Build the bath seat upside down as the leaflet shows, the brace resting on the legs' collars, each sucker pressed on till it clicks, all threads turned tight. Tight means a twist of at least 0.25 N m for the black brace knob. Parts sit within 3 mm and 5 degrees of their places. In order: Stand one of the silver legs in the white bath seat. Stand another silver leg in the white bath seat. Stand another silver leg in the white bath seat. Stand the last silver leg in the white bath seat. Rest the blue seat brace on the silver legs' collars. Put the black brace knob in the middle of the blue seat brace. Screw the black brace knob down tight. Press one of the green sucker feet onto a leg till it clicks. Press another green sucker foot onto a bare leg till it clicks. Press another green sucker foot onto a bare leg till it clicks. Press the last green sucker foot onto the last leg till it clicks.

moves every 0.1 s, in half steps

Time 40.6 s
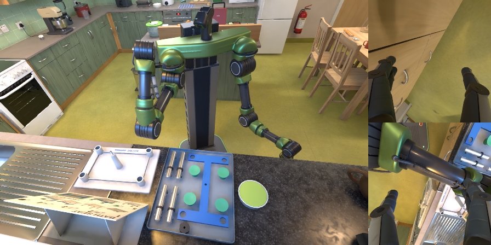C544 R448629448500600501523501403126t500425646i512574647m488574647e443653402 L650781408527588460483545588126t500575645i512426647m488426647e594730489

R501500503t500501500i500499500m500499500 L499498502
Rt500509500i500491500m500491500 L496502509497498501500
Rt500512500i500488500m500488500 L490506520497496501500
Rt500511500i500489500m500489500 L478512540492492503500
Rt500510499i500490499m500490499 L466514559489486504500
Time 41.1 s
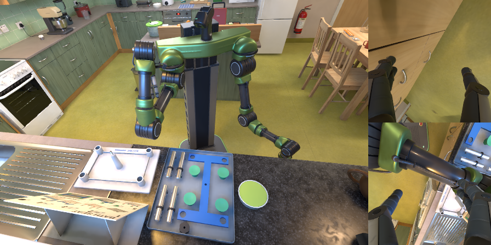C544 R448629448500600501523501403112t500435646i512564647m488564647e444653402 L649782410527588460482546587126t500575645i512426647m488426647e593731492

Rt500511500i500489500m500489500 L451518581487482504500
Rt500511500i500489500m500489500 L441514596484478505500
Rt500512500i500488500m500488500 L431508607483476507500
Rt500511500i500489500m500489500 L428500609482474509500
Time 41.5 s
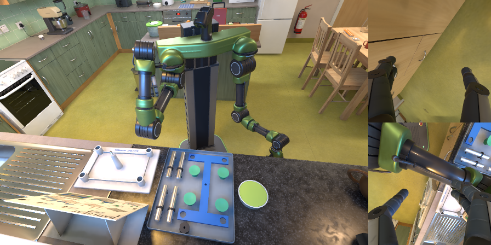C544 R448629449500600501523501403083t500449646i512549647m488549647e444653402 L640784425529584455470553580126t500575645i512426647m488426647e583735509

Rt500511500i500489500m500489500 L431492602482476509500
Rt500511500i500488500m500488500 L439486590485478508500
Rt500512500i500488500m500488500 L454486571488484505500
Rt500512500i500488500m500488500 L466488550493488505500
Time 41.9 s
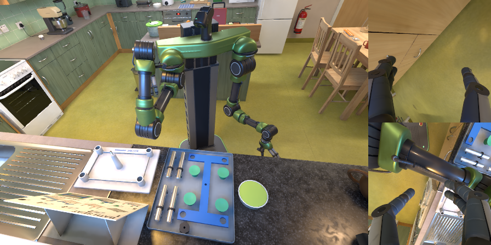C544 R448629449500600501523501403056t500463646i512536647m488536647e444653402 L629783440532582452458558570126t500575645i512426647m488426647e572735527

R501498503i500493500m500493500 L480492530
Rt500512497i500490498m500490498 L490494515
Rt500504500i500496500m500496500
Rt500511497i500491498m500491498
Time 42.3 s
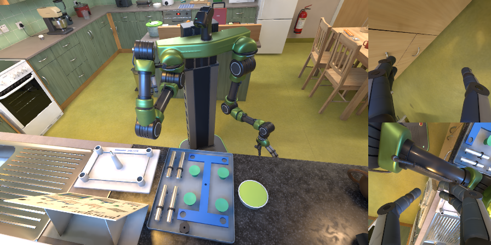C544 R448629448500600501523501403033t500475644i512525646m488525646e444653402 L626782444532581451455558568126t500575645i512426647m488426647e569734530

Rt500522492i500482495m500482495
Rt500505499i500495499m500495499
Rt500492503i500505502m500505502
hold
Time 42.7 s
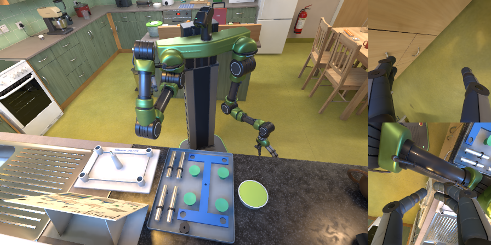C544 R448629449500600501523501403017t500483643i512518645m488518645e444653402 L626782444532581451455558568126t500575645i512426647m488426647e569734530

hold
R502498505
hold
Rt500499500
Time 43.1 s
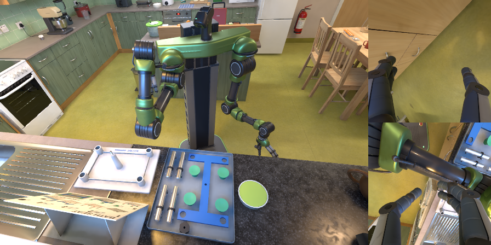C544 R448629449500600501523501403032t500475645i512524647m488524647e444653402 L626782444532581451455558568126t500575645i512426647m488426647e569734530

hold
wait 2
R501494503 L499496502
R501488503e500490500 L501488503e499490502
R501480503e500482500 L501480503e499480502
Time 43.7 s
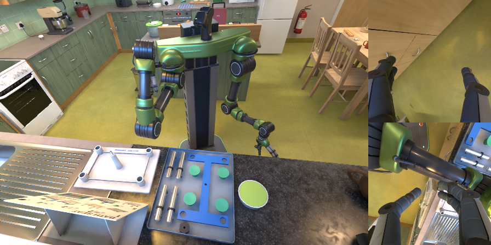C544 R448628449500600501523501403032t500474645i512524647m488524647e444652402 L626781444532581451455558568126t500575645i512426647m488426647e569734530

R501470503e502474501 L502470501e500468500
R501462503e502466501 L500464500e500460500
R501454503e502456501 L500454500e500454500
R501446503e500448500 L499446502e500448500
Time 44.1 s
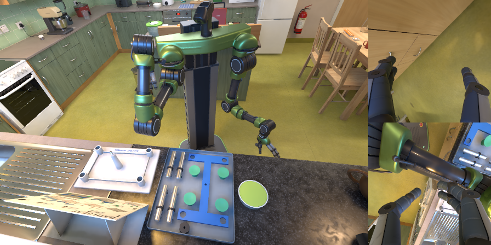C544 R448622449500600501523501403032t500474645i512524647m488524647e444646402 L626775444532581451455558568126t500575645i512426647m488426647e569728530

R501438503e501440498 L501438503e500446500
R501432503e501434498 L501434503e500444500
R501434503e501436498 L501436503e500444500
R501438503e501440498 L500438500e500444500
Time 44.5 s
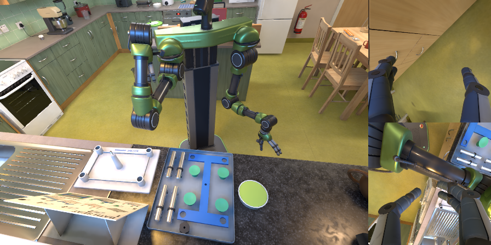C544 R448613449500600501523501403032t500474645i512524647m488524647e444636402 L626766444532581451455558568126t500575645i512426647m488426647e569719530

R501442503e500444500 L500442500e500444500
R501440503e500442500 L500440500e500444500
R500440504e500442500 L501442503e500444500
R500444504e502446501 L501444503e500444500
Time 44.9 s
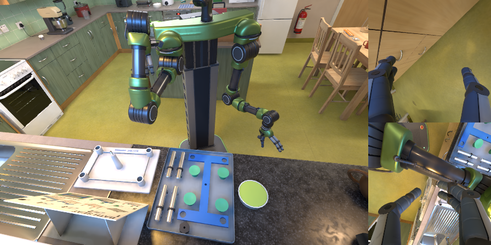C544 R448602449500600501523501403032t500474645i512524647m488524647e444626402 L626755444532581451455558568126t500575645i512426647m488426647e569710530

R500444504e503446499 L501444503e500444500
R501444503e503446499 L502444501e500444500
R501444503e503446499 L502444501e500444500
R501442503e503444499 L502442501e500444500
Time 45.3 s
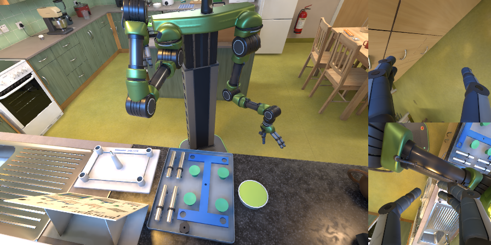C544 R448593449500600501523501403032t500474645i512524647m488524647e444617402 L626746444532581451455558568126t500575645i512426647m488426647e569701530

R501444503e503446499 L499444502e500444500
R501444503e503446499 L499446502e499444502
R501444503e503446499 L499444502e500444500
R501444503e503446499 L501444503e500444500
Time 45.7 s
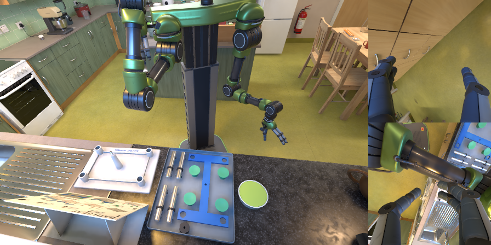C544 R448584449500600501523501403032t500474645i512524647m488524647e444608402 L626737444532581451455558568126t500575645i512426647m488426647e569691530

R501442503e503444499 L501442503e500444500
R503442504e503444499 L502444501e500444500
R502442505e503442499 L502442501e500444500
R502444505e503446499 L502444501e500444500
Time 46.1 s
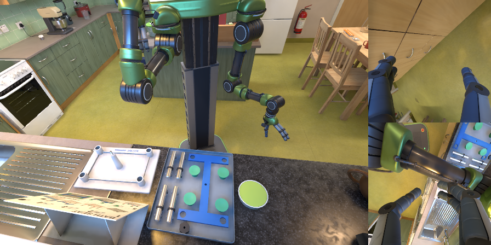C544 R448574449500600501523501403032t500474645i512524647m488524647e444598402 L626727444532581451455558568126t500575645i512426647m488426647e569682530

R500442504e500446500 L501442503e500444500
R501442503e500444500 L501442503e500444500
R501444503e502446501 L499444502e500444500
R501444503e503448499 L499446502e500444500
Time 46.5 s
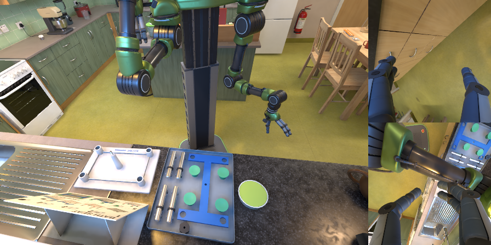C544 R448566449500600501523501403032t500474645i512524647m488524647e444589402 L626719444532581451455558568126t500575645i512426647m488426647e569673530

R501446503e503448499 L499446502e500444500
R501442503e503444499 L501442503e500444500
R501444503e503446499 L501444503e500444500
R500442504e503444499 L501444503e500444500
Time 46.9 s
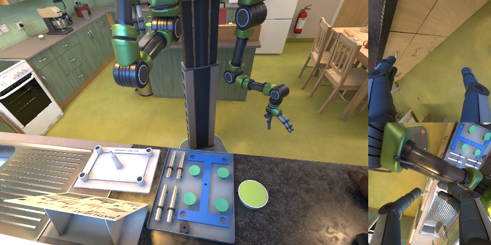C544 R448556449500600501523501403032t500474645i512524647m488524647e444580402 L626709444532581451455558568126t500575645i512426647m488426647e569663530

R500442504e503444499 L502442501e500444500
R500440504e503442499 L502442501e500444500
R501442503e503444499 L502442501e500444500
R503442504e503444499 L501444503e500444500
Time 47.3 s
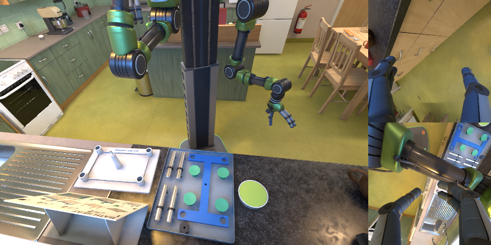C544 R448546449500600501523501403032t500474645i512524647m488524647e443570402 L626699444532581451455558568126t500575645i512426647m488426647e569654530

R503446504e503448499 L501444503e500444500
R503450504e502452501 L501450503e499444502
R501458503e502460501 L501456503e499446502
R500466504e502468501 L501466503e499456502
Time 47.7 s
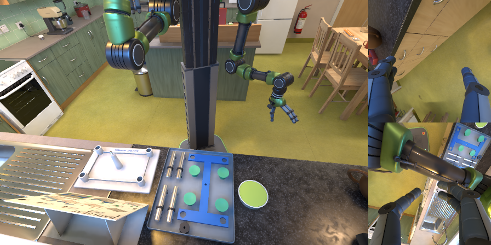C544 R448538449500600501523501403032t500474645i512524647m488524647e444562402 L626691444532581451455558568126t500575645i512426647m488426647e569645530

R500474504 L499474502e500470500
Le500484500
R501490503
hold
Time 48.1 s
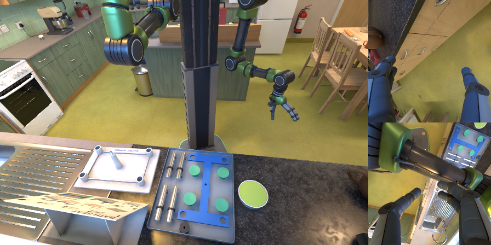C544 R448535449500600501523501403032t500474645i512524647m488524647e444559402 L626688444532581451455558568126t500575645i512426647m488426647e569641531

hold
hold
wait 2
R501500507502502501500
R502502510506502501500
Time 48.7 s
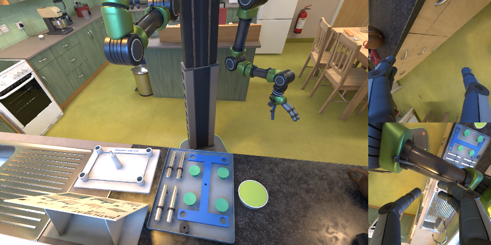C544 R448535449500600501523501403032t500474645i512524647m488524647e444559402 L626688444532581451455558568126t500575645i512426647m488426647e569641531

R501504516513506502500
R501504521518508500500
R502504528524510501500
R502504532530512502500
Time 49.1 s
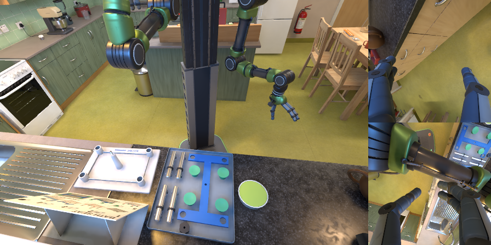C544 R448536452499599512519512402032t500474645i512524647m488524647e444563402 L626688444532581451455558568126t500575645i512426647m488426647e569641531

R501504538538514504500 L501498503
R504500542544516506500
R505496545550518507500
R505490547556518508500
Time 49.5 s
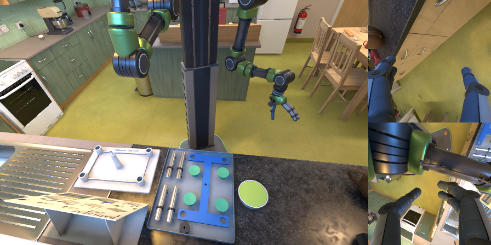C544 R449536459498593536509536407032t500474645i512524647m488524647e446572404 L626688444532581451455558568126t500575645i512426647m488426647e569641531

R505482547563516509500
R506474546568516512500
R506464541576514513500
R506454532581512516500
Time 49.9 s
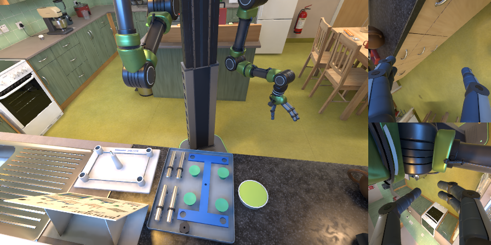C544 R449531467497572569498569428032t500474645i512524647m488524647e448587409 L626688444532581451455558568126t500575645i512426647m488426647e569641531

R507442521586510516500
R505434507590506516500
R504428488597502517500
R501424467602498515500
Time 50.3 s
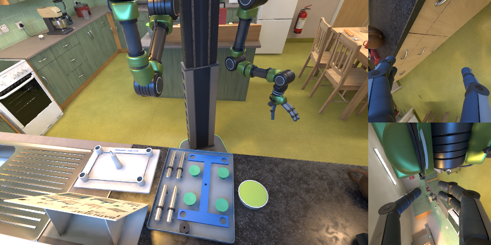C544 R450519468495527596488595472033t500474645i512524647m488524647e452604418 L626688444532581451455558568126t500575645i512426647m488426647e569641531

R497426443605492514500
R494432419608488511500
R491444393610484508500
R487462369614480503500
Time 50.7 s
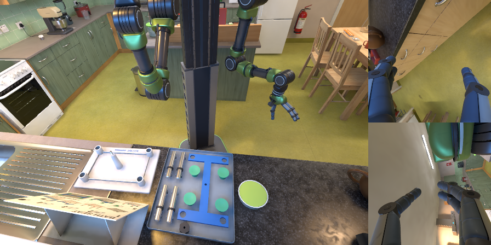C544 R449508456490474596482595524033t500474645i512524647m488524647e457621434 L626688444532581451455558568126t500575645i512426647m488426647e569641531

R483486346616476500500
R479516331617474494500
R475550318618472487500
R467588307621462477500
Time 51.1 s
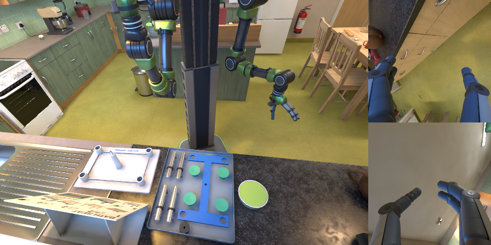C544 R445509424475417550475556579033t500474645i512524647m488524647e463634455 L626688444532581451455558568126t500575645i512426647m488426647e569641531

R453630298621446464500
R447676297618432447500
R450724308614426427500
R476778320611418408500
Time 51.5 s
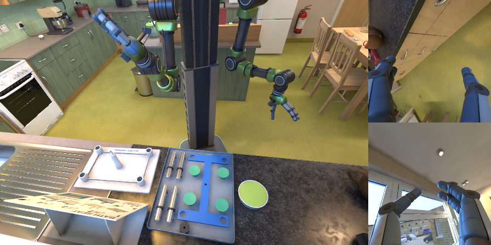C544 R436538388445420476451508587033t500474645i512524647m488524647e468641478 L626688444532581451455558568126t500575645i512426647m488426647e569641530

R524824335602406385500
R596852356593396363500
R667860389592396351500
R686812432592414374500
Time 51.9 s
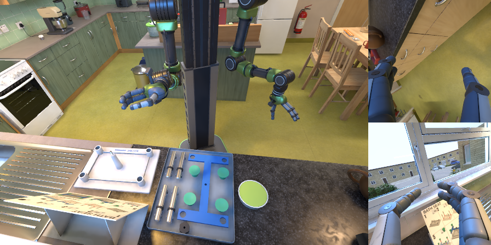C544 R452597363445498416418520553033t500474645i512524647m488524647e470642495 L626688444532581451455558568126t500575645i512426647m488426647e569641530

R649722465585438419500
R589630482571458466500
R542572487559470494500
R519548494553474506500
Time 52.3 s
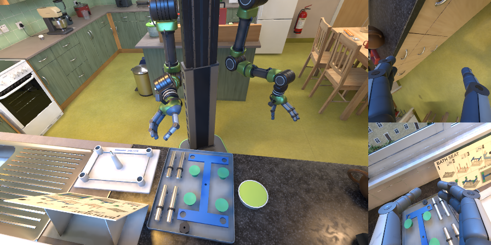C544 R468623360471544415411521541033t500474645i512524647m488524647e470642492 L626688444532581451455558568126t500575645i512426647m488426647e569641530

R510540503549476509500
R505534512547476510500
R502530519544478511500
R500526522541480512500
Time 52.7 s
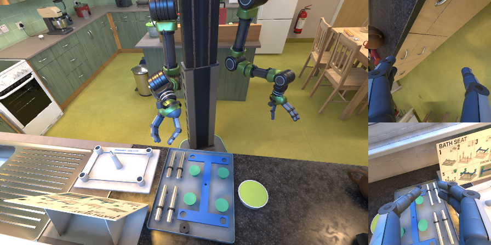C544 R470629361478563425406505532033t500474645i512524647m488524647e470641482 L626688444532581451455558568126t500575645i512426647m488426647e569641530

R496520525539482511500
R494516526535484511500
R490512529533484510500
R490510529531486509500
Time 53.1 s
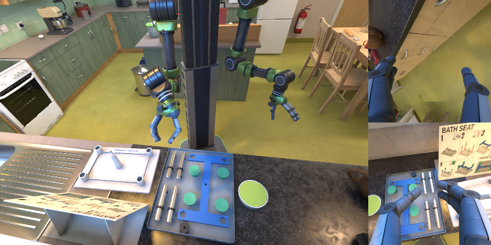C544 R469632365480574436403495524033t500474645i512524647m488524647e469640475 L626688444532581451455558568126t500575645i512426647m488426647e569641530

R488506528528488507500
R489504526523490507500
R490502524521490506500
R491500522517492506500
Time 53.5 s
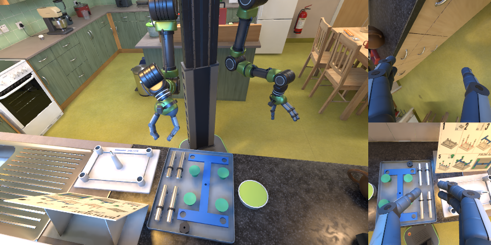C544 R467634369481582446402488516033t500474645i512524647m488524647e468639470 L626688444532581451455558568126t500575645i512426647m488426647e569641530

R491500518513494504500
R493498514510496503500
R495498511508496502500
hold
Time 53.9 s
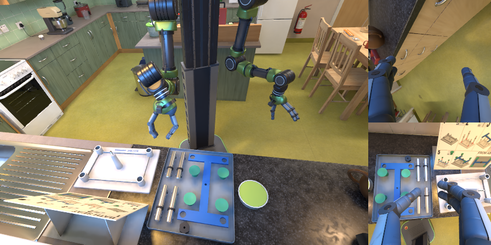C544 R466634372481585451402485512033t500474645i512524647m488524647e467639467 L626688444532581451455558568126t500575645i512426647m488426647e569641530

hold
hold
hold
B504501500
B515503500
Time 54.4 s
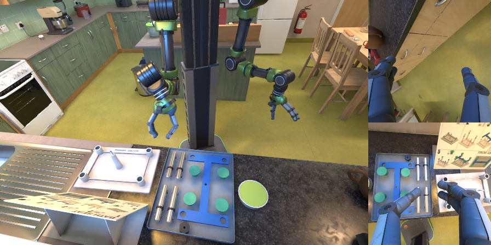C544 R466634372481586452402484511033t500474645i512524647m488524647e467639466 L626688444532581451455558568126t500575645i512426647m488426647e569641530

B530507500
L505502494500500500500 B541510500
L508506488 B546511500
B545510500
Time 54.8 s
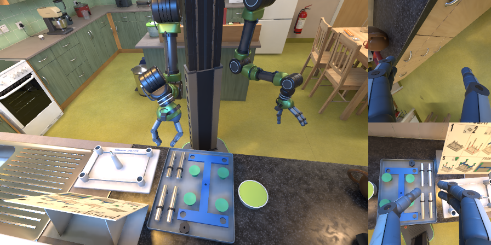C544 R472634359481585452402485511033t500474645i512524647m488524647e474638453 L633688430532581451456559568126t500575645i512426647m488426647e576641517

B538508501
L496496509 B524506501
hold
hold
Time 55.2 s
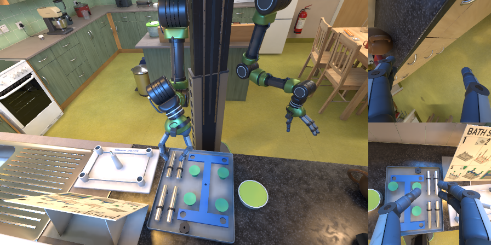C544 R479634346481586452402484511033t500474645i512524647m488524647e479639443 L640689418532582452455558568126t500575645i512426647m488426647e580640507

hold
hold
hold
R507506486
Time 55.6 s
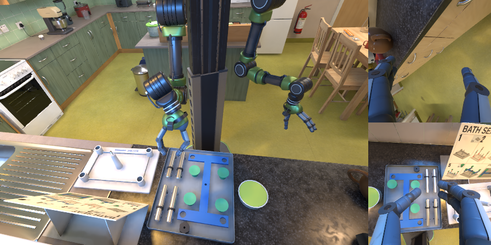C544 R477633350481585452402485511033t500474645i512524647m488524647e479638443 L638687422532581451455559568126t500575645i512426647m488426647e580641507

hold
hold
hold
hold
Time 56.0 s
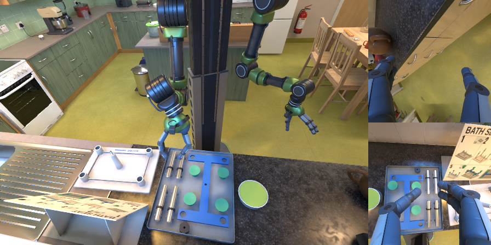C544 R478634348481586452402484511033t500474645i512524647m488524647e479639443 L639688420532581451455558568126t500575645i512426647m488426647e580641507

hold
hold
hold
R500514496504500500500
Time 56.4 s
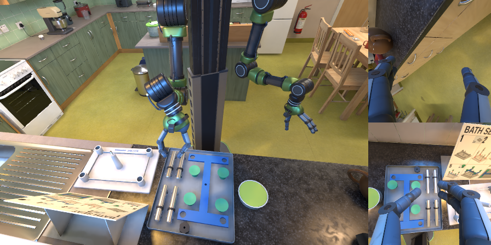C544 R478634348481586452402484511033t500474645i512524647m488524647e479638443 L638688420532581451455558568126t500575645i512426647m488426647e581641507

R496532491510502498500
R492558480518504495500
R490582471525506495500
R488606461535508493500
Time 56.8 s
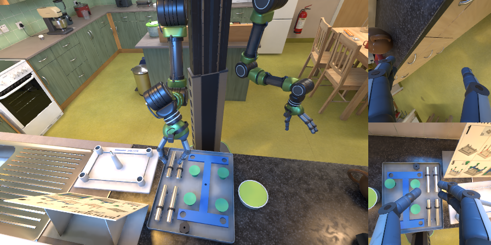C544 R477642345482590460402485512033t500474645i512524647m488524647e479638441 L638688421532581451455558568126t500575645i512426647m488426647e580641507

R487622455542510492500
R485630450545510491500
R486634453546510492500
R486634457545510491500
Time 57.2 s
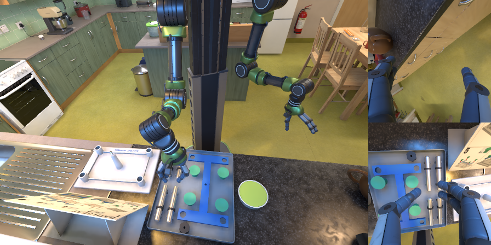C544 R475663338484597484402487514033t500474645i512524647m488524647e477634430 L638688420532581451455558568126t500575645i512426647m488426647e580641507

R486634462545510491500
R486626471539508493500
R488612479532508494500
R491586491521504495500
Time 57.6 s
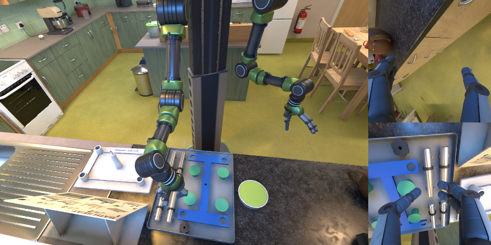C544 R472684332489599509402487515033t500474645i512524647m488524647e474626416 L638688420532581451455558568126t500575645i512426647m488426647e580641507

R496560500511504496500
R497532505
hold
hold
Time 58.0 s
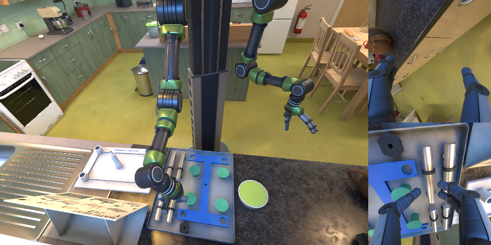C544 R472692332490599514402488517033t500474645i512524647m488524647e473623412 L638688420532581451455558568126t500575645i512426647m488426647e580641507

hold
hold
hold
R498512504
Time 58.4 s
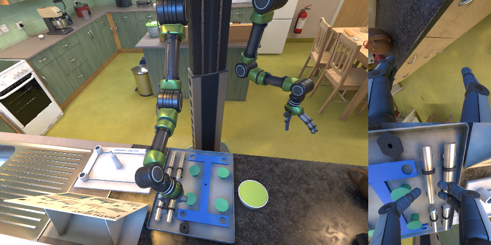C544 R472692332490599514402488517033t500474645i512524647m488524647e473623412 L638688420532581451455558568126t500575645i512426647m488426647e580641507

R499528506501498503500
R497546510
R497556510
R496550509
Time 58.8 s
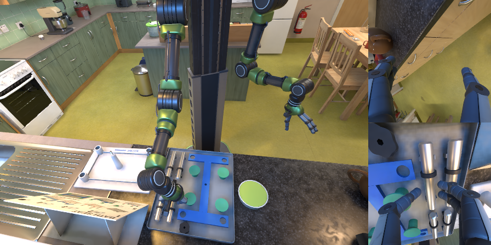C544 R471700333489598514402487516033t500474645i512524647m488524647e473622411 L638688420532581451455558568126t500575645i512426647m488426647e580641507

R496538507t500504500i500496500m500496500
R497524505t500510500i500495500m500495500
R499514506t500505500i500495500m500495500
Rt500505500i500495500m500495500
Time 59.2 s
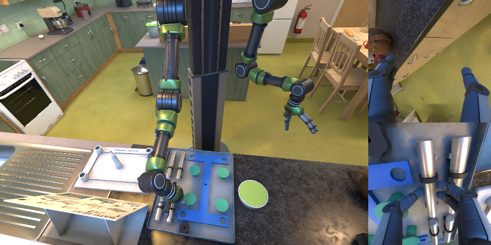C544 R471704334489598514402487516023t500480646i512520647m488520647e473622410 L638688420532581451455558568126t500575645i512426647m488426647e580641507

Rt500501500i500499500m500499500
Rt500517493i500488495m500488495
Rt500530484i500477490m500477490
Rt500536478i500471486m500471486
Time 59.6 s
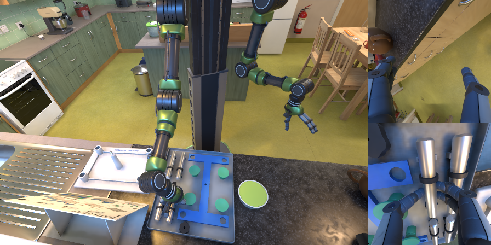C544 R471705334489598514402487516018t500484644i512519646m488519646e473622411 L638688420532581451455558568126t500575645i512426647m488426647e580641507

Rt500534479
Rt500534479i500470485m500469485
Rt500535478i500468484m500468484
hold
hold
R499496502
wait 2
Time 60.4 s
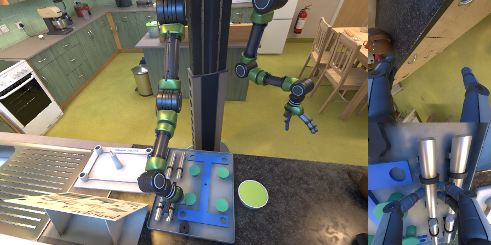C544 R471705334489598514402487516017t500484644i512519646m488519646e473622411 L638688420532581451455558568126t500575645i512426647m488426647e580641507

R501480503
R499460502498500499500
R491434504492502503500
R477412511484504505500
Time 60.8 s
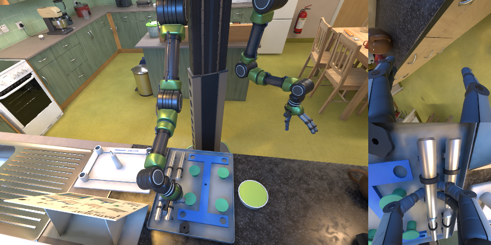C544 R470700334489599513402487516017t500484644i512519646m488519646e473624413 L638688420532581451455558568126t500575645i512426647m488426647e580641507

R454396520473504509500
R432388529465506512500
R412394537460508513500
R397402540456508516500
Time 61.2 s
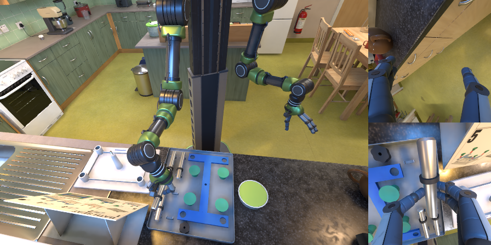C544 R459681337483598493404485523017t500484644i512519646m488519646e472632427 L638688420532581451455558568126t500575645i512426647m488426647e580641507

R386418544455508518500
R380430543455508518500
R378442544454510517500
R378450544454510517500
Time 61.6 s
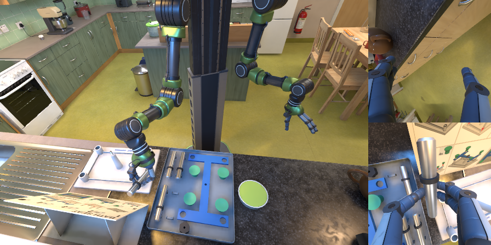C544 R439669343473591469407483532017t500484644i512519646m488519646e471637441 L638688420532581451455558568126t500575645i512426647m488426647e580641507

R378460544453508519500
R378468544453508519500
R377476546453508519500
R375480545451510518500
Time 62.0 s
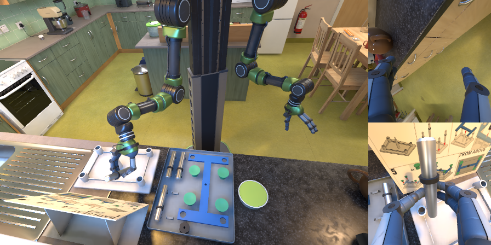C544 R418664350463576447410484540017t500484644i512519646m488519646e472640453 L638688420532581451455558568126t500575645i512426647m488426647e580641507

R373486544451510518500t500534479i500468483m500467483
R373492544453510519500
R370498545454510517500
R368504546454510517500
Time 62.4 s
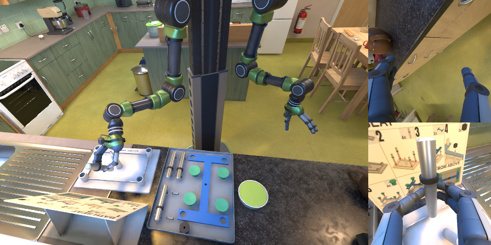C544 R396663356454556431413488549017t500484644i512519646m488519646e472641459 L638688420532581451455558568126t500575645i512426647m488426647e581641507

R365510547454508517500
R363516546454508517500
R363526546454508517500
R368534546456510516500
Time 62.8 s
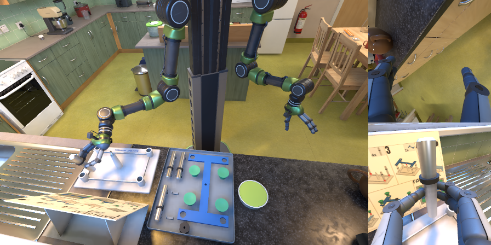C544 R377665362448535422416494554017t500484644i512519646m488519646e465640458 L638688420532581451455558568126t500575645i512426647m488426647e581641507

R381544541462510514500
R402550536469508513500
R434548525478506509500
R463540515
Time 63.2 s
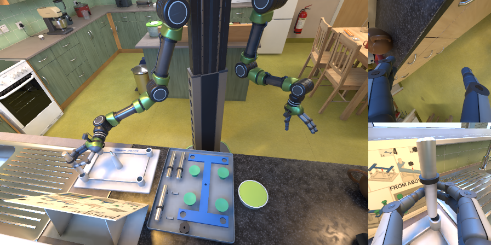C544 R358673368442513420419500558017t500484644i512519646m488519646e451636455 L638688420532581451455558568126t500575645i512426647m488426647e581641507

R487524507495502502500
R498510504 L503500504
hold
hold
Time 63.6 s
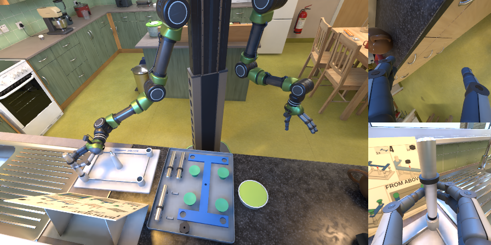C544 R357675368442512420419500559017t500484644i512519646m488519646e448635454 L638688420532581451455558568126t500575645i512426647m488426647e581641507

hold
R503502499504500500500
R504504497
R505508498504500500500
R504512500t500534480i500467483
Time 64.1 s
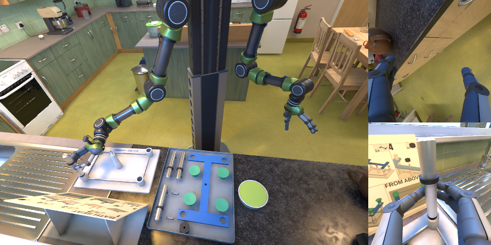C544 R357676367442514420419499559017t500484644i512519646m488519646e448635454 L638688420532581451455558568126t500575645i512426647m488426647e580641507

R504520502
R502528501
R501536503
R501540503
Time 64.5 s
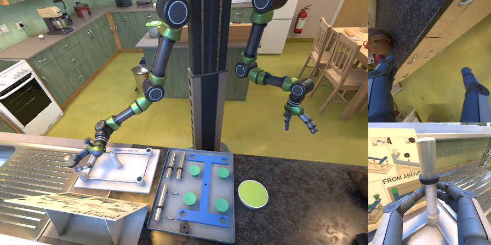C544 R357681367442514420419498559017t500484644i512519646m488519646e446633453 L638688420532581451455558568126t500575645i512426647m488426647e580641507

R501540503
R503538504
R503530504
R503522504
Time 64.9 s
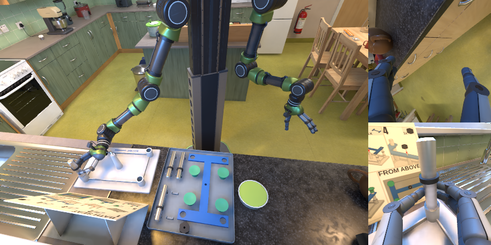C544 R357688367442514420419499559017t500484644i512519646m488519646e441631451 L638688420532581451455558568126t500575645i512426647m488426647e580641507

hold
hold
hold
hold
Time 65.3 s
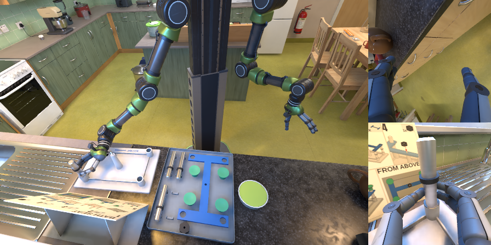C544 R357689367442514420419498559017t500484644i512519646m488519646e439629450 L638688421532581451455558568126t500575645i512426647m488426647e580641507

R502500501t500526487i500474488m500474488
R502498501t500509497i500491497m500491497
Rt500499500i500501500m500501500
R503496504t500498500i500502500m500502500
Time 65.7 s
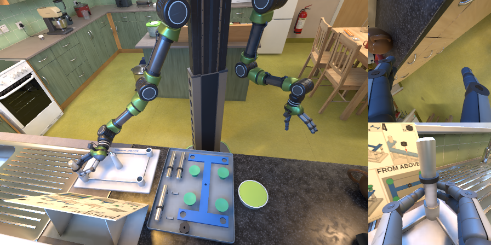C544 R357689367442514420419499559021t500482644i512520647m488520646e439630450 L638688421532581451455558568126t500575645i512426647m488426647e580641507

Rt500497500i500503500m500503500
R505496507t500497500i500503500m500503500
R512494517
R523490529502500501500t500497500
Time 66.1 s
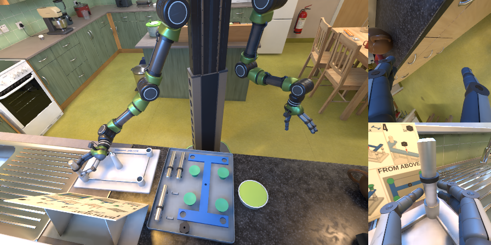C544 R358689369442514420419499559027t500479644i512523647m488523647e441631451 L638688420532581451455558568126t500575645i512426647m488426647e580641507

R537474538508500497500t500497501i500501500m500501500
R548458542515500492500t500497501
R565438535526498488500t500497501
R577426525535498484500
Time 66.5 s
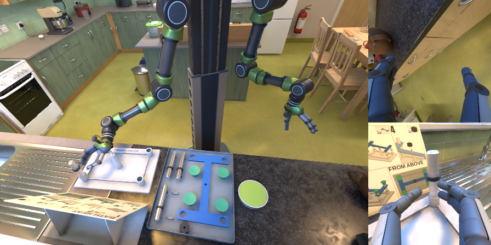C544 R366682374443525422419496558031t500476645i512524647m488524647e456638458 L638688421532581451455558568126t500575645i512426647m488426647e580641507

R595424507545498482500
R614430483553498479500
R630446460556496481500
R636468438558494482500
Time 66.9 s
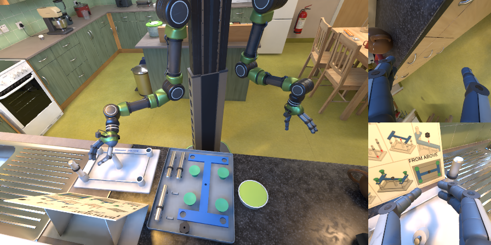C544 R385673371449553433417488554032t500475645i512524647m488524647e472641462 L638688421532581451455558568126t500575645i512426647m488426647e580641507

R633490426555494483500
R630510417553492484500
R630522415552492486500
R632530418552490486500
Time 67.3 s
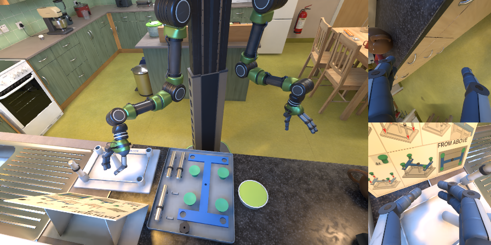C544 R407675358457576451413480545032t500475645i512524647m488524647e473641459 L638688420532581451455558568126t500575645i512426647m488426647e580641507

R636534425554490486500
R639536431555490485500
R643534437555490483500
R645532443558490482500
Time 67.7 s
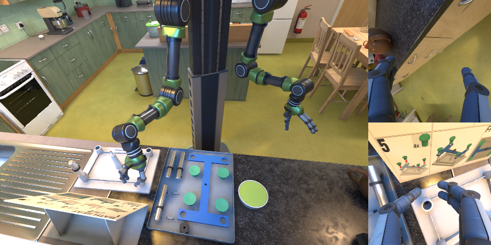C544 R430682347466591475409475533032t500475645i512524647m488524647e470639446 L638688420532581451455558568126t500575645i512426647m488426647e580641507

R646530445558490482500
R642530443555492483500
R628528445550492485500
R611528448543492486500
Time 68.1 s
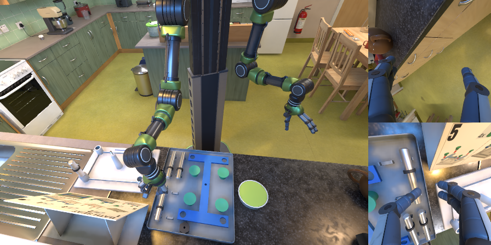C544 R453687338474597504406474521032t500475645i512524647m488524647e471631426 L638688420532581451455558568126t500575645i512426647m488426647e580641507

R580528460532494489500
R549526478521496493500
R521522493
hold
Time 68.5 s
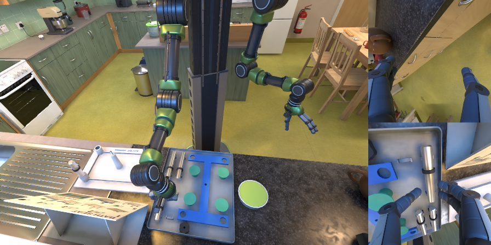C544 R461692334478596516404475515032t500475645i512524647m488524647e472623413 L638688420532581451455558568126t500575645i512426647m488426647e580641507

hold
hold
hold
hold
hold
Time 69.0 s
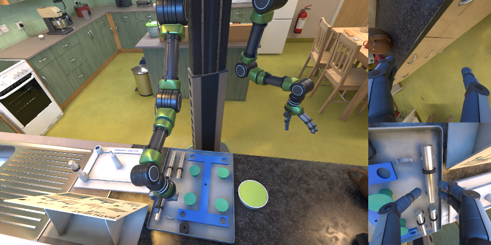C544 R461692334478596516404476515032t500475645i512524647m488524647e472623413 L638688421532581451455558568126t500575645i512426647m488426647e580641507

R501498503
R498506504
R495520506
R491536509
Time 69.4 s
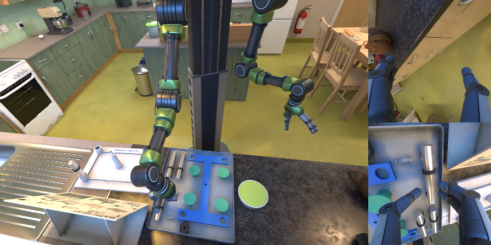C544 R461694334478596516404476515032t500475645i512524647m488524647e472623413 L638688421532581451455558568126t500575645i512426647m488426647e580641507

R487552509500502500500
R486554511
R488546510
R492530507t500505500i500495500m500495500
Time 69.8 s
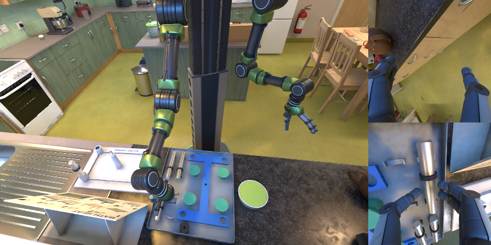C544 R458703336478596516404476516032t500475645i512524647m488524647e470622412 L638688420532581451455558568126t500575645i512426647m488426647e580641507

R497518505
Rt500505500i500495500m500495500
Rt500505500i500495500m500495500
R501500503t500505500i500498500m500499500
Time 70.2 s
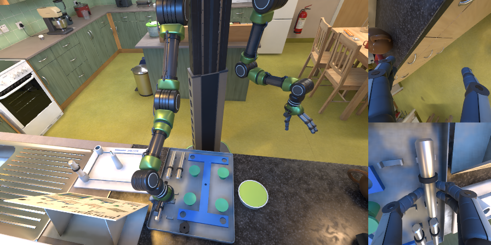C544 R458704336478596516404476516022t500480645i512520647m488520647e470622411 L638688421532581451455558568126t500575645i512426647m488426647e580641507

Rt500507498i500494498m500494498
Rt500521490i500482493m500482493
Rt500533480i500472487m500472487
Ri500472487m500472487
Ri500471486m500471486
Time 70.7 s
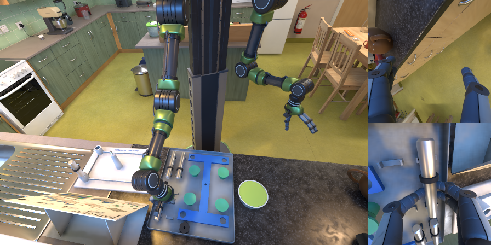C544 R458705336478596516404476516018t500484644i512519647m488519646e470622411 L638688420532581451455558568126t500575645i512426647m488426647e580641507

R501494503t500532481i500469485m500469485
R501480503t500532480i500468484
R500462504497498501500t500533480m500468484
R494446508486496497500
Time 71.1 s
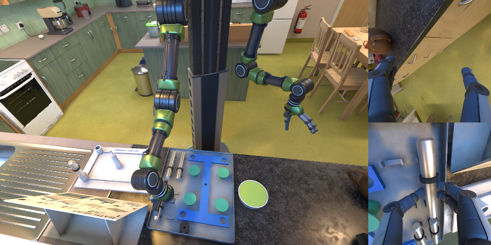C544 R458703336478596516404476516017t500484644i512519646m488519646e470623412 L638688420532581451455558568126t500575645i512426647m488426647e580641507

R488438516470492496500
R477434529453486495500
R470434539438482494500
R463436544430480492500
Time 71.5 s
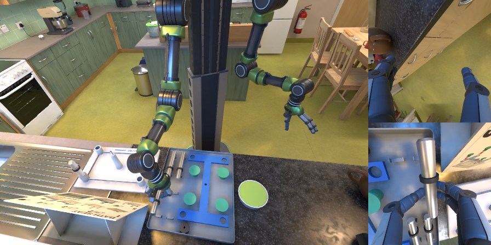C544 R455693338481598493403482514017t500484644i512519646m488519646e471633429 L638688420532581451455558568126t500575645i512426647m488426647e580641507

R459440547426480492500
R459444547424480491500
R457450546423480493500
R455454545423480493500
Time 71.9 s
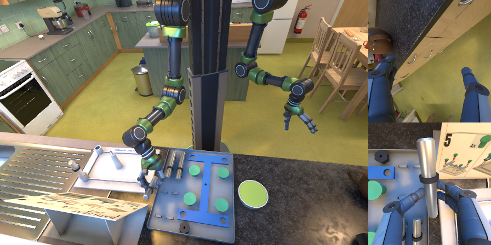C544 R449683345489586451401492508017t500484644i512519646m488519646e474640451 L638688421532581451455558568126t500575645i512426647m488426647e580641507

R453458546423478493500
R452462547424478491500
R451466549424478491500t500532481
R448472550426480492500
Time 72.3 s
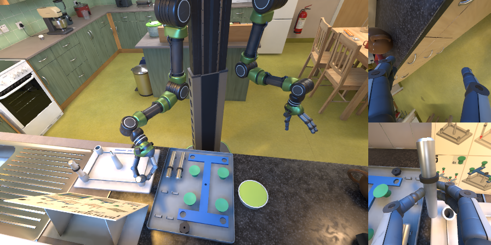C544 R441676351502558419400499497017t500484644i512519646m488519646e478642463 L638688421532581451455558568126t500575645i512426647m488426647e580641507

R445476548428480493500
R447486547434484494500
R453498541443486494500
R467512530460490496500
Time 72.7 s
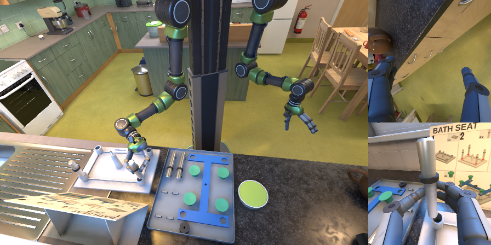C544 R433673358513523403401501487017t500484644i512519646m488519646e474641462 L638688421532581451455558568126t500575645i512426647m488426647e580641507

R482520518477494497500
R494516508
hold
R501500503499500502500
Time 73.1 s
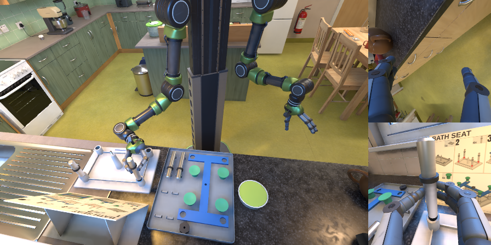C544 R430675360515512402401501485017t500484644i512519646m488519646e471641460 L638688420532581451455558568126t500575645i512426647m488426647e580641507

hold
hold
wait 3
R501500503
hold
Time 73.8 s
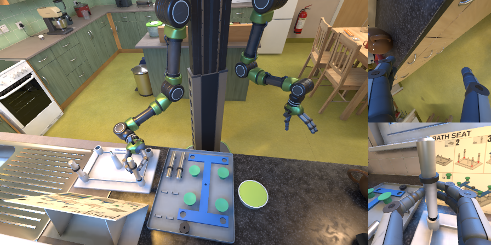C544 R430676360515512402401500485017t500484644i512519646m488519646e471641460 L638688420532581451455558568126t500575645i512426647m488426647e580641507

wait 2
R501500503
R503504504498500499500
R504508502
R504514502
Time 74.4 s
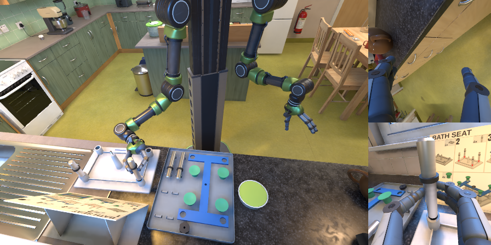C544 R430677360515512402401500485017t500484644i512519646m488519646e471641460 L638688420532581451455558568126t500575645i512426647m488426647e580641507

R501520503t500531482i500468483
R501528503
R501536503
R501542503
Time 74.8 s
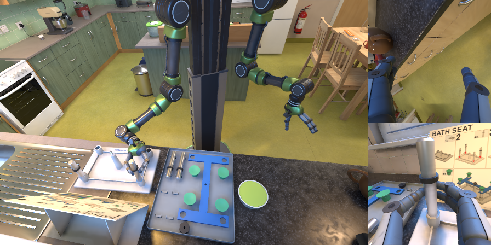C544 R431681360515511402401500485017t500484644i512518646m488519646e469641459 L638688420532581451455558568126t500575645i512426647m488426647e580641507

R501542503t500532481i500467483m500467483
R501538503
R501530503
R501522503
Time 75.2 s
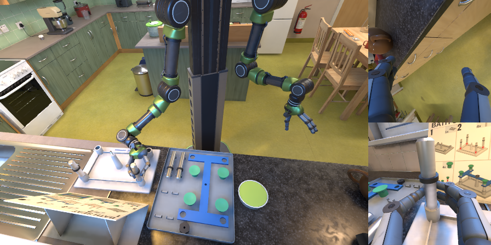C544 R430688360515511402401500485017t500484644i512518646m488519646e466640457 L638688420532581451455558568126t500575645i512426647m488426647e580641507

R501512503
hold
hold
Rt500533481
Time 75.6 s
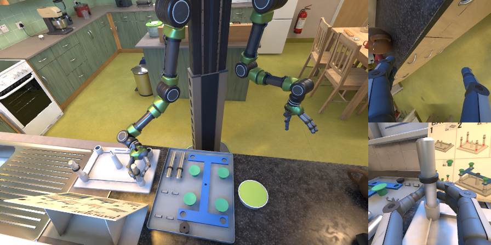C544 R430689360515511402401500485017t500484644i512518646m488519646e465640456 L638688421532581451455558568126t500575645i512426647m488426647e580641507

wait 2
R501500503t500518492i500482493m500482493
R501498503t500500499i500499500m500499500
Rt500499500i500501500m500501500
R503498504t500498500i500503500m500503500
Rt500498500i500504500m500503500
R501496507t500497500m500503500
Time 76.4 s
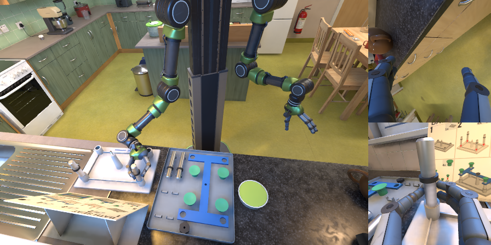C544 R430689360515512402401500485024t500480644i512522647m488522647e466640456 L638688420532581451455558568126t500575645i512426647m488426647e580641507

R499496520
R496494534502500501500t500497501
R503492548508502502500t500497501i500501500m500501500
R514488556519506503500t500497501
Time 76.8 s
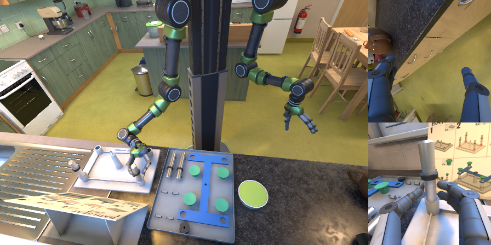C544 R430688363515512402401500485029t500478645i512523647m488524647e468640459 L638688420532581451455558568126t500575645i512426647m488426647e580641507

R537486556534510504500
R558484549548514506500t500498500
R574482539559516507500
R583482530565518508500t500499500
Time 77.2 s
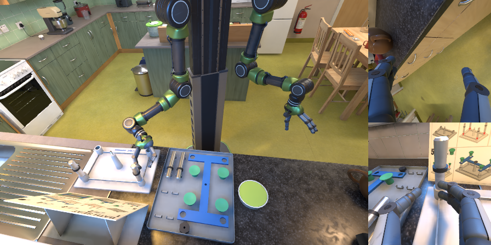C544 R436687372509532406400500490032t500475645i512524647m488524647e484642469 L638688421532581451455558568126t500575645i512426647m488426647e580641507

R582482523567520509500
R581484518568520507500
R579484512568520507500
R580488511568520507500
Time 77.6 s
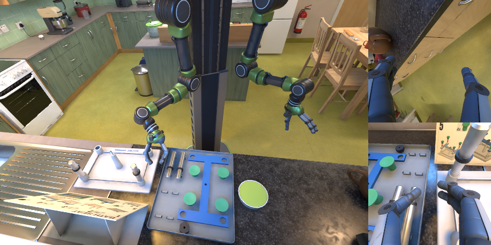C544 R451686376496570428400496502032t500474645i512524647m488524647e493640480 L638688421532581451455558568126t500575645i512426647m488426647e580641507

R579490508568520507500
R581494507568520507500
R582496505568520507500
R582500505570520508500
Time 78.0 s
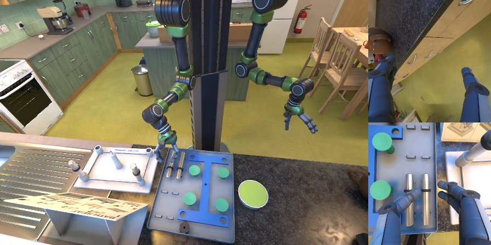C544 R464685378486591461401489510032t500474645i512524647m488524647e487641481 L638688421532581451455558568126t500575645i512426647m488426647e580641507

R582506505568520507500
R581514507566518506500
R572520507558516504500
R558526509549514504500
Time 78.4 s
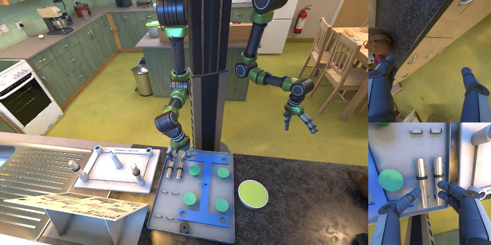C544 R477687380479598499403480514032t500474645i512524647m488524647e482642467 L638688420532581451455558568126t500575645i512426647m488426647e580641507

R536528509532510503500
R517528511519506503500
R504520509
hold
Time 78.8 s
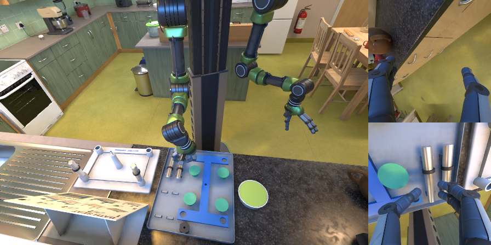C544 R482691381478596515404475515032t500474645i512524647m488524647e482642462 L638688420532581451455558568126t500575645i512426647m488426647e580641507

hold
hold
hold
R496514503
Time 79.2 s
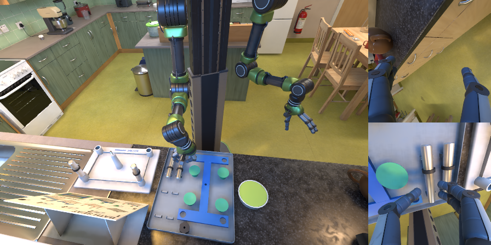C544 R482692381478596515404475516032t500474645i512524647m488524647e482642462 L638688421532581451455558568126t500575645i512426647m488426647e580641507

R493528505501500498500
R487548509
R486556511
R486552511
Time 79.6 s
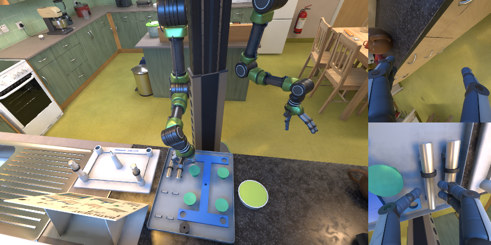C544 R480700382478596516404476515032t500474645i512524647m488524647e482642462 L638688421532581451455558568126t500575645i512426647m488426647e580641507

R489540508t500503500i500495500m500496500
R493524505t500510500m500495500
R496514503i500495500m500495500
Rt500504500i500494500m500495500
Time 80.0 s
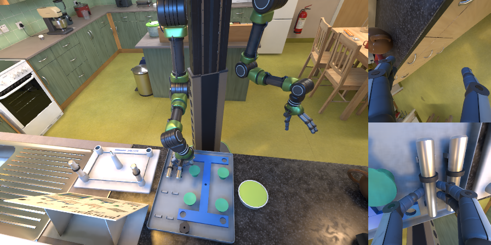C544 R479704383478596516404476515022t500482646i512520647m488521647e482642463 L638688421532581451455558568126t500575645i512426647m488426647e580641507

Ri500498500m500499500
Rt500514494i500487495m500487495
Rt500528485i500477490m500477490
Rt500534479i500471486m500472486
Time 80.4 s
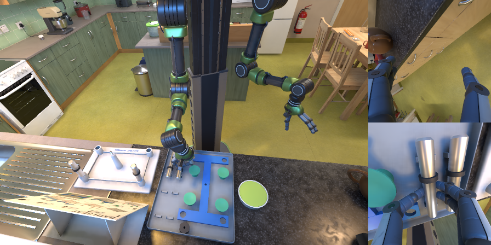C544 R479705383478596516404476515018t500483644i512519646m488519646e482642463 L638688421532581451455558568126t500575645i512426647m488426647e580641507

Rm500472487
Rt500534479i500469484m500469485
Rt500534478i500468483m500468484
R501488503t500535478
R501474503
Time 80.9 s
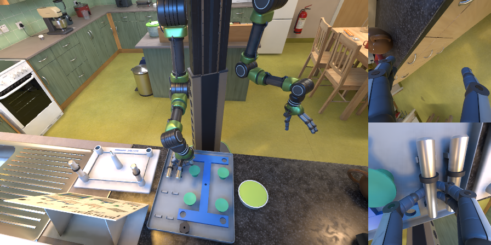C544 R479704383478596516404476515017t500484643i512519646m488519646e482642463 L638688421532581451455558568126t500575645i512426647m488426647e580641507

R488454505495502502500
R465440512486506506500
R432428520473512513500
R400424531465516521500
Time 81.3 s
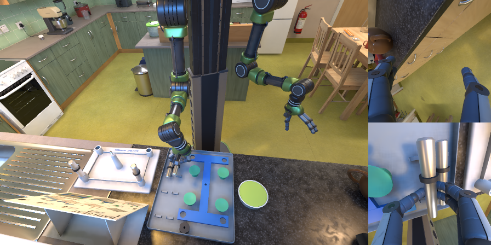C544 R474696384476597510405475520017t500484643i512519646m488519646e482642468 L638688420532581451455558568126t500575645i512426647m488426647e580641507

R376424534459520524500
R360430535456520525500
R352436532454520526500
R347442529455520527500
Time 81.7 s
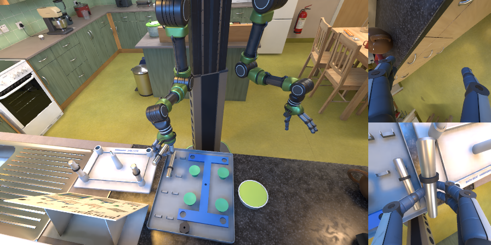C544 R453684389464593490412470537017t500484643i512519646m488519646e487641480 L638688421532581451455558568126t500575645i512426647m488426647e580641507

R344448527454520529500
R341456528454520529500
R340462530453520528500
R339468532452522530500t500534479i500467483
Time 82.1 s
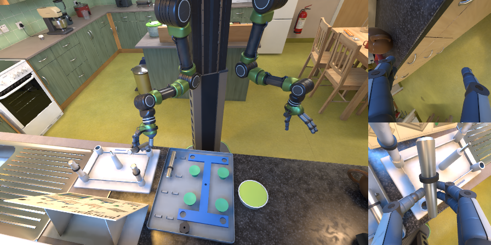C544 R427676392450582472421470554017t500484643i512519646m488519646e495640483 L638688421532581451455558568126t500575645i512426647m488426647e580641507

R340474534450522533500
R340482539447524534500
R340488543446524536500
R338494547444526537500
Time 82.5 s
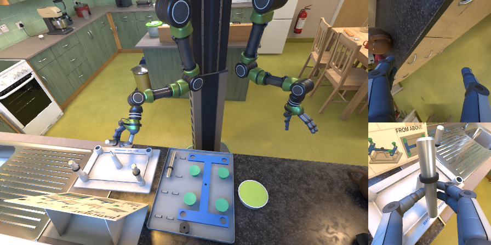C544 R404673396435564459432475569017t500484643i512519646m488519646e499640479 L638688421532581451455558568126t500575645i512426647m488426647e580641507

R341500550443528539500
R342506553443530539500
R355510553446528536500
R374514547453526532500
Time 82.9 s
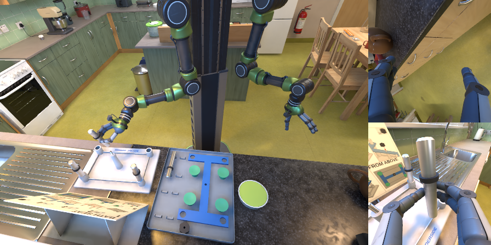C544 R374672405417531454449489586017t500484643i512519646m488519646e493641472 L638688421532581451455558568126t500575645i512426647m488426647e580641507

R406518536462520526500
R441524524476514517500
R473522513487508509500
hold
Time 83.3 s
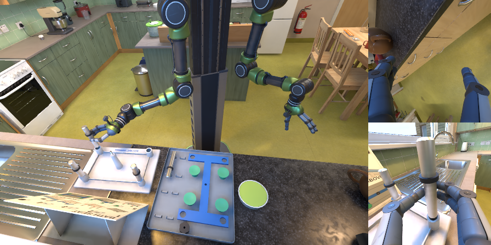C544 R362675409410513458458499591017t500484643i512519646m488519646e485642469 L638688421532581451455558568126t500575645i512426647m488426647e580641507

hold
R501500503
hold
hold
R500502500
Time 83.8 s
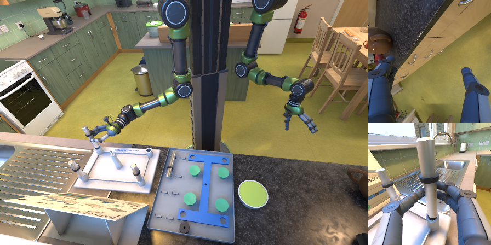C544 R361675410410512459459500591017t500484643i512519646m488519646e484642469 L638688421532581451455558568126t500575645i512426647m488426647e580641507

R501506498
R501512498
R503514499499500502500t500533480i500467482m500467483
R502522501
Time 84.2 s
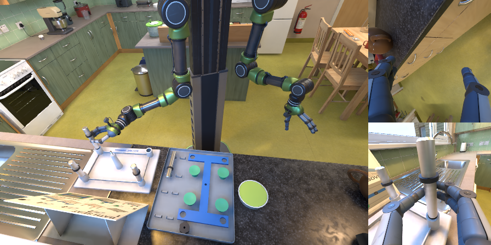C544 R361677409410512459459500591017t500484643i512519646m488519646e484642468 L638688421532581451455558568126t500575645i512426647m488426647e580641507

R502528501
R501536503
R501540503
R501542503
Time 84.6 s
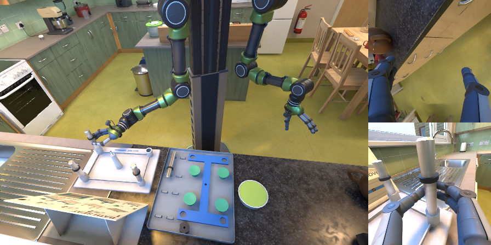C544 R362683409410511459459500591017t500484643i512518646m488519646e481642468 L638688421532581451455558568126t500575645i512426647m488426647e580641507

R501538503
R502532501
R500522500
R502514501
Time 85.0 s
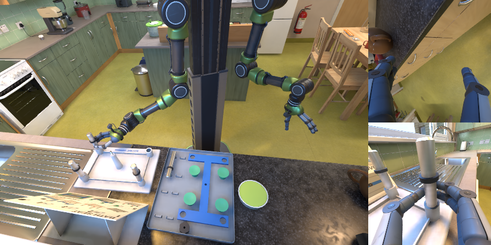C544 R362689409410511459459500591017t500484643i512518646m488519646e479642467 L638688421532581451455558568126t500575645i512426647m488426647e580641507

hold
hold
R501502503
R501502503501500498500
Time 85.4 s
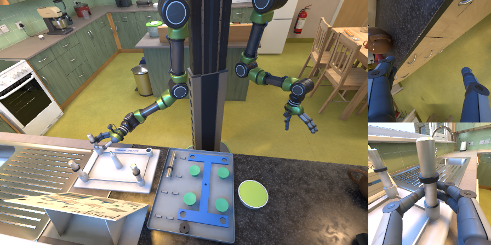C544 R362689409409511459459500591017t500484643i512518646m488519646e478642467 L638688421532581451455558568126t500575645i512426647m488426647e580641507

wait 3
R502500501t500518492i500482493m500482493
R502498501t500501500i500499500m500499500
Rt500499500i500501500m500501500
Rt500498500i500503500m500503500
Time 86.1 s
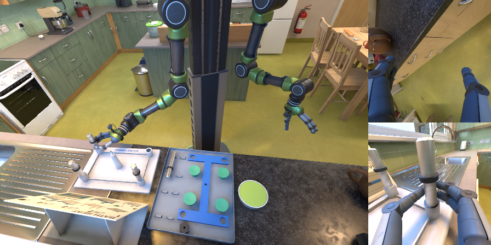C544 R362689409410512459459500591022t500482644i512521647m488521647e479642467 L638688421532581451455558568126t500575645i512426647m488426647e580641507

R503498504t500497500i500503500m500503500
R504498504
R517496511
R533494514t500497501i500502500m500501500
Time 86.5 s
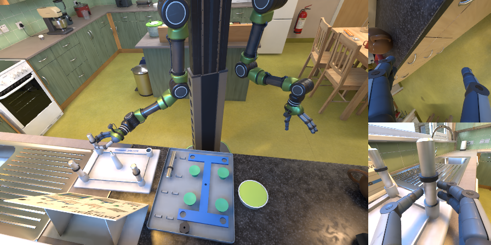C544 R363689410410512459459500591027t500479644i512523647m488523647e480642467 L638688421532581451455558568126t500575645i512426647m488426647e580641507

R554494513509496496500t500496501m500501500
R569496505520490487500m500501500
R589496488534484477500t500497501m500501500
R605498472545478469500
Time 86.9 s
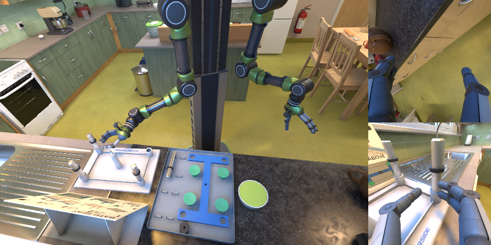C544 R375689409414524456453492588032t500475645i512524647m488524647e490642470 L638688421532581451455558568126t500575645i512426647m488426647e580641507

R620494461554474464500
R628492454559472462500
R633490452562472461500
R639490451563472462500
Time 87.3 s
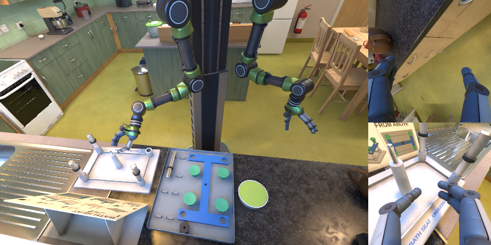C544 R397688401429556457436477574033t500475646i512524647m488524647e500640477 L638688421532581451455558568126t500575645i512426647m488426647e580641507

R647490452563472462500
R653492453563474464500
R657494458560476465500
R659498459559476467500
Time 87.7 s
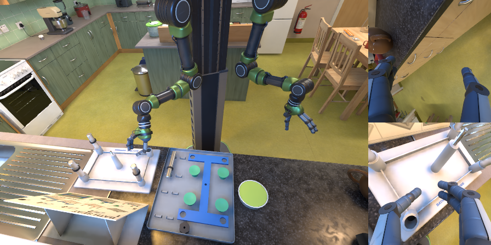C544 R422687394448581472422468554033t500475646i512524647m488524647e497640483 L638688421532581451455558568126t500575645i512426647m488426647e580641507

R662502462556476468500
R663506460555476469500
R663506460554478469500
R656508459553478470500
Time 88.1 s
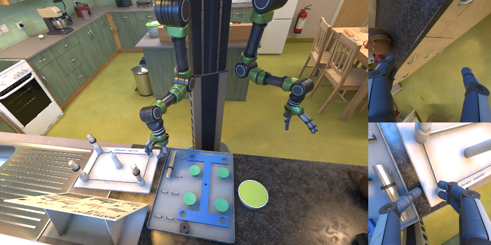C544 R449688388464593494411468533033t500475646i512524647m488524647e487641478 L638688421532581451455558568126t500575645i512426647m488426647e580641507

R642508461550480471500
R620512466544482475500
R581516476532486480500
R546520487518490487500
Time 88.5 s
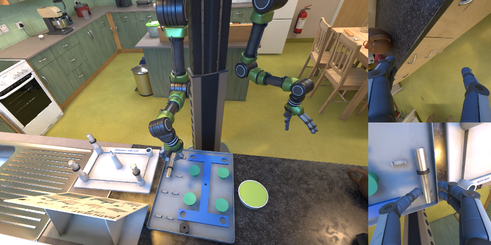C544 R467691383475596514405473518033t500475646i512524647m488524647e481642464 L638688420532581451455558568126t500575645i512426647m488426647e580641507

hold
R506508501503498495500
R501502503
hold
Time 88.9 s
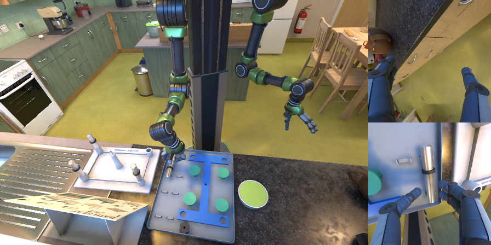C544 R469692383478596516404475516033t500475646i512524647m488524647e481642462 L638688421532581451455558568126t500575645i512426647m488426647e580641507

hold
hold
R496512503
R493528505
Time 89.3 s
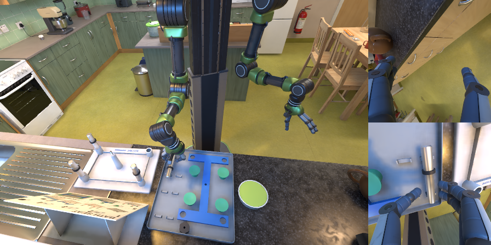C544 R469693383478596516404476516033t500475646i512524647m488524647e481642462 L638688420532581451455558568126t500575645i512426647m488426647e580641507

R488546510
R485556513
R487552512
R491540509t500505500i500495500m500495500
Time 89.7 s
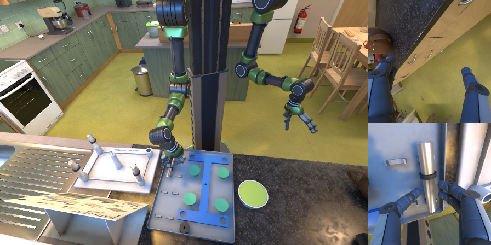C544 R467701385478596516404476516033t500475646i512524647m488524647e481642463 L638688421532581451455558568126t500575645i512426647m488426647e580641507

R495524506i500494500
R496514503t500506500m500495500
Rt500506500i500494500m500495500
Rt500505500i500495500m500495500
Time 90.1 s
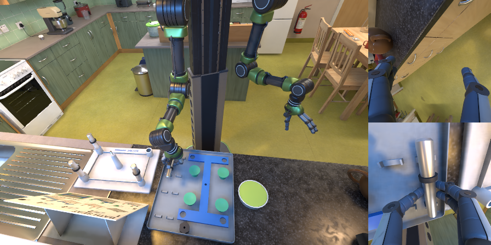C544 R466704385478596516404476516022t500481646i512519647m488519647e481642463 L638688421532581451455558568126t500575645i512426647m488426647e580641507

Rt500508497i500493498m500494498
Rt500522489i500482492m500483493
Rt500531482i500474487m500475488
Rt500527485i500477489m500477490
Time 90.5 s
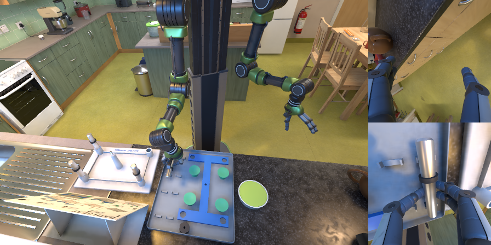C544 R466705385478596516404476516018t500483644i512518647m488518647e481642463 L638688420532581451455558568126t500575645i512426647m488426647e580641507

Rt500528485i500475489m500475489
Rt500529484i500473488m500474488
R500488504t500531483i500472487m500472487
R501472503
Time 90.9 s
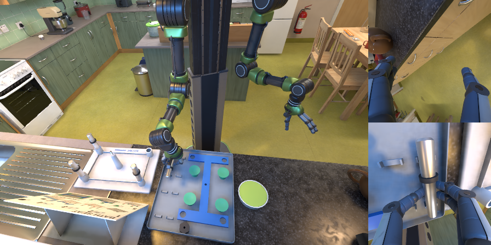C544 R466704385478596516404476516018t500483644i512518647m488518647e481642463 L638688421532581451455558568126t500575645i512426647m488426647e580641507

R490454506492500498500
R477440511479500496500
R454430522461498494500
R431420531445496493500
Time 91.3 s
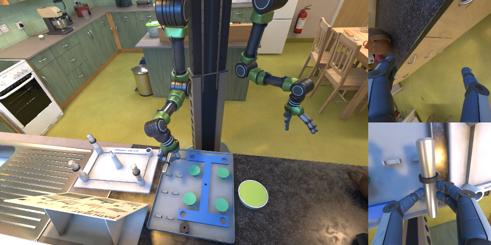C544 R462694386481598502404480518018t500483644i512518647m488518647e482642468 L638688420532581451455558568126t500575645i512426647m488426647e580641507

R412416539432494493500
R399414541428492493500
R396420542424494496500
R399430541423494497500
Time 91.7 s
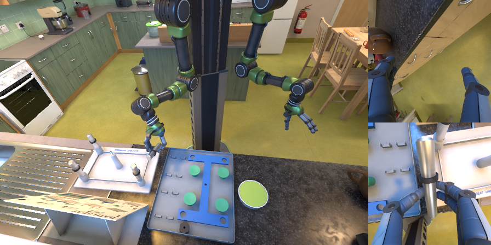C544 R446681392486591462402493520018t500483644i512518647m488518647e491641480 L638688421532581451455558568126t500575645i512426647m488426647e580641507

R412442541423498502500
R429454539423502506500
R453466537423508511500
R476478535425512516500t500530484
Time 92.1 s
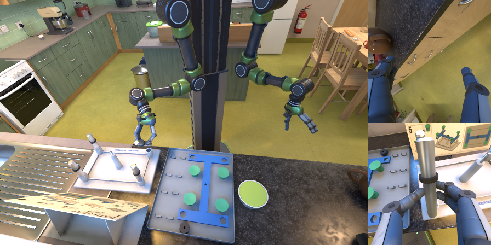C544 R435673397484566426402500522018t500483644i512518647m488518647e503639479 L638688421532581451455558568126t500575645i512426647m488426647e580641507

R493488532426514519500
R503496530428516522500
R509506527436518522500
R509514522443516521500
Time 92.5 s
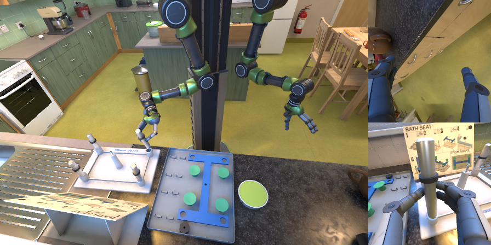C544 R435671401471530409405500531018t500483644i512518647m488518647e515636476 L638688421532581451455558568126t500575645i512426647m488426647e580641507

R507520517456514516500
R505524512471508510500
R504522506
R501514503495502502500
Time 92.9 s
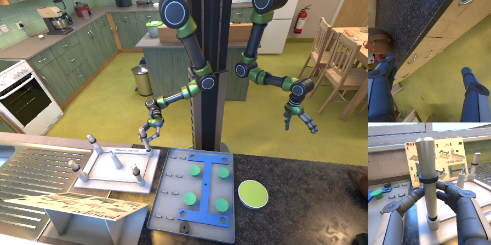C544 R435675403465512407406500535018t500483644i512518647m488518647e517635474 L638688421532581451455558568126t500575645i512426647m488426647e580641507

hold
hold
hold
R500504500
R500510500
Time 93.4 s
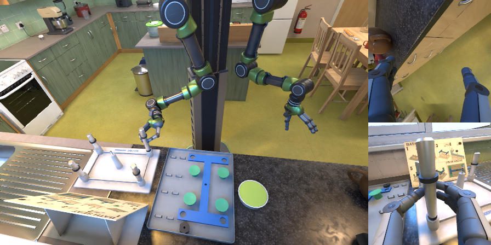C544 R435675403465512407407500536018t500483644i512518647m488518647e517635474 L638688421532581451455558568126t500575645i512426647m488426647e580641507

R500514500
R500518500
R500522500
R499530502
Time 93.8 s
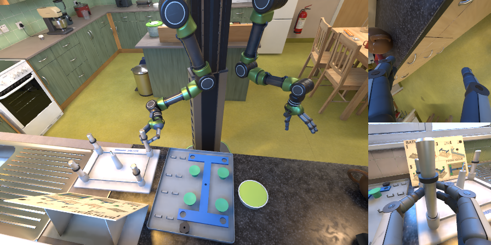C544 R435678402465512407407500536018t500483644i512518647m488518647e516635474 L638688421532581451455558568126t500575645i512426647m488426647e580641507

R499536502
R499542502
R499542502
R499538502
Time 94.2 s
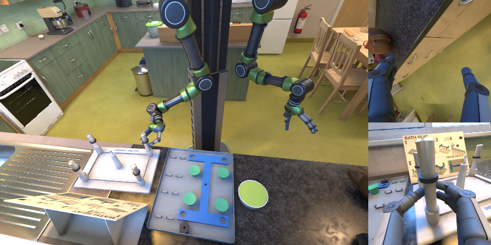C544 R435685402465512407407500536018t500483644i512518647m488518647e513637473 L638688421532581451455558568126t500575645i512426647m488426647e580641507

R499532502
R499524502t500529485i500471486m500472486
hold
hold
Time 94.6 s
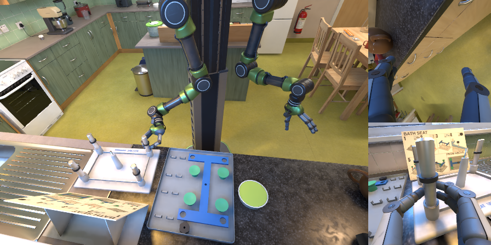C544 R435689402465512407407500536018t500483644i512518647m488518646e511637473 L638688421532581451455558568126t500575645i512426647m488426647e580641507

hold
hold
R500502500t500516493i500484494m500485494
R500500500t500499500i500499500m500499500
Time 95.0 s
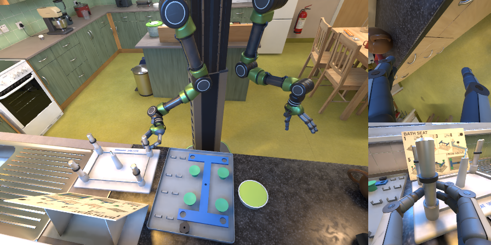C544 R435689402465512407407500536019t500482644i512518647m488518646e511637473 L638688421532581451455558568126t500575645i512426647m488426647e580641507

R502498501t500499500i500501500m500501500
R501498503t500498500i500503500m500503500
Rt500497500i500504500m500504500
R502498505t500495500i500505500m500504500
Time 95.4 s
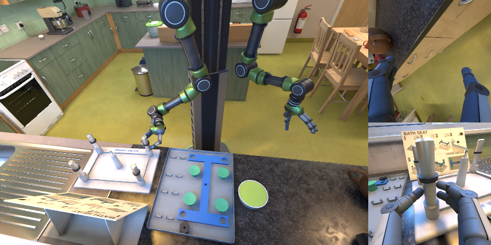C544 R435689403465512407407500536026t500479645i512522647m488522647e511637473 L638688421532581451455558568126t500575645i512426647m488426647e580641507

R506496519
R515494532t500497501
R533494541506496492500
R555492538513494482500
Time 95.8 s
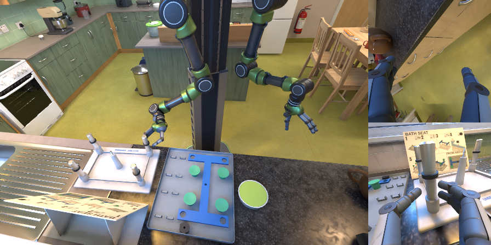C544 R439688407466514407406501535032t500475645i512525647m488524647e514636471 L638688421532581451455558568126t500575645i512426647m488426647e580641507

R581488525523488467500t500499500
R599484507531482455500t500501500i500498500m500499500
R597476486533474447500
R583468468533466443500
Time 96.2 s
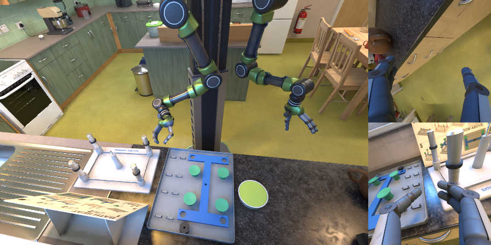C544 R454686408482537409406519526031t500476646i512523647m488524647e524632472 L639688421532581451455558568126t500575645i512426647m488426647e580641507

R555458447529460443500
R535452430526454444500
R515450407527448451500
R511454389533446461500
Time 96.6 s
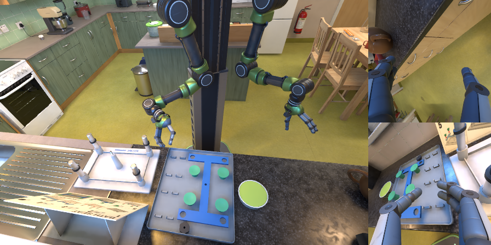C544 R461679396519551416411545508030t500476646i512523647m488523647e513636482 L638688421532581451455558568126t500575645i512426647m488426647e580641507

R525472374546452480500
R551494371555462501500
R581518382563476518500
R602534399564488529500
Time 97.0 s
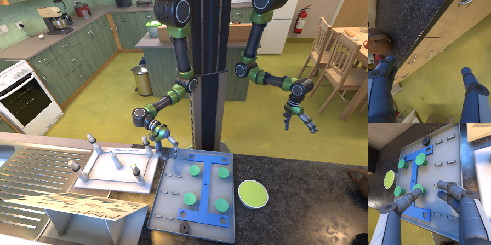C544 R470679376534574443410544503030t500476646i512523647m488523647e490641477 L638688420532581451455558568126t500575645i512426647m488426647e580641507

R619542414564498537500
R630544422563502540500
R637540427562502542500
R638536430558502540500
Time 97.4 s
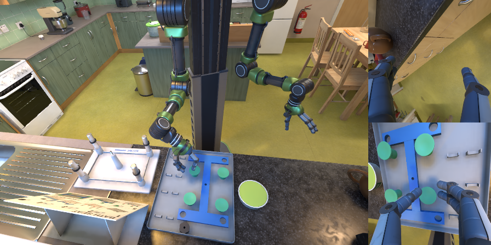C544 R491687364515596475403519515030t500476646i512523647m488523647e482642468 L638688421532581451455558568126t500575645i512426647m488426647e581641507

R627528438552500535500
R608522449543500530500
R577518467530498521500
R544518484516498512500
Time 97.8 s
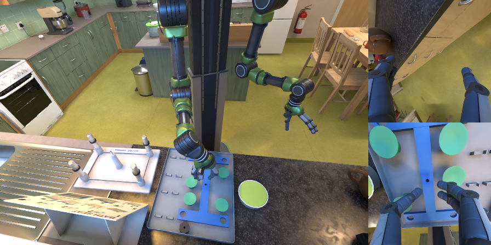C544 R508691356498600498401498516030t500476646i512523647m488523647e484640447 L638688420532581451455558568126t500575645i512426647m488426647e580641507

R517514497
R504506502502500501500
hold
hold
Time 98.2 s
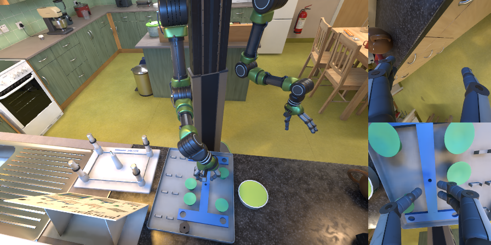C544 R509692356497600500401497516030t500476646i512523647m488523647e485639445 L638688421532581451455558568126t500575645i512426647m488426647e580641507

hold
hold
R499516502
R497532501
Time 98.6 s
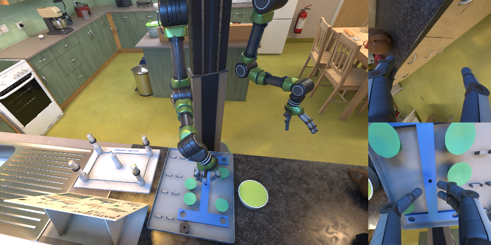C544 R509693356497600500401497516030t500476646i512523647m488523647e485639445 L638688420532581451455558568126t500575645i512426647m488426647e580641507

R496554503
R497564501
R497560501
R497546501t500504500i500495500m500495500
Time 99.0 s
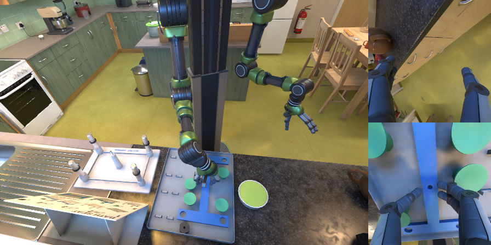C544 R509703355497600500401497516030t500476646i512523647m488523647e484639444 L638688421532581451455558568126t500575645i512426647m488426647e580641507

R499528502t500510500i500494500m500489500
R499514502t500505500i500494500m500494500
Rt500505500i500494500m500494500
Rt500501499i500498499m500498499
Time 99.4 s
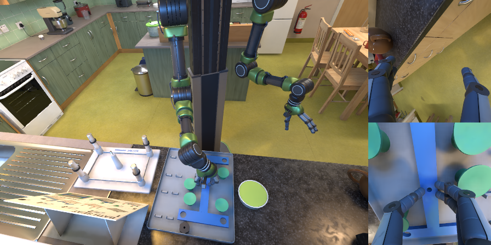C544 R509705355497600500401497516019t500482646i512518647m488518647e484639444 L638688421532581451455558568126t500575645i512426647m488426647e580640507

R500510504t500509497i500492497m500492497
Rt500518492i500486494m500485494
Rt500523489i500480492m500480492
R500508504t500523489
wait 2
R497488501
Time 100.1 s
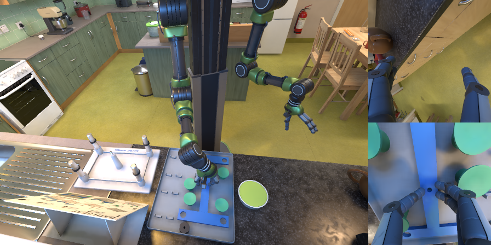C544 R509705355497600500401497516019t500483645i512518647m488518647e485639443 L638688421532581451455558568126t500575645i512426647m488426647e580641507

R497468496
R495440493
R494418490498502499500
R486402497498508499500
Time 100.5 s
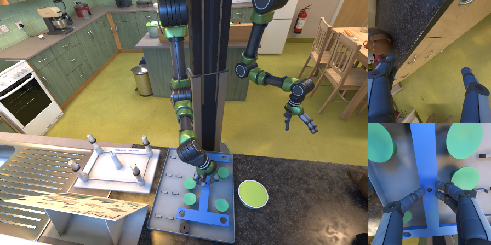C544 R508696354497600500401497516019t500483645i512518647m488518647e484639443 L638688420532581451455558568126t500575645i512426647m488426647e580641507

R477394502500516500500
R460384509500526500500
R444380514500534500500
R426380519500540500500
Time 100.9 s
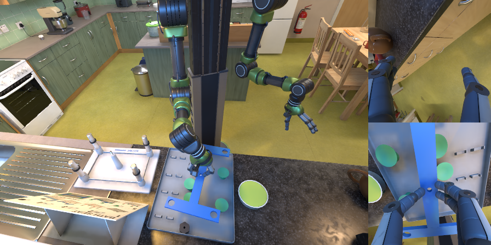C544 R501678355497600500405498531019t500483645i512518647m488518647e483639445 L638688421532581451455558568126t500575645i512426647m488426647e580641507

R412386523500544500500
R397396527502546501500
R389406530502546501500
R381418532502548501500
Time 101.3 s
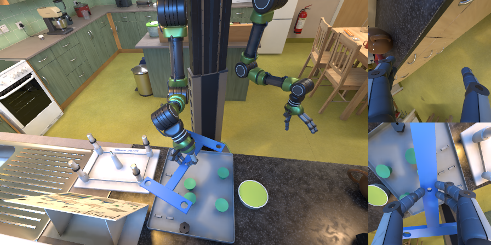C544 R485661359498600501416497554019t500483645i512518647m488518647e480639447 L638688421532581451455558568126t500575645i512426647m488426647e580641507

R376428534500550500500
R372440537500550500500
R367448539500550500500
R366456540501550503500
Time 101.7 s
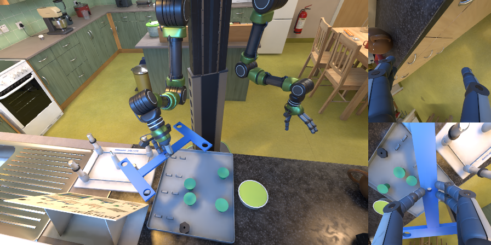C544 R464651365499600501435498576019t500483645i512518647m488518647e476640448 L638688421532581451455558568126t500575645i512426647m488426647e580641507

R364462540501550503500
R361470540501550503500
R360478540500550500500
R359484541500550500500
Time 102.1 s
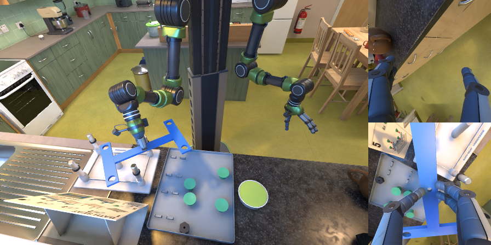C544 R444647370499600502456497590019t500483645i512518647m488518647e471639448 L638688420532581451455558568126t500575645i512426647m488426647e580641507

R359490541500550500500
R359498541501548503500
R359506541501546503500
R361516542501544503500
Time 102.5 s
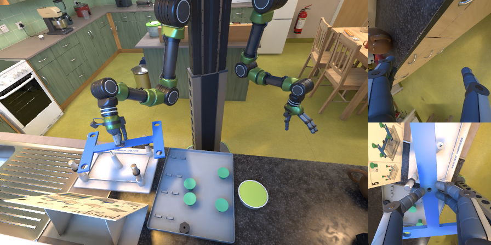C544 R417647377500600503485497599019t500483645i512518647m488518647e464638447 L638688420532581451455558568126t500575645i512426647m488426647e580641507

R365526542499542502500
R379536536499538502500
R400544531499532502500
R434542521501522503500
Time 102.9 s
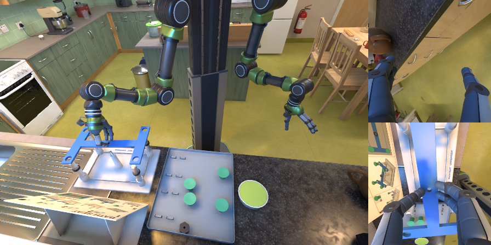C544 R398653383500600503507497600019t500483645i512518647m488518647e458637448 L638688420532581451455558568126t500575645i512426647m488426647e580641507

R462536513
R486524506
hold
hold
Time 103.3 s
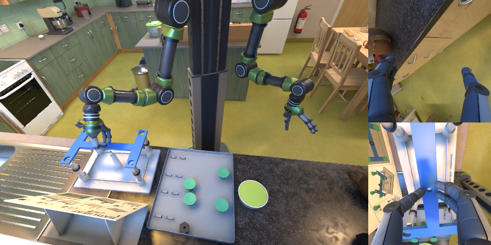C544 R394658384499600503510497599019t500483645i512518647m488518647e458637449 L638688420532581451455558568126t500575645i512426647m488426647e580641507

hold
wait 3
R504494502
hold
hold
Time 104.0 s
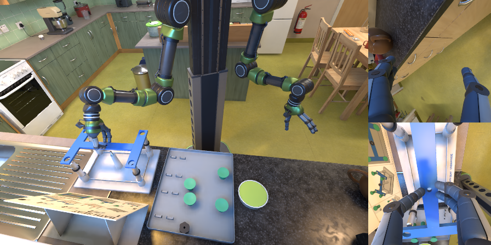C544 R395657383499600503510497599019t500483645i512518647m488518647e458637449 L638688420532581451455558568126t500575645i512426647m488426647e580641507

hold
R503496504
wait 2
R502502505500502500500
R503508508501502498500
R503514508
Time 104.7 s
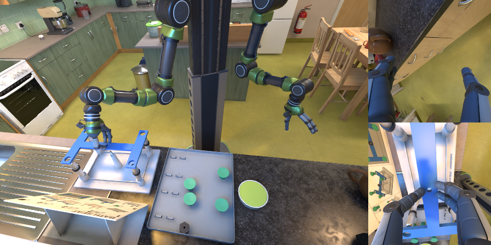C544 R395658384500600504511497599019t500483645i512518647m488518647e458637449 L638688420532581451455558568126t500575645i512426647m488426647e580641507

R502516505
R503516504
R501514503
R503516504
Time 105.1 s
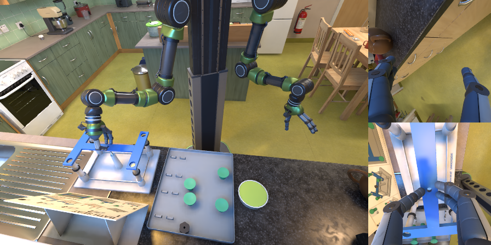C544 R395662384500600504511496599019t500483645i512518647m488518647e459637450 L638688420532581451455558568126t500575645i512426647m488426647e580641507

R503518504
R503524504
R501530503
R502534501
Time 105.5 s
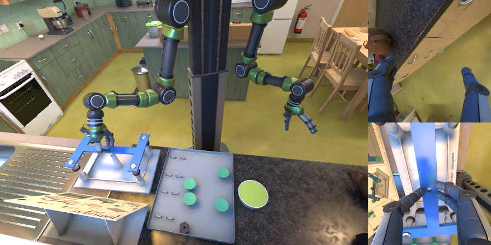C544 R395666384500600504511496599019t500483645i512518647m488518647e460638451 L638688420532581451455558568126t500575645i512426647m488426647e580641507

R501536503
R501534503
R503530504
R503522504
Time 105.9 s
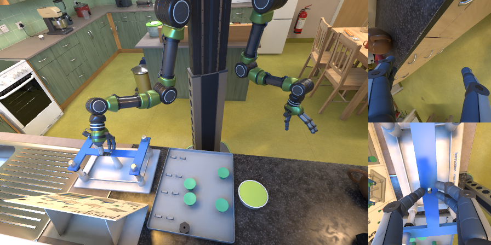C544 R395672384500600504511496599019t500483645i512518647m488518647e462638452 L638688420532581451455558568126t500575645i512426647m488426647e580641507

R503516504
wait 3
Rt500521491i500483493m500482493
R501496503t500510495i500491496m500491496
Rt500498500i500501499m500501499
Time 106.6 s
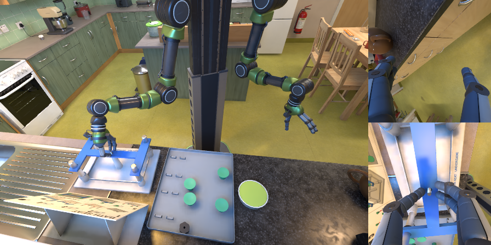C544 R395674384500600504510496599019t500482645i512518647m488518647e462638452 L638688420532581451455558568126t500575645i512426647m488426647e580641507

R501492503t500493501i500505500m500505500
R501478503t500493501
R504464502
R512444495t500498500
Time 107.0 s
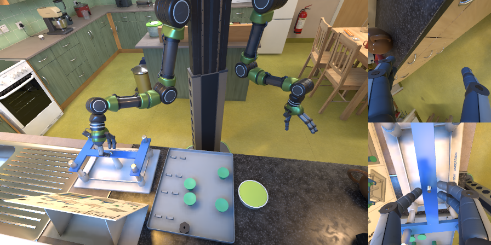C544 R395671384500600504511496599030t500476646i512523647m488523647e462638452 L638688420532581451455558568126t500575645i512426647m488426647e580641507

R524432483500498500500
R548430461500496500500
R572436440498494499500t500496500i500504500m500504500
R594450424498492499500t500493500i500507500m500507500
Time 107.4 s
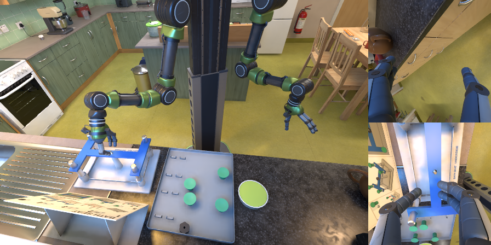C544 R401661379500600504509496600032t500475646i512524647m488524647e461638449 L638688421532581451455558568126t500575645i512426647m488426647e580641507

R603460415498490499500
R609472411498490499500
R610482409498490499500
R612490410498488499500
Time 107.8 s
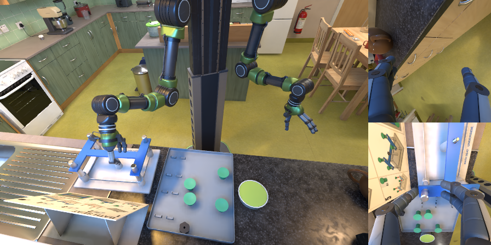C544 R420656362500600503503497600044t500469646i512530647m488530647e464637443 L638688420532581451455558568126t500575645i512426647m488426647e580641507

R610496409498488499500
R610502409498488499500
R611510408498488499500
R610516409498488499500
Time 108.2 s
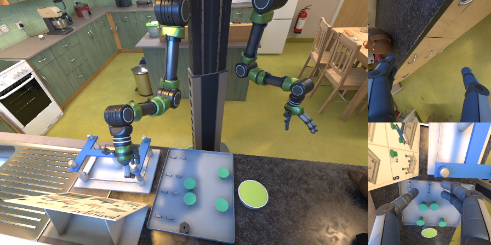C544 R439657347500600503496497600044t500469646i512530647m488530647e468635437 L638688420532581451455558568126t500575645i512426647m488426647e580641507

R610522409496488498500
R606530412496488498500
R606536412496490498500
R603544415497490501500
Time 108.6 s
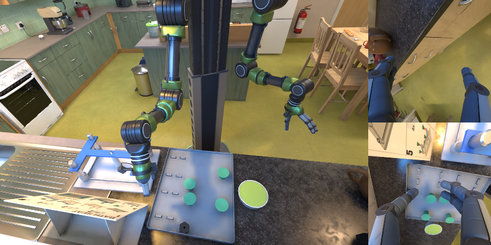C544 R456662331500600502489498599044t500469646i512530647m488530647e472633429 L638688420532581451455558568126t500575645i512426647m488426647e580641507

R602552417497490501500
R598564419497488501500
R594574424496488498500
R584586430496490498500
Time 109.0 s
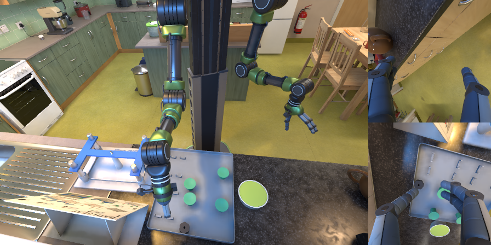C544 R472673318500600501483499599044t500469646i512530647m488530647e477629421 L638688420532581451455558568126t500575645i512426647m488426647e580641507

R575596439496490498500
R559600453498492499500
R544594466498492499500
R526576479
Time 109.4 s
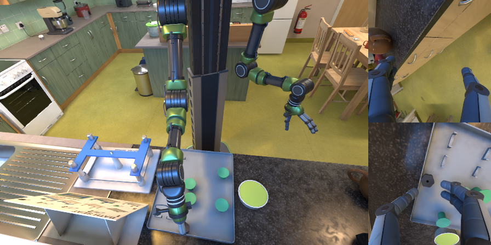C544 R482689309500600501478499598044t500469646i512530647m488530647e480624413 L638688420532581451455558568126t500575645i512426647m488426647e580641507

R512554490
R503530499
R501512503
hold
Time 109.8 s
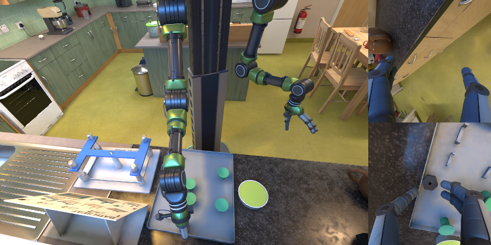C544 R483694309500600501478500597044t500469646i512530647m488530647e481622411 L638688421532581451455558568126t500575645i512426647m488426647e580641507

hold
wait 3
R499498502
R497498501
hold
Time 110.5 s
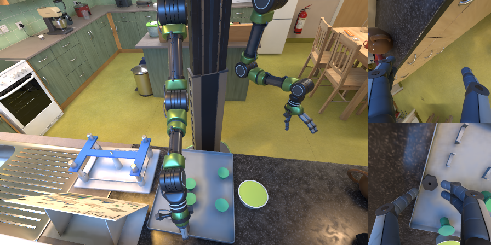C544 R483695308500600500478500597044t500469646i512530647m488530647e481623411 L638688421532581451455558568126t500575645i512426647m488426647e580641507

hold
hold
R499510502499500502500
R499524502
R499542502
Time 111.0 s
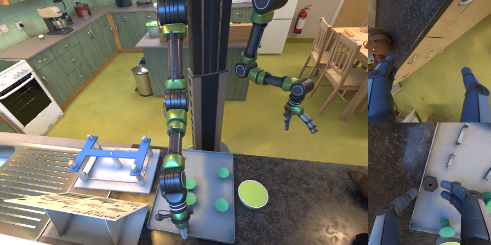C544 R483696308500600500478500597044t500469646i512530647m488530647e481622410 L638688421532581451455558568126t500575645i512426647m488426647e580641507

R499552502
R499548502
R499536502t500504500i500495500m500495500
R499520502t500505500i500494500
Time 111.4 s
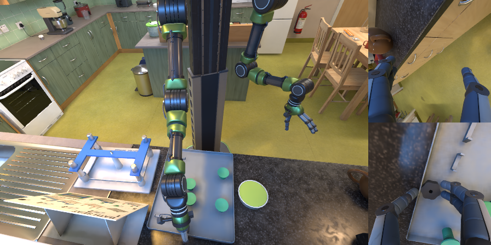C544 R483704308500600500478500597043t500469646i512529647m488529647e481620407 L638688420532581451455558568126t500575645i512426647m488426647e580641507

R500512504t500501500m500495500
Rt500502499i500499499m500498499
Rt500507498i500497498m500495498
Rt500514497i500493498m500491498
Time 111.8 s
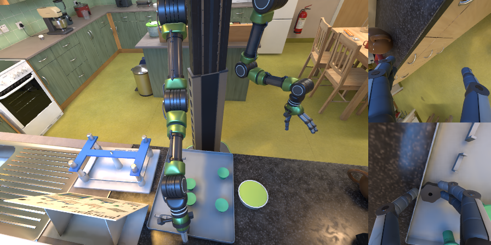C544 R482705308500600500478500597039t500470645i512524646m488527646e481619406 L638688421532581451455558568126t500575645i512426647m488426647e580641507

Rt500517495i500491497m500489497
Rm500488497
Ri500493498m500486496
hold
R501498503497498501500
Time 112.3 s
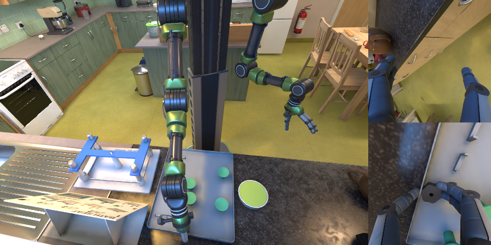C544 R483706308500600500478500597034t500473645i512521645m488528646e481619406 L638688421532581451455558568126t500575645i512426647m488426647e580641507

Rm500485497
Rt500514496
R499498502500500500500i500493498
hold
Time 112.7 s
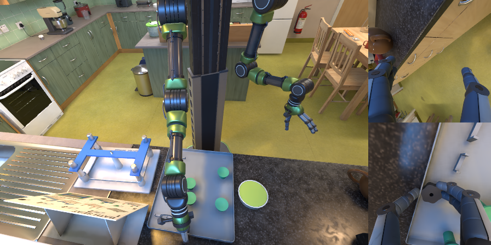C544 R483706308499600500477500597034t500473645i512521645m488528646e481619407 L638688421532581451455558568126t500575645i512426647m488426647e580641507

hold
hold
hold
hold
hold
hold
hold
hold
hold
R501498503
hold
hold
hold
hold
hold
Rm500485496
Ri500492498
hold
hold
Ri500493498
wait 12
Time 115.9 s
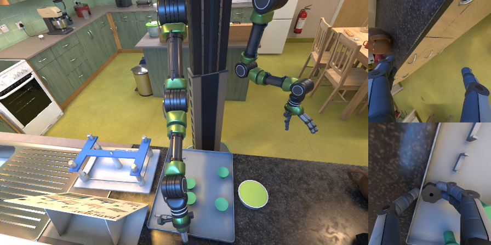C544 R483706308499600500477500597034t500473645i512521645m488528646e481619406 L638688421532581451455558568126t500575645i512426647m488426647e580641507

Rt500514497i500492498
hold
hold
Rt500514496
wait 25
R501496503
R501482503
R499464502
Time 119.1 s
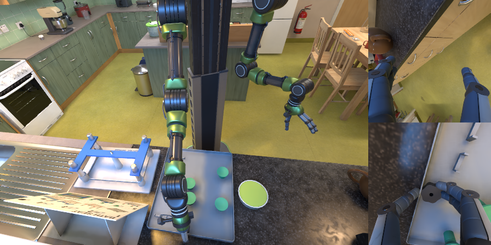C544 R483705308499600500477500597034t500473645i512521645m488528646e481619407 L638688420532581451455558568126t500575645i512426647m488426647e580641507

R496436504
R490412511i500492497
R478392522500498500500
R463380533
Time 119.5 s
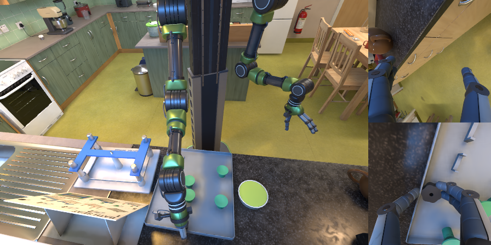C544 R481694309499600500477500597034t500473645i512521645m488528646e480624412 L638688420532581451455558568126t500575645i512426647m488426647e580641507

R447378547500496500500
R435382559
R423392569500496500500
R414404578t500510497i500495500m500491499
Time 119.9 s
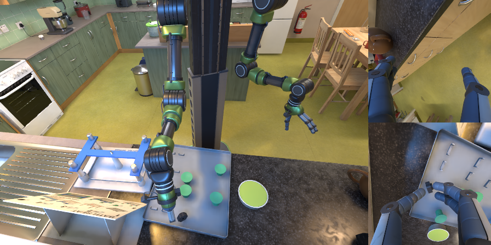C544 R471674317499600499475501597013t500485642i512514643m488515643e477629421 L638688421532581451455558568126t500575645i512426647m488426647e580641507

R407418583t500492504i500509504m500507504
R402428585502496501500m500509504
R397440590t500490504
R394448592503496499500
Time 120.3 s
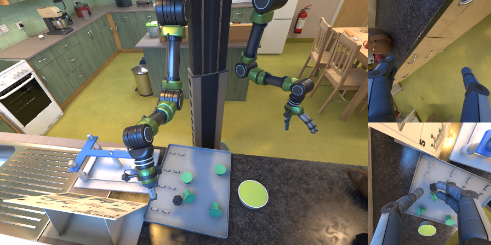C544 R456662331499600499474501596026t500478645i512521646m488521647e472633428 L638688421532581451455558568126t500575645i512426647m488426647e580641507

R392458596503496499500i500501500
R392464596
R391472598500496500500
R389478597500496500500
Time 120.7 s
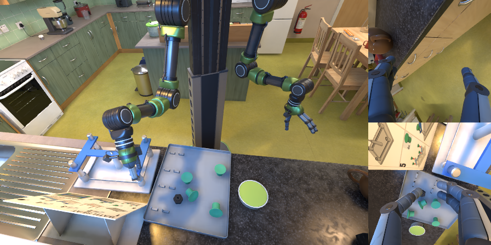C544 R438655346500600499472501596028t500477646i512522646m488522647e467635435 L638688421532581451455558568126t500575645i512426647m488426647e580641507

R389486597
R389492597502496501500
R390502599
R388508599502496501500
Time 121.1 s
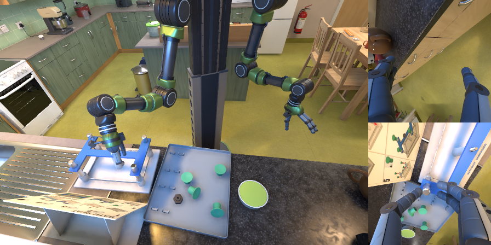C544 R419654362500600499470501595028t500477646i512522646m488522647e461636441 L638688421532581451455558568126t500575645i512426647m488426647e580641507

R391518598
R393526594
R406536585500498500500
R422544571
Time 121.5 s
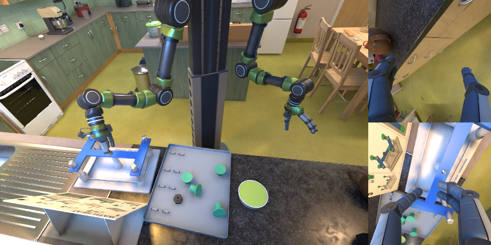C544 R401658377500600499468501595028t500477646i512522646m488522647e456636446 L638688421532581451455558568126t500575645i512426647m488426647e580641507

R447544547
R471540528501498503500
R489526513
hold
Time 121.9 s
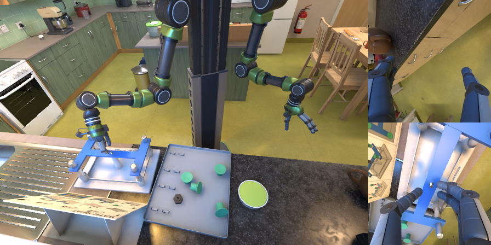C544 R394665383500600499467501594028t500477646i512522646m488522647e455636448 L638688420532581451455558568126t500575645i512426647m488426647e580641507

hold
hold
hold
hold
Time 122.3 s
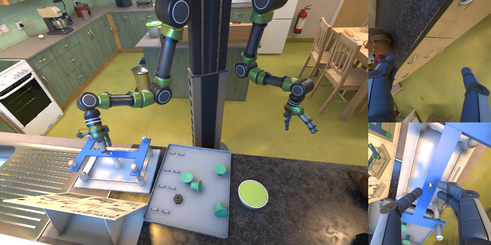C544 R394666383499600500467500594028t500477646i512522646m488522647e455636449 L638688420532581451455558568126t500575645i512426647m488426647e580641507

hold
R503498504
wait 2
R498498499497494505500t500492500i500508500m500508500
R495502493496488512500t500490500i500510500m500510500
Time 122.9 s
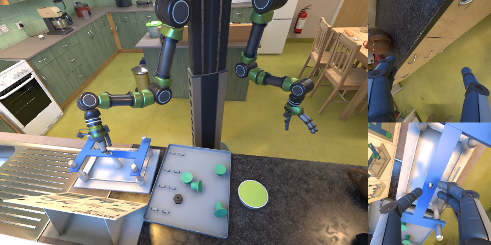C544 R394666383499600499467500594031t500475646i512524647m488523647e455636449 L638688420532581451455558568126t500575645i512426647m488426647e580641507

R489504481494476521500
R485506472492468530500
R484504461490458538500
R481504453489450544500
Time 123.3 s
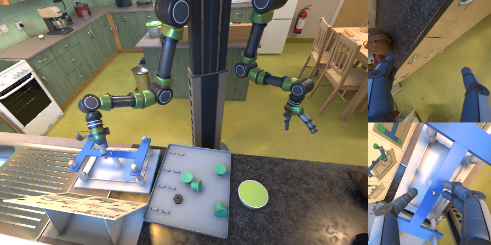C544 R391667378485599494452498588048t500467646i512532647m488532647e457636448 L638688420532581451455558568126t500575645i512426647m488426647e580641507

R482502446489446548500
R486498442488442552500
R490494439488442552500
R495490437488442552500
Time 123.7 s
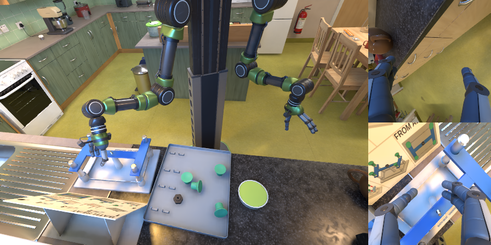C544 R388667368462590479429486569048t500467646i512532647m488532647e459637448 L638688420532581451455558568126t500575645i512426647m488426647e580641507

R500486437488442552500
R507486436489442553500
R512484435490440551500
R520482434490440551500
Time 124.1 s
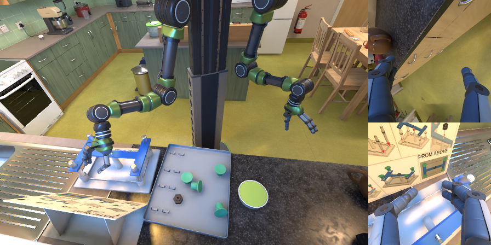C544 R388665357448575459417466544048t500467646i512532647m488532647e462637447 L638688420532581451455558568126t500575645i512426647m488426647e580641507

R525480436490440551500
R531478437490442551500
R539478439492442552500
R546478440492440552500
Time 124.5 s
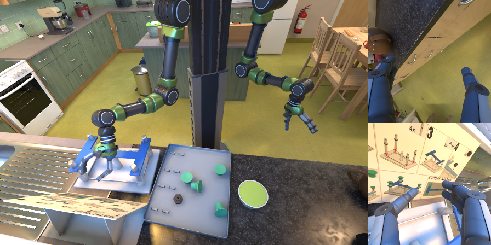C544 R392661345446556437419444518048t500467646i512532647m488532647e464638447 L638688420532581451455558568126t500575645i512426647m488426647e580641507

R553482444492440552500
R556482445492440552500
R563486451493440550500
R568486453495440551500
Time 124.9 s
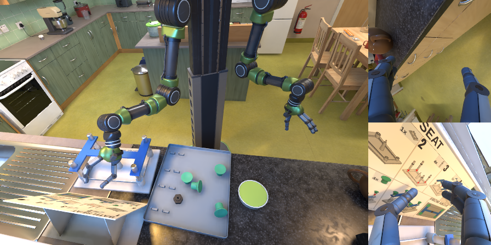C544 R402658335457539418437422496048t500467646i512532647m488532647e466638448 L638688420532581451455558568126t500575645i512426647m488426647e580641507

R571490460495442551500
R575492461495442551500
R579494468495440551500
R582498469495440551500
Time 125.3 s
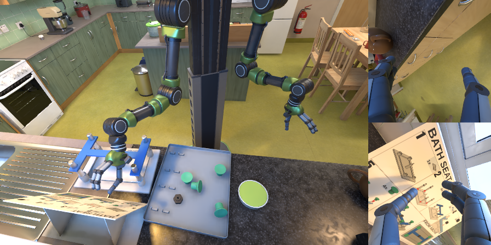C544 R414657328478526406466408482048t500467646i512532647m488532647e468639448 L638688420532581451455558568126t500575645i512426647m488426647e580641507

R583502477496440554500
R586506480497440552500
R587510487497440552500
R587514492497442552500
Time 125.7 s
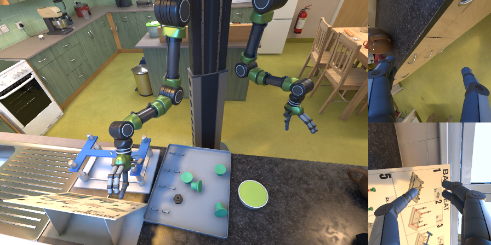C544 R429657324504521402502402479048t500467646i512532647m488532647e470639448 L638688420532581451455558568126t500575645i512426647m488426647e580641507

R586518498497442552500
R584520502497442552500
R582526505498440553500
R581530509498440553500
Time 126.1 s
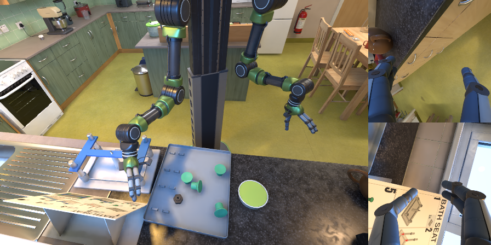C544 R443661323529525408536408487048t500467646i512532647m488532647e472640449 L638688421532581451455558568126t500575645i512426647m488426647e580641507

R576534513498442553500
R572536518498442553500
R567538522498442553500
R562540524498442553500
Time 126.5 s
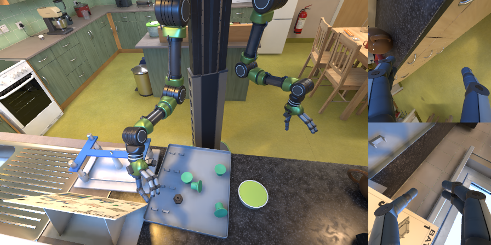C544 R456667326549536421564423505048t500467646i512532647m488532647e474640450 L638688420532581451455558568126t500575645i512426647m488426647e580641507

R557542529498442553500
R553544529500442554500
R547546530499444555500
R540546531499444555500
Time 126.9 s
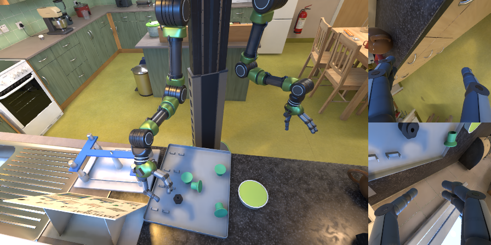C544 R465675331559553439579446529048t500467646i512532647m488532647e476640451 L638688421532581451455558568126t500575645i512426647m488426647e580641507

R535546533499444555500
R529546532500444554500
R522544531500444554500
R516544530500444554500
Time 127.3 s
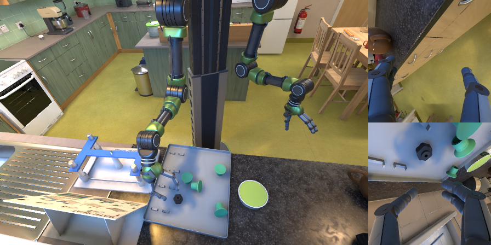C544 R470684336557571458578471555048t500467646i512532647m488532647e477641452 L638688421532581451455558568126t500575645i512426647m488426647e580641507

R510542529500444554500
R506538528498446553500
R502532523499452547500
R500526518498462539500
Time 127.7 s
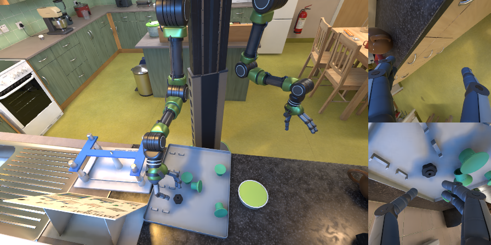C544 R471691341544586473563492577048t500467646i512532647m488532647e478641454 L638688420532581451455558568126t500575645i512426647m488426647e580641507

R501524512499474529500
R504522504500484518500
R504516502500492509500
hold
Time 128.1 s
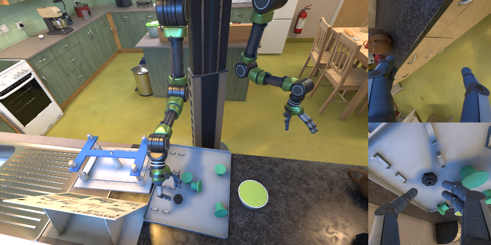C544 R471695342535591478553500585048t500467646i512532647m488532647e479641454 L638688421532581451455558568126t500575645i512426647m488426647e580641507

hold
hold
R504512500
R509526496
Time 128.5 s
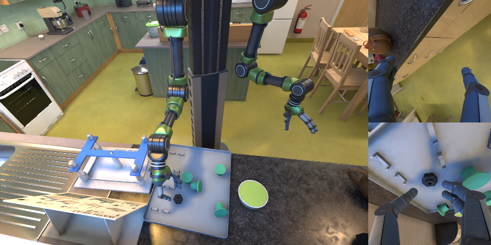C544 R471695342535591478553500585048t500467646i512532647m488532647e479641454 L638688421532581451455558568126t500575645i512426647m488426647e580641507

R514540494
R516546490
R515544492
R514538494
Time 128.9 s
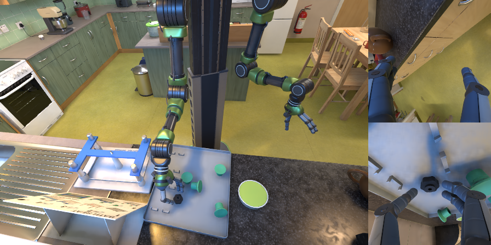C544 R474703340535591478553500585048t500467646i512532647m488532647e479640452 L638688421532581451455558568126t500575645i512426647m488426647e580641507

R509522496
hold
R502502501
Rt500505500i500496501m500495500
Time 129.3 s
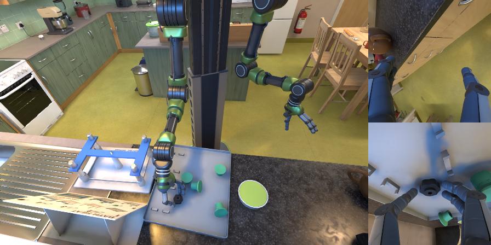C544 R475705339535591478553500585048t500467646i512532646m488532647e479640451 L638688421532581451455558568126t500575645i512426647m488426647e580641507

Rt500512500i500489501m500488500
Rt500503499i500499500m500498499
Rt500507498i500493499m500494499
Rt500507497i500492498m500494498
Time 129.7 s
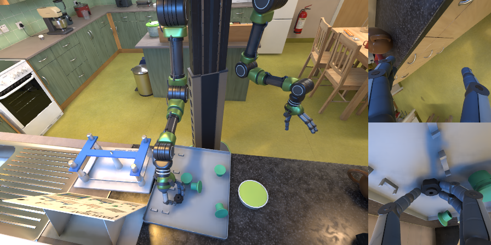C544 R475705339535591478553500585036t500474645i512528646m488526646e479640451 L638688421532581451455558568126t500575645i512426647m488426647e580641507

Rt500508498m500493499
Rt500504500i500495500m500496500
Rt500504500m500498500
hold
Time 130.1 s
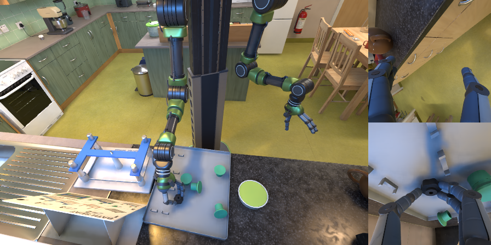C544 R475706339535591478553500585031t500476645i512526647m488522646e479640451 L638688421532581451455558568126t500575645i512426647m488426647e580641507

Rt500505499i500495499
Rm500497500
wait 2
R499484502
R501466503501498503500
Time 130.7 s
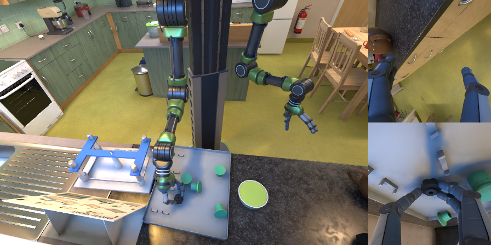C544 R475705339535591478553500585030t500476645i512526647m488522646e479640451 L638688421532581451455558568126t500575645i512426647m488426647e580641507

R504446509501494512500t500505499i500494499
R511436519500488522500
R522438538500480540500
R531444554500472554500
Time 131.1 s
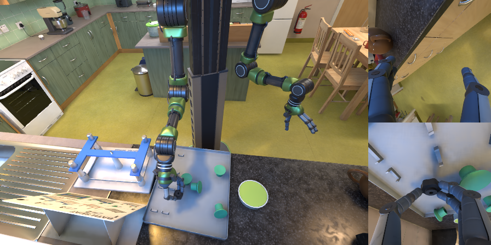C544 R476697342526594480548505588030t500476645i512526647m488522647e480641454 L638688420532581451455558568126t500575645i512426647m488426647e580641507

R537456565502468564500
R541466570503466566500
R540476571504466569500
R540482571504464569500
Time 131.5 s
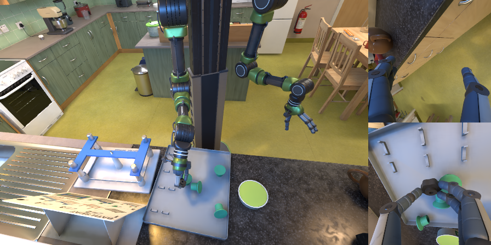C544 R482690353493598483526518595030t500477645i512526647m488522647e482642465 L638688421532581451455558568126t500575645i512426647m488426647e580641507

R540488571504464569500
R539494571502464568500t500506498i500493498m500497499
R538500572502464568500
R538504572502466568500t500507498i500492498m500496499
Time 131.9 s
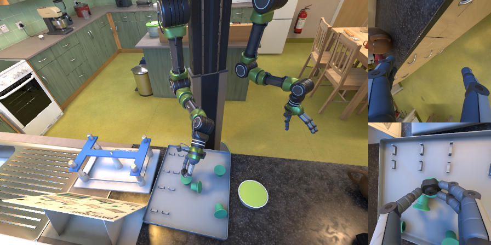C544 R488689364459589479498522598030t500477645i512525647m488522647e480642474 L638688421532581451455558568126t500575645i512426647m488426647e580641507

R539510575504466569500t500508498i500491498m500495499
R539516575502466568500
R539524575502464568500t500509497i500490497m500494498
R535530573503466566500
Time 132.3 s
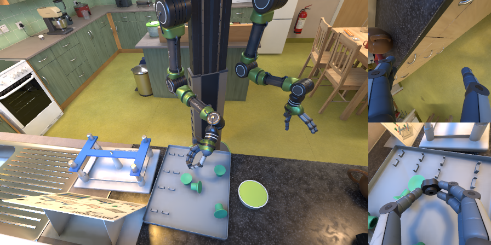C544 R494691376433567469471514595029t500477645i512525647m488522647e475641478 L638688421532581451455558568126t500575645i512426647m488426647e580641507

R531538564502470559500
R525542553502476550500t500511497i500489497m500492498
R516542535501482534500t500512496i500488496m500491497
R508536520501490521500t500510497i500490497m500493498
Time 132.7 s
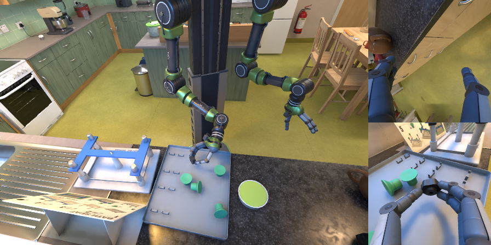C544 R498697385421545458454502589029t500477645i512525647m488521647e472641476 L638688421532581451455558568126t500575645i512426647m488426647e580641507

R503524508
hold
hold
hold
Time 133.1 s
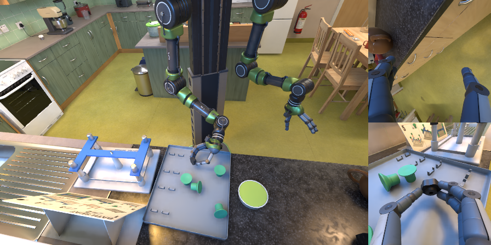C544 R498700386420542457452500588029t500477645i512525646m488521647e473641475 L638688421532581451455558568126t500575645i512426647m488426647e580641507

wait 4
R497500501
hold
hold
hold
R499502502502500496500
R499504502504500491500
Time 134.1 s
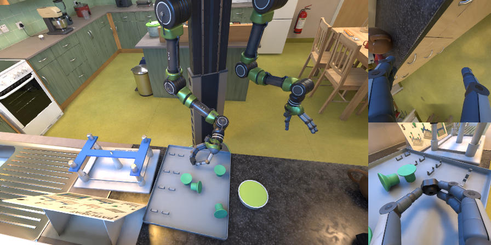C544 R498700386420543457452500588029t500477645i512525646m488521647e473641475 L638688421532581451455558568126t500575645i512426647m488426647e580641507

R499506502505500489500
R497506501505500489500
R497508501504500493500
R499508502
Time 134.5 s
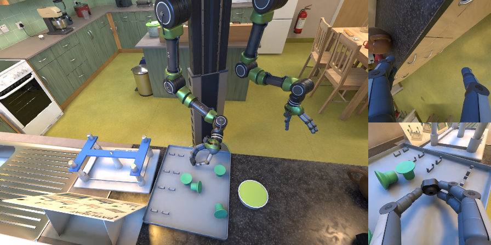C544 R498702386423548459453500588029t500477645i512525646m488521647e472641476 L638688421532581451455558568126t500575645i512426647m488426647e580641507

R499512502
R499514502
R499512502
R499510502
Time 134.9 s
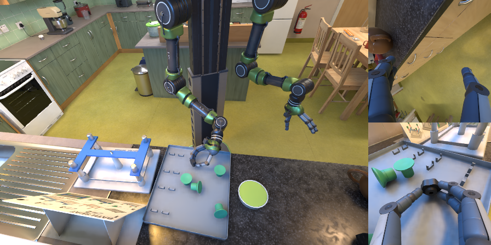C544 R498704386423549459452500588029t500477645i512525646m488521647e473641476 L638688421532581451455558568126t500575645i512426647m488426647e580641507

hold
hold
R499500502
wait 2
R499500502t500505499i500495499m500496499
R499502502t500499500i500499500m500499500
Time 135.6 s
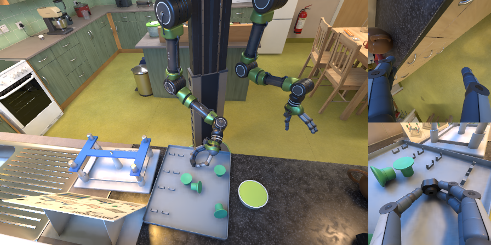C544 R498705386423549459452500588029t500477645i512525647m488521647e473641476 L638688421532581451455558568126t500575645i512426647m488426647e580641507

Rt500498500i500501500m500502500
Rt500497500i500503500m500503500
Rt500497500i500504500m500505500
R501498503t500492500i500508500m500510500
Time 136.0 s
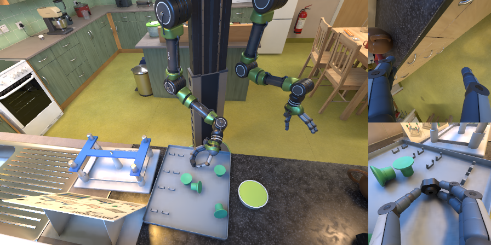C544 R498705386423549459452500588035t500474645i512528647m488524647e473641476 L638688421532581451455558568126t500575645i512426647m488426647e580641507

R510488507t500491500m500510500
R521474512i500504500
R533458519501500498500
R538450521500504496500
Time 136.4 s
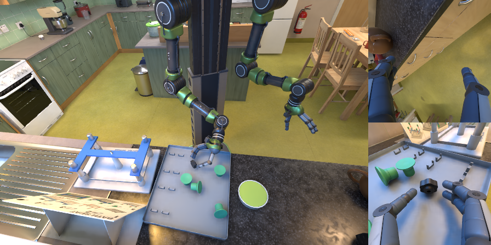C544 R501702387423549459452500588051t500466645i512533647m488533647e473641476 L638688421532581451455558568126t500575645i512426647m488426647e580641507

R527454513498514486500
R510466503495528475500
R496472491492542462500t500504500i500496500m500496500
R492474485488550456500t500502501i500499500m500498500
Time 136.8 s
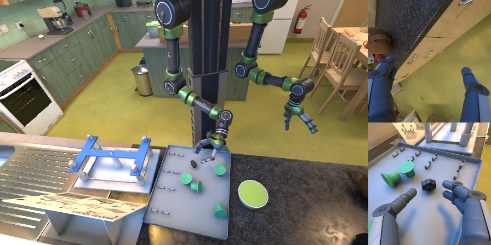C544 R504696388425557467464507593050t500466645i512533647m488533647e474641475 L638688421532581451455558568126t500575645i512426647m488426647e580641507

R495472482486554453500t500505499i500495499m500495499
R500470482482556451500t500499500i500501500m500501500
R505470485479558452500t500499500i500501500m500501500
R510470485478558451500
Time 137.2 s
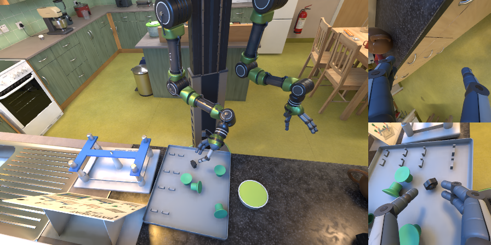C544 R504691386436575483498521598047t500468645i512531647m488531646e478642472 L638688420532581451455558568126t500575645i512426647m488426647e580641507

R512470484477558453500
R515472483477556453500
R518474482474556454500
R520476483473556455500
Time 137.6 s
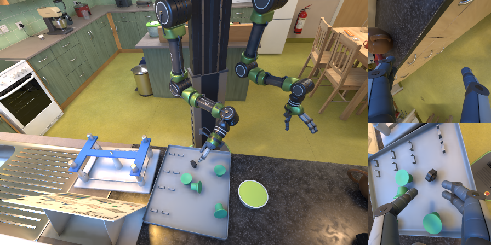C544 R507687383454588490537528589048t500467645i512532647m488532646e481642469 L638688421532581451455558568126t500575645i512426647m488426647e580641507

R521478484473558455500
R521480484473558455500
R521484484472558457500
R521488481472558457500
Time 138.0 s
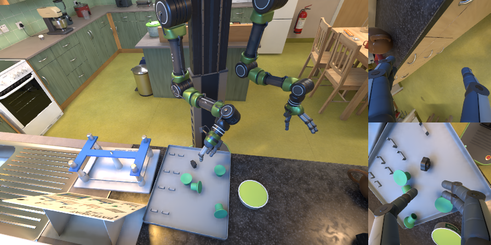C544 R511684380475596488570527566048t500467645i512532647m488532646e484642466 L638688421532581451455558568126t500575645i512426647m488426647e580641507

R519490480472560457500
R517494479472560457500
R514496480474560458500
R514498480474560458500
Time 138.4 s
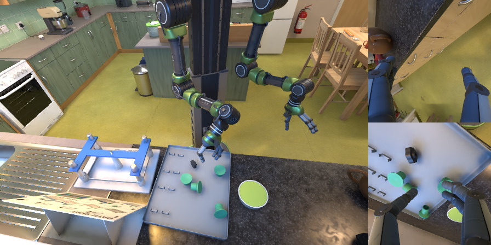C544 R514683377491597479591517539048t500467645i512532647m488532646e485642464 L638688421532581451455558568126t500575645i512426647m488426647e580641507

R510500480474562458500
R507504481475562461500
R503506481477564462500
R500508482479564461500
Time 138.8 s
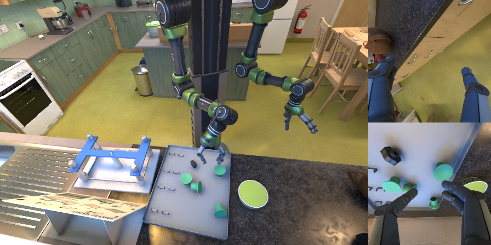C544 R517684372505593464600495499048t500467645i512532647m488532646e485642464 L638688421532581451455558568126t500575645i512426647m488426647e580641507

R496508480479564461500
R493508483481566462500
R488508483483566462500
R485508486485568463500
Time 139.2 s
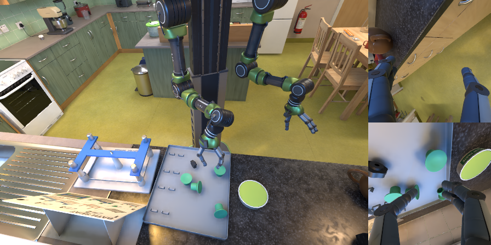C544 R516685369509587452589471465048t500467645i512532647m488532646e484642464 L638688421532581451455558568126t500575645i512426647m488426647e580641507

R483508485487568464500
R481508488488568465500
R479506489491570464500
R475504492493570465500
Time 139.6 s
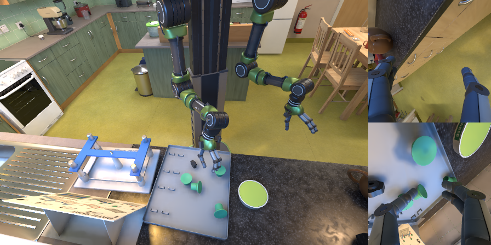C544 R513687366505582443562452438048t500467645i512532647m488532646e484642464 L638688421532581451455558568126t500575645i512426647m488426647e580641507

R474502494495570466500
R473500496496570467500
R475500496498572468500
R474498498500572469500
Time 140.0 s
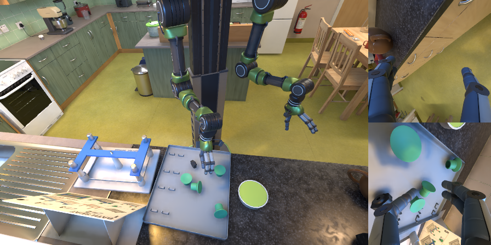C544 R509687365497580440522442421048t500467645i512532647m488532646e484642464 L638688421532581451455558568126t500575645i512426647m488426647e580641507

R473496500504572470500
R474496503505572471500
R475494505508572470500
R476494508510572471500
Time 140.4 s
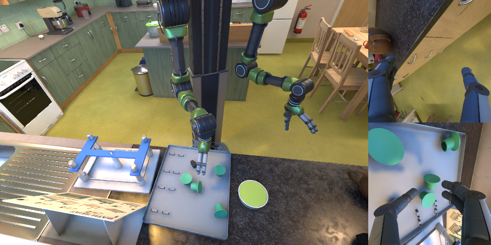C544 R504687365486583446479444420048t500467645i512532647m488532646e484642463 L638688421532581451455558568126t500575645i512426647m488426647e580641507

R475494510512572472500
R476494513513572473500
R477496515515572474500
R479496516517572475500
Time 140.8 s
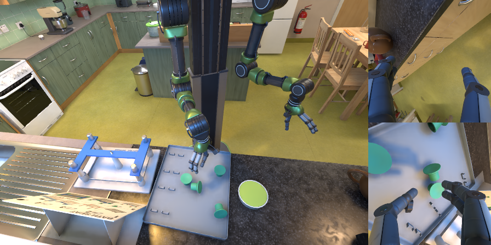C544 R500686367480589459440456433048t500467645i512532647m488532646e483642461 L638688421532581451455558568126t500575645i512426647m488426647e580641507

R480498517519572476500
R482498518521572477500
R486500520522572478500
R485502521522570478500
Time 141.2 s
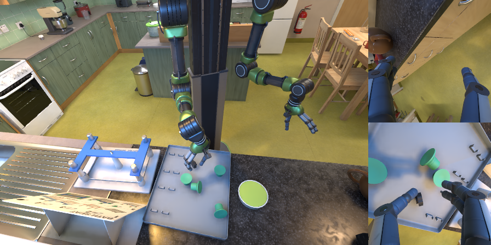C544 R497686370480596479413472460048t500467645i512532647m488532646e483642459 L638688421532581451455558568126t500575645i512426647m488426647e580641507

R485506521525570477500
R486508524525570477500
R487510522527570478500
R486510524529570478500
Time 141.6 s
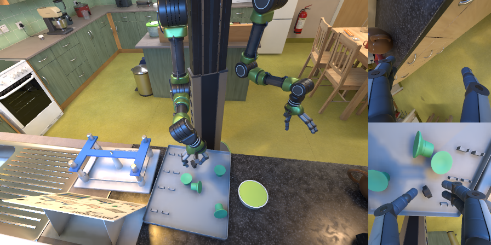C544 R496687373486599497401486491048t500467645i512532647m488532646e482641459 L638688421532581451455558568126t500575645i512426647m488426647e580641507

R485512521529570478500
R485514521529568478500
R484516519529568478500
R482518518529568477500
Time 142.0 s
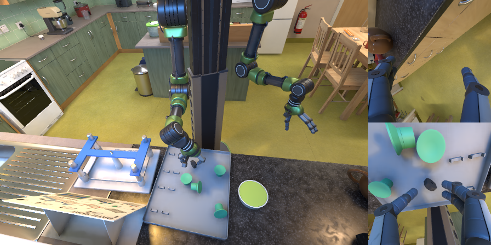C544 R493690377504598518406498533048t500467645i512532647m488532646e481641459 L638688421532581451455558568126t500575645i512426647m488426647e580641507

R480516517530568475500
R479516514529568474500
R477514511529566474500
R475514510527562473500
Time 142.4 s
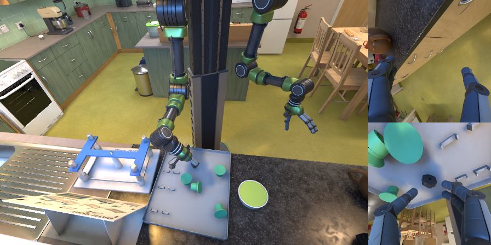C544 R491692380527592529425501567048t500467645i512532647m488532646e480642460 L638688421532581451455558568126t500575645i512426647m488426647e580641507

R479514507524558474500
R483516507521550477500
R490512506514534485500
hold
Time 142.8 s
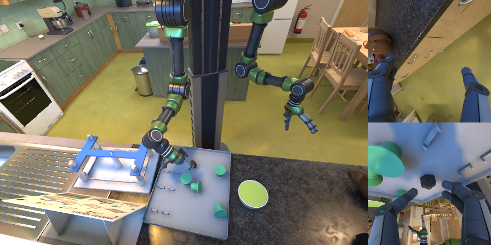C544 R488695380548583529449500586048t500467645i512532647m488532646e480642461 L638688421532581451455558568126t500575645i512426647m488426647e580641507

R498502504502506496500
hold
hold
hold
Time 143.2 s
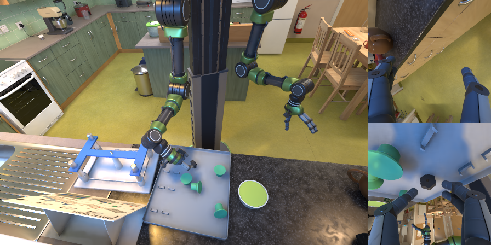C544 R488695381550582528451500587048t500467645i512532647m488532646e480642461 L638688421532581451455558568126t500575645i512426647m488426647e580641507

R507512504
R516524504499502502500
R525538508499504502500
R529542510
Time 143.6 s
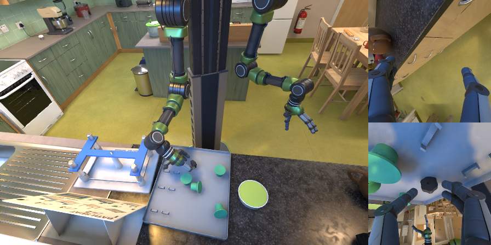C544 R490699381550582527452500588048t500467645i512532647m488532646e480642462 L638688420532581451455558568126t500575645i512426647m488426647e580641507

R528540512
R521534511
R514522507
R506512505
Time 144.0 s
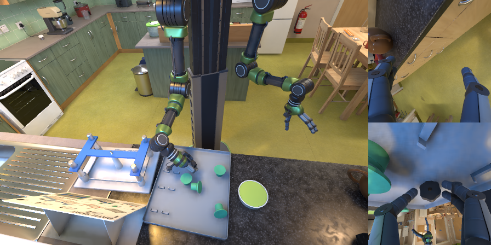C544 R494705382550582527452500588048t500467645i512532647m488532646e481642464 L638688421532581451455558568126t500575645i512426647m488426647e580641507

hold
Rt500504500i500496500m500496500
Rt500511500i500489500m500489500
Rt500504500i500497500m500497500
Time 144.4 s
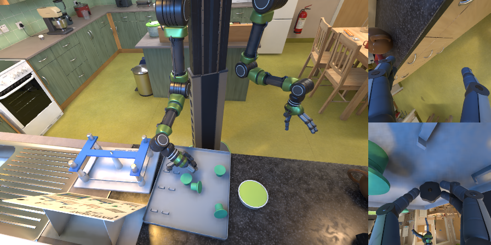C544 R494705382550582527452500588036t500473645i512527647m488526647e481642464 L638688421532581451455558568126t500575645i512426647m488426647e580641507

Rt500502500i500498500m500498500
Rt500503499i500497499m500498499
Rt500510497i500492498m500492498
Rt500515495i500488497m500488497
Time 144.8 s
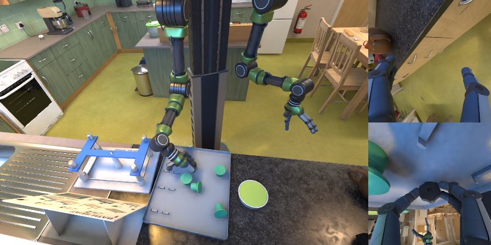C544 R494705382550582527452500588034t500474645i512526646m488526646e481642464 L638688421532581451455558568126t500575645i512426647m488426647e580641507

Rt500515495i500488497m500488497
Rt500514496
Ri500488497
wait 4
R499482502
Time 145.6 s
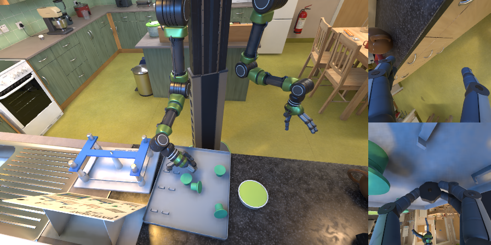C544 R494705382550582527452500588033t500475644i512525646m488525646e481642464 L638688421532581451455558568126t500575645i512426647m488426647e580641507

R499464502
R496438503496500504500
R491420504493498510500
R476396504484494519500
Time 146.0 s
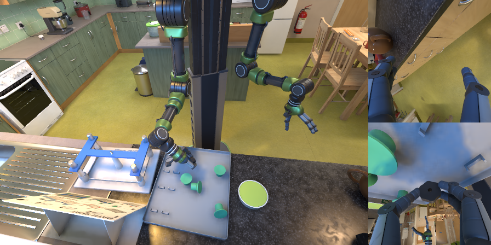C544 R493695382547584525452501588033t500475644i512525646m488525646e482642467 L638688420532581451455558568126t500575645i512426647m488426647e580641507

R458380504477492529500
R435370505468488538500
R416372507463486542500
R395382508459484547500
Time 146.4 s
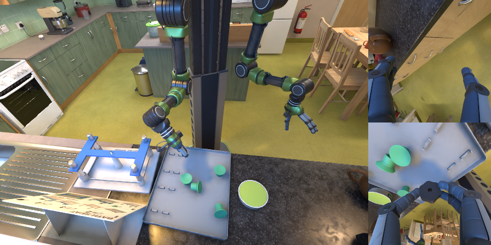C544 R482675383527596511446506584033t500475644i512525646m488525646e483642471 L638688421532581451455558568126t500575645i512426647m488426647e580641507

R381396510458484548500
R368412510456484552500
R360426511455484554500
R353442512454484553500
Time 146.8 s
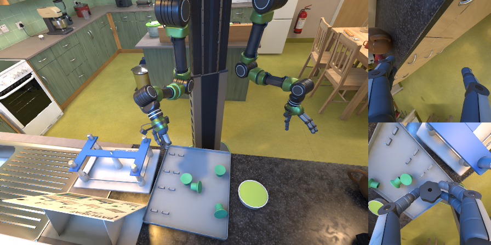C544 R459661383499599486436510576033t500475644i512525646m488525646e485642474 L638688420532581451455558568126t500575645i512426647m488426647e580641507

R349454512453484555500
R345468510453484555500
R341480510454484556500
R339494509455484554500
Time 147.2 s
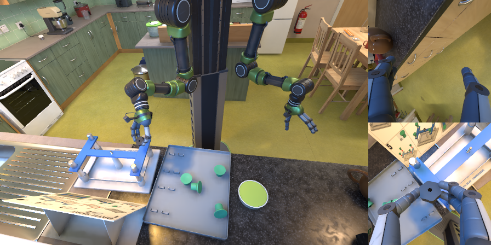C544 R433655384473587459426509567033t500475644i512525646m488525646e489641476 L638688421532581451455558568126t500575645i512426647m488426647e580641507

R339508509456486552500
R342524508458486548500
R351536508462488546500
R370548509467490539500
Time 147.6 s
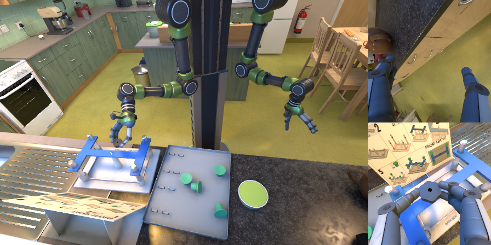C544 R408658384457566438419503559033t500475644i512525646m488525646e490641473 L638688421532581451455558568126t500575645i512426647m488426647e580641507

R395554508473492531500
R432552506483496521500
R464542505489498513500
R487528503
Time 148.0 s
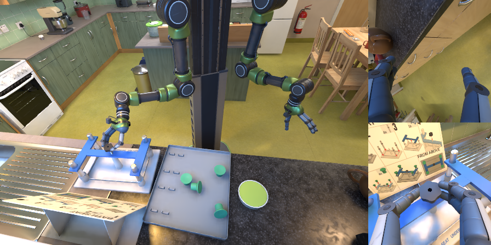C544 R396666385452553431418499557033t500475644i512525646m488525646e486642470 L638688421532581451455558568126t500575645i512426647m488426647e580641507

hold
hold
hold
hold
R502502501
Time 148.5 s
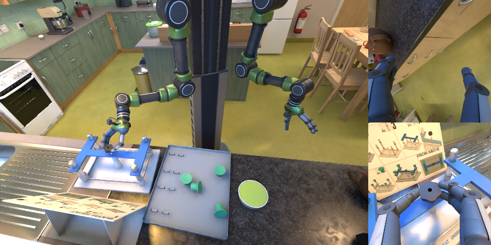C544 R396667385451553431418499557033t500475644i512525646m488525646e486642470 L638688421532581451455558568126t500575645i512426647m488426647e580641507

R504506502t500512497m500488497
R504510502
R504512502
R502512501
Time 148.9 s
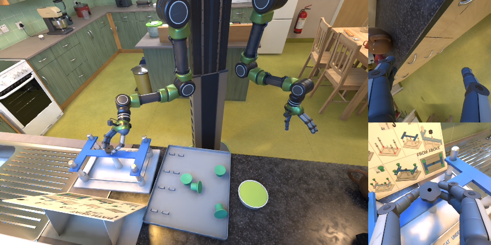C544 R396669385451553430418499557033t500475645i512525646m488525646e487642470 L638688421532581451455558568126t500575645i512426647m488426647e580641507

R501514503
R499514502
R501518503
R500494500
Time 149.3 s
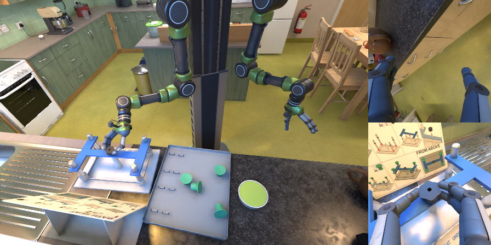C544 R396671385451553430418499557032t500475645i512525646m488524646e487642470 L638688421532581451455558568126t500575645i512426647m488426647e580641507

hold
hold
R501494503
hold
R501498503
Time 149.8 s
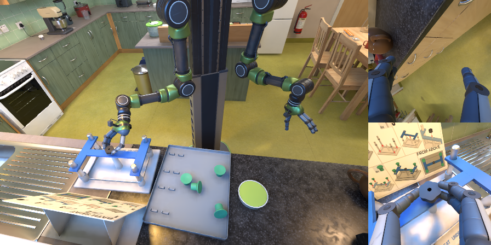C544 R396670384451553431418499557032t500475645i512525646m488524646e487642470 L638688421532581451455558568126t500575645i512426647m488426647e580641507

R501498503497500501500
R500500504491500500500
R499500506487500500500
R499502506487500500500
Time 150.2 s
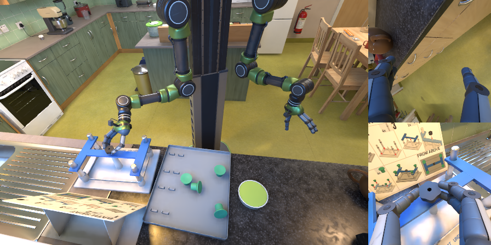C544 R396670385451550428418502557032t500475645i512525646m488524646e487642470 L638688421532581451455558568126t500575645i512426647m488426647e580641507

R500504504
R501508503
R502510501
R502512501
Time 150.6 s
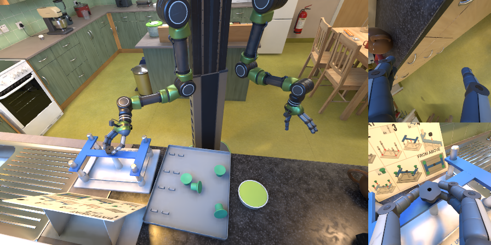C544 R396671385451548427418503557032t500475645i512525646m488524646e488642470 L638688421532581451455558568126t500575645i512426647m488426647e580641507

R502512501
R501510503
hold
hold
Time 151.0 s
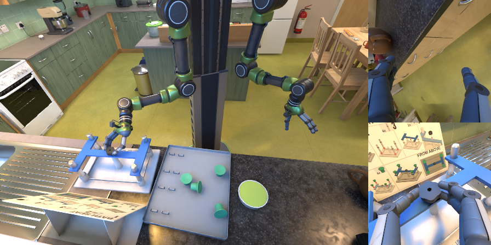C544 R396672385451547427418503557032t500475645i512525646m488524646e488642470 L638688421532581451455558568126t500575645i512426647m488426647e580641507

hold
Rt500509498i500491498m500493499
Rt500503500i500497500m500498500
Rt500499500i500501500m500501500
Rt500498500i500502500m500502500
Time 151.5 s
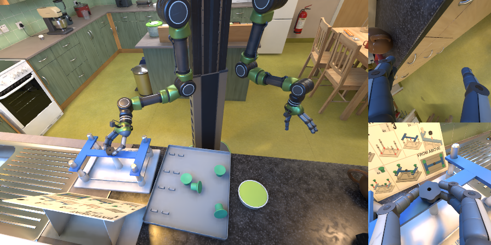C544 R396672385451547427418503557034t500473645i512526647m488524646e488642471 L638688421532581451455558568126t500575645i512426647m488426647e580641507

Rt500497500i500504500m500504500
R499500502t500496500i500505500m500506500
Rt500495500i500505500m500509501
R499500502m500510501
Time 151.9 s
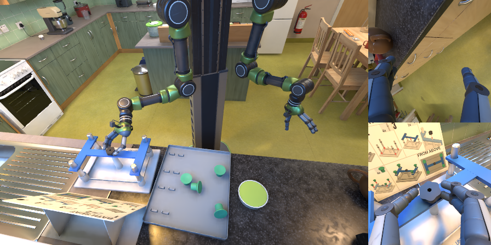C544 R396672385451548427418503557044t500468645i512531647m488528646e488642470 L638688421532581451455558568126t500575645i512426647m488426647e580641507

Rm500509501
Rm500508501
Rt500499500
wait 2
R499500502
R500496504
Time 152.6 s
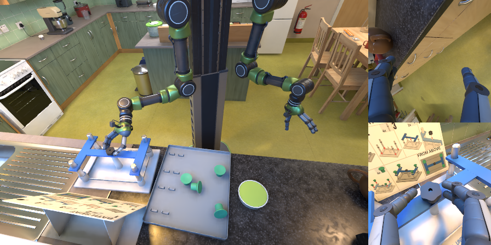C544 R396672385451548427418503557049t500467645i512532647m488534646e488642470 L638688421532581451455558568126t500575645i512426647m488426647e580641507

R507486513m500503501
R512474521501500498500m500501501
R516464526507502495500m500497500
R515462523515504487500
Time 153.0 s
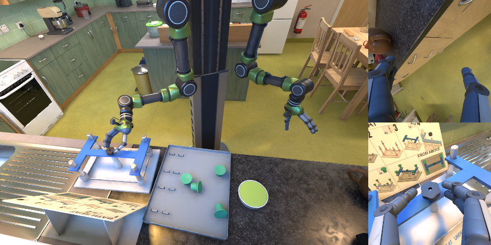C544 R398669387452549427418503557050t500467645i512532647m488536647e490642471 L638688420532581451455558568126t500575645i512426647m488426647e580641507

R510466512528506476500m500496499
R501472498540510464500t500501500i500499500m500496499
R492476489550512458500t500504499i500496499
R487480485554514453500t500501500i500499500m500499500
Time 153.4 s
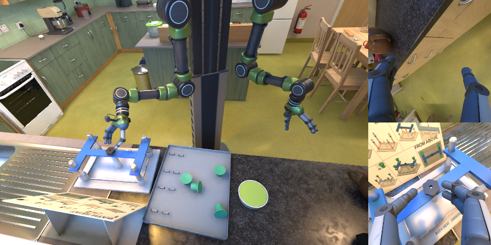C544 R399665388459569441421505561047t500468645i512531647m488532646e484642469 L638688421532581451455558568126t500575645i512426647m488426647e580641507

R486482484558516451500t500506499i500495499m500496499
R488484483558516451500t500499500i500501500m500499500
R488486483558516451500
R488488483554514453500t500497501m500501501
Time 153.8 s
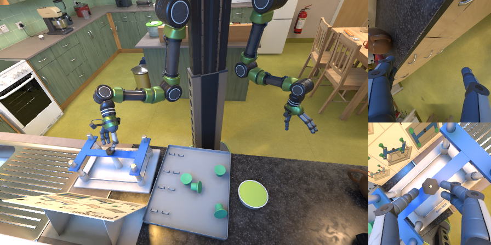C544 R397663386477593471428504569043t500469645i512530646m488530646e466640458 L638688420532581451455558568126t500575645i512426647m488426647e580641507

R488492483548512457500
R491496487540510464500
R495504493528508476500
R499508497518504487500
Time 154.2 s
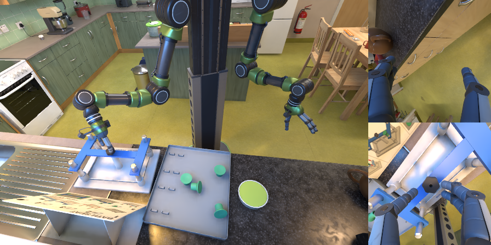C544 R395663384497600496433501574046t500468645i512531646m488531647e452634447 L638688420532581451455558568126t500575645i512426647m488426647e580641507

R501508503
hold
hold
hold
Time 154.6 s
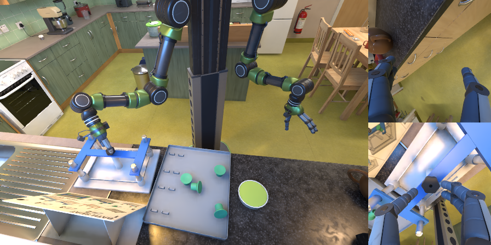C544 R395664384500600500434500575046t500468646i512531646m488531647e451634445 L638688421532581451455558568126t500575645i512426647m488426647e580641507

R501502503
R501514503498502499500
R500528504
R499536506
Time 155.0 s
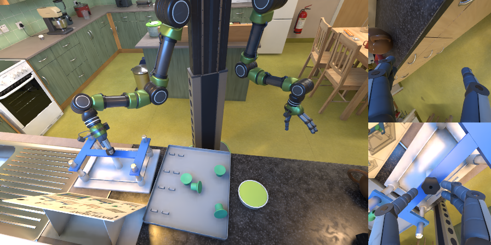C544 R395666384500600500434500575046t500468646i512531646m488531647e451634446 L638688420532581451455558568126t500575645i512426647m488426647e580641507

R500536504
R502526505
hold
hold
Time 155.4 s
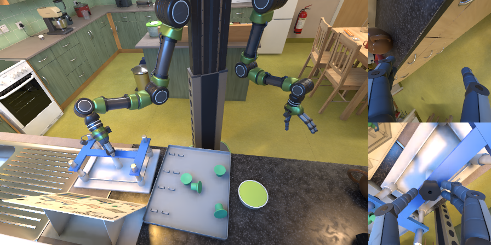C544 R395671384500600500434501575046t500468646i512531646m488531647e452634447 L638688420532581451455558568126t500575645i512426647m488426647e580641507

Rt500504500i500497501m500496500
Rt500505500i500496501m500495500
Rt500505500i500495500m500495500
Rt500505500i500494500m500495500
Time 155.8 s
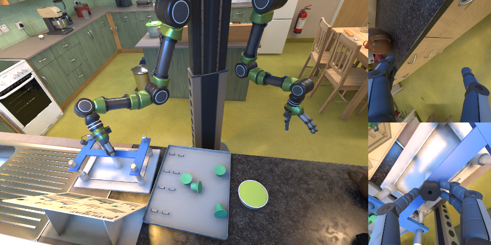C544 R395671384500600500434501575038t500472646i512527647m488527647e452634447 L638688420532581451455558568126t500575645i512426647m488426647e580641507

Rt500505500i500495500m500495500
Rt500507498i500495499m500495499
Rt500514495i500490497m500490497
Rt500519493i500486495m500486495
hold
R501496503t500519493i500484495m500485495
Rt500520493i500483495m500484495
Rt500521493
Rt500521492i500482494m500483495
Rt500522492
hold
Rm500483494
hold
R501496503499516502500t500523491i500481494m500482494
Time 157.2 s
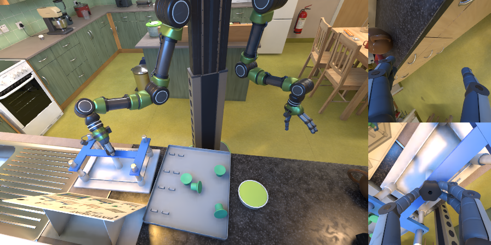C544 R395671384500600500434500575031t500475645i512524646m488523646e452635447 L638688420532581451455558568126t500575645i512426647m488426647e580641507

R499496502499542502500
R499496502501578503500t500524490i500480493m500481493
R499494502500610500500
R498494504500632500500
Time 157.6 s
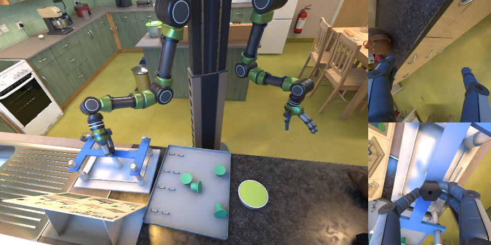C544 R395672384500600501473499596031t500475645i512524646m488523646e457637450 L638688420532581451455558568126t500575645i512426647m488426647e580641507

R498494504499642502500
R498494504499636502500t500513496i500490497m500490497
R498492504498618504500t500499500i500499500m500499500
R500492504496566503500t500499500i500501500m500501500
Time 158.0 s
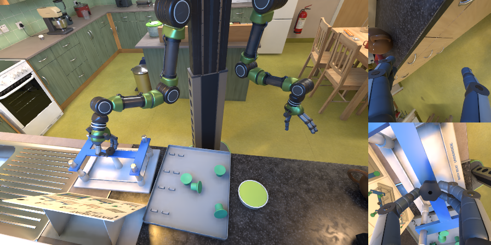C544 R395671384500600501545499589034t500474645i512525647m488524647e465639454 L638688420532581451455558568126t500575645i512426647m488426647e580641507

R501494503497492501500t500498500i500503500m500503500
R501496503500424500500t500499500
R502500501500380500500
R502500501500360500500
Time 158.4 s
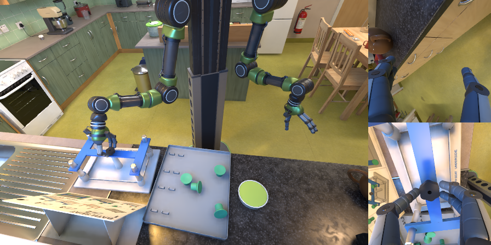C544 R395671384499600501509499600038t500472645i512527647m488527647e463639453 L638688421532581451455558568126t500575645i512426647m488426647e580641507

R504500502498354499500
R504498502498356499500i500499500m500499500
R504496502498362499500t500508499i500494499m500494499
R501496503498412499500t500517495i500486496m500486496
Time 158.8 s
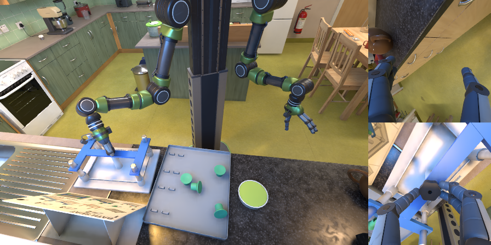C544 R395671384499600500434499575034t500474645i512525646m488525646e454635448 L638688420532581451455558568126t500575645i512426647m488426647e580641507

R501496503498492499500t500525490i500479493m500479493
R501496503500570500500i500482494
R501496503500618500500t500517494i500488497m500485496
R501496503500638500500t500518493i500487496m500484495
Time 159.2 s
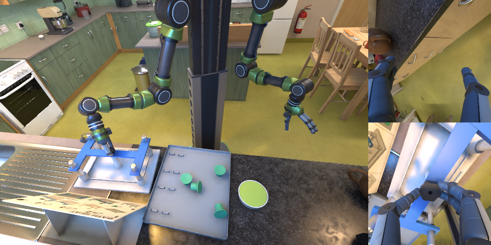C544 R395671384499600501453499588031t500476644i512523646m488525646e455636449 L638688420532581451455558568126t500575645i512426647m488426647e580641507

R501496503498646499500t500520492i500485495m500482494
R500496504497644501500t500511497i500492498m500490498
R501496503497638501500t500501500i500500501m500500501
R501494503t500499500i500502500m500502500
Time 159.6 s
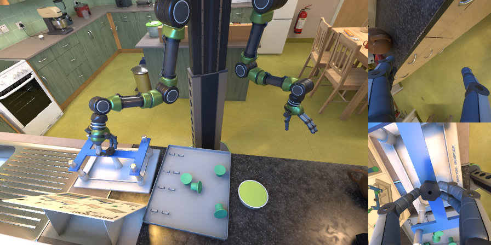C544 R395671384501600501539499592033t500474645i512524646m488525647e464639453 L638688420532581451455558568126t500575645i512426647m488426647e580641507

R502496501498510504500t500499500i500502500m500502500
R502496501499434502500
R502498501499384502500
R502498501500362500500
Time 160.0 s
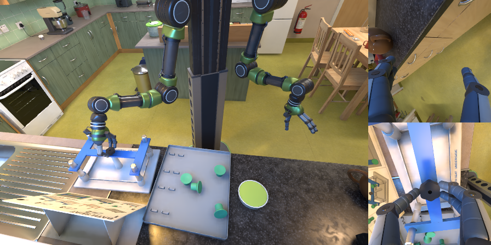C544 R395671384500600501509499600037t500472645i512525646m488527647e463639453 L638688420532581451455558568126t500575645i512426647m488426647e580641507

R503498504498356499500
R501496503498356499500t500500501m500499500
R501496503498362499500t500510498i500491498m500491498
R501496503498412499500t500521493i500483495m500483495
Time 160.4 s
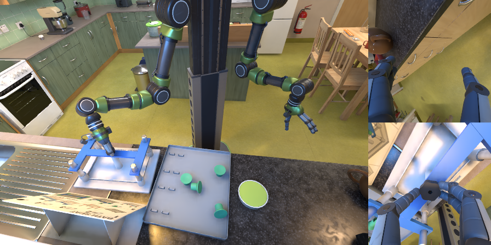C544 R395671384499600500434499575034t500473645i512524646m488524646e453635447 L638688420532581451455558568126t500575645i512426647m488426647e580641507

R501498503498492499500t500524490i500482494m500482494
R501496503500570500500t500524490i500482494m500482494
R500496504500618500500t500525490i500481494m500481494
R500496504500638500500t500525490i500481494m500480493
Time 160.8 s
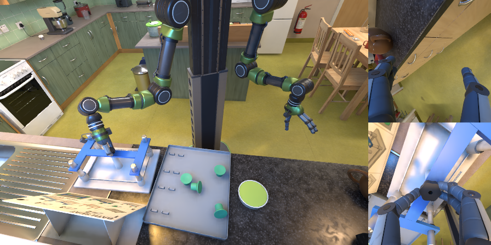C544 R395671384499600501462499592031t500475644i512523646m488524646e455636449 L638688420532581451455558568126t500575645i512426647m488426647e580641507

R500496504497646501500
R500496504497644501500t500513496i500490497m500490497
R500496504496638503500t500501500i500501500m500500501
R501496503t500499500i500502500m500502500
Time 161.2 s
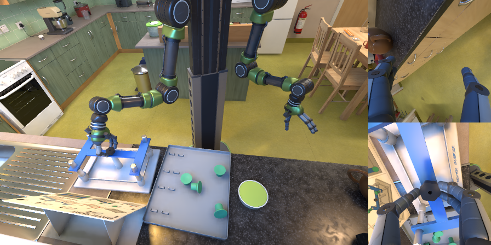C544 R395671384500600501539499592034t500473645i512524646m488524646e464639453 L638688420532581451455558568126t500575645i512426647m488426647e580641507

R502496501497510501500t500499500i500502500m500502500
R502496501499434502500
R502498501500384500500
R502498501499362502500
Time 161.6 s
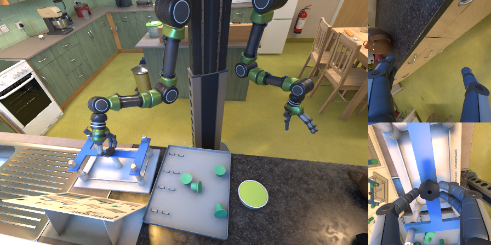C544 R395671384500600501508499600037t500472645i512526646m488526646e463639453 L638688421532581451455558568126t500575645i512426647m488426647e580641507

R502498501498356499500
R501496503498356499500t500504501i500501501m500496501
R501496503498364499500t500503500i500498500m500497500
R501496503t500514496i500490498m500489497
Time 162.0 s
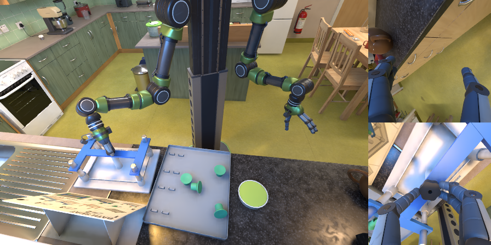C544 R395671384499600500434499575035t500473645i512526646m488524647e454635448 L638688420532581451455558568126t500575645i512426647m488426647e580641507

R499498502498492499500t500523490i500481494m500482493
R499498502500568500500t500526489i500479493m500479492
R499496502500618500500t500526489i500477492m500478492
R499496502500640500500i500478493
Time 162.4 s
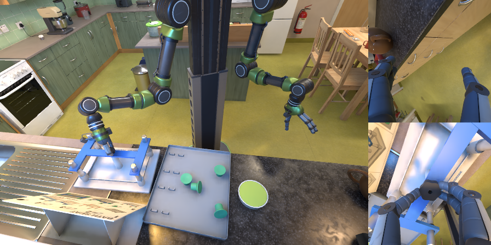C544 R395671384500600501462499592031t500476644i512524646m488523646e455636449 L638688420532581451455558568126t500575645i512426647m488426647e580641507

R499496502497648501500t500523491i500480494m500481494
R498496504497644501500t500512496i500490497m500490497
R498496504498638504500t500501500i500501500m500501500
R499496502498588504500t500499500i500502500m500502500
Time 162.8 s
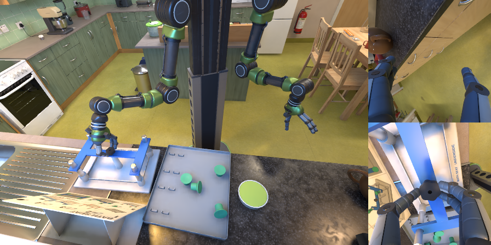C544 R395671384500600501541499591033t500474644i512525646m488524646e464639453 L638688420532581451455558568126t500575645i512426647m488426647e580641507

R499496502498508504500t500499500i500502500m500502500
R501496503499432502500
R501498503500382500500
R502498501498362499500
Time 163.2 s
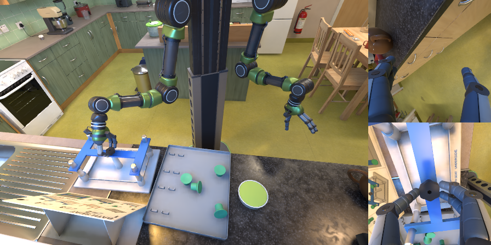C544 R395671384499600501509499600037t500472645i512527646m488526646e463639453 L638688421532581451455558568126t500575645i512426647m488426647e580641507

R502498501499354497500
R504498502498356499500t500499501i500496501m500496501
R503496504498362499500
R501496503498390499500t500498501i500499500m500501500
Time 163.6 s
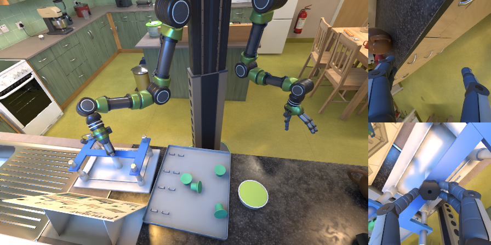C544 R395671385499600500434499575037t500471645i512526647m488524647e454635448 L638688420532581451455558568126t500575645i512426647m488426647e580641507

R500496500499432497500t500510498i500493498m500493498
Rt500521493i500485495m500485495
Rt500528488i500478492m500478492
Rt500525489m500478491
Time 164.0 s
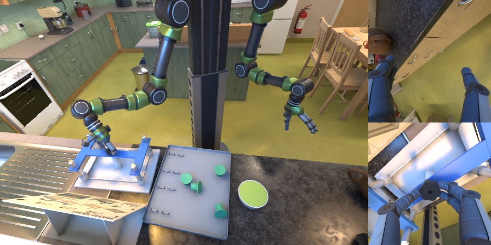C544 R395671384500600500420500560031t500475644i512524646m488524647e450633445 L638688420532581451455558568126t500575645i512426647m488426647e580641507

Rt500526489i500478492m500475491
R501496503499508502500
R501496503499540502500
R499496502499580502500
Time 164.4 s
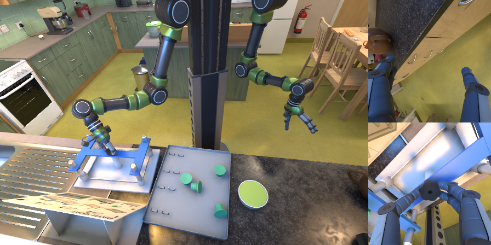C544 R395671384500600500426500568031t500476644i512523646m488524646e450633445 L638688420532581451455558568126t500575645i512426647m488426647e580641507

R499496502500616500500t500523491i500480493m500477492
R499496502500636500500t500519494i500484495m500481494
R499496502497644501500
R499496502497644501500t500513496i500489497m500486496
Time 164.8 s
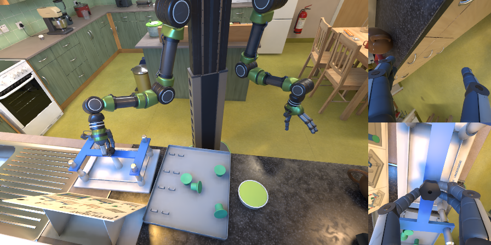C544 R395671384500600501483499598031t500475644i512523646m488524646e459637451 L638688420532581451455558568126t500575645i512426647m488426647e580641507

R498496504496640503500t500505499i500496499m500495499
R499496502499620502500t500499500i500501500m500501500
R499496502499550502500t500499500i500502500m500502500
R499498502499468502500t500499500i500502500m500502500
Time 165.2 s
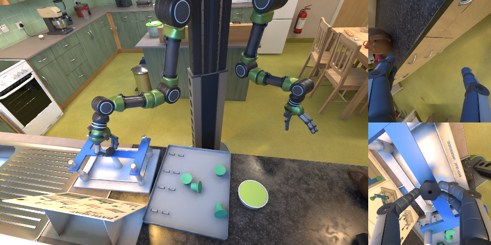C544 R395671384500600501546499589036t500473645i512526646m488527647e466639454 L638688420532581451455558568126t500575645i512426647m488426647e580641507

R501498503500402500500
R502500501500370500500
R502498501498358499500t500500499
R504498502498354499500t500499500i500496500m500495500
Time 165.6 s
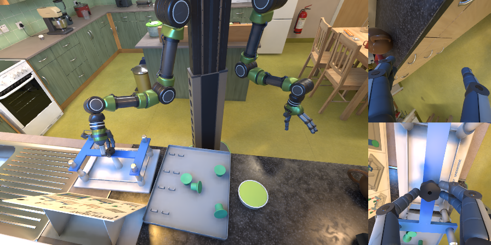C544 R395672384499600501478499598037t500472644i512526646m488527647e460638451 L638688420532581451455558568126t500575645i512426647m488426647e580641507

R504496502498358499500t500503500i500498500m500497499
R504496502498378499500t500513497i500490497m500489497
R502496501499450497500t500524492i500483494m500482494
R501498503499532497500t500527489i500479493m500479493
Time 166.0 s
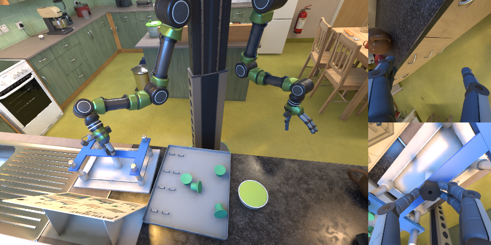C544 R395671384499600500429500571032t500474644i512523646m488524646e451634446 L638688420532581451455558568126t500575645i512426647m488426647e580641507

R498496504500600500500
R500496504499632502500t500526489i500479493m500477492
R500496504499644502500m500478492
R500496504497646501500t500520493i500485495m500483495
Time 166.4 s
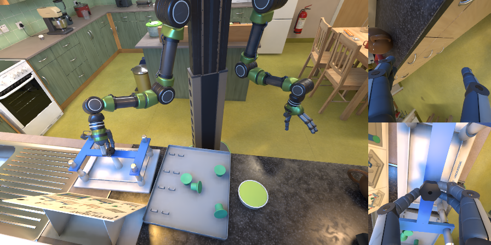C544 R395672384500600502492498600031t500474644i512522646m488523646e459637451 L638688420532581451455558568126t500575645i512426647m488426647e580641507

R501496503497640501500t500507498i500495499m500494499
R501496503496622503500t500499500i500501500m500501500
R501496503496550503500t500498500i500502500m500502500
R502496501499470502500i500502500m500502500
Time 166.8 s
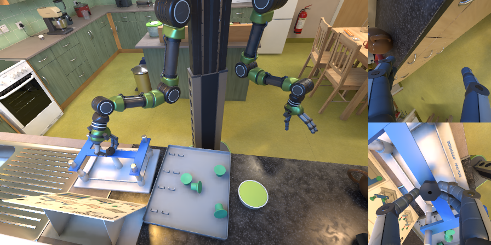C544 R395671384500600500546500589036t500472644i512524646m488525647e466639454 L638688421532581451455558568126t500575645i512426647m488426647e580641507

R502498501500402500500
R502498501500370500500
R501498503498358499500
R502498501498354499500t500502501i500501500m500496500
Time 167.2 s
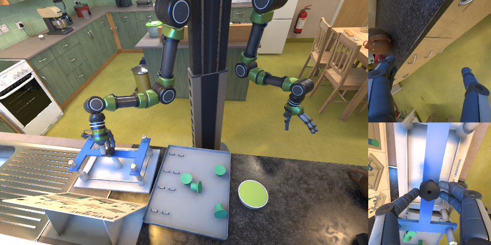C544 R395671384499600501488499599037t500471644i512525646m488526647e460638451 L638688420532581451455558568126t500575645i512426647m488426647e580641507

R502498501498360499500t500503501
R502496501498378499500t500504499i500497499m500496499
R501496503498450499500t500514496i500488497m500489497
R499496502498532499500t500523491i500480494m500481493
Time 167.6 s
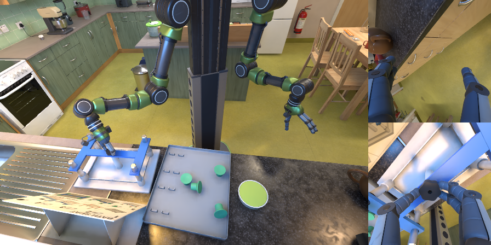C544 R395672384500600500429500570032t500475644i512524646m488523646e451634446 L638688420532581451455558568126t500575645i512426647m488426647e580641507

R499496502500600500500t500524490i500478493m500479492
R499496502500632500500t500526489i500477492m500478491
R497496501499644502500t500523491i500480493m500481493
R497494501499646502500t500516495i500486496m500487496
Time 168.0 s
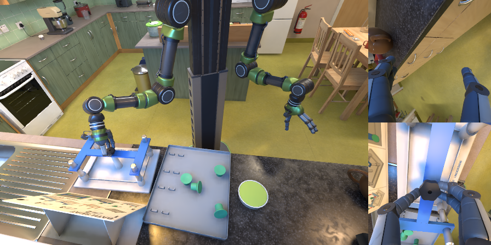C544 R395672384500600502493498600031t500475644i512524646m488522646e459637451 L638688420532581451455558568126t500575645i512426647m488426647e580641507

R496494503498640504500t500505499i500495499m500495499
R496494503496620503500t500499500i500501500m500501500
R499496502496548503500t500498500i500502500m500502500
R499496502497468501500
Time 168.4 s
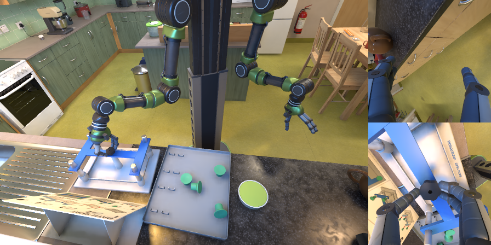C544 R395671384500600501548500588035t500473645i512526646m488525647e466639454 L638688420532581451455558568126t500575645i512426647m488426647e580641507

R501498503500402500500
R501498503500370500500
R502498501500358500500
R504498500498354499500t500498501i500497500
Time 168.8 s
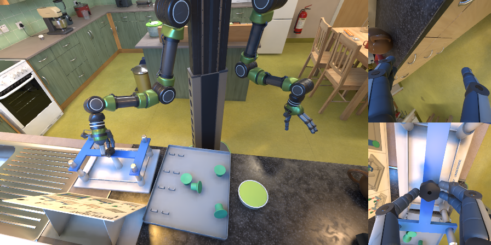C544 R395671384499600501478499598037t500471645i512526646m488525646e460638451 L638688420532581451455558568126t500575645i512426647m488426647e580641507

R504498502499360497500t500504499m500496499
R503498504498378499500t500514496i500489497m500488497
R502496501498450499500t500524491i500482494m500481494
R502496501498530499500t500526490i500479493m500479493
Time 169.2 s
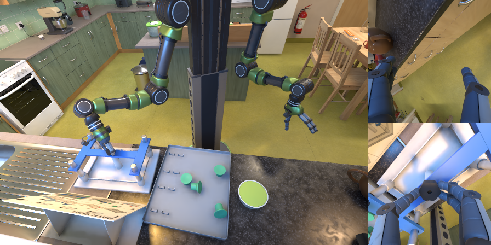C544 R395672384499600500429500571032t500475644i512524646m488523646e452634446 L638688420532581451455558568126t500575645i512426647m488426647e580641507

R500496500500598500500t500526490i500478493m500478492
R499496502500632500500
R499496502498644499500t500522492i500481494m500480493
R499496502497646501500t500515495i500487496m500486496
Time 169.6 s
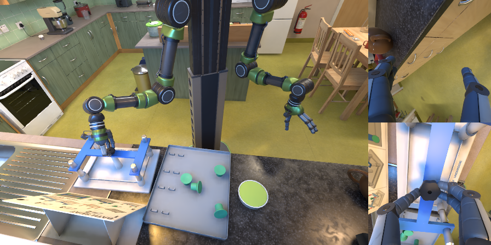C544 R395672384500600501493499600031t500475644i512524646m488523646e459637451 L638688420532581451455558568126t500575645i512426647m488426647e580641507

R499496502497640501500t500505499i500495499m500495499
R499496502496620503500t500499500i500501500m500501500
R499496502497548501500t500498500i500502500m500502500
R499496502499468502500
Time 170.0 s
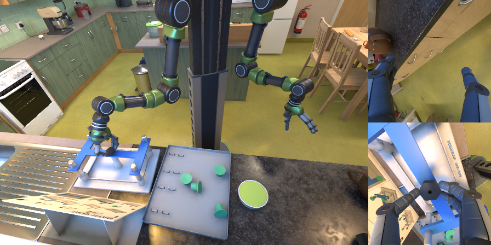C544 R395671384500600500546500589036t500473644i512526646m488526647e466639454 L638688420532581451455558568126t500575645i512426647m488426647e580641507

R501498503500402500500
R502500501500370500500
R502498501498358499500t500501500
R504498502498354499500t500497501i500496500m500496500
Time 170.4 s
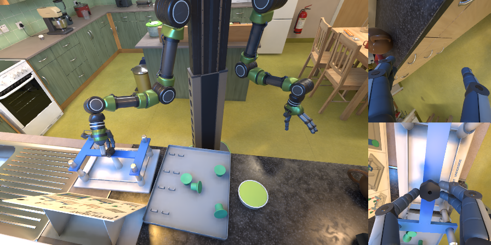C544 R395672384499600501478499598037t500472644i512526646m488526646e460638451 L638688420532581451455558568126t500575645i512426647m488426647e580641507

R503496504498360499500t500501501i500498500m500497500
R503496504498372499500t500512497i500490497m500490497
R502496501498410499500t500523492i500483494m500482494
Rt500527489i500480493m500479492
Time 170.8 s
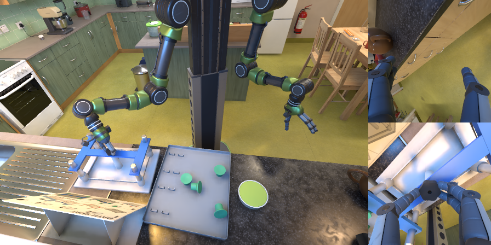C544 R395672384499600499422500563032t500474644i512523645m488523646e451634446 L638688420532581451455558568126t500575645i512426647m488426647e580641507

Rt500525490
Rt500525490i500480493m500478492
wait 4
R504494502
R505492503
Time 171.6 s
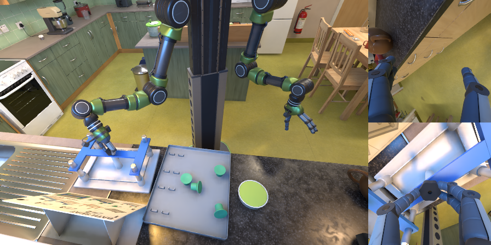C544 R395672384499600500420500560031t500475644i512522645m488523646e450633445 L638688420532581451455558568126t500575645i512426647m488426647e580641507

hold
hold
hold
R503492504500538500500
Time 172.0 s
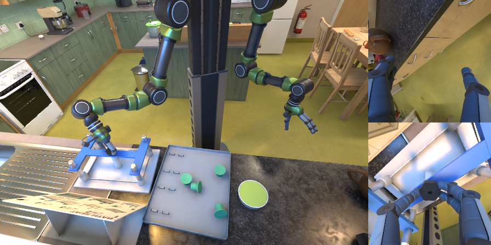C544 R395672384499600500420500561031t500475644i512523645m488523646e450633445 L638688420532581451455558568126t500575645i512426647m488426647e580641507

R503494504500580500500
R501494503500620500500
R501492503498636499500
R501492503498644499500
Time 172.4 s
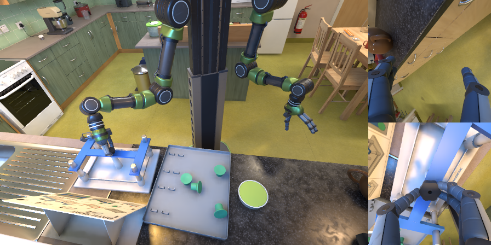C544 R395672384499600501472499596031t500475644i512522645m488523646e457637450 L638688420532581451455558568126t500575645i512426647m488426647e580641507

R501494503497646501500t500519493i500485495m500483494
R501492503497642501500t500507499i500495499m500494499
R501492503496622503500t500499500i500501500m500501500
R501492503496550503500t500499500i500502500m500502500
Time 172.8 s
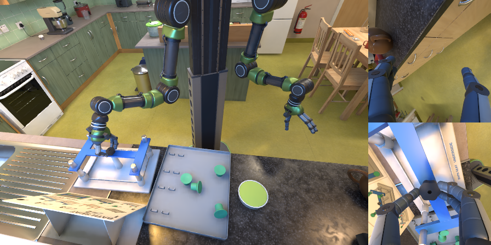C544 R395671384501600501540499592033t500473644i512523646m488524647e465639454 L638688420532581451455558568126t500575645i512426647m488426647e580641507

R502494501499468502500
R504498502500402500500
R504500502500370500500
R503500504500358500500
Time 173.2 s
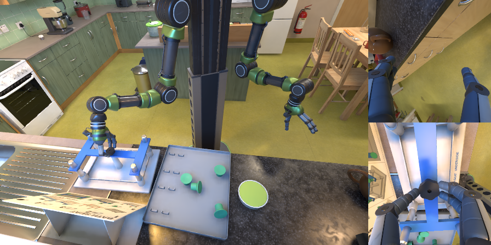C544 R395671384500600501498499600036t500472644i512525646m488525646e462638453 L638688420532581451455558568126t500575645i512426647m488426647e580641507

R501498503497354501500t500498501i500502501m500497500
R502496501498360499500t500507499i500493499m500493499
R502496501498378499500t500519495i500485496m500485496
R502496501498450499500t500527490i500479493m500480493
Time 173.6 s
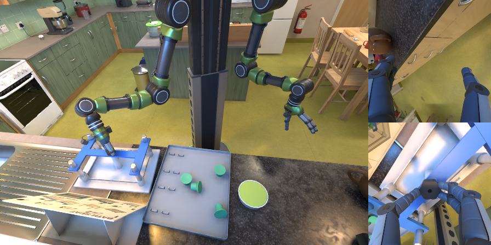C544 R395671385499600500435499576032t500474644i512524646m488522646e453635447 L638688420532581451455558568126t500575645i512426647m488426647e580641507

R500496500498532499500i500479493
R497496501500600500500t500525490i500476492m500478492
R497496501500632500500
R497496501499644502500
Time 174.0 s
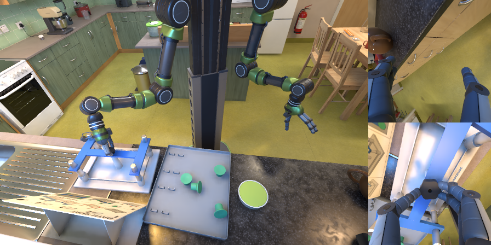C544 R395671384500600501472499596030t500475644i512524646m488521646e457637449 L638688420532581451455558568126t500575645i512426647m488426647e580641507

R496496503497646501500t500519493i500482495m500484495
R498496504497640501500t500507498i500494498m500494498
R498496504496620503500t500499500i500501500m500501500
R498496504498550504500t500499500i500502500m500502500
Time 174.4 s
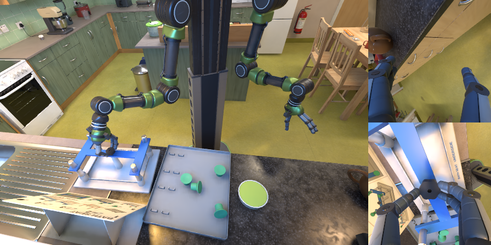C544 R395671384500600501545499589034t500473644i512524646m488523646e465639454 L638688420532581451455558568126t500575645i512426647m488426647e580641507

R498496504499470502500t500499500i500503500m500502500
R500498504500402500500
R501498503500370500500i500501500m500501500
R502498501498356499500
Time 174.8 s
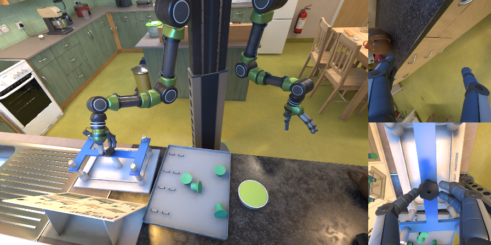C544 R395671385499600501498499600037t500471645i512527646m488524646e462639453 L638688421532581451455558568126t500575645i512426647m488426647e580641507

R503498499498354499500t500498501i500496500
R504498502498360499500
R504496502498380499500i500501500
R502496501498450499500t500511497i500493498m500492498
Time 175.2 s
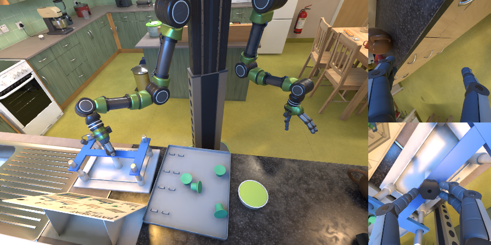C544 R395671384499600500430499572039t500470645i512526647m488525646e453635447 L638688420532581451455558568126t500575645i512426647m488426647e580641507

R502496501498530499500t500522493i500484495m500484495
R501498503500598500500t500528489i500478492m500477492
R501496503500632500500t500524490i500480493
R501496503500644500500t500525490i500479493m500477492
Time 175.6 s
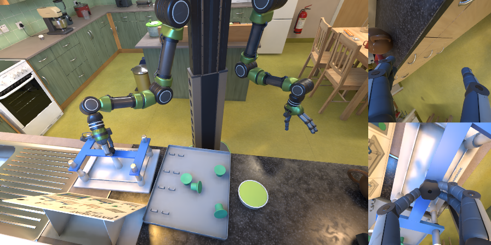C544 R395671384499600501462499593031t500475644i512523646m488524646e457637450 L638688420532581451455558568126t500575645i512426647m488426647e580641507

R501496503497646501500t500519493i500484495m500482494
R501496503497640501500t500507499i500495499m500494499
R501496503496622503500t500499500i500501500m500501500
R501496503498550504500t500499500i500502500m500502500
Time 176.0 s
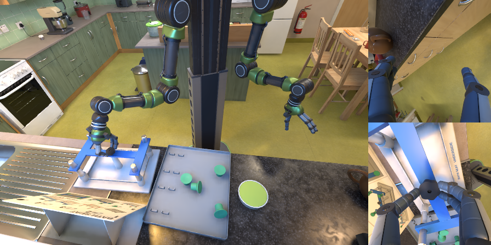C544 R395671384501600501545499589035t500473644i512524646m488525646e465639454 L638688421532581451455558568126t500575645i512426647m488426647e580641507

R501496503499470502500
R501498503500402500500
R501498503500370500500
R502498501498358499500
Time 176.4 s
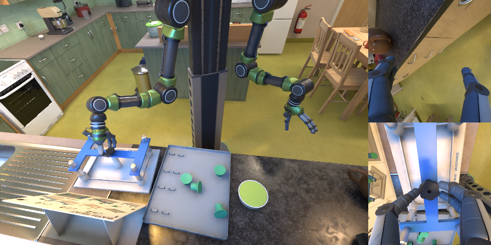C544 R395671384500600501498499600037t500471644i512525646m488525646e462638453 L638688420532581451455558568126t500575645i512426647m488426647e580641507

R504498502498356499500t500498501i500497501m500497501
R504496502498360499500t500504500i500497500m500497500
R503496504498378499500t500514496i500488497m500488497
R500496500498450499500t500525491i500480493m500482493
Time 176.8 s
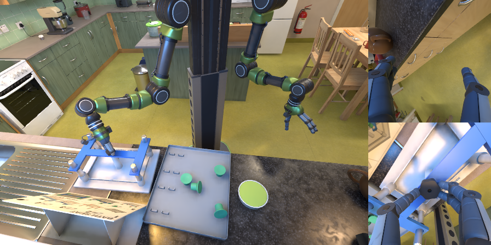C544 R395671385499600500435499576034t500474644i512526647m488523646e453635447 L638688421532581451455558568126t500575645i512426647m488426647e580641507

R500496500498532499500t500525490i500477492m500480492
R500496500500600500500t500525490i500475491m500479492
R499496502499632502500
R499496502499644502500i500476492m500480493
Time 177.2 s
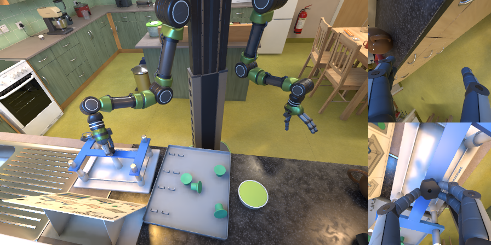C544 R395672384500600501472499596031t500475644i512525646m488521646e457637450 L638688420532581451455558568126t500575645i512426647m488426647e580641507

R497496501499646502500t500519493i500482494m500485495
R496494503497640501500t500507499i500494499m500495499
R496494503496620503500t500499500i500501500m500501500
R498496504498548504500t500498500i500502500m500502500
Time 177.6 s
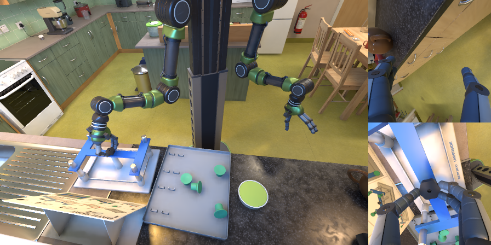C544 R395671384500600501546499589034t500473644i512526647m488523646e465639454 L638688420532581451455558568126t500575645i512426647m488426647e580641507

R498496504499468502500
R501498503500402500500
R501498503500370500500
R502498501500358500500
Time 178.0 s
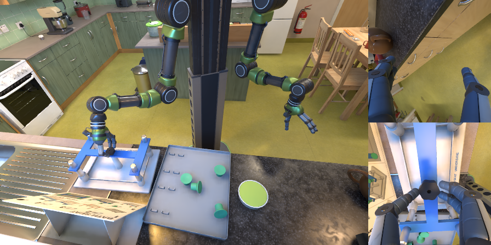C544 R395671384499600501498499600037t500471644i512527646m488524646e462639453 L638688421532581451455558568126t500575645i512426647m488426647e580641507

R504498502498356499500t500498501i500496500m500498500
R504498502498360499500t500504500i500496499m500497500
R504496502498372499500t500515496i500488497m500489497
R502496501498410499500t500525491i500480494m500481494
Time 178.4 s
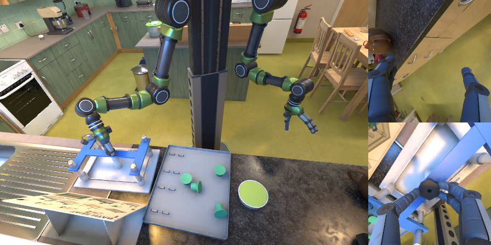C544 R395671385499600500435499576033t500474644i512525646m488522646e453635447 L638688420532581451455558568126t500575645i512426647m488426647e580641507

Rt500525490i500478492m500480492
Rt500525490i500476491m500478492
R502496501500496500500
Ri500476492
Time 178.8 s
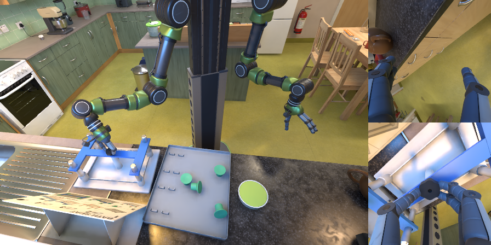C544 R395671385500600500420500560030t500476644i512525646m488521646e450633445 L638688421532581451455558568126t500575645i512426647m488426647e580641507

hold
R500496500500522500500
R500496500500560500500
R500496500500602500500
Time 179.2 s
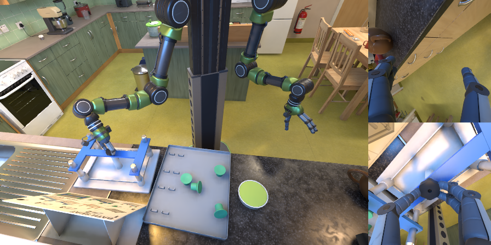C544 R395671385500600500431499572030t500475644i512524646m488521646e451634446 L638688421532581451455558568126t500575645i512426647m488426647e580641507

R498496499499630502500
R498496499499642502500t500522492i500479493m500481493
R497496501497646501500t500516495i500483495m500486495
R497496501497642501500t500508498i500491498m500493498
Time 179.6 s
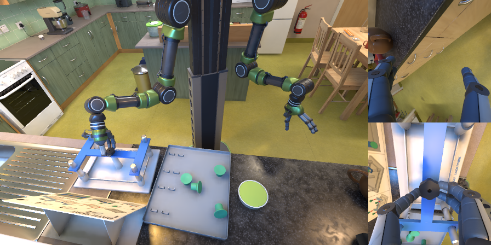C544 R395671384500600502503498600031t500475644i512524646m488521646e460638452 L638688420532581451455558568126t500575645i512426647m488426647e581641507

R496496503496636503500t500501500i500499500m500499500
Rt500499500i500501500m500501500
R498496504499508502500t500499500i500502500m500502500
R499498502500432500500
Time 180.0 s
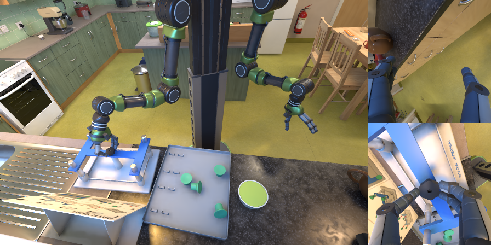C544 R395671384500600501542499591036t500472644i512526647m488524646e466639454 L638688420532581451455558568126t500575645i512426647m488426647e580641507

R501498503500382500500
R502498501500362500500t500501499
R504498502498354499500
R504498502498356499500t500499501i500499500
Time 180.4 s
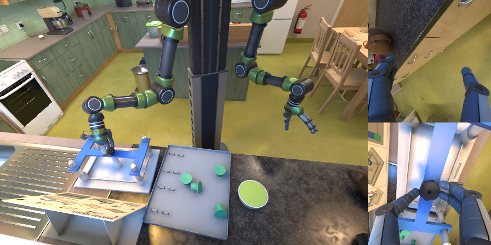C544 R395671384499600501468499595037t500471644i512527647m488524646e459637451 L638688420532581451455558568126t500575645i512426647m488426647e580641507

R505498503499362497500t500510499i500491498m500492498
R504496502498410499500t500520494i500483495m500484495
R502496501498490499500t500527489i500478492m500479492
R500496500498568499500t500524490m500480493
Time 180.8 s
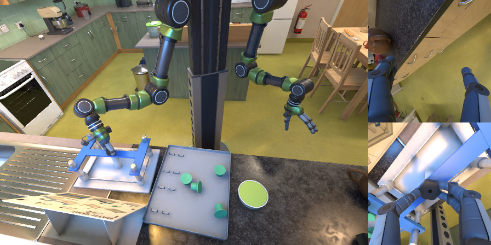C544 R395672384499600500433500574030t500476644i512524646m488522645e452634446 L638688420532581451455558568126t500575645i512426647m488426647e580641507

R499496502500618500500t500525490i500476492m500478492
R499494502500640500500t500522491i500479493m500480493
R499494502499646502500t500520493i500481494m500483495
R499494502497644501500t500510497i500490498m500491498
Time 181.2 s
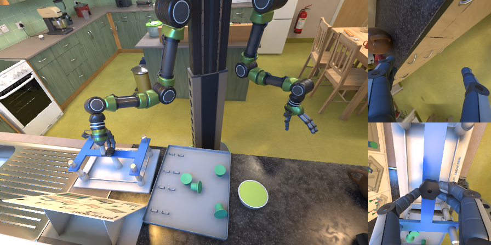C544 R395672384500600502503498600030t500475644i512524646m488521646e460638451 L638688420532581451455558568126t500575645i512426647m488426647e580641507

R498494504496638503500t500501500i500501500m500501500
R498494504496588503500t500499500i500502500m500502500
R499496502498508504500t500499500i500502500
R501498503499432502500
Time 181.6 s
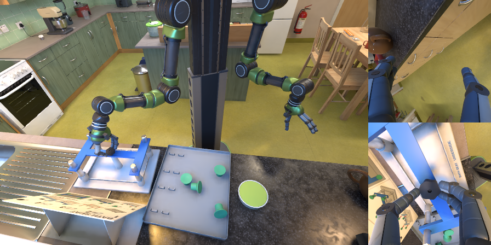C544 R395671384499600501542499591036t500472644i512526646m488524646e466639454 L638688420532581451455558568126t500575645i512426647m488426647e580641507

R501500503500382500500
R501500503500362500500t500501499
R502498501498354499500m500500499
R504498502499356497500t500499501m500501500
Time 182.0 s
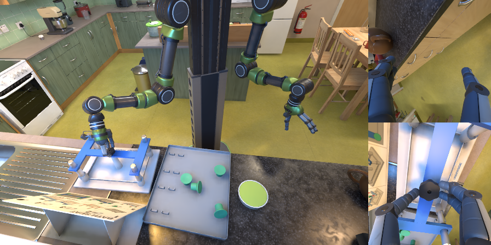C544 R395671384499600501468499595037t500471644i512526646m488524646e459637451 L638688420532581451455558568126t500575645i512426647m488426647e580641507

R504496502499362497500t500509498i500492498m500493498
R503496504498412499500t500520494i500484495m500484496
R501496503498492499500t500527490i500478493m500479493
R500496500500570500500t500524491
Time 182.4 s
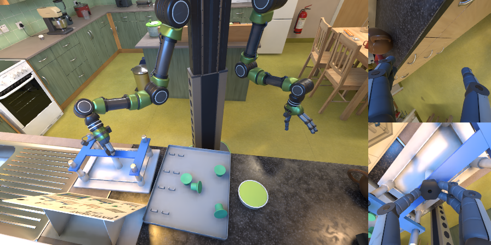C544 R395672384499600500429500571031t500475644i512524646m488522645e452634446 L638688420532581451455558568126t500575645i512426647m488426647e580641507

R500496500500618500500t500525490i500478492m500479493
R499494502499638502500t500519493i500482494m500484495
R499494502497646501500t500517495i500484496m500486496
R499494502497644501500t500509498i500492498m500493498
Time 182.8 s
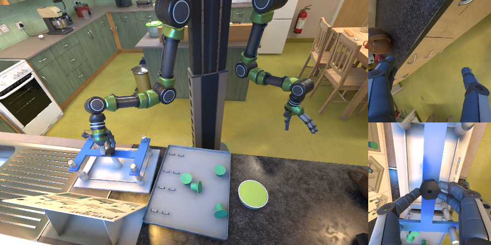C544 R395672384500600502493498600031t500475644i512524646m488521646e460638452 L638688420532581451455558568126t500575645i512426647m488426647e580641507

R498496504497636501500t500501500i500500499m500500499
R499496502t500499500i500502500m500501500
R499496502499508502500m500502500
R501496503499432502500m500501500
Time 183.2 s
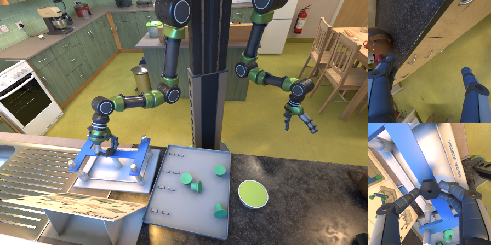C544 R395671384500600501542499591035t500473644i512526646m488524646e466639454 L638688420532581451455558568126t500575645i512426647m488426647e580641507

R501498503500382500500
R501498503500362500500t500501499
R502500501498354499500
R504498502498356499500t500499501m500501501
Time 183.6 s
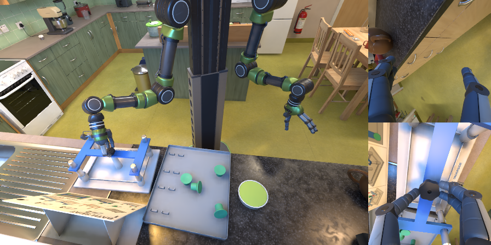C544 R395671384499600501468499595036t500472644i512526646m488524646e459637451 L638688420532581451455558568126t500575645i512426647m488426647e580641507

R504498502498362499500t500510498i500492498m500493498
R503496504498412499500t500520494i500484496m500485496
R501496503498492499500t500527490i500478493m500479493
R499496502500568500500t500524490
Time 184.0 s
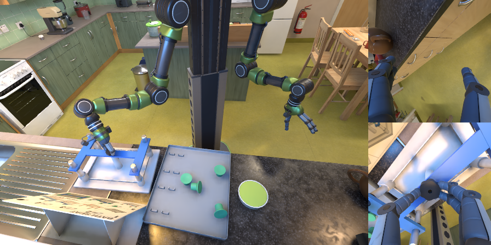C544 R395672384499600500433500574030t500476644i512524646m488522646e452634446 L638688420532581451455558568126t500575645i512426647m488426647e580641507

R499496502500618500500t500525490i500477492m500479493
R499496502500638500500t500523491i500480493m500482494
R499494502497646501500t500520493i500482494m500484495
R499494502497644501500t500510497i500491498m500492498
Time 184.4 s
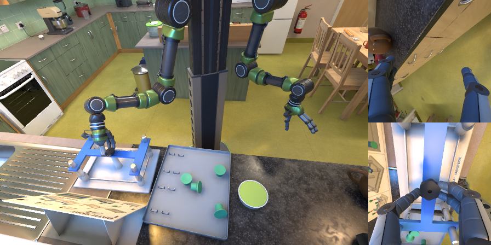C544 R395672384500600502503498600030t500475644i512524646m488522646e460638451 L638688420532581451455558568126t500575645i512426647m488426647e581641507

R498494504496638503500t500501500i500499500m500499500
R498494504496588503500t500499500i500501500m500501500
R501496503498508504500t500499500i500502500m500502500
R501498503499430502500
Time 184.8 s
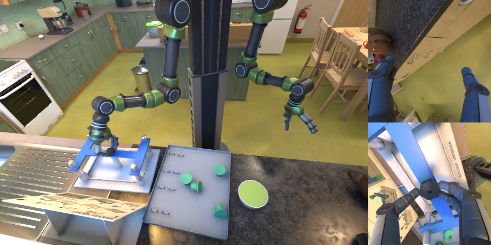C544 R395671384499600500542500591036t500472645i512526646m488524646e466639454 L638688420532581451455558568126t500575645i512426647m488426647e580641507

R501500503502382501500
R501500503500362500500m500500499
R502498501498356499500t500501499
R504498502499356497500t500499501m500500501
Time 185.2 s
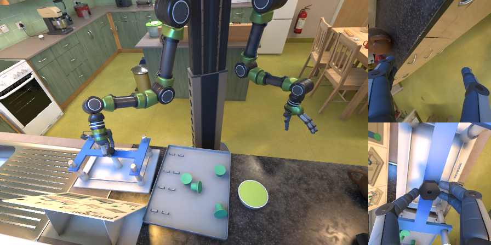C544 R395672384499600501468499595037t500471644i512526646m488524646e459637451 L638688420532581451455558568126t500575645i512426647m488426647e580641507

R504496502499362497500t500510498i500492498m500493499
R504496502498390499500t500521494i500484495m500484496
R502494501498432499500t500527489i500478492m500479492
Rt500524490
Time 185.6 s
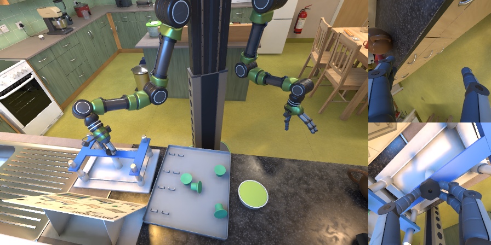C544 R395672384500600500421500561030t500476644i512525646m488522646e451634445 L638688420532581451455558568126t500575645i512426647m488426647e580641507

Rt500525490i500476492m500478492
Rt500524490
hold
R502494501500508500500
R500494500500540500500
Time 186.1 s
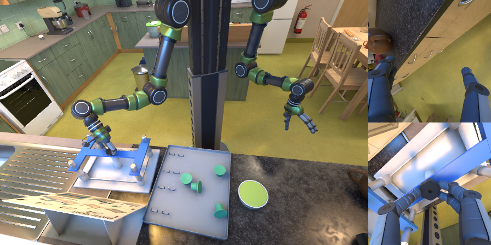C544 R395672384500600500420500560030t500476644i512525646m488522646e450633445 L638688420532581451455558568126t500575645i512426647m488426647e580641507

R500494500499580502500
R500494500499618502500
R499494502499638502500
R499494502497646501500t500519493i500481494m500483494
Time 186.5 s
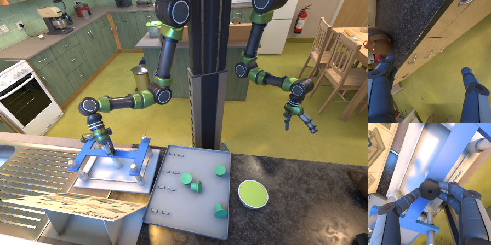C544 R395672384500600501463499593030t500476644i512524646m488522646e457637450 L638688420532581451455558568126t500575645i512426647m488426647e580641507

R497494501497646501500t500513496i500487497m500489497
R498494504497640501500t500505499i500496499m500496499
R498494504496620503500t500499500i500501500m500501500
R499496502498548504500t500499500i500502500m500502500
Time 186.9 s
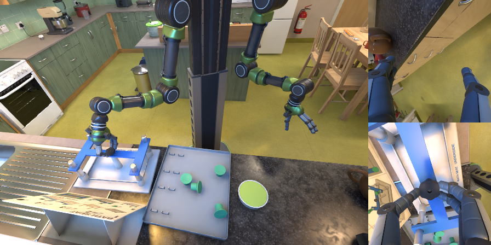C544 R395672384501600501532499595032t500474644i512525646m488522646e465639454 L638688420532581451455558568126t500575645i512426647m488426647e580641507

R501496503499468502500i500502500
R501498503500402500500
R501500503501370498500
R502498501500356500500t500501499
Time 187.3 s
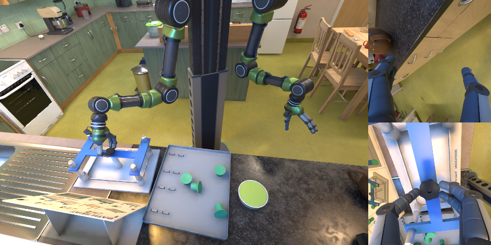C544 R395671384499600501509499600037t500472645i512527646m488525646e462639453 L638688421532581451455558568126t500575645i512426647m488426647e580641507

R504498502498354499500t500498501i500496500m500501500
R505498503498358499500
R504496504498380499500i500501500
R502496501498450499500t500510497i500493498m500491498
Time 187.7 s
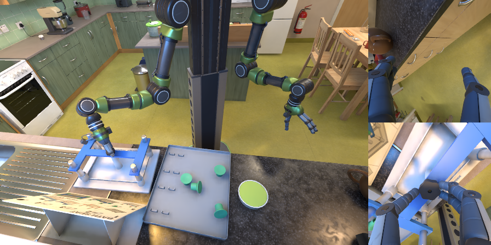C544 R395672384499600500435499576039t500470645i512526647m488525646e453635447 L638688420532581451455558568126t500575645i512426647m488426647e580641507

R500496500498532499500t500522493i500484495m500483495
R500498500501598498500t500527489i500477492m500477492
R500496500500632500500
R499496502500644500500t500525490i500478493m500478492
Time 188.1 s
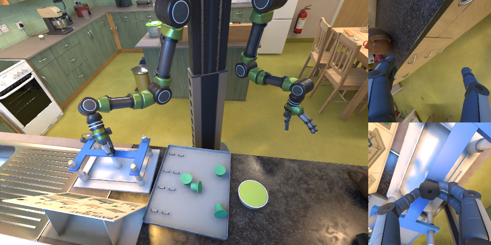C544 R395672384500600501453499588031t500475644i512524646m488523646e456636449 L638688421532581451455558568126t500575645i512426647m488426647e580641507

R499496502497646501500t500517494i500485495m500484495
R499496502496640503500t500506499i500495499m500495499
R499496502496620503500t500499500i500501500m500501500
R499496502498548504500t500498500i500502500m500502500
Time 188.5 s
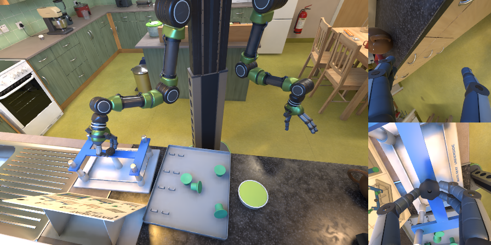C544 R395672384500600501540499592034t500474644i512525646m488524646e465639454 L638688420532581451455558568126t500575645i512426647m488426647e580641507

R501496503499468502500
R501498503500402500500
R501500503501370498500
R502500501498358499500
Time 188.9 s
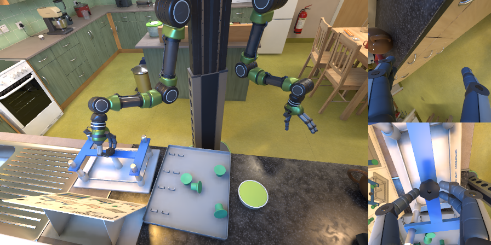C544 R395671384499600501509499600037t500471644i512526646m488525646e462639453 L638688421532581451455558568126t500575645i512426647m488426647e580641507

R504498502498354499500t500498501i500497500m500497500
R504496502498360499500i500496500
R504494502498378499500i500499500m500501500
R502496501499450497500t500509498i500494498m500493498
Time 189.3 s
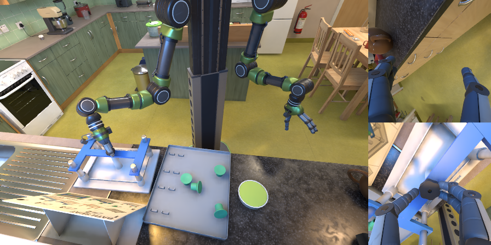C544 R395672384499600500442499581038t500470645i512525646m488524646e453635447 L638688421532581451455558568126t500575645i512426647m488426647e580641507

R502498501499530497500t500521494i500486496m500485496
R501498503500598500500t500528489i500479492m500479492
R501496503500632500500t500524490i500480493
R501496503499644502500t500525490i500478493m500478492
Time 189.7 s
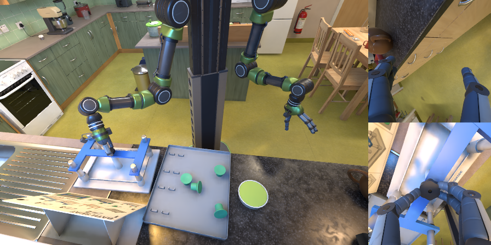C544 R395672384499600501462499593031t500475644i512524646m488522646e457637450 L638688420532581451455558568126t500575645i512426647m488426647e580641507

R499496502497646501500t500519493i500484495m500484495
R498496504499640502500t500507499i500494499m500494499
R498496504497622501500t500499500i500501500m500501500
R501496503499550502500t500499500i500502500m500502500
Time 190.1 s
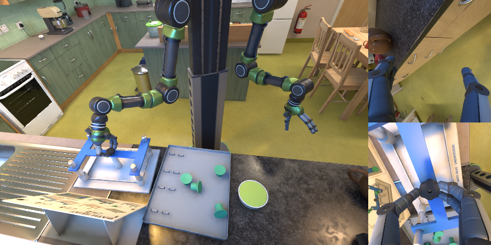C544 R395672384501600501539499592033t500473644i512524646m488523646e465639453 L638688420532581451455558568126t500575645i512426647m488426647e580641507

R501498503499470502500
R501498503499402502500
R501498503499370502500
R501498503498358499500
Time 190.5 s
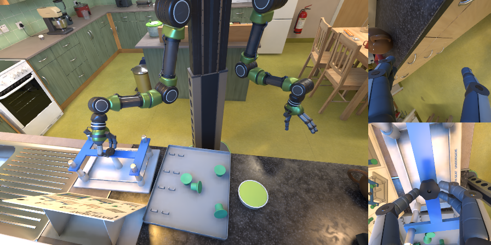C544 R395672384499600501509499600036t500472644i512526646m488525646e462639453 L638688421532581451455558568126t500575645i512426647m488426647e580641507

R502498501498354499500t500498501i500497500m500501500
R504498502498360499500t500504500m500497500
R504496502498378499500t500515496i500489497m500488497
R502496501498450499500t500525491i500481494m500481494
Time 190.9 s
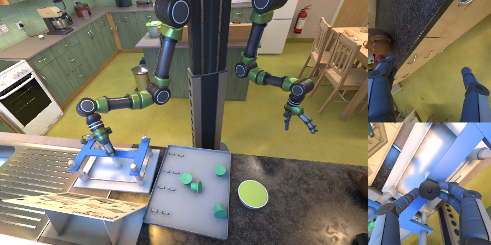C544 R395672384499600500435499576033t500474644i512525646m488523646e453635447 L638688420532581451455558568126t500575645i512426647m488426647e580641507

R500496500498530499500t500525490i500479493m500480493
R500496500500598500500t500525490i500477492m500479492
R499494502500632500500i500477492
R499496502499646502500t500522492i500479494m500481494
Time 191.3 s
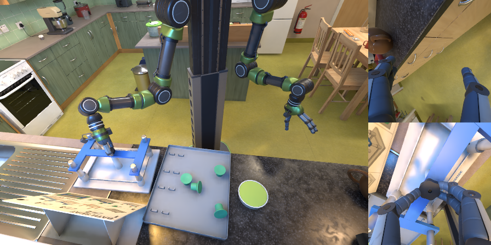C544 R395672384500600501462499592030t500476644i512524646m488522646e456636449 L638688420532581451455558568126t500575645i512426647m488426647e580641507

R499496502497646501500t500515495i500486496m500487496
R498496504496640503500t500505499i500495499m500496499
R498494504496620503500t500499500i500501500m500501500
R499496502497550501500t500499500i500502500m500502500
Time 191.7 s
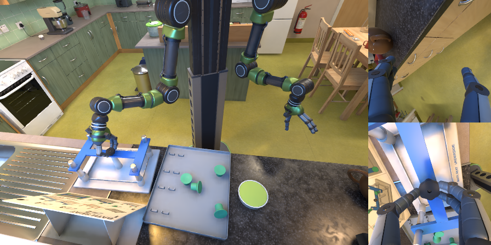C544 R395672384500600501532499595032t500474644i512524646m488522646e465639454 L638688420532581451455558568126t500575645i512426647m488426647e580641507

R499496502499470502500i500502500m500502500
R501498503500402500500
R501498503500370500500
R502498501498356499500t500501499
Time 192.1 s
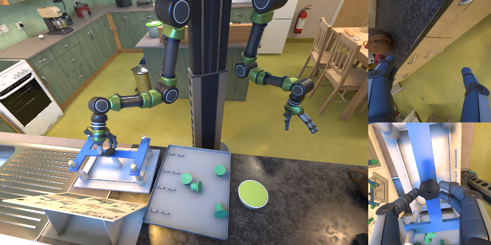C544 R395672384499600501509499600036t500472644i512526646m488525646e462639453 L638688421532581451455558568126t500575645i512426647m488426647e580641507

R504498502498354499500t500498501i500496500m500501500
R504498502498358499500t500504500i500496499m500497499
R503496504498372499500t500515496i500488497m500488497
R504496502498412499500t500525491i500481494m500480494
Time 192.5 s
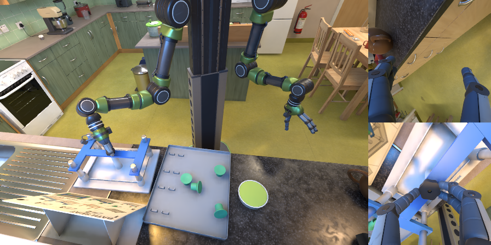C544 R395672384499600500441499581035t500473645i512525646m488524646e453635447 L638688420532581451455558568126t500575645i512426647m488426647e580641507

R502496501498452499500t500525489i500478492m500480493
Rt500523491i500479493m500481494
R502494501500496500500t500525490i500476492m500479493
hold
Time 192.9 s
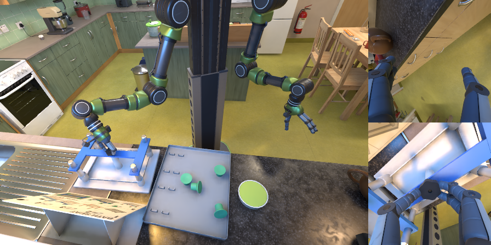C544 R395672384499600499420500560030t500476644i512525646m488522646e450633445 L638688420532581451455558568126t500575645i512426647m488426647e580641507

hold
R500496500500540500500
R500496500500582500500
R500496500500622500500
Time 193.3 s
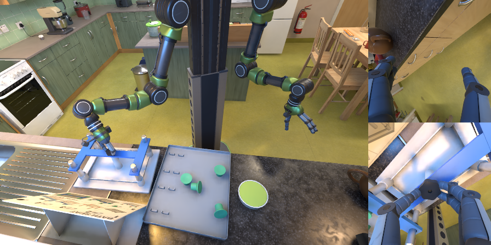C544 R395672384499600501431499572030t500476644i512524646m488522646e452634446 L638688420532581451455558568126t500575645i512426647m488426647e580641507

R500496500497638501500
R499496502497644501500t500519494i500481494m500484495
R499494502497644501500t500513496i500487496m500489497
R499494502497640501500t500505499i500496499m500496499
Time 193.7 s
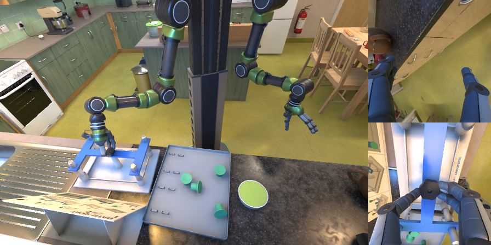C544 R395672384500600502503498600031t500475644i512524646m488522646e462638452 L638688420532581451455558568126t500575645i512426647m488426647e581641507

R499496502496620503500t500500499i500501500m500501500
R499496502496550503500t500499500i500502500m500502500
R499496502499468502500t500499500i500502500m500502500
R500498504500402500500
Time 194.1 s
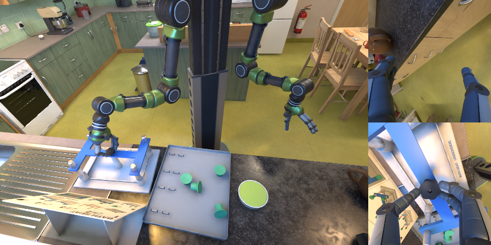C544 R395672384499600500542500591036t500473644i512526647m488524646e466639454 L638688420532581451455558568126t500575645i512426647m488426647e580641507

R501498503500370500500
R502498501498358499500t500501499
R504498502498354499500t500498501i500496500m500497500
R504498502498358499500t500504499i500496499m500496499
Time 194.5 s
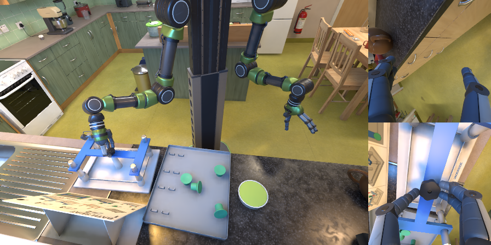C544 R395672384499600501468499595037t500472644i512526647m488524646e457637450 L638688420532581451455558568126t500575645i512426647m488426647e580641507

R503496504498378499500t500515496i500488497m500488497
R502496501498450499500t500525490i500480493m500481493
R500496500500532500500t500525490i500478492m500480492
R500496500500598500500t500525490i500477492m500479492
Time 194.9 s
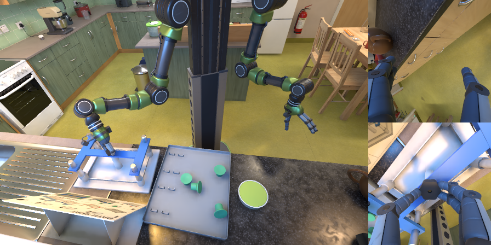C544 R395672384499600500433500574031t500475643i512525646m488522646e452635447 L638688420532581451455558568126t500575645i512426647m488426647e580641507

R500494500500632500500
R499496502498644499500
R499496502497646501500t500517495i500484496m500486496
R498496504497640501500t500506499i500495499m500495499
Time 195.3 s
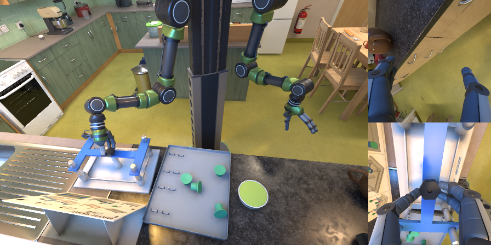C544 R395672384500600501503499600031t500475644i512524646m488522646e461638452 L638688420532581451455558568126t500575645i512426647m488426647e580641507

R498494504498620504500t500499500i500501500m500501500
R499496502499550502500t500499500i500502500m500502500
R499496502499470502500
R501498503500402500500
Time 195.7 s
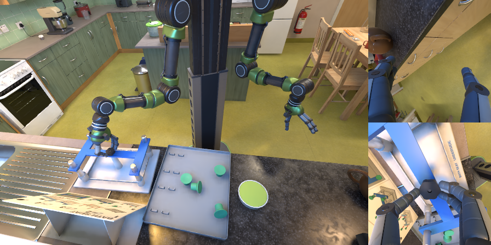C544 R395672384500600501546499589035t500473644i512526646m488524646e465639454 L638688420532581451455558568126t500575645i512426647m488426647e580641507

R501498503500370500500t500501499
R502498501498356499500m500499499
R504498502498354499500t500498501i500496500m500497500
R505498503498360499500t500503500i500496499
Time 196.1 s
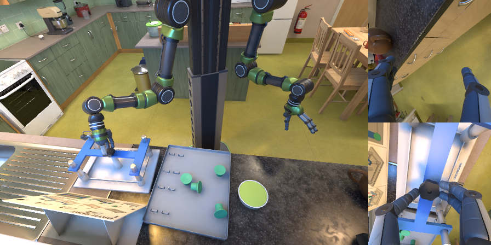C544 R395672384499600501468499595037t500471644i512526646m488524646e457637450 L638688420532581451455558568126t500575645i512426647m488426647e580641507

R505496503498380499500t500515497i500488497m500489498
R502496501498450499500t500525491i500481494m500482494
R500496500499530497500t500525490i500479492m500481492
R500496500500598500500t500525490i500476492m500478492
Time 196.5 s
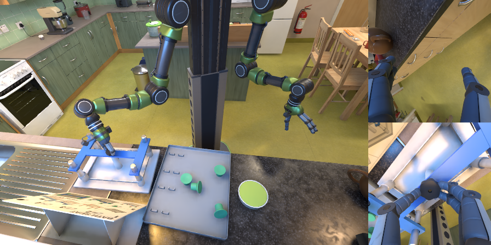C544 R395672384499600500433500574030t500476644i512524646m488522646e452635447 L638688420532581451455558568126t500575645i512426647m488426647e580641507

R499496502500632500500
R499496502499644502500t500522492i500479493m500481494
R497496501497646501500t500515495i500485496m500487496
R496496503497640501500t500505499i500495499m500496499
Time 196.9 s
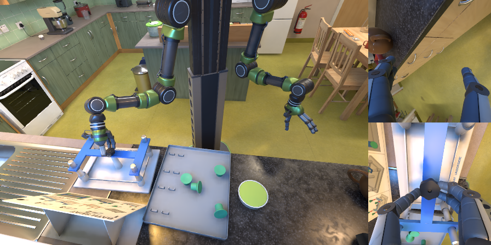C544 R395672384500600502503498600030t500475644i512524646m488521646e461638452 L638688420532581451455558568126t500575645i512426647m488426647e580641507

R498496504496622503500t500499500i500501500m500501500
R498496504498550504500t500499500i500502500m500502500
R499496502499470502500i500502500m500502500
R500498504500402500500
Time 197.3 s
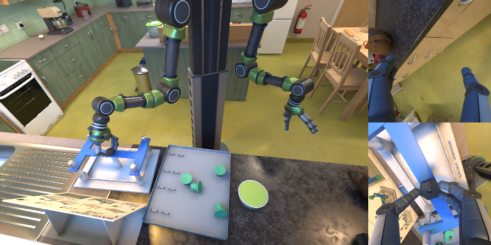C544 R395672384500600501542499591035t500472644i512526646m488524646e466639454 L638688420532581451455558568126t500575645i512426647m488426647e580641507

R501498503500370500500
R501498503498356499500t500501499m500500499
R504498500498354499500t500498501i500496500m500501500
R504498502498358499500t500504500i500496499m500496499
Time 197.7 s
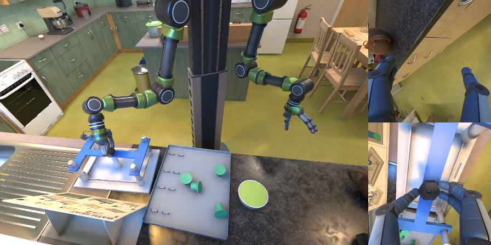C544 R395672384499600501468499595037t500471644i512526646m488524646e457637450 L638688420532581451455558568126t500575645i512426647m488426647e580641507

R504496502498378499500t500515496i500488497m500488497
R502496501498450499500t500526491i500481494m500480494
R502496501498532499500t500525489i500478492m500480493
R500496500500600500500t500525490i500477492m500479493
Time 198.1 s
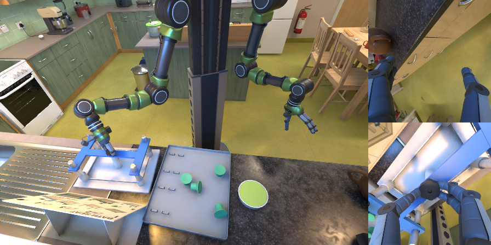C544 R395672384499600500433500574030t500476644i512524646m488522646e452635447 L638688420532581451455558568126t500575645i512426647m488426647e580641507

R499496502500632500500
R499496502500644500500t500522492i500479493m500481494
R499496502497646501500t500515495i500486496m500487496
R498496504496640503500t500505499i500495499m500496499
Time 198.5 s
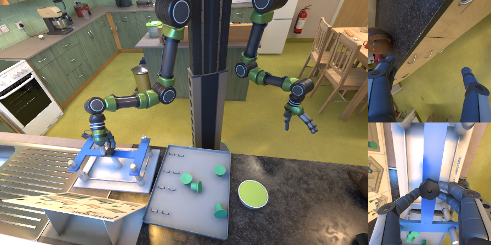C544 R395672384500600502503498600030t500475644i512524646m488521646e461638452 L638688420532581451455558568126t500575645i512426647m488426647e580641507

R498496504496620503500t500499500i500501500m500501500
R499496502498548504500t500499500i500502500m500502500
R499496502499468502500i500503500m500502500
R501498503500402500500
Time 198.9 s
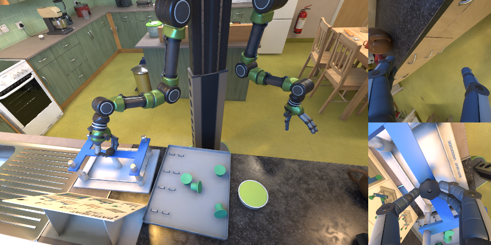C544 R395672384499600501542500591035t500472645i512526646m488524646e466639454 L638688420532581451455558568126t500575645i512426647m488426647e580641507

R501498503500370500500i500501500
R501498503498358499500
R504498502498354499500t500498501i500496500m500501500
R504498502498360499500
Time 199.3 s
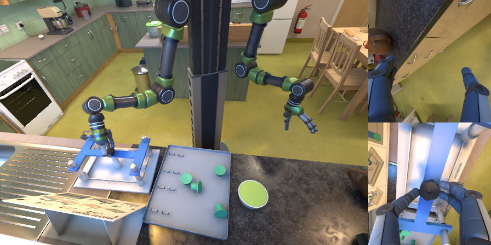C544 R395672384499600501468499595037t500471645i512526646m488524646e457637450 L638688420532581451455558568126t500575645i512426647m488426647e580641507

R504496502498372499500t500503500i500497500m500498500
R504496502498410499500t500516496i500490497m500489497
Rt500525491i500481494m500481494
Rt500526489i500477491m500479492
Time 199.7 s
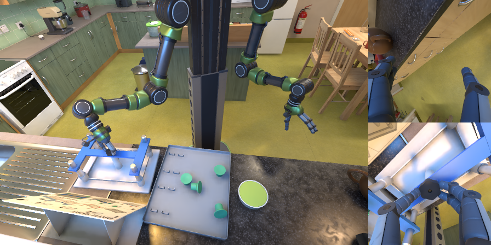C544 R395672384499600499421500561032t500475644i512526647m488523646e450633445 L638688420532581451455558568126t500575645i512426647m488426647e580641507

R502496501t500525489i500475491m500477492
hold
R502496501500500500500
R500496500500522500500
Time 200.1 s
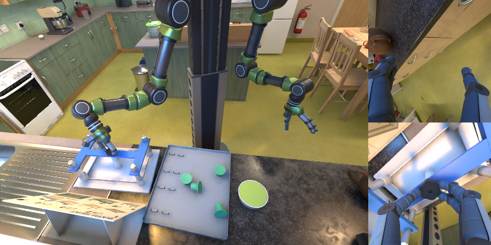C544 R395672384499600500420500560031t500476644i512525646m488522646e450633445 L638688421532581451455558568126t500575645i512426647m488426647e580641507

R500496500500560500500
R500496500500600500500
R500496500500628500500
R497496501497642501500t500522491i500478492m500480493
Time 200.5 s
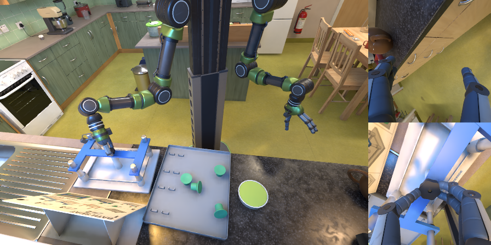C544 R395672384500600501462499593030t500476644i512525646m488522646e455636449 L638688421532581451455558568126t500575645i512426647m488426647e581641507

R497496501497646501500t500517495i500483495m500485496
R498494504497642501500t500509498i500491498m500492498
R498496504499636502500t500501500i500500501m500499500
R499496502499588502500t500499500i500502500m500501500
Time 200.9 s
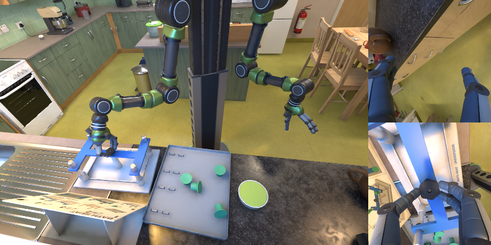C544 R395672384501600501540499591034t500474645i512526647m488523646e464639453 L638688420532581451455558568126t500575645i512426647m488426647e580641507

R499496502499508502500t500499500i500503500m500502500
R501498503499432502500t500500499
R500498504500382500500
R501498503498362499500m500500499
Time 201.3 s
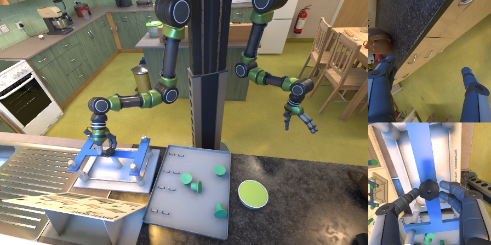C544 R395672384499600501509499600038t500471644i512528647m488525646e463639453 L638688421532581451455558568126t500575645i512426647m488426647e580641507

R504498502498354499500
R504498500498356499500t500498501i500494499m500497500
R505498503498362499500i500494500
R503496504498412499500i500498500m500501501
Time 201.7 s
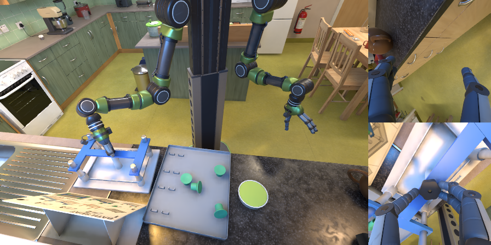C544 R395672384499600501441499581037t500470645i512526647m488524646e454635448 L638688420532581451455558568126t500575645i512426647m488426647e580641507

R501496503498492499500t500510498i500493498m500494498
R500496500500570500500t500521493i500484494m500486495
R500498500500618500500t500528489i500478492m500480492
R500496500500638500500t500524490m500481493
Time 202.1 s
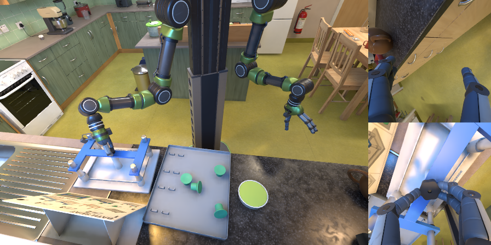C544 R395672384500600501463499593030t500475644i512524646m488522645e455636449 L638688420532581451455558568126t500575645i512426647m488426647e580641507

R499494502497644501500t500525490i500478492m500480493
R498494504497642501500t500513496i500489497m500490497
R498494504496636503500t500499500i500500501m500501500
Rt500498500i500502500m500502500
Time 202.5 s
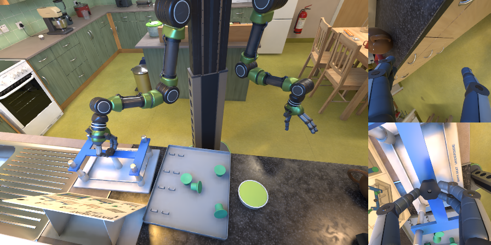C544 R395672384500600501540499592033t500473644i512525647m488523646e464639453 L638688420532581451455558568126t500575645i512426647m488426647e580641507

R499496502499508502500
R501496503500432500500
R501498503500382500500
R502498501500362500500
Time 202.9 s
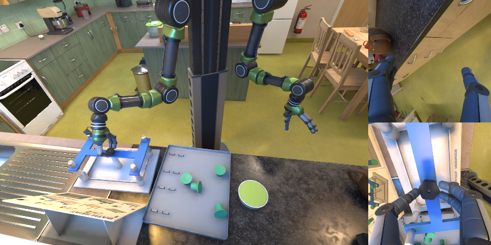C544 R395672384499600501509499600036t500472644i512526646m488524646e463639453 L638688421532581451455558568126t500575645i512426647m488426647e580641507

R502500501498354499500
R504498502498356499500t500499501m500501501
R504498502498362499500t500509499i500492499m500493499
R504496502498412499500t500519495i500484496m500485496
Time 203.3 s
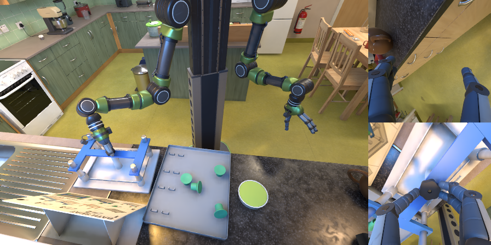C544 R395672384499600500434499575033t500474644i512525646m488523646e454635448 L638688420532581451455558568126t500575645i512426647m488426647e580641507

R502496501499492497500t500526490i500478493m500479493
R500496500501568498500
R499496502500618500500t500525490i500476492m500478492
R499496502499638502500t500523491i500478493m500480493
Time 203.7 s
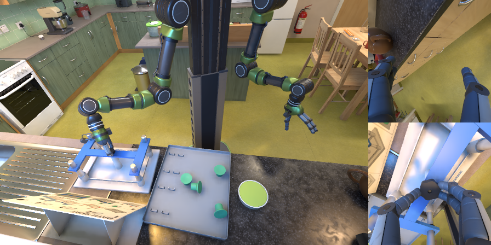C544 R395672384500600501462499593031t500475644i512524646m488522646e455636449 L638688420532581451455558568126t500575645i512426647m488426647e580641507

R499496502497646501500t500520493i500481494m500483494
R499496502497644501500t500510497i500490498m500491498
R499496502497636501500t500501500i500500501m500500501
Rt500499500i500502500m500502500
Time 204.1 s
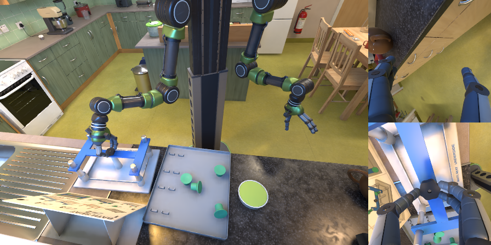C544 R395672384500600501540499591034t500474644i512525647m488523647e464639453 L638688420532581451455558568126t500575645i512426647m488426647e580641507

R499496502499508502500t500499500
R501498503499432502500i500501499m500501499
R501498503500382500500
R502498501498362499500
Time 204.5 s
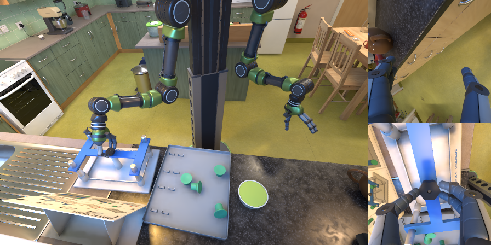C544 R395672384499600501509499600037t500472645i512526646m488525646e463639453 L638688421532581451455558568126t500575645i512426647m488426647e580641507

R504498502498354499500t500501499
R504498502498356499500t500498501i500496501m500497501
R504496502498362499500t500498501
R502496501498412499500i500501500m500501500
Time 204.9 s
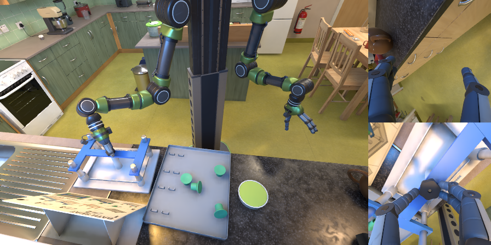C544 R395672384499600500434499575038t500470645i512525647m488524647e454635448 L638688421532581451455558568126t500575645i512426647m488426647e580641507

R500496500498492499500t500510498i500493498m500493498
R499498502500568500500t500522493i500485495m500485495
R501498503500618500500t500528489i500479492m500478492
R501496503500638500500t500523491i500483494m500480493
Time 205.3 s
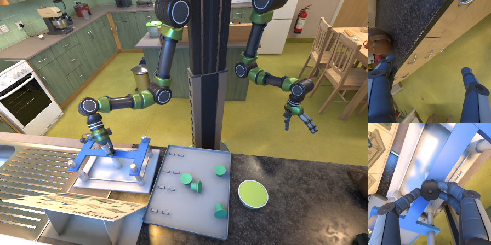C544 R395672384499600501462499593031t500475644i512523646m488523646e455636449 L638688420532581451455558568126t500575645i512426647m488426647e580641507

R501496503498646499500t500519493i500485495m500482494
R500496504497644501500t500510497i500492498m500491497
R502494505497638501500t500500501i500500501m500500501
R501494503498588504500t500499500i500502500m500502500
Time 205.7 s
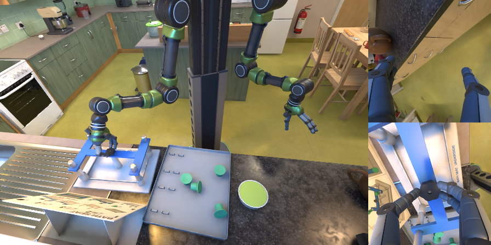C544 R394672384501600501540499592034t500473645i512523646m488525647e464639453 L638688420532581451455558568126t500575645i512426647m488426647e580641507

R504496502499510502500t500498500i500503500m500502500
R503498499499450502500
R502498501499430502500
R502498501499436502500
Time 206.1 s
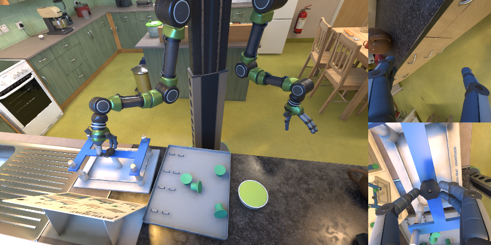C544 R395672384499600501522499598037t500472644i512526646m488526646e464639453 L638688420532581451455558568126t500575645i512426647m488426647e580641507

R501498503500446500500t500501500
R503498504500450500500
R503498504498452499500
R503498504498436499500
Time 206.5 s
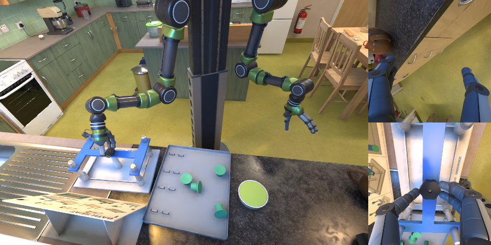C544 R395672384499600500492500600037t500472644i512526646m488526646e461638452 L638688420532581451455558568126t500575645i512426647m488426647e580641507

R503498504501406498500
R501498503500380500500t500503501i500501500m500496500
R499496502500370500500
R500498500498392499500t500499501m500499500
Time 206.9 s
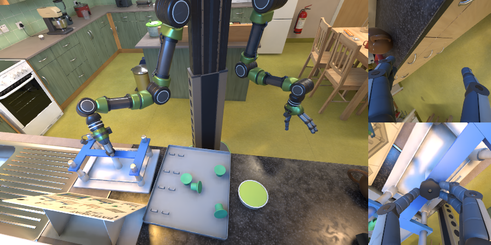C544 R395672384499600500434499575036t500472646i512527646m488524647e454635448 L638688420532581451455558568126t500575645i512426647m488426647e580641507

R502498501501432498500t500510497i500492498m500493498
Rt500521492i500484496m500485495
R503496504500492500500t500527488i500478493m500479492
Rt500524489
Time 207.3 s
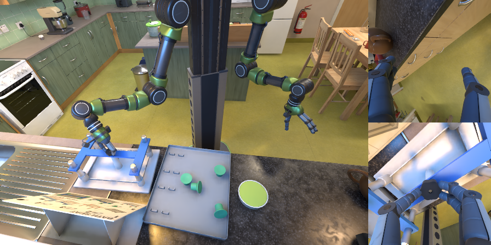C544 R395672384500600500420500560030t500476644i512525646m488523646e450633445 L638688420532581451455558568126t500575645i512426647m488426647e580641507

Rt500525490i500477493m500478493
R501494503500506500500
R501494503500540500500m500478492
R499496502500580500500
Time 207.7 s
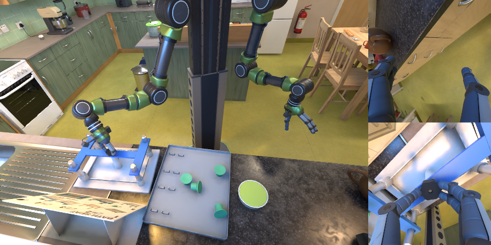C544 R395672384499600501427499568030t500476644i512524646m488523646e451634445 L638688420532581451455558568126t500575645i512426647m488426647e580641507

R499496502498616499500t500522491i500480493m500481493
R499496502497630501500t500525489i500478492m500479492
R503498504500468500500
hold
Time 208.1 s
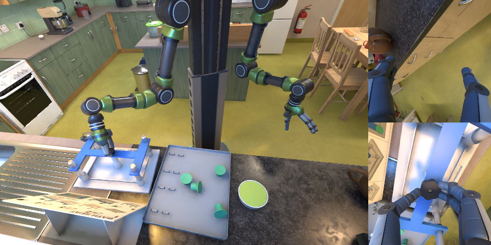C544 R395672384499600502459497591030t500476644i512524646m488521646e457637450 L638688421532581451455558568126t500575645i512426647m488426647e580641507

hold
hold
hold
R502496501498504499500
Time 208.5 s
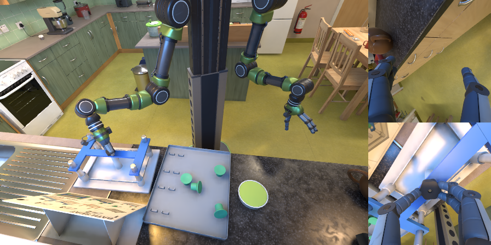C544 R395672384499600501435499576030t500476644i512524646m488521646e453635447 L638688421532581451455558568126t500575645i512426647m488426647e580641507

R502496501498516499500
R500498500498524499500
R499498502500526500500
R501500503500528500500
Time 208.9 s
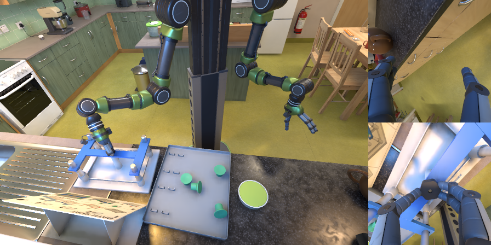C544 R395672384499600501446499584030t500476644i512524646m488522646e454635448 L638688421532581451455558568126t500575645i512426647m488426647e580641507

R501500503500530500500
R501502503500532500500
R501502503500532500500
R501502503498526499500
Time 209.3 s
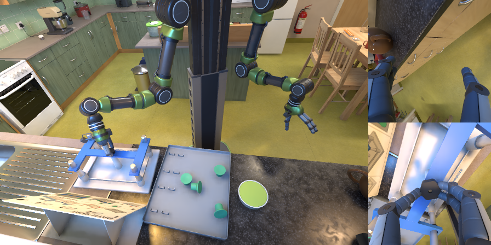C544 R395672384499600501460498592030t500476644i512524646m488522646e456636449 L638688421532581451455558568126t500575645i512426647m488426647e580641507

R501502503498520499500
R501502503498516499500
R501502503500514500500
R501502503500514500500
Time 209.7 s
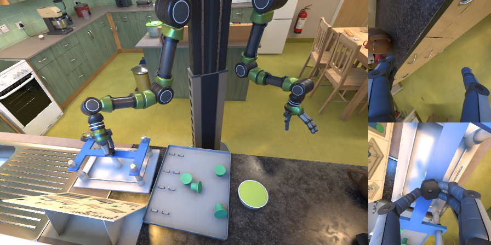C544 R395672384499600501467499594030t500476644i512524646m488522646e457637450 L638688421532581451455558568126t500575645i512426647m488426647e580641507

R501502503500512500500
R501502503500512500500
R500502504500514500500
R500502504500514500500
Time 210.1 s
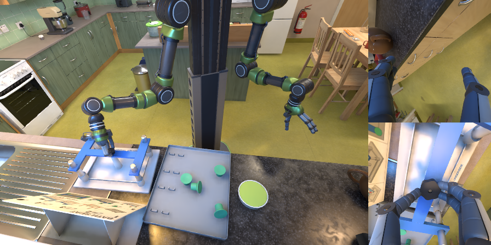C544 R395672384499600501472499596030t500476644i512524646m488522646e458637450 L638688421532581451455558568126t500575645i512426647m488426647e580641507

R500502504500514500500
R501502503500514500500
R500502504498514499500
R500502504498514499500t500524491
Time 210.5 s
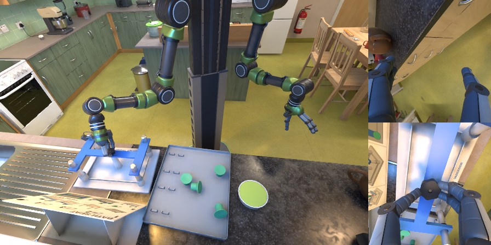C544 R395672384499600501478499598030t500476644i512524646m488522646e459637451 L638688420532581451455558568126t500575645i512426647m488426647e580641507

R500502504500514500500
R498502504500514500500
R498502504500514500500
R498502504500514500500
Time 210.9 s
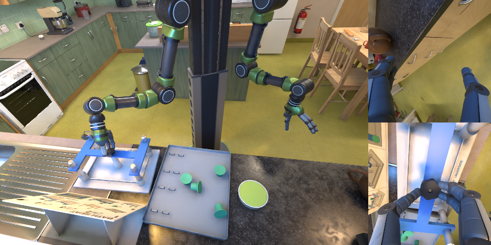C544 R395672384499600501483499599030t500476644i512524646m488522646e459638451 L638688420532581451455558568126t500575645i512426647m488426647e580641507

R501498503500498500500
hold
hold
hold
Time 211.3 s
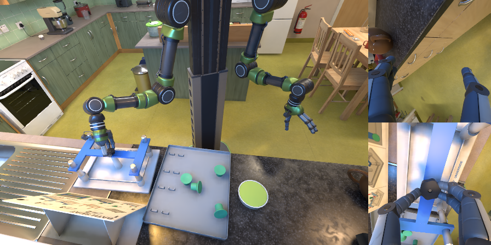C544 R395672384499600501481499598030t500476644i512524646m488521646e459638451 L638688420532581451455558568126t500575645i512426647m488426647e580641507

hold
Rt500514496i500487496m500489497
R499496502t500501500i500499500m500499500
R499494502t500499500i500501500m500501500
R499492502t500498500i500502500m500502500
R499480502t500497500i500503500m500503500
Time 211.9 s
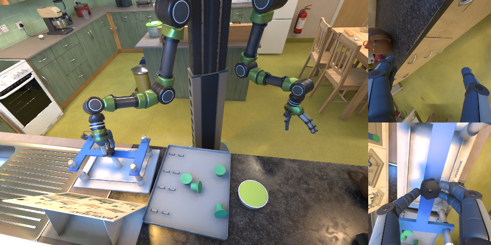C544 R395672384499600501482499598035t500473645i512526646m488524646e459637451 L638688420532581451455558568126t500575645i512426647m488426647e580641507

R505466503t500497500i500503500m500503500
R533460501500496500500m500503500
R569466496500494500500i500502500m500504500
R606478493500490500500t500498500i500502500m500504500
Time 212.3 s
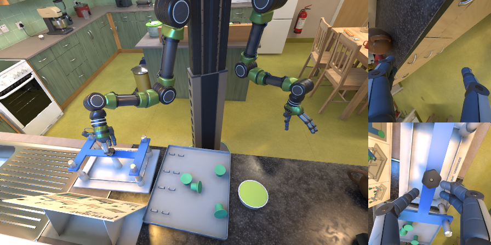C544 R401666383499600501480499598041t500470645i512529646m488528646e460638451 L638688420532581451455558568126t500575645i512426647m488426647e580641507

R628490490500488500500t500496500i500504500m500506500
R640500489498484499500t500490501i500510500m500511500
R642506488498484499500
R642510488499482497500
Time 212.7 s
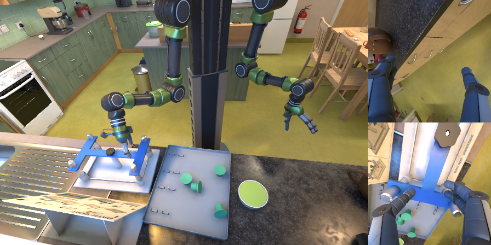C544 R424666381499600501472499596059t500462646i512537646m488538646e472641457 L638688420532581451455558568126t500575645i512426647m488426647e580641507

R642512488501482498500t500497500
R641516490501482498500
R641518490498482499500
R641520490498482499500
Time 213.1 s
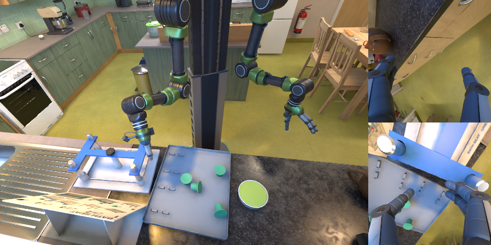C544 R447669379499600501462499592062t500460645i512539646m488539646e480642465 L638688420532581451455558568126t500575645i512426647m488426647e580641507

R640520487498482499500
R640522487499480497500
R640524487499480497500
R640526489499480497500
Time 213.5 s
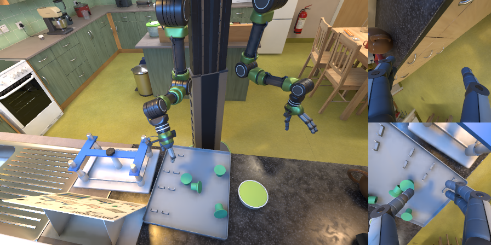C544 R470673376499600501452499588062t500460645i512539646m488539646e483642471 L638688421532581451455558568126t500575645i512426647m488426647e580641507

R640528489499482497500
R638530488499482497500
R638532488498482499500
R638534488498482499500
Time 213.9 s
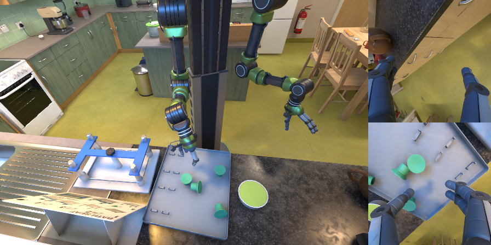C544 R493678374499600500443499582062t500460645i512539646m488539646e482642473 L638688421532581451455558568126t500575645i512426647m488426647e580641507

R638536488498482499500
R636538487499484497500
R631542487499484497500
R619544490499486497500
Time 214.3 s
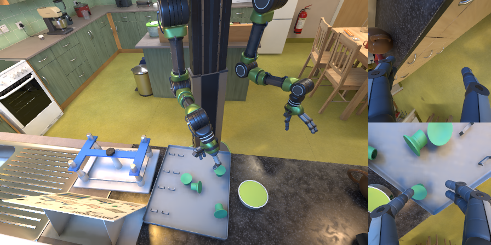C544 R516685372499600500435499576062t500460645i512539646m488539646e482642468 L638688420532581451455558568126t500575645i512426647m488426647e580641507

R600544492499488497500
R567540495
R539534497
R515522501
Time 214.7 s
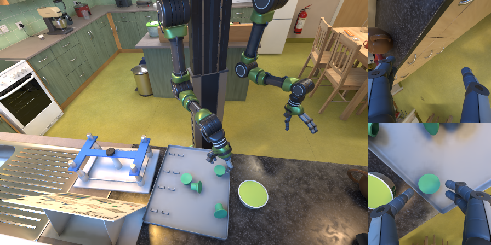C544 R527691371500600500432500574062t500460645i512539646m488539646e484642464 L638688420532581451455558568126t500575645i512426647m488426647e580641507

R504512502
hold
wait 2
R499498502
hold
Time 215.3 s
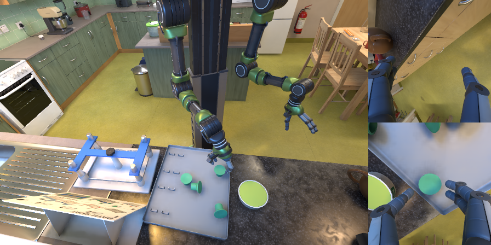C544 R527692371500600500432500574062t500460645i512539646m488539646e484642464 L638688421532581451455558568126t500575645i512426647m488426647e580641507

R497498501
R497500501
hold
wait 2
R499514502500498500500
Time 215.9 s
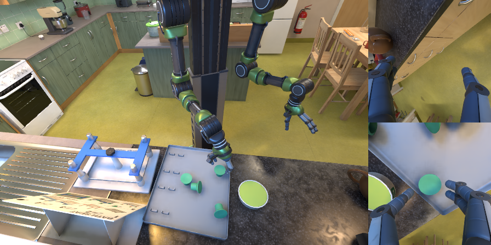C544 R527693371500600500432500574062t500460645i512539646m488539646e484642464 L638688421532581451455558568126t500575645i512426647m488426647e580641507

R499528502
R497548501
R497558501t500504500i500496500m500496500
R499554502500498500500t500512500i500488500m500488500
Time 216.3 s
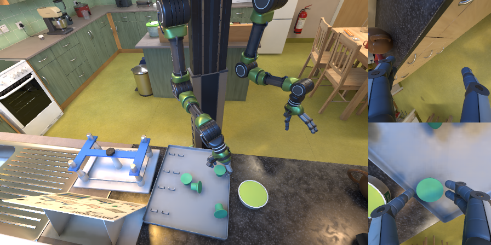C544 R527700370500600500432500573059t500461645i512537646m488538646e484642464 L638688421532581451455558568126t500575645i512426647m488426647e580641507

R499544502t500512500m500488500
R499526502t500512500i500488500m500488500
R499512502t500512500i500488500m500488500
Rt500511500i500489500m500488500
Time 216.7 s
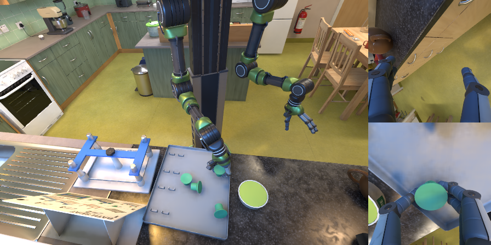C544 R527705370500600500431500572030t500476646i512523646m488524647e484642464 L638688421532581451455558568126t500575645i512426647m488426647e580641507

Rt500505498i500497499m500496499
Rt500518492i500488495m500485494
Rt500531482i500476489m500474488
Rt500535478i500471486m500468484
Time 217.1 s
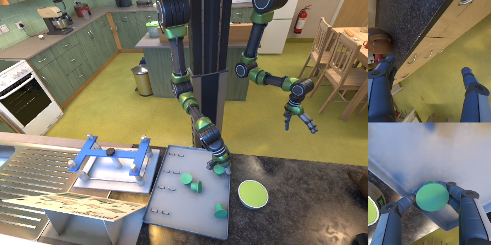C544 R527705371500600500431500572023t500481643i512521645m488523646e484642464 L638688421532581451455558568126t500575645i512426647m488426647e580641507

Rt500533480m500468485
Rt500531483i500471488m500467485
Rt500526488i500476491m500471488
R499490502t500523490i500479492m500474490
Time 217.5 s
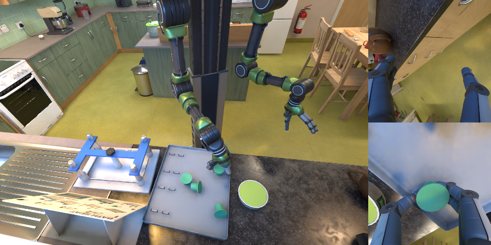C544 R527705371500600500431500572023t500481643i512520645m488523646e484642464 L638688421532581451455558568126t500575645i512426647m488426647e580641507

R499476502
R489458499
R470440498499502502500
R441430493501504503500
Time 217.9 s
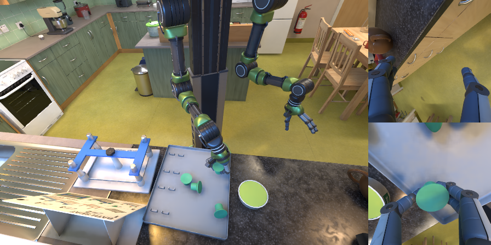C544 R525698370500600500431500573023t500481643i512520645m488523646e483642464 L638688421532581451455558568126t500575645i512426647m488426647e580641507

R415424491
R394424489502506501500
R383426489502506501500t500527487i500477491m500471488
R378430489503506504500t500531484i500474489m500468486
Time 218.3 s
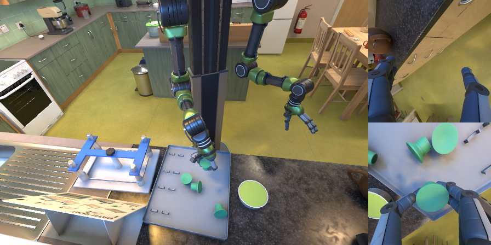C544 R508686368499600501434499575023t500481643i512520645m488523646e483642465 L638688421532581451455558568126t500575645i512426647m488426647e580641507

R377432486503506504500t500534481i500471487m500465484
R377436486503506504500
R375438487503508504500m500466483
R373440486503508504500
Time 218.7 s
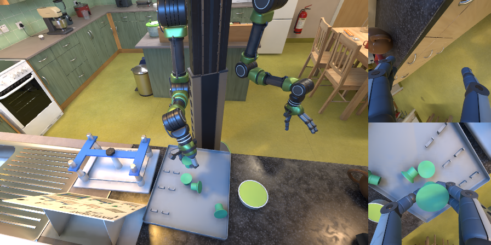C544 R490677366498600502436497577023t500481643i512519645m488523646e482642462 L638688421532581451455558568126t500575645i512426647m488426647e580641507

R373442486504508504500
R371444485
R370446487503506504500
R370448487503506504500t500529485i500476489m500469486
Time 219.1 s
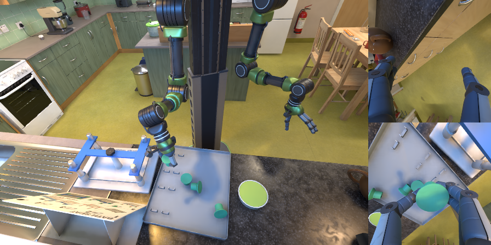C544 R466666363497600504440495580022t500481643i512519645m488523646e479641454 L638688420532581451455558568126t500575645i512426647m488426647e580641507

R370450487503508504500t500525489i500479492m500473489
R368454486503508504500
R368458486504506502500t500523490i500480492m500474489
R375466487504506502500
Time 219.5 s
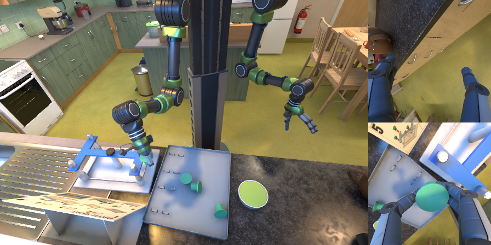C544 R447660360496600506443493582023t500481644i512519645m488523646e471638444 L638688421532581451455558568126t500575645i512426647m488426647e580641507

R385478488
R411494491501504503500
R444508497
R473514500
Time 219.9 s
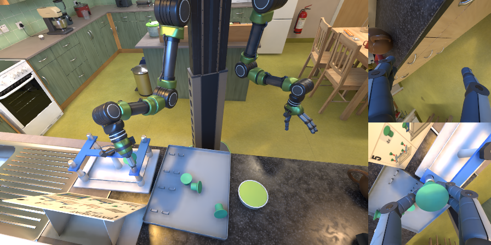C544 R430659358496600507445492583023t500481644i512519645m488523646e464635438 L638688420532581451455558568126t500575645i512426647m488426647e580641507

hold
hold
hold
hold
hold
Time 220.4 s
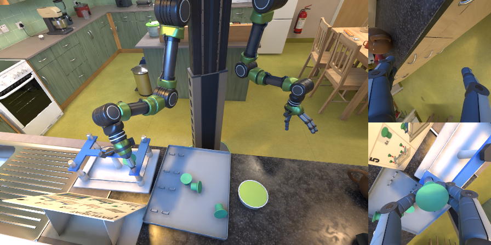C544 R429660358495600507445492583023t500481643i512519645m488523646e464635438 L638688421532581451455558568126t500575645i512426647m488426647e580641507

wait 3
R503498504
hold
hold
R502504501
R502510501502500501500
R502514501
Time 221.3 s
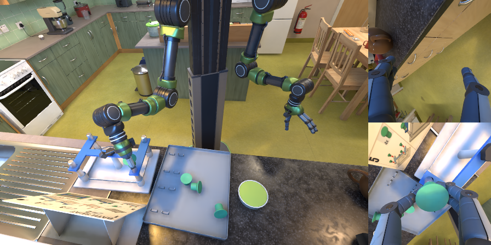C544 R429660358495600507445492583023t500481643i512519645m488523646e464635438 L638688420532581451455558568126t500575645i512426647m488426647e580641507

R502516501
R501520503
R503522504
R503526504
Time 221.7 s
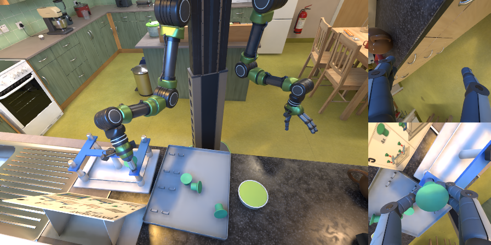C544 R430664358495600508445491583023t500481643i512519645m488523646e464635439 L638688420532581451455558568126t500575645i512426647m488426647e580641507

R501530503
R501534503t500525489i500479491m500472487
R501534503t500528487i500476490m500469486
R503536504t500525490i500479492m500472488
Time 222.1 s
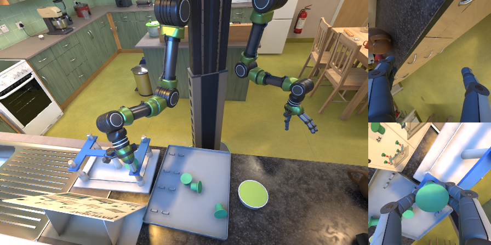C544 R429668358494600507445491583023t500481643i512519645m488522646e465636440 L638688421532581451455558568126t500575645i512426647m488426647e580640507

R503544504t500528487i500477490m500469486
R503546504t500534480i500474488m500470487
R503542504t500535479i500473488m500468487
R503526504
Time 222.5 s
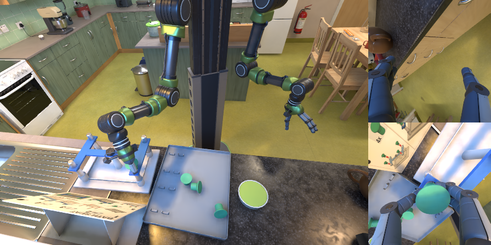C544 R429669358494600506445491583021t500483642i512519644m488524645e465636440 L639688421532581451455559568126t500575645i512426647m488426647e580640507

R502508505t500533481
R503498508
R503492508
R503492508
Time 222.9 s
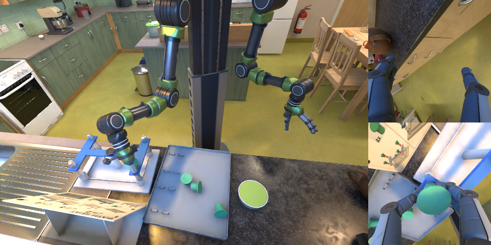C544 R429669357494600508445491583021t500483642i512519645m488525646e465636439 L638688420532581451455558568126t500575645i512426647m488426647e580641507

R503492508
hold
hold
hold
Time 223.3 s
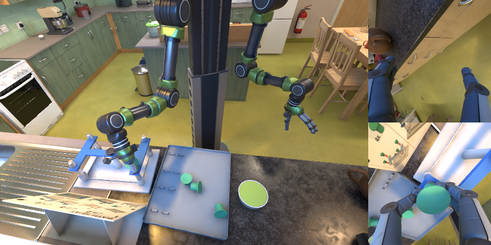C544 R430669358495600508445491583021t500483642i512518645m488524646e465636440 L638688420532581451455558568126t500575645i512426647m488426647e580641507

hold
R500496504t500518492i500486495m500482494
R500498504t500501500i500499500m500499500
R500500504t500499500i500501500m500501500
R500500504t500498500i500503500m500503500
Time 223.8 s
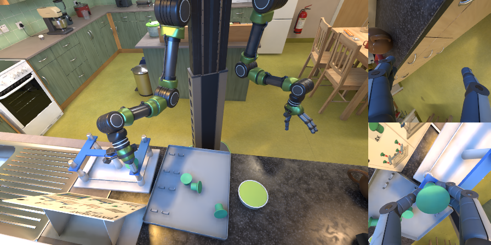C544 R430669358495600507445491583026t500480643i512520645m488526647e465636440 L638688421532581451455558568126t500575645i512426647m488426647e580641507

R500500504t500498500i500504500m500504500
R500498504t500492501i500510501m500508500
R500496504t500480502i500519501m500513500
R501490503t500480502i500516501
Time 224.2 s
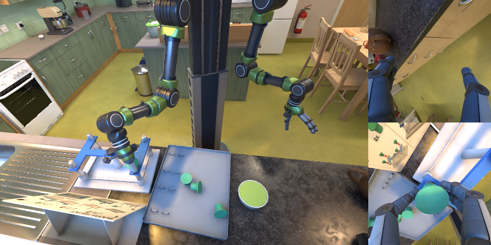C544 R429668359495600508445491583050t500467645i512533646m488535647e465636440 L638688420532581451455558568126t500575645i512426647m488426647e580641507

R502478501t500488501m500507500
R504464500
R513448496498498499500
R528440489498492499500
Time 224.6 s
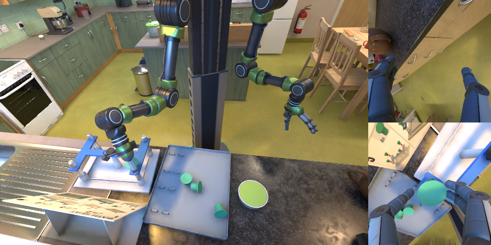C544 R430663358495600507444491583063t500460645i512539646m488539647e465636439 L638688420532581451455558568126t500575645i512426647m488426647e580641507

R558446478497484496500
R591462469496474494500t500504500
R617482462495466493500
R630496460493460492500t500511499i500491499m500491499
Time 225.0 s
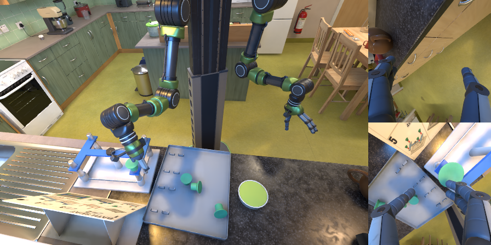C544 R445657352497600504433495574060t500463645i512540647m488540647e467635436 L638688420532581451455558568126t500575645i512426647m488426647e580641507

R632508459491456491500t500503500i500497500m500497500
R632516459492454489500t500504500i500495500m500495500
R631524458490454488500t500503501i500496501m500495501
R628528459490454488500m500495500
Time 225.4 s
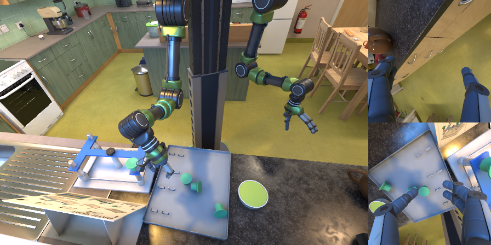C544 R464659346501600500418501557049t500468645i512534646m488534647e472635433 L638688420532581451455558568126t500575645i512426647m488426647e580641507

R627534460489454490500i500495500m500495500
R624536461491454491500t500514497i500489498m500489498
R624544461491454491500t500499500i500498500m500498500
R622550462492454489500t500497500
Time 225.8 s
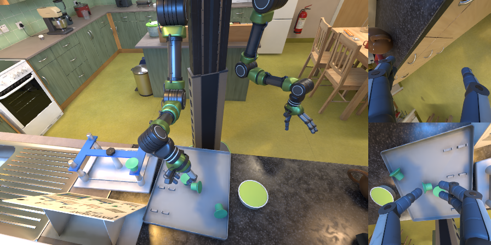C544 R487667338507600496405508530035t500475645i512526646m488526646e476634430 L638688420532581451455558568126t500575645i512426647m488426647e580641507

R620558461490454488500
R616564464490454488500
R609574465489456490500
R603580469491458491500
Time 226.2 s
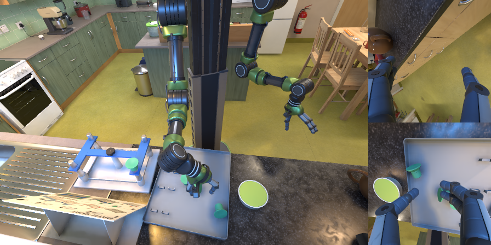C544 R507678331514599494401515504042t500470645i512529647m488529647e481631423 L638688420532581451455558568126t500575645i512426647m488426647e580641507

R585584473493464492500
R566580479495470493500
R542566487496480496500
R525548495
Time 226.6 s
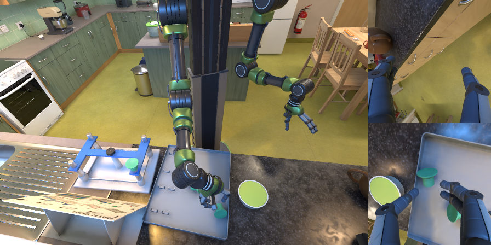C544 R518691328519598494402518487042t500470645i512529647m488529647e485625415 L638688420532581451455558568126t500575645i512426647m488426647e580641507

R511528501
hold
R499502502
hold
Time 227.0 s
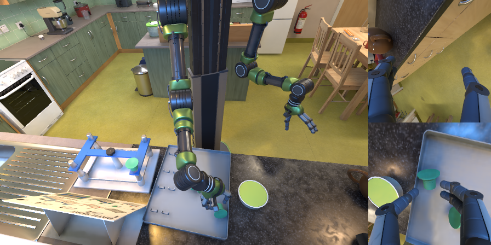C544 R518693328519598493403518486042t500470645i512529647m488529647e485625414 L638688421532581451455558568126t500575645i512426647m488426647e580641507

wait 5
R498498504
hold
hold
R502512501
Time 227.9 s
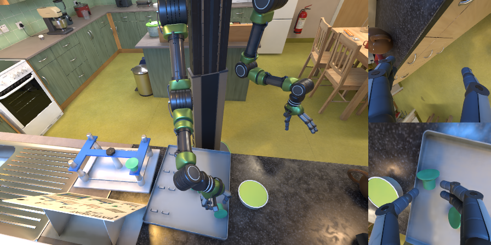C544 R518693328519598493403518486042t500470645i512529647m488529647e485625414 L638688421532581451455558568126t500575645i512426647m488426647e580641507

R504526500
R507542499
R508548497
R509546500
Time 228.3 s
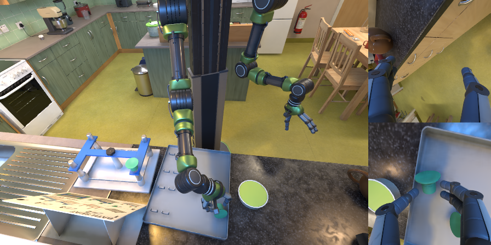C544 R519699327519598494403518486042t500470645i512529647m488529647e486623411 L638688421532581451455558568126t500575645i512426647m488426647e580641507

R507538499
hold
R502510501
hold
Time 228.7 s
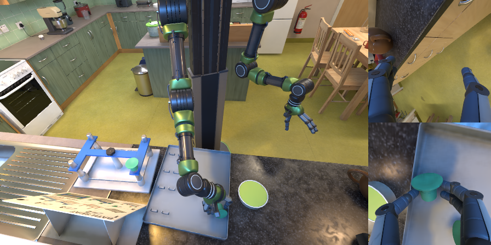C544 R520704327519598494403518486042t500470645i512529647m488529647e486620408 L638688420532581451455558568126t500575645i512426647m488426647e580641507

Rt500503500i500495500m500496500
R500498504t500511500i500488500m500488500
Rt500511500i500488500m500488500
Rt500510501i500494500m500495500
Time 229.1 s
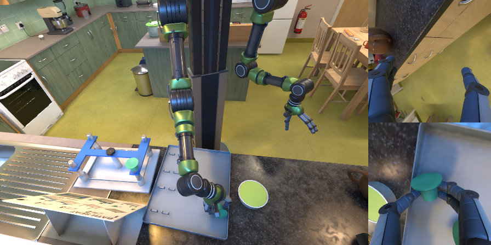C544 R520704327519598493403518486030t500475646i512522648m488523647e486620408 L638688421532581451455558568126t500575645i512426647m488426647e580641507

Rt500507497i500494497m500494497
Rt500523489i500482492m500482492
Rt500536479i500471486m500470486
Rt500538477i500469485m500468485
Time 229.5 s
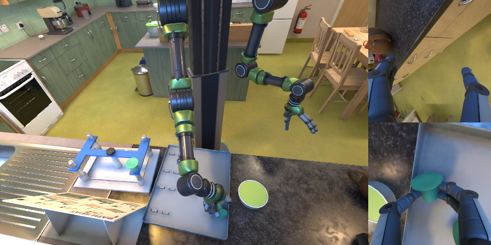C544 R520704327519598493403518486027t500477644i512521646m488522646e486620408 L638688421532581451455558568126t500575645i512426647m488426647e580641507

Rt500538478i500468485m500467485
Rt500537479
Rm500466484
Rt500536479
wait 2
R496482503
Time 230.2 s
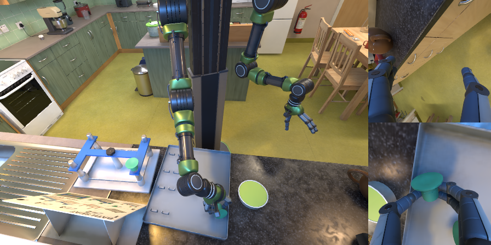C544 R520704327519598493403518486026t500478644i512521646m488522646e486620408 L638688421532581451455558568126t500575645i512426647m488426647e580641507

R488466505498500499500
R477446515493502501500
R462436528486506502500
R442430549476512504500
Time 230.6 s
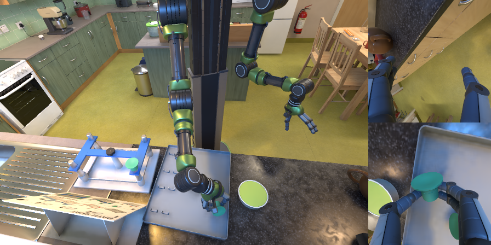C544 R517698328519598490402517487026t500478644i512521646m488522646e485626416 L638688420532581451455558568126t500575645i512426647m488426647e580641507

R425426565467516504500
R410424582462518504500
R396424589458518504500
R385428592458518504500
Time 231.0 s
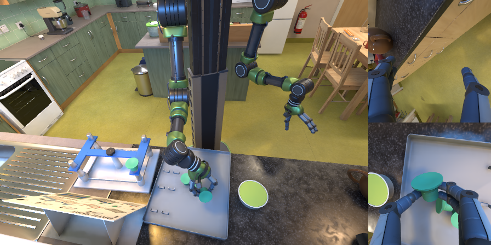C544 R503685339515594469401513493026t500478644i512521646m488522646e481638441 L638688421532581451455558568126t500575645i512426647m488426647e580641507

R379430591458518504500
R375434590461516503500
R372438586461516503500
R370442585461514503500
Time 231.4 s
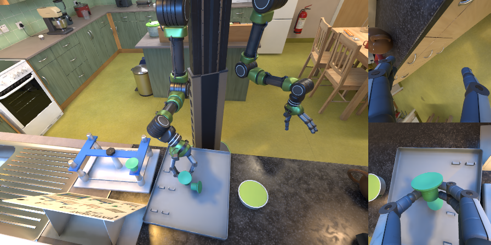C544 R483674353510584447401511499026t500478644i512521646m488522646e481642465 L638688421532581451455558568126t500575645i512426647m488426647e580641507

R369446584461514503500
R369450589461514503500
R369454589461516503500
R370460594460518505500
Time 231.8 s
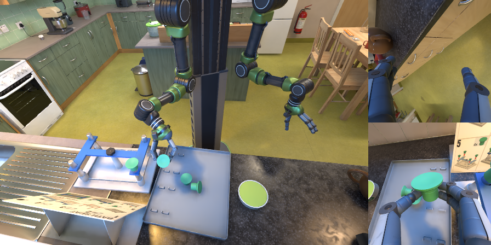C544 R461665367505571429401511505026t500478644i512521646m488522646e489641478 L638688421532581451455558568126t500575645i512426647m488426647e580641507

R372464599457522505500
R379470608454526506500
R387476616451532509500
R410486618449538513500
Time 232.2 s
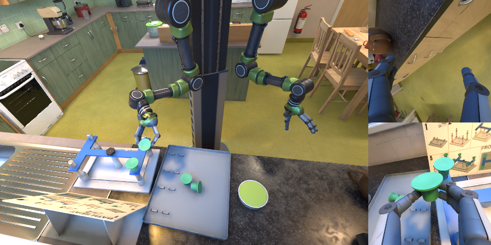C544 R441660383493551414402511515026t500478644i512521646m488522646e500639480 L638688421532581451455558568126t500575645i512426647m488426647e580641507

R437494614448546514500
R472504598454546515500
R498510575463544515500
R513518549476534513500
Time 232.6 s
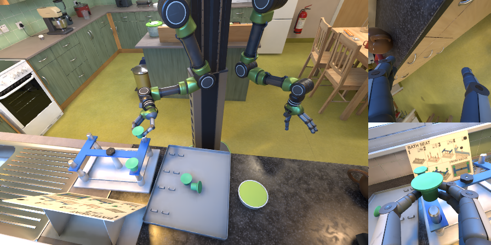C544 R433659399468525409407510535026t500478644i512521646m488522646e518635477 L638688421532581451455558568126t500575645i512426647m488426647e580641507

R513522527485522508500
R508520511
R502512505497504501500
hold
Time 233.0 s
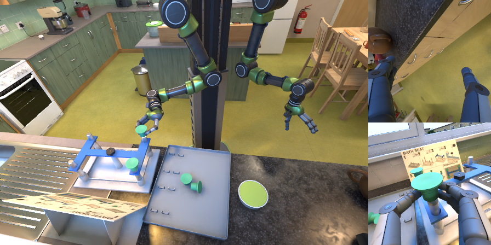C544 R435661402459518411410509543026t500478644i512521646m488522646e524632476 L639688421532581451455558568126t500575645i512426647m488426647e580641507

R499502502
hold
hold
R499500502
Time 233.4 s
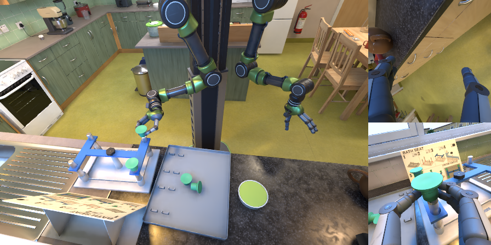C544 R435662403459518411410509543026t500478644i512521646m488522646e524632476 L638688421532581451455558568126t500575645i512426647m488426647e580641507

R498506504
R497510505
R497514505
R498514504
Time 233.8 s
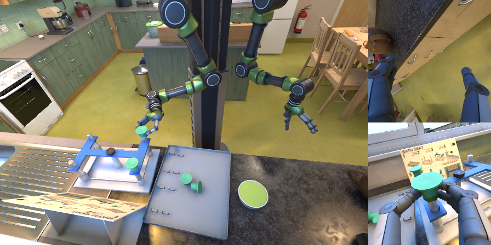C544 R435663403459518411410509543026t500478644i512521646m488522646e524632476 L638688421532581451455558568126t500575645i512426647m488426647e580641507

R499514502
R499514502t500536480m500465483
R499514502
R499514502
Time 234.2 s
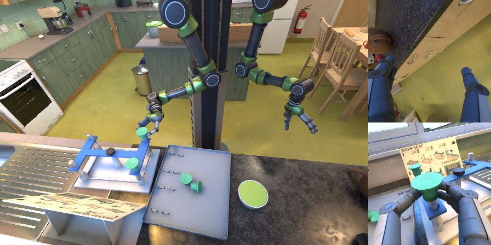C544 R435665403459518411410509543026t500478644i512521646m488522646e523632476 L638688421532581451455558568126t500575645i512426647m488426647e580641507

R499514502
R499514502
R499514502
R497514501
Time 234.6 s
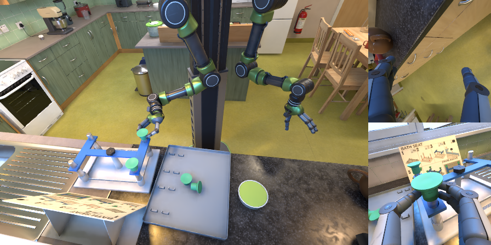C544 R435668403459518411410509543026t500478644i512521646m488522646e523632475 L638688421532581451455558568126t500575645i512426647m488426647e580641507

R497514501
R499516502
R499514502
R499514502
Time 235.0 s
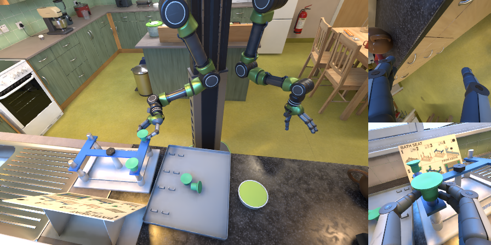C544 R435670403459518411410509543026t500478644i512521646m488522646e522633475 L638688421532581451455558568126t500575645i512426647m488426647e580641507

R499516502
R499520502
hold
hold
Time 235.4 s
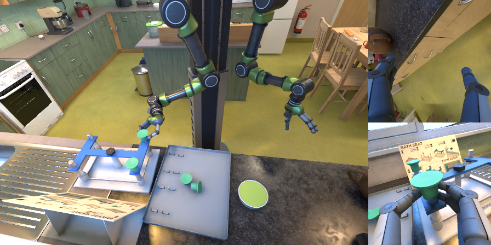C544 R435671403459517411410509543024t500479644i512520646m488518645e521633475 L639688421532581451455558568126t500575645i512426647m488426647e580641507

Rt500536479m500472486
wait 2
R500514500
R500518500
R500520500
R500524500
R500526500
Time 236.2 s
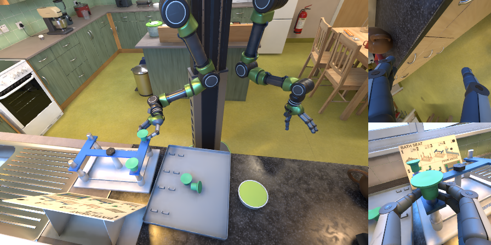C544 R435671403458516411410509543024t500479643i512521646m488518645e521633475 L639688421532581451455558568126t500575645i512426647m488426647e580641507

R500528500
R498530499
hold
hold
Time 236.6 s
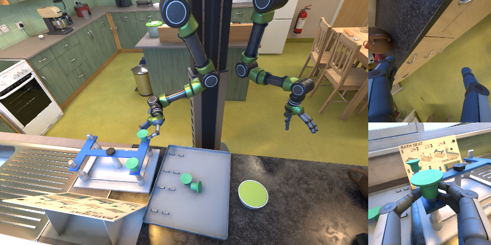C544 R435672403458516410410508543023t500479643i512521646m488518645e520633475 L639688421532581451455558568126t500575645i512426647m488426647e580641507

hold
R498524499
R500512500
R499500502t500529486i500476490m500479491
R497496501t500510497i500491498m500492498
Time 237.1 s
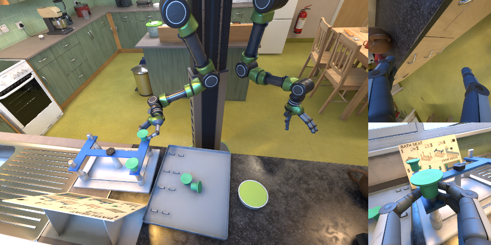C544 R435671403458517411410508543023t500479643i512521646m488518645e521633475 L639688421532581451455558568126t500575645i512426647m488426647e580641507

R497496501t500499500i500501500m500501500
R497494501t500498500i500502500m500502500
R499494502t500498500i500503500m500503500
R500494504t500497500i500504500m500504500
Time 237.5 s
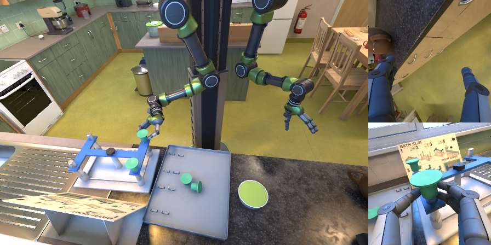C544 R435671403459518411410509543029t500475644i512523646m488520645e522633475 L638688421532581451455558568126t500575645i512426647m488426647e580641507

R503494508t500487501i500513500m500515501
R508492520t500481501i500517500m500519501
R515488532t500486501
R520486541499506497500
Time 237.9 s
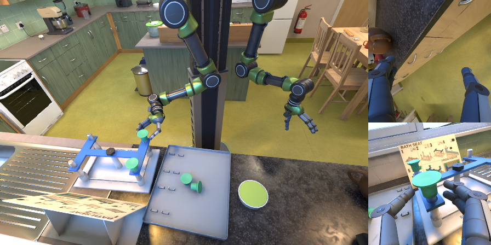C544 R436669406459518411410509543061t500459645i512537647m488536646e524632473 L638688421532581451455558568126t500575645i512426647m488426647e580641507

R520484541499514497500t500499500m500504500
R516484530503518499500
R513480520504518506500
R506472510509506522500
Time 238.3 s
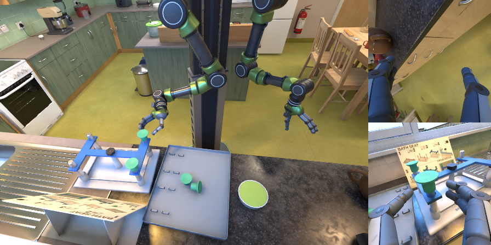C544 R439667411452519415414509551065t500458645i512540647m488540646e531628468 L638688421532581451455558568126t500575645i512426647m488426647e580641507

R502462505513490538500m500501500
R497454501518476554500
R496450498518468563500
R496450496518466567500
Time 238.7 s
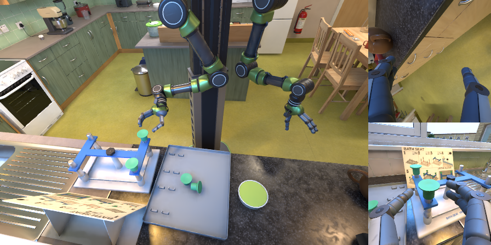C544 R439660411455514412411482543065t500458645i512540647m488541646e532628468 L638688421532581451455558568126t500575645i512426647m488426647e580641507

R497452496516464566500
R497454496514462565500
R497458496514460567500
R497462496512460566500
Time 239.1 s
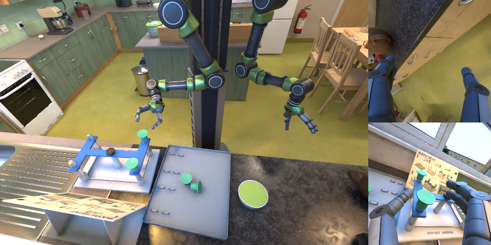C544 R439653410468508406417450524065t500458645i512541647m488541646e527631469 L638688421532581451455558568126t500575645i512426647m488426647e580641507

R497466496512460566500
R497470496512460566500
R497474496512460566500
R496476494512460566500
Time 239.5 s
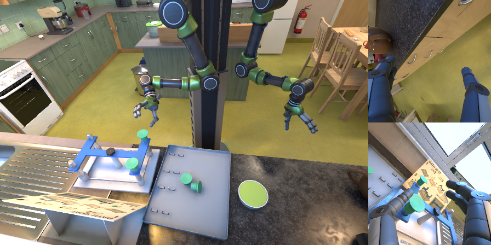C544 R439647409490506401443418500065t500458645i512541647m488541646e520634470 L638688421532581451455558568126t500575645i512426647m488426647e580641507

R496480496512460566500
R497484496512460566500
R496488498512460566500
R496492498514460565500
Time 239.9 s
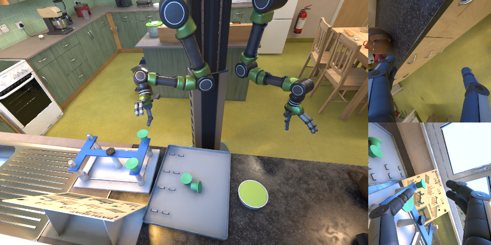C544 R439644409510513401479403485065t500458645i512541647m488541646e514636472 L638688421532581451455558568126t500575645i512426647m488426647e580641507

R495494497517460564500
R495498497520460563500
R494500499521458562500
R491504500522456560500
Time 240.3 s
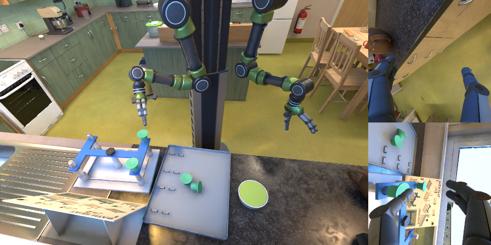C544 R439644408523527407515404476065t500458645i512541647m488541646e508638474 L638688421532581451455558568126t500575645i512426647m488426647e580641507

R491504500522454560500
R489506499522452558500
R487506500522450555500
R487506500522448554500
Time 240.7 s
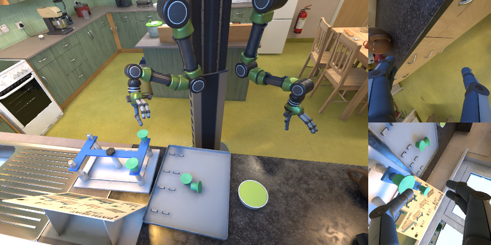C544 R438645408535551421556421475065t500458645i512541647m488541646e501640475 L638688421532581451455558568126t500575645i512426647m488426647e580641507

R486506497522446551500
R487506496522446549500
R487506496523444547500
R487504494523442547500
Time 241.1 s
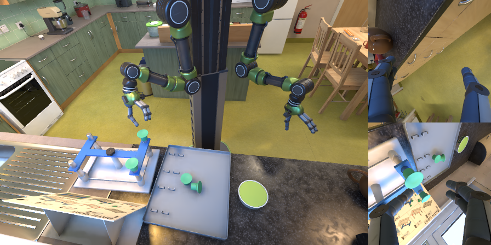C544 R435647408539570441582444488065t500458645i512541647m488541646e494641474 L638688421532581451455558568126t500575645i512426647m488426647e580641507

R487504491522440546500
R488506487522440546500
R491508487522440545500
R495512484525442544500
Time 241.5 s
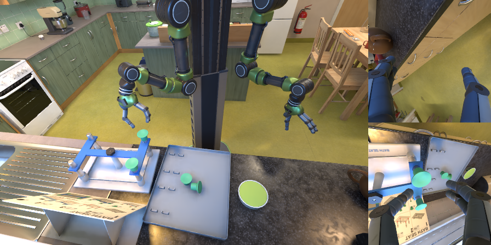C544 R433649406535587464594468513065t500458645i512541647m488541646e488642472 L638688421532581451455558568126t500575645i512426647m488426647e580641507

R495514482527442545500
R497516479528444543500
R501520476529446541500
R503520477529454537500
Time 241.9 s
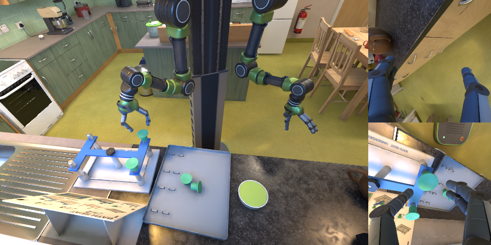C544 R432652403520597488591487540065t500458645i512541647m488541646e485642471 L638688421532581451455558568126t500575645i512426647m488426647e580641507

R504522479527462531500
R504522488520474519500
R503522495513486509500
hold
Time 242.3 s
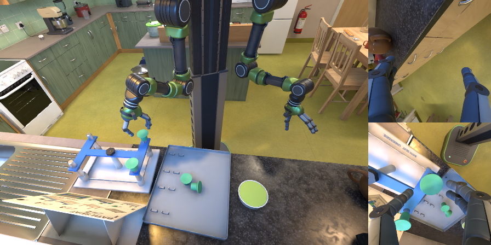C544 R433656401507600504583492555065t500458645i512541647m488541646e484642471 L638688420532581451455558568126t500575645i512426647m488426647e580641507

R501508503
hold
hold
hold
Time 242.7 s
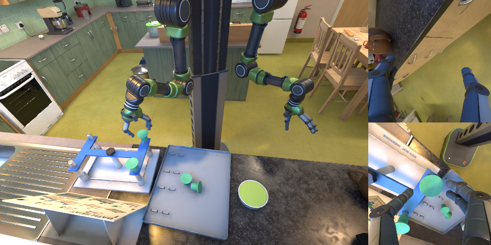C544 R433657401507600505583492555065t500458645i512541647m488541646e484642471 L638688421532581451455558568126t500575645i512426647m488426647e580641507

R501510503
R502522505
R504540506
R504548506498500499500t500504500i500496500m500496500
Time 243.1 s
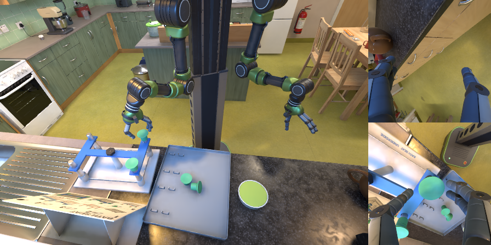C544 R433661401507600505583492555065t500458645i512540647m488541646e485642473 L638688420532581451455558568126t500575645i512426647m488426647e580641507

R504548506t500512500i500488500m500488500
R502538505t500512500i500488500m500488500
Rt500512500i500488500m500488500
R501510503t500512500i500488500m500488500
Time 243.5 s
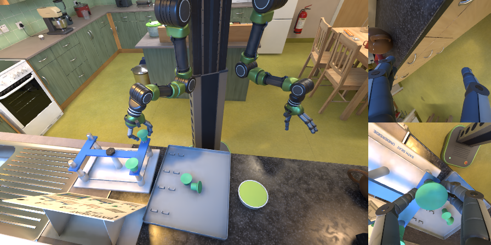C544 R433667402507600504583492555039t500471645i512528647m488528646e487641476 L638688421532581451455558568126t500575645i512426647m488426647e580641507

Rt500512500i500488500m500489500
Rt500502500i500499500m500499500
Rt500511496i500491497m500491497
Rt500526487i500480492m500479492
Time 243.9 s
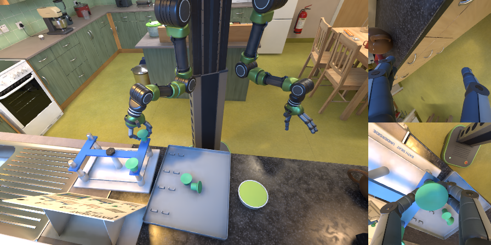C544 R434667402507600504583492555026t500479645i512521646m488522646e488641477 L638688421532581451455558568126t500575645i512426647m488426647e580641507

Rt500538477i500469485m500468485
Ri500470486
Rt500535479i500470486m500468486
hold
R501500503
R499504502
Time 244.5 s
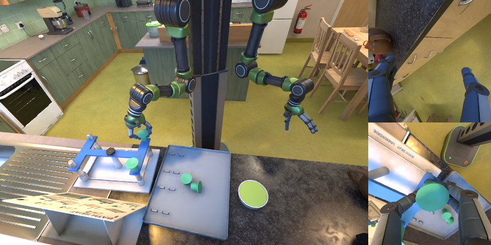C544 R433667402507600504583492555023t500481643i512520646m488521646e488641477 L638688421532581451455558568126t500575645i512426647m488426647e580641507

R499512502
R499520502
R501530503
R501540503
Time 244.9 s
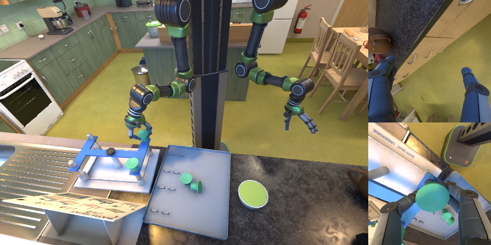C544 R433668401507600504583492555022t500481643i512520645m488522645e488641477 L639688421532581451455558568126t500575645i512426647m488426647e580640507

R501544503
R501542503
R501532503
R501516503504502497500
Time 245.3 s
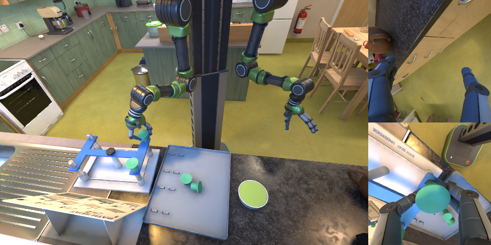C544 R433669401506600503583493555022t500482642i512520645m488522645e488641477 L639688421532581451455558568126t500575645i512426647m488426647e580640507

R501504503
R501496503
R503494504
R503494504
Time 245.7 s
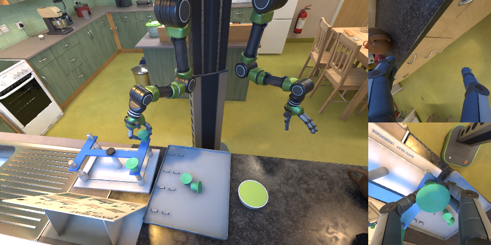C544 R433668401508600505584491554022t500482642i512521646m488522646e488642477 L638688420532581451455558568126t500575645i512426647m488426647e580641507

hold
hold
R501492503
hold
R501490503
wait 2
R503494504t500527487i500476490m500475490
R503496504t500510497i500491498m500491498
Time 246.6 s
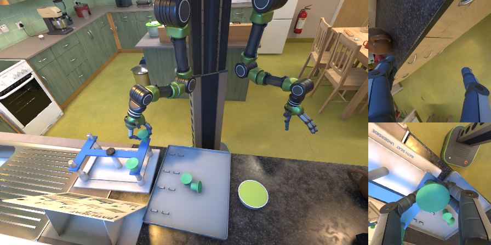C544 R433668401508600505584491554022t500482642i512520646m488522646e488641477 L638688420532581451455558568126t500575645i512426647m488426647e580641507

Rt500499500i500501500m500501500
R503498504t500498500i500502500m500502500
R503498504t500498500i500503500m500503500
R503498504t500497500i500504500m500504500
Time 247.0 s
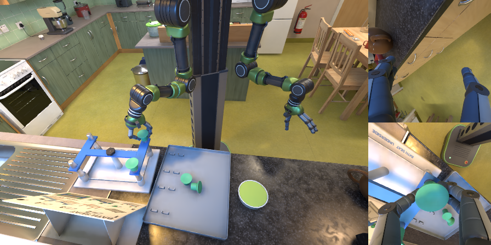C544 R434668402507600504584491554029t500478643i512523646m488524647e488641477 L638688421532581451455558568126t500575645i512426647m488426647e580641507

R503496504t500486501i500513500m500512500
R501492503t500479502i500515500m500514500
R501480503t500484502
R499466502t500493501i500507500
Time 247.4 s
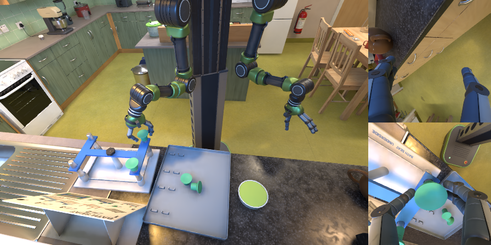C544 R434667402507600505584491554059t500460645i512536646m488537647e487641477 L638688421532581451455558568126t500575645i512426647m488426647e580641507

R502452496
R511446487500498500500
R537462467499496502500
R564486447499494502500
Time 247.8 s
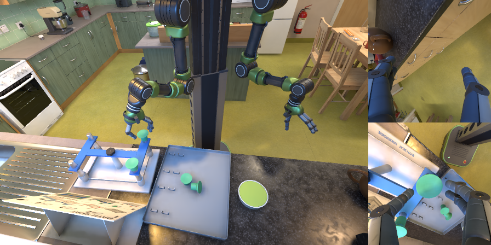C544 R435659400507600504583492555063t500459645i512539646m488539647e485642473 L638688421532581451455558568126t500575645i512426647m488426647e580641507

R588512432496492503500
R597530426496492503500
R600542425496490503500
R600548425496490503500
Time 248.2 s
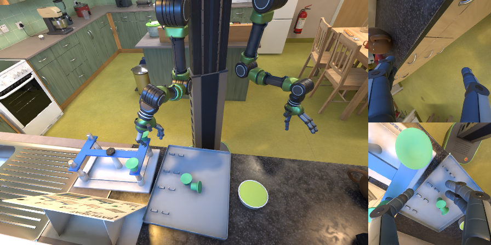C544 R450663388505600504581494559063t500459645i512539646m488539647e483642472 L638688421532581451455558568126t500575645i512426647m488426647e580641507

R597552426496490503500
R596556427496490503500
R595562431496490503500
R592566432495490502500
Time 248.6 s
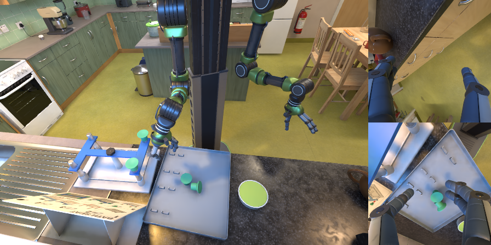C544 R466672375502600503577497563063t500459645i512539646m488539647e482642467 L638688420532581451455558568126t500575645i512426647m488426647e580641507

R590570435495492502500
R585572437495492502500
R573572447497492501500
R559566458497494501500
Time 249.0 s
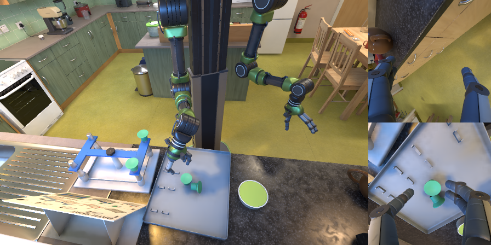C544 R481684364501600501574499567063t500459645i512539646m488539647e483642461 L638688421532581451455558568126t500575645i512426647m488426647e580641507

R538556474
R520542487
R506524496498498499500
R502510501
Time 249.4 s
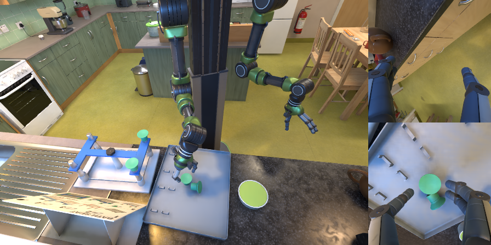C544 R485692361500600500573500568063t500459645i512539646m488539647e484641458 L638688420532581451455558568126t500575645i512426647m488426647e580641507

hold
R499500502500500500500
hold
hold
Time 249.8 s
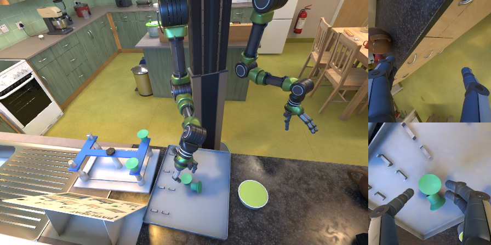C544 R486693361500600500573500568063t500459645i512539646m488539647e484641458 L638688421532581451455558568126t500575645i512426647m488426647e580641507

R499512502
R499528502
R498548504
R499558502499500502500t500504500i500496500m500496500
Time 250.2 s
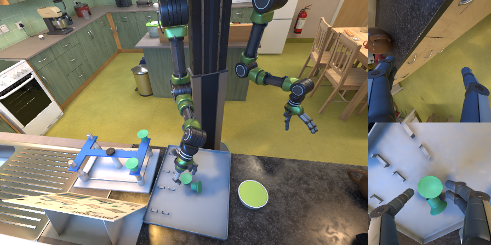C544 R485698361500600500573500568062t500459645i512539646m488539647e484641458 L638688421532581451455558568126t500575645i512426647m488426647e580641507

R499554502t500512500i500488500m500488500
R499544502t500512500i500488500m500488500
R499526502500500500500t500512500i500488500m500488500
Rt500512500i500488500m500488500
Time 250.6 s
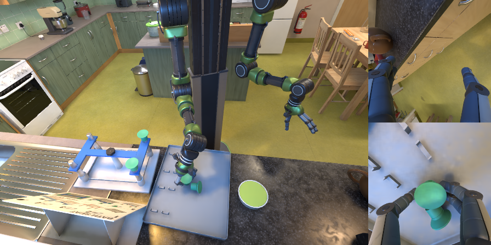C544 R485705361500600500573500568036t500473645i512526647m488526647e484641458 L638688420532581451455558568126t500575645i512426647m488426647e580641507

Rt500512500i500488500m500488500
Rt500509497i500493498m500492498
Rt500522490i500483493m500481492
Rt500534479i500472486m500470485
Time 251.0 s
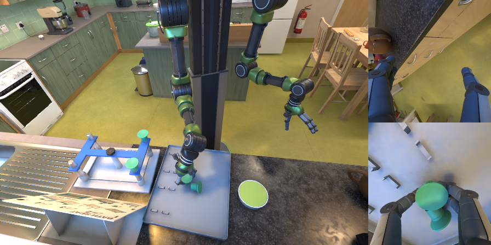C544 R485705361500600500573500568024t500480644i512521646m488522647e484641457 L638688421532581451455558568126t500575645i512426647m488426647e580641507

Rt500535479i500471486m500468484
Rt500533482i500471487m500467485
Rt500527487i500475490m500471488
Rt500523490i500478492m500474490
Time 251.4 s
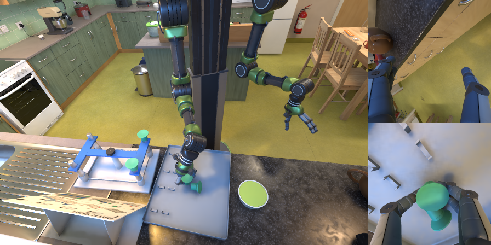C544 R485705361500600500573500568023t500481643i512520646m488522646e484641457 L638688420532581451455558568126t500575645i512426647m488426647e580641507

R499490502i500478491
R499476502t500524489
R495450502
R487426503500504500500
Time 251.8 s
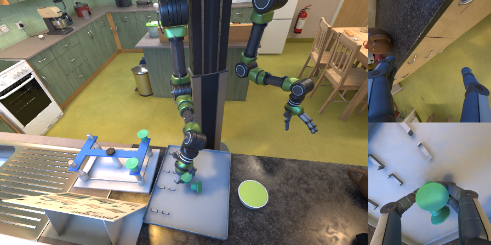C544 R485702360500600500573500568023t500481643i512520646m488522647e484641458 L638688421532581451455558568126t500575645i512426647m488426647e580641507

R474402503500508500500
R460384505501512498500
R444376505501514498500
R430376505501516498500t500528486i500476490m500471487
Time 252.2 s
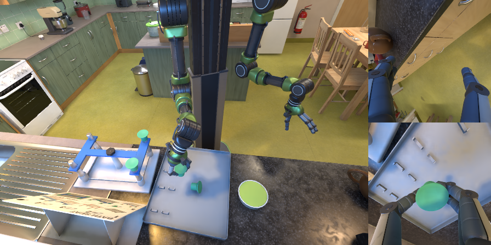C544 R478682361500600500577500563023t500481643i512520646m488522647e483641457 L638688421532581451455558568126t500575645i512426647m488426647e580641507

R419382506501516498500t500531483i500473488m500468485
R407390507503518499500t500534480i500470486m500465483
R395400508503518499500
R389408507503518499500t500534481
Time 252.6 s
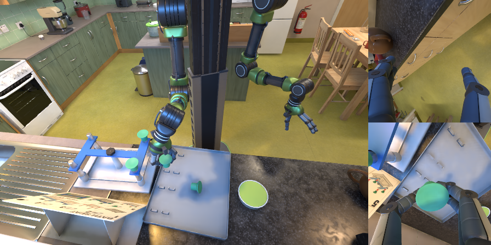C544 R463664362502600501583498555023t500481643i512520645m488522646e481641452 L638688421532581451455558568126t500575645i512426647m488426647e580641507

R382420508501518498500
R377426510501520498500t500531484i500473488m500468485
R370436509501520498500t500526488i500477491m500471488
R368442510503520499500t500523490i500479492m500473489
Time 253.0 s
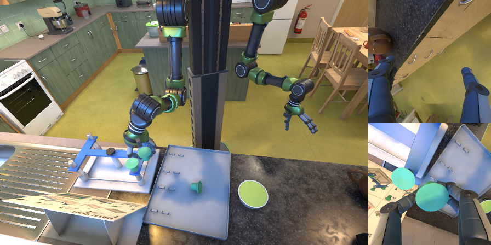C544 R443652363504600501589496546023t500481643i512520646m488522646e476639444 L638688421532581451455558568126t500575645i512426647m488426647e580641507

R363452510503520499500t500524490
R363458510501520498500
R360466511501520498500
R360472511500518500500
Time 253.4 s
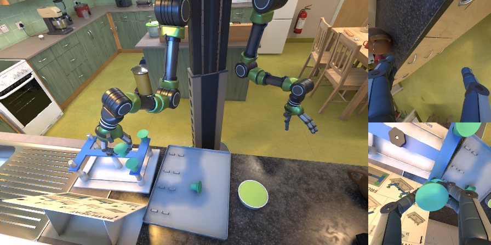C544 R420646364505600501593494535023t500480644i512520646m488522646e467635436 L638688420532581451455558568126t500575645i512426647m488426647e580641507

R358480512500518500500
R358486512500518500500t500528486i500476490m500471487
R356492511500520500500t500532483i500473488m500468485
R356498511500520500500t500535480i500470486m500465482
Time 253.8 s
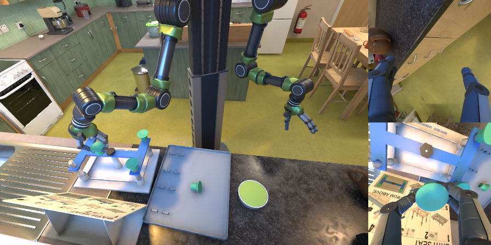C544 R396644365506600501597493525023t500481644i512519645m488522646e455630430 L638688421532581451455558568126t500575645i512426647m488426647e580641507

R359506510500518500500
R360516511501518498500t500534481
R363526510500516500500i500471486
R365538511500516500500
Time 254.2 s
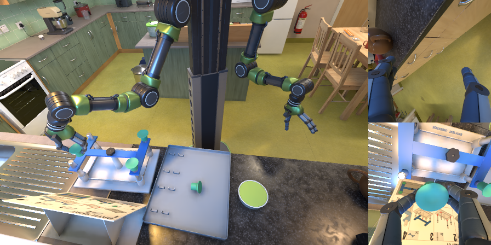C544 R372647366508600501598492515023t500481643i512519645m488522646e443623426 L638688420532581451455558568126t500575645i512426647m488426647e580641507

R378548511500514500500
R397556509500512500500
R428556506499510502500
R458548504
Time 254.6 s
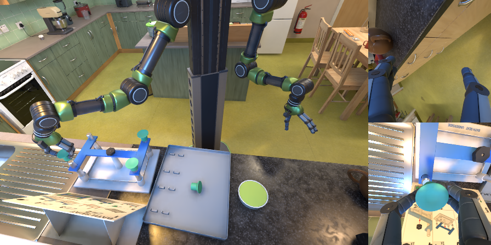C544 R356656367509600501599491508023t500481643i512519645m488522646e433615424 L638688420532581451455558568126t500575645i512426647m488426647e580641507

R483534503499504502500
R496518503
R501506503t500530485i500475489m500468485
Rt500524489i500479491m500473488
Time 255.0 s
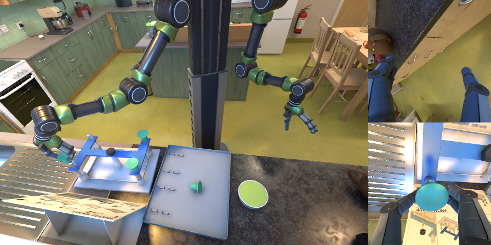C544 R354660367508600501599491507023t500480643i512519645m488522646e432614424 L638688420532581451455558568126t500575645i512426647m488426647e580641507

Rt500524490i500480492m500473489
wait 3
R504496502
R505496503
hold
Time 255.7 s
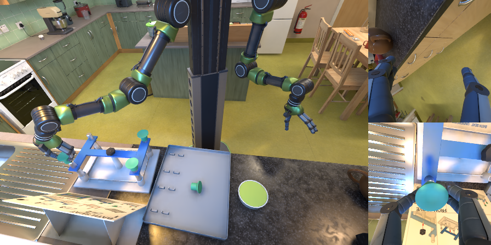C544 R354660367508600501599492507023t500480644i512519646m488522646e432614424 L638688420532581451455558568126t500575645i512426647m488426647e580641507

hold
hold
R502502505502500501500
R504508506504500500500
R504514506
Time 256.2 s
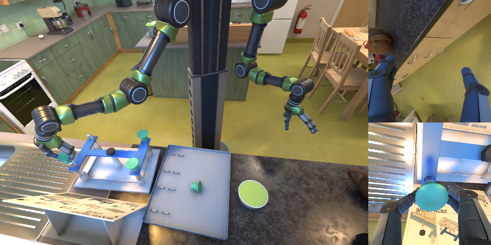C544 R354660367508600501599492507023t500480644i512519646m488522646e432615424 L638688420532581451455558568126t500575645i512426647m488426647e580641507

R504516504
R503520504
R503522504
R503526504
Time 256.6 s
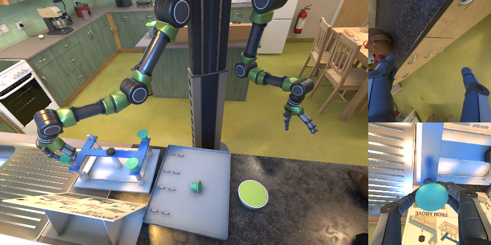C544 R355664368508600503599491507023t500480644i512519645m488522646e432615424 L638688420532581451455558568126t500575645i512426647m488426647e580641507

R503528504
R503532504
R503534504
R503536504t500526488i500478491m500471487
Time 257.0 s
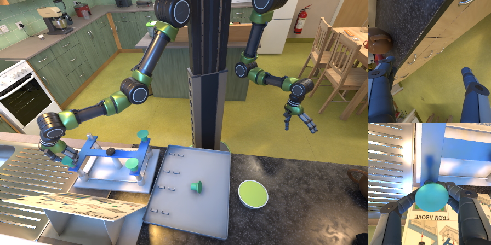C544 R355667368508600503599492507023t500480644i512519645m488522646e432615425 L638688421532581451455558568126t500575645i512426647m488426647e580640507

R503544504t500529485i500475489m500469485
R503546504t500534480i500473487m500469486
Rt500536479i500472487m500468486
R503528504t500535480
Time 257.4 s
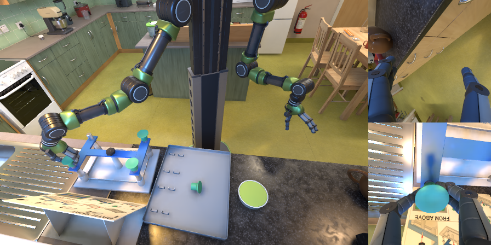C544 R354668368507600502599493507022t500481642i512518644m488522645e432614424 L639688421532581451455558568126t500575645i512426647m488426647e580640507

R504512502
R504502502
R504496502
hold
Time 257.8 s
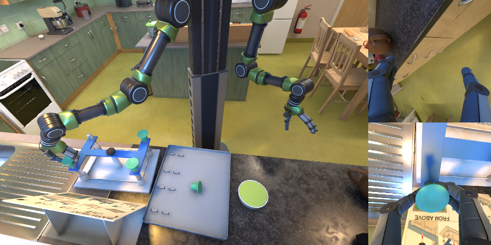C544 R354668368508600503599491507022t500481642i512519645m488523646e432615424 L638688421532581451455558568126t500575645i512426647m488426647e580641507

hold
hold
R504492502
R504490502
hold
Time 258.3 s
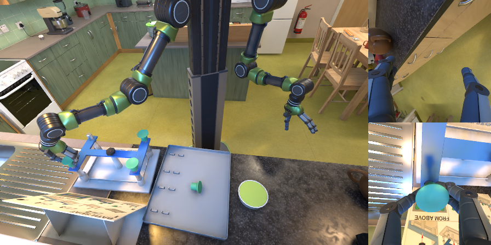C544 R354668368509600503599491507022t500481642i512519645m488522646e432615425 L638688420532581451455558568126t500575645i512426647m488426647e580641507

R504490502
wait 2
R505492503t500519492i500485495m500482495
R505494503t500501500i500500501m500499500
R505496503t500499500i500501500m500501500
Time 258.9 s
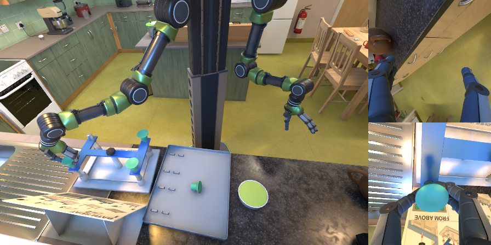C544 R355668368508600503599491507024t500480643i512519646m488523646e433615425 L638688420532581451455558568126t500575645i512426647m488426647e580641507

Rt500498500i500502500m500503500
Rt500498499i500504499m500504499
R504496502t500493500i500511500m500508500
R503492504t500482501i500518500m500514500
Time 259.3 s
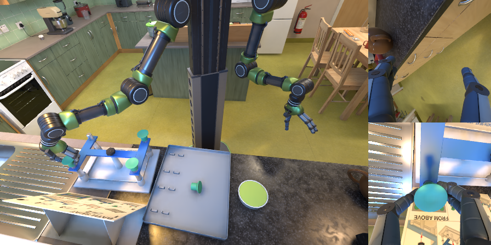C544 R355668368508600503599491507033t500475643i512523645m488527646e433615425 L638688421532581451455558568126t500575645i512426647m488426647e580641507

R503488504t500481502i500515501m500512501
R501476503t500489502i500510501
R501462503t500497501
R509444500501498503500m500502500
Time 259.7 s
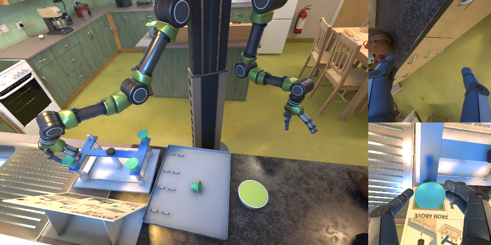C544 R355665368508600503599491507062t500459645i512538647m488538647e433615425 L638688420532581451455558568126t500575645i512426647m488426647e580641507

R524434496503494504500i500501500
R560434492506488505500
R597442488509482509500
R633454484513478511500
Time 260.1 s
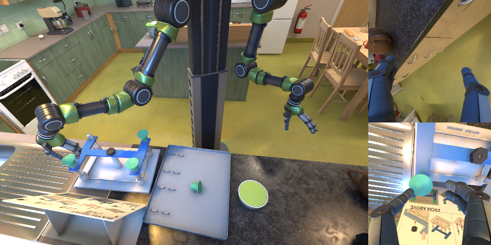C544 R362655366505600506599494512063t500459646i512539647m488539647e437618424 L638688421532581451455558568126t500575645i512426647m488426647e580641507

R655462481515474514500
R664472481517470515500
R666482480519468516500
R666490480519468516500
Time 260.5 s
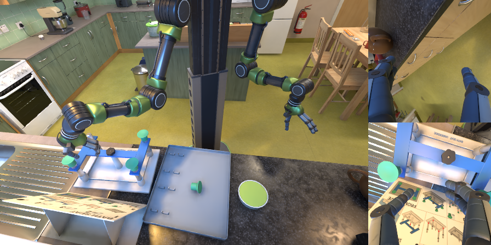C544 R384650363496599513597501525063t500459646i512539647m488539647e453627426 L638688420532581451455558568126t500575645i512426647m488426647e580641507

R666494480519466516500
R666500480519466516500
R666504480520466519500
R668510481520466519500
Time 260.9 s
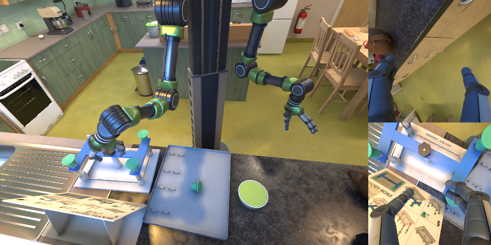C544 R415649360481595523588507546063t500459646i512539647m488539647e468632429 L638688420532581451455558568126t500575645i512426647m488426647e580641507

R667514483520464519500
R665520482521464517500
R665526484521464517500
R663530483520464519500
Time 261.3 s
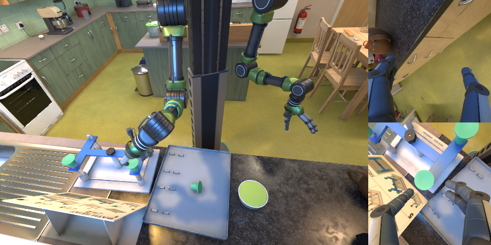C544 R438652357467590527578510562063t500459646i512539647m488539647e480635433 L638688420532581451455558568126t500575645i512426647m488426647e580641507

R661536482520464519500
R658544483518464518500
R658550483518466518500
R655560485519466516500
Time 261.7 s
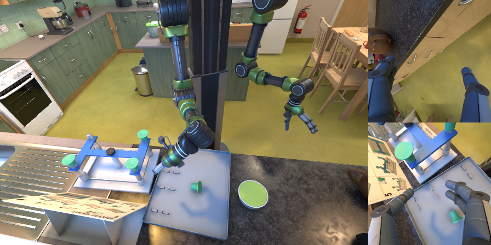C544 R468659353449581528560510579063t500459646i512539647m488539647e489635434 L638688421532581451455558568126t500575645i512426647m488426647e580641507

R650568485519468516500
R643582486519468516500
R634592486517468515500
R619606490515470514500
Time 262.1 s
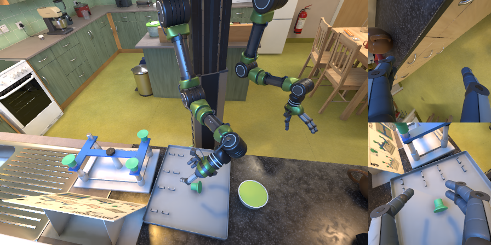C544 R492671350436572526543505590063t500459646i512539647m488539647e499632430 L638688421532581451455558568126t500575645i512426647m488426647e580641507

R601614494513472513500
R575614497511476510500
R549604500510480507500
R521580504507486504500
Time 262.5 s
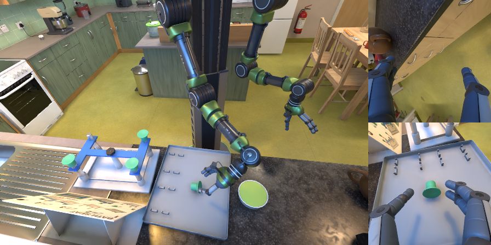C544 R506689349427565521530502596063t500459646i512539647m488539647e509627424 L639688421532581451455558568126t500575645i512426647m488426647e580641507

R502554505
R493528505
R493512505
hold
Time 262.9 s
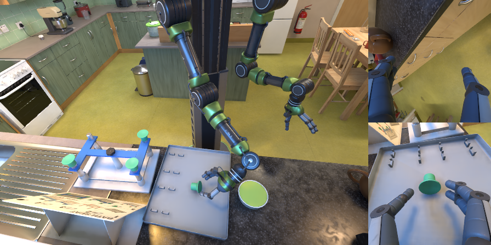C544 R507696349426564520526500596063t500459646i512539647m488539647e511625422 L638688421532581451455558568126t500575645i512426647m488426647e580641507

R498500504500500500500
hold
hold
hold
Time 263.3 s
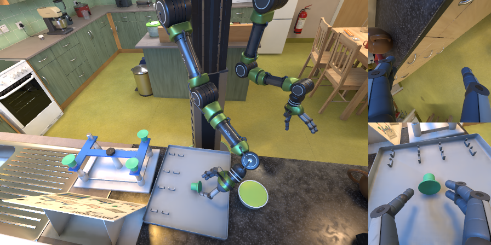C544 R507697349426564520526500596063t500459646i512539647m488539647e511625422 L638688421532581451455558568126t500575645i512426647m488426647e580641507

R487506503
R473516505
R457530510
R452536512
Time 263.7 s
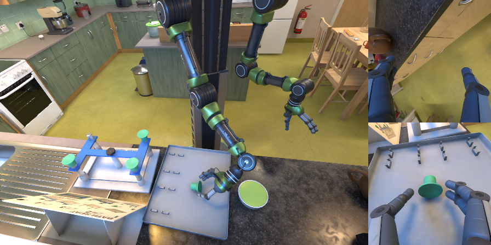C544 R503700350426564520526500596063t500459646i512539647m488539647e509626422 L638688421532581451455558568126t500575645i512426647m488426647e580641507

R455534513
R466526510t500504500i500496500m500496500
R479516507t500512500i500488500m500488500
R487510504t500512500i500488500m500488500
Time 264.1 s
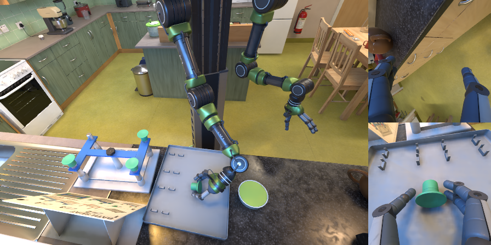C544 R497704351426564520526500596050t500466646i512533647m488533647e507627424 L638688421532581451455558568126t500575645i512426647m488426647e580641507

Rt500512500i500488500m500488500
Rt500512500i500488500m500488500
Rt500512500i500488500m500488500
Rt500510497i500492498m500492498
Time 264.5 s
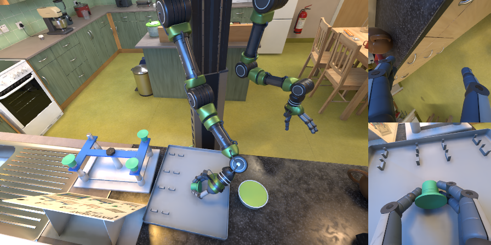C544 R497705351426564520526500596027t500477646i512522647m488522647e506627424 L638688421532581451455558568126t500575645i512426647m488426647e580641507

Rt500523489i500482493m500482493
Rt500535479i500472487m500472487
Rt500537478i500470486m500469486
Rt500536478i500467484m500467484
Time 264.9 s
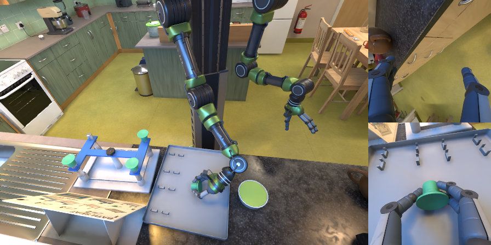C544 R497705351426564520526500596023t500481644i512521646m488522646e506627424 L638688421532581451455558568126t500575645i512426647m488426647e580641507

Rt500535479
hold
R496498503
hold
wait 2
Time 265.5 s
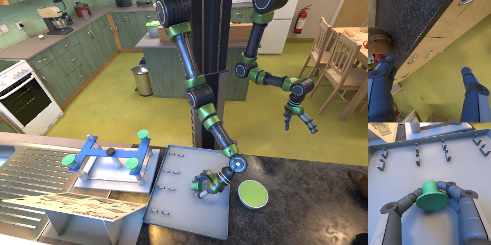C544 R496705351426564520526500596023t500481643i512521646m488522646e506628424 L638688421532581451455558568126t500575645i512426647m488426647e580641507

hold
R499482502
R496462503498502499500
R488434505493506496500
R473410513488512492500
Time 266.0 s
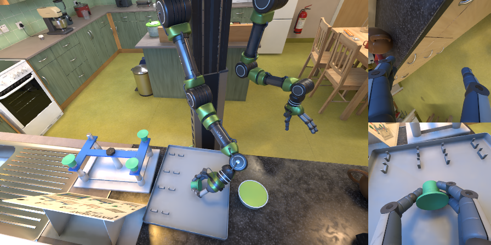C544 R496700351427565520527501596023t500481643i512521646m488522646e504630427 L638688420532581451455558568126t500575645i512426647m488426647e580641507

R451388522484516488500
R430374532479522485500
R408372541476526481500
R392376547472528479500
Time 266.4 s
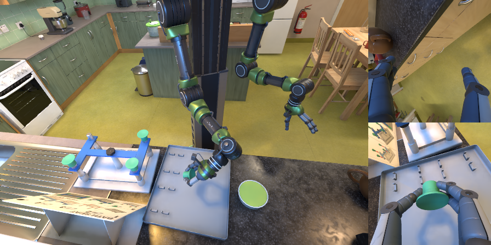C544 R487681355435573520538508592023t500481643i512521646m488522646e495637440 L638688421532581451455558568126t500575645i512426647m488426647e580641507

R378390553470530479500
R369402557470532479500t500535480i500467483
R361414563469534478500
R358424566470534476500
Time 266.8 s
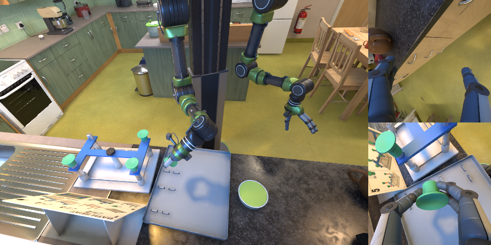C544 R469666363447583517553516583023t500481644i512521646m488522646e486640451 L638688421532581451455558568126t500575645i512426647m488426647e580641507

R353434566467534477500
R353444567467534477500
R350452568467534477500
R347458569468534475500
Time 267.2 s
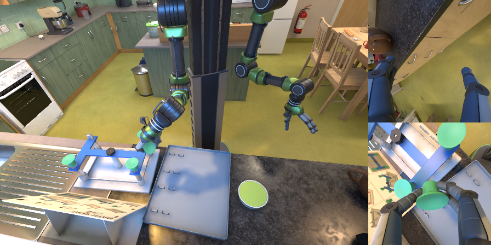C544 R443655374465593508572521566023t500481644i512521646m488522646e481642460 L638688421532581451455558568126t500575645i512426647m488426647e580641507

R347466569468534475500
R346472571465534476500
R346480571465534476500
R344484572467534477500
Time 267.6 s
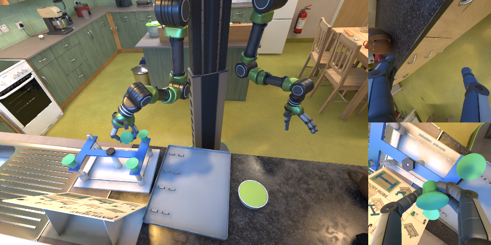C544 R418651385480598495587520546023t500481644i512521646m488522646e479642462 L638688420532581451455558568126t500575645i512426647m488426647e580641507

R344490572467534477500t500534481m500466483
R344496572469534478500
R345504573469532478500
R345510573470532479500
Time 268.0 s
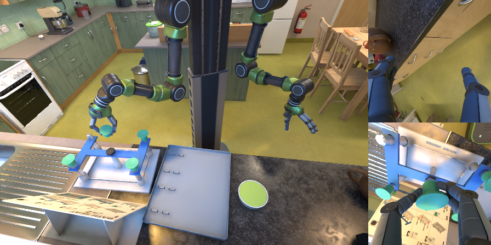C544 R392650396492598480596513525023t500481644i512521646m488521646e471641459 L638688420532581451455558568126t500575645i512426647m488426647e580641507

R348518572472530479500
R354526568474528480500
R374534560477524484500
R397540549482520487500
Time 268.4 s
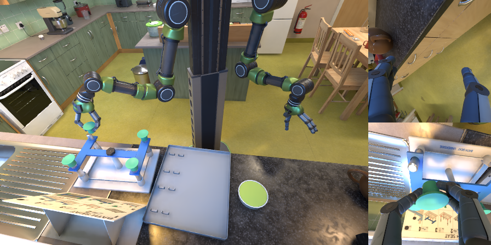C544 R368654406499594465600504508023t500481644i512521646m488521646e458638458 L638688421532581451455558568126t500575645i512426647m488426647e580641507

R434540534488512492500
R463534520493508496500
R488524510
hold
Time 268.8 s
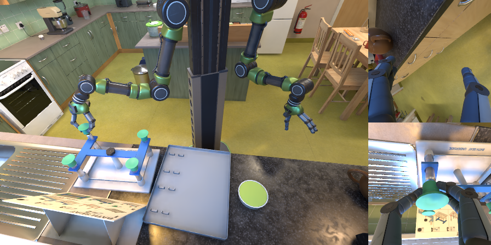C544 R359660410501592460600500502023t500481644i512521646m488521646e453637459 L638688421532581451455558568126t500575645i512426647m488426647e580641507

hold
hold
hold
hold
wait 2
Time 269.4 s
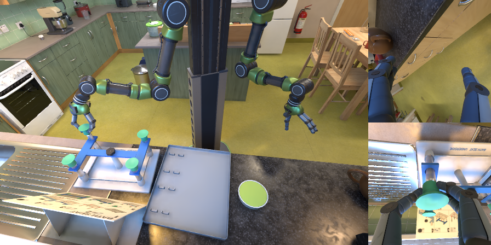C544 R359661410501592460600500502023t500481644i512521646m488521646e454637459 L638688421532581451455558568126t500575645i512426647m488426647e580641507

R504496502
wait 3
R502498501502500496500
R502498501506500492500
R502498501507500490500
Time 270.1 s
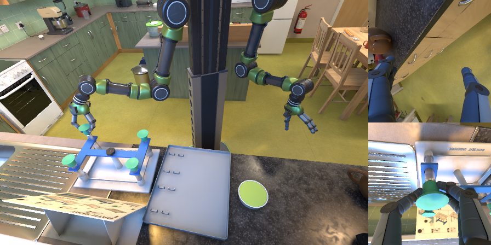C544 R359661410502592461600499502023t500481644i512521646m488521646e453637458 L638688421532581451455558568126t500575645i512426647m488426647e580641507

R502500501507500490500
R502504501505500494500t500534482i500466482
R502508501
R502512501
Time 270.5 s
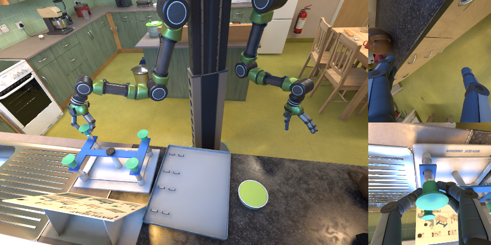C544 R359661410506593465600494502023t500480644i512520646m488521646e451636457 L638688420532581451455558568126t500575645i512426647m488426647e580641507

R502516501
R504520502
R503524504
R503526504
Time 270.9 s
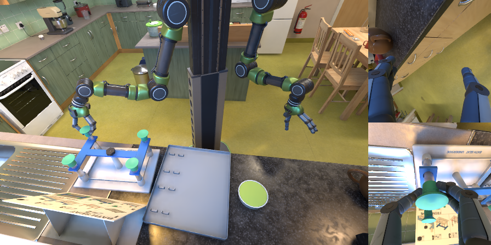C544 R359665410506593465600494502023t500480644i512520646m488521646e451636457 L638688421532581451455558568126t500575645i512426647m488426647e580641507

R503530504
R502532501
R502534501
R504536502
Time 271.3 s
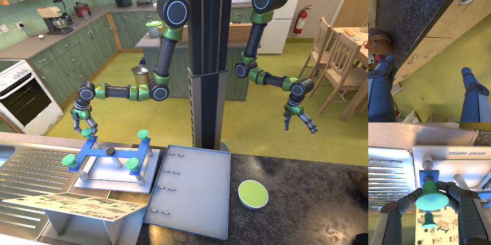C544 R359668410506593464600495502023t500480644i512520646m488521646e452636458 L638688421532581451455558568126t500575645i512426647m488426647e580641507

R504546502
R504546502t500537478i500469486m500469486
R502542501
R502528501
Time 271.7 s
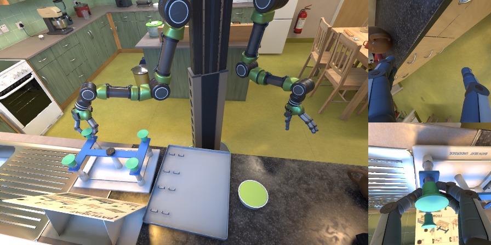C544 R359669410504593463600496502023t500480643i512520645m488521645e453636458 L639688421532581451455558568126t500575645i512426647m488426647e580640507

R502514501
R504504502
R504498502
R504498502
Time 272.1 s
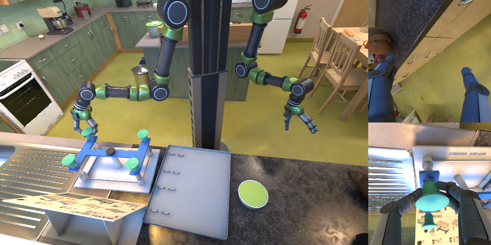C544 R359669410506593464600494502023t500481643i512520646m488521646e452637458 L638688421532581451455558568126t500575645i512426647m488426647e580641507

R504498502
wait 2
R504494502
R504492502
hold
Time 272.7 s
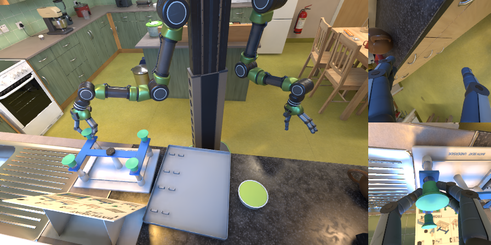C544 R359669410506593465600494502023t500481643i512520646m488521646e452637458 L638688420532581451455558568126t500575645i512426647m488426647e580641507

hold
R504492502
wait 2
R504494502t500520491i500483494m500483494
R504496502t500499500i500499500m500499500
R505498503t500499500i500501500m500501500
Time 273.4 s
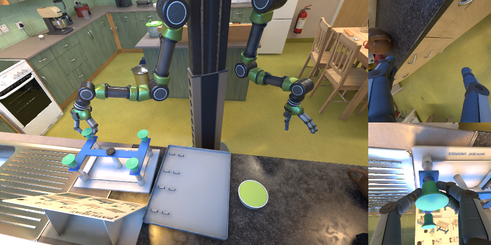C544 R359669410506593465600494502026t500478644i512521646m488522646e453637458 L638688421532581451455558568126t500575645i512426647m488426647e580641507

R504498502t500498500i500503500m500503500
R504498502t500498500i500504500m500504500
Rt500493500i500509500m500509500
R503494504t500482501i500516500m500515500
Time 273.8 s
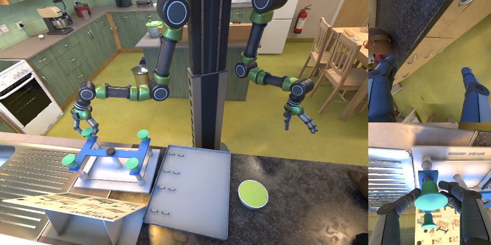C544 R360669410506593465600494502038t500473644i512527646m488528646e453637458 L638688421532581451455558568126t500575645i512426647m488426647e580641507

R502490505m500513500
R502480510t500490501m500509500
R500468513i500504500
R501452521
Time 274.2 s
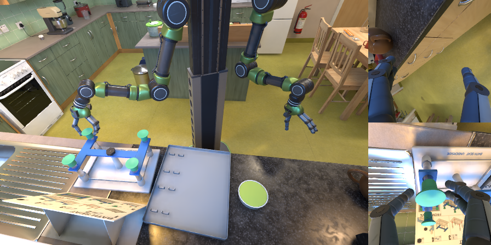C544 R360665411506593465600494502062t500460645i512539646m488539646e452637458 L638688421532581451455558568126t500575645i512426647m488426647e580641507

R504438524
R519424529
R538414532
R559410534
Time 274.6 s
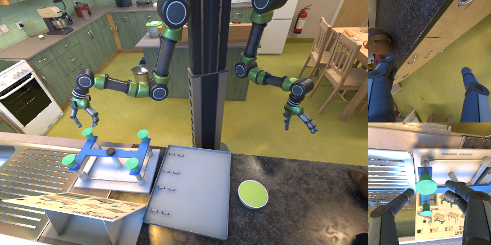C544 R363653416506593465600494502062t500460645i512539646m488539646e452636459 L638688421532581451455558568126t500575645i512426647m488426647e580641507

R575408533
R587410532
R593416528501498498500
R588428526
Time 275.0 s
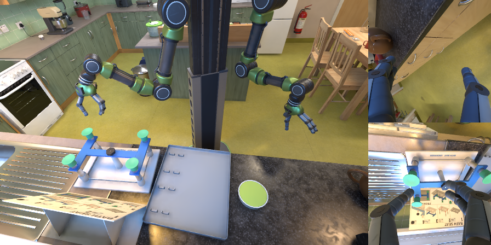C544 R376639421506593465600495502062t500460645i512539646m488539646e456638460 L638688421532581451455558568126t500575645i512426647m488426647e580641507

R575442520
R557458515
R539470511
R523482507
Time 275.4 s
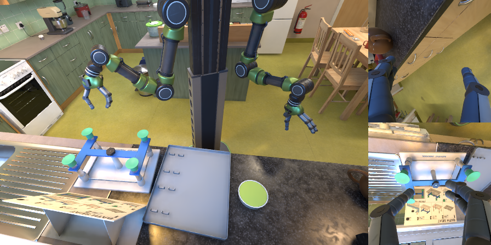C544 R386632423506594465600494502062t500460645i512539646m488539646e459639461 L638688421532581451455558568126t500575645i512426647m488426647e580641507

hold
hold
R501498503
hold
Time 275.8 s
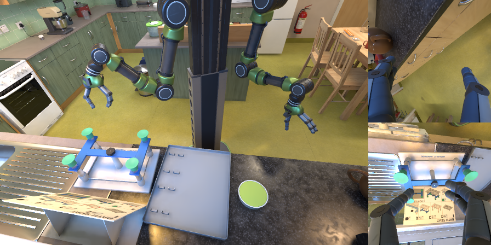C544 R386631423507593465600494502062t500460645i512539646m488539646e459639461 L638688421532581451455558568126t500575645i512426647m488426647e580641507

hold
hold
hold
hold
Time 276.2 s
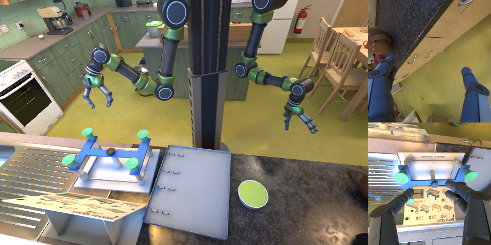C544 R386631423507593465600494502062t500460645i512539646m488539646e458639461 L638688421532581451455558568126t500575645i512426647m488426647e580641507

done
